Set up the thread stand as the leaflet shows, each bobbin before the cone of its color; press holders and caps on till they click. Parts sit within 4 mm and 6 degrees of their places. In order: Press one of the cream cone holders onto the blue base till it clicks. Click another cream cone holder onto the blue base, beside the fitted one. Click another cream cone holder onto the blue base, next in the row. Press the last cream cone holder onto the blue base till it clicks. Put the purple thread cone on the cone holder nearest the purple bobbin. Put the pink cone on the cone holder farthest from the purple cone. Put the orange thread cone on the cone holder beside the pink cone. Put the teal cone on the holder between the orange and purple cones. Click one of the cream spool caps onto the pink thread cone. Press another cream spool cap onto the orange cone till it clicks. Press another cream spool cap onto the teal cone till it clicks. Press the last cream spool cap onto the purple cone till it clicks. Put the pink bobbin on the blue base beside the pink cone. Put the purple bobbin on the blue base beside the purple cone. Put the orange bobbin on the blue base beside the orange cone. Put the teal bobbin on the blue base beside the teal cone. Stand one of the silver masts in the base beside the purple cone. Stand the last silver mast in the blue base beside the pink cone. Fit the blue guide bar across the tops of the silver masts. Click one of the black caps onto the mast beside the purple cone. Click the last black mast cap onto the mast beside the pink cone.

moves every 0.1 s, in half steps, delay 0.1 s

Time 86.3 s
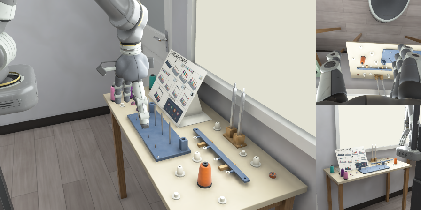C526 R478606464500600500464500593152t500408676i530590678m500590678r470590678e404478494

hold
B504500503
B514500512
B527501524
B540501535
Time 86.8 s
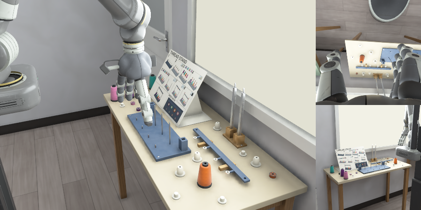C526 R484605471500600500460500592152t500408676i530590678m500590678r470590678e409478498

R505502505 B550502542
R503500504 B556502549
B560503552
B560503552
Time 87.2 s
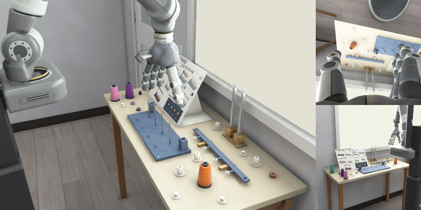C526 R508605502500600500447500585152t500408676i530590678m500590678r470590678e429478517

B556503548
R498500498 B549502542
B540501533
B528501524
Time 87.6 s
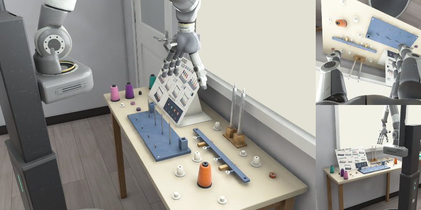C526 R525606532500600500437500577152t500408676i530590678m500590678r470590678e445478537

B515501514
R497498495
hold
hold
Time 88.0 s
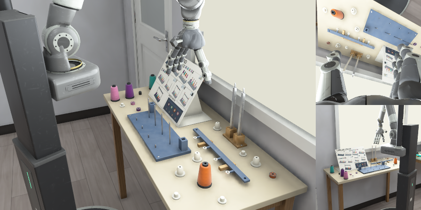C526 R527605537500600500435500576152t500408676i530590678m500590678r470590678e447478541

hold
hold
hold
hold
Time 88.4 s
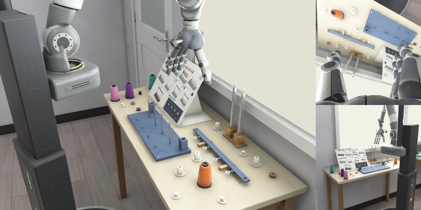C526 R527606537500600500435500576152t500408676i530590678m500590678r470590678e447478540

hold
R500502500t500501500i500499500m500499500r500499500 B500500500
R496514491t500509500i500491500m500491500r500491500
R494528479500502500500t500512500i500488500m500488500r500488500
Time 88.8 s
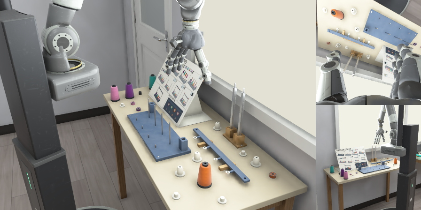C526 R527607536500600500435500576152t500410676i530587679m500587679r470587679e448478540

R491546465500508500500t500511499i500489499m500489499r500489499
R489560455502512500500t500508499i500490499m500490499r500490499
R488566451502516502500t500507500i500489500m500489500r500489500
R486568450502520502500t500506500i500488500m500488500r500488500
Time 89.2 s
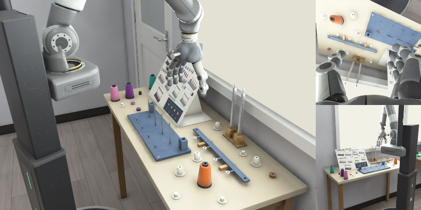C526 R524619527499600501442499581126t500423676i530572678m500572678r470572678e455481539

R486568450502520500500t500507500i500488500m500488500r500488500
R486568450500520500500t500507499i500488500m500488500r500488500
R486568450500520500500t500508499i500488500m500488500r500488500
R486568452502522500500t500509499i500488500m500488500r500488500
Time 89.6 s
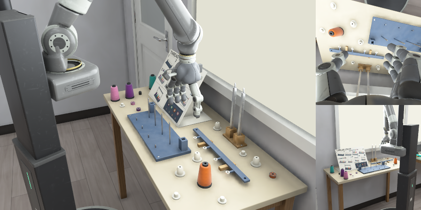C526 R521635516499600502455498589103t500431676i530557678m500557678r470557678e466487535

R486568450502522500500t500510500i500488500m500488500r500488500e548536474
R486568450502520500500t500510500i500488500m500488500r500488500
R486568452502520500500t500511500i500488500m500488500r500488500
R486568450502520500500t500511500i500488500m500488500r500488500
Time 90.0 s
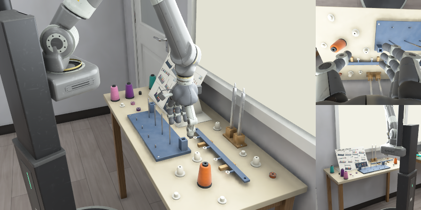C526 R518650505498600504471496596078t500441676i530543678m500543678r470543678e476496528

R486568450502520500500t500511500i500488500m500488500r500488500e537542431
R488568451502520500500t500512500i500495500m500495500r500495500
R488566453502518500500t500512500i500495500m500495500r500495500
R488564460502514500500t500512500i500496500m500496500r500496500e522544430
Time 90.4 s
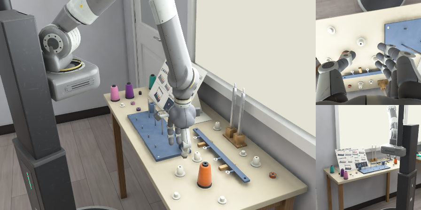C526 R515666494498600506486494599056t500454676i530533678m500533678r470533678e485506514

R492552473t500512500
R495536485500502498500t500501500i500499500m500499500r500499500
R499518496t500506499i500496499m500496499r500496499
Rt500503500i500499500m500499500r500499500
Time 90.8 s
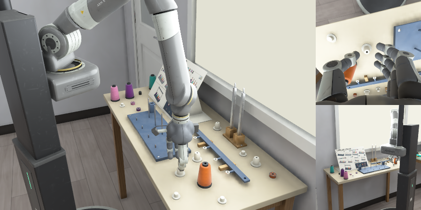C526 R514675490499600506489494599044t500462676i530530678m500530678r470530678e487513506

Rt500505500
Rt500501500
R500504500t500507498i500497499m500497499r500497499
R500524498t500502500i500499500m500499500r500499500
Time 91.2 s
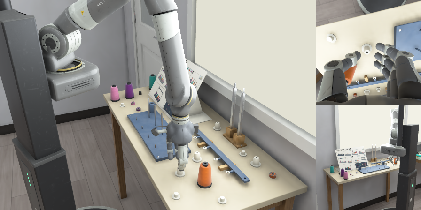C526 R514675490499600506489494599039t500467675i530528678m500528678r470528678e487513505

R502542498t500507498i500497499m500497499r500497499
R502546498t500499501i500502501m500502501r500502501
R502536500t500499501
R500518500
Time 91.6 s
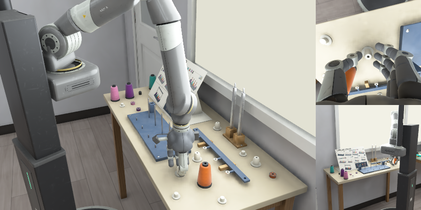C526 R515684490499600506489494599036t500469675i530528678m500528678r470528678e491520502

hold
R500500500i500501500m500501500r500501500
Rt500504500i500495500m500495500r500495500
Rt500511500
Ri500494500m500494500r500494500
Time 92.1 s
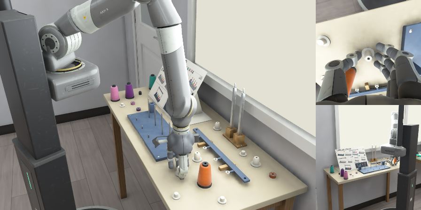C526 R515685490499600506489494599034t500470676i530527678m500527678r470527678e491521501

Rt500505500i500494500m500494500r500494500
Rt500503500i500494500m500494500r500494500
Rt500504499i500498499m500497499r500498499
Rt500511496i500496498m500495498r500496498
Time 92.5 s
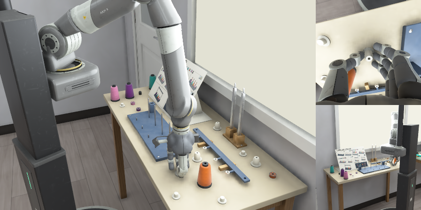C526 R515685490499600506489494599021t500477676i530520678m500522679r470520678e491521501

Rt500517493i500494497m500493496r500494497
R500498500t500513495i500495498m500492497r500495498
R500488500m500488496
R498472502t500507498i500499500r500499500
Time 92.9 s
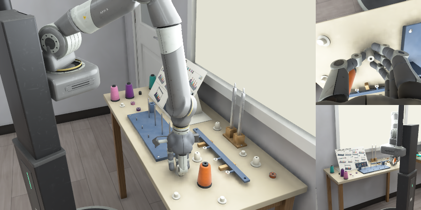C526 R515684490499600506489494599019t500483674i530515676m500525679r470515676e491520502

R497450513t500506498
R495432526
R491426545500498500500m500488497
R488428562500496500500t500505499i500501501m500489498r500501501
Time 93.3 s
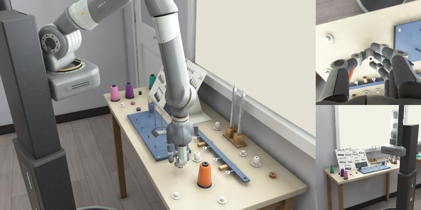C526 R514672494500600506489494599019t500483674i530514676m500524678r470514676e485508509

R488434572500494502500t500504499m500490498e466444572
R487440576500494502500t500504499i500501501m500490497r500501501e464450575
R486444581t500504499m500491498e461454569
R484446581500496502500t500503499i500501500m500492497r500501500e456456566
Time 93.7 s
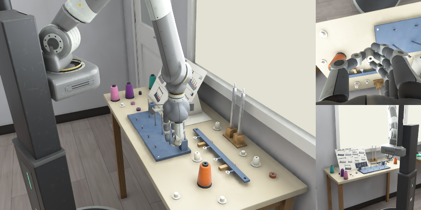C526 R511657510500600506485494599019t500482675i530516677m500524679r470516677e476496524

R484450583500494502500t500502500i500502501m500493498r500502501e456462564
R485456585t500501500e457468560
R487472576500496500500t500501500i500502501m500494499r500502501e467478550
R489490564
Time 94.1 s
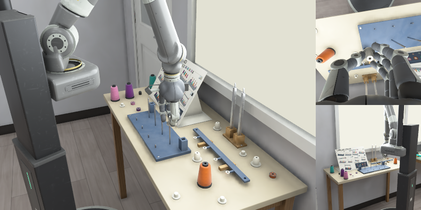C526 R508647529499600506482494598020t500480676i530517678m500523679r470517678e467488537

R494510542t500501499m500495498r500502500
R496524521i500501500m500496498
R499518506m500496499
R500506502m500496499
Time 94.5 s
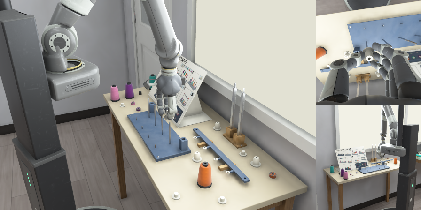C526 R506650536499600506481494598021t500479676i530518678m500522678r470519678e468490540

Rt500505499i500499500m500494499r500499500
Rt500506498i500498499m500494498r500498499
R500502498
R503512495500500502500
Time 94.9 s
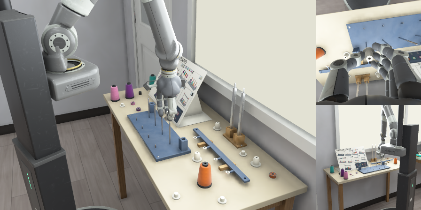C526 R506650537499600506481494598020t500480676i530517677m500523679r470518677e469490540

R505524493498500502500t500504499
R505538493498500502500m500493498
R502552498
R500574500
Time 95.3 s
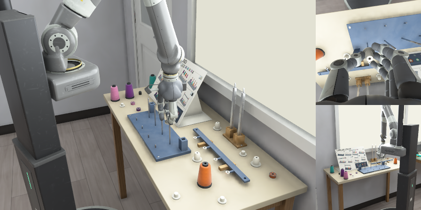C526 R507657535497600505481494598020t500480676i530517677m500523679r470518677e476496539

R500588500
R500582500
R500564500
R498544500
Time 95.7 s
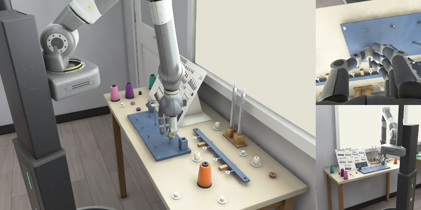C526 R507674535497600505481494598020t500480676i530517677m500523679r470518677e488510534

R498530500
R500526500
R500530500m500493498
R500522500
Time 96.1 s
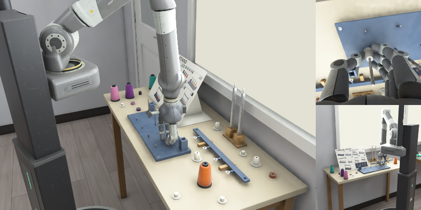C526 R507681535497600505481494598020t500480676i530517677m500523679r470518677e492515531

R500508500t500505498m500493499
R500500500t500507498i500499500r500498500
R500492502m500492499
R498490502
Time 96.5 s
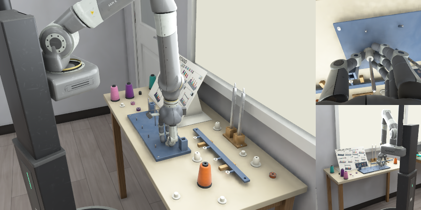C526 R507681535497600505481494598019t500481675i530516677m500524679r470517677e491514531

Rt500506498
Rt500505498i500501500m500494498r500501500
R500496500t500504499m500495498r500502501
Rt500502499m500496498
Rt500501500m500499500r500499500
Rt500499500m500501500r500499499
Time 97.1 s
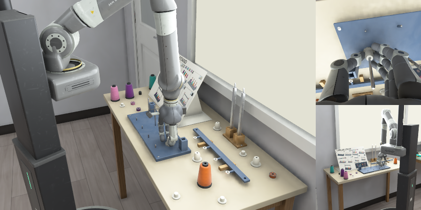C526 R507680535497600505481494598020t500480676i530517677m500523679r470517678e491514532

Rt500498500i500502500m500502500r500501499
Rt500497500i500503500m500503500r500504500
Rt500496499i500505500m500504500r500505500
Rt500491500i500510501m500507500r500510501
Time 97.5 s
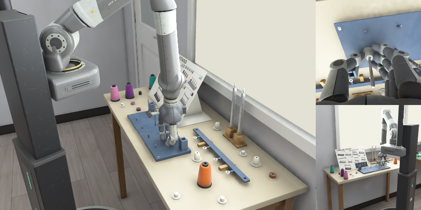C526 R507680535498600505481494598025t500477676i530519677m500526679r470519677e491513532

Ri500509501m500504499r500509501
Ri500507501r500507501
Rt500497500m500500499
Rr500502500
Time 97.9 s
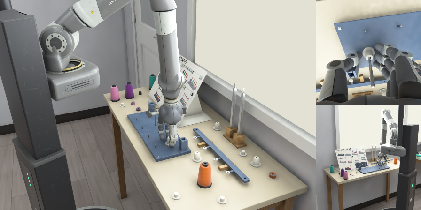C526 R507680535497600505481494598038t500469676i530528678m500530678r470528678e491513532

hold
R500496500r500501500
R500476500
R502454502e470460523
R514442507500502500500e463456536
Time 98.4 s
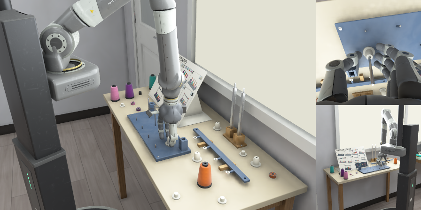C526 R507676535498600505481494598038t500469676i530529678m500530678r470529678e488509534

R527444513500508500500e464462542
R538452517500520500500
R547462519500530500500
R548470515500534500500
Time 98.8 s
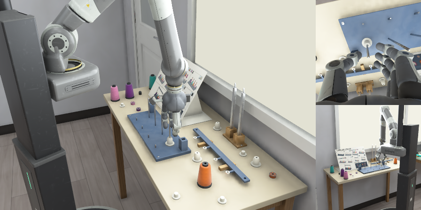C526 R513665538499600506492494599038t500469676i530529678m500530678r470529678e481502543

R548476506500536500500
R547486488500536500500
R543494471500536500500
R534502458500536500500
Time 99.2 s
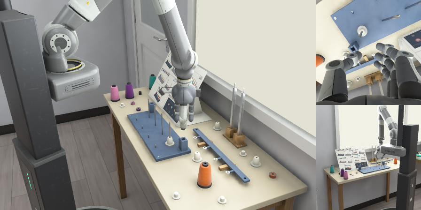C526 R524660538500600506519494598038t500469676i530529678m500530678r470529678e481504547

R525508452500536500500
R518514449500536498500
R516516448500536498500
R514520448500536498500e520522488
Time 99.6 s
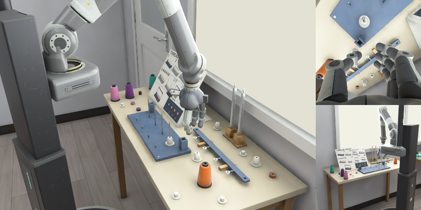C526 R529662527502600506546494589038t500469676i530529678m500530678r470529678e485507543

R516522450500536498500
R513528452500534500500
R511532457500532500500
R510538467500524498500
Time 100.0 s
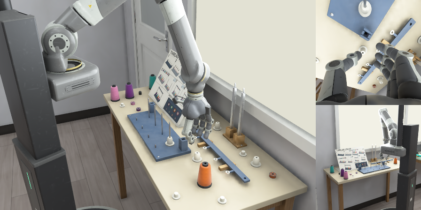C526 R533668516504600505568494573038t500469676i530529678m500530678r470529678e490514540

R506540480500514498500
R502524489
hold
hold
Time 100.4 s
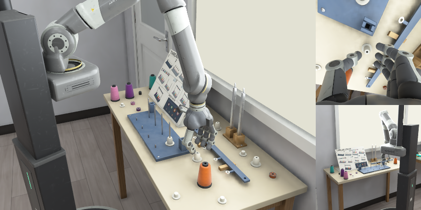C526 R534675512504600505575494566038t500469676i530529678m500530678r470529678e493518537

hold
R500524500
R498548498
R498548498
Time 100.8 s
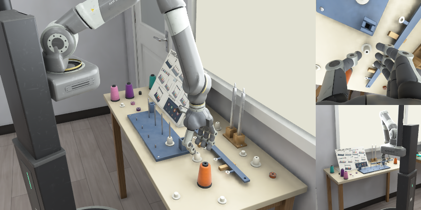C526 R534678512505600504575494566038t500469676i530529678m500530678r470529678e495522535

R500534500
R500518500
hold
hold
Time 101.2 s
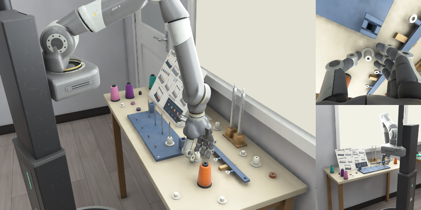C526 R534685512505600504575494566038t500469676i530529678m500530678r470529678e497526533

Rt500505500i500496500m500495500r500496500
Rt500506500i500490500m500489500r500489500
R500500500i500494500
Rt500506500i500495500m500494500r500495500
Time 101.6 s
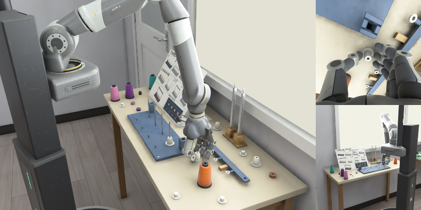C526 R534684512505600504575494566025t500473676i530522678m500522678r470521678e497525533

Rt500506500i500496500m500497500r500497500
Rt500506498i500496499m500497499r500498499
Rt500512495i500494498m500492497r500494498
Rt500515493i500493497m500489496r500493497
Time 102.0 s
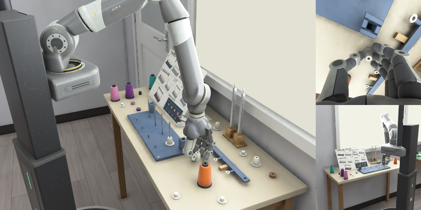C526 R534684512505600504575494566020t500478675i530518677m500521679r470517677e497526533

R500498500t500511495i500496498m500490496r500495498
R500486500t500509497i500497499m500488496
R500470500i500499500m500487496r500499500
R498444502e477462529
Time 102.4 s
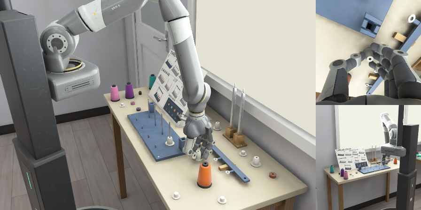C526 R534681512505600504575493566019t500480674i530513675m500522679r470513675e496523534

R493424507t500507498e467446537
R489410515r500500501e456434536
R482408522t500506498e447430538
R472412534i500501501m500489497r500501501e439432541
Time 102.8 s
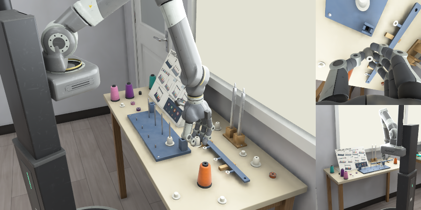C526 R531662515506600504574493566019t500480675i530513676m500522679r470513676e486509542

R461422549t500505498m500491497e436436544
R451438561498498502500t500504499i500501501e435444542
R445452569498494502500t500503499i500501500r500501500e437452540
R442470573500492502500i500501500r500502500e443460538
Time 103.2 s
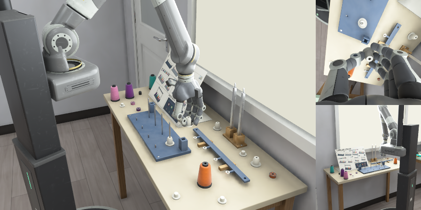C526 R521648528505600504573493568019t500479675i530514677m500521679r470513676e471495550

R439482578500492502500t500503499e448470535
R437488580500492502500
R439492578500492502500t500505498m500491497
R440502576m500490497r500499500
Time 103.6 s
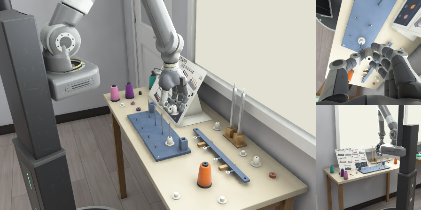C526 R508645545505600505569493572019t500478675i530515677m500521678r470515676e460489557

R445512571t500506498
R463522548
R481528526i500499500
R491520508
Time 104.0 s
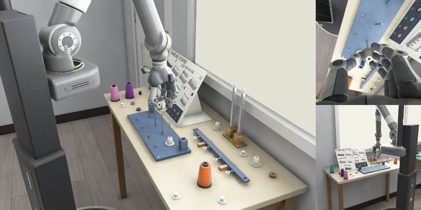C526 R499649556504600504569494573019t500479675i530515677m500521678r470514676e458489561

hold
hold
hold
R500512500500500498500
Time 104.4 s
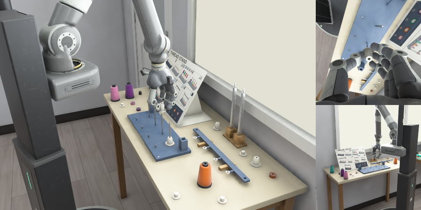C526 R498650556504600505569494573019t500479675i530514676m500521678r470514676e459489561

R500526500501500494500t500505499i500501500
R500538498
R500546498
R500548500m500491497r500501500e558532464
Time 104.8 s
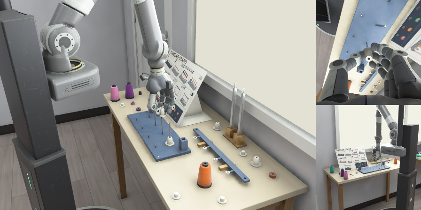C526 R498658556507600505568492573019t500478676i530515676m500520678r470514676e468494555

R500546500t500505499m500492498e559534449
R500546498t500504499m500493498r500501501e562538424
R500544498i500501501e560542416
R502548500t500503499
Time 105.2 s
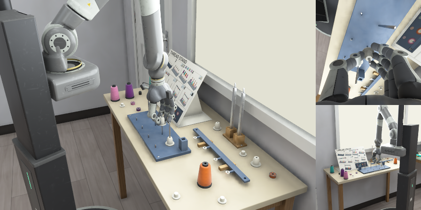C526 R498669556506600505568492573019t500478676i530515677m500521679r470515677e481502542

R500556502t500502499m500493498r500501500
R500550502i500501500m500494498
R502534502t500502499
R500526502m500493498
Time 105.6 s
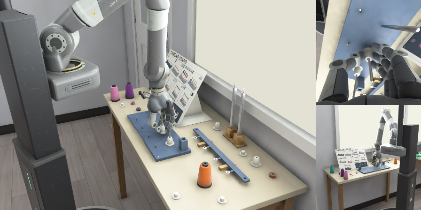C526 R498678556507600505568492573020t500477676i530516677m500521678r470516677e490513532

R500530500t500505499i500499500r500499500
R500524500t500508498i500497499m500490497r500497499
R500512500t500509498
R502504500t500509497m500491498
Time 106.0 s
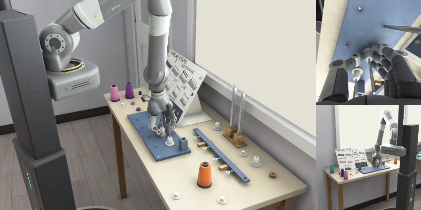C526 R498681556507600505568492572020t500479675i530515677m500521678r470514677e493516531

R502494502
R502490502t500508498m500491498
Rt500507498i500501500m500492498r500501500
Rt500506498m500493498
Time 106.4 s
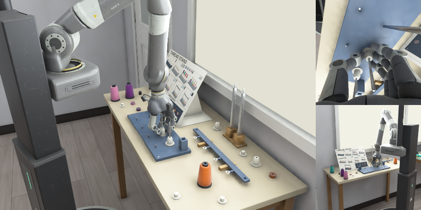C526 R498680556507600505568492572019t500478676i530514676m500521679r470514676e492515531

Rt500505498i500502501m500494498r500502501
Rt500504499m500495498
Rt500502499i500501500m500498499r500501500
R500496500t500501500i500499499m500501500r500499499
Rt500499499i500501499m500502500r500501499
Rt500498500i500503500m500503500r500503500
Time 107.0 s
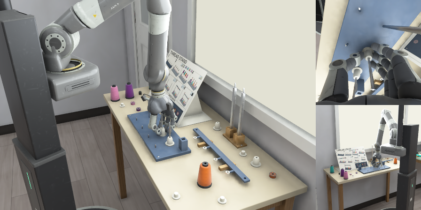C526 R498680556507600505568492573022t500477676i530515676m500521679r470514676e492514531

Rt500496500i500505501m500504500r500505501
Rt500491500i500511501m500509500r500511501
Rt500492500i500510501m500507499r500511501
Rt500495500i500508501m500504499r500509501
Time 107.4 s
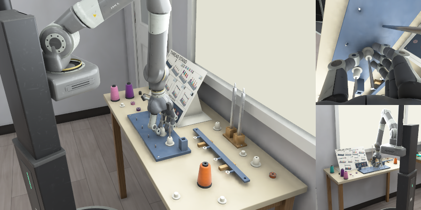C526 R498680556507600505568492573033t500471676i530523677m500528679r470522677e491514531

Ri500505501r500505501
hold
R500484500
R500460500r500501500
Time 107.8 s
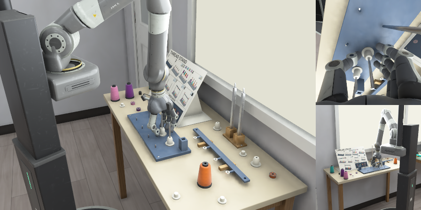C526 R498679556507600505568492573039t500468676i530529678m500530678r470528678e490513532

R500450498
R502450498e452448547
R504452497
R505452497500498500500t500501500i500499500m500499500r500499500
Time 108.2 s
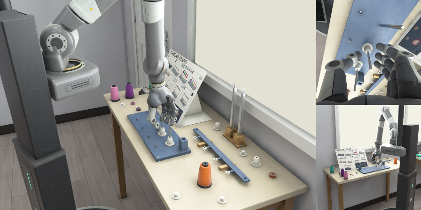C526 R499668556507600505568491573039t500468676i530529678m500530678r470529678e480501542

R517446492498494500500e432458586
R529438484498492500500e430462578
R542438475498488498500
R562452463496484499500
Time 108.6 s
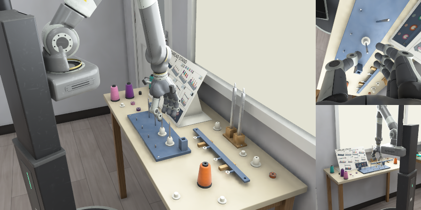C526 R504655554507600506565491576037t500469676i530528678m500529678r470528678e466492554

R578468451496480499500
R589486447496478499500
R591498444496478499500
R589508447497480496500
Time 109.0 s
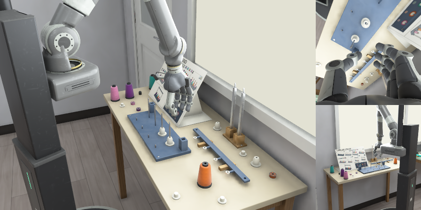C526 R521649543507600504552493585037t500469676i530528678m500529678r470528678e471495553

R588516449497480496500e552540473
R586524450497478496500e554546473
R586526450499478496500e552548467
R586528450499480496500e552550463
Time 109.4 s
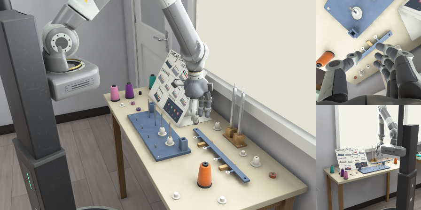C526 R541653532508600504536494593037t500469676i530528678m500529678r470528678e482505546

R586530450499480494500e549552461
R586530450499478494500e546556458
R584530450499478494500e542558457
R584530450499480494500
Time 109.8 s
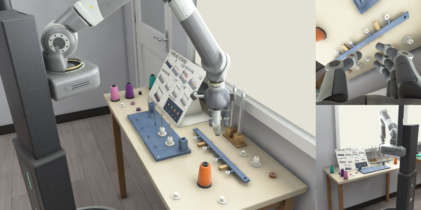C526 R560660520510599504520494598037t500469676i530528678m500529678r470528678e493518538

R584530450499482494500
R586530450499484496500
R582530452501488496500
R571530459
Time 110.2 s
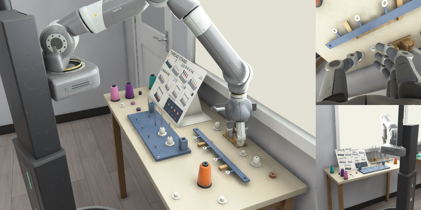C526 R579667509511599505507494600037t500469676i530528678m500529678r470528678e501535528

R555528468
R537528480500500498500
R522524489
R509512496
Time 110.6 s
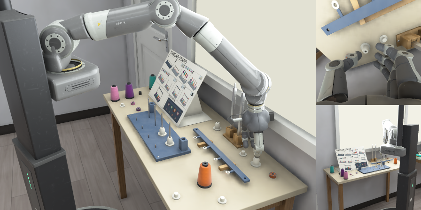C526 R590673503511599506505494600037t500469676i530528678m500529678r470528678e505549523

R502502500
hold
hold
R500520498
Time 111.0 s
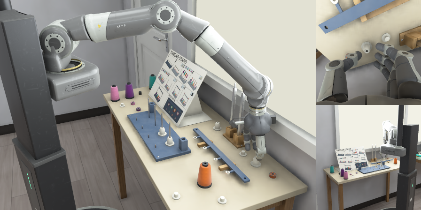C526 R590674502512599506505494600037t500469676i530528678m500529678r470528678e505549523

R497538496
R497542496
R502530500
R500516500
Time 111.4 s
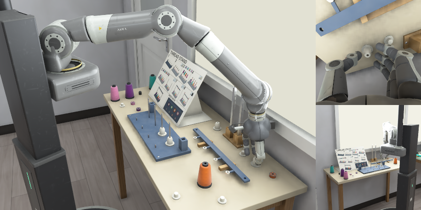C526 R590682502512599506505494600037t500469676i530528678m500529678r470528678e506555522

hold
hold
Rt500505500i500496500m500495500r500496500
Rt500506500i500495500r500495500
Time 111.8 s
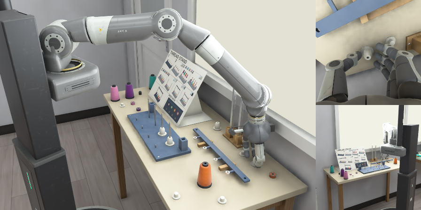C526 R590683502512599506505494600037t500469676i530528678m500529678r470528678e506555522

Ri500495500m500494500r500495500
Rt500506500i500495500m500494500r500495500
Rt500506500i500495500m500494500r500495500
Rt500503499i500499500m500498500r500499500
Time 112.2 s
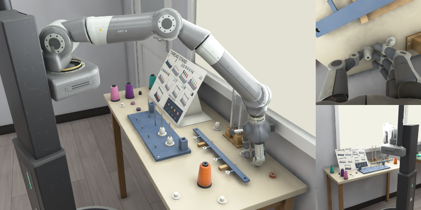C526 R590683502512599506505494600023t500476676i530522678m500522678r470522678e506555522

Rt500509497i500496499m500496498r500496499
Rt500514495i500494498m500492497r500494498
R500498500t500513495
R498486500t500511496i500495498m500489496r500495498e498488511
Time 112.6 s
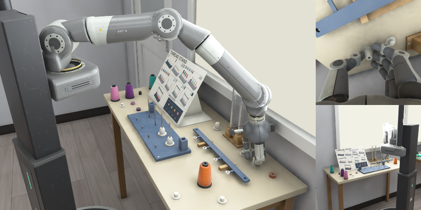C526 R590683502512599506505494600019t500481675i530517677m500523679r470517677e506555522

R495470503t500508498m500488497r500498500
R479460519t500505498i500499500m500490497
R458460533t500504499i500501501r500501501
R436462548500498500500t500503499m500491498
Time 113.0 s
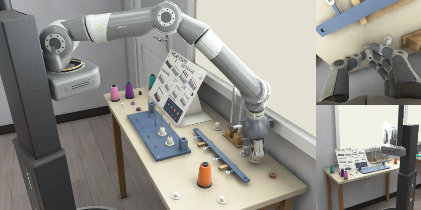C526 R587676504513599506505494600019t500481675i530514676m500524679r470514676e504544526

R422464559500496500500t500502500i500502501r500502501
R417466562t500501500i500502501m500492498r500503501
R415468564500496502500i500502501m500493498
R415468563498494502500t500501499i500502500m500494498r500502500e463430538
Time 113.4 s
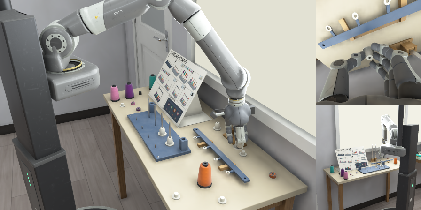C526 R570668517514599506503494600020t500480676i530516677m500522679r470516677e497524532

R417468564500494502500t500501499i500502500m500495498r500502500e461434539
R417468564500496502500t500500499
R417468562500496502500t500502499m500494498
R417468562501494504500t500506498i500499500m500493498r500499500
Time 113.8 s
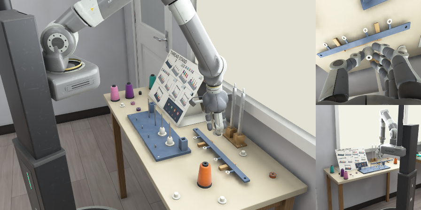C526 R551661531513599506499494600021t500478676i530518677m500521678r470518677e487509540

R415468564501494504500t500509497i500497499m500492498r500497499
R417468562498496502500t500511497i500496499m500491498r500496499
R417468562500496500500t500509497m500491497
R417470564500494502500t500507498i500499500
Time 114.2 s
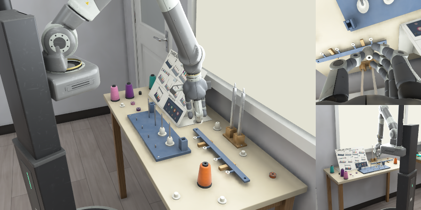C526 R532654545513599506495494600019t500480675i530515677m500522679r470516677e475497545

R417470562500494502500t500504498m500491497r500501500e441460539
R417468564500496502500t500503500i500502501m500492498e435462540
R417468564500496502500t500502500m500493498r500502501
R415472563498494502500
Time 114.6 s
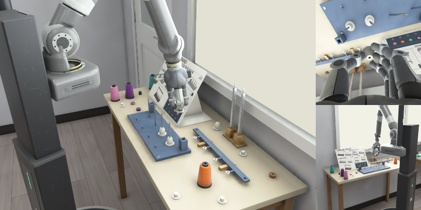C526 R513647560512599507492494599020t500479676i530515677m500522679r470516677e461488552

R417478562t500502499i500502500r500502501
R421490561500496500500t500502499m500495498
R430504555t500501499
R452522536r500501500
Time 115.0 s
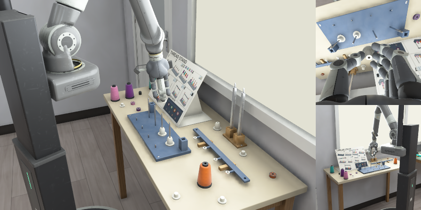C526 R495643573512599507488494599020t500478676i530517677m500521678r470517678e449484559

R475532519t500503499m500495499
R491522506t500506498i500499500m500494498r500499499
R498506500t500508497m500493498r500498499
Rt500507498i500498500
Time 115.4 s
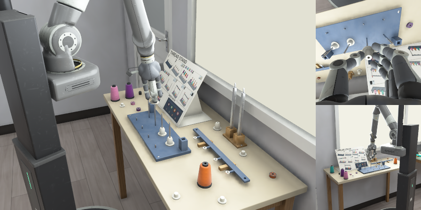C526 R490648577512599507488494599020t500478676i530517677m500521678r470517677e452486561

hold
R502502500500500502500m500492498
R502514500503500504500m500493498
R502530498t500504499i500501500
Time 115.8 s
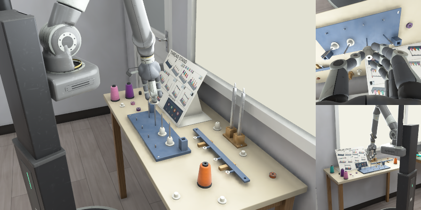C526 R490649577511599508488494599019t500479676i530516677m500522679r470516677e455487560

R503548495t500503499m500494498r500501500
R502564498
R500584500t500502499i500501500r500501501
R500594502e603586477
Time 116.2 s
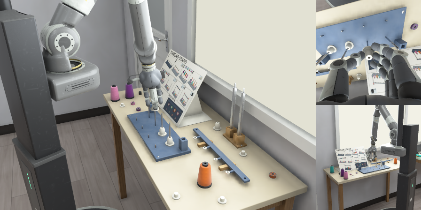C526 R490661576510599508488493599020t500479676i530516677m500522679r470517677e472498557

R500578502t500503499m500493498e581576477
R500554500t500504499
R498538500t500505499
R498532498
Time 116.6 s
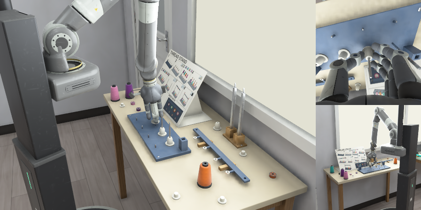C526 R491676577510599508488493599019t500478676i530517677m500521678r470518678e485511555

R500530500
R500530500t500504499
R500522500
R500510500t500504499m500494499
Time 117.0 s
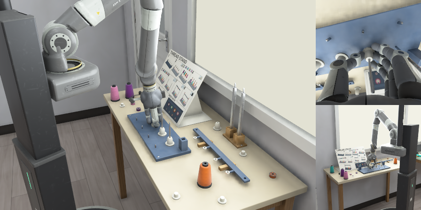C526 R490681576510599508488493599019t500480675i530517677m500522679r470518678e488515554

R500496502t500505499i500499500r500499500
R500480502500500502500t500506498m500493498r500499499
R500480500
Rt500506498m500494498
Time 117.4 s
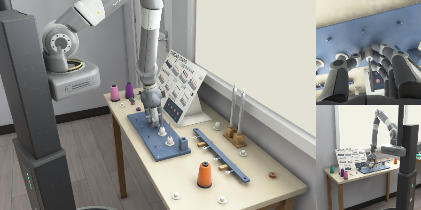C526 R491679577510599508488493599020t500479676i530516677m500522679r470517677e486513554

Rt500505498
hold
Rt500503499m500496499
Rt500501500m500499500
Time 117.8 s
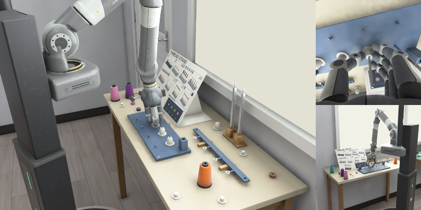C526 R490679577510599508488493599020t500479676i530516677m500522679r470516677e486512554

Rt500499500i500501500m500501500r500501500
Rt500498500i500503500m500502500r500502500
Rt500497499i500504500m500503499r500504500
Rt500496499i500505500m500504499r500505500
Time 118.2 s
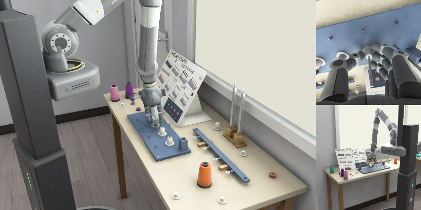C526 R490678577510599509488493599024t500477676i530518677m500524679r470518677e485512554

Rt500493500i500509501m500506500r500509501
Ri500508501m500504500r500508501
hold
Rt500497500i500503500m500500499
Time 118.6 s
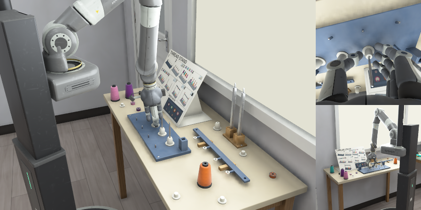C526 R490678577510599509488493599035t500471676i530527678m500529679r470527678e485512554

R500496500
R500478500r500501500
R500454500
R500428498
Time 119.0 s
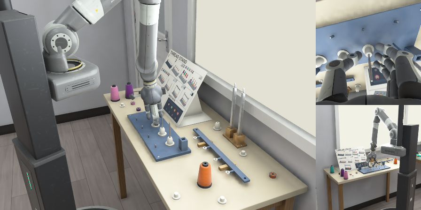C526 R491673577510599509488492599036t500469676i530528678m500528678r470528678e481507555

R504410497t500495500i500505500m500505500r500505500
R511402494t500487500i500513500m500513500r500513500
R520404488498502500500t500479500i500521500m500521500r500521500
R532418479496508503500t500474500i500525500m500525500r500526500e405450532
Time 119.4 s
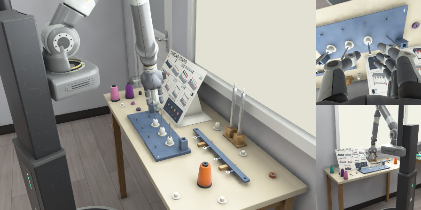C526 R493652575510599509489492599057t500459676i530539678m500540678r470539678e460489557

R545440472495516503500t500472500i500527500m500527500r500527500e435474534
R560474465495522503500t500474500i500525500m500525500r500527500e482502532
R573504456493524504500t500471500i500523500m500522500r500525500e523526532
R576532454493528506500t500474501i500522501m500522501r500525500e550546533
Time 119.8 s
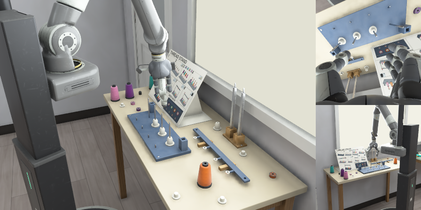C526 R505645567508600504504496600121t500428677i530571679m500571679r470573679e455488563

R576548454493530506500t500482500m500515500e564560532
R575556456493530506500i500508500m500508500r500509500
R573558458493530506500t500495498i500506499m500506499
R576558462495530503500
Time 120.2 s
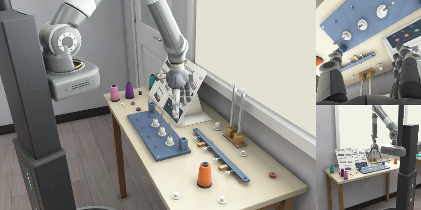C526 R522657557503600497527502596152t500410677i530587679m500588679r470591678e470503569

R580556471495528503500t500497499
R583548485495528505500
R582538503497526505500
R577524527497522505500
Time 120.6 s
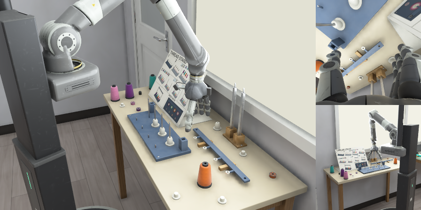C526 R540668554497600494547507588152t500407676i530591678m500591678r470590679e482522575

R570514541498518502500e517566531
R551516540500510500500
R530522526500504500500
R514514509
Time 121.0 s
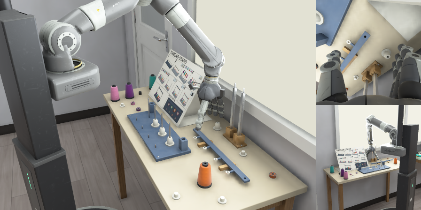C526 R552672562494600492555509583152t500407676i530591678m500591678r470590679e485535579

R504504501
hold
hold
R502522498
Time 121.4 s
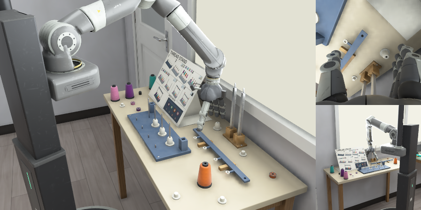C526 R552672562495600493555509583152t500407676i530591678m500591678r470590679e486535579

R501544496
R502548498
R500536500
R493518493
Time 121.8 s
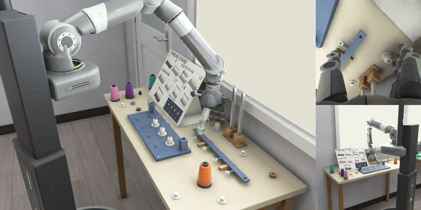C526 R553682561494600493555509583152t500407676i530591678m500591678r470590679e488542579

R489504484
R485500475
R479500468
R477500466
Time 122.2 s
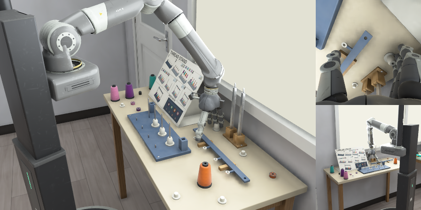C526 R549682556495600493555509583152t500407676i530591678m500591678r470590679e489539576

R477500470
R489496484
R500494498
R503496504
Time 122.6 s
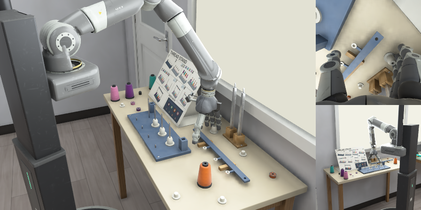C526 R546682552495600493555509583152t500407676i530591678m500591678r470590679e489537574

hold
hold
R500488500
R500474500e489484506
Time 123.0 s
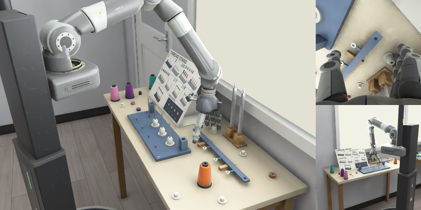C526 R547681553495600493555509583152t500407676i530591678m500591678r470590679e489536575

R500460500
R500454502t500504500i500495500m500495500r500496499
R501462504502496500500t500512500i500488500m500488500r500488499
R502478508502490498500t500512500i500489500m500489500
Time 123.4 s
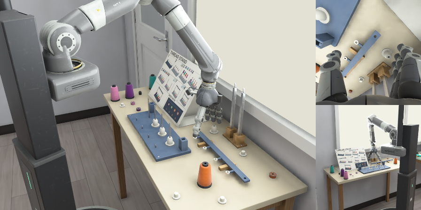C526 R547672553496600494554508584150t500412676i530585679m500585679r470584679e486529575

R505492513504484497500t500510499i500489499m500489499r500489499
R505500515506480499500t500508500i500489500m500489500r500488500
R505504515506480499500t500507500i500489500m500489500r500487501
R507504515507478496500t500506500i500488500m500488500r500487500
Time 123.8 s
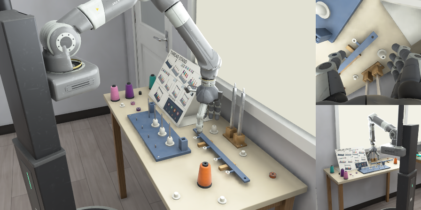C526 R548671556498600496542504591124t500424676i530570678m500570678r470569678e486527572

R510504516507478496500t500507500i500489500m500489500r500488500
R513502514507478496500t500508500i500489500m500489500r500489500
R513502514508478498500t500509499i500488500m500488500r500488500
R515500513508478498500t500509499i500488500m500488500r500488500
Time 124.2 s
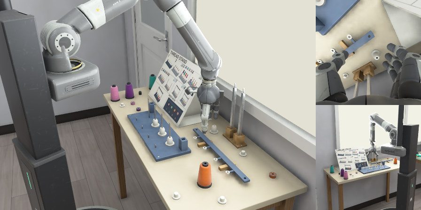C526 R550672560500600502525498597102t500432676i530556678m500557678r470555678e488526567

R519500514508482498500t500510500i500488500m500488500r500488500
R523498514506488499500t500510500i500488500m500488500r500488500
R528502517502492500500t500511500i500488500m500488500r500488500e507518505
R530504518t500511500i500488500m500488500r500488500e507526513
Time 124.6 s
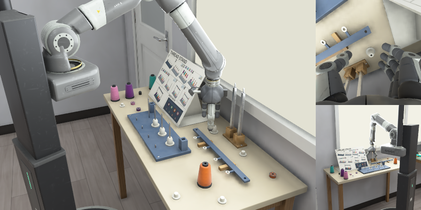C526 R556672563500600506515494599076t500443676i530542678m500542678r470540678e491528565

R524512516t500511500i500488500m500488500r500489500e507524507
R514516507t500512500i500495500m500495500r500495500e509522502
R507510503t500512500i500495500m500495500r500496500e504512501
Rt500512500i500497500m500497500e502502500
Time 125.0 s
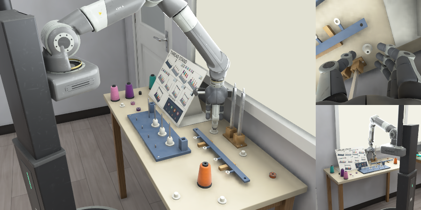C526 R559674565500600506514495599054t500456676i530532678m500532678r470531678e492533566

Rt500512500
Rt500503499i500497499m500497499r500498499
Rt500510497i500494498m500494498r500494498
R500510500t500503500i500499500m500499500r500499500
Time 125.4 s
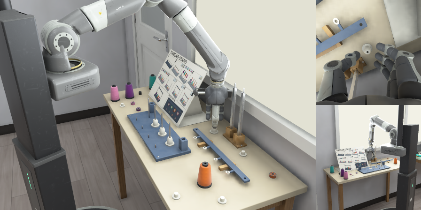C526 R559674565500600506514494599040t500465675i530528677m500528677r470528677e492533566

R500532500t500509499i500497500m500497500r500497500
R500546500t500498501i500503501m500503501r500503501
R500544498t500500501
R500530500t500498501
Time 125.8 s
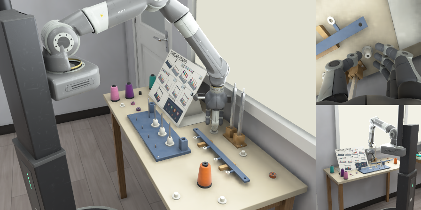C526 R559683565500600506514494599036t500469675i530528678m500528678r470528678e495539565

R500514500
hold
hold
R498500500t500507500i500494500m500494500r500494500
Rt500503500i500499500m500499500r500500501
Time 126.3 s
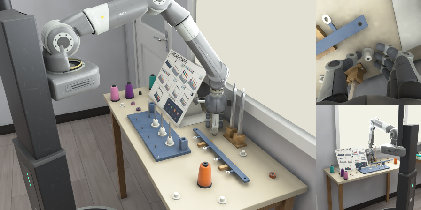C526 R559685565501600506514494599036t500469676i530528678m500528678r470528678e495540565

Rt500509498i500496499m500496499r500496499
Rt500505500i500495500m500495500r500495500
Ri500496500m500496500
Rt500503501i500496501m500496501
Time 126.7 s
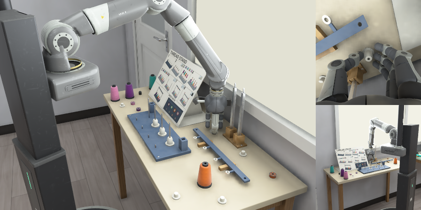C526 R559685565501600506514494599024t500476675i530523678m500523678r470523678e495540565

Rt500503500i500496500m500496500r500496500
Rt500507498i500497499m500496499r500496499
Rt500515494i500493497m500492497r500493497
Rt500519492i500492497m500490496r500492497
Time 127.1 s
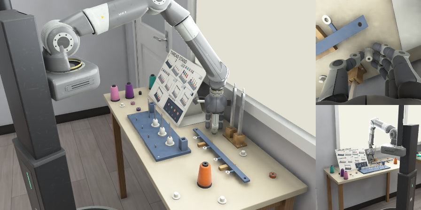C526 R559685565501600506514494599020t500479675i530518677m500523678r470518677e495540565

R500494500t500514494i500495498r500495498
R500482500t500511496i500497500m500485496r500496500
R491466498t500508497r500499500
R469454490500496500500t500507498e481446498
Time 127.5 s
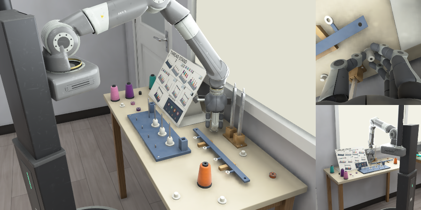C526 R559681565501600506515494599019t500483674i530513676m500525679r470512675e494536565

R447448482500488500500t500506499i500500501m500488497r500501501e474430491
R432448477500476500500t500505499i500502501m500489497r500502501e472422481
R428450476500468500500t500503499m500491497r500503501e470422474
R430452476500466502500t500502500i500503501m500492498r500503501e470430472
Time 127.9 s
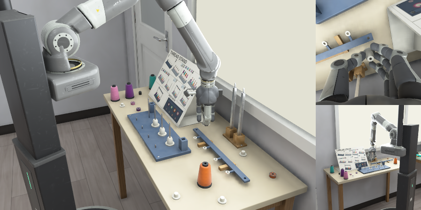C526 R545669561501600506498494600020t500481675i530514677m500524679r470514676e488519561

R430456478500464502500t500501500i500503501r500503501
R431456482498462502500t500501500i500503501m500493498
R428456488498464502500t500500499i500503501r500502501
R428458499500464502500m500495499r500502501
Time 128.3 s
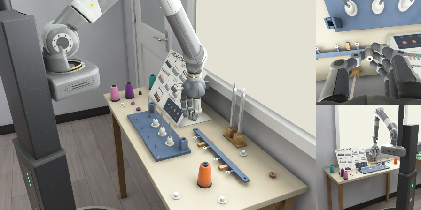C526 R529659557499600506470494595021t500479676i530517678m500523679r470516677e480505555

R428460509500464502500t500501500
R431462520498464502500t500503500m500495499
R431466533498464502500t500505498i500499499m500494498r500499499
R435470542498464502500t500505498
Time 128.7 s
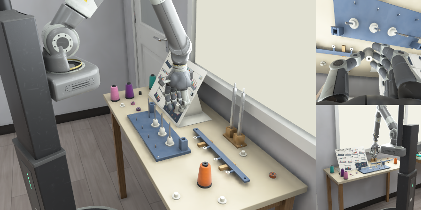C526 R513651561497600505445494583021t500478676i530518678m500522679r470517678e469494553

R439472549500464502500t500504499i500499500r500499500e453470520
R444476554500464502500m500493498
R447480562500464500500t500504499
R450482565500464500500m500494499
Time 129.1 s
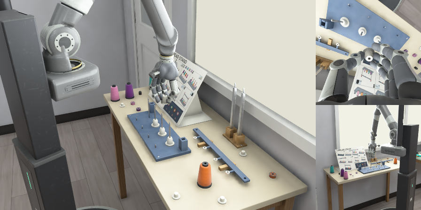C526 R500645573496600504424494565020t500479676i530517678m500522679r470517678e459488557

R451484567500464502500t500503499
R451488567500464502500i500501500m500495498r500501500
R449498570500466500500t500502499m500495498
R449510570500472500500m500496498
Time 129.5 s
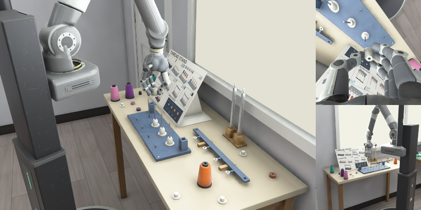C526 R489643588495600503409494541021t500478676i530518678m500522679r470517678e453487562

R456522562500480502500m500496499
R474532540500488502500t500503499m500495499
R487532517t500504499i500499500r500499500e510520529
R496518503t500505499e505510515
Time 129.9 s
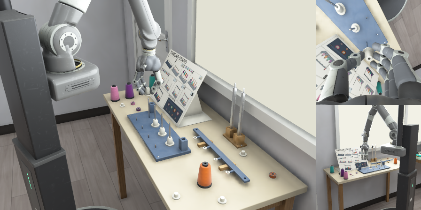C526 R482649597494600502405493532021t500478676i530518678m500522679r470517678e453491570

R500504500m500494498e502502502
Rt500503499m500495498e502500498
R500500500t500502499i500501500r500501500
R502504500
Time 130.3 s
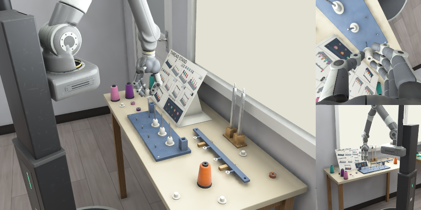C526 R482650597494600502406493532021t500479676i530517678m500522679r470517678e454491570

R504516499498498498500t500502499m500496499
R506530499
R504544501498500500500t500504499m500495499
R502560500i500499500m500494499r500499500
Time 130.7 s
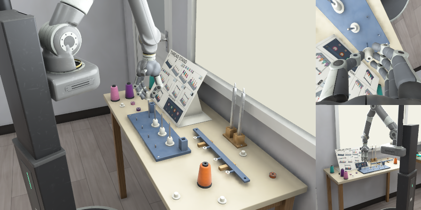C526 R483656597494600501405494531021t500478676i530518678m500522679r470518678e457496574

R500580500m500494498
R500588500
R500576500t500503499m500495498
R500556500t500502499i500501500r500501500
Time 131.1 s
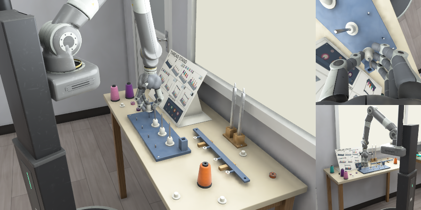C526 R483674598493600500405494532020t500479676i530517678m500522679r470517678e468509580

R500538498
R500530498m500495499
R500528500t500502500m500494499r500499500
R500528500t500505499i500498499m500491498r500498499
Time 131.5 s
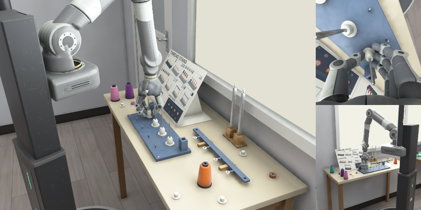C526 R483680597494600500405494532021t500479675i530518678m500523678r470517678e472515582

R500518500t500507498i500497499r500497499
R500508500t500507498m500492498
R500498500
R498490500
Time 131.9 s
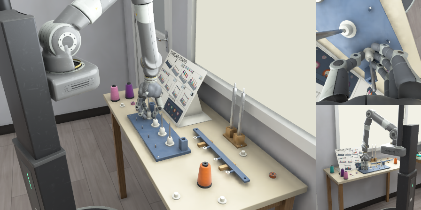C526 R483681597494600501405494532020t500480675i530516677m500524679r470515677e472515582

R498490500t500505498m500492498
Rt500505498i500501500m500493498r500501500
Rt500504499m500494499
Ri500502501m500495499r500502501
Rt500502499i500501500m500497499r500501500
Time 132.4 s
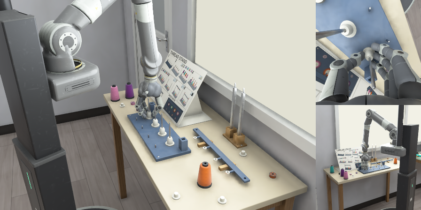C526 R483680597494600500405494532020t500479676i530516677m500523679r470516677e471515582

Rt500501500i500499500m500499500r500499500
Rt500499500i500500499m500501500r500500499
Rt500498500i500502500m500503500r500502500
Rt500496499i500504500m500504499r500504500
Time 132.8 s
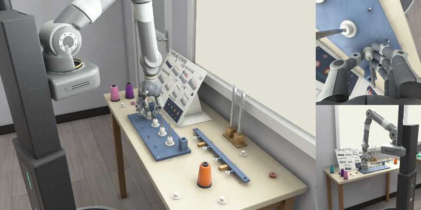C526 R483680597494600501405494532023t500478676i530517677m500524680r470516677e471514582

Rt500493499i500508500m500506499r500508500
Rt500491500i500510501r500511501
Ri500509501
Rm500501500r500506501
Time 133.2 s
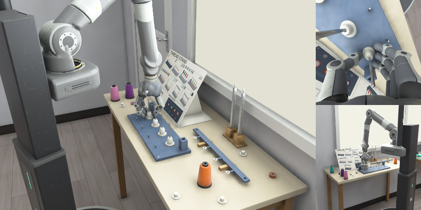C526 R483680597494600501405494531036t500470676i530526678m500530679r470526678e471514582

hold
R500492498r500502500
R500470498
R501450504
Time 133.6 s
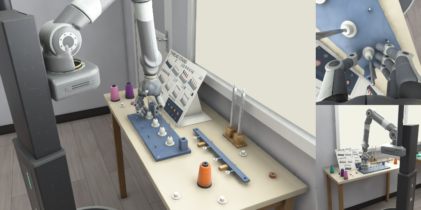C526 R483677597494600501405494531038t500469676i530529678m500530679r470529678e470512581

R500436512e458450492
R500436529t500493500i500507500m500506499r500507500
R500446559t500491500i500510500m500509499r500509500
R501462584
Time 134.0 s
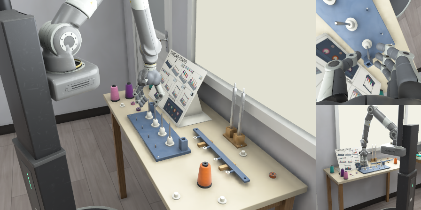C526 R483663604494600501405494532047t500464676i530534678m500534678r470534678e460502580

R502478598m500504500
R497488603500504500500
R492492602500512500500
R482494600500518500500
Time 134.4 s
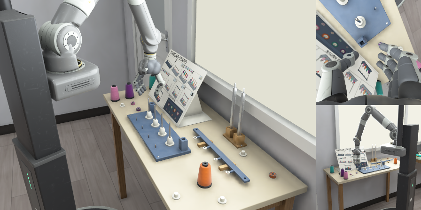C526 R483660626494600501407494536055t500460676i530539678m500538678r470538678e452505590

R471494598502524498500e449520549
R460494592502528498500e441518549
R449492588502528498500
R439494580500528498500
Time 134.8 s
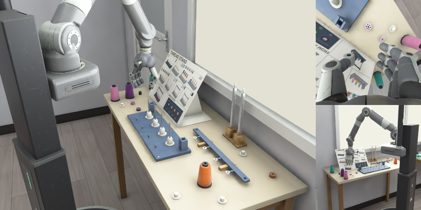C526 R474658647495600502416495554056t500460676i530539678m500538678r470538678e440510600

R432494575502530498500
R427494570502528498500
R426496566500526500500
R436502558500520500500e442520524
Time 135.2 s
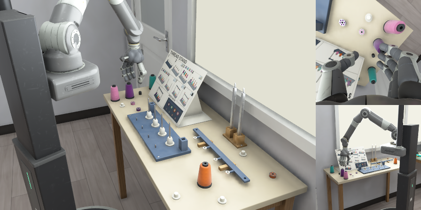C526 R458657664497600503430496571056t500460676i530539678m500538678r470538678e426513607

R455514540502512500500
R474518524
R491510508
hold
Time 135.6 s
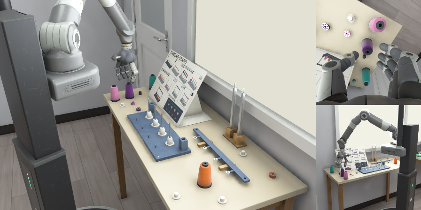C526 R451660670497600503434496575056t500460676i530539678m500538678r470538678e421517610

hold
R500498500500500500500
R500500500
R500512500
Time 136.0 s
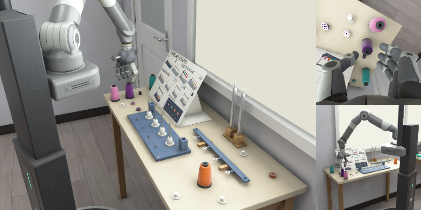C526 R451660670497600503434495575056t500460676i530539678m500538678r470538678e421517610

R502538500
R504556501
R502556502
R500540500
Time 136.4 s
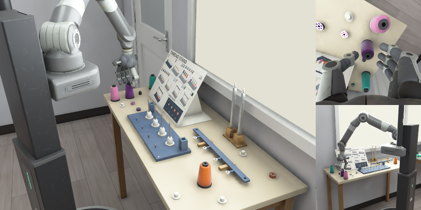C526 R452670670497600503434496575056t500460676i530539678m500538678r470538678e423524614

R500518498
hold
hold
Rt500507500i500493500m500494500r500494500
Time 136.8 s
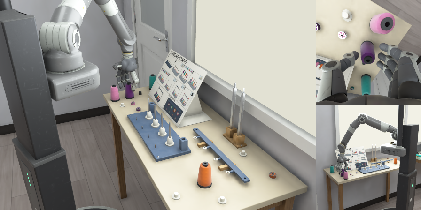C526 R452672670497600503434495575056t500460676i530539678m500538678r470538678e424526615

Rt500512500i500488500m500488500r500488500
Ri500488500
Rt500506499i500498500m500498500r500498500
Rt500513496i500495499m500494499r500495499
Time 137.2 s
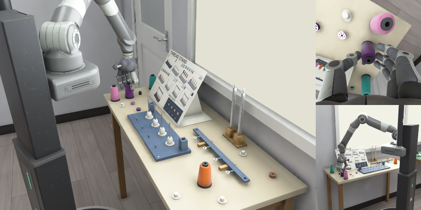C526 R452672670497600503434495575038t500469676i530528678m500530678r470528678e424525615

Rt500520493i500492497m500490497r500492497
R500496500t500517494m500488497
R500482500i500494498m500484496r500493498
R503468493t500510497i500498500m500484496r500497500
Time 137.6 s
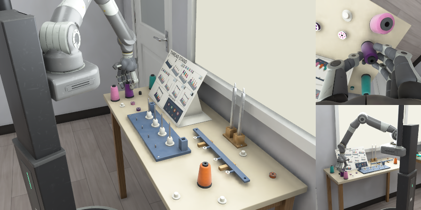C526 R452671670497600503434495575035t500475674i530521675m500534679r470521675e423524614

R511458473500498500500t500507498i500500501m500486497r500500501
R520452451500494500500t500506499i500501501r500502501
R529450433500488500500t500504499i500502501m500487497e516440460
R534452419498484500500t500503500i500502501m500488498r500503501e523440454
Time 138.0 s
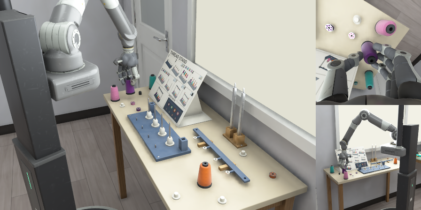C526 R456661660497600504430495571036t500474675i530521676m500533679r470521676e426513607

R537454415498480500500i500503501m500490498e530442449
R537456415498480500500t500503500r500503501e529444445
R537456415498480500500t500503499i500502500m500492498e529446443
R535454413498480500500t500502499i500502500r500502500e527448441
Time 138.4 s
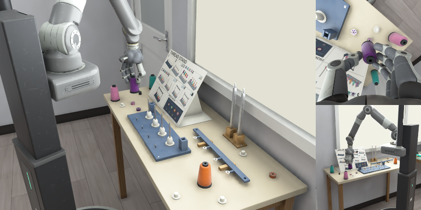C526 R464651641497600503420496560037t500472676i530523677m500532679r470524677e433500594

R536454415498480500500e522452438
R537454415498480500500m500491498r500501500e518456437
R537456415498480500500t500505499m500491498e515458436
R537456415498480500500t500508498i500499500m500490498r500499500e513462436
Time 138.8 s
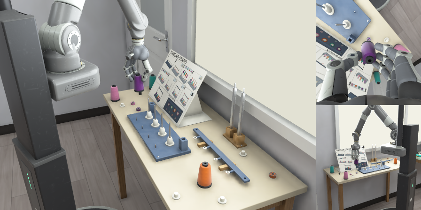C526 R472641622496600503412496547037t500471676i530525677m500531678r470525677e437489580

R537460413498480500500i500498500r500498500e509466437
R537468415498482500500e511472445
R535482421498486500500e513482456
R528500437498490500500t500506498m500491498e517494474
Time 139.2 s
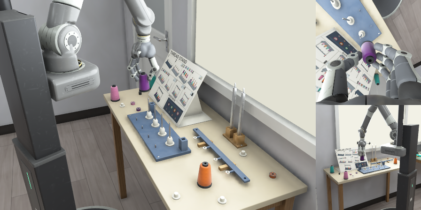C526 R480634603496600502406496534036t500472676i530523677m500531679r470523677e440483567

R516520460t500504499i500501500m500492498r500501500e522506496
R509526482500498500500e520512508
R503516493t500503499i500502500m500493498
Rr500501500
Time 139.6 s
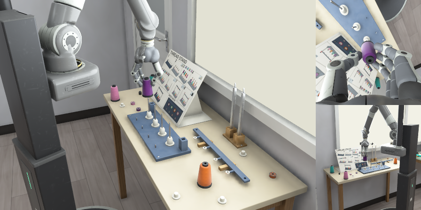C526 R482638598495600502405495531037t500471676i530524677m500531679r470524677e444484566

R500498500m500491497
Rt500505499i500499500m500491498
Rt500507498m500491498r500499500
Rt500509498i500498500m500490498
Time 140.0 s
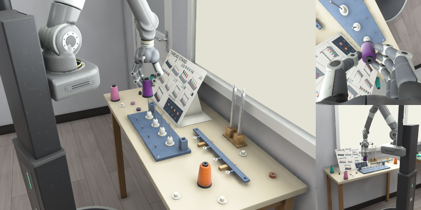C526 R482638598496600502405495531037t500471676i530524677m500530678r470524677e444484567

R502510500t500508498
R506524499t500507498m500491498
R506542499t500505499i500501500m500492498
R502554500500500502500t500504499r500501500
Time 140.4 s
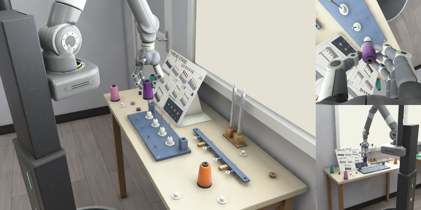C526 R483643597496600501405495531036t500471676i530523677m500531679r470523677e447487569

R500566500t500503499m500493498
R500578500i500501500
R500574500
R500560500t500505499m500491498
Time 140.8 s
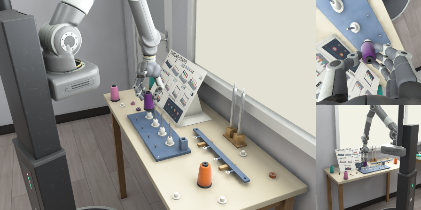C526 R483659598495600501405494531037t500470676i530524677m500531678r470524677e459498576

R500546498t500506498i500499500
R498534498t500506499m500492498
R498520500t500502499i500499500m500497499
Rt500499500i500501500m500501500
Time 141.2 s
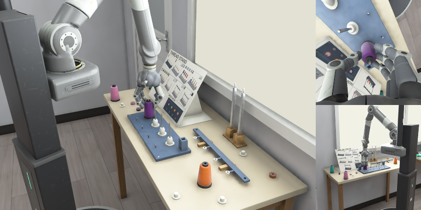C526 R483667598495600502405495531037t500471676i530524677m500531678r470524677e464504578

Rt500498500i500503500m500502500r500502500
Rt500496500i500505500m500503500r500504500
Rt500495500i500505500m500504500r500505500
Rt500490500i500511501m500509500r500511501
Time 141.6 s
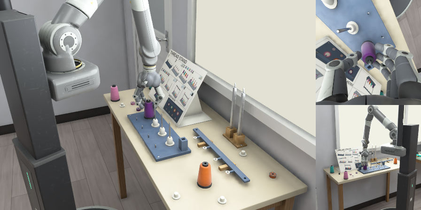C526 R483667598495600502405495531044t500467676i530528677m500534678r470527677e464504578

Ri500510501m500505500r500510501
Rr500508501
Ri500504500
Rt500499500r500502500
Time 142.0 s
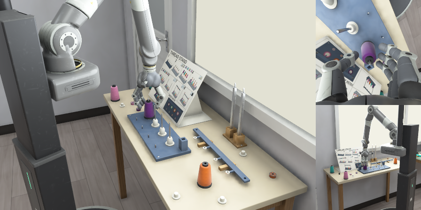C526 R483667598495600502405495531057t500459676i530538678m500539678r470538678e464504578

hold
Rr500501500
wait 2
R500476500
R500452500
R496434503500502500500e450452486
R492430510
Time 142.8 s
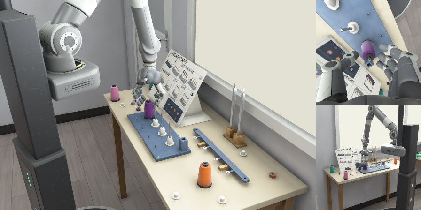C526 R483660597495600502405495532057t500459676i530538678m500539678r470538678e458497576

R474444532498508500500
R458464554498514500500
R445482571498520500500
R437494578500526500500
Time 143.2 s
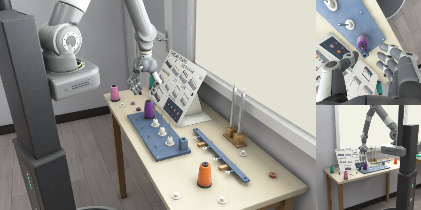C526 R476649606495600502408495539057t500459676i530538678m500539678r470538678e445491578

R433506581500528500500
R433510581500526500500e442518553
R435512581500526500500
R435512581500528500500
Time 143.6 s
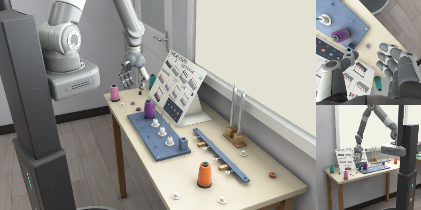C526 R461651624496600502418495557057t500459676i530538678m500539678r470538678e432495590

R435512579500528500500
R435512579502528500500
R433512579502528500500e432528538
R435512579500526500500
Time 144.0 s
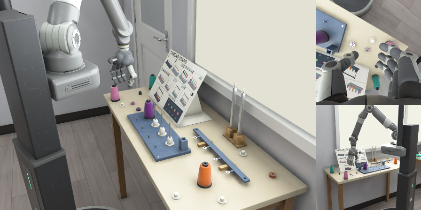C526 R447653642497600503433496574057t500459676i530538678m500539678r470538678e417501599

R437514578500524500500
R442518573502520500500
R456522554502512500500
R472524532
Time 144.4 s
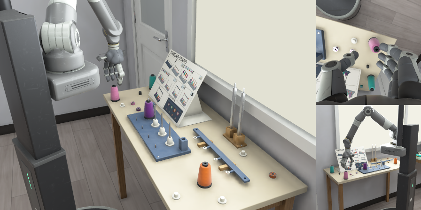C526 R433657659498600503447496585057t500459676i530538678m500539678r470538678e406509606

R489516515
hold
hold
R500498498
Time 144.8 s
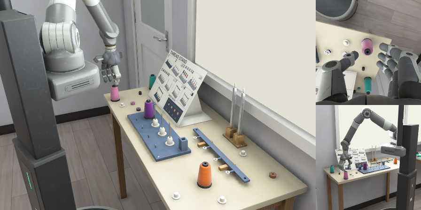C526 R431660662498600504448496585057t500459676i530538678m500539678r470538678e405511607

hold
hold
R502530502
R502558502e506542527
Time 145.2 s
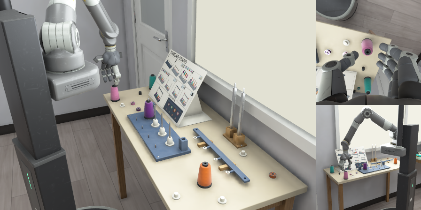C526 R431660662498600504447495585057t500459676i530538678m500539678r470538678e406513609

R502560502500502500500
R500544500
R500522498
hold
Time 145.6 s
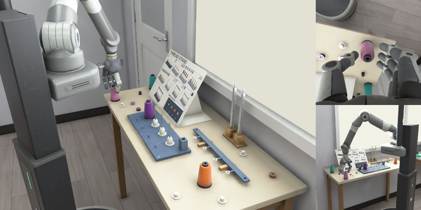C526 R431672662498600503448496585057t500459676i530538678m500539678r470538678e407520613

R502500500
Rt500505500i500496500m500495500r500496500
Rt500512500i500488500m500487500r500488500
Rt500512500
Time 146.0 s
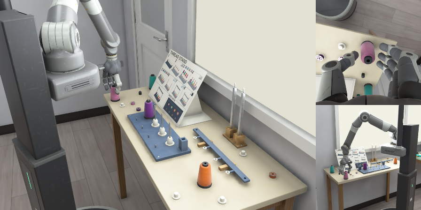C526 R431672662498600504448496585052t500461676i530537678m500537678r470536678e407520613

Rt500507498i500497499m500496499r500497499
Rt500515495i500494498m500493497r500494498
Rt500522492i500491497m500488496r500491497
R500498500m500486496
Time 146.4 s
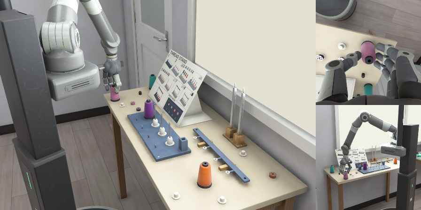C526 R431672662498600504448496585037t500471675i530527677m500531678r470527677e407520613

R500484500t500518494i500492498m500481495r500492498
R502466498t500514496i500496500m500478495
R510446481t500510497i500499500m500482496r500498500
R522434461t500507498i500502501m500483496r500501501
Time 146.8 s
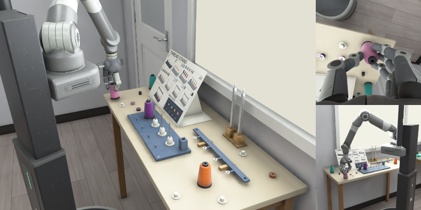C526 R432667661498600504448495585036t500476674i530518675m500535679r470518675e407514609

R538436439t500504499i500503501m500485497r500504502
R549446420t500503500i500504502m500487498r500504502e529440451
R551458412t500502500i500504502r500504502e533446452
R553464409t500502500i500504501m500489498r500503501e537452453
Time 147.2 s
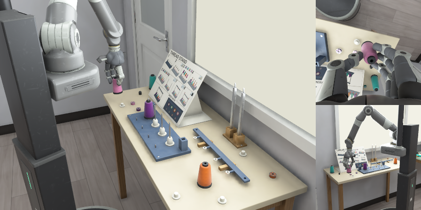C526 R441654647498600505448495585037t500473675i530521676m500533679r470521677e414500598

R557468409t500501500m500491498r500503501e539456451
R556470407t500501499i500503500m500492498r500503500e539460449
R557470409t500501499m500493498r500503500e539464449
R555470409e536466448
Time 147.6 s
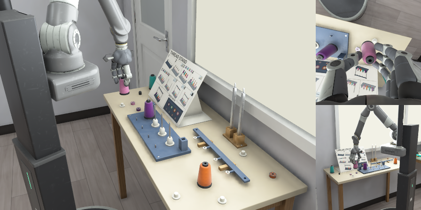C526 R453647626498600505448495585038t500470676i530525677m500531679r470524677e423490587

R554472407t500504499m500492498r500501500e532468446
R554470407t500508498i500498500m500491498r500498500e527472445
R557470409t500512497i500496499m500489497r500496499e526474446
R555470409
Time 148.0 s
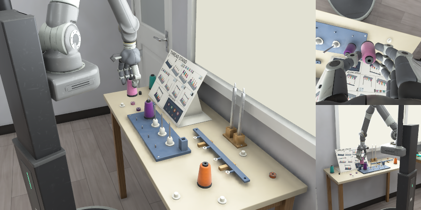C526 R465640606498600505448495585037t500470676i530525677m500530679r470525677e430483573

R555470409t500510497
R555470409t500507498m500490498
R557472409t500505499i500501501m500491498r500501501
R557472409t500504499
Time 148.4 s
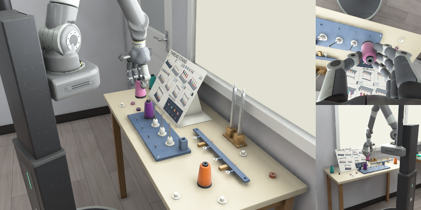C526 R477634585498600505448495585037t500472676i530522676m500532679r470522677e435478560

R555472409i500502501m500491498r500502501
R554472407t500503499m500492498e510492467
R557476409t500502499i500502500e513496473
R559482408m500493498r500502500e523502475
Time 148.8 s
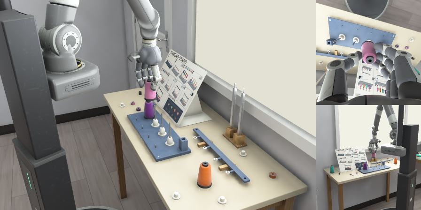C526 R490627564498600505448495585037t500471676i530524677m500531679r470524678e438476551

R558492406e533508481
R556504407t500505499m500491498r500500499
R549526418t500508498i500498500m500490498r500498499
R540544435t500509498r500497500
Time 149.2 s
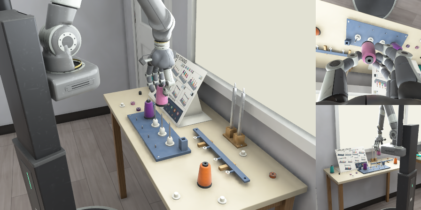C526 R502627544497600505448495585037t500470676i530525677m500530678r470525677e448479547

R526550460i500497500m500490498r500498500
R510548481i500499500
R503528493t500506498m500491498
R500508500t500504499i500502500m500492498r500501500
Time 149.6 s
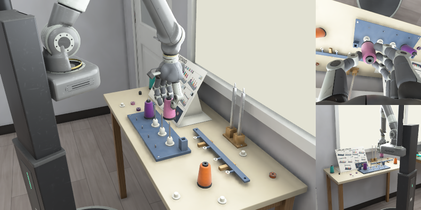C526 R507638536497600504448495585037t500471676i530523677m500531679r470523677e459485547

Rt500503499r500502500
Rt500502499i500502500m500493498
R500500500
R499512496t500504499m500491498
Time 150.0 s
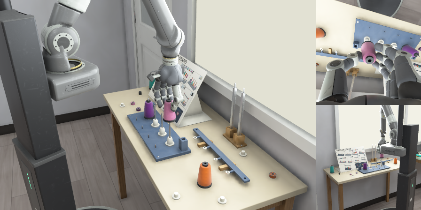C526 R507638536498600504448495585037t500470676i530525677m500531679r470524677e458485547

R499526494502500502500t500507498i500499500m500491498r500499500
R501544496t500509498i500498500m500490498r500498500e540522477
R502558498e551530469
R500570500e560538465
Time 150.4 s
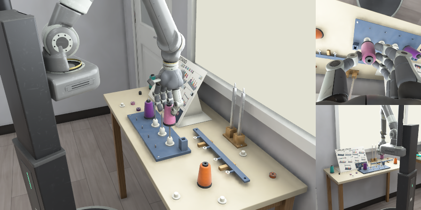C526 R507646535497600505448494585037t500471676i530524677m500530679r470523677e467490543

R498574500t500506498m500491498e561544461
R498568500t500504499i500501500m500492498r500501500e555544468
R500556500t500503499i500502500r500502500e544540477
R500542500t500502499m500493498e533532483
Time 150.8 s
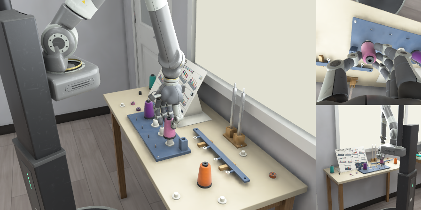C526 R507661535496600505448494585037t500471676i530523677m500531679r470523677e479499537

R498532500m500495498
R500516500t500501500i500499500m500498500r500499500
Rt500501500i500499500m500501500r500499500
Rt500499500i500501500m500503500r500501500
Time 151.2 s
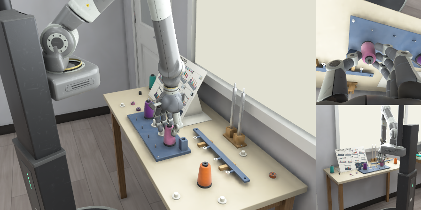C526 R507667535497600505448494585038t500470676i530524677m500531679r470524677e483503536

R500500500t500497500i500504500m500504500r500504500
Rt500496500i500505500m500504500r500505500
Rt500490500i500512501m500508500r500512501
Rm500505500r500511501
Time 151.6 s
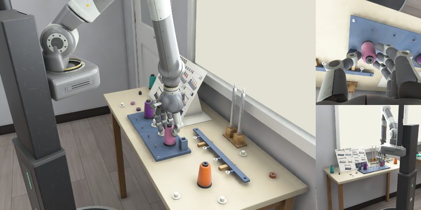C526 R507667535497600505448494585045t500467676i530528677m500535679r470528677e483503536

Ri500508500m500503499
Ri500504500m500500499r500504500
Rr500502500
hold
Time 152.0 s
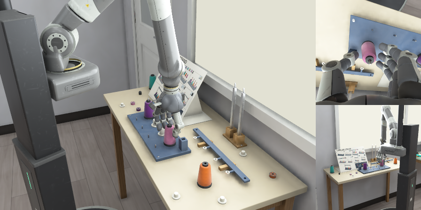C526 R507667535497600505448494585057t500459676i530538678m500539678r470538678e483503535

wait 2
R500476500
R500450500
R501426496500502500500
R504414489500506500500
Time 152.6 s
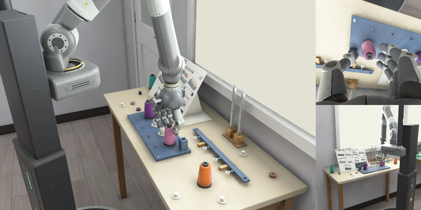C526 R507660535497600505448494585057t500459676i530538678m500539678r470538678e475495537

R513422473500514500500
R522442457500524502500
R530466439500530502500
R536486429498534502500
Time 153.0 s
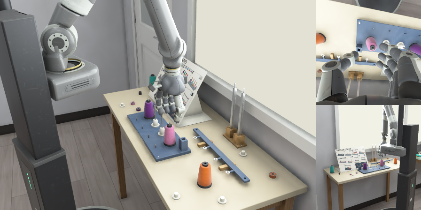C526 R510644528498600506460494592057t500459676i530538678m500539678r470538678e467488535

R538502425498536500500e523518485
R537510423498536500500e531524481
R538516425500536500500e534528479
R538522425500536498500
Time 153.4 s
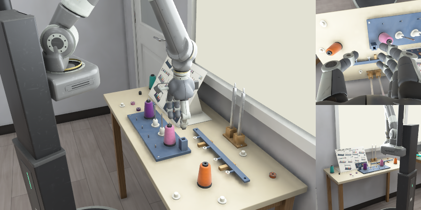C526 R519645511499600505487494599057t500459676i530538678m500539678r470538678e473493530

R536524427498534500500
R536524427498534500500
R534524428498536498500
R536524425500536498500
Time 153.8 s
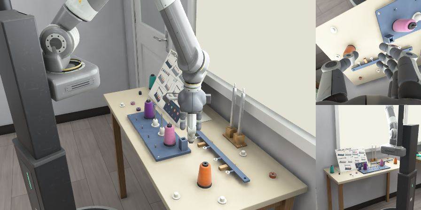C526 R527650495500600505515495599057t500459676i530538678m500539678r470538678e482502525

R538528425500532498500
R536532427498530498500
R527534445498520500500e530546479
R517530466500508500500e523536485
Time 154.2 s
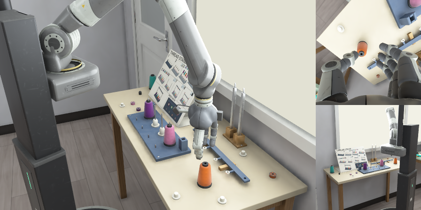C526 R535657479501600504538496592057t500459676i530538678m500539678r470538678e489512518

R507518482500502498500
hold
hold
hold
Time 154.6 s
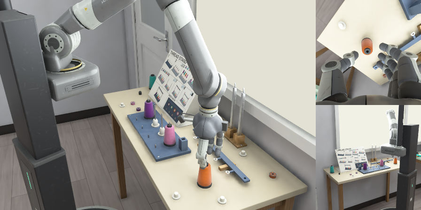C526 R537660475501600504540495592057t500459676i530538678m500539678r470538678e491515517

hold
R500500500
R500516500
R498544498
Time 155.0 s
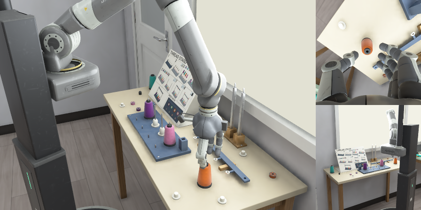C526 R537660476502600504540495592057t500459676i530538678m500539678r470538678e491515516

R498558498
R500552498
R498534500
R498514502
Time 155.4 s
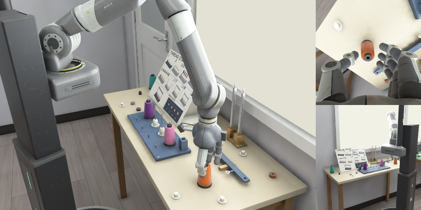C526 R536672475501600504540496592057t500459676i530538678m500539678r470538678e495523513

hold
hold
Rt500509500i500492500m500492500r500492500
Rt500513500i500488500m500488500r500488500
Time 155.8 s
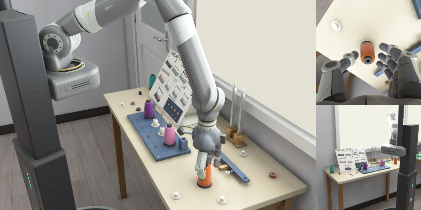C526 R536673476502600504540495592054t500460676i530537678m500538678r470537678e495523513

Rm500488500
Rt500507498i500497499m500497499r500497499
Rt500514495i500494498m500493498r500494498
Rt500518493i500493498m500490497r500493498
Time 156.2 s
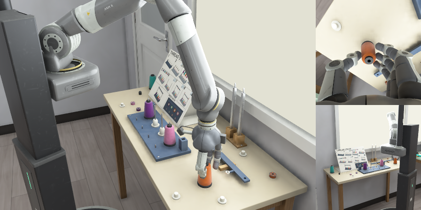C526 R536673476502600504540495592038t500470675i530527677m500531678r470527677e495523513

R500492500t500516495m500488497
R500478500t500514496i500494499m500484496r500494499
R497456505t500511497m500482496
R493432516t500509498i500498500m500485497r500498500
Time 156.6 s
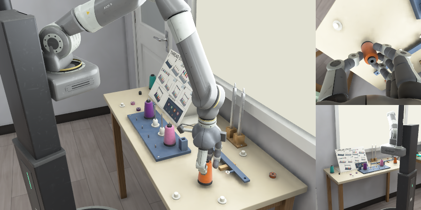C526 R536668476502600504540495592036t500475674i530519676m500534679r470519676e493519514

R485420534500502500500t500507498i500501500m500486497r500501500e466438544
R474422552t500505499i500503501m500488498r500503501
R468432570500502502500t500503499i500504501m500489498r500504501
R465442579500504502500t500502500
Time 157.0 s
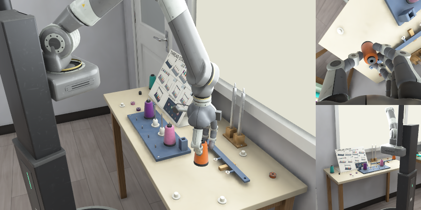C526 R531651487503600504541495591037t500473675i530521676m500534679r470521676e484504524

R462452583t500502500i500503501m500490498r500503501
R459460588500502502500m500491498
R457466590500502502500t500503499e451460559
R458470592500504502500t500503499
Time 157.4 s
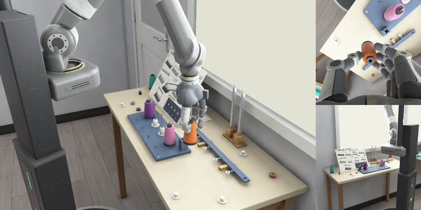C526 R522641506503600504543495590038t500471676i530524677m500532679r470523677e472493536

R458472594i500501500m500493498r500501500
R457474590500502502500t500503499m500493498
R457476590500502502500m500492498
R458478592500504502500t500505499
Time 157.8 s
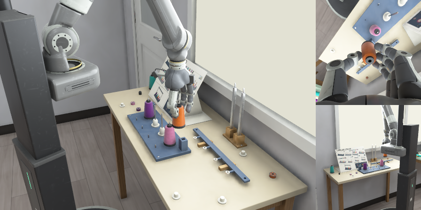C526 R513636526502600504545496589038t500470676i530524677m500531678r470524677e460485546

R458478592t500506498i500499500m500491498r500499500
R456482593500502500500t500507498
R457492590500502500500e452488536
R462504583e469498537
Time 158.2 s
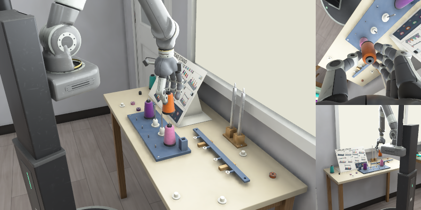C526 R503632547503600503547496588037t500471676i530524677m500531678r470523677e447481554

R473518565e490506529
R483532536502502502500t500506499e513514522
R491528516e521514512
R499512504t500505499e513506501
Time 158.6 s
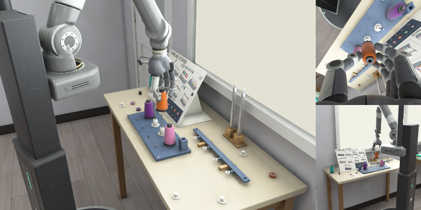C526 R499638557502600504548496588037t500471676i530523677m500531678r470523677e448483560

R500502500m500492498e504500497
Rt500504499i500501500m500493498r500501500e499500496
hold
Rt500503499
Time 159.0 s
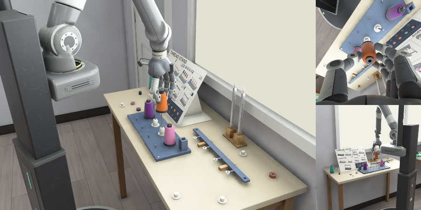C526 R499638557502600504548495588037t500471676i530524677m500531678r470524677e448483559

R500506498
R497520496502500498500t500504499m500492498
R497536495t500506498i500499500m500491498r500499500
R499548496t500507498
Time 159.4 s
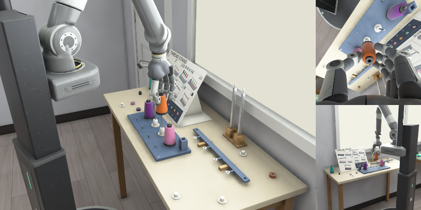C526 R498642556503600505548495588038t500470676i530524677m500531678r470524677e452485559

R502562500502500500500
R500576502
R500576500
R500564498
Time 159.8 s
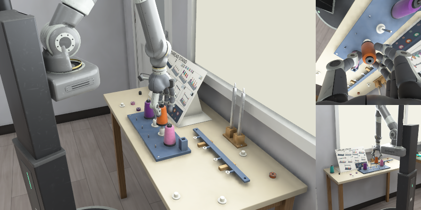C526 R498658556502600505548494588037t500471676i530523677m500531678r470523677e468495556

R500548500
R500536502
R500524500t500503499m500496499
R500510500t500501500m500499500
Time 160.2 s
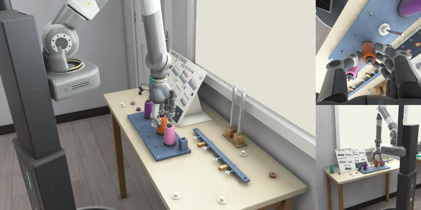C526 R498667556503600505548494588037t500470676i530523677m500531678r470523677e478501550

R500500500t500498500i500502500m500501500r500502500
Rt500497500i500503500m500503500r500503500
Rt500496500i500505500m500504500r500505500
Rt500492500i500510501m500508500r500510501
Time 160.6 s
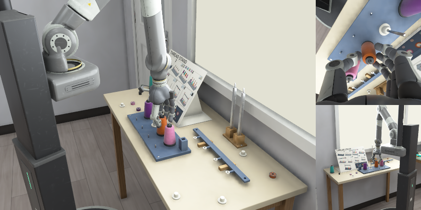C526 R499667556503600505548494588043t500468676i530526677m500534678r470526677e478501549

Rt500491500i500512501r500512501
Rm500503500
hold
hold
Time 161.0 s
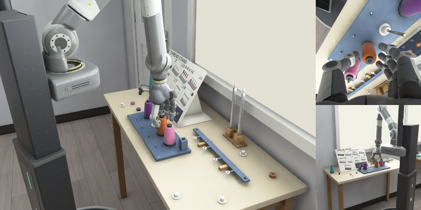C526 R498667556503600505548494588057t500459676i530538678m500539678r470538678e478501549

hold
Ri500501500r500501500
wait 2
R500474500
R498448502
R496434509
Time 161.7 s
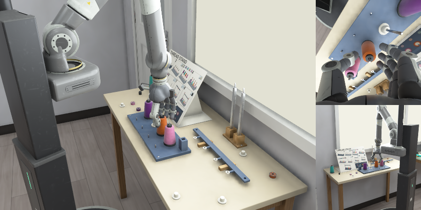C526 R499662556503600506548493588057t500459676i530538678m500539678r470538678e472497552

R496432519
R491442545e419466564
R484456573
R479470594
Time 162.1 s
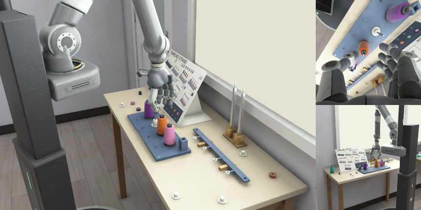C526 R496649566503600506548493587057t500459676i530538678m500539678r470538678e455489564

R476480603
R477484605
R477486605500502500500
R477486605500504500500
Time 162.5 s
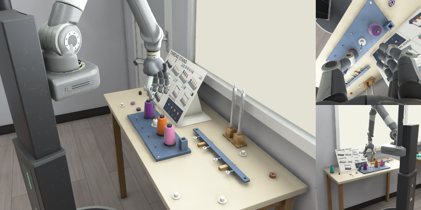C526 R491645589503600505549494587057t500459676i530538678m500539678r470538678e442489577

R479486604500506500500e440516555
R479486606500508500500
R480486608500508500500
R483486606500508500500
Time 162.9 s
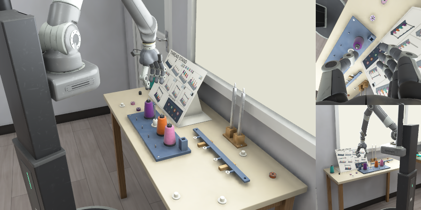C526 R486641613503600504554494584057t500459676i530538678m500539678r470538678e429493588

R487486605500508500500
R489486606500510500500
R490486608500510500500
R494486608502508500500e472538541
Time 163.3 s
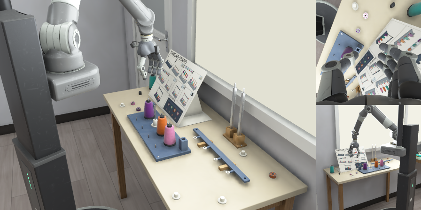C526 R484638636503600503560495580057t500459676i530538678m500539678r470538678e421500598

R496486607502508500500
R498484607500510500500
R502484608500510500500
R506488607502508502500
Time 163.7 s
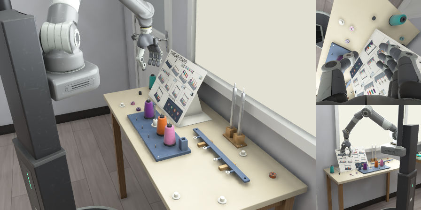C526 R483635660504600502566496575057t500459676i530538678m500539678r470538678e417511607

R508490607502508502500
R508500607502508500500
R508514607502510500500
R508536598502510500500
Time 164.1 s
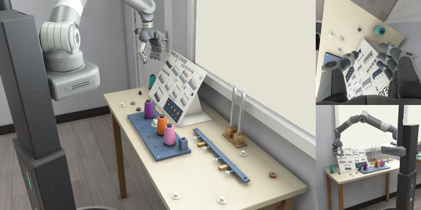C526 R484635684503600502571496571057t500459676i530538678m500539678r470538678e422527615

R510558586502508500500
R507580564504506499500e532606528
R505594542504504501500
R502582522
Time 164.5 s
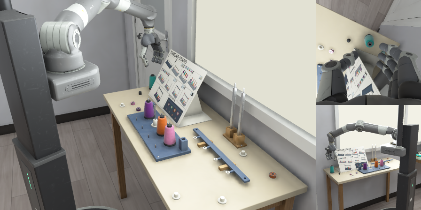C526 R485651699503600501574497567057t500459676i530538678m500539678r470538678e430551621

R504562507504502499500
R504532501
R502510500
hold
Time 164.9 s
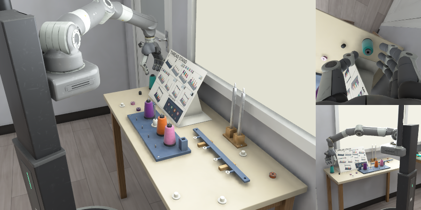C526 R486660700503600502575496566057t500459676i530538678m500539678r470538678e431557622

hold
R502528500
R504558499
R506562499
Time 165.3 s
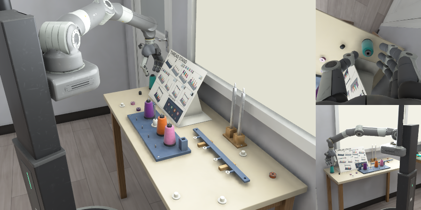C526 R486666700503600503575496566057t500459676i530538678m500539678r470538678e433561622

R502546500
R500524498
hold
hold
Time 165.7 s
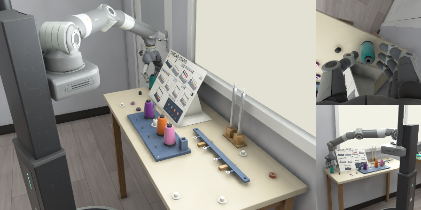C526 R486672700503600503575496566057t500459676i530538678m500539678r470538678e434566621

Rt500505500i500496500m500495500r500496500
Rt500513500i500488500m500487500r500488500
Rt500502500i500499500m500499500r500499500
Rt500508498i500496499m500496499r500496499
Rt500517495i500491498m500491498r500491498
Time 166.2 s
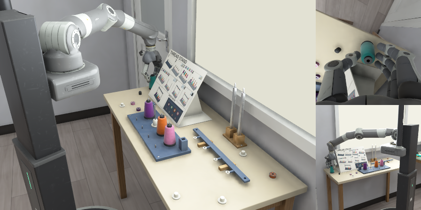C526 R486672700503600503575496566044t500465676i530533678m500533679r470532678e434566622

Rt500526491i500484496m500484496r500484496
Rt500524492i500486497m500486497
Rt500519493i500491498m500481495r500491498
R500498500t500513496m500481496r500496500
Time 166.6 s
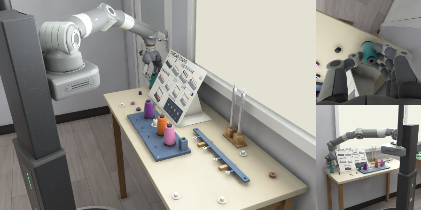C526 R486672700503600503575495566035t500477673i530518675m500535679r470519675e434566622

R502488500t500508498i500500501m500482496r500500501
R502468498t500504500i500503502m500484497r500503502
R497438495t500502500i500505502m500485497r500505502
R493414485t500501500i500506501m500488497r500506501
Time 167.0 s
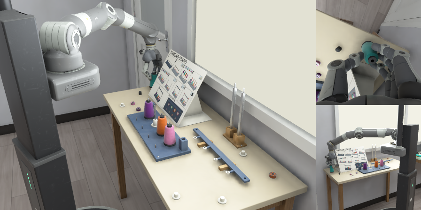C526 R486667700503600503575496566036t500476675i530518676m500534679r470518676e432559622

R487408468t500501500i500505501m500490498r500505501e456404495
R481412447t500499500i500504501m500491498r500504501e447394489
R473428428i500503501r500503501
R468446415
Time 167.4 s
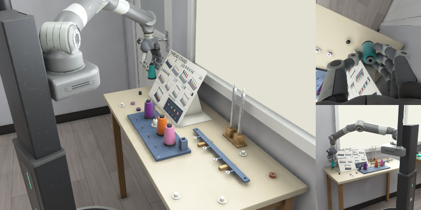C526 R483648691504600504575495566037t500472676i530524677m500531679r470524677e421535619

R466466405t500504499i500501500r500501500
R465478399t500506498i500499500m500492498r500499500
R466486397t500508498r500498500e464428463
R474488395i500498500e472436463
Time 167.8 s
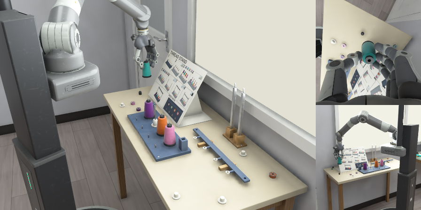C526 R476641670504600504575495566036t500471676i530524677m500530679r470524677e412515610

R484488395m500491498e484440460
R492488393t500506499m500492498e495442456
R500488390t500505499e503448456
R504488391t500504499i500501500m500493498r500501500
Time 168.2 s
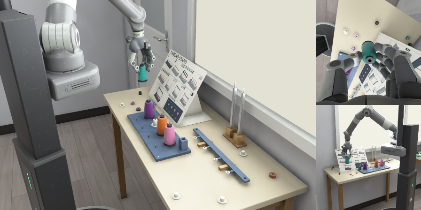C526 R473639647504600504575495566036t500472676i530523677m500531679r470523677e411502600

R513488393t500503499
R519488396t500502499i500502500r500502500
R526488397
R528488396t500503499
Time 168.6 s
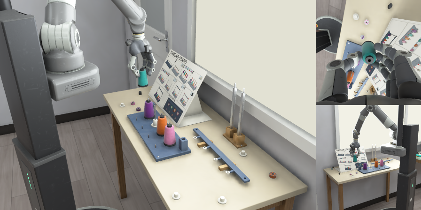C526 R476636623503600504575495566037t500471676i530524677m500531678r470524677e416492590

R532486397t500506499i500499500m500493499r500499500e528472459
R534486399t500509498i500498500m500492499r500498500e529476461
R534488399m500491498r500497499e533478461
R534492399t500507498
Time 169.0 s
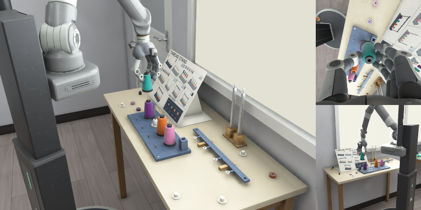C526 R483633600503600504575495566036t500472676i530523677m500531679r470524677e424485580

R535500403t500505499m500491498r500499500
R531508412t500503499i500501500m500492498r500501501
R520522437t500502499m500493498r500502501
R511528465t500502499i500502500
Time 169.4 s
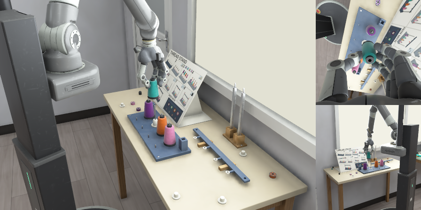C526 R490634580503600504575495566036t500472676i530523677m500531679r470523677e433484573

R505520487t500502499r500502500
hold
Rt500505499m500493499r500500499
Rt500507499i500498500r500498500
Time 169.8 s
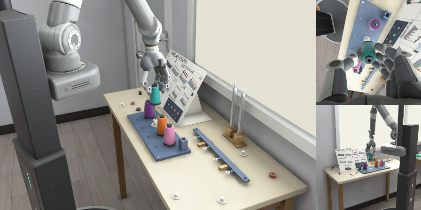C526 R491638577503600503575496566037t500470676i530525677m500530679r470525678e436485574

R500502500t500509498m500492498
R498512498498500500500t500508498m500491498r500498500
R495524497496500503500t500505499m500492498
R498542498t500503499i500501500r500501500
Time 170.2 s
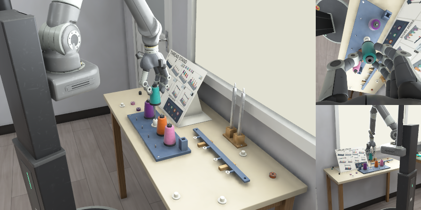C526 R490640577503600502575497566036t500472676i530523677m500531679r470523677e438487576

R500558500t500502499m500493498e545534521
R500570498i500502500r500502500e559540518
R500576498t500502499e569544510
R500568500e569540500
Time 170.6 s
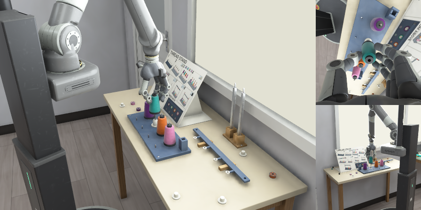C526 R490654577502600501575498566037t500470676i530524677m500530679r470524677e450496581

R500556500t500505499i500499500e560532492
R500542500t500507498m500493498r500499500e549524488
R500530500t500506499m500494499e538518486
R500516500t500502500m500498500e520508490
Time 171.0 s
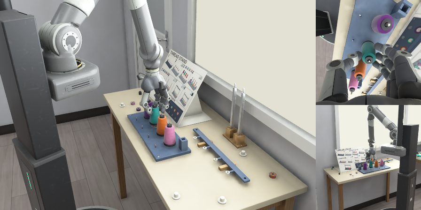C526 R490666577502600501575498566036t500471676i530524677m500530679r470524677e461502579

Rt500498500i500502500m500501500r500501500e507500493
Rt500497500i500504500m500502500r500503500
Rt500496500i500505500m500503500r500505500
R500500500t500495500i500505500m500504500r500506500
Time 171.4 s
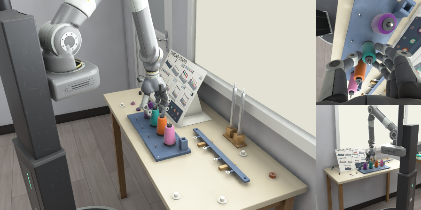C526 R490667577502600501575498566040t500469676i530526677m500532679r470525677e462503579

Rt500491500i500511501m500508500r500512501
Rm500505499
hold
hold
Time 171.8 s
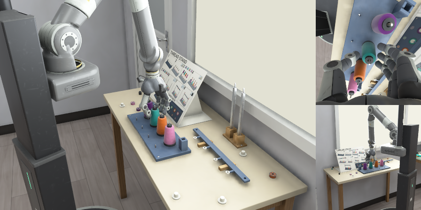C526 R490667577502600501575498566054t500461676i530536678m500538678r470536678e462503578

Ri500502500
hold
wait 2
R500474500r500501500
R500444500
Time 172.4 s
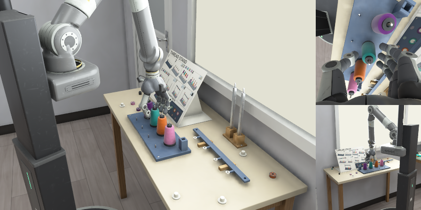C526 R490665577502600501575498566056t500459676i530538678m500538678r470538678e460501579

R499422494
R502414481500500500500t500505500i500495500m500496500r500495500e424448489
R507428456t500513500i500488500m500488500r500488500e449454472
R512448430i500488500r500488500e483464457
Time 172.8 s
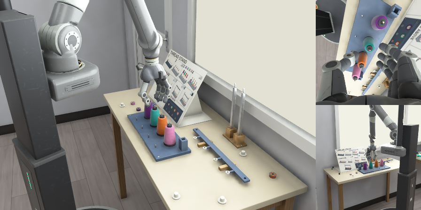C526 R491647572503600502575497566048t500463676i530534678m500535678r470534678e445490575

R517472407t500504499i500498500m500498500r500498500e514476448
R519492392500500500500t500512496i500493498m500494498r500494498e535488444
R520506390t500503499i500498499m500499500r500498499e549498441
R519514392t500510498i500493499m500494499r500493499e556504444
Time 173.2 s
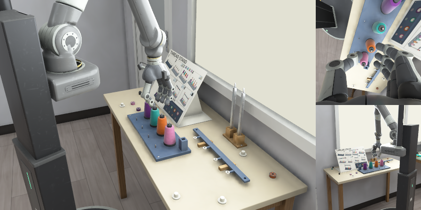C526 R495644550503600503575496567029t500474674i530526677m500527677r470526677e452486562

R517520394t500514496i500492499m500493499r500492499e558512447
R515524397t500499501i500501501m500500501r500501501e558516443
R517526396500500498500t500493502m500502501r500503501e558520435
R517528394t500490503m500503501
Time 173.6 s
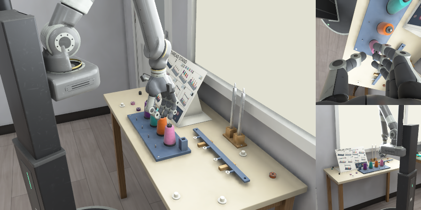C526 R499650526503600503574496567024t500478674i530524678m500525678r470524678e466490548

R519526394
R517526394
R517528394
R519528394502502498500
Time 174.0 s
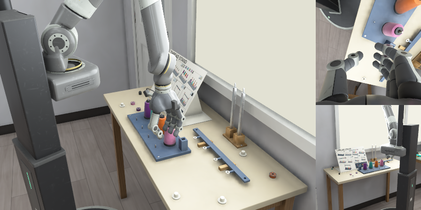C526 R503656503503600503574496567030t500473676i530526678m500525678r470525678e476496531

R519526394e534536430
R517526394
R518530398
R518534398
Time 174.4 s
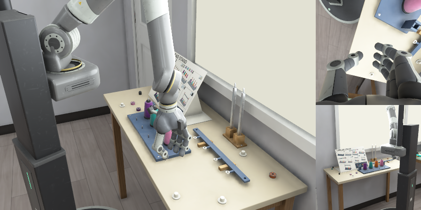C526 R507662479504600504575495566030t500473676i530526678m500525678r470525678e484505516

R516544401500500498500
R514554411
R510554439
R506548468
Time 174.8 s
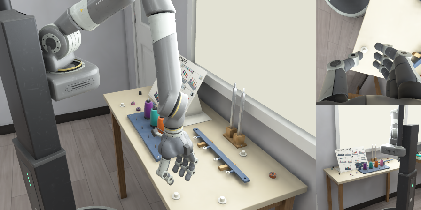C526 R510674460504600504575494566030t500472676i530526678m500525678r470525678e489518501

R502528489
hold
R500500502
hold
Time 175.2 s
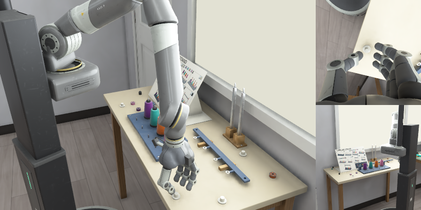C526 R510677459504600504575494566030t500472676i530526678m500525678r470525678e490521499

R500502500
R498516500e505512497
R496534499e510526490
R496536501
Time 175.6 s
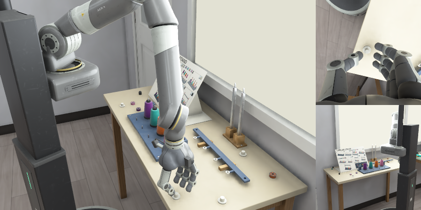C526 R510681459504600504575494566030t500472676i530526678m500525678r470525678e492524498

R500528500
R500516500
hold
hold
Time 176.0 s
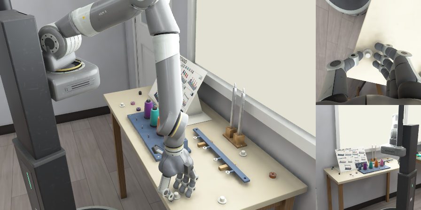C526 R510685459504600503575495566029t500473675i530526678m500525678r470525678e492527496

Rt500502501i500497500m500497500r500497500
Rt500509500i500490500m500490500r500490500
Rt500505499i500497499m500498499r500498499
Rt500514495i500492498m500493498r500493498
Rt500522491i500488496m500489496r500489496
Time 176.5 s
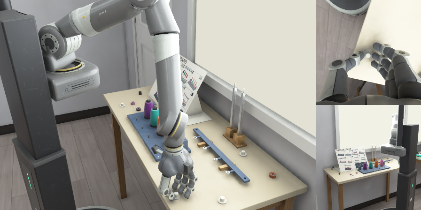C526 R510685459504600503575495566019t500478675i530520678m500520677r470520677e492527496

Rt500523490i500487496m500487496r500487496
R500498500t500517493m500487496
R500488500t500514494i500495498m500483494r500495498
R501476504t500511496i500498500m500481494r500498500
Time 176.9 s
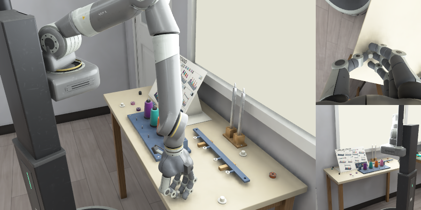C526 R510685459504600504575494566010t500489671i530507674m500522678r470507673e492526496

R499462523t500508497i500500501r500500501
R499454543t500507497m500482494
R497452566t500506498i500501501m500486496r500501502
R497454582t500504499i500502501m500487496r500502501
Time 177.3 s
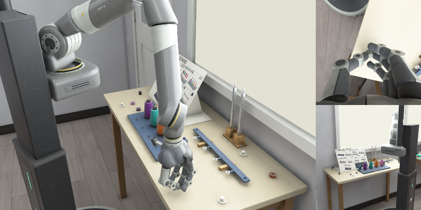C526 R509676466505600503575494566010t500488673i530507674m500521678r470507674e489516504

R496454591t500503500i500503502m500488497r500503502
R497454593t500502500e483454577
R496456591t500501500i500503501m500490497r500503501e480458580
R498456590t500501500i500503501m500492497r500503501
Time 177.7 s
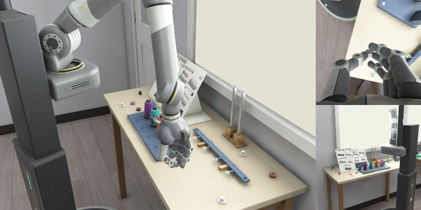C526 R509666486505600503575494566011t500486675i530510676m500520679r470510676e484505519

R498456590t500499500i500503501m500493498r500503501
R496456591i500503501m500494498r500503501
R496456591m500495499
R498456590t500501500i500502501
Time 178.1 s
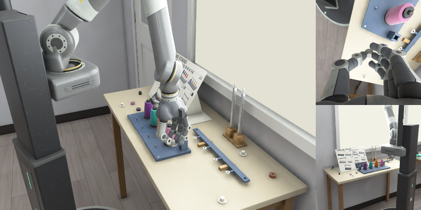C526 R508656506505600503575494566012t500483675i530513677m500518678r470513677e476496536

R497458593
R495464593t500502499
R497478586e462488563
R499494576e476500554
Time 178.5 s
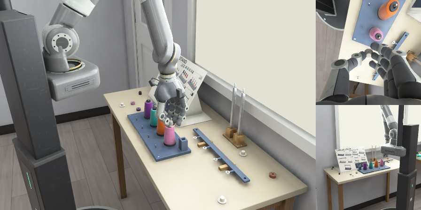C526 R507647526505600503575494566013t500482676i530514678m500518679r470514677e465490551

R498514551e498510531
R499526527m500495498
R500520510t500503499i500499499
R500508502
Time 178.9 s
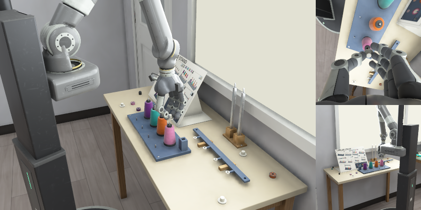C526 R507650536504600503575495566012t500482675i530514678m500518678r470514677e466493556

hold
Rt500504499r500499500
hold
R499508496503500504500
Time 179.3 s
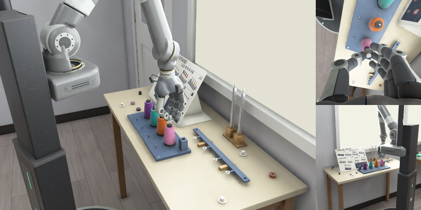C526 R507651536504600504575494566012t500483675i530513677m500518678r470513677e466493555

R499518494505500505500
R501524496
R500528498500500502500t500503499
R498528500t500502499r500501500
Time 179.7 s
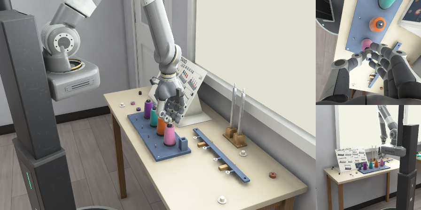C526 R507655535502600506575495566012t500483675i530513677m500518678r470513677e472496553

R500524500
R500518500
R502516500t500505499i500499500m500495500r500499500
R502504500t500508498i500498499m500493499r500497499
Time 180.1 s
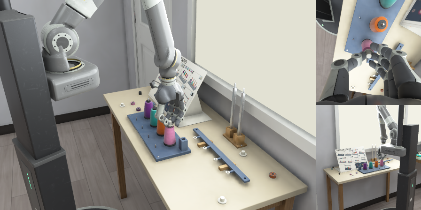C526 R507657535502600506575495566012t500483675i530513677m500518677r470514677e473497552

R502490500t500510497i500496499m500492499r500496499
R502490500i500497499
Rt500508497i500499500m500493498r500499500
Rt500505498i500502501m500494498r500501500
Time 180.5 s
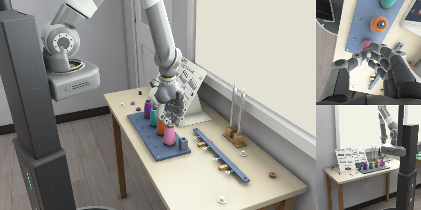C526 R506656535501600506575495566011t500484675i530510676m500518679r470510676e472497553

Rt500503499i500503501m500495498r500503501
Rt500502499i500502501m500496499r500502501
Rt500501500i500499500m500499500r500499500
Rt500500499i500499499m500501500r500499499
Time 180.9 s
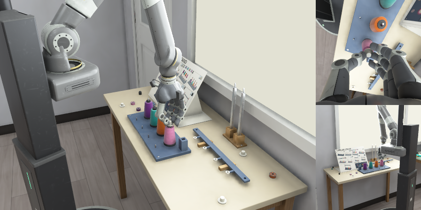C526 R507656535501600506575495566013t500482676i530512677m500518679r470512677e472497553

Rt500499499i500500499m500502500r500501499
Rt500498500i500503500m500504500r500503500
Rt500497500i500505500m500505500r500505500
Rt500491500i500511501m500507500r500511501
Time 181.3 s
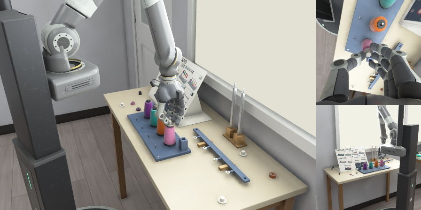C526 R507656535502600506575495566018t500480676i530513676m500521679r470514676e472496553

Rt500492500i500511501m500505499r500511501
hold
Ri500505501m500501500
R500498500r500502501
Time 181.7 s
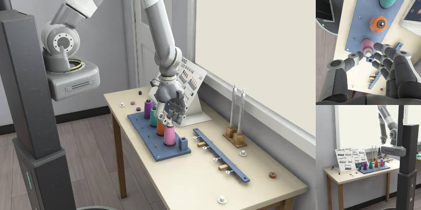C526 R507656535502600506575495566030t500473676i530524677m500526678r470524678e472496553

R500480500
R500460498
R505454487
R513460473
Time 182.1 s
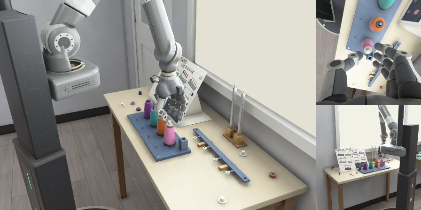C526 R507649534502600506575495566031t500472676i530525678m500526679r470525678e466492554

R528478447e507500486
R538500427e534518475
R544518415500500500500e550530463
R545526411
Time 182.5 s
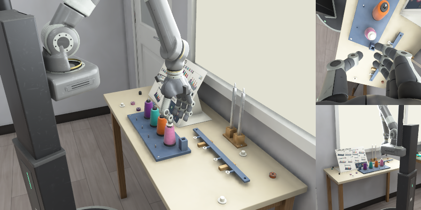C526 R515648520502600506575495566031t500472676i530525678m500526679r470525678e472495548

R543530413
R542534416500500498500
R544534415
R543534413497500496500
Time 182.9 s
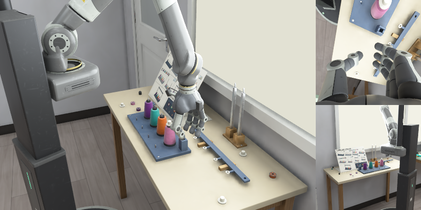C526 R525655500502600506575495566031t500472676i530525678m500526679r470525678e484505536

R543534413e541550453
R544534415e539552453
R544534415e534552448
R543534413e529554445
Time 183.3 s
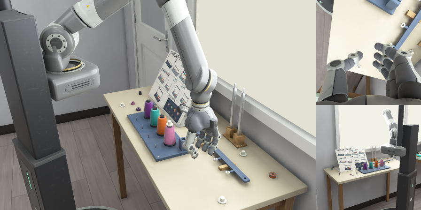C526 R534663481502600505575495566031t500472676i530525678m500526679r470525678e493517525

R541534414499500496500e527558445
R542534416
R542536418
R541538420
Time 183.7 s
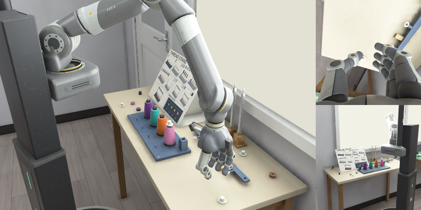C526 R544671462503600505575495566031t500472676i530525678m500526679r470525678e499531513

R531536441
R517532466497500496500
R509520486
hold
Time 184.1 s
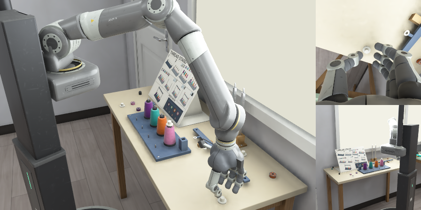C526 R549678453504600504575494566031t500472676i530525678m500526679r470525678e501541506

R500500500
hold
R498502500
R498516498
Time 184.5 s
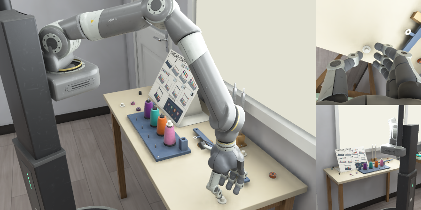C526 R549678453504600504575494566031t500472676i530525678m500526679r470525678e501541506

R495532497
R498536498
R500530500
R500516502
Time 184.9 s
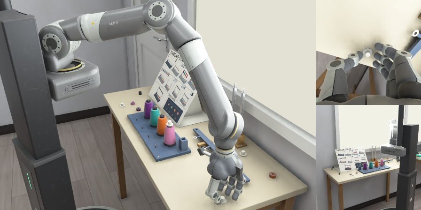C526 R548685452504600504575494566031t500472676i530525678m500526679r470525678e501546504

hold
hold
Rt500503500i500497500m500495499r500496499
Rt500510500i500495500m500494499r500494499
Rm500494500r500495500
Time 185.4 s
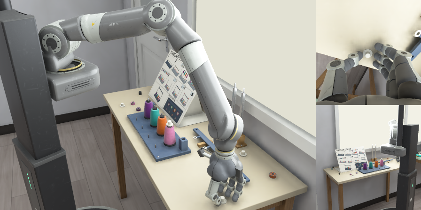C526 R548685452504600504575494566028t500473676i530524678m500524678r470524678e501546504

R500502500t500504500i500495500m500495500r500496500
R500502500t500504500i500495500m500495500r500496500
Ri500495500m500496500r500495500
Rt500505498i500498499m500498499r500498499
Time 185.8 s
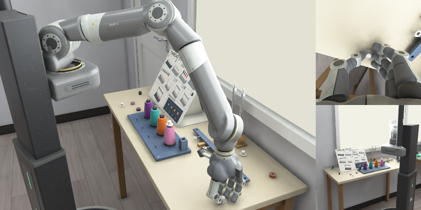C526 R548685452504600504575494566015t500480676i530518678m500518678r470518678e501546504

Rt500512495i500496498m500494497r500495498
Rt500516493i500494497m500491496r500494497
R500488500t500513495i500496498m500491497r500495498
R498470502i500497499m500489496e499480515
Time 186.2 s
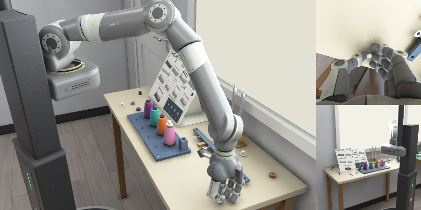C526 R548685452504600504575494566011t500486674i530513676m500520678r470512676e501545504

R496446511t500508497m500487496
R491426524t500507498
R478422543t500506498i500500501r500500501
R468428562t500506498
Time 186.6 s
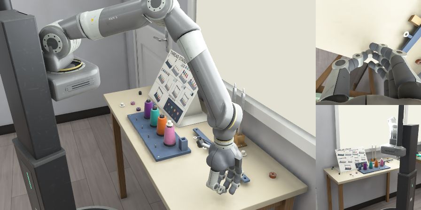C526 R547672456505600504574494566011t500486674i530511675m500520678r470511675e499532511

R463440579t500505498i500501501m500490497r500501501
R461452586t500504499m500491498
R459462588t500503500i500502501m500492498r500502501e473442565
R457466590t500502500
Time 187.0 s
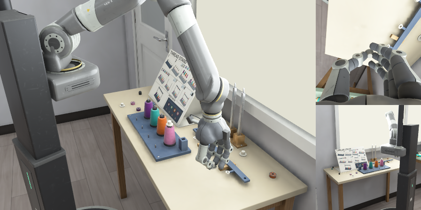C526 R538660474505600504574494566011t500485675i530512676m500520679r470512676e492515523

R456472593t500501500i500503501m500493498r500502501
R456476593t500501500m500494498r500502501
R456480593t500500499i500503501r500503501
R456480593m500496499e461462557
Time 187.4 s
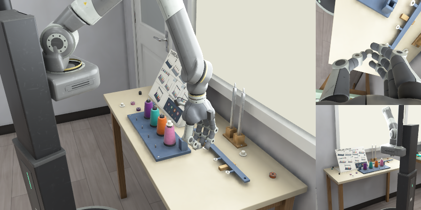C526 R528654494505600504575494566012t500484676i530514677m500519679r470514677e483504535

R456480593t500500499
R456482593t500501500m500495499
R456482595t500504499i500499499m500494498r500499499
R456482593t500506498
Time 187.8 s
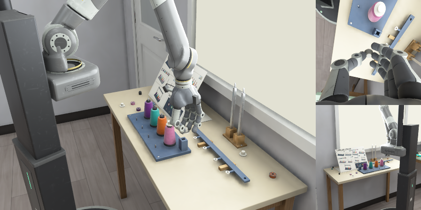C526 R519649515505600504575494566013t500482676i530516678m500518679r470516678e473495547

R456480593e450474553
R456480593t500505499e446476554
R456484595t500504499m500494498
R456490593
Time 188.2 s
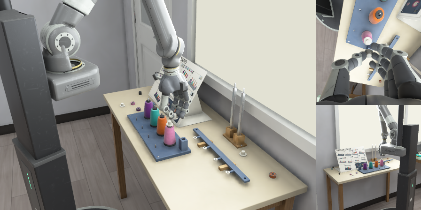C526 R509645536505600504575494566012t500483676i530515677m500518679r470514677e461489558

R457502589
R463516579t500503499m500495498
R474528554
R486534530t500502499
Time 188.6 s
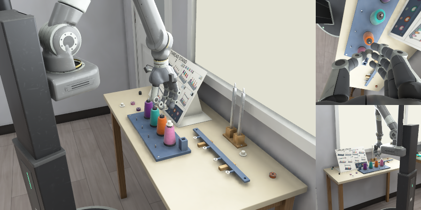C526 R500647554505600503575494566012t500483676i530515677m500518679r470514677e455489565

R496524511m500494498
hold
hold
Rt500504499
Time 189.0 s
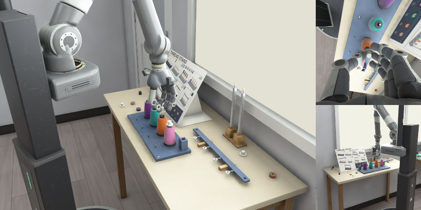C526 R499651557504600504575494566012t500483676i530515677m500518678r470514677e458491566

R500500498m500494498
R498510498
R495520497498500500500e514514509
R497526496
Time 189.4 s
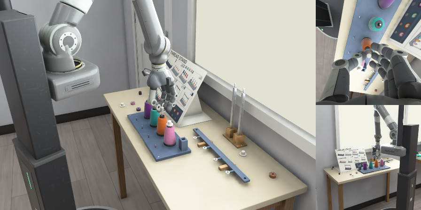C526 R498652556504600504575494566012t500483676i530515677m500518678r470514677e459492566

R500528498t500503499m500495499
R500526498r500501501
R500522498m500495498
R498518500m500496499
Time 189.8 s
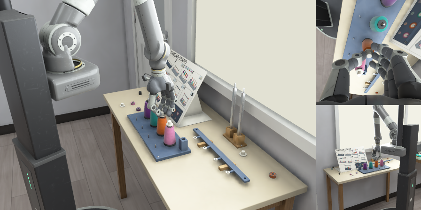C526 R498657556505600503575495566012t500483676i530515677m500518678r470515677e464495565

Rt500504499r500499500
R500504500t500506498i500499500m500494499r500498499
R500490500t500507498m500493499
R500490502
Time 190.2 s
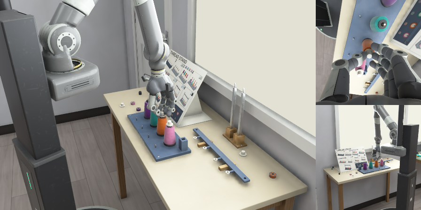C526 R498657556505600503575495566012t500484675i530514677m500519678r470514677e463494565

Rt500506498
Rt500505498m500494498
R500496500t500503499i500501501m500495499r500501501
Rt500502499m500496499
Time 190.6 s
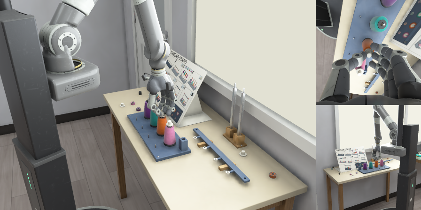C526 R498656556504600503575495566012t500484676i530514677m500519679r470514677e463494565

Rt500501500i500501500m500499500r500501500
Rt500500499i500500499m500500499r500500499
Rt500498499i500501499m500502499r500501499
Rt500497500i500503500m500503500r500503500
Rt500496500i500505500m500505500r500505500
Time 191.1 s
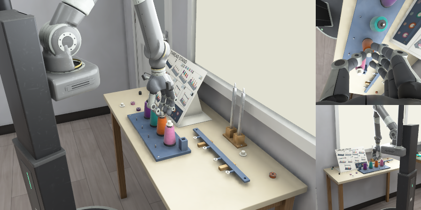C526 R498656556504600503575495566016t500482675i530516677m500521678r470516677e462494566

Rt500491500i500508501m500507500r500508501
Ri500508501m500504500r500508501
hold
hold
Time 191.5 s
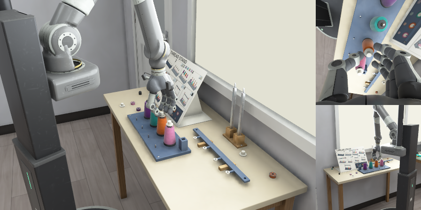C526 R498656556504600503575495566029t500474676i530524678m500526679r470524678e462494566

R500498500
R500480500
R500458498r500501500
R506450489i500501500
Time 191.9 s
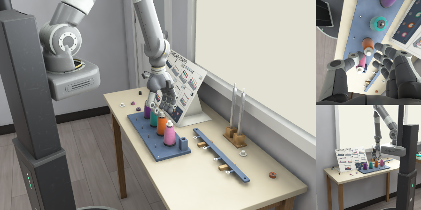C526 R498651556504600503575495566030t500473676i530525678m500526679r470525678e458491566

R515454472
R530472449498502500500
R542492428500506500500
R548510415500514500500e550522473
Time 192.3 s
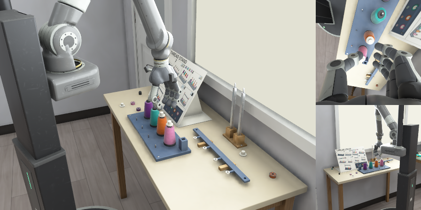C526 R504644545505600503576495565030t500473676i530526678m500526679r470525678e457489561

R549520412500520500500e559532478
R552528418500522500500
R557530421500524500500
R567534429500524500500
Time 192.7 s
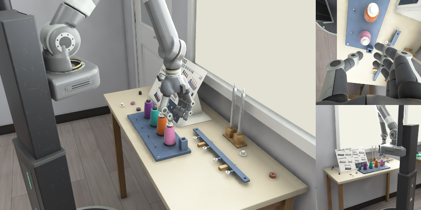C526 R516650527504600502586495551030t500473676i530526678m500526679r470525678e471497556

R576534441500524498500
R583534456500526498500
R589534467502524498500e554570505
R594534481502518498500e551574508
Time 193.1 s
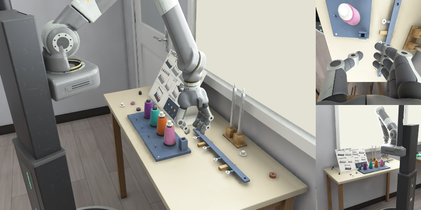C526 R534658516505600502594495534030t500473676i530526678m500526679r470525678e485511555

R597534494500512498500e544570505
R597532503500506498500e540570504
R598532510500502498500e535572501
R599532514e532574497
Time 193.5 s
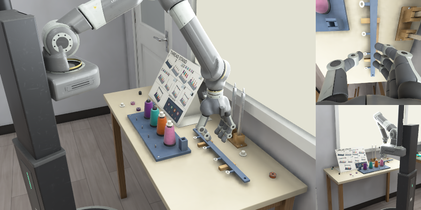C526 R556665515504600502596495528030t500473676i530526678m500526679r470525678e494528555

R597530515e531576494
R595532513
R591534514
R568534513
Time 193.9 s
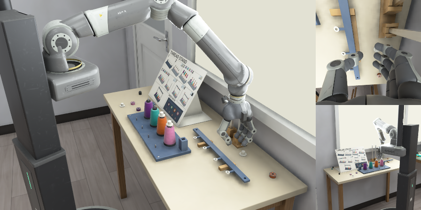C526 R577673518504600502596496528030t500473676i530526678m500526679r470525678e501547552

R542532508
R519518504
hold
hold
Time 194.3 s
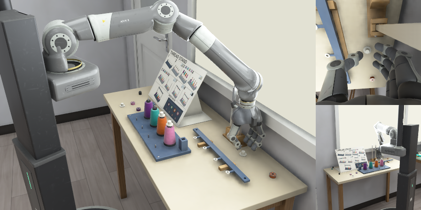C526 R582677519505600502596495528030t500473676i530526678m500526679r470525678e503554550

hold
R500520500
R500536498
R499538496
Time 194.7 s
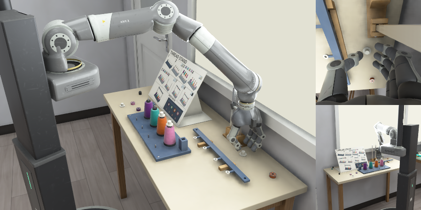C526 R582682519505600502596495529030t500473676i530526678m500526679r470525678e504557549

R502528498
R500516500
R500504500
hold
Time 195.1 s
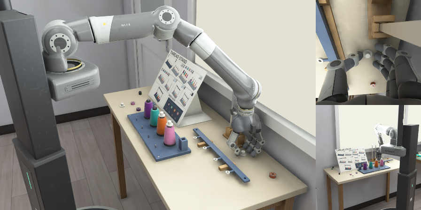C526 R582685519505600502596495529030t500473675i530526678m500526679r470525678e504559549

Rt500503500i500496500m500495499r500496500
Rt500509500i500490500m500494499r500490500
hold
Rt500504500i500495500m500495500r500495500
Rt500504500i500497500m500496500r500497500
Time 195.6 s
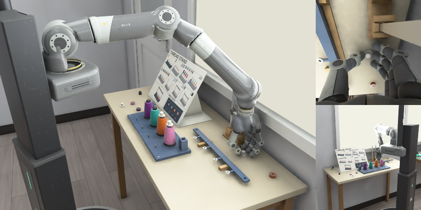C526 R582685519505600502596495529017t500480675i530517678m500520678r470517678e504559548

Rm500496500
Rt500502500m500500499
Rt500508497i500496498m500497498r500496498
R500498500t500513494i500493497m500494497r500493497
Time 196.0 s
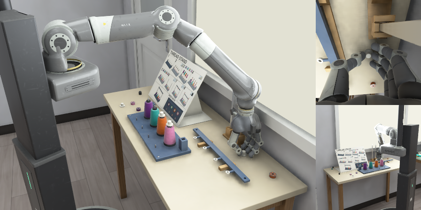C526 R582685519505600502596495529014t500482675i530515678m500518677r470515678e504559548

R500486500m500493498
R496470499t500509497m500491498
R473458495t500507498m500490497e488450521
R447450492t500506498i500499500r500499500
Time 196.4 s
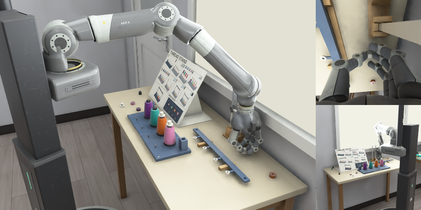C526 R580680518506600502596494528011t500486674i530509675m500520678r470509675e503553551

R426446489t500505498m500489496
R413446485t500504499i500500501m500489497r500500501
R408446488t500503499i500501501m500491498r500501501
R407448493t500502499m500493498
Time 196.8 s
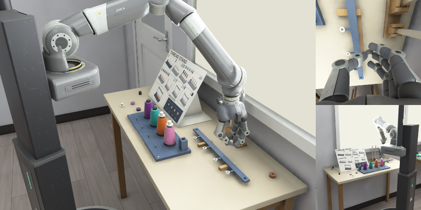C526 R562668515507600502596493528011t500485674i530509676m500519678r470509676e496532554

R407450507t500502500i500501501r500501501e457420519
R406452519t500501500i500502501m500494498r500502501e450424525
R410456537t500501500e446430527
R414462548t500501500i500502501m500495499r500502501e443436532
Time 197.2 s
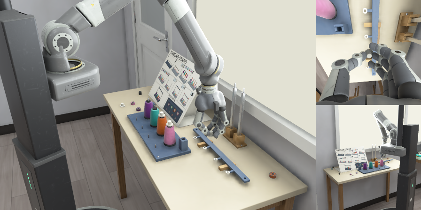C526 R541657520507600502596493528012t500484675i530511677m500519678r470510677e485514558

R418466560t500500501m500496499e440444537
R424470567i500502501r500502501e436450538
R427472572m500497499e435456540
R430474576t500501499e433460540
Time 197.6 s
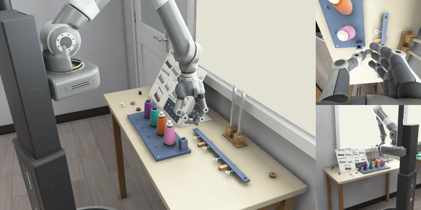C526 R524650534506600502596493528013t500482676i530512678m500518678r470512678e471501565

R435478581e433466540
R435480583t500500499i500501500m500498499r500501500e430470539
R435480583e428474537
R438482584m500498500
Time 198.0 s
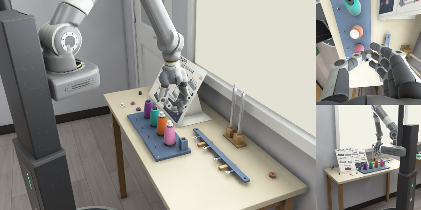C526 R509645552506600502596494528014t500481676i530513678m500518678r470513678e455494574

R438486584t500501500
R437494582t500503500i500499500m500497500r500499500
R442506577t500503499m500497499
R449520568e464508534
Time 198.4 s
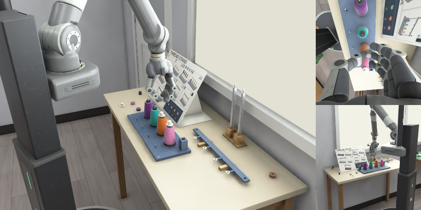C526 R496644570506600501596494528013t500482676i530513678m500518679r470513678e441491580

R467534546t500502499
R484538522t500501500m500498499
R495524507r500501500
Ri500501500
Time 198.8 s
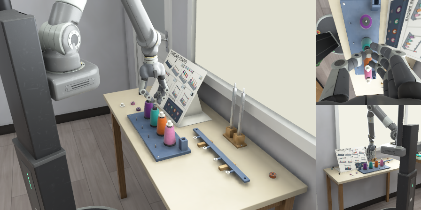C526 R491651577505600501596495528013t500482676i530512678m500518678r470512678e441495585

hold
hold
R500510498500500502500
R498522498499500504500
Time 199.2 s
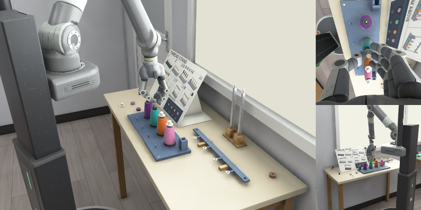C526 R490651577505600502596495528013t500482676i530513678m500518678r470513678e442495585

R498528500
R500528500
R502524498
R500522500
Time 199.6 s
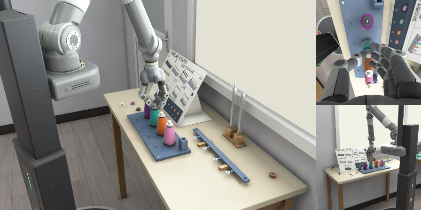C526 R490657577504600501596496529013t500482676i530513678m500518678r470513678e447499587

R498518500
R498514500
R500502500t500503499i500499500m500497501r500499500
R500490500t500504499
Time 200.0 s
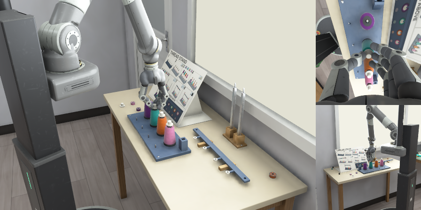C526 R490657577504600501596496528013t500482676i530513678m500518678r470513678e447499586

R500490500
Rt500503499m500497499
R500496500
Rt500501500
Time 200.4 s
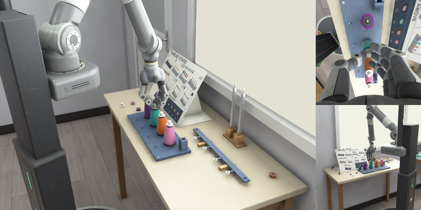C526 R490656577503600501596496528013t500482676i530512678m500518679r470512678e445498586

Rm500498499
Rt500501500m500499500
Rt500499500i500501500m500501500r500501500
Rt500498500i500503500m500503500r500503500
Rt500497500i500504500m500504500r500504500
Rt500496500i500505500m500505500r500505500
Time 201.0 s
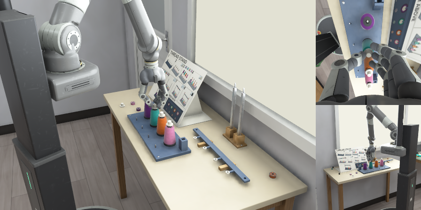C526 R490655577504600501596496528017t500480676i530515678m500521679r470515678e445498586

Rt500492499i500511500m500507499r500511500
Rm500504499
hold
Rt500497500
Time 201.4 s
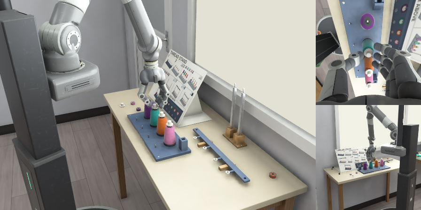C526 R490655577504600501596496528029t500473675i530525678m500526678r470525678e445498586

R500496500
R500478500
R498458500
R485452507
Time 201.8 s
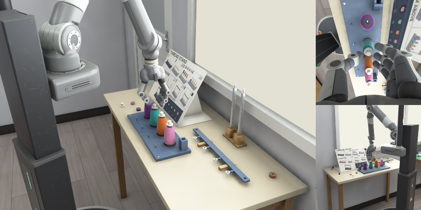C526 R490651577504600501596496528030t500472676i530525678m500526678r470525678e441495585

R469462519e439478500
R445484532498502500500e438486509
R425506544e444494514
R416522548500502500500e451502520
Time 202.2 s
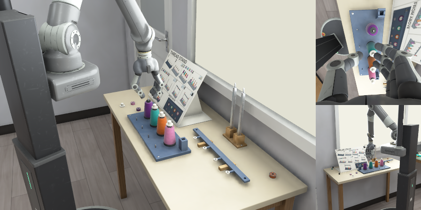C526 R479646583504600501596496528031t500472676i530526678m500526678r470525678e428491586

R417532552500504500500
R420538555500504500500
R425540562
R433540571502502500500
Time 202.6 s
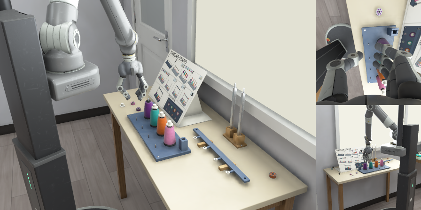C526 R461654596504600500597496525031t500472676i530526678m500526678r470525678e419495593

R442540577502504500500
R452538583502504500500
R461538590e438552546
R468538592502502500500e436558544
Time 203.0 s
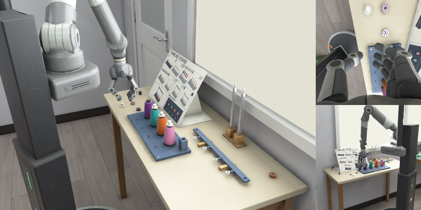C526 R450663614505600501597495523031t500472676i530526678m500526678r470525678e406505603

R475538595502504498500e447558540
R481538594e456560536
R483540587502502500500
R487538564
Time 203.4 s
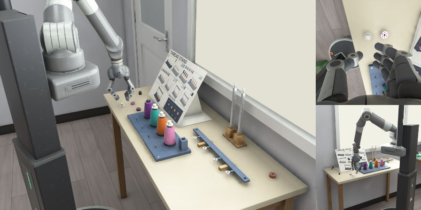C526 R445672635506600501598494520031t500472676i530526678m500526678r470525678e395519611

R492534540
R496520519
hold
hold
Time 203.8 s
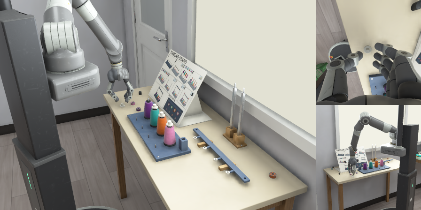C526 R444677641506600501598494520031t500472676i530526678m500526678r470525678e394525614

hold
R502518500
R504536499
R504538499
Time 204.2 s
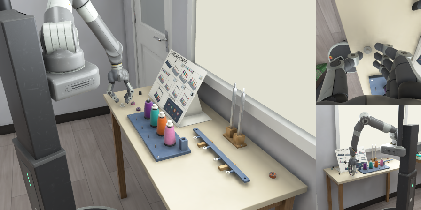C526 R444681640506600501598494520031t500472676i530526678m500526678r470525678e396527615

R502528500
R498516498
R500504500
hold
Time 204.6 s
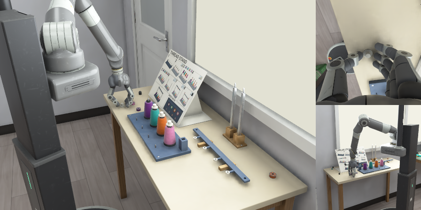C526 R444685640506600501598494520030t500472675i530526678m500526678r470525678e397530617

Rt500503500i500496500m500496500r500496500
Rt500507500i500494500m500493500r500494500
Rt500506498i500497499m500497499r500497499
Rt500514495i500493498m500493498r500493498
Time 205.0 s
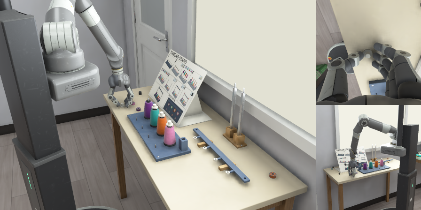C526 R444685640506600501598494520021t500477675i530521678m500521678r470521678e398530617

Rt500522491i500488496m500489496r500488496
Rt500521491i500488496m500488496r500488496
Ri500491497m500488496r500491497
Rt500513495i500495499m500484495r500495499
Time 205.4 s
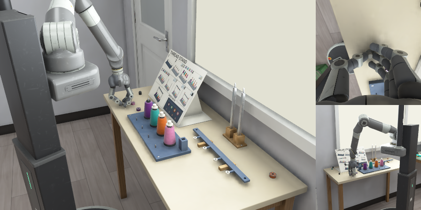C526 R444685640506600502598494520010t500489671i530509674m500522677r470509674e398530617

R500498500i500497500m500481494r500497500
R500486500t500511496i500498500
R504468497m500480493
R515444483t500509497i500499501m500480494e492458479
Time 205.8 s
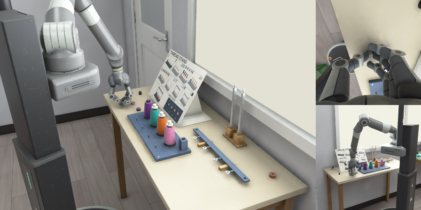C526 R444682640506600502598494520010t500489672i530507673m500522678r470507673e397527616

R526428468t500508497i500501501m500481494r500500501
R539426453t500507498m500483495r500501501
R553432442t500506498i500502501m500486496r500502502
R560440434t500504499i500503501m500488496r500503501
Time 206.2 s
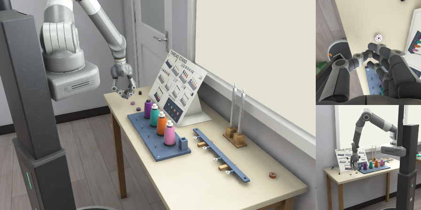C526 R453666631506600502598494520010t500487673i530507674m500521679r470507675e401513608

R563444430t500503500i500503502m500489497r500503502
R563446430t500501500i500504502m500490497r500503501
R563448430t500501500m500491497r500503501e536460468
R565452427t500499500i500503501m500493498r500503501
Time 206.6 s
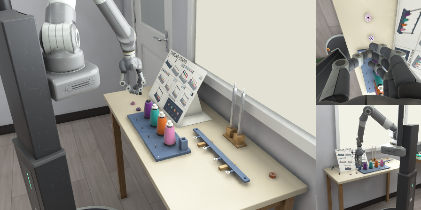C526 R467653615506600502598494520011t500485675i530511676m500519679r470511676e411501600

R565458427i500503501m500494498r500503501
R562470432t500499500i500503501r500503501
R553488440
R537510460t500502499i500501500r500501500
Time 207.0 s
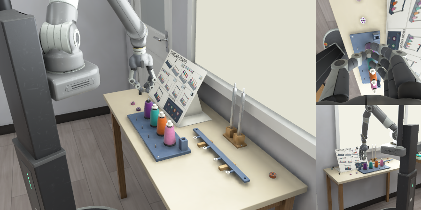C526 R480647600506600502598494520013t500482675i530514677m500518678r470514677e422495593

R520526479t500504499i500499500r500499500
R509520492t500506498m500494498
R502506498i500498499
hold
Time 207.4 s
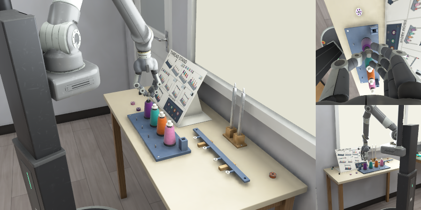C526 R483650597505600502598494520012t500483675i530513677m500518678r470513677e427497594

Rt500504499i500499500
R500502502t500503499m500494498
R498512500498500500500i500501500
R494522499496500503500t500502499i500501500
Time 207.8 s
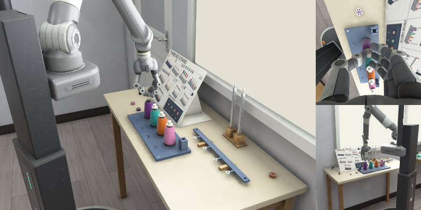C526 R482652597505600501598494520012t500483675i530513677m500518678r470513677e427498595

R496526501m500495498r500501500e508522517
R500526500e513518512
R500526498e516514509
R500522498t500504499m500494498r500499500e516512507
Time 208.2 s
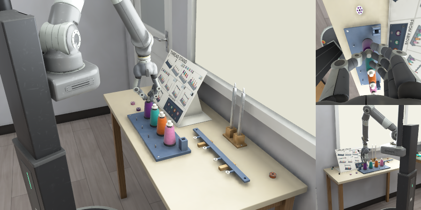C526 R482657597505600500598495520012t500483675i530513677m500518678r470514677e430502598

R498518500t500505499i500499500
R498514500500500500500t500508497i500498499m500493499r500497499
R498502500t500509497i500497499r500497499
R500490500t500508497
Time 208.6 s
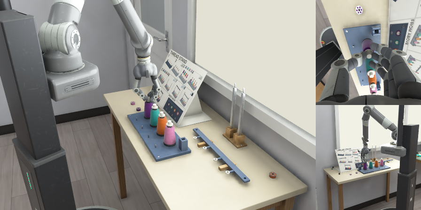C526 R482657597505600500598495520011t500484674i530512676m500519678r470512677e430502597

R500488500t500507498i500499500
Rt500506498r500501500
Rt500504499i500501501m500493498
Rt500502499i500502501r500502501
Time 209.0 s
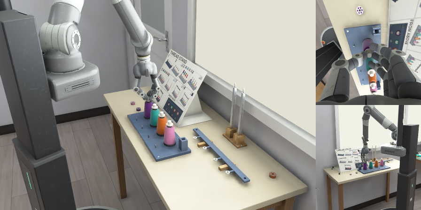C526 R482656597505600500598495520011t500484675i530512677m500519679r470512677e429501597

Rt500502500m500495499
Rt500501500i500500499m500499500r500499500
Rt500500499m500501500r500500499
Rt500499499i500501499m500503499r500501499
R500500500t500497499i500503500m500504499r500504499
Rt500496500i500505501m500505500r500505501
Rt500491500i500511501m500506500r500511501
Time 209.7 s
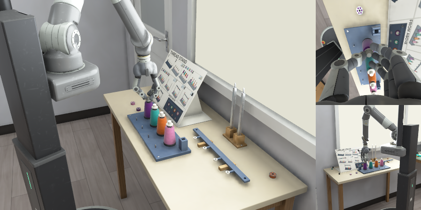C526 R482655597505600500598495520017t500482675i530513676m500522678r470514676e429501597

Rt500492501i500510502m500503500r500510502
Ri500508501
Rt500496501r500504501
R500496500i500502500
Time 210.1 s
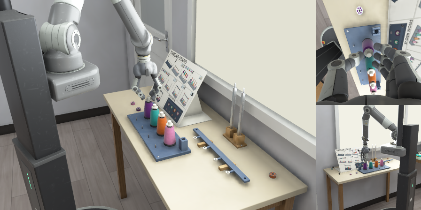C526 R482655597505600500598495520028t500474675i530524678m500526679r470524678e429501597

R500480500
R500466500
R500474498i500501500
hold
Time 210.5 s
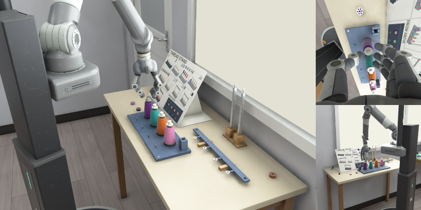C526 R482651597505600501598495520030t500473676i530525678m500526679r470525678e426498594

hold
hold
Rt500499500r500501500
Rt500490503i500515504m500509502r500514503
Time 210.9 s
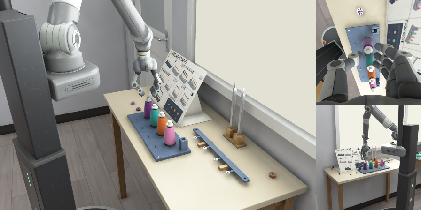C526 R482650597505600500598495520030t500473676i530526678m500526679r470525678e426498594

Rt500469507i500545504m500530505r500547504
Rt500448504i500578491m500551503r500579491
Rt500445497i500580477m500552497r500581477
Rt500463494m500537494r500553476
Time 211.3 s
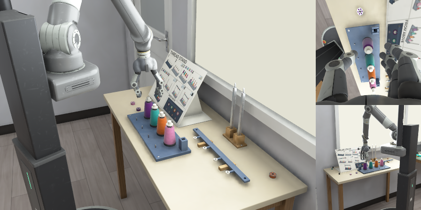C526 R482650597505600500598495520103t500437683i530585680m500564684r470585680e426498594

Rt500480494
Rt500489496i500509492r500509492
hold
R496500503t500501499m500496500
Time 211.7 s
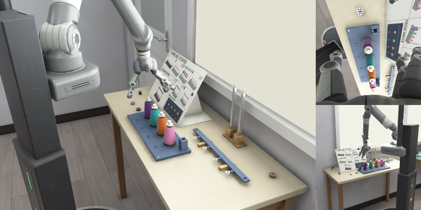C526 R482650597505600500598495520152t500409677i530622659m500590678r470623658e426498594

R486504509t500512500m500488500
R470508521
R450510533t500510499m500490499
R438514544t500508499m500490499
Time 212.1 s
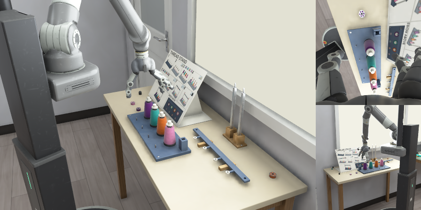C526 R477651601505600500598495520137t500418677i530624657m500578679r470625657e421498596

R435518552t500507500m500489500e443516522
R436518558500502500500t500506500m500488500
R444516563500512500500t500507499m500488500
R454516563500522502500t500507499m500488500
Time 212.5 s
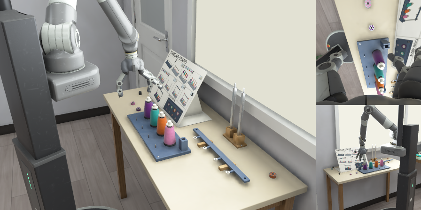C526 R463655613505600500598495518115t500426676i530624657m500565678r470625657e407503601

R468516562500526502500t500508499m500488500
R480514563502528500500t500508500m500488500
R493514565502530500500t500509500m500488496
R501516563502530500500t500510500m500488490
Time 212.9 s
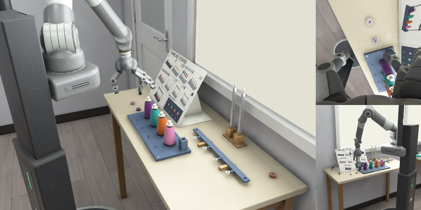C526 R457659627505600499600495497092t500435676i530624657m500550678r470625657e397512607

R506524560502530500500t500510500m500487484
R507532556502530500500t500510500m500488486
R508544547502530500500t500509500m500489492e490564533
R506552538502528502500t500512493m500497497e494566532
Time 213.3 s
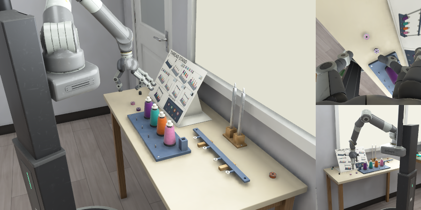C526 R458665640504600498596495473064t500446676i530624657m500533661r470625657e394525614

R504560528502528500500t500512488m500496499e502564528
R502562518502526500500t500512485e502558522
R500554508502516500500t500512487
R500540502502508500500t500510492
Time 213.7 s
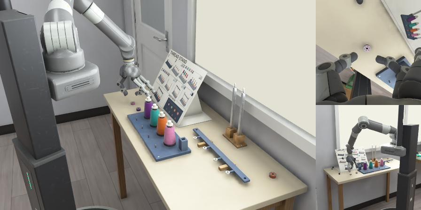C526 R458678645504600497589496454044t500461663i530624657m500529660r470625657e394538619

R502520500t500506498
R500506500t500497505i500498502m500493498r500498502
Rt500493504i500501500m500499500r500501500
Rt500502499
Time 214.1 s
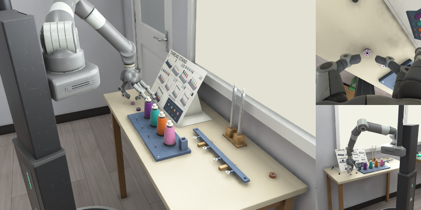C526 R458682645504600498588496452036t500466660i530624657m500525659r470624657e395540620

Rt500505497
hold
hold
R502518500
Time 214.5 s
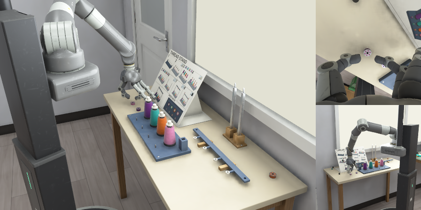C526 R458682645504600498588496452034t500469658i530625657m500527660r470625656e395540620

R502536500
R502538500
R500528500
R500514500
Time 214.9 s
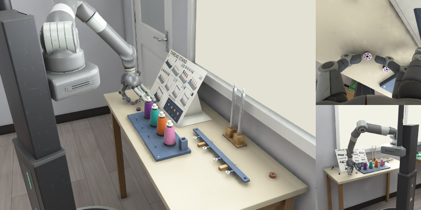C526 R459689646504600498588496452034t500470658i530625657m500527660r470625656e397546622

hold
R500500500
Rt500504500m500496500
Rt500505500m500495500
hold
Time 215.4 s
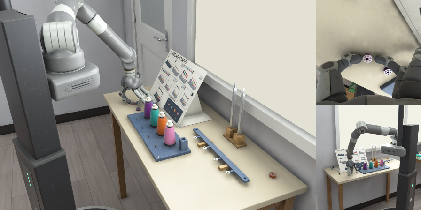C526 R459690646504600498588496452031t500471658i530625657m500525660r470625656e397546622

Rt500504500m500495501
Rt500503500m500495501
Rt500503500m500495500
Rt500499499m500499499r500499501
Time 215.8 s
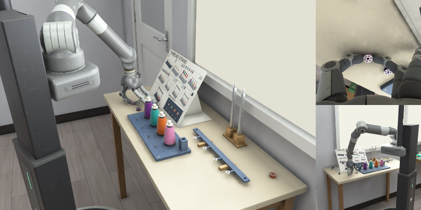C526 R459690646504600498588496452022t500475659i530625657m500520661r470625656e397546622

Rt500501498i500498502m500496497r500497503
Rt500503497i500494505m500493496r500493506
Rt500504498i500492507r500492506
R500498500t500505498i500492506m500493497r500492506
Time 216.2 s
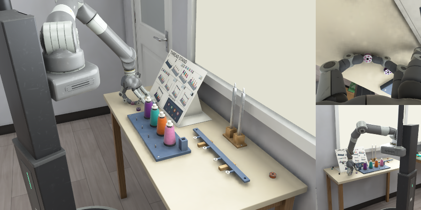C526 R459690646504600498588496452020t500475657i530620661m500519659r470619662e397546622

R500488500i500492506r500492506
R500472500i500492506r500492505
R502452498i500492505r500492505
R501432494500502500500i500492505r500492505
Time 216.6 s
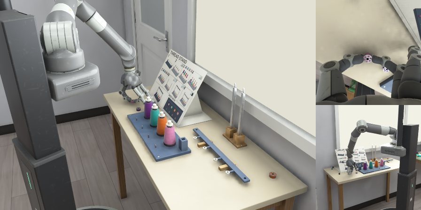C526 R459684645504600498588496452020t500475657i530611668m500519659r470609669e396541620

R503414485500508500500i500492505r500492505e477442478
R505404476498514500500i500492505r500492505
R505406464498520500500r500492504
R508412451498528500500
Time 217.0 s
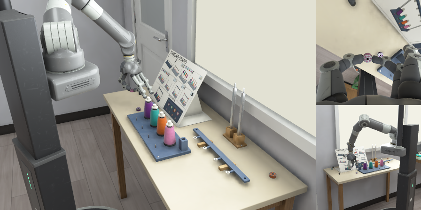C526 R459664640504600498582496443020t500476657i530601674m500519659r470600674e391526614

R513420436498532500500i500499500r500496502
R515430423498534500500r500497501
R517442415498534502500
R520454408498534502500i500497501e501462475
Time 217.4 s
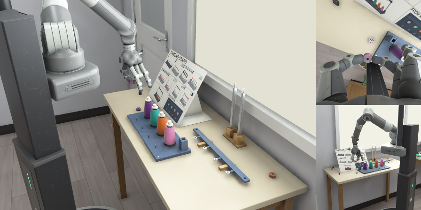C526 R463648624503600498565496424020t500476657i530600674m500519659r470595676e390513606

R523466403498536500500
R524476401498536500500i500496502
R528484400498534500500
R530490400498534500500
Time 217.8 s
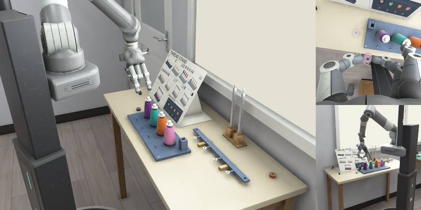C526 R468642602502600497543497410020t500476657i530596676m500519659r470595676e394507603

R530494400498534500500
R530498400498534500500
R530502400498534500500e555504509
R532504399498534500500
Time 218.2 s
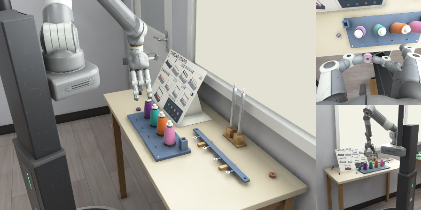C526 R475641580500600496517496402020t500476657i530595676m500519659r470595676e405505603

R532508399498536498500
R532512399498534498500
R533518401500534500500
R531524404500534500500
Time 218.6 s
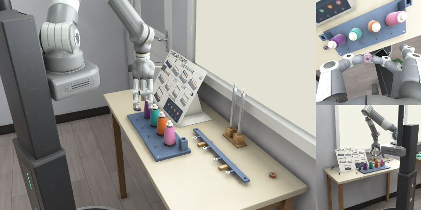C526 R482644558499600496490496401020t500476657i530595676m500519659r470595676e425508603

R530534408498534500500
R528544410498534498500e608556498
R526558419498532498500e609568494
R522570430500530500500e606576490
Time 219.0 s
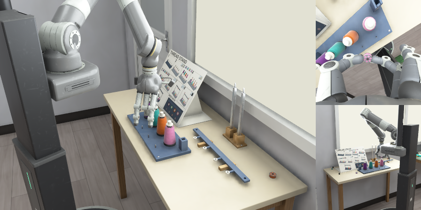C526 R488655538498600496465496406020t500476657i530595676m500519659r470595676e450519602

R516582450500524500500
R511588465500516498500
R505574483500508498500
R501552494500504498500
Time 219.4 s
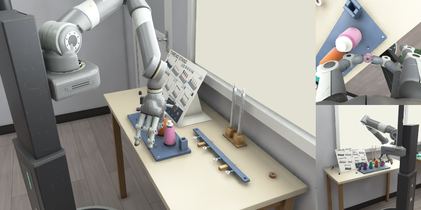C526 R491673530497600497453496412020t500476657i530595676m500519659r470595676e467537600

R502526500
R500508500
hold
hold
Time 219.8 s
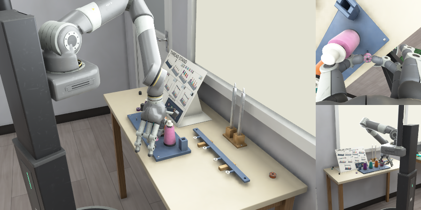C526 R491676529498600497452496412020t500476657i530595676m500519659r470595676e468540600

R500514498
R500530498
R500534500
R500528502
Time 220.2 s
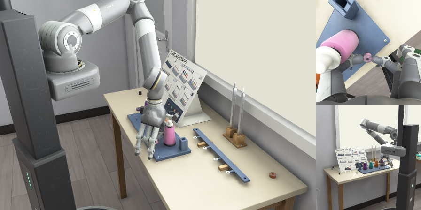C526 R491681529498600497452496412020t500476657i530595676m500519659r470595676e470545600

R498526500
R500522500t500504499m500495499
R500512498t500501500m500498500
R500502500t500499500m500501500
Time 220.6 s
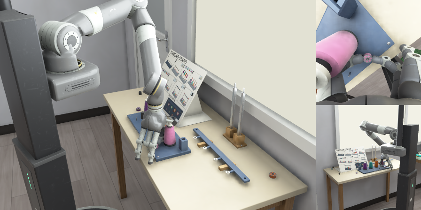C526 R491686529498600497452496412020t500476658i530595676m500519660r470595676e471549601

Rt500497500m500502499
Rt500496500m500503499
Rt500495500m500504499
Ri500514492m500506500r500514493
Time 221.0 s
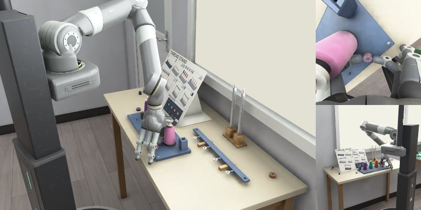C526 R491686529498600497452496412027t500472658i530595676m500522659r470595676e471549601

Rt500498500i500520488r500517491
Ri500520487r500517490
Ri500515489r500516489
Ri500511492r500513490
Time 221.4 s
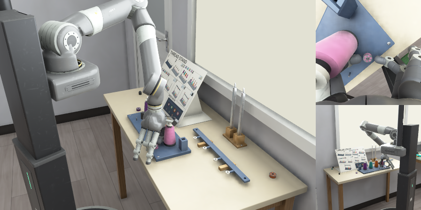C526 R491686529498600497452496412034t500470657i530616663m500527659r470614665e471549601

Rr500510492
Ri500504497
hold
Ri500501499
R500496500
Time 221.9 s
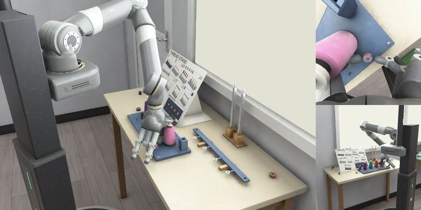C526 R491686529498600497452496412034t500470658i530624657m500527660r470624657e471549601

R500478500
R500458500502498500500
R500440500502492500500i500502498
R500430500500484500500
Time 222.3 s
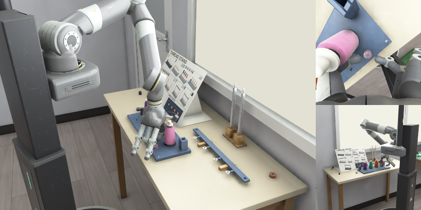C526 R491677529498600498455497411034t500470658i530623659m500527660r470624657e469541600

R500428500498474500500e469436496
R500432500500468500500e469440496
R500442500500464500500e472444494
R500452500500462500500
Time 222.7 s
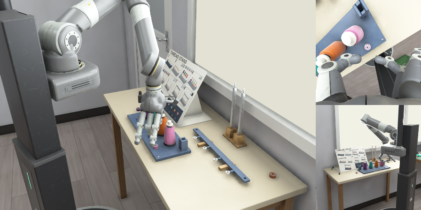C526 R491662530500600497476497403034t500470658i530623659m500527660r470624657e462527599

R500458502500462502500
R501460504500464502500
R500462502498464500500
R501466504498462500500
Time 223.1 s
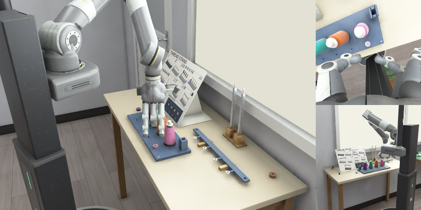C526 R491653530500600496505496400034t500470658i530623659m500527660r470624657e457516596

R501466506500464500500
R501466506500464500500
R499466506500464502500
R500466508500464502500
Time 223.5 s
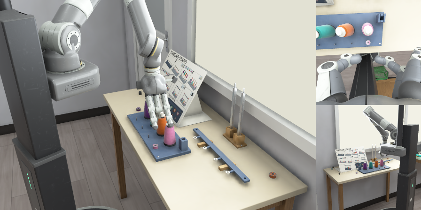C526 R491645531501600497534497406034t500470658i530623659m500527660r470624657e451507592

R502468510500464500500
R500468512500464500500e467468486
R501470516500462500500
R502472518500462500500
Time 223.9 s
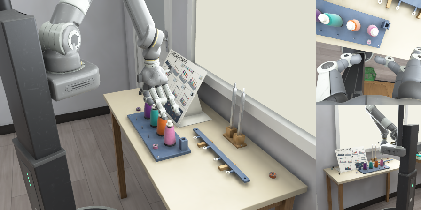C526 R491638534503600497559496420034t500470658i530623659m500527660r470624657e444499588

R502476522500464500500
R502480528500464502500
R503486532500464500500
R503494534500464500500
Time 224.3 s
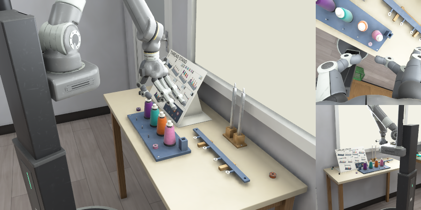C526 R492634540503600498580496440034t500470658i530623659m500527660r470624657e437493585

R503504532500464500500
R503510532500464500500
R503510532500464500500
R501510535500462500500e498498498
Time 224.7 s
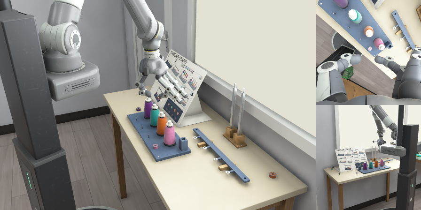C526 R492635548504600499594496465034t500470658i530623659m500527660r470624657e436491583

R499510535500464500500
R497510533500464500500
R497510533500464500500
R495510534502464500500
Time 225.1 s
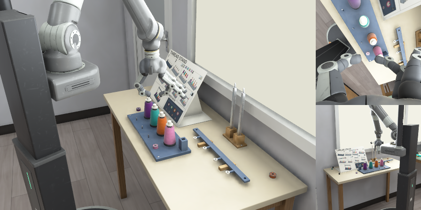C526 R492637555504600499600496493034t500470658i530623659m500527660r470624657e435490582

R495508534502462500500
R494508532500464500500
R492508532500464500500
R493506534500464500500e496498499
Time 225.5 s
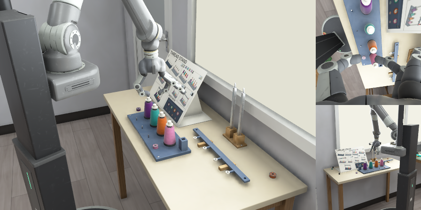C526 R490640563504600501597496522034t500470658i530623659m500527660r470624657e435489581

R493506534502464500500e496498499
R490506533502462500500e499498496
R490506533500462500500e499496496
R490506533500464500500
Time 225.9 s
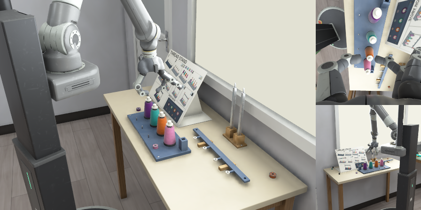C526 R489641570504600502587496549034t500470658i530623659m500527660r470624657e434489580

R488506533500464500500
R490504533500464500500
R490504533500464500500
R488504533502464500500
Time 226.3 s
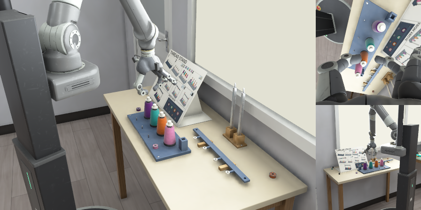C526 R486642578503600502570496572034t500470658i530623659m500527660r470624657e434488580

R488504533502464502500
R488504531500464502500
R488506533500464500500
R488504531500466500500e495502505
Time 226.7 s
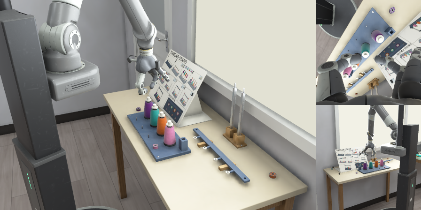C526 R483643585502600504546496588034t500470658i530623659m500527660r470624657e434488580

R491502518500478500500e495502503
Re498500500
hold
hold
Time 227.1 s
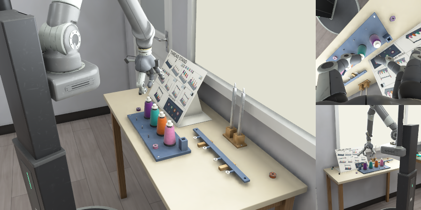C526 R482644588501600504537496593034t500470658i530623659m500527660r470624657e433488580

R495502513500484500500
R490502529500468500500
R488502533500464500500
R486504533502464500500
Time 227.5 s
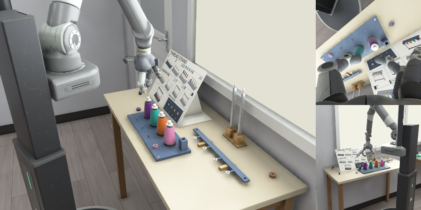C526 R481644593501600504519496598034t500470658i530623659m500527660r470624657e433488581

R486504531502464500500
R488504531500462500500
R488506531500462500500
R486508533500464500500e500508510
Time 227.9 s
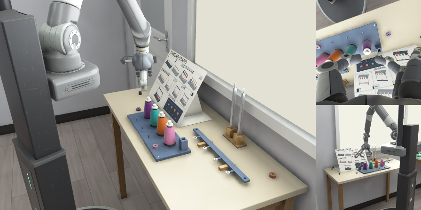C526 R477645600500600504490496599034t500470658i530623659m500527660r470624657e434489581

R488508531500464500500e499508513
R486508531500464500500e502508510
R488510531502464500500e506508509
R488512529502464502500
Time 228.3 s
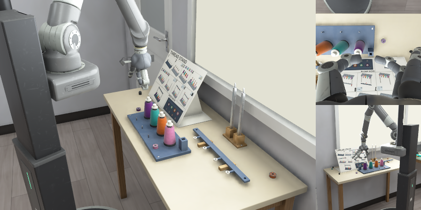C526 R475647607499600504462496592034t500470658i530623659m500527660r470624657e434491584

R488514529500464502500
R488516529500464500500
R488518529500462500500
R489518527500462500500
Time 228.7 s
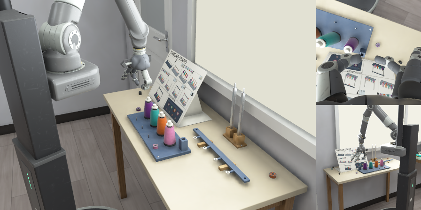C526 R472651613497600503437496578034t500470658i530623659m500527660r470624657e436494587

R491520526502464500500
R491522524502464500500
R490524522500464500500
R490526522500464500500
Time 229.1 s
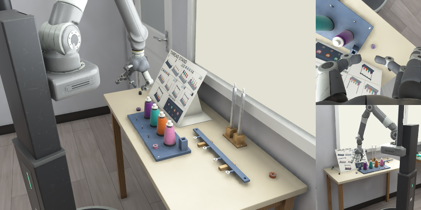C526 R470656619496600502418496557034t500470658i530623659m500527660r470624657e439498590

R492530522502464500500
R492532520502464500500
R491538518500462500500e515532521
R491548518500464500500e518538527
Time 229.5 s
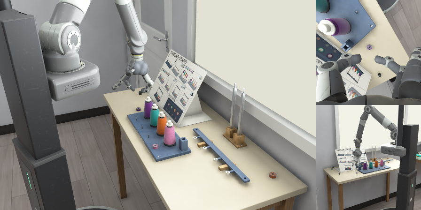C526 R468664623496600501405496530034t500470658i530623659m500527660r470624657e443504594

R491562518500466500500e526550529
R495572515502468500500e533558530
R496568509502478502500e530556526
R499554504502488500500e522544518
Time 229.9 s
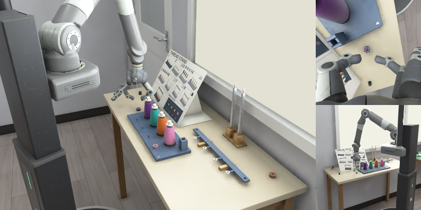C526 R466678627495600500400495508034t500470658i530623659m500527660r470624657e448516601

R500530502
R500508500
hold
hold
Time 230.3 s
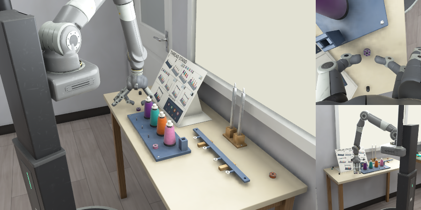C526 R466682627496600500400496506034t500470658i530623659m500527660r470624657e450519602

R502518500
R502536502
R500538502
R500528500
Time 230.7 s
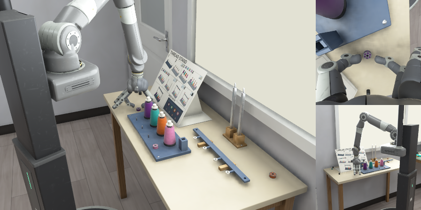C526 R467688627496600500400496506034t500470658i530623659m500527660r470624657e452524604

R500514498
hold
hold
Rt500505500i500502498m500496500
hold
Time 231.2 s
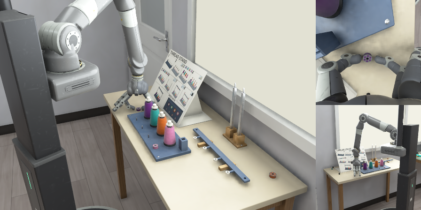C526 R466690627496600500400496506034t500470658i530623659m500527660r470624657e453526604

Rt500505500m500496500
Rt500503500m500496500
Rt500503500m500496500
Rt500503500m500496500
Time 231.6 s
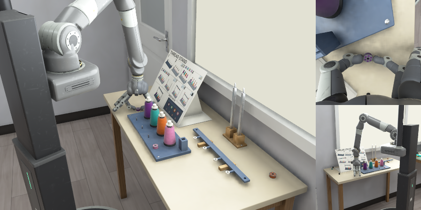C526 R466690627496600500400496506024t500475658i530622660m500522660r470624657e453526604

Rt500499500m500500501
Rt500500499i500501499m500497499r500498502
Rt500502498i500498502m500494497r500493506
Rt500504498i500493505m500493496
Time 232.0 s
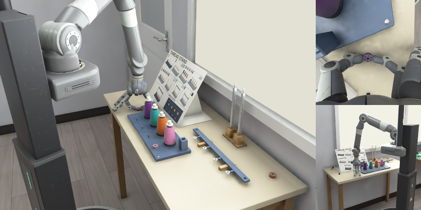C526 R466690627496600500400496506022t500475658i530621660m500520660r470624658e453526604

R500498500i500492507r500492506
R500488500t500505499i500492506m500494498r500492506
R500472500t500505498i500496503r500492506
R499448496500506500500i500496503m500494498r500492505
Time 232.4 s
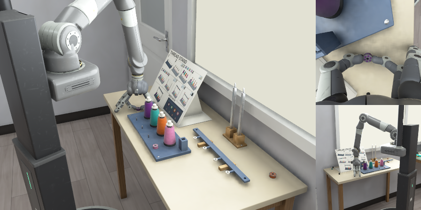C526 R466688627496600501400496506020t500476658i530611668m500519659r470614666e452523603

R494428493500514500500t500505498m500493497r500492505
R482420483500526500500r500492505
R469424470498534502500r500492505e453430471
R456446454498534502500
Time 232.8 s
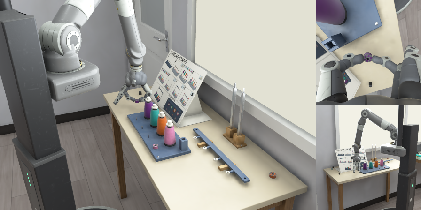C526 R464672624496600502402496521020t500477657i530608670m500519659r470604672e444508597

R447472442498534500500
R459490431498534500500
R480496422500534500500
R514498421500534500500
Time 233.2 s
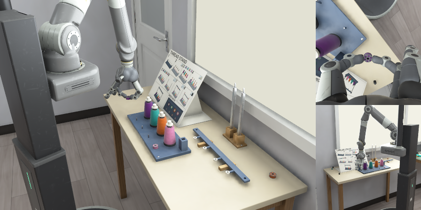C526 R455666611496600502411496546020t500477657i530608670m500519659r470600675e444501590

R541502424498534502500
R552516436498532502500
R548530447500528502500
R532542467500518500500
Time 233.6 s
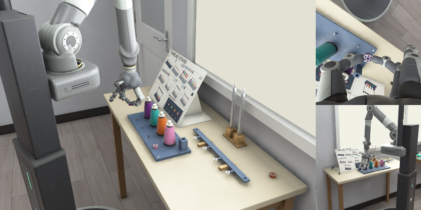C526 R463669595496600503426495567020t500477657i530608670m500519659r470599675e460503580

R515544485500510500500
R504528497
R500508500
hold
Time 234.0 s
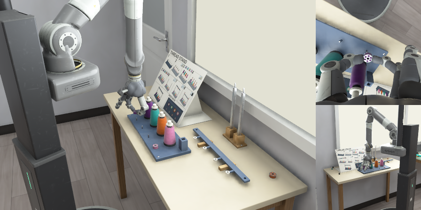C526 R466676592496600503430495572020t500477657i530608670m500519659r470599675e468509580

hold
R504516499497500496500
R504532499
R502534500498500498500
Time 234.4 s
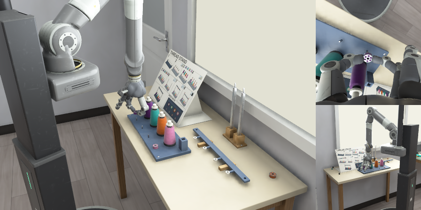C526 R467678591498600502430497572020t500477657i530608670m500519659r470599675e469512582

R502528500
R500526498
R500522500t500503499m500494498
R500512500t500501500m500498500
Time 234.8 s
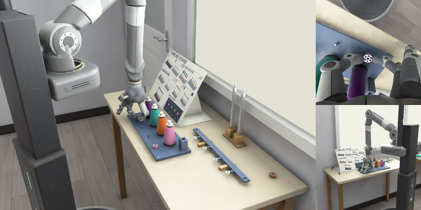C526 R467685591498600501430498572020t500477657i530608670m500519659r470599675e472518584

Rt500499500m500501500
Rt500498500m500502500
Rt500496499m500503499
Rt500495500m500504499
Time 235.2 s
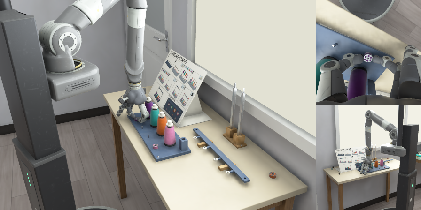C526 R467686591498600502430498572023t500475658i530608670m500521660r470599675e472518584

Ri500508494m500505500r500512492
Ri500511491r500514491
Ri500509493m500503501r500515490
Rr500515489
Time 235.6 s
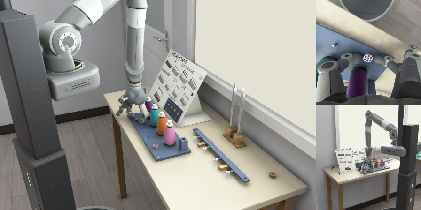C526 R467686591498600502430498572032t500471658i530612667m500526660r470610668e472518584

Ri500513489r500512491
Ri500512490
Rr500504497
Ri500505496
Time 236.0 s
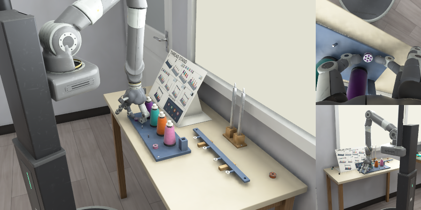C526 R467686591498600502430498572034t500470658i530622660m500527660r470624658e472518584

hold
R500496500r500501499
R500478500r500502498
R500456500
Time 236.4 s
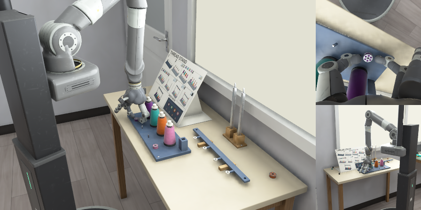C526 R467685591498600502430498572034t500470658i530624657m500527660r470623659e471516583

R500448500
R498454500r500503497
R500474500
hold
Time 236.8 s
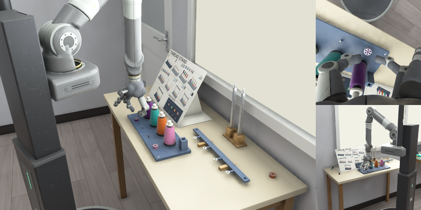C526 R467675592498600502430497572034t500470658i530625657m500527660r470622659e464507581

hold
hold
hold
B500500499
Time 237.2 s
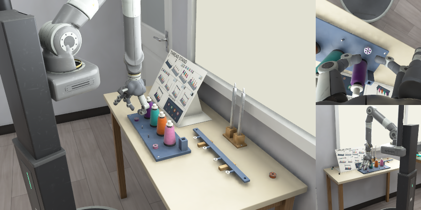C526 R467675592498600502430498572034t500470658i530625657m500527660r470622659e464507582

R498500500 B500500497
R498500502 B500500496
R498498502 B500500496
R496498503500498500500 B500500495
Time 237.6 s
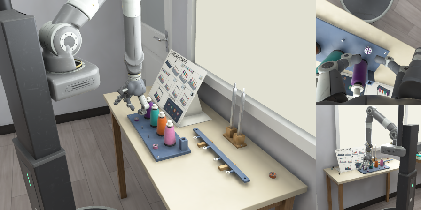C526 R467674591498600502431498572034t500470658i530625657m500527660r470622659e464507582

R495500503 B500500494
R495500505500498500500 B500500493
R495500505500498500500 B500500492
R493500506500496500500 B500500491
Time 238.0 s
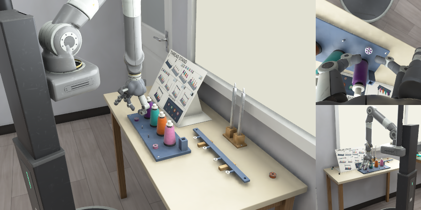C526 R468674591498600502431498573034t500470658i530625657m500527660r470622659e464507581

R491500508 B500500490
R492500510500496500500 B500500490
R492500510 B500500489
R488500509500496500500 B500500488
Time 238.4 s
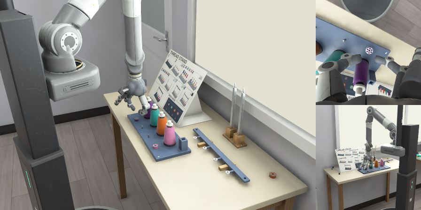C526 R468674591498600501432498573034t500470658i530625657m500527660r470622659e464507581

R488500511500496500500 B500500487
R488500511500496500500 B500500487
R486500513500494500500 B500500486
R486500513500494500500 B500500485
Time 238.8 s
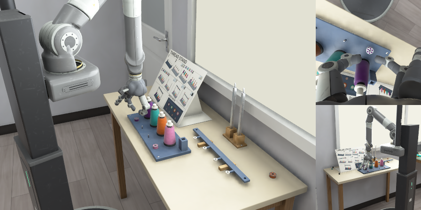C526 R468674590498600501432498573034t500470658i530625657m500527660r470622659e464507581

R486500513500494500500 B500500484
R484500513500494500500 B500500483
R485500515500494500500 B500500483
R483500516500494500500 B500500482
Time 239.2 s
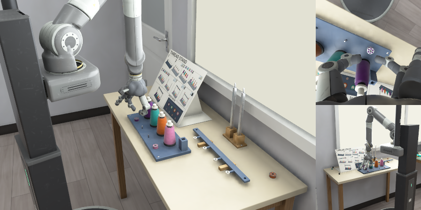C526 R469675590499600501432498573034t500470658i530625657m500527660r470622659e465507581

R483500516500494500500 B500500481
R481500516500492500500 B500500481
R481498518500492500500 B500500481
R480498521500492500500 B500500480
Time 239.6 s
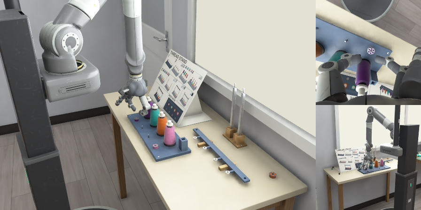C526 R469674590499600501432498574034t500470658i530625657m500527660r470622659e464507580

R480500521500492500500 B500500479
R479500519500492500500 B500500479
R479500519500492500500 B500500478
R480500521502492500500 B500500478
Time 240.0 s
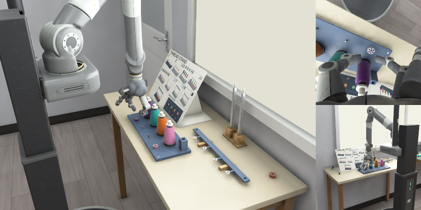C526 R469674589499600501433499574034t500470658i530625657m500527660r470622659e464507580

R478500521502492500500 B500500478
R476500521500490502500 B500500477
R476500521500490500500 B500500476
R478500523500490500500 B500500477
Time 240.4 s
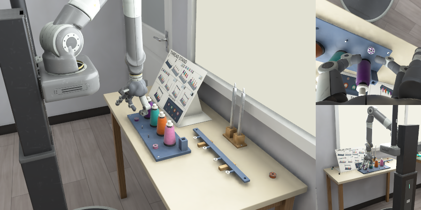C526 R469674589499600502433498574034t500470658i530625657m500527660r470622659e464507579

R476500523500490500500 B500500477
R476500523500492500500 B500500476
R476500523500492500500 B500500475
R476498523500490500500 B500500475
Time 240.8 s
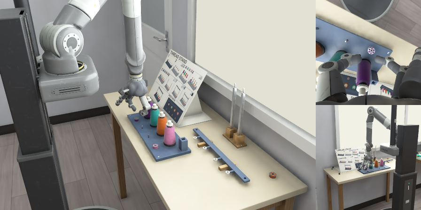C526 R469675589499600501433498574034t500470658i530625657m500527660r470622659e464507579

R476498523500490500500 B500500476
R474500524500490500500 B500500476
R474500524500490500500 B500500475
R474500524500490502500 B500500475
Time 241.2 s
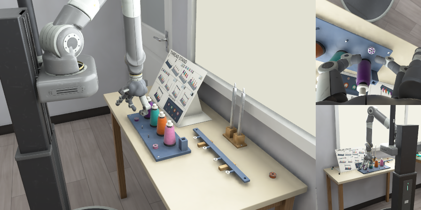C526 R469674589499600501433499574034t500470658i530625657m500527660r470622659e463507579

R474500524500490502500 B500500475
R474500524500490500500 B500500475
R475500526500490500500 B500500475
R475500526500490500500 B500500476
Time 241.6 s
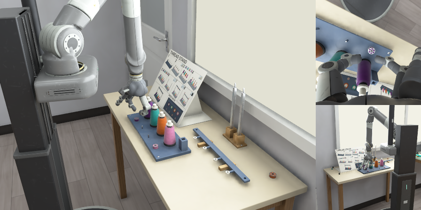C526 R469674589498600501433498574034t500470658i530625657m500527660r470622659e462507579

R474500524500490500500 B500500476
R474500524502490500500 B500500476
R476500523502490500500 B500500476
R476500521500490500500 B500500476
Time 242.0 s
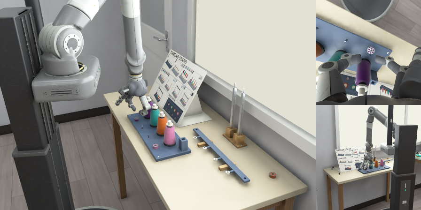C526 R469675590499600502433498574034t500470658i530625657m500527660r470622659e462507578

R474498524500490500500 B500500476
R474498524500490500500 B500500477
R476500523500490500500 B500500478
R476500523500492500500 B500500478
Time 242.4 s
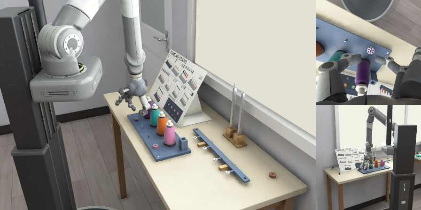C526 R469674590499600501432498573034t500470658i530625657m500527660r470622659e461507578

R476500521500492500500e474500522 B500500478
R478500521500490500500e473500520 B500500478
R478500521500490500500e477502517 B500500479
R478500521500492500500e477500517 B500500479
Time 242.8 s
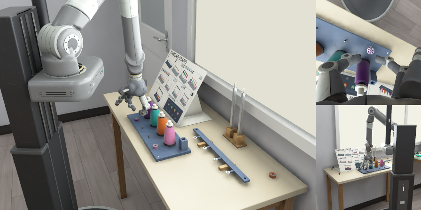C526 R469675590499600501432498573034t500470658i530625657m500527660r470622659e459508579

R478500521500492500500e479500517 B500500480
R477500519500492502500e480500514 B500500480
R479500519500492502500 B500500481
R481498518500492500500 B500500482
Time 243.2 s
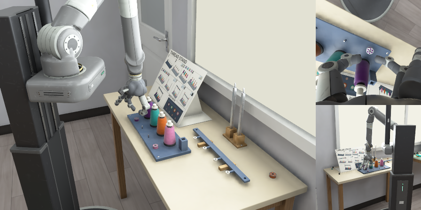C526 R468675590498600501432498573034t500470658i530625657m500527660r470622659e458508578

R479500519500492500500 B500500482
R479500519500492500500 B500500483
R481500516500492500500 B500500484
R483500516500494500500 B500500484
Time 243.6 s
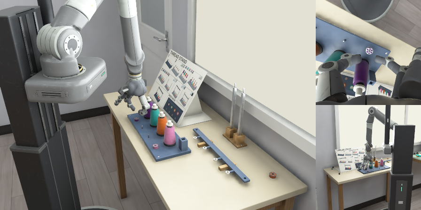C526 R468674591498600501431498573034t500470658i530625657m500527660r470622659e457508579

R483500516500494500500 B500500485
R485500515502494500500 B500500486
R485500515502494500500 B500500487
R484498513500494500500 B500500487
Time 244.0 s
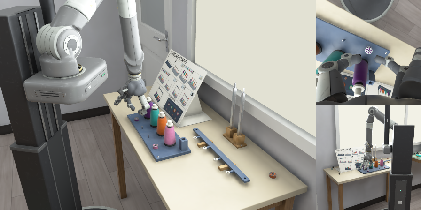C526 R468675591499600502431498572034t500470658i530625657m500527660r470622659e457508578

R484498513500494500500 B500500488
R486500513500494500500 B500500489
R488500511 B500500490
R490500510500496500500 B500500490
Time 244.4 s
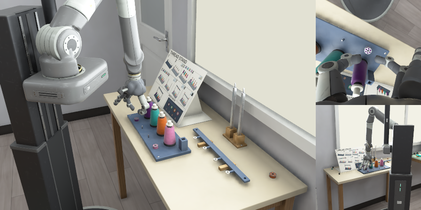C526 R467674591499600501431498572034t500470658i530625657m500527660r470622659e455508578

R490500510500496500500 B500500491
R489500508500496500500 B500500492
R489500506500496500500 B500500494
R491500506500496500500 B500500494
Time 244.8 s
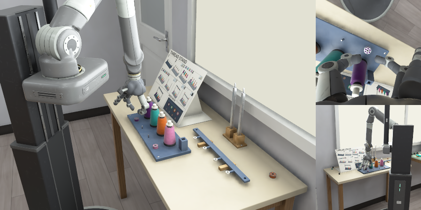C526 R467674592499600501430498572034t500470658i530625657m500527660r470622659e455508578

R493500506 B500500495
R493500506500498500500 B500500496
R493500506500498500500 B500500497
R495500503500498500500
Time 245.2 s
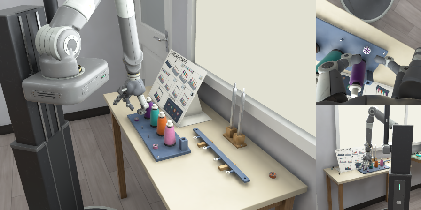C526 R466675592499600501430498571034t500470658i530625657m500527660r470622659e454508579

R496500503 B500500499
R505498495500502500500
B502500500
R496500499 B504500500
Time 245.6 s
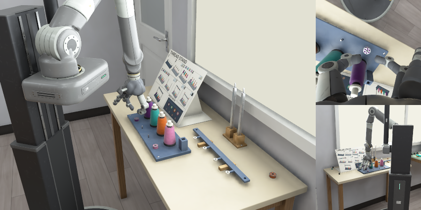C526 R467674592499600501430498572034t500470658i530625657m500527660r470622659e454508578

R488500502 B506500500
R485500505 B508500500
R483500506 B509500500
R483500506 B510500500
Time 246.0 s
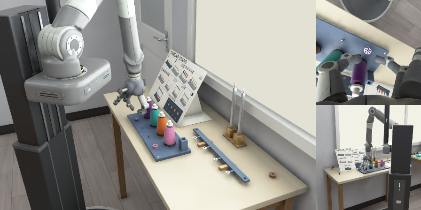C526 R467674591499600501431498572034t500470658i530625657m500527660r470622659e456508578

R481500506 B510500500
R481500506 B510500500
R483500506 B510500500
R485498505 B509500500
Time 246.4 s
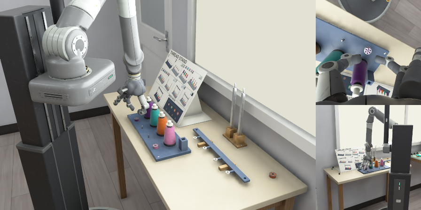C526 R467675591499600501431498572034t500470658i530625657m500527660r470622659e458508578

R489498504 B506500500
R492500502 B504500500
R494500501
hold
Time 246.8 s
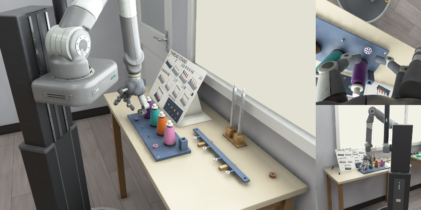C526 R467674591499600501430498572034t500470658i530625657m500527660r470622659e458508578

hold
R485492495
R471484488
R469482486
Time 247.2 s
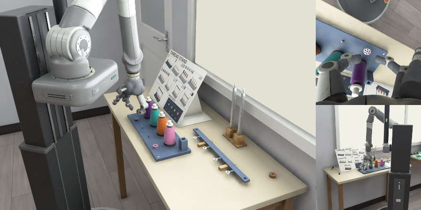C526 R464673590499600501431498572034t500470658i530625657m500527660r470622659e457506577

R471486488
R482492493
hold
hold
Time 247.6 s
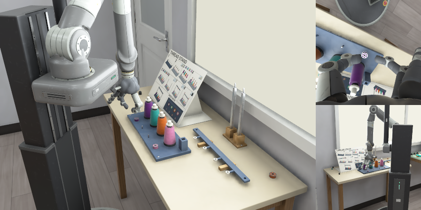C526 R460671589499600501431498572034t500470658i530625657m500527660r470622659e455503576

hold
Rt500498503i500498501m500503503r500502498
Rt500486512i500491507m500516512r500495504
Rt500465520i500479514m500539519r500486510
Rt500446516i500473517m500548515r500478514
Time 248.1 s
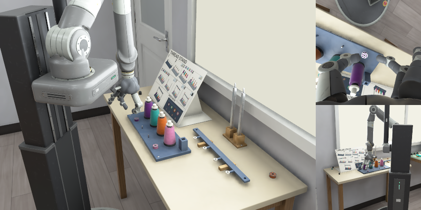C526 R460671589499600501430498572064t500457670i530615664m500544673r470614666e455504576

Rt500453507i500475514m500541506r500482511
Rt500470499r500491504
Rt500486496m500512498
Rt500494498m500508498r500504497
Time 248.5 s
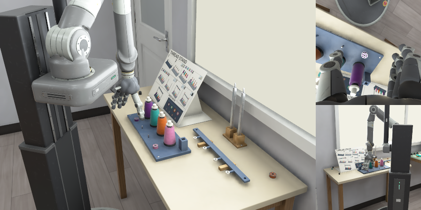C526 R460671589499600501430498572152t500410677i530591678m500585679r470591680e455504576

Rm500505499
R500486500t500507499i500491500m500492499r500492498
R502462500500502500500t500512500i500487500m500488500r500488498
R507436493500510500500i500488500m500489500
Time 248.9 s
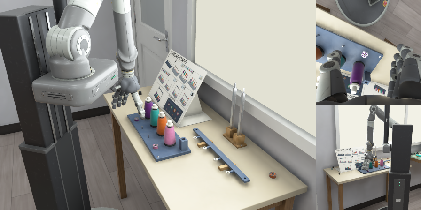C526 R460667589499600501431498572143t500415677i530582678m500581678r470581681e451500574

R513416485500520500500t500509499i500489499m500489499r500495497
R524412477500528500500t500507500i500488500m500489500r500491499
R534422464498534500500t500507500i500490500m500490500r500489500e441450451
R544440456498536500500t500507500r500496500
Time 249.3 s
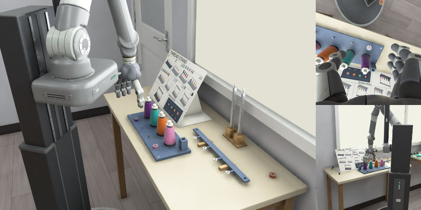C526 R465649583499600502447498585121t500424676i530568678m500568678r470570678e439486562

R553456450498536500500t500507499r500496500
R560472443498538498500t500499500i500498500m500498500r500498500
R563486438498538498500t500507501i500493500m500493500r500492500
R563498438498536500500t500503500i500499500m500500499r500498500
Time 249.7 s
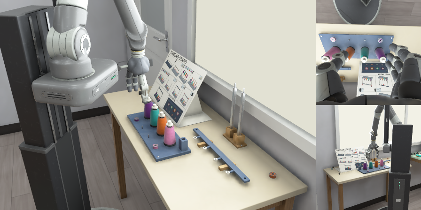C526 R478641571500600502473498596112t500428676i530564678m500564678r470566678e440482555

R563506438498536500500t500510500i500496500m500497500r500496500e537510501
R563512440498536498500t500501499i500503500m500503500r500502500
R561516440498536498500i500503500
R561520440498536500500m500503500
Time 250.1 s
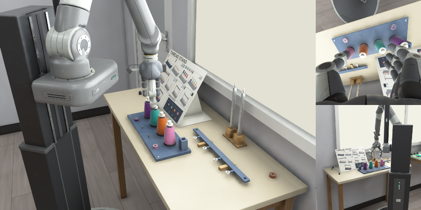C526 R492644558500600501501499600107t500434676i530564678m500564678r470565678e451485554

R563522440500536500500
R563522440500536498500m500501500e557526500
R561522440498536498500
R562522442498536500500
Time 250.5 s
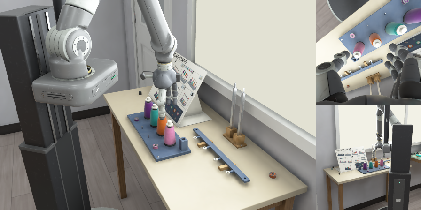C526 R506649545500600500529500596109t500433676i530565678m500565678r470565678e464491554

R564522442500538500500
R566524442500536498500
R569524439500534498500e556542495
R573524438500528500500e560546492
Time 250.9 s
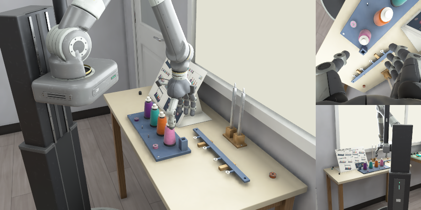C526 R520654531500600500554500584110t500433676i530565678m500566678r470565678e477499553

R576526435500518500500e564546483
R578526433500510498500e562546475
R580526434e561546467
R583524436e558550464
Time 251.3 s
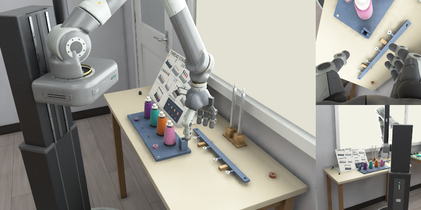C526 R538660517499600500562500578110t500433676i530565678m500566678r470565678e491510548

R583526436e556552464
R583526436e553556462
R583524438e549556461
R585524437e547560460
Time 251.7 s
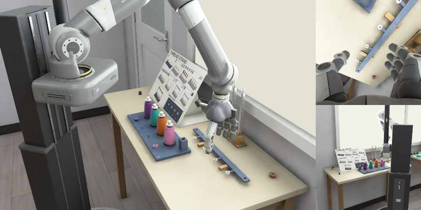C526 R557666503499600500562501579110t500433676i530565678m500566678r470565678e503523540

R586524439e544564456
R584526442e541568453
R586524441e537568450
R586526441e533572444
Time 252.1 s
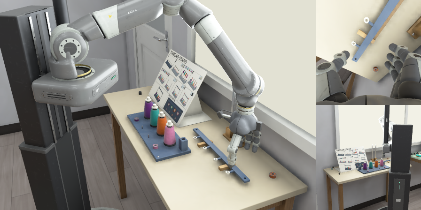C526 R576672489499600500562501579110t500433676i530565678m500566678r470565678e513539530

R582528442e531580441
R569530451
R548532468
R527526482
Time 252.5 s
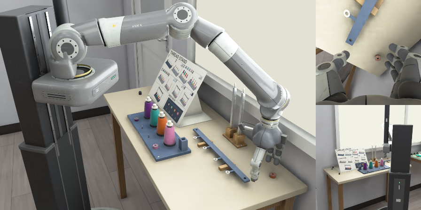C526 R591679479499600500562501579110t500433676i530565678m500566678r470565678e518556518

hold
hold
R500498502
hold
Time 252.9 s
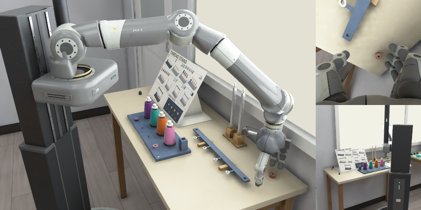C526 R592680478500600500562500579110t500433676i530565678m500566678r470565678e518558517

R500508498
R499518496
R497524496
R500520498
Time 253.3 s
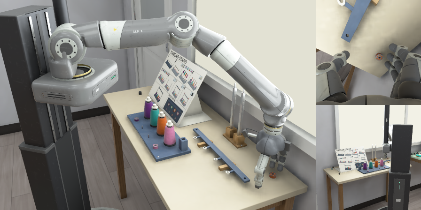C526 R592683478500600500562500579110t500433676i530565678m500566678r470565678e518560516

R497514496
R492506489
R486500480
R480498473
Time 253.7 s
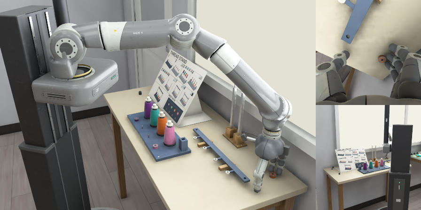C526 R590685475500600500562500579110t500433676i530565678m500566678r470565678e519560514

R473500469
R472500465
R472500463e498488490
R473500467
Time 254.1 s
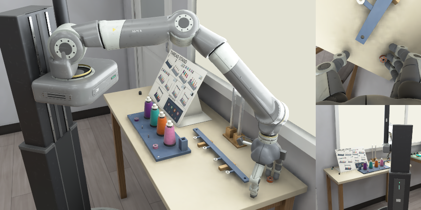C526 R584685468500600500562500579110t500433676i530565678m500566678r470565678e518557512

R481498477
R496494493
R502494502
hold
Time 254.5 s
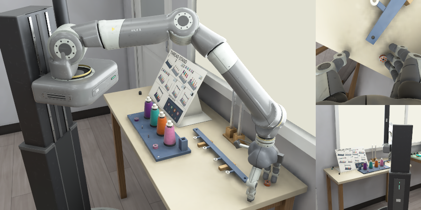C526 R582684465500600500562500579110t500433676i530565678m500566678r470565678e518555511

hold
hold
R498486500
R500472502500498500500
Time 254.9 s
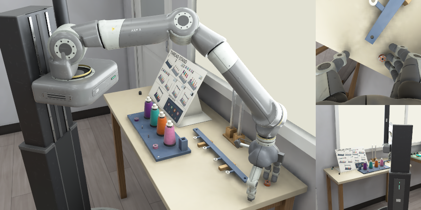C526 R582683465500600500562500579110t500433676i530565678m500566678r470565678e518554511

R505466503500494500500
R507472505500492500500
R505486503
hold
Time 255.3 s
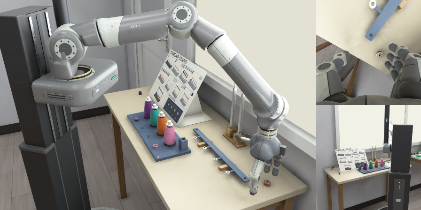C526 R583678466501600500558500581110t500433676i530565678m500566678r470565678e517550512

hold
R500500500t500499500i500501500
Rt500495501i500509500m500504501r500510500
Rt500487502i500524497m500512501r500524497
Rt500484502i500547486m500519501r500544488
Rt500482500i500546482m500519500r500543483
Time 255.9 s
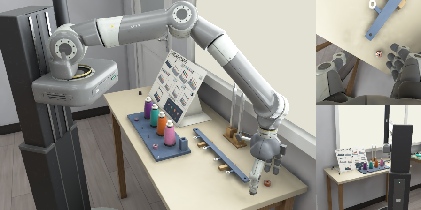C526 R583678466500600500559500581126t500424677i530581677m500574679r470582677e517550512

Rm500513499r500530485
Rr500515490
Rt500495499i500507494r500507495
Rr500506495
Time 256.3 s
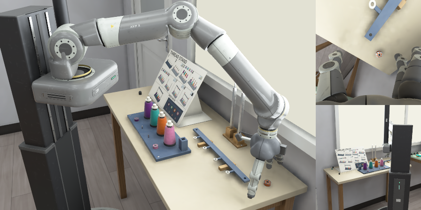C526 R583678466500600500559500581152t500410677i530621661m500591678r470620661e517550512

R500498500t500503499m500496500
R500494500502498500500t500512500m500488500
R500488500502496500500t500511499
R500486500500492500500t500509499m500490499
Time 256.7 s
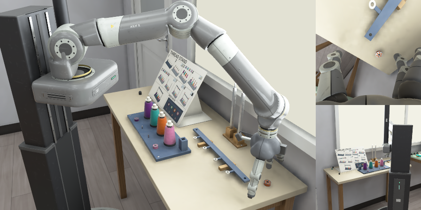C526 R583677466501600501558499582143t500416677i530625657m500582679r470624657e517549511

R500488502500490500500t500508499m500490499
R503488504502488500500t500507500m500489500
R507488503502486500500t500507500m500488500
R511490504502484500500t500507500m500488500
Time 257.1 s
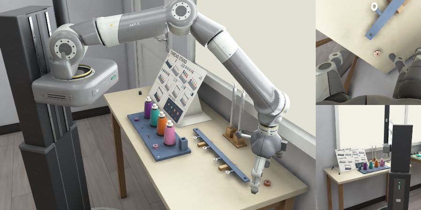C526 R584674467501600501550498586121t500425676i530625657m500569678r470625657e517547510

R512496510502484500500t500507500m500488500
R512502510502484500500t500507499m500488500
R512506508502484500500t500508499m500488500
R512510508502484500500t500508500m500488497
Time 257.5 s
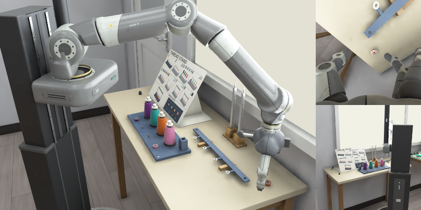C526 R587673468501600503539497592098t500433676i530625657m500554678r470625657e517548508

R512510508502484498500t500509500m500488491e504516501
R510510508500484498500t500510500m500487485e503512504
R510510508500486500500t500510500m500488486
R512514508502490500500t500510500m500489491
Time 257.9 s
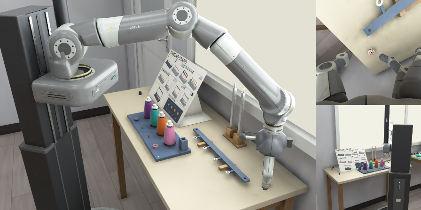C526 R589676471501600504527496596071t500443676i530625657m500537666r470625657e518551508

R514518507502494500500t500511493m500497496
R512520510t500512489m500498499
R512522510t500512485m500497500
R507520507t500513487
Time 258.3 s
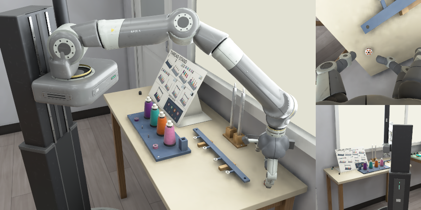C526 R592680472501600504523496597050t500457669i530625657m500531660r470625657e518557507

R502516502t500510492m500497500
Rt500507496
R500502500t500497504i500498502m500493497r500498502
Rt500493504i500500501m500500499r500500501
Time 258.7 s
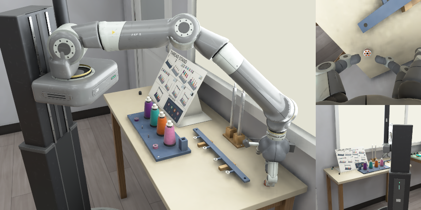C526 R593682473501600504523495597035t500469657i530625657m500527660r470625657e518559506

Rt500502500m500501500
R500504500
R500518500
R500534500i500501499r500502498
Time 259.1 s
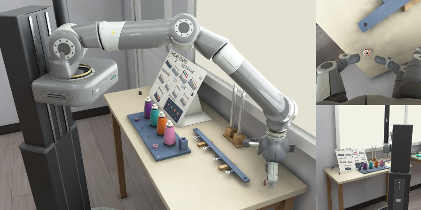C526 R593683473501600504523495597035t500468659i530624658m500527660r470623659e519560506

R500536500
R500528500
R500514500
hold
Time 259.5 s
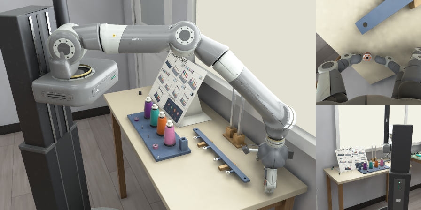C526 R593690473501600504523496597034t500470658i530623658m500527660r470623659e519565505

hold
Rt500503500m500496500r500502498
Rt500504500
Rt500504500m500495500
Rt500504500m500495500
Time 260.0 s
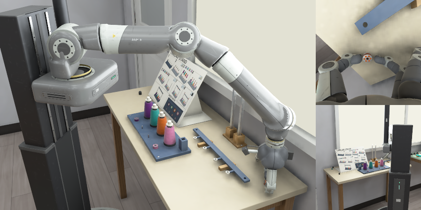C526 R593690473501600504523496597028t500473658i530623658m500524660r470622659e519565505

Rm500495500
Rt500503500m500495500
Rt500499500m500499500
Rt500501499i500499500m500497498r500501499
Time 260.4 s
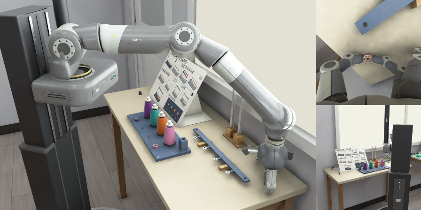C526 R593690473501600504523496597022t500475658i530623658m500520660r470622660e519565505

Rt500503498i500495504m500494497r500497503
Ri500492507m500494497r500493506
R500498498t500505498i500493505m500492497r500491507
R500488500i500494504r500491506
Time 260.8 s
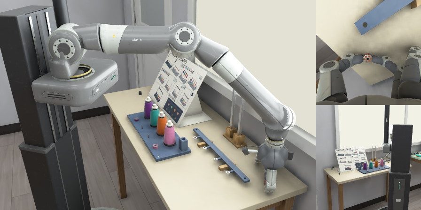C526 R593690473501600504523496597021t500475657i530615665m500519659r470617663e519565505

R496474503i500495503r500493505
R480462514i500492505r500494504
R459458529t500505498i500492505r500493505e495428544
R436456546i500493504r500495503
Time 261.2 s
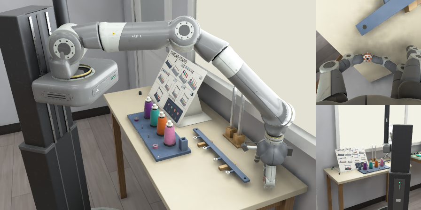C526 R590684475501600505524495597020t500475657i530607670m500518659r470608670e518554510

R422456557i500495503r500498501
R416456558i500496502r500502498
R416458558
R416458558e463420547
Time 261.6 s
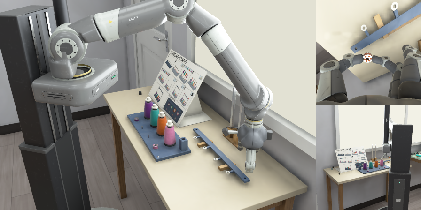C526 R573675487502600504523495597020t500475657i530600674m500519659r470601675e512531520

R416458560i500498501e459426547
R416458560500498502500e455428540
R416458560500496502500
R416460560501488504500
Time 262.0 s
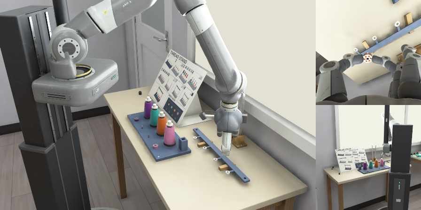C526 R554665500502600504522495597020t500475657i530598675m500519659r470601674e501514529

R418460560501478504500
R418458558498470502500
R416460558498464502500e439440521
R416462560500462502500e439446519
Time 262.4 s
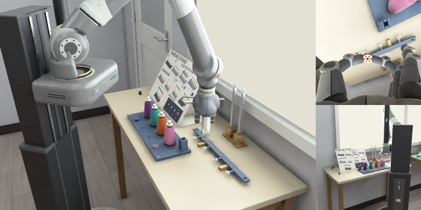C526 R535656513501600504504496600020t500475657i530598675m500519659r470601674e488500532

R417466562500462502500e440450515
R415470563500464502500e440454515
R413476561500464502500e442460514
R413484561500462502500e448468513
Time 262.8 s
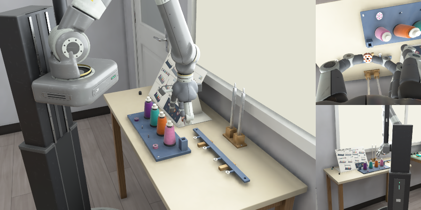C526 R516649527500600504476496597020t500475657i530598675m500519659r470601674e475489535

R413494563500462502500
R413508563500462502500
R414524561500462502500
R425548554500464500500
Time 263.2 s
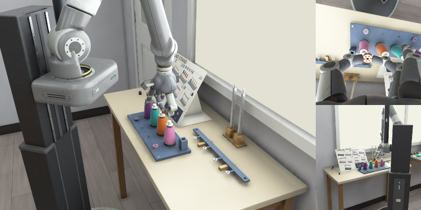C526 R496649541498600504448496585020t500475657i530598675m500519659r470601674e468486538

R438570546500464500500
R455586532500468502500
R471594520502474502500
R486580511504484501500
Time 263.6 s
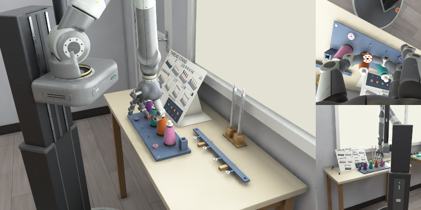C526 R484665550497600502428497569020t500475657i530598675m500519659r470601674e486500541

R495558505e568564476
R500530502502500500500e539536480
Re514512487
R500500498
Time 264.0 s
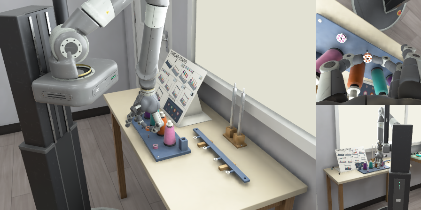C526 R483676551496600503425496565020t500475657i530598675m500519659r470601674e495509539

R500500498
R500504500
R500518500500500498500
R500530498
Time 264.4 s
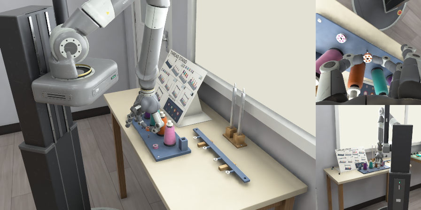C526 R483677551497600503425496566020t500475657i530598675m500519659r470601674e496511538

R502534498500500498500
R502530500
R498526500
R500524500t500504499i500499500m500495498r500505497
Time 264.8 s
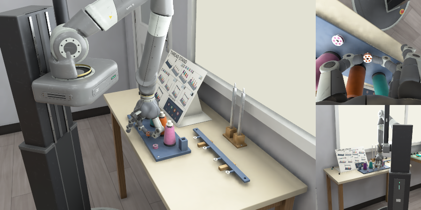C526 R483684551498600502425497566020t500475657i530598675m500519659r470601674e502519538

Rt500501499m500498499r500501499
R500510500496500499500t500499500i500501500m500501500r500498501
Rt500497500i500501500m500501500r500497502
R498506500t500496500m500502500
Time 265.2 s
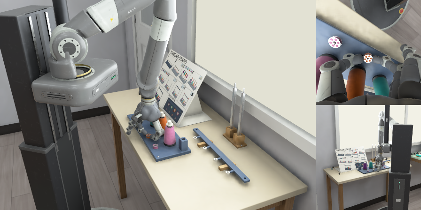C526 R483686551496600504425494565022t500475657i530598675m500520660r470604673e503520535

Rt500495500m500504499
Ri500513492m500507499r500507495
Rt500498500i500519488m500506500r500515489
Ri500519487m500503501r500515489
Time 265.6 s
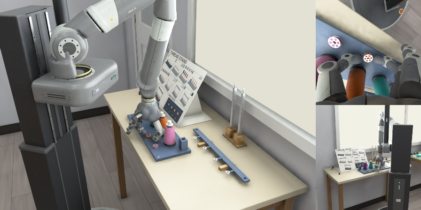C526 R483686550496600504425494566032t500471657i530604672m500525659r470607671e503520536

Rt500500501i500513490r500521482
Ri500509493r500510491
Ri500506495r500504496
Rr500499501
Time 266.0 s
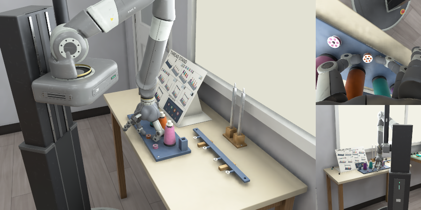C526 R483686551498600502424497565034t500470658i530622659m500527660r470626656e502520539

hold
Ri500501499
R500496500
R500476500
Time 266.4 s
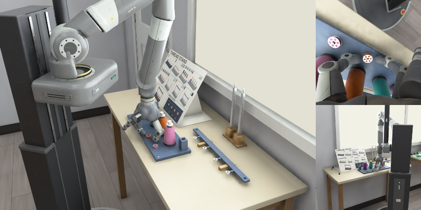C526 R483686551498600501425497566034t500470658i530624657m500527660r470625657e502520540

R500450500
R500424500
R498408498
R500420500
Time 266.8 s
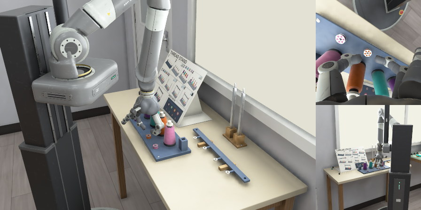C526 R483673551498600502425497566034t500470658i530624657m500527660r470625657e489503541

R500444500
R502472500
R502492500
R500500500
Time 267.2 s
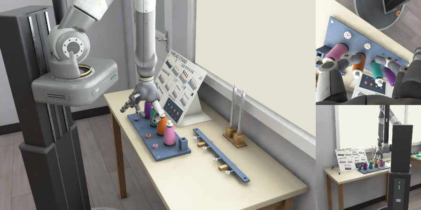C526 R483663551498600502425497566034t500470658i530625657m500527660r470625657e479495542

R500500500500500500500
hold
hold
hold
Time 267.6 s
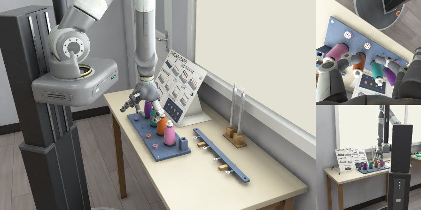C526 R483663551498600502425497566034t500470658i530625657m500527660r470625657e479495542

B497500505
B490500515
B483500526
R495500503 B477499536
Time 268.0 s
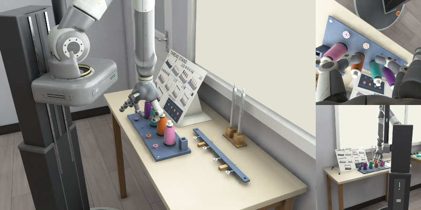C526 R479663553497600502423497563034t500470658i530625657m500527660r470625657e474495546

B470499546
B465498553
B460498561
B456497566
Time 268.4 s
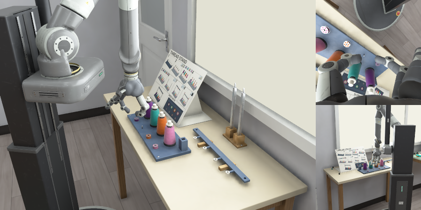C526 R459663568497600501414497551034t500470658i530625657m500527660r470625657e454495560

B453497571
B451497574
B449496576
B449496578
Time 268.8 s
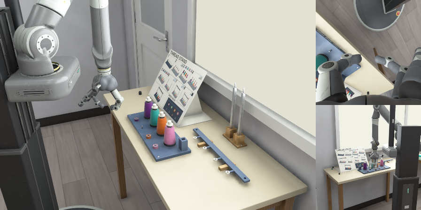C526 R425663582497600501405497531034t500470658i530625657m500527660r470625657e420495574

B450496575
B451496572
B454497568
B457497563
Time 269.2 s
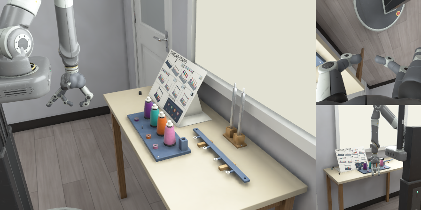C526 R387663589497600500400497507034t500470658i530625657m500527660r470625657e385495580

B462497558
B467498550
B473498539
B479499531
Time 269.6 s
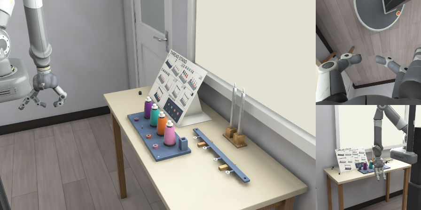C526 R358663588498600500401498490034t500470658i530625657m500527660r470625657e360495580

B485499521
R502500500 B492499512
R504500499 B501499507
B511499512
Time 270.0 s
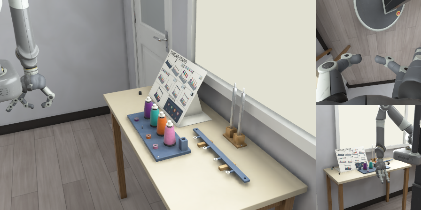C526 R349663586498600500401498485034t500470658i530625657m500527660r470625657e354495579

B522500524
R500500502 B533501537
R498500502 B543501546
B551502552
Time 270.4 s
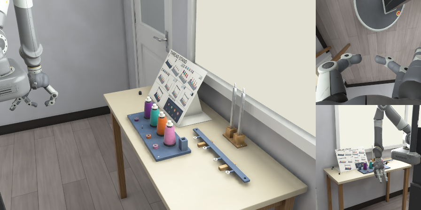C526 R353662594497600500402497478034t500470658i530625657m500527660r470625657e359495588

B557503559
B561504563
B564504565
B565504564
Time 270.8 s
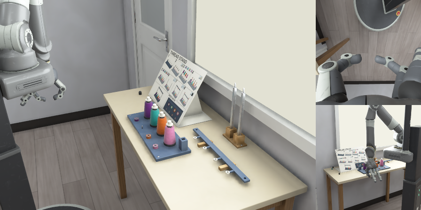C526 R358663612497600499408497461034t500470658i530625657m500527660r470625657e365495608

B562504561
B558504557
R498500498 B552503551
B545503542
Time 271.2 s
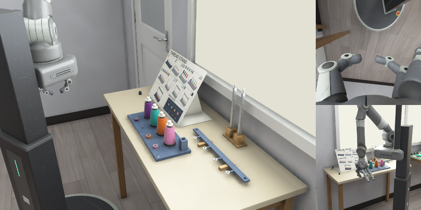C526 R360663631498600498416497445034t500470658i530625657m500527660r470625657e368495628

B536502533
B524502521
B513501511
R502498498
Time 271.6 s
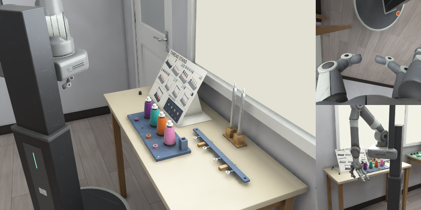C526 R360663642498600498422497438034t500470658i530625657m500527660r470625657e368495637

hold
hold
hold
Rm500501500
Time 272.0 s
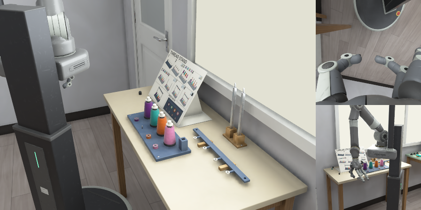C526 R361663642498600498422497438034t500470658i530625657m500527660r470625657e368495637

Rt500493508i500495504m500507507r500495504
Rt500476517i500485511m500527517r500485511
Rt500456519i500474517m500548518r500478515
Rt500447511i500472517m500553510r500474516
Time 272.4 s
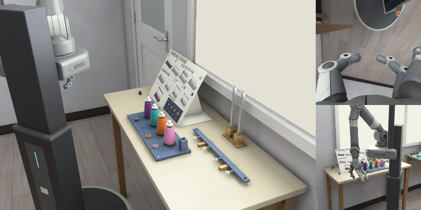C526 R361663642498600498422497438064t500457670i530615664m500544673r470615664e368495637

Rt500463503i500480511m500536501r500479511
Rt500481498
Rt500490497m500505499
hold
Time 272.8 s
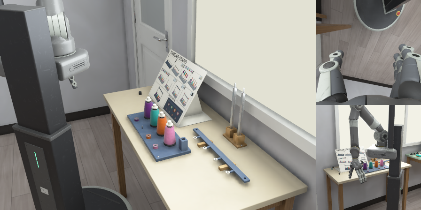C526 R361663642498600498422497438152t500413678i530592678m500589679r470592678e368495637

R504500501
R522502510500502500500
R545504519500508500500
R565506529500518500500
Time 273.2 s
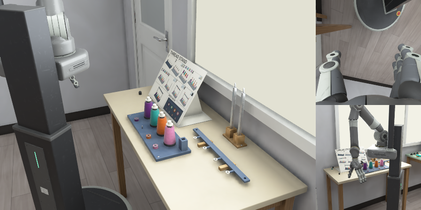C526 R364663643498600498421497439152t500407676i530591678m500591678r470591678e373495639

R575506536500530500500
R568506531500536500500
R554506526500536500500
R545504521500536500500
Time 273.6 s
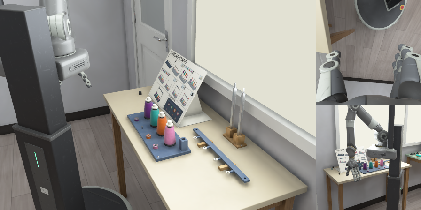C526 R379664650497600498409497459152t500407676i530591678m500591678r470591678e385497642

R541504518502536498500
R540504516502536498500
R538504517500536500500
R539502519500536500500
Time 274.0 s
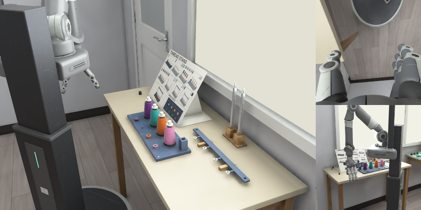C526 R388665654498600500401498486152t500407676i530591678m500591678r470591678e391498644

R539502519500536500500
R538504517500536500500
R538504517500536500500
R539504519500536500500
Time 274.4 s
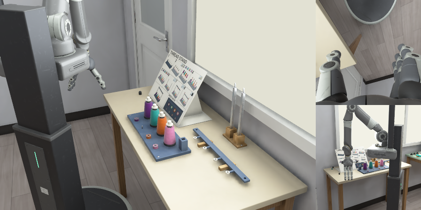C526 R396666658497600500401497514152t500407676i530591678m500591678r470591678e396499644

R538504517500536498500e499508506
R538504517500536498500e493508507
R537502519500536500500e498508509
R539502519502536500500e500508508
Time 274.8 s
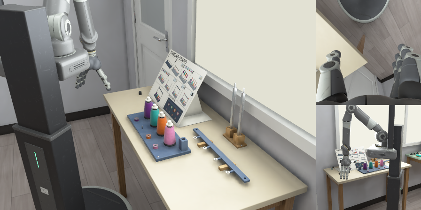C526 R405667662498600500409498541152t500407676i530591678m500591678r470591678e396501646

R538504517500536498500e496510509
R538504517500536498500e494512511
R539504519500536500500e492512512
R539504519500536500500
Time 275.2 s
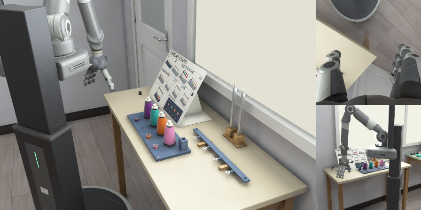C526 R413668666499600501424498565152t500407676i530591678m500591678r470591678e395504649

R538504517500536500500
R537502519500536500500
R538502517500536498500
R538504517500536498500
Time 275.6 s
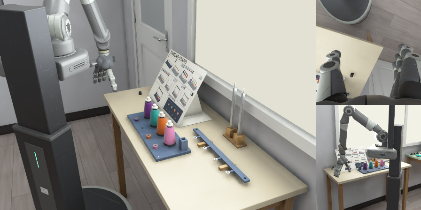C526 R422669670499600501446498584152t500407676i530591678m500591678r470591678e393507652

R536504517500536500500
R538504517500536500500
R541502518502536500500e491522516
R539504519500536500500e489524517
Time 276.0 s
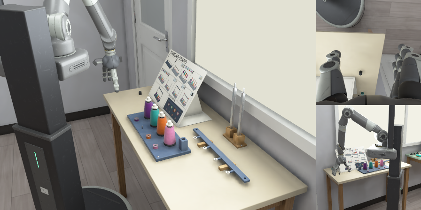C526 R431669674499600501472499596152t500407676i530591678m500591678r470591678e392512655

R537504519500536498500e495524515
R539504519500536498500e497524515
R538504517500536500500e499526516
R538504517500536500500e499524515
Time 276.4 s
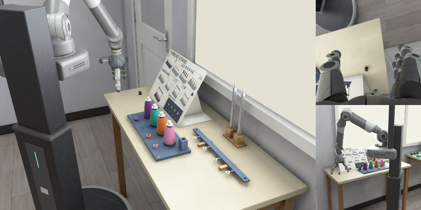C526 R439670678500600501500499600152t500407676i530591678m500591678r470591678e391518659

R539504519500536500500e501526514
R539502519502536500500e501528514
R538502517502536500500
R538504517500536500500
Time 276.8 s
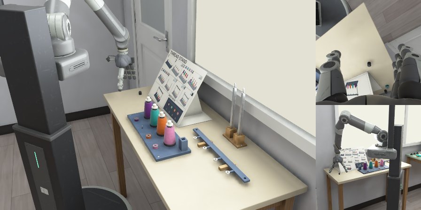C526 R448671682500600501529499596152t500407676i530591678m500591678r470591678e391524662

R539504519500536500500
R539504519500536500500
R538504517500536500500
R538504517500534500500
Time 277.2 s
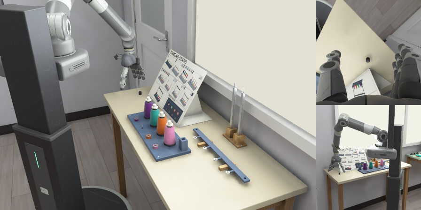C526 R456672686500600500554500584152t500407676i530591678m500591678r470591678e393531665

R540504516500534498500
R539504519502536498500
R537502519502536500500e508534511
R538502517500536500500
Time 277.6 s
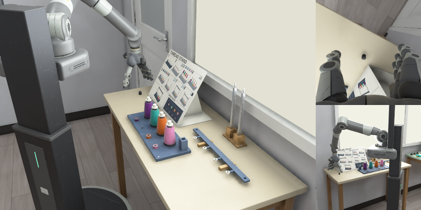C526 R465673690501600500576499565152t500407676i530591678m500591678r470591678e395539667

R536504517500534500500
R522502510502520500500
hold
hold
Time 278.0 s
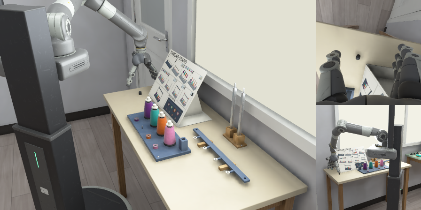C526 R471673693500600500587500549152t500407676i530591678m500591678r470591678e397543668

R498500500500500500500
hold
hold
R516502507500516500500
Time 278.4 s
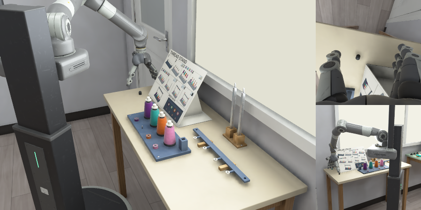C526 R471673693500600500587500549152t500407676i530591678m500591678r470591678e397543668

R532502516500532500500
R541504518500536500500
R541504518500536500500
R540504516500536500500
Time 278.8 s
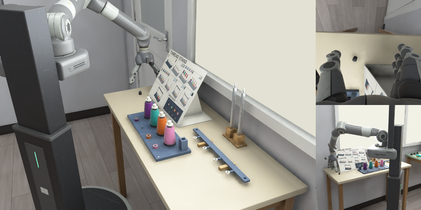C526 R478674696500600500596500528152t500407676i530591678m500591678r470591678e401550669

R541504518502536500500
R545504521502536500500e525542501
R552506524500536500500e534544497
R563510530500534500500e555546491
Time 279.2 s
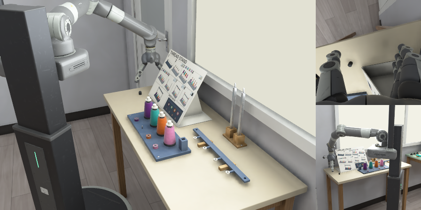C526 R487675701500600499600500500152t500407676i530591678m500591678r470591678e409559669

R572514532502530500500e567554486
R561520526502520500500
R541524518502508500500
R520516510
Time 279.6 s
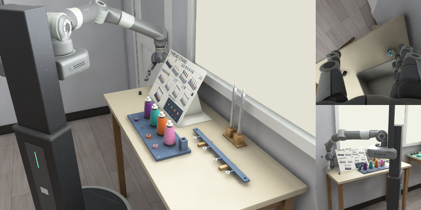C526 R501679707499600499598501480152t500407676i530591678m500591678r470591678e422570666

hold
hold
hold
hold
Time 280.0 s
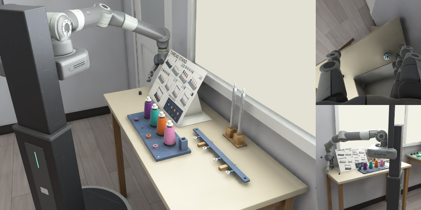C526 R502680708500600500598500481152t500407676i530591678m500591678r470591678e423571665

hold
R502512500
R506522499
R505524497
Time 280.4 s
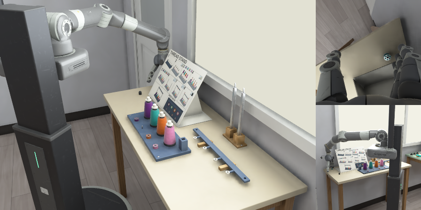C526 R503682708500600500598500481152t500407676i530591678m500591678r470591678e424572665

R500518498
R490510502
R483502506
R475500505
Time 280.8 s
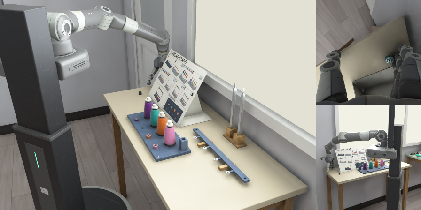C526 R501685708500600500598500481152t500407676i530591678m500591678r470591678e423573665

R466500505
R459500509
R455500509
R455500509
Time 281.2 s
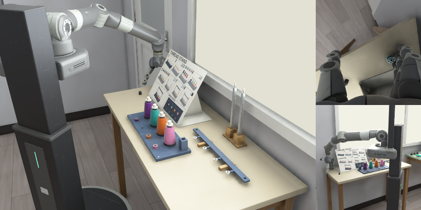C526 R492685710500600500598500481152t500407676i530591678m500591678r470591678e415571668

R455498509e457496511
R457500509
R455500509
R455500509
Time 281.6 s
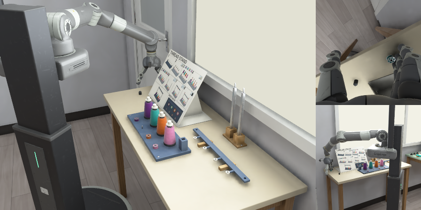C526 R482685712500600500598500481152t500407676i530591678m500591678r470591678e406569670

R457500507
R458500507
R465498507
R482496504
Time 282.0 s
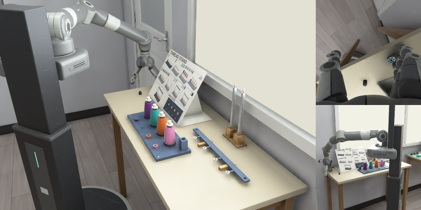C526 R473685713500600500598500481152t500407676i530591678m500591678r470591678e399567671

R500496500
hold
hold
hold
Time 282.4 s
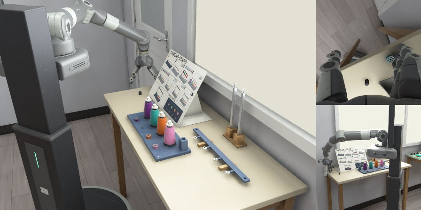C526 R473684713500600500598500481152t500407676i530591678m500591678r470591678e399566671

R502484500
R504468499
R507466496
R511474494500498498500
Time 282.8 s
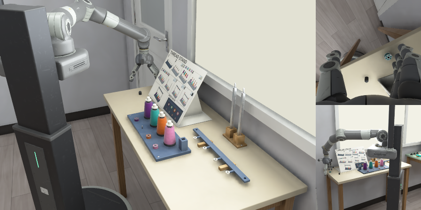C526 R474679713500600500598500481152t500407676i530591678m500591678r470591678e399563671

R509486496
hold
R500500500
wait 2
Ri500505498r500505498
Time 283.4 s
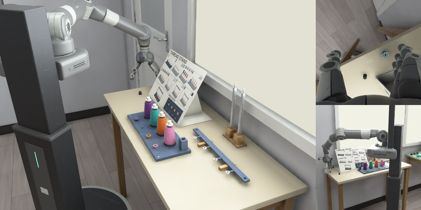C526 R475677713501600500598499482152t500407676i530591678m500591678r470591678e399561671

Ri500516492r500516492
Ri500517491r500522488
Ri500524484r500522487
Ri500520486r500519487
Rr500513490
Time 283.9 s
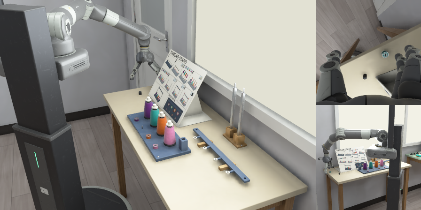C526 R475677713501600500598499482152t500407676i530613666m500591678r470615665e399561671

Ri500507494
hold
R500498500t500505500m500495500
R500494500t500512500m500488500
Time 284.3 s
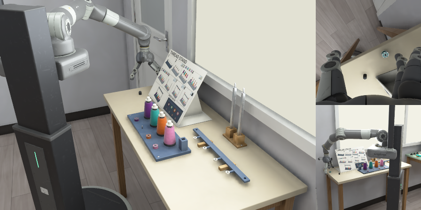C526 R475677713501600500598499482152t500407676i530621660m500591678r470624658e399561671

R500488500t500512500e496498501
R504482497500498500500t500510499m500490499e498494500
R507480496t500508499m500490499e502490500
R511480496500498500500t500507500m500489500
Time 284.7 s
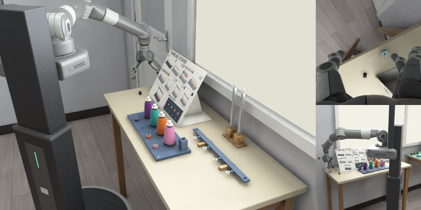C526 R476674712501600500598499482132t500421676i530620661m500576678r470624657e398560671

R515484493500496500500t500507500m500488500
R519488492500496498500t500507500m500488500
R523492491500496498500t500507500m500488500
R528498488500496498500t500507500m500488500
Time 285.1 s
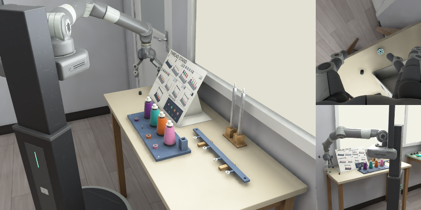C526 R479671711502600500599498485109t500429676i530620661m500562678r470624657e400558670

R532504485500496498500t500508500m500488500
R530508488500494498500t500509500m500488497
R528512488500494498500t500510500m500488491
R525516491t500510500m500487485
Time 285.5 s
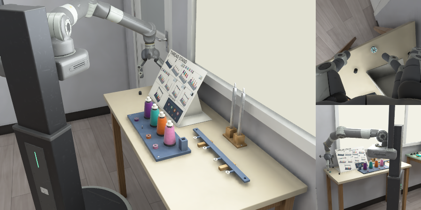C526 R486672708503600500599497489086t500437676i530620661m500546676r470624657e405559670

R521520492500496500500t500510500m500488486
R515524493500494498500t500509500m500489491
R509526496t500511494m500496496
R507526496502498498500t500512489e504524501
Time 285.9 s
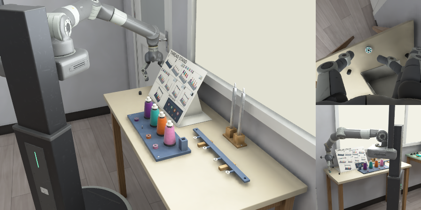C526 R490677707504600499600496493060t500448676i530620661m500531661r470624657e409563669

R505522497t500512485m500497499
R502518498500498500500t500513486m500497500
R500512500t500510491
R500508500t500507496
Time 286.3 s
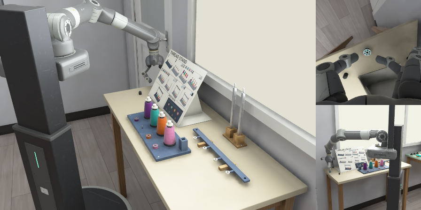C526 R491682706504600499600496494040t500465660i530620661m500528660r470624657e410566669

Rt500497504i500504497m500494498r500499500
Rt500493504i500505496m500499500r500500499
Rt500502500m500501500
Rt500510496i500501499m500495498r500502498
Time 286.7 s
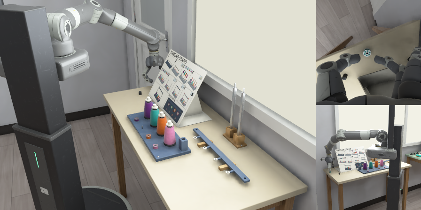C526 R491682706504600500600496494038t500464661i530623658m500525659r470620661e410566669

Rt500516493i500497503m500485493r500500499
R500504500t500502499i500502498m500502501r500505496
R500520500r500508493
R500534500i500503497
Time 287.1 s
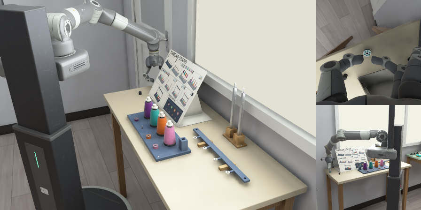C526 R491683706504600500600496494023t500475656i530622659m500520658r470619662e410568669

R500536498r500504496
R500528500
R500514500
hold
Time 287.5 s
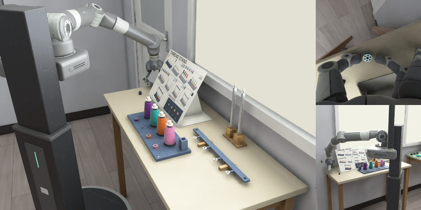C526 R491690706504600499600496494033t500471658i530624657m500527660r470624657e412572669

hold
Rt500507500m500495500
hold
Rm500495500
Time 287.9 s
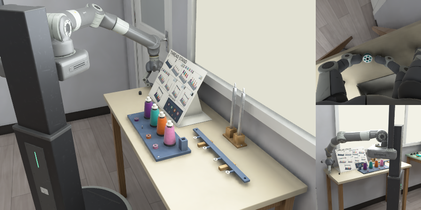C526 R491690706504600500600496494026t500475658i530624657m500524660r470625657e412571669

Rm500495500
Rm500495500
Rt500498500i500499501m500498499r500499501
Rt500500499i500495505m500495497r500495505
Rt500502498i500493506m500493496r500493506
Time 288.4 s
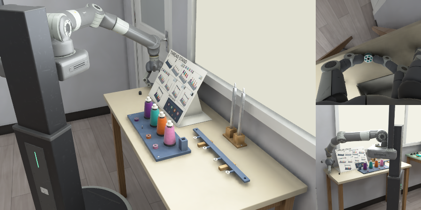C526 R491690706504600500600496494022t500476658i530624657m500521661r470624657e412571669

R500498500i500493506m500494497r500493506
R500486500t500505498i500492506m500494498r500492506
R496472499i500492506m500494498r500492506
R477458497500502500500i500492506r500492506
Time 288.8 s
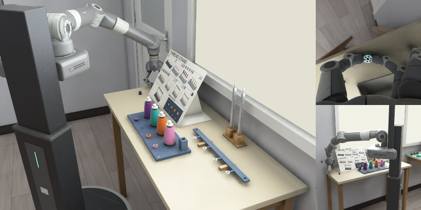C526 R491688706504600500600496494020t500476657i530615665m500520659r470616664e411569669

R452450494500504500500t500505498i500492505m500493498r500492505
R425452491500512500500i500492505r500492505e418452511
R405458487498518500500r500493504
R400462482498526500500i500494503r500493504
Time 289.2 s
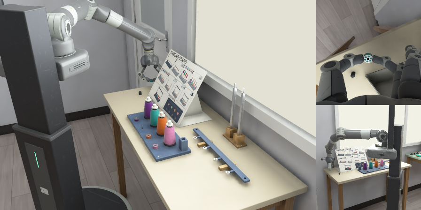C526 R479678704504600500599496487020t500477657i530605671m500520660r470606671e394558671

R405464473498532500500
R419462453498536500500i500496502r500495502e410460488
R437462433498538500500i500496502e425462485
R458464417498538502500i500496502r500497501e448460484
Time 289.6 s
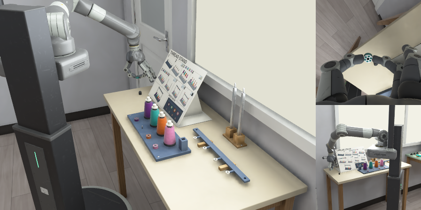C526 R459670696505600499593495463020t500477657i530600674m500520660r470599675e374548669

R477464407498538502500r500496502e464462485
R490466404498538502500e479466488
R498470402498538502500i500498501
R506472401498536500500
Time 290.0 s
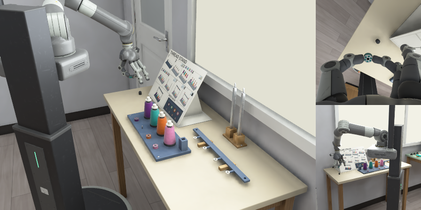C526 R455662676504600498578496438020t500477657i530597676m500520660r470595676e369540665

R512472400498536500500
R516472399498538502500
R518474400498538500500e524486499
R521476402498538500500e527494503
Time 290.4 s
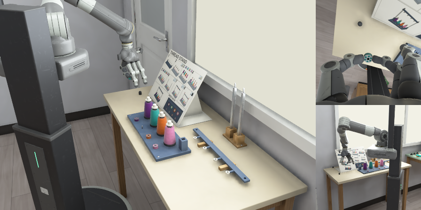C526 R457655653503600498557496418020t500477657i530596676m500520660r470594677e372534664

R521474402498538500500
R523474401498536500500
R523478401498536500500
R523480401498538500500
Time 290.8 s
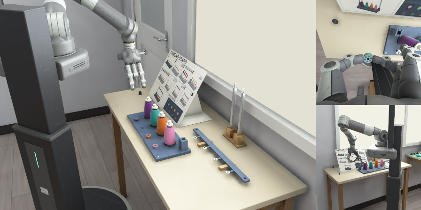C526 R462650631502600496532496405020t500477657i530596676m500520660r470594677e383531665

R521482402498538500500
R522486399498536500500
R522492399500536500500e583506497
R522500399500536500500
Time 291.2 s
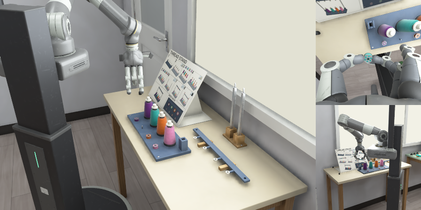C526 R467646609500600496503496400020t500477657i530596676m500520660r470594677e400530664

R522508399498536500500
R521518402498538500500
R519532406498538500500
R519550412498534500500
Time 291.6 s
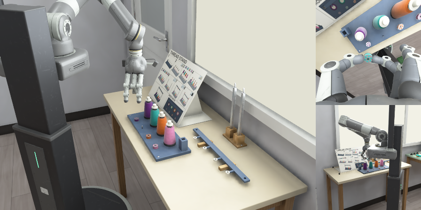C526 R471649587499600496474496403020t500477657i530596676m500520660r470594677e424536660

R517568425500530498500
R511586445500522498500e578584480
R507592464498516498500e554588485
R502576481e529570492
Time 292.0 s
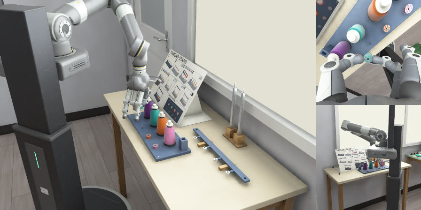C526 R474666572497600497455496411020t500477657i530595676m500520660r470594677e443553654

R501554494500504498500e512554498
R500528500e502528502
hold
hold
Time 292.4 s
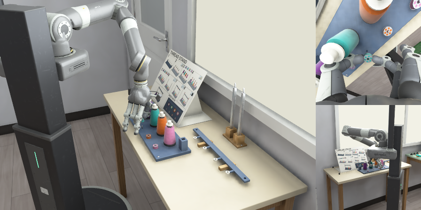C526 R475676570498600496452496412020t500477657i530595676m500520660r470594677e445559653

hold
hold
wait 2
R500498502
hold
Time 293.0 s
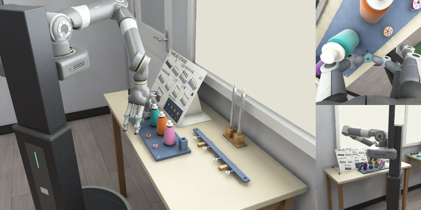C526 R475676570498600496452496412020t500477657i530595676m500520660r470594677e445559654

hold
R500504500
R500518500504500499500
R500532500505500497500
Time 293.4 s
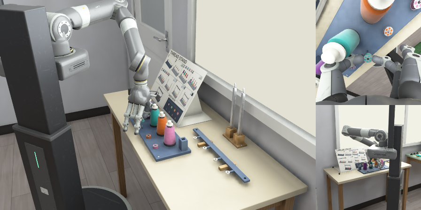C526 R475678571498600497452497412020t500477657i530595676m500520660r470594677e446560653

R500534500505500497500
R500530500
R500526498
R500522498t500504499m500495498
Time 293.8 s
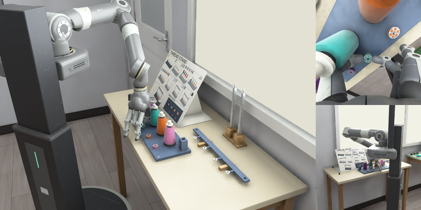C526 R475685570500600500452500412020t500477657i530595676m500520660r470594677e449565651

R500512500t500501499m500498499
Rt500499500m500501500
R500500500t500498500m500502500
Rt500496500m500503500
Rt500495500m500504500
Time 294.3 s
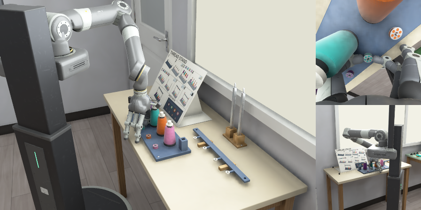C526 R475686571500600500452500412023t500475658i530595676m500522660r470594677e449567651

Rt500494500i500514492m500506500r500515492
Rt500497500i500517490r500522487
Ri500518489r500523486
Ri500516489m500501500r500516489
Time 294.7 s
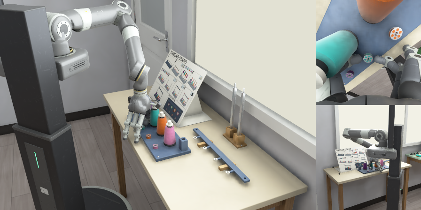C526 R475686571500600500452500412034t500470657i530608669m500527660r470610668e449567651

Ri500513490r500510492
hold
Rr500503497
Ri500504496r500504496
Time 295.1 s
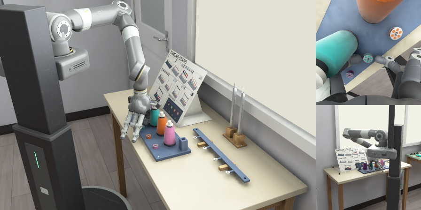C526 R475686571500600500452500412035t500470657i530621660m500528660r470622660e449567651

hold
R500496500
R500480500500498500500i500503497
R498466498500496500500r500505496
R494466493500490500500
R491472486500480502500i500503497r500503497
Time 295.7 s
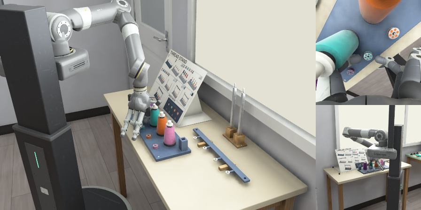C526 R475681570500600500454500411035t500470657i530620661m500528660r470624658e448562651

R492474481501472504500
R487474476501470504500r500499500
R485474475501468504500i500503497e512488489
R487476476498470502500e510488488
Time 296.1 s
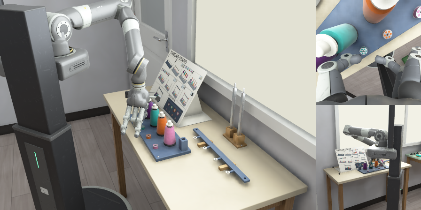C526 R472675566498600500474499403035t500470657i530619662m500528660r470624657e451558649

R487480478498476502500i500503497r500501500e510484490
R488484480500484502500i500503497r500500501
R494492489500492502500i500503497r500500501
hold
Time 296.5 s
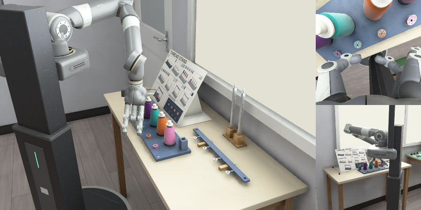C526 R469671561497600499491499400035t500470657i530617664m500528660r470625656e453555646

Ri500505496
hold
Rt500500501i500510491
Rt500493508i500503497m500507506r500497502
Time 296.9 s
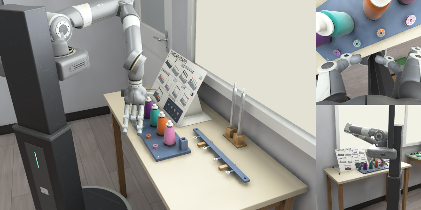C526 R469671561496600499491499400035t500470658i530620662m500528660r470623658e453555647

Rt500475519i500492506m500526517r500486510
Rt500452520i500479514m500548519r500475516
Rt500450511i500474514m500553510r500480512
Rr500489505
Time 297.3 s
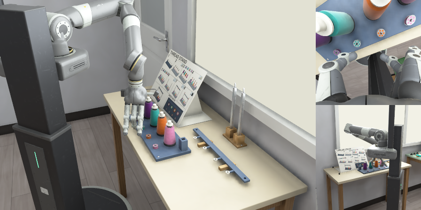C526 R469671561496600499491499400104t500438679i530604673m500564680r470601675e453555647

Rt500480497
Rt500489497i500498500m500505498r500503497
Rm500502499r500505497
Rr500505497
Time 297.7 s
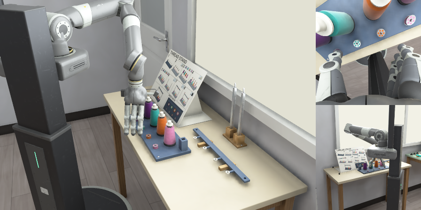C526 R469671561496600499491499400152t500409677i530591678m500589678r470589681e453555647

Rr500505497e512466481
Rr500505497e524434460
Rr500505497e525426454
Rr500505497e522428450
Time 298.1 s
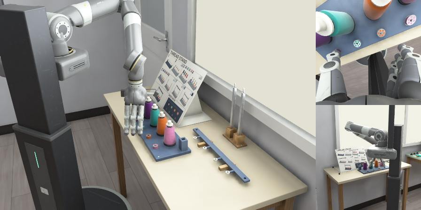C526 R469671561496600499491499400152t500407676i530591678m500590678r470588681e457543640

Rr500505497e520430447
Rr500506496e519434443
Rr500506496e516438441
Rr500506496e516442438
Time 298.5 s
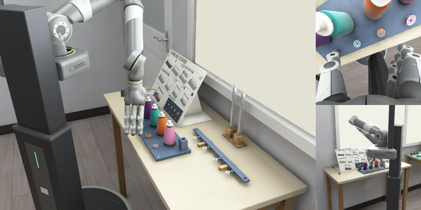C526 R469671561497600499491499400152t500407676i530591678m500590678r470586682e462529627

Rr500506496e513446434
Rr500506496e511450432
Rr500506496e508454431
Rr500506496e508458431
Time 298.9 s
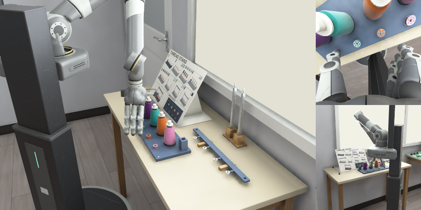C526 R469671561497600499491499400152t500407676i530591678m500590678r470586682e464517612

Rr500506496e506462431
Rr500506496e504466430
Rr500506496e502470430
Rr500506496e500474433
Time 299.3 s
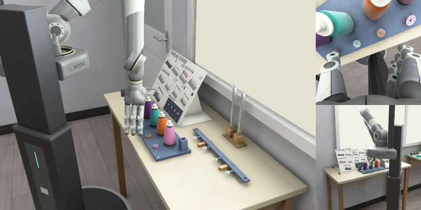C526 R470671561496600499491498400152t500407676i530591678m500590678r470586682e465510597

Rr500506496e500478433
Rr500506496e498480433
Rr500506496e497484437
Rr500507496e496488442
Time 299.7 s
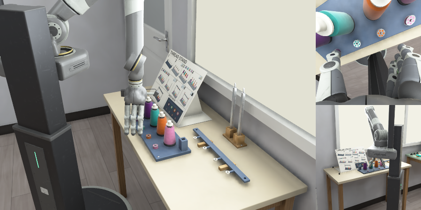C526 R470671561496600499491498400152t500407676i530591678m500590678r470586682e465506582

Rr500507496e497490447
Rr500507496e497494454
Re497496464
Re497498474
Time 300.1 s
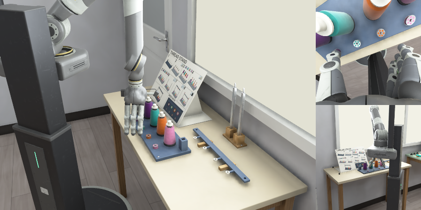C526 R470671561496600499491498400152t500407676i530591678m500590678r470586682e464504572

hold
Re498498482
hold
hold
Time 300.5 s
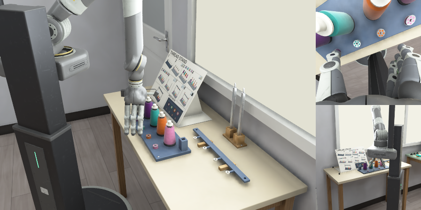C526 R469671561496600499491498400152t500407676i530591678m500590678r470586682e464504569

Re498500488
hold
hold
hold
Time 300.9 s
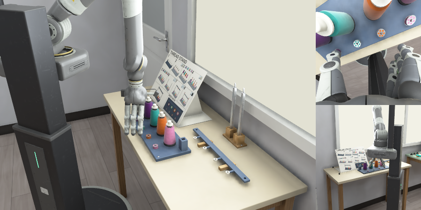C526 R469671561496600499491499400152t500407676i530591678m500590678r470586682e463504568

hold
hold
R504474497500498500500t500504500i500496500m500496500r500501496
R507448494500492500500t500512500i500488500m500488500r500493496
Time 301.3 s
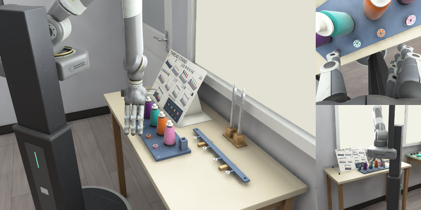C526 R469671561496600499491499400152t500407676i530590678m500590678r470586682e462502569

R517436492498480502500t500512500i500488500m500488500
R526434486499470504500t500510500i500489500m500489500r500495497
R532444485499464504500t500508500i500489500m500489500r500492499
R531458483499462504500t500507500i500489500m500488500r500489500
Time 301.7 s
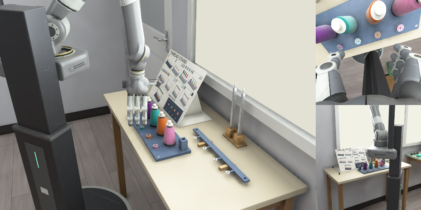C526 R474656559495600498508498400132t500420676i530576678m500575678r470578678e453493581

R531468483496462503500t500507500i500489500m500489500r500489500
R532474485496462503500t500507500i500489500m500489500r500489500
R530476486496464503500t500507499i500489500m500488500r500489500
R531478483496464503500t500508499i500489500m500488500r500489500
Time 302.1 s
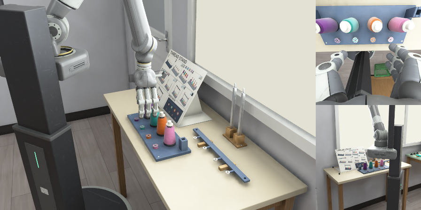C526 R481649555494600495537497407110t500429677i530562678m500561678r470564678e450491584

R531480483496464503500t500509499i500489500m500488500r500489500
R533482483496464503500t500509500i500489500m500488500r500489500
R533482483496464503500t500510500i500488500m500488500r500488500
R533484483498464502500t500511500i500488500m500488500r500488500
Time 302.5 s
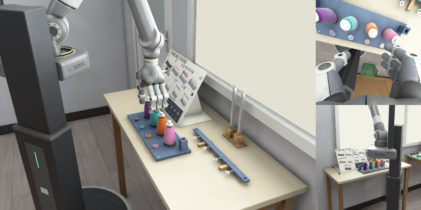C526 R488645551494599491562496421086t500438676i530548678m500547678r470550678e450491584

R533486483498462500500t500511500i500488500m500488500r500488500
R533486483496462501500t500510500i500488500m500488500r500488500
R535486483496464501500t500512500i500487500m500488500r500488500
R535486483496464501500t500512500i500487500m500488500r500487500
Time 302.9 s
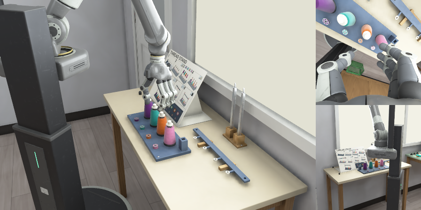C526 R496642547496599488582496443059t500450676i530534678m500532678r470536678e450491581

R533488483496464501500t500512500i500489500m500494500r500487500
R533488483496464501500t500512500i500494500m500494500r500494500
R534488485496464501500t500512500i500496500r500495500
R536486486496462499500t500513500
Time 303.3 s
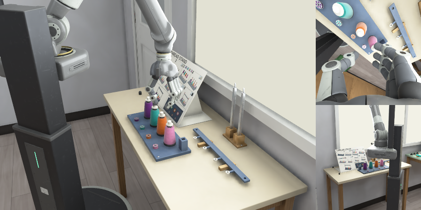C526 R503639543500599484595495468037t500463676i530522679m500523678r470524678e451491579

R536486486498462498500t500505500
R536486486498464498500t500506498i500496499m500496499r500495499
R536486486496464499500t500504500i500500499m500499500r500499500
R537486490496464499500t500505499i500498499m500498499r500497499
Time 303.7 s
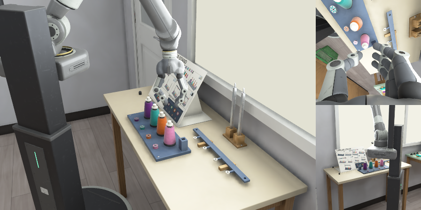C526 R512636540505598482600494497024t500472675i530520678m500520678r470520678e451491575

R537488490498464498500t500511497i500496498m500496498r500495498
R536488488498462498500t500501500i500501500m500501500r500501500
R536486488497464496500t500500501m500503501
R537486492497464496500r500504501
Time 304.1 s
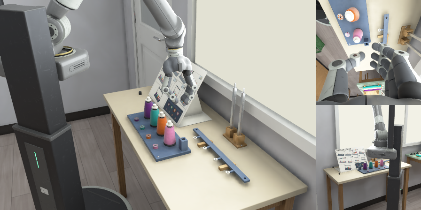C526 R520633538511598482596494526017t500479674i530518677m500518677r470518677e451491571

R536486495497462496500i500502501
R537486492497462496500
R537486492498464498500
R538488494498464498500
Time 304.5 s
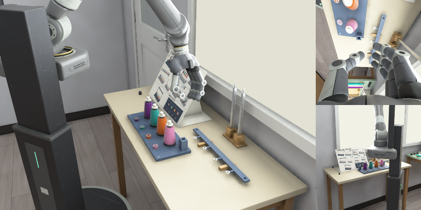C526 R529630536518597484585493552021t500477676i530521678m500521678r470521678e451491565

R538488496499464496500
R538486496499464496500
R538486496499464496500
R538486498499462496500
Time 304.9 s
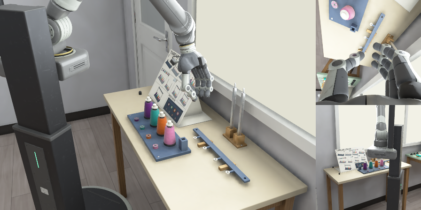C526 R537627536523597489567493574021t500477676i530521678m500521678r470521678e451493558

R538488498499462496500
R536488499501464496500
R537486501501464496500
R539486500499464496500
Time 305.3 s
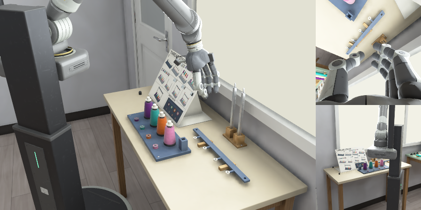C526 R546624536528596496543492590021t500477676i530521678m500521678r470521678e451496549

R539488502501464496500
R539488502501462496500
R537488501501462496500
R539486502501464496500
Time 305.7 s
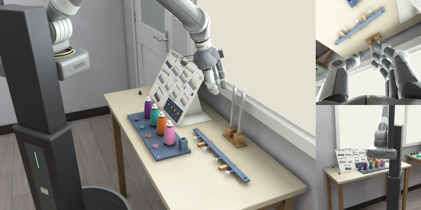C526 R555621536530595504515491599021t500477676i530521678m500521678r470521678e453501541

R539486502501464496500
R537488503501466496500
R523494501502480498500
hold
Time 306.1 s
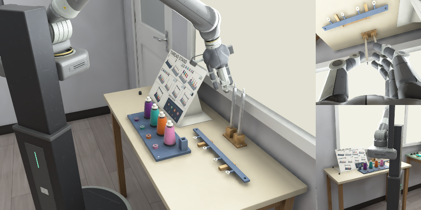C526 R563618537530594513489490599021t500477676i530521678m500521678r470521678e455507535

hold
hold
R521492502502484498500
R546486503502468498500
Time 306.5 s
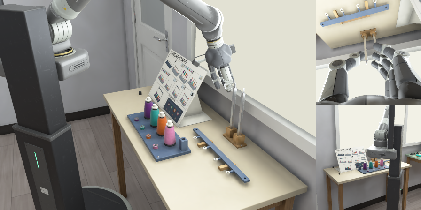C526 R564618537530594514486490599021t500477676i530521678m500521678r470521678e456508534

R566484505502464498500
R573484507502468498500
R561496508502480498500
R542508506502492498500
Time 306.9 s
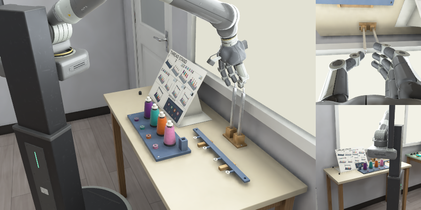C526 R578615538527594522462489592021t500477676i530521678m500521678r470521678e466523533

R521506502
R506500501500500498500
hold
hold
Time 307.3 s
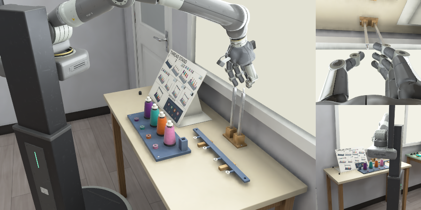C526 R582616539527593523460489591021t500477676i530521678m500521678r470521678e468526534

R499518496
R499536494
R499550496
R500554500
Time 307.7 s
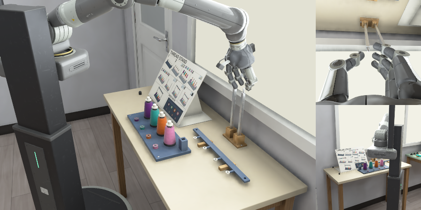C526 R582621538527593523460489591021t500477676i530521678m500521678r470521678e469529533

R498544502
R500526500
R498512498
hold
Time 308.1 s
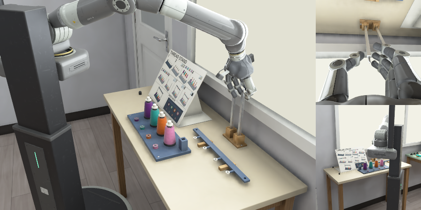C526 R582630538527593523460489591021t500477676i530521678m500521678r470521678e470532532

hold
Rt500504500i500496500m500496500r500496500
R500500500t500505500i500495500m500495500r500495500
Rt500505500i500495500m500495500r500495500
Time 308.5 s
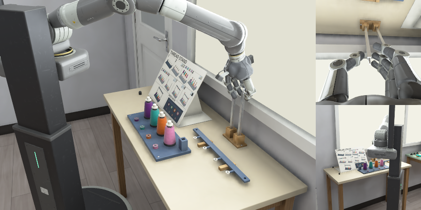C526 R581630538527593523460489591016t500479676i530518678m500518678r470518678e470532532

Rt500505500i500495500m500495500r500495500
Rt500505500i500495500m500495500r500495500
Rt500505500i500495500m500495500r500495500
Rt500499500i500495500m500500499r500495500
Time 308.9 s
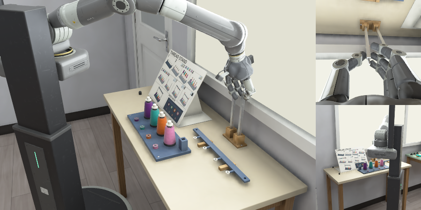C526 R581630538527593523460489591009t500483676i530513678m500515679r470513678e470532532

Ri500495500m500500499r500495500
Rt500502499i500499500m500497499r500500499
Rt500508498i500499499m500494499r500499499
Rt500512496i500497498m500493498r500498498
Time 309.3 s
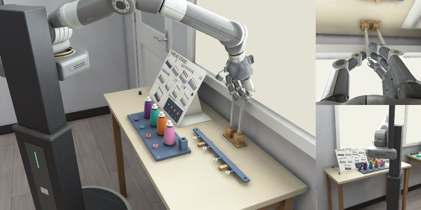C526 R582630538527593523460489591009t500483676i530509678m500515679r470510677e470532532

Rt500513495i500496498m500491497r500496498
hold
Rt500510496m500489496
hold
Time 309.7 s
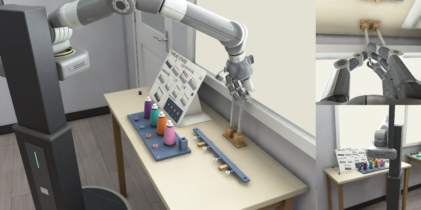C526 R581630538527593523460489591007t500486675i530506676m500516679r470506676e470532532

Rr500499500
Rm500488496
R500496500
R500486500
R500472500
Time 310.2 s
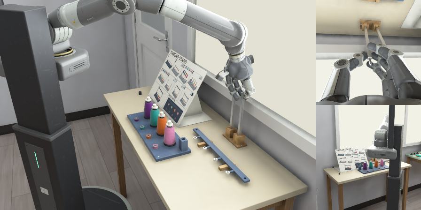C526 R582629538527593523460489591007t500486675i530506676m500516679r470505676e470532532

R500460500
R498452500
R500444500
R498442500
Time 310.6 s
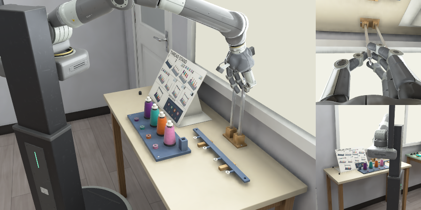C526 R582619538528593523460489591007t500486675i530506676m500516679r470505676e468527533

R496450503
R489464506e487480497
R479478508
R469486510
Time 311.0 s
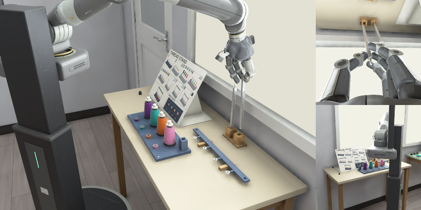C526 R579610539527593523460489591007t500487675i530505676m500517679r470505676e465521533

R457490517
R446492523
R432492526
R421492531
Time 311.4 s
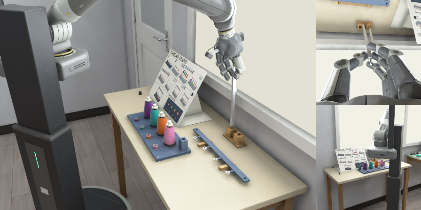C526 R568609544528593523460490591007t500487675i530505676m500517679r470505676e456509532

R412492537
R407494544e442430524
R405494546e443430542
R406494548i500499499m500486495e446434554
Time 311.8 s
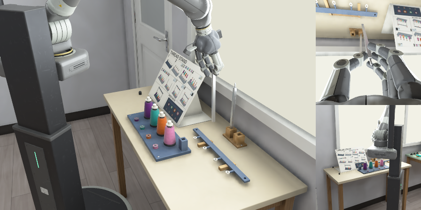C526 R547607553528593523460490591007t500487675i530505676m500517679r470505676e442494537

R408492550e446442554
R411492555e446448554
R414494559e448454556
R417494564
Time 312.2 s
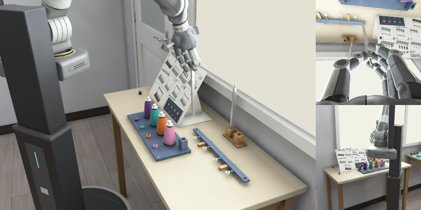C526 R527606565528593523460490591007t500487675i530504675m500517679r470505676e429481550

R420494570
R425494571e450470555
R428492576
R431492580
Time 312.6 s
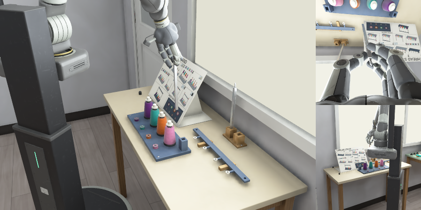C526 R510605581528593523460490591007t500487675i530504675m500517679r470505676e417474562

R433496579
R437500578
R442504577
R448506572
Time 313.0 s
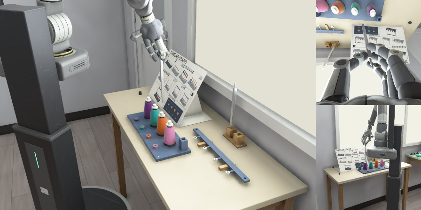C526 R496605599528593523460490591007t500487675i530504675m500517679r470505676e407471571

R455506560
R463504550t500508497
R474504540
R479506529
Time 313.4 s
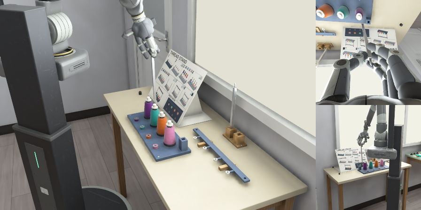C526 R488606610528593523460490591007t500486676i530504675m500516679r470505676e403470575

R488506519
R492504510
R497508505
R500510502
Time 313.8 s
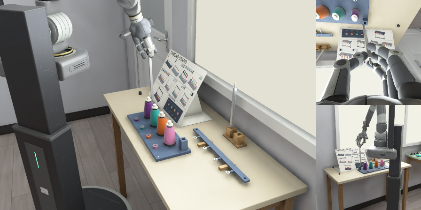C526 R486607613528593523460489591007t500486676i530504675m500516679r470505676e403470575

R500510500
R500510498
R500510500
R500508500
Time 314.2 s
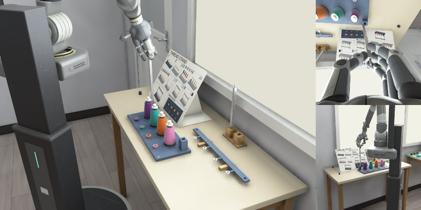C526 R486610613527593523460489591007t500486676i530504675m500516679r470505676e406471574

R500508500
R500508500
R500506500
R500504500
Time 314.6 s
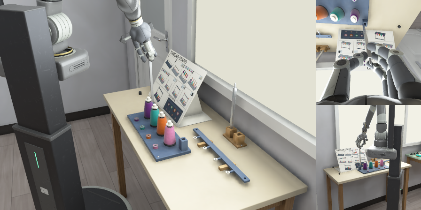C526 R486612613527593523460489591007t500486676i530504675m500516679r470505676e408471574

R500504500
hold
hold
R500500500
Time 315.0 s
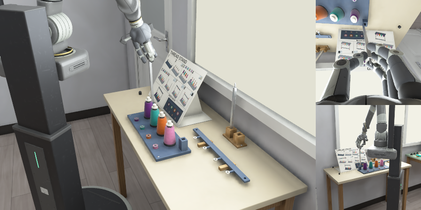C526 R486612613527593523460489591007t500486676i530504675m500516679r470505676e409471574

hold
hold
R500500498
R500500498502500502500
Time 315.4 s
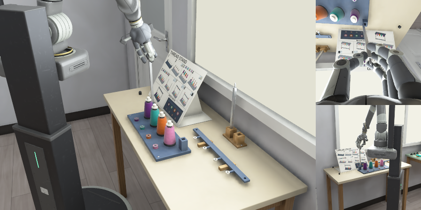C526 R486612613527593523460489591007t500486676i530504675m500516679r470505676e409471573

R500500498504500501500t500508497m500485494
R500500498504500501500
R500500498
R500500498502498502500
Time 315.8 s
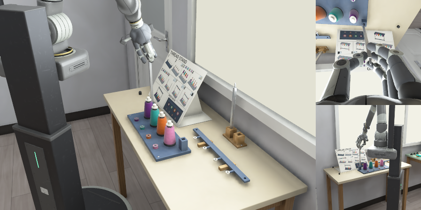C526 R486613613526593525460487591007t500486676i530504675m500516679r470505676e410471572

R500502500504498501500
R500502498504500501500
R500500498
hold
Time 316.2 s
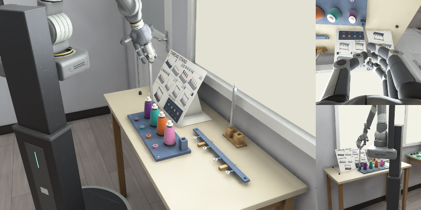C526 R486613612526593528460484590007t500486676i530504675m500516679r470505676e410472571

hold
hold
R502502500
R502504500
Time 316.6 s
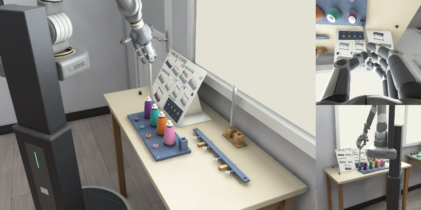C526 R486613612525593528460484590007t500486676i530504675m500516679r470505676e411472571

R502504500
R502504500
R502504500
R502506498
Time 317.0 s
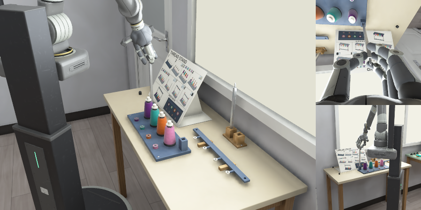C526 R486614612525593528460484590007t500486676i530504675m500516679r470505676e413472570

R502512498
R500516500
R500512500
hold
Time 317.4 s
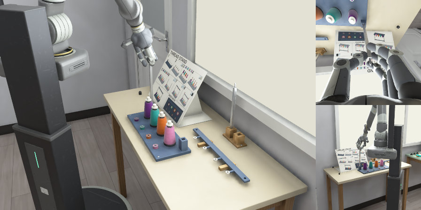C526 R486617612525593528460484590007t500486676i530504675m500516679r470505676e416473569

hold
hold
R496526503
R495550505
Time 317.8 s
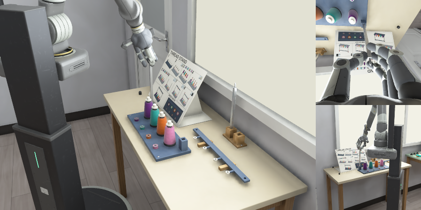C526 R486619612526593528460484590007t500486676i530504675m500516679r470505676e419474568

R498552502
R498538500
R496520501
hold
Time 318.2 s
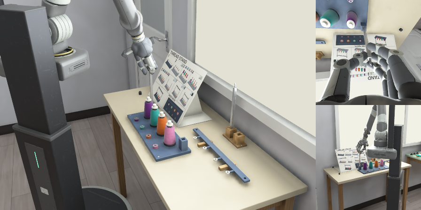C526 R486628613525593528460484590007t500486676i530504675m500516679r470505676e428478566

hold
hold
R500500500t500506498m500489496
R500494500t500502499m500496499
R500474500t500499500i500501500m500501500r500501500
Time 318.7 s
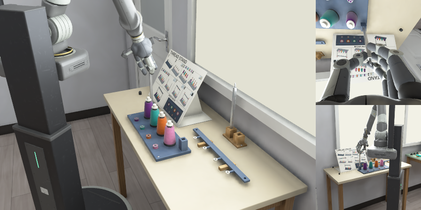C526 R486628613525593528460484590008t500486676i530504675m500516679r470505676e428477566

R502450500t500498500i500503500m500502500r500503500
R504430497t500497499i500504500m500503499r500504500
R509424492t500500499i500501500m500499499r500501500
R532438479t500495500i500508501m500504499r500508501
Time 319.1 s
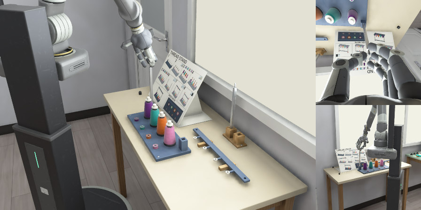C526 R486614612526593528460484590012t500483675i530507675m500519679r470508676e412472570

R558456464t500492500i500513502m500505499r500513502
R577476449i500513502
R588490443498500500500t500495500i500509502m500502500r500508501
R590500441r500504501
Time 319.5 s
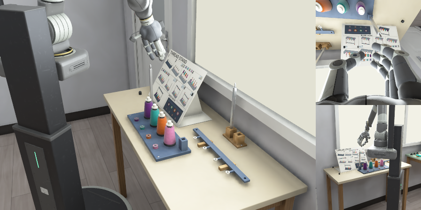C526 R502607602525593527459484590023t500477676i530520677m500523678r470520677e417473566

R590504441498500498500
R590506441i500501500
R588506441498502498500i500501500
R588506443
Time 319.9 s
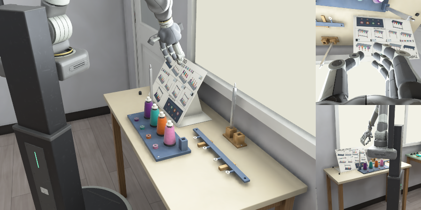C526 R522608588525593526460486590024t500476676i530522678m500523678r470522678e430480558

R588506443497500496500
R590506441
R588506441
R588506443498502498500
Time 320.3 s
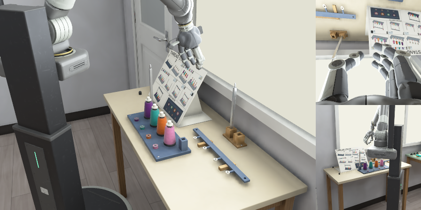C526 R542610575526593525459487590024t500476676i530522678m500523678r470522678e443489551

R588506443
R588506443
R588506441497500496500
R588508441
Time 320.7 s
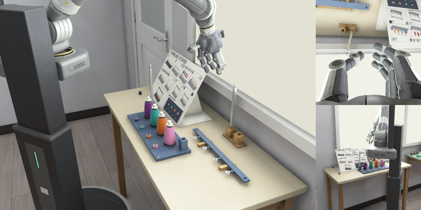C526 R562611562526593524459488591024t500476676i530522678m500523678r470522678e456501546

R581512447
R559518461
R538522476
R516514490
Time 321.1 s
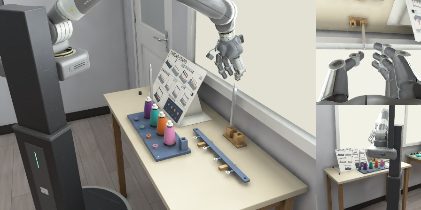C526 R576615553526593524459488591024t500476676i530522678m500523678r470522678e466514543

R504504497
hold
hold
R500518498
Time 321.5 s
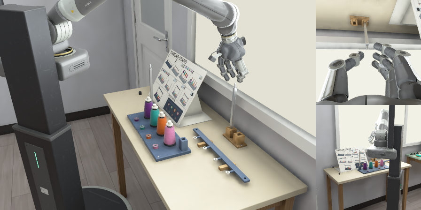C526 R576616553527593523459489591024t500476676i530522678m500523678r470522678e466515543

R499540496500502500500
R499558496
R500562498
R498550500
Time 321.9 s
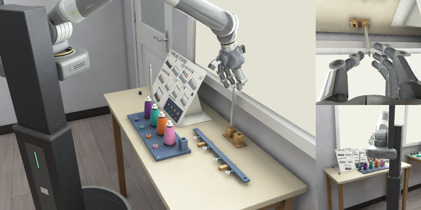C526 R576627552527593523460489591024t500476676i530522678m500523678r470522678e468520542

R498532500
R498514500
hold
R500500500
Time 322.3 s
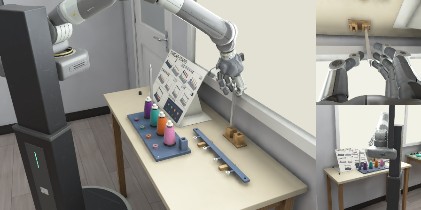C526 R576632552527593523460489591024t500476676i530522678m500523678r470522678e469522541

Rt500504500i500496500m500496500r500496500
Ri500495500m500495500r500495500
Rt500504500m500495500r500495500
Rt500504500i500495500m500495500r500495500
Rt500504500i500495500m500495500r500495500
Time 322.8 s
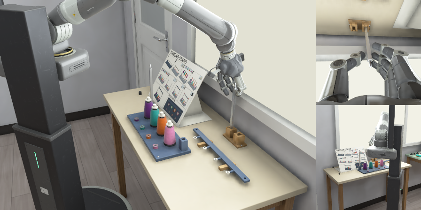C526 R576632552527593523460489591015t500480676i530517678m500518678r470517678e469522541

Rt500504500i500495500m500495500r500495500
Rt500504500i500495500m500494500r500495500
Rt500499500i500495500m500499500r500495500
Rt500499500i500495500m500500499r500495500
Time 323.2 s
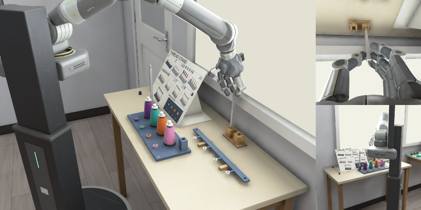C526 R576632552527593523460489591009t500482676i530511678m500514679r470511678e469522541

Rt500501500i500500499m500497499r500499500
Rt500506498i500499499m500495499r500499499
Rt500511496i500498498m500493498r500497498
Rt500513495i500496498m500492497r500496497
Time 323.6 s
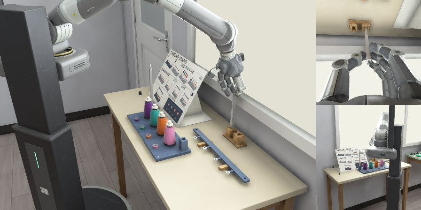C526 R576632552527593523460489591008t500483676i530509677m500514679r470508677e469522541

Rm500491497
Rt500510496m500490496r500498499
Rm500489496
Ri500499500
R500496500
R500484500
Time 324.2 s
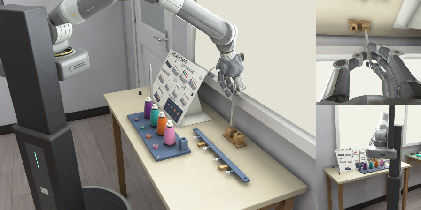C526 R576632552527593523460489591007t500485675i530506676m500515679r470505675e469522541

R500470500
R498458500
R498450500
R500438500
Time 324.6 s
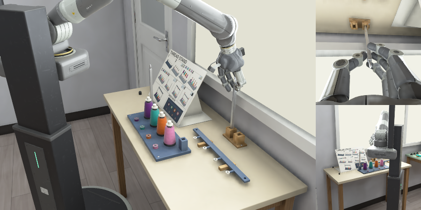C526 R576623552528593523460489591007t500485675i530505676m500515679r470505675e467518542

R500434500
R496438499498502500500
R491448498498504500500
R487462495500508500500
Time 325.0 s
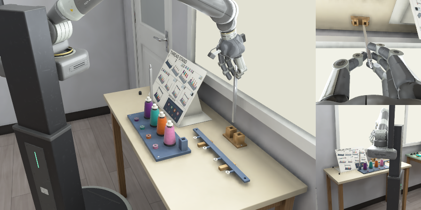C526 R575610552528593522462490592007t500485675i530505676m500516679r470505675e463511544

R480476490500514500500
R475486489500520500500
R471488490500522500500
R465492487500526502500
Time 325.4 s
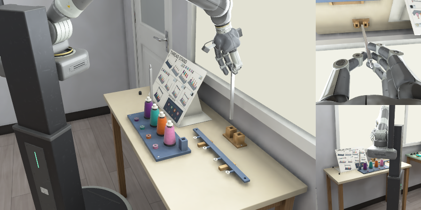C526 R570606549531593518475490596007t500485675i530505676m500516679r470505675e458503546

R460494484500532502500
R458496484500534500500t500508497m500488495
R456496485500536500500
R456498483500538500500
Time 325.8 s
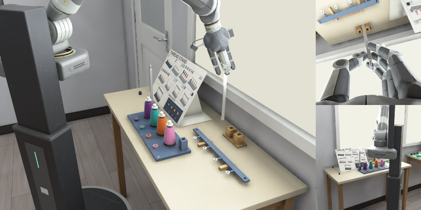C526 R561605545535593510501489599007t500485675i530505676m500515679r470505675e450495550

R458500482500538500500
R458500482498536502500
R458498484498536502500
R458498482500538500500
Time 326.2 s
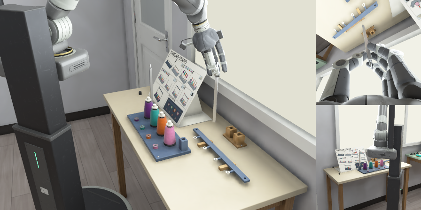C526 R552605541536593499529489595007t500485675i530505676m500515679r470505675e444488557

R456500483500538500500
R456500483498538500500
R458498482498536502500
R458498482500536502500
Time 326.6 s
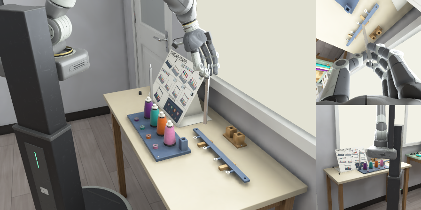C526 R542605537534593489555489583007t500485675i530505676m500515679r470505675e440484564

R458500482500538500500
R458500482498538500500
R456500483498536502500
R458504482498534502500
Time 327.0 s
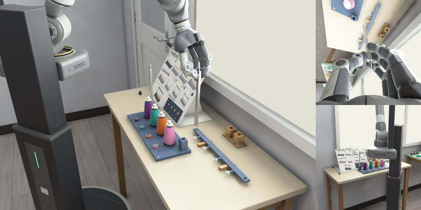C526 R532605533530593480577489563007t500485675i530505676m500515679r470505675e436481571

R459508482498530500500
R462508485500526500500
R467508486500522502500
R473508487500516502500
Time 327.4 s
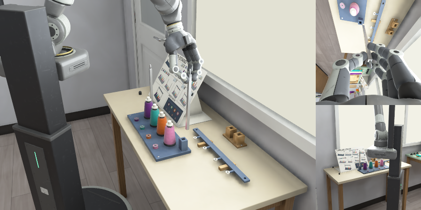C526 R524607529525593474588489546007t500485675i530505676m500515679r470505675e435480575

R480508490498512500500
R484506493498508500500
R489506498
R496508499
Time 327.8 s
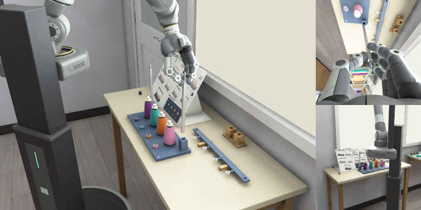C526 R520609527523593472591490541007t500485675i530505676m500515679r470505675e434480576

R500510498
R500510500
R498510500
R500508500
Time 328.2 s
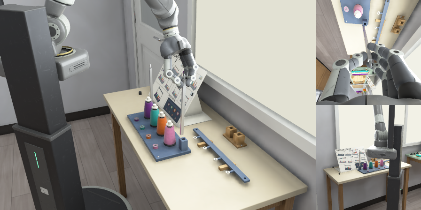C526 R520611527523593472591490541007t500485675i530505676m500515679r470505675e436481576

R500508500
R500508500
R500508500
R500506500
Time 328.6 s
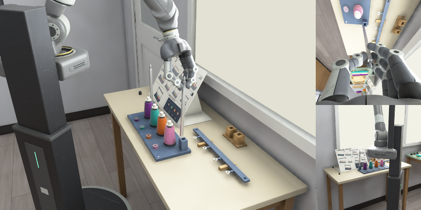C526 R520613527523593472591490541007t500485675i530505676m500515679r470505675e437482576

R500504500
R498504500
R498504500m500487495
hold
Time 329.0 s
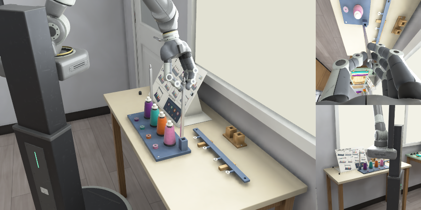C526 R520614527523593472591490541007t500485675i530505676m500515679r470505675e438482576

hold
hold
R500498500502502498500
R500500498
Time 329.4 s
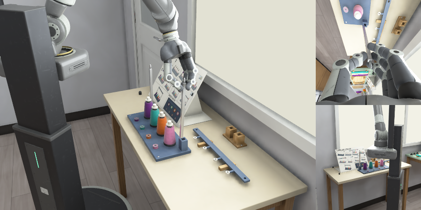C526 R520614527523593473591489540007t500485675i530505676m500515679r470505675e438482575

R497500496502500498500
R498500498501500496500
R500500498501500496500
R500500498502500498500
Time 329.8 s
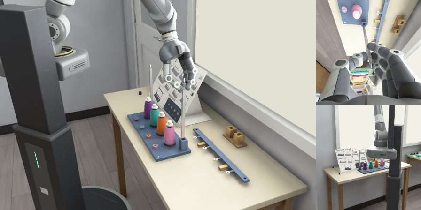C526 R520615526526593473591486540007t500485675i530505676m500515679r470505675e437482574

R500500498502500498500
R500500498501500496500
hold
hold
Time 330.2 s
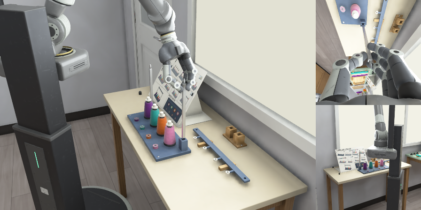C526 R520615526528593474590484540007t500485675i530505676m500515679r470505675e437481574

hold
R498502502
R496504503500498500500
R496506503
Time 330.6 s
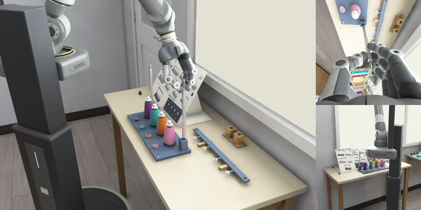C526 R519615526528593474590484540007t500485675i530505676m500515679r470505675e437481573

R498506500
R498506502
R496506503
R498512502
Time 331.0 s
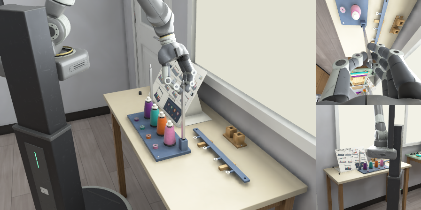C526 R519617527528593474590484540007t500485675i530505676m500515679r470505675e437482574

R500516500
R500512500
Rt500506498m500486494
hold
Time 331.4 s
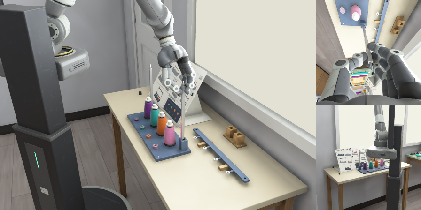C526 R519619527528592474590484540006t500486675i530505676m500515679r470505675e439483574

hold
R498500500
R500496500
R500492500
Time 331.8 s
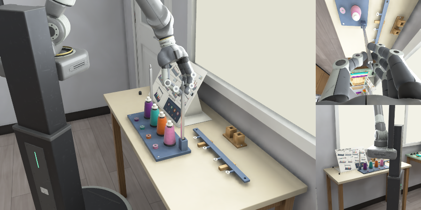C526 R519619527528593474590484540007t500485675i530505676m500515679r470505675e438482574

R500488500
R500488500
R500490500
hold
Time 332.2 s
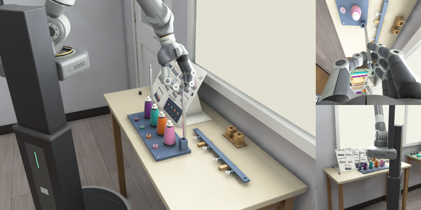C526 R519616527528593474590484540007t500485675i530505676m500515679r470505675e437482574

hold
hold
R498502498
R493504495
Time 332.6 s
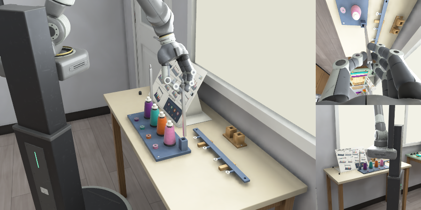C526 R519616527528593474590484540007t500485675i530505676m500515679r470505675e437482573

R493504495
R498504498
R498504498
R495506497
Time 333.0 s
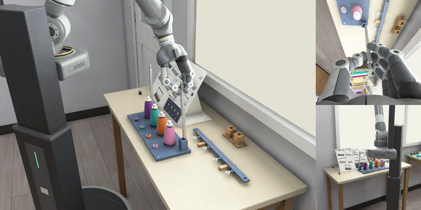C526 R518618526528593474590484540007t500485675i530505676m500515679r470505675e437482573

R495512497
R496518499500502500500
R498512500
hold
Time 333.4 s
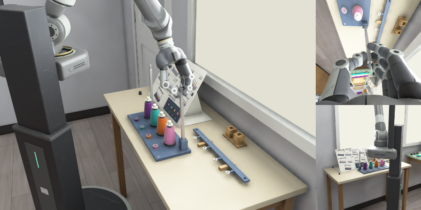C526 R517621526528593474590484540007t500485675i530505676m500515679r470505675e439483573

hold
hold
hold
R509512504
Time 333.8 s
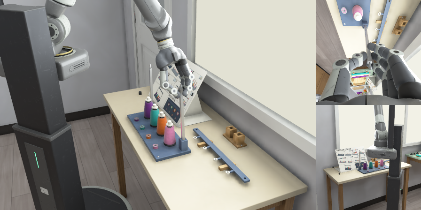C526 R517620526528593474590484540007t500485675i530505676m500515679r470505675e439483573

R516526509
R514538507
R507544503
R500536500
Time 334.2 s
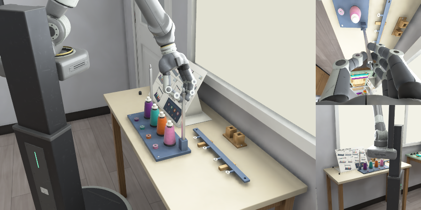C526 R520628527527593474591484540007t500485675i530505676m500515679r470505675e446487573

R498522500
R498510500
hold
hold
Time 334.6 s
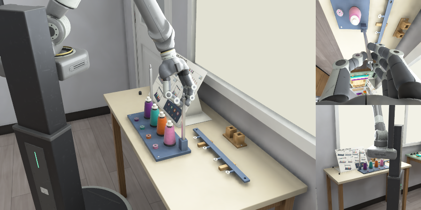C526 R519631527528592474590484540007t500485675i530505676m500515679r470505675e448489573

R500502500
Rt500505498m500490496
Rt500502499m500496499
R500496500t500499500i500501500m500501500r500501500
R500478500t500498500i500503500m500502500r500503500
R500454500t500496500i500504500m500503499r500504500
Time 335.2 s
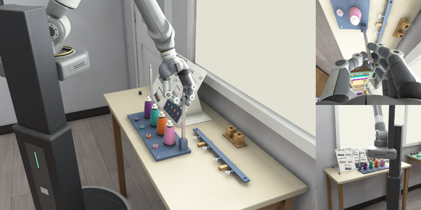C526 R520629527528593474590484540010t500484675i530506676m500517679r470505675e446488573

R498428500t500496500i500505500m500504499r500505500
R500418498t500496500i500507501m500503500r500508501
R506434491502500502500t500488500i500516502m500510500r500516502
R516462480503500504500t500487500i500519502m500511500r500519502
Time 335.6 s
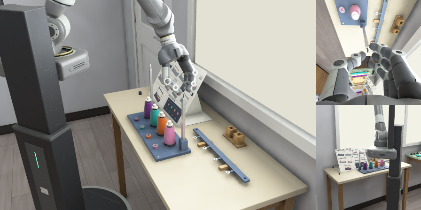C526 R520614526528593475590484540021t500478676i530515676m500522678r470515676e436481573

R526498466506500507500
R535528454510500508500m500504500r500509501
R542552446513500512500i500504500
R546568446515502513500
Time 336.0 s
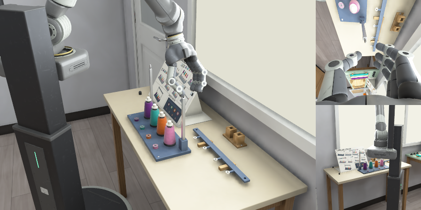C526 R527618517521596481591488539039t500468676i530530678m500530678r470529678e445488564

R552576457515502513500
R556578472515500513500
R560578492517498513500
R563578507517498513500
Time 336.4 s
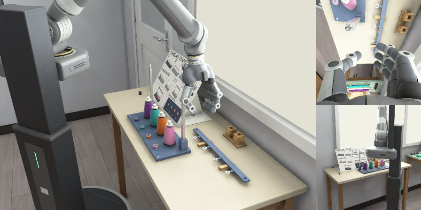C526 R539636511509599493593494537040t500468676i530531678m500530678r470530678e463507551

R561578520513500512500
R557578531510500508500
R547582531
R538588525
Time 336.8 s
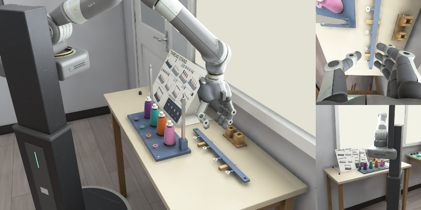C526 R551654516502600501593498537040t500468676i530531678m500530678r470530678e475529548

R528592519500500498500
R521592514
R512576508
R502552502
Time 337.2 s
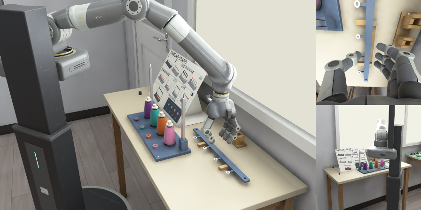C526 R556673520501600501593499537040t500468676i530531678m500530678r470530678e481546548

R500524500
hold
hold
hold
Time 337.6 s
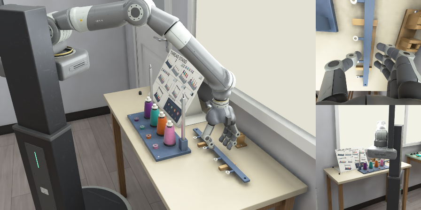C526 R556676520502600501593498537040t500468676i530531678m500530678r470530678e481548548

R499518496
R499536494
R497538496
R500528498
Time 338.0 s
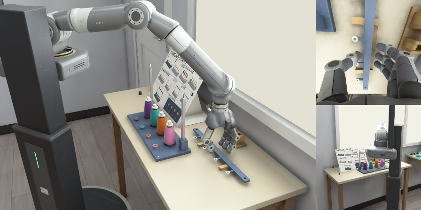C526 R556682519502600501593498537040t500468676i530531678m500530678r470530678e482553547

R500514500
R500504500
hold
Rt500503500i500497500m500495500r500496500
Rt500511500i500489500m500488500r500489500
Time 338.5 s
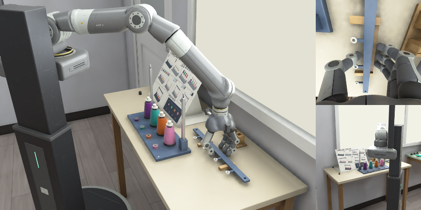C526 R556684519502600501593498537039t500468676i530531678m500530678r470530678e482554547

Rr500489500
Rt500504501i500495501m500494500r500495500
Rt500499500i500496500m500499499r500497500
Rt500505498i500498499m500495498r500497499
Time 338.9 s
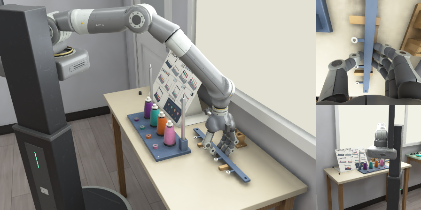C526 R556684519503600501593497537025t500475676i530522678m500523679r470521678e482554547

Rt500506498m500494498
R498488500t500508498i500498499m500495499r500496499
R500472500i500497499r500496499
R500448500t500508498i500496499m500495499r500495499
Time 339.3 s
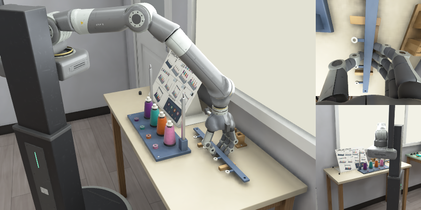C526 R556682519503600501593497537020t500477676i530521678m500520678r470520678e482552547

R498430500t500509497i500495499m500494498r500495498
R498410502t500510497r500494498
R495398507i500495498m500493498
R490394510t500511496i500494498r500494498
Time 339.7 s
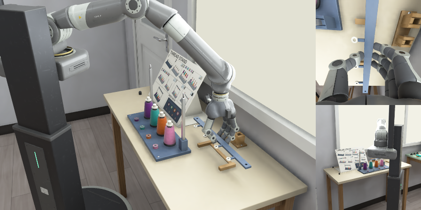C526 R556663519503600500593497537020t500477676i530520678m500520678r470519678e478537549

R486394513t500512496
R481394518t500513495m500492497r500493497
R477398525i500494498
R470402531t500514495
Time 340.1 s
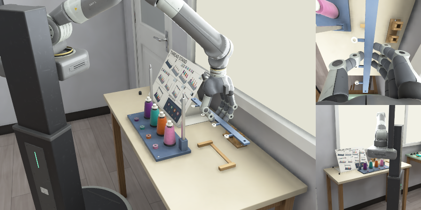C526 R552640523503600500593497537019t500477676i530520678m500519678r470519678e471518553

R465406536r500493498
R456412544i500493498
R447420552
R441434559
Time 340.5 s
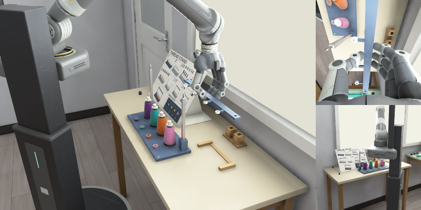C526 R542621532504600500593497537019t500477676i530520678m500519678r470519678e460501560

R434446567
R429460570
R427470572
R426476575
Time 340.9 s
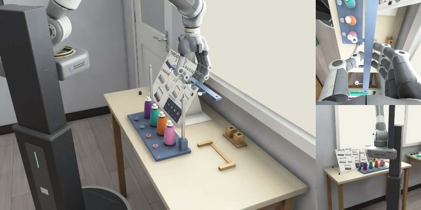C526 R527612547504600500593497537019t500477676i530520678m500519678r470519678e445487568

R426480575
R425486573
R429492570t500513495i500494498r500493498
R441506559
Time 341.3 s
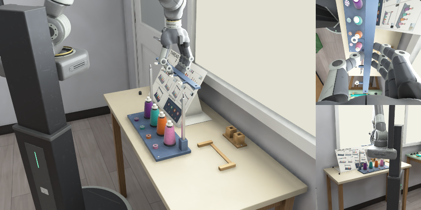C526 R510609563503600500593497537019t500477676i530520678m500519678r470519678e431479574

R454518546
R473526528
R488528513
R495518505
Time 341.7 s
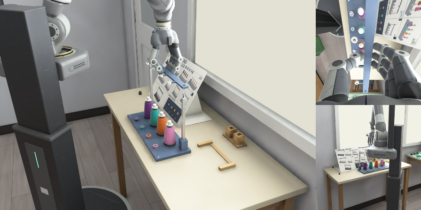C526 R504614570503600500593497537019t500477676i530520678m500519678r470519678e430478576

hold
hold
hold
R500516498
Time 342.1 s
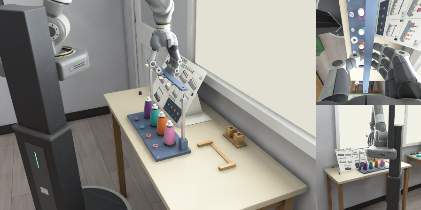C526 R503615570503600501593497537019t500477676i530520678m500519678r470519678e430478576

R500534498500498500500
R500540500
R500534500
R500520498
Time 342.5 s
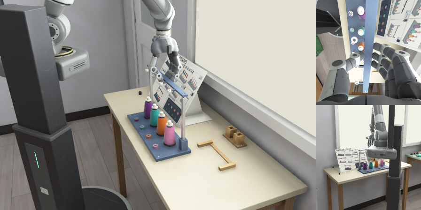C526 R504623570502600501593498538019t500477676i530520678m500519678r470519678e436481577

hold
hold
hold
R500502500t500510497i500496499m500494498r500495498
Rt500503499i500499500m500498500r500498500
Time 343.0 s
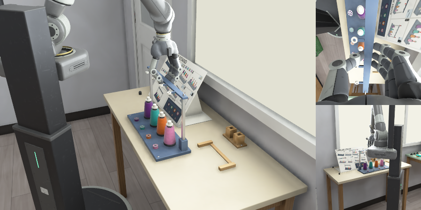C526 R503624570503600501593497538021t500476676i530521678m500520678r470520678e436481576

Rt500499500i500501500m500501500r500501500
Rt500498500i500502500m500502500r500502500
Rt500497500i500503500m500503500r500503500
Rt500496500i500504500m500504500r500504500
Rt500492500i500508500m500509500r500509500
Rt500494500
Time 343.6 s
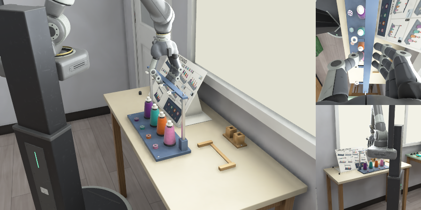C526 R503624570502600501593497538030t500472676i530525678m500525678r470525678e436481576

Rr500506500
Rt500498500
R500494500i500501500
R500474500
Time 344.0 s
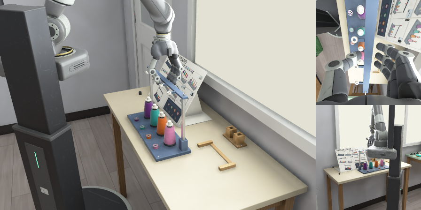C526 R503624570503600501593497538040t500468676i530530678m500530678r470530678e436481576

R499452504t500496500i500504500m500504500r500504500
R492442520t500488500i500512500m500512500r500512500
R486446542t500480500i500520500m500520500r500520500
R478466570t500474500i500525500m500525500r500525500
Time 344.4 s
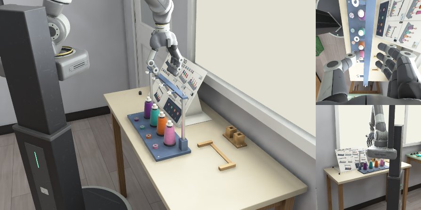C526 R502612574503600501593497538059t500458676i530540678m500541678r470541678e427477578

R472486594500500502500t500472500i500527500m500527500r500527500
R470502602t500472500i500528500m500525500r500527500
R467514605t500470499i500525500m500522500r500527499
R468520603t500473499i500519500m500521500r500520500
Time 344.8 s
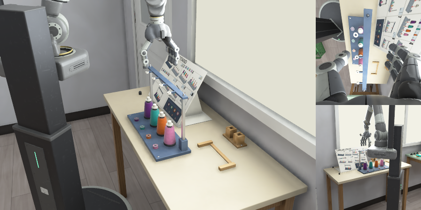C526 R495612596502600501593498538124t500426677i530575679m500573679r470575679e422475583

R468524603t500482499
R468526603i500508500m500509500r500508500
R468526603i500506499m500505499r500505499
R468526603e513512534
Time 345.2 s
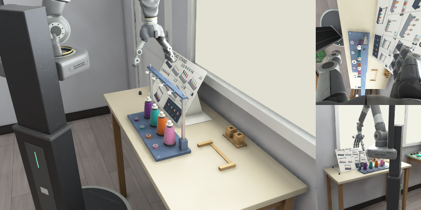C526 R488617619502600500593498538152t500408676i530589678m500589679r470590678e424477592

R468526603t500499500i500502500
R468524603m500501500
R468526603
R468526601
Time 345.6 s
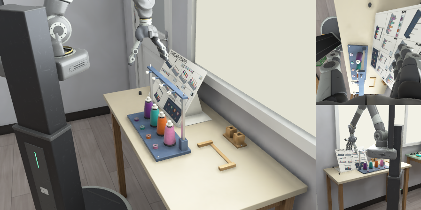C526 R481623642502600500593498538152t500407676i530591678m500591678r470590678e427481602

R468524603
R468526603502504500500
R470526602502508500500
R472528602502516500500
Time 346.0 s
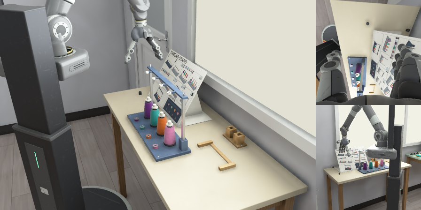C526 R474629665502600500594498535152t500407676i530591678m500591678r470591678e428487615

R474530601502524500500
R476532603502526500500
R480534602500528500500
R484538601500528500500
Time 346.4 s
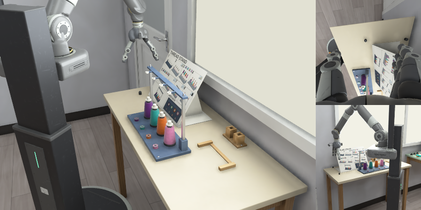C526 R469636688501600499599499515152t500407676i530591678m500590678r470591678e427497632

R492542600502528500500
R503548595502528500500
R520554586502526500500
R540558563502526500500
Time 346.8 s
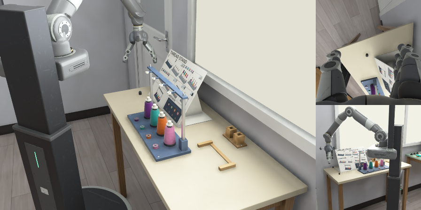C526 R469647709501600498600499493152t500407676i530591678m500590678r470591678e427514647

R558560535504526499500
R578558502504526499500
R592554479502528500500
R597550466502528500500
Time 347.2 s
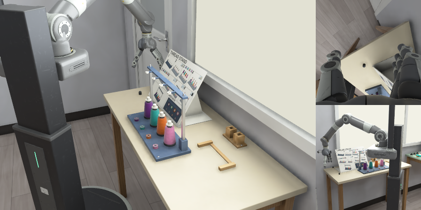C526 R485660712500600498596499472152t500407676i530591678m500590678r470591678e435531652

R596550460504526499500
R592550461504520499500
R586550464502514500500
R564548473
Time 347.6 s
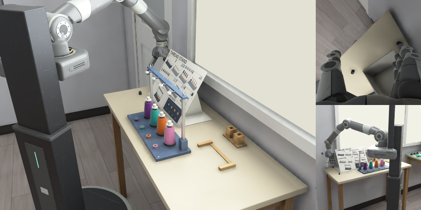C526 R505671704499600499590500457152t500407676i530591678m500590678r470591678e447544649

R539542482
R519522492
hold
hold
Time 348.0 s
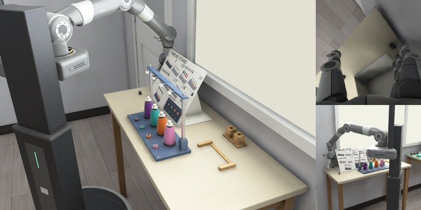C526 R510677702500600500590500457152t500407676i530591678m500590678r470591678e451550648

R500500498
R502502498
R510514500
R520528500
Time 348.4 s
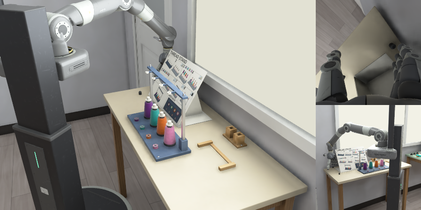C526 R511678702500600500590500457152t500407676i530591678m500590678r470591678e451552648

R516536501
R504534501
R491520504
R484504510
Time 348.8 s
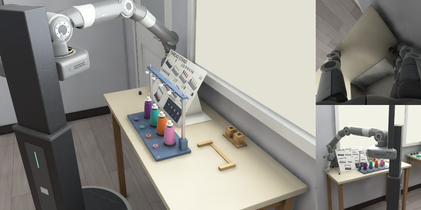C526 R512685702500600500590500457152t500407676i530591678m500590678r470591678e453559648

R474498514
R466500515
R461500518
R457498521e482484512
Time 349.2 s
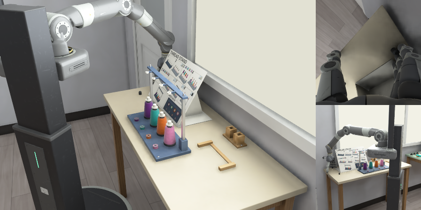C526 R505685705500600500590500457152t500407676i530591678m500590678r470591678e449556650

R457500521e484488511
R457500521
R455498521
R457500519
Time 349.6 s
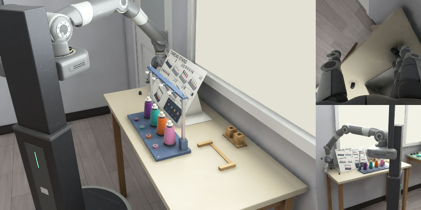C526 R496685710500600500590500457152t500407676i530591678m500590678r470591678e444553653

R457500519
R459500519
R459498521
R467500517
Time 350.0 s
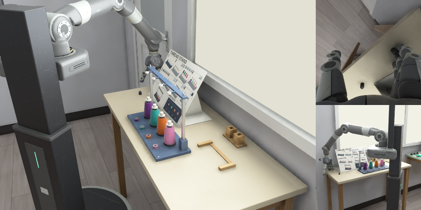C526 R487685714500600500590500457152t500407676i530591678m500590678r470591678e439551656

R483498508
R500494500
hold
hold
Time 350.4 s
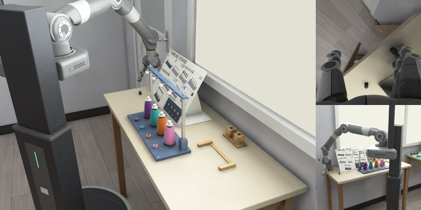C526 R485684715500600500590500457152t500407676i530591678m500590678r470591678e438550657

hold
hold
R502480498
R502458498
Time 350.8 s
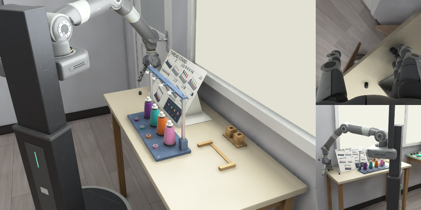C526 R485683715500600500590500457152t500407676i530591678m500590678r470591678e438549657

R508454498500502500500
R511464496498504500500
R510480498
R504494499
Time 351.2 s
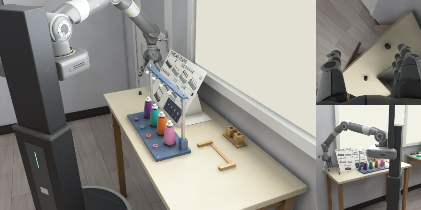C526 R487675715500600500589500455152t500407676i530591678m500590678r470591678e437544656

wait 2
Ri500502499r500502500
Ri500511495r500511495
Ri500517491r500517491
Ri500528483r500523486
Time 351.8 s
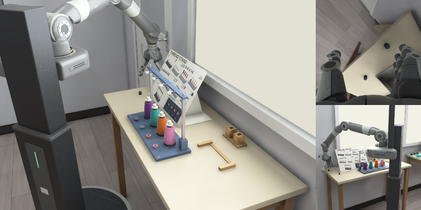C526 R487675715500600499589500455152t500407676i530600674m500590678r470600674e438544656

Rr500518488
Ri500515488r500514490
Ri500507494r500509493
hold
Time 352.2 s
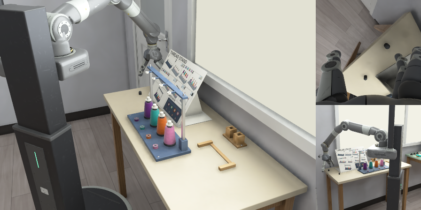C526 R487675715500600499589500455152t500407676i530622659m500590678r470620661e438544656

Rr500504497
R502500500t500509500m500492500r500503498
R504500499t500512500m500488500
R508500498t500511499m500489499
R509500496500500498500t500509499m500490499
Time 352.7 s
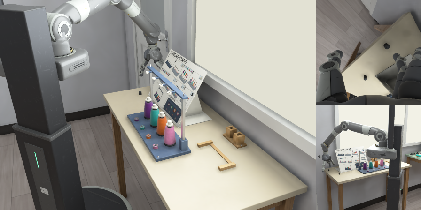C526 R487675715500600499589500455141t500417677i530625657m500580679r470624657e438544655

R511500496500502498500t500507499m500489499
R512498498t500507500m500488500
R516498497500504498500t500507500m500487500
R519500494500504498500t500507500m500487500
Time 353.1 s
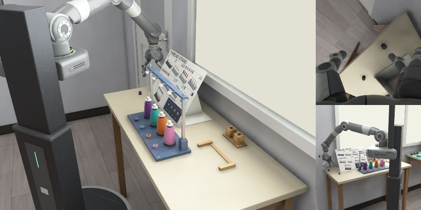C526 R490674714501600499589499454118t500425676i530624657m500567678r470624657e439545655

R519500494500504498500t500507500m500487500
R522500496500504498500t500508499m500487500
R522500496500506498500t500509499m500487500
R523500493500506498500t500509500m500488500
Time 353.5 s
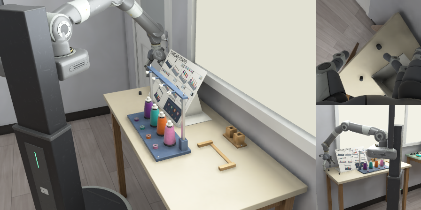C526 R495675713502600499587497451094t500434676i530624657m500551678r470624657e440547655

R523500493500504498500t500510500m500488500
R521502494498504498500t500510500m500488500
R520504496498504498500t500510500m500488500
R518504496500504498500t500510500m500488500
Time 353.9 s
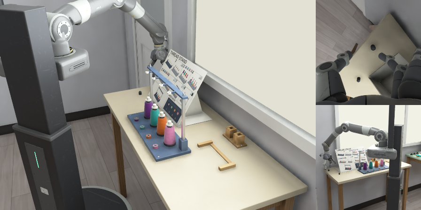C526 R499675711504600497585496448069t500444676i530624657m500537678r470624657e442549654

R513504495500504498500t500512500m500495500
R512506498t500512500m500495500
R510506498500502498500t500512500m500497500
R508508498t500512500
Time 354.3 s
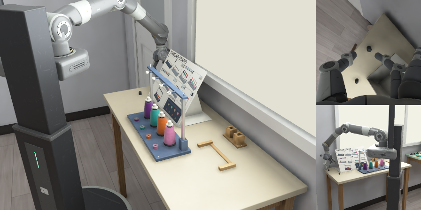C526 R503676711504600497584494446048t500457676i530624657m500528678r470624657e443552654

R504506499t500512500
R504506499t500502499m500497499
Rt500508497i500498502m500484495r500496503
R500502500t500505500i500500499m500500501r500500499
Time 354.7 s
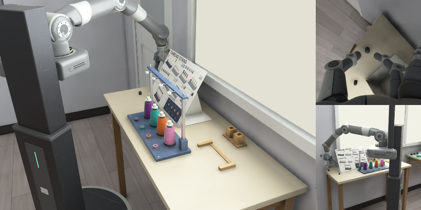C526 R504677711505600497584494446035t500467676i530624657m500525677r470624657e443553654

Rt500503501m500504502r500501499
Rt500502501i500501499
hold
R500510500i500503497m500501500
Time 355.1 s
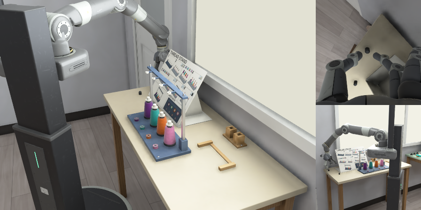C526 R504678711505600497584494446031t500471676i530621660m500525678r470625657e443553654

R500528498i500504496
R500538498
R500532500
R500522500
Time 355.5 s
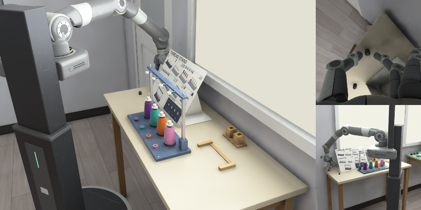C526 R504684710505600496584494446031t500471676i530621660m500525678r470625657e444559654

hold
hold
Rt500503501i500504497m500495500
Rt500510501m500489500
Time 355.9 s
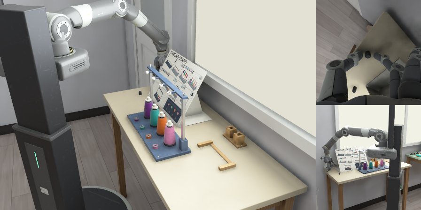C526 R503685711505600497584494446029t500472675i530622660m500525678r470624657e444560654

Rt500511501m500495500
Rt500505500m500494500
Rt500505500m500496500
Rt500507497i500498502m500487495r500497502
Rt500514494i500493506m500477490r500493506
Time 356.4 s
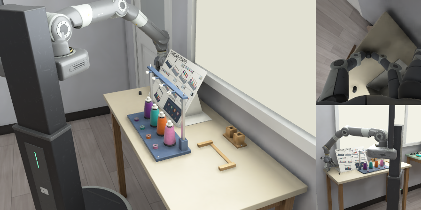C526 R503685711505600497584494446015t500479676i530624657m500517679r470624657e444559654

Rt500517492m500474487r500492506
R500500498t500515493i500492506m500477489r500492506
R500488498t500515494i500492506m500476489r500492506
R500468500i500492506m500475489r500492505
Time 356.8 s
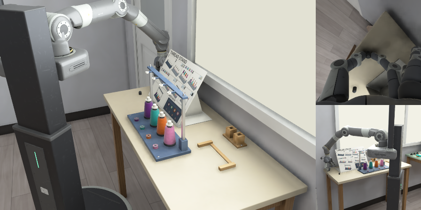C526 R503685710505600497584494445012t500481675i530616664m500516678r470615664e444558654

R500440500t500516494i500492505m500474488r500492505
R500414500i500492505r500492505
R500400500i500492505m500475488r500492504
R500396500498498500500t500515494i500492505r500493504
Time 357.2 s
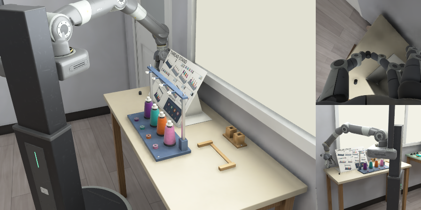C526 R504670710505600497584494445012t500481675i530606671m500516678r470606670e441544653

R500394500498492502500m500476489r500493504
R500394500498486502500
R500394498498482500500i500499500r500494503
R497392495498482500500
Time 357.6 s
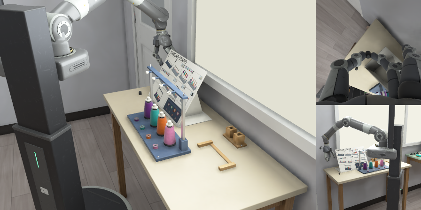C526 R504647711505600498588494452012t500481675i530600675m500516678r470598674e438529650

R492394491500482502500e490434469
R489396486498480502500i500497501e489434466
R485400475498480500500
R477408466498482500500i500496502
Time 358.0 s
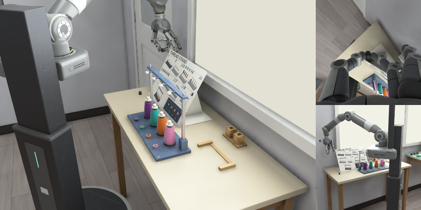C526 R502623708506600499594494465012t500481675i530598675m500516678r470595676e434513642

R464434452498484502500
R457462441498484502500
R456490425498484500500
R454508414498484500500
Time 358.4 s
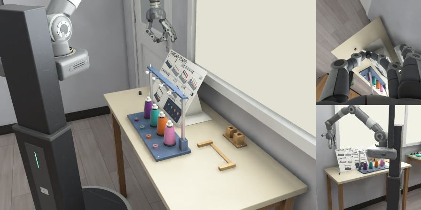C526 R494611697506600499597494478012t500481675i530595676m500516678r470595676e427497631

R460510404498488502500
R471506400498494502500
R480502396
R486498395
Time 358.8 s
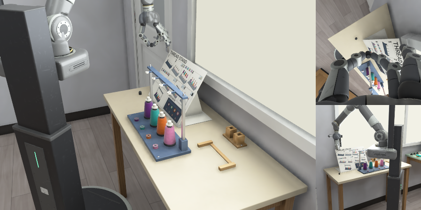C526 R486613675506600500599494486012t500481675i530595677m500516678r470595676e422486618

R493494395498500500500
R497492395
R501490396
R505490395
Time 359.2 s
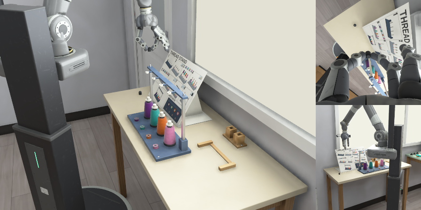C526 R484612651506600499599494486012t500481675i530595677m500516678r470595676e418479606

R505490395
R505490395
R505490397
R503496405
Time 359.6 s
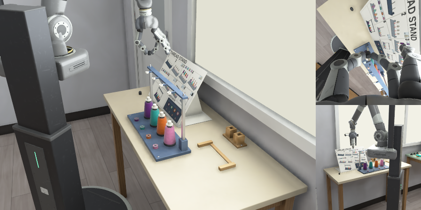C526 R485609628506600499599494486012t500481675i530595677m500516678r470595676e414474594

R502506430
R503516456
R502512481
R501504496
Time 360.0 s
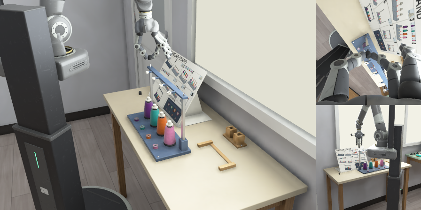C526 R486611614506600499599494486012t500481675i530595677m500516678r470595676e414474591

hold
hold
R500516500500500498500
R500534500501500494500
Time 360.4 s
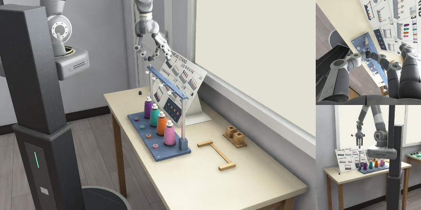C526 R486612614506600499599494486012t500481675i530595677m500516678r470595676e415474592

R500536500
R500528500
R500516500
hold
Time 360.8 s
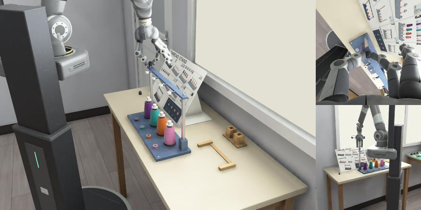C526 R486619614508600499599492486012t500481675i530595677m500516678r470595676e418476594

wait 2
Rt500511496m500481492
Rt500504499m500493498
Rt500499500m500501500
Rt500498500m500502500
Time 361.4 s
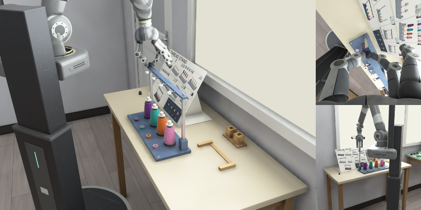C526 R486619614508600499599492486013t500480676i530595677m500517678r470595676e418475594

Rt500497500m500503500
Rt500496500m500503500
Rt500493500i500514492m500507500r500514493
Rt500495500i500520488r500517491
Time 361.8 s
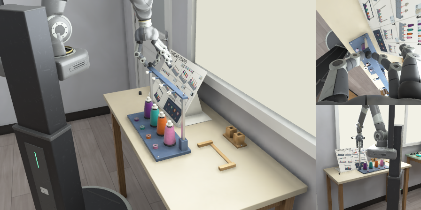C526 R486619614508600499599492486022t500476676i530597675m500521678r470597675e418476594

R500500500i500521487m500504500r500520488
Ri500515489r500517488
R500498500i500511492r500513490
R500482500i500507494
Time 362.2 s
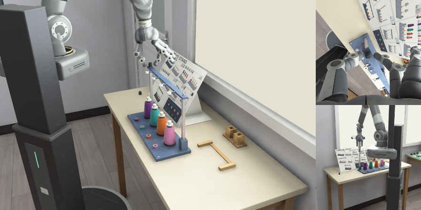C526 R486619614508600499599492486029t500473676i530620661m500525678r470620661e418476594

R500468500r500504497
R500474500i500501499r500502498
R502488500i500503497
R502498502i500503497
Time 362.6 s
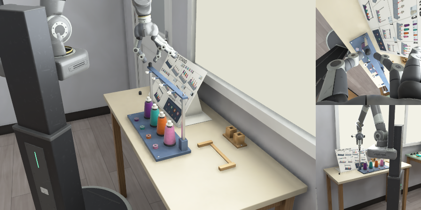C526 R486614614509600499599491486029t500473676i530621660m500525678r470624658e415474592

Ri500505496
Rt500504500i500504496m500495500
Rt500505500m500494500
Rt500505500
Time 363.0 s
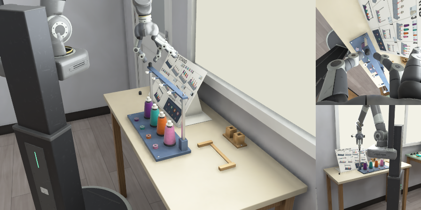C526 R486614614508600499599492486023t500475676i530621661m500522678r470624657e415474592

Rt500505500m500495500
Rt500502499m500495498
Rt500508497i500502498m500486495r500496504
Rt500505500i500505495m500495500r500501500
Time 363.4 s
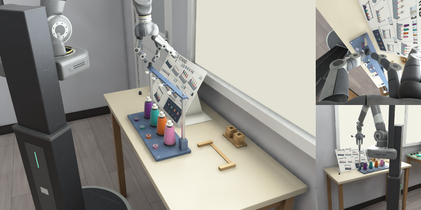C526 R486614614508600499599492486011t500480675i530619662m500514676r470624657e415474592

Rt500503501
Rt500501502m500500503
Rt500503501m500497501
Rt500504500i500506495m500495500
Rt500505500m500496500
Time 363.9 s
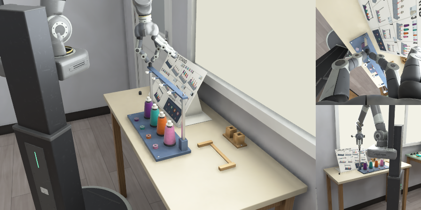C526 R486614614508600499599492486003t500484676i530619662m500510678r470623658e415474592

R500502500t500505500m500497500
R500510500t500503500
R500520500t500507497i500499501m500488495r500499500
R500524500t500510495i500493506m500483492r500494505
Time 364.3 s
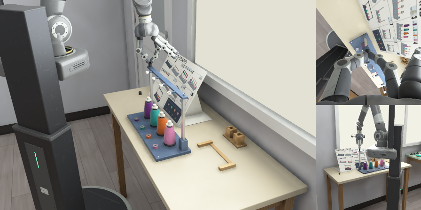C526 R486615614509600499599491486000t500488676i530624657m500509679r470623658e416475593

R498528498t500505498i500492506m500487495r500494505
R498528498t500506498i500495504m500486494r500498501
Ri500497502m500485494
Rt500503499i500497502m500489496r500504497
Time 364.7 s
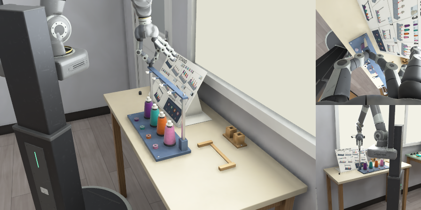C526 R486616614509600500598491486000t500490675i530617663m500510679r470613666e417475593

hold
Ri500499500m500488496r500507495
hold
R498522498
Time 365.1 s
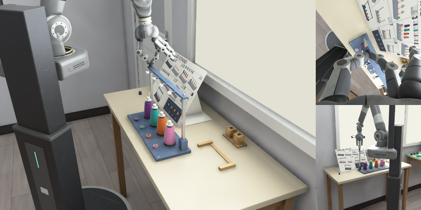C526 R487616614509600500598491486000t500490674i530614665m500510678r470617663e417475593

R496504499i500502499
R496484501
R496474511
R493472526r500503497
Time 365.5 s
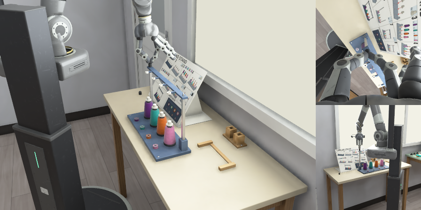C526 R486613615508600499599492485000t500488675i530616663m500507678r470617663e414474592

R488488551500494500500t500500499i500502499m500498498r500504496
R480508573500486502500t500491500i500506496m500510499r500505496
R476520591498478502500t500485501i500507494m500517500r500509492
R477524595500470500500t500486501i500505495m500517501
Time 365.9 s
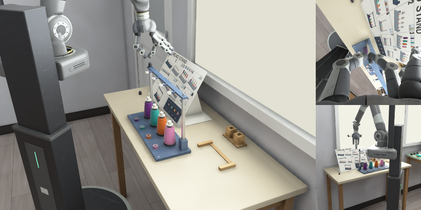C526 R482613630508600499600492495009t500482675i530621660m500514677r470620661e414475597

R475528595500466500500i500504496m500511501r500505496
R473530595500466502500t500495500r500504496
R470534594502466502500r500503497
R472540592502464500500r500501499
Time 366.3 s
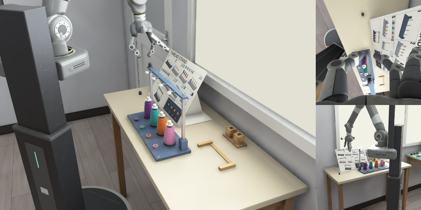C526 R476620651507600501597493522029t500473676i530621660m500525678r470624657e418479607

R473544587502464500500
R472552583500466502500i500505496
R476566570500466502500
R481580557502466500500e539548549
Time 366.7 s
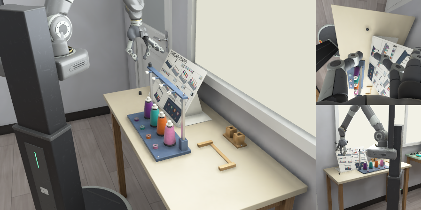C526 R470632670505600502588494547030t500472676i530624658m500525678r470625657e424488620

R484590542502466500500i500501499
R490596529502466500500
R494602520502470500500
R497602513502476500500
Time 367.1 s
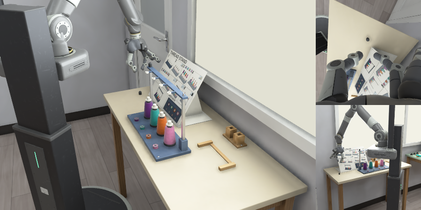C526 R467653677504600503573495568030t500472676i530625656m500525678r470625657e433501631

R500602508502486500500
R499596504502494500500
R500578500
R502554498
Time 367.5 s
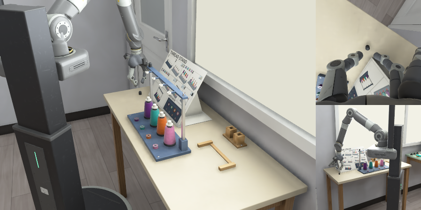C526 R466674679503600503568495573030t500472676i530625656m500525678r470625657e440516640

R502528498
hold
hold
hold
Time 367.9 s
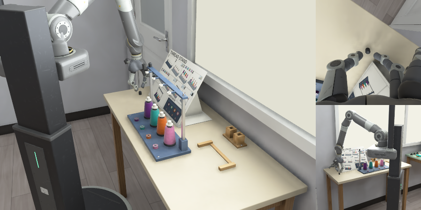C526 R466678679504600504568494573030t500472676i530625656m500525678r470625657e441519642

hold
R504520499
R504536499
R502538500
R502528500
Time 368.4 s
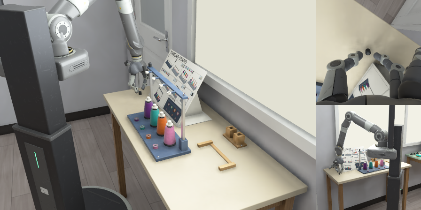C526 R467683679504600504568494573030t500472676i530625656m500525678r470625657e442524644

R500514498
R500504498
R500504500t500508501m500491500
Rt500501500i500499501m500495499
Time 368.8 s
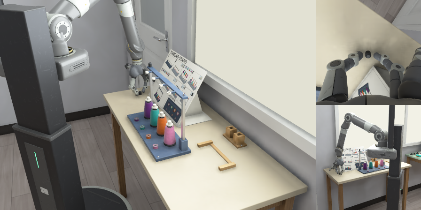C526 R467685679504600504568495573029t500473675i530625656m500525678r470625657e443525644

Rt500510497i500496504m500484494r500496504
Rt500520492i500493506m500472487r500493506
Rt500526489i500492507m500465482r500493506
Ri500490508m500469484r500492506
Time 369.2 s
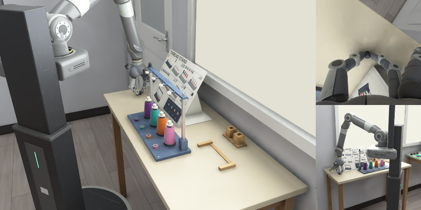C526 R467685679504600504568495573012t500479674i530619662m500514675r470620661e443525644

R500492500i500493505r500492506
R500478502i500494504r500492506
R502452500t500522491i500496503r500492505
R501424496i500495503r500492505
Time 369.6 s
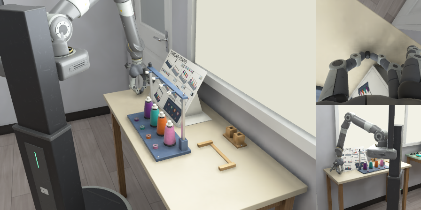C526 R467682679504600504568494573011t500480674i530610669m500514675r470611668e442521642

R503406495
R504398491i500498501r500493504
R509394486i500497502
R514394481i500496502
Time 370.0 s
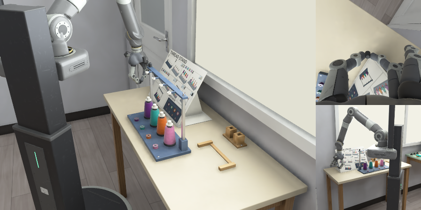C526 R468661677505600505568493573011t500480674i530606671m500514676r470602673e436504632

R517398474r500497501
R521400465
R530406455i500497501r500497501
R538414445i500496502r500496501
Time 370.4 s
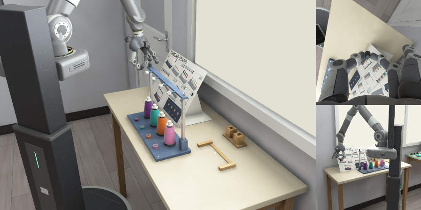C526 R472638671505600505568493573011t500480674i530602673m500514676r470598675e431490617

R542426438
R549438429i500496502r500498501
R553452422
R558464415
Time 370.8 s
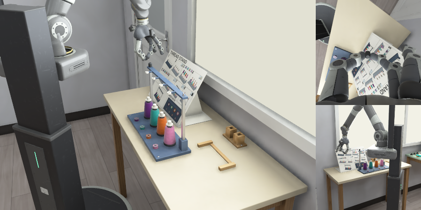C526 R482623656504600505568493573011t500480674i530597676m500514676r470595676e429483604

R559476412
R557484411
R555486409
R552488406
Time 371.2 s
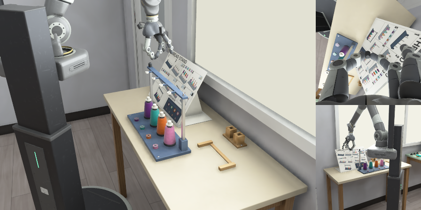C526 R495617636504600505568494573011t500480674i530596676m500514676r470595676e431481594

R550490404
R545490403
R541488400
R536488399
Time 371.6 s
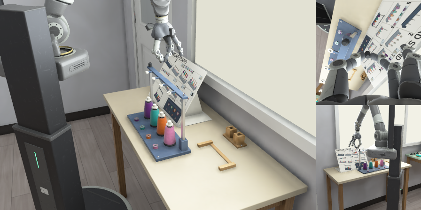C526 R506615615504600505568494573011t500480674i530596676m500514676r470595676e433480586

R532490399
R532490397
R527490394
R521492394e508502458
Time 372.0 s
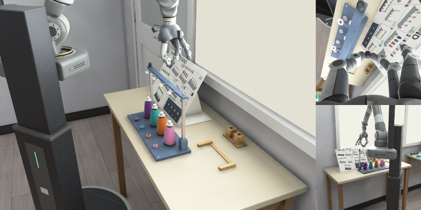C526 R513612592504600505568494573011t500480674i530596676m500514676r470595676e435480578

R519492394
R515492395
R513492393
R511492394
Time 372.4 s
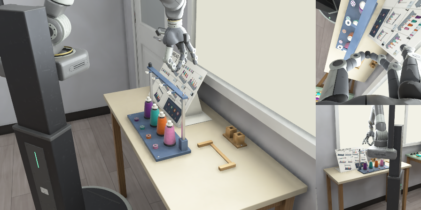C526 R517611568504600505568494573011t500480674i530596676m500514676r470595676e436481569

R511492394
R512492391
R511494394
R510498398
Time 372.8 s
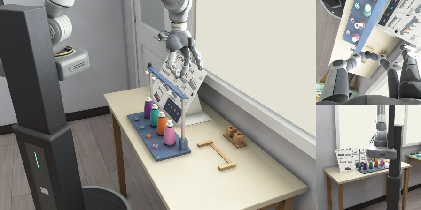C526 R519609544504600505568494573011t500480674i530596676m500514676r470595676e439484561

R508504412
R506514440
R503516467
hold
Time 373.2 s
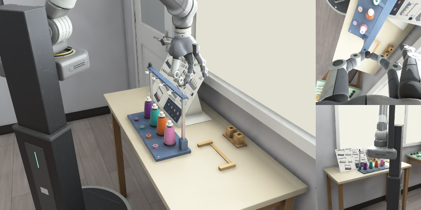C526 R521611527504600505568494573011t500480674i530596676m500514676r470595676e442487555

hold
hold
hold
R498520498498500500500
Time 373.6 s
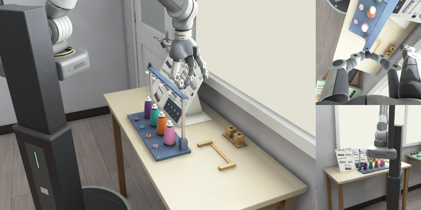C526 R521611527504600504568494573011t500480674i530596676m500514676r470595676e442487555

R496538499496500503500
R498540500
R500530500
R498518500
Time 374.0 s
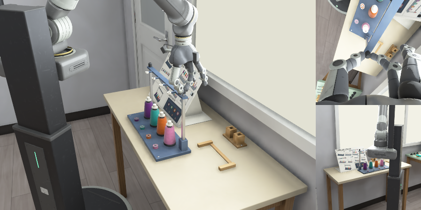C526 R521618526502600503569496573011t500480674i530596676m500514676r470595676e446490554

hold
hold
hold
hold
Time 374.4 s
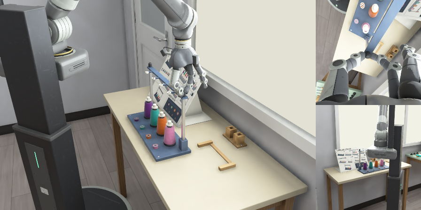C526 R521619526503600503568496573011t500480674i530596676m500514675r470595676e446490554

hold
Rt500512495m500482492
Rt500501500m500498500
Rt500499500m500501500
Rt500497500m500502500
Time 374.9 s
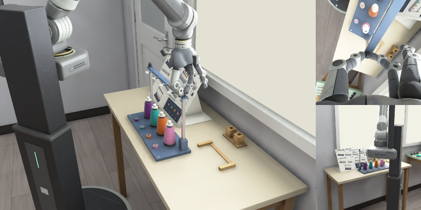C526 R521619526503600503568496573014t500479675i530596676m500516676r470595676e446490554

Rt500496500m500503500
hold
hold
Ri500514492m500504501r500515492
R500490500t500498501i500520488m500505502r500520489
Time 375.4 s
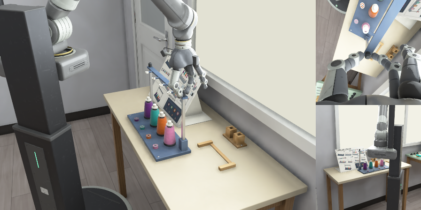C526 R520620526503600503568496573021t500475675i530596676m500519676r470595676e446490554

R500472502i500520487r500520488
R500466502i500516489m500503501r500516489
R498480500i500510492m500502500r500511491
R500494500t500499500i500507495r500507494
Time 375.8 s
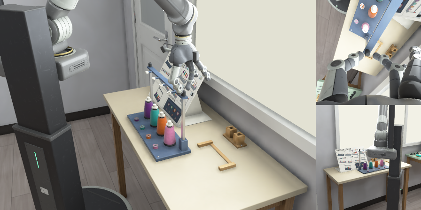C526 R520615527503600503568496573027t500474676i530620661m500524678r470619662e444488555

Rm500501500r500504496
Ri500502498
hold
Rt500504500m500496500
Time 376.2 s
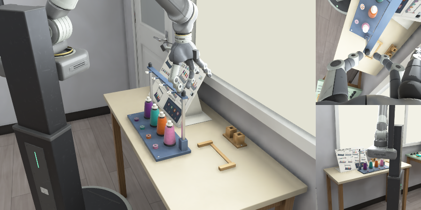C526 R521614527503600503568496573028t500473676i530623659m500525678r470624657e444488555

hold
Rt500504500m500495500
Rt500504500m500495500
Rt500501500m500499500
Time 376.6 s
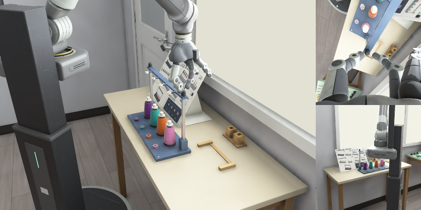C526 R521614527503600503568496573020t500477676i530621660m500520678r470624657e444488555

Rt500505498i500502498m500492497r500498502
Rt500502500i500503497m500498500r500501500
Rt500505499i500503497m500493498r500499501
Rt500510497i500499500m500485494r500493506
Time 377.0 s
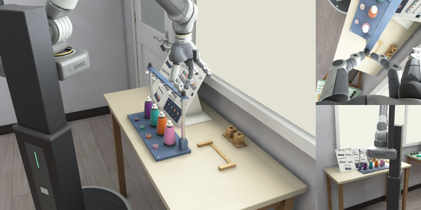C526 R521614527503600503568496573012t500480675i530620661m500515677r470624657e444488555

Rt500500501i500504496m500500501r500500499
Rt500504499i500503497m500494499r500498502
Rt500500502i500508493m500503504r500504496
Rt500502501m500500502r500503498
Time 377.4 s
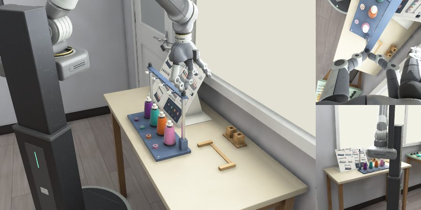C526 R521614527503600503568496573001t500484674i530618663m500508675r470622659e444488555

Rm500500502
Rt500503501m500497501
Rt500504500
R500504500t500504500
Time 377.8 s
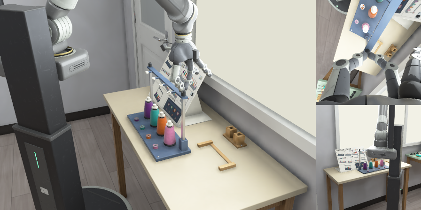C526 R521614527503600503568496573000t500486676i530622659m500508678r470625657e444488555

R500514500t500503499m500495498
R500522500t500509496i500499500m500484493r500497503
R498528500t500507497i500498501m500487494r500495504
R498532500i500498502m500486494r500495504
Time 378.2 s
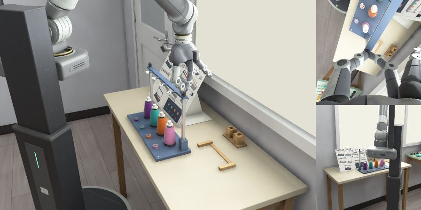C526 R521616526503600502568496573000t500489675i530620661m500508679r470624658e445489555

Rt500507497m500485493r500496503
R496530503i500502499r500494505
Rr500493505
Rt500507498m500483493
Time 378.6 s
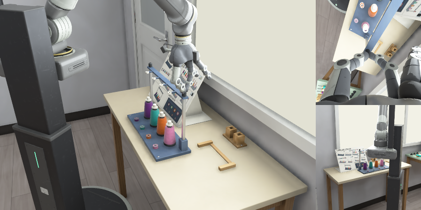C526 R521616526504600502568496573000t500490674i530618663m500509678r470617664e445489555

Rt500508498i500498501m500482493
Rt500508497i500497502m500481492r500498501
R496520501t500509497i500496503m500479491r500498502
R496502501t500510496i500494504r500497502
R494482499m500477490
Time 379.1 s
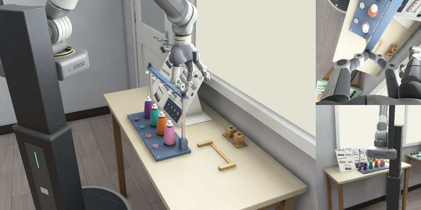C526 R521616526503600503568496573000t500489674i530613666m500508678r470611668e444489555

R487462497t500512495m500477489
R471448490t500509496m500482490
R451448481t500497499i500505496m500498496r500507496
R447456478t500482501i500512491m500518500r500513491
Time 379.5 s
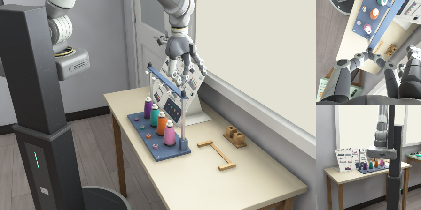C526 R514606524503600502568496573000t500489674i530611668m500507677r470611668e436483557

R456470483t500481501i500513490m500526500r500514489
R471482490t500479502m500524502r500508493
Ri500505496r500504496
Rr500504496
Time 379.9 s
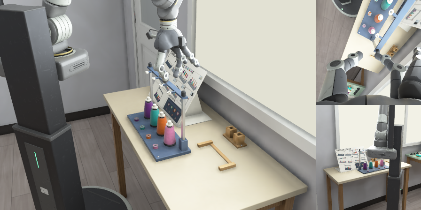C526 R508601522503600503568496573040t500468676i530624658m500531678r470621660e430480557

hold
R500500500
hold
hold
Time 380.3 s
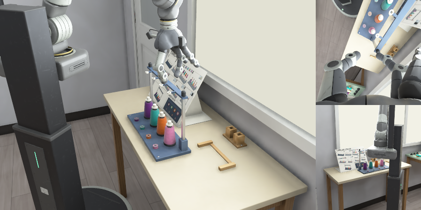C526 R508601522503600503568496573045t500465676i530625657m500533678r470621660e431480557

hold
hold
hold
hold
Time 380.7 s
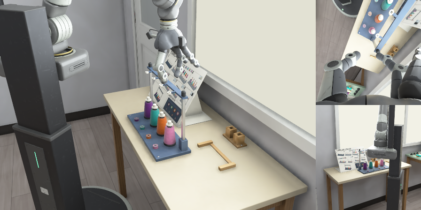C526 R508601522503600503568496573045t500465676i530625657m500533678r470621660e431480557

hold
hold
hold
hold
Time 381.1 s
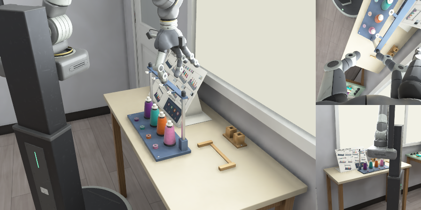C526 R508601522503600503568496573045t500465676i530625657m500533678r470621660e431480557

done
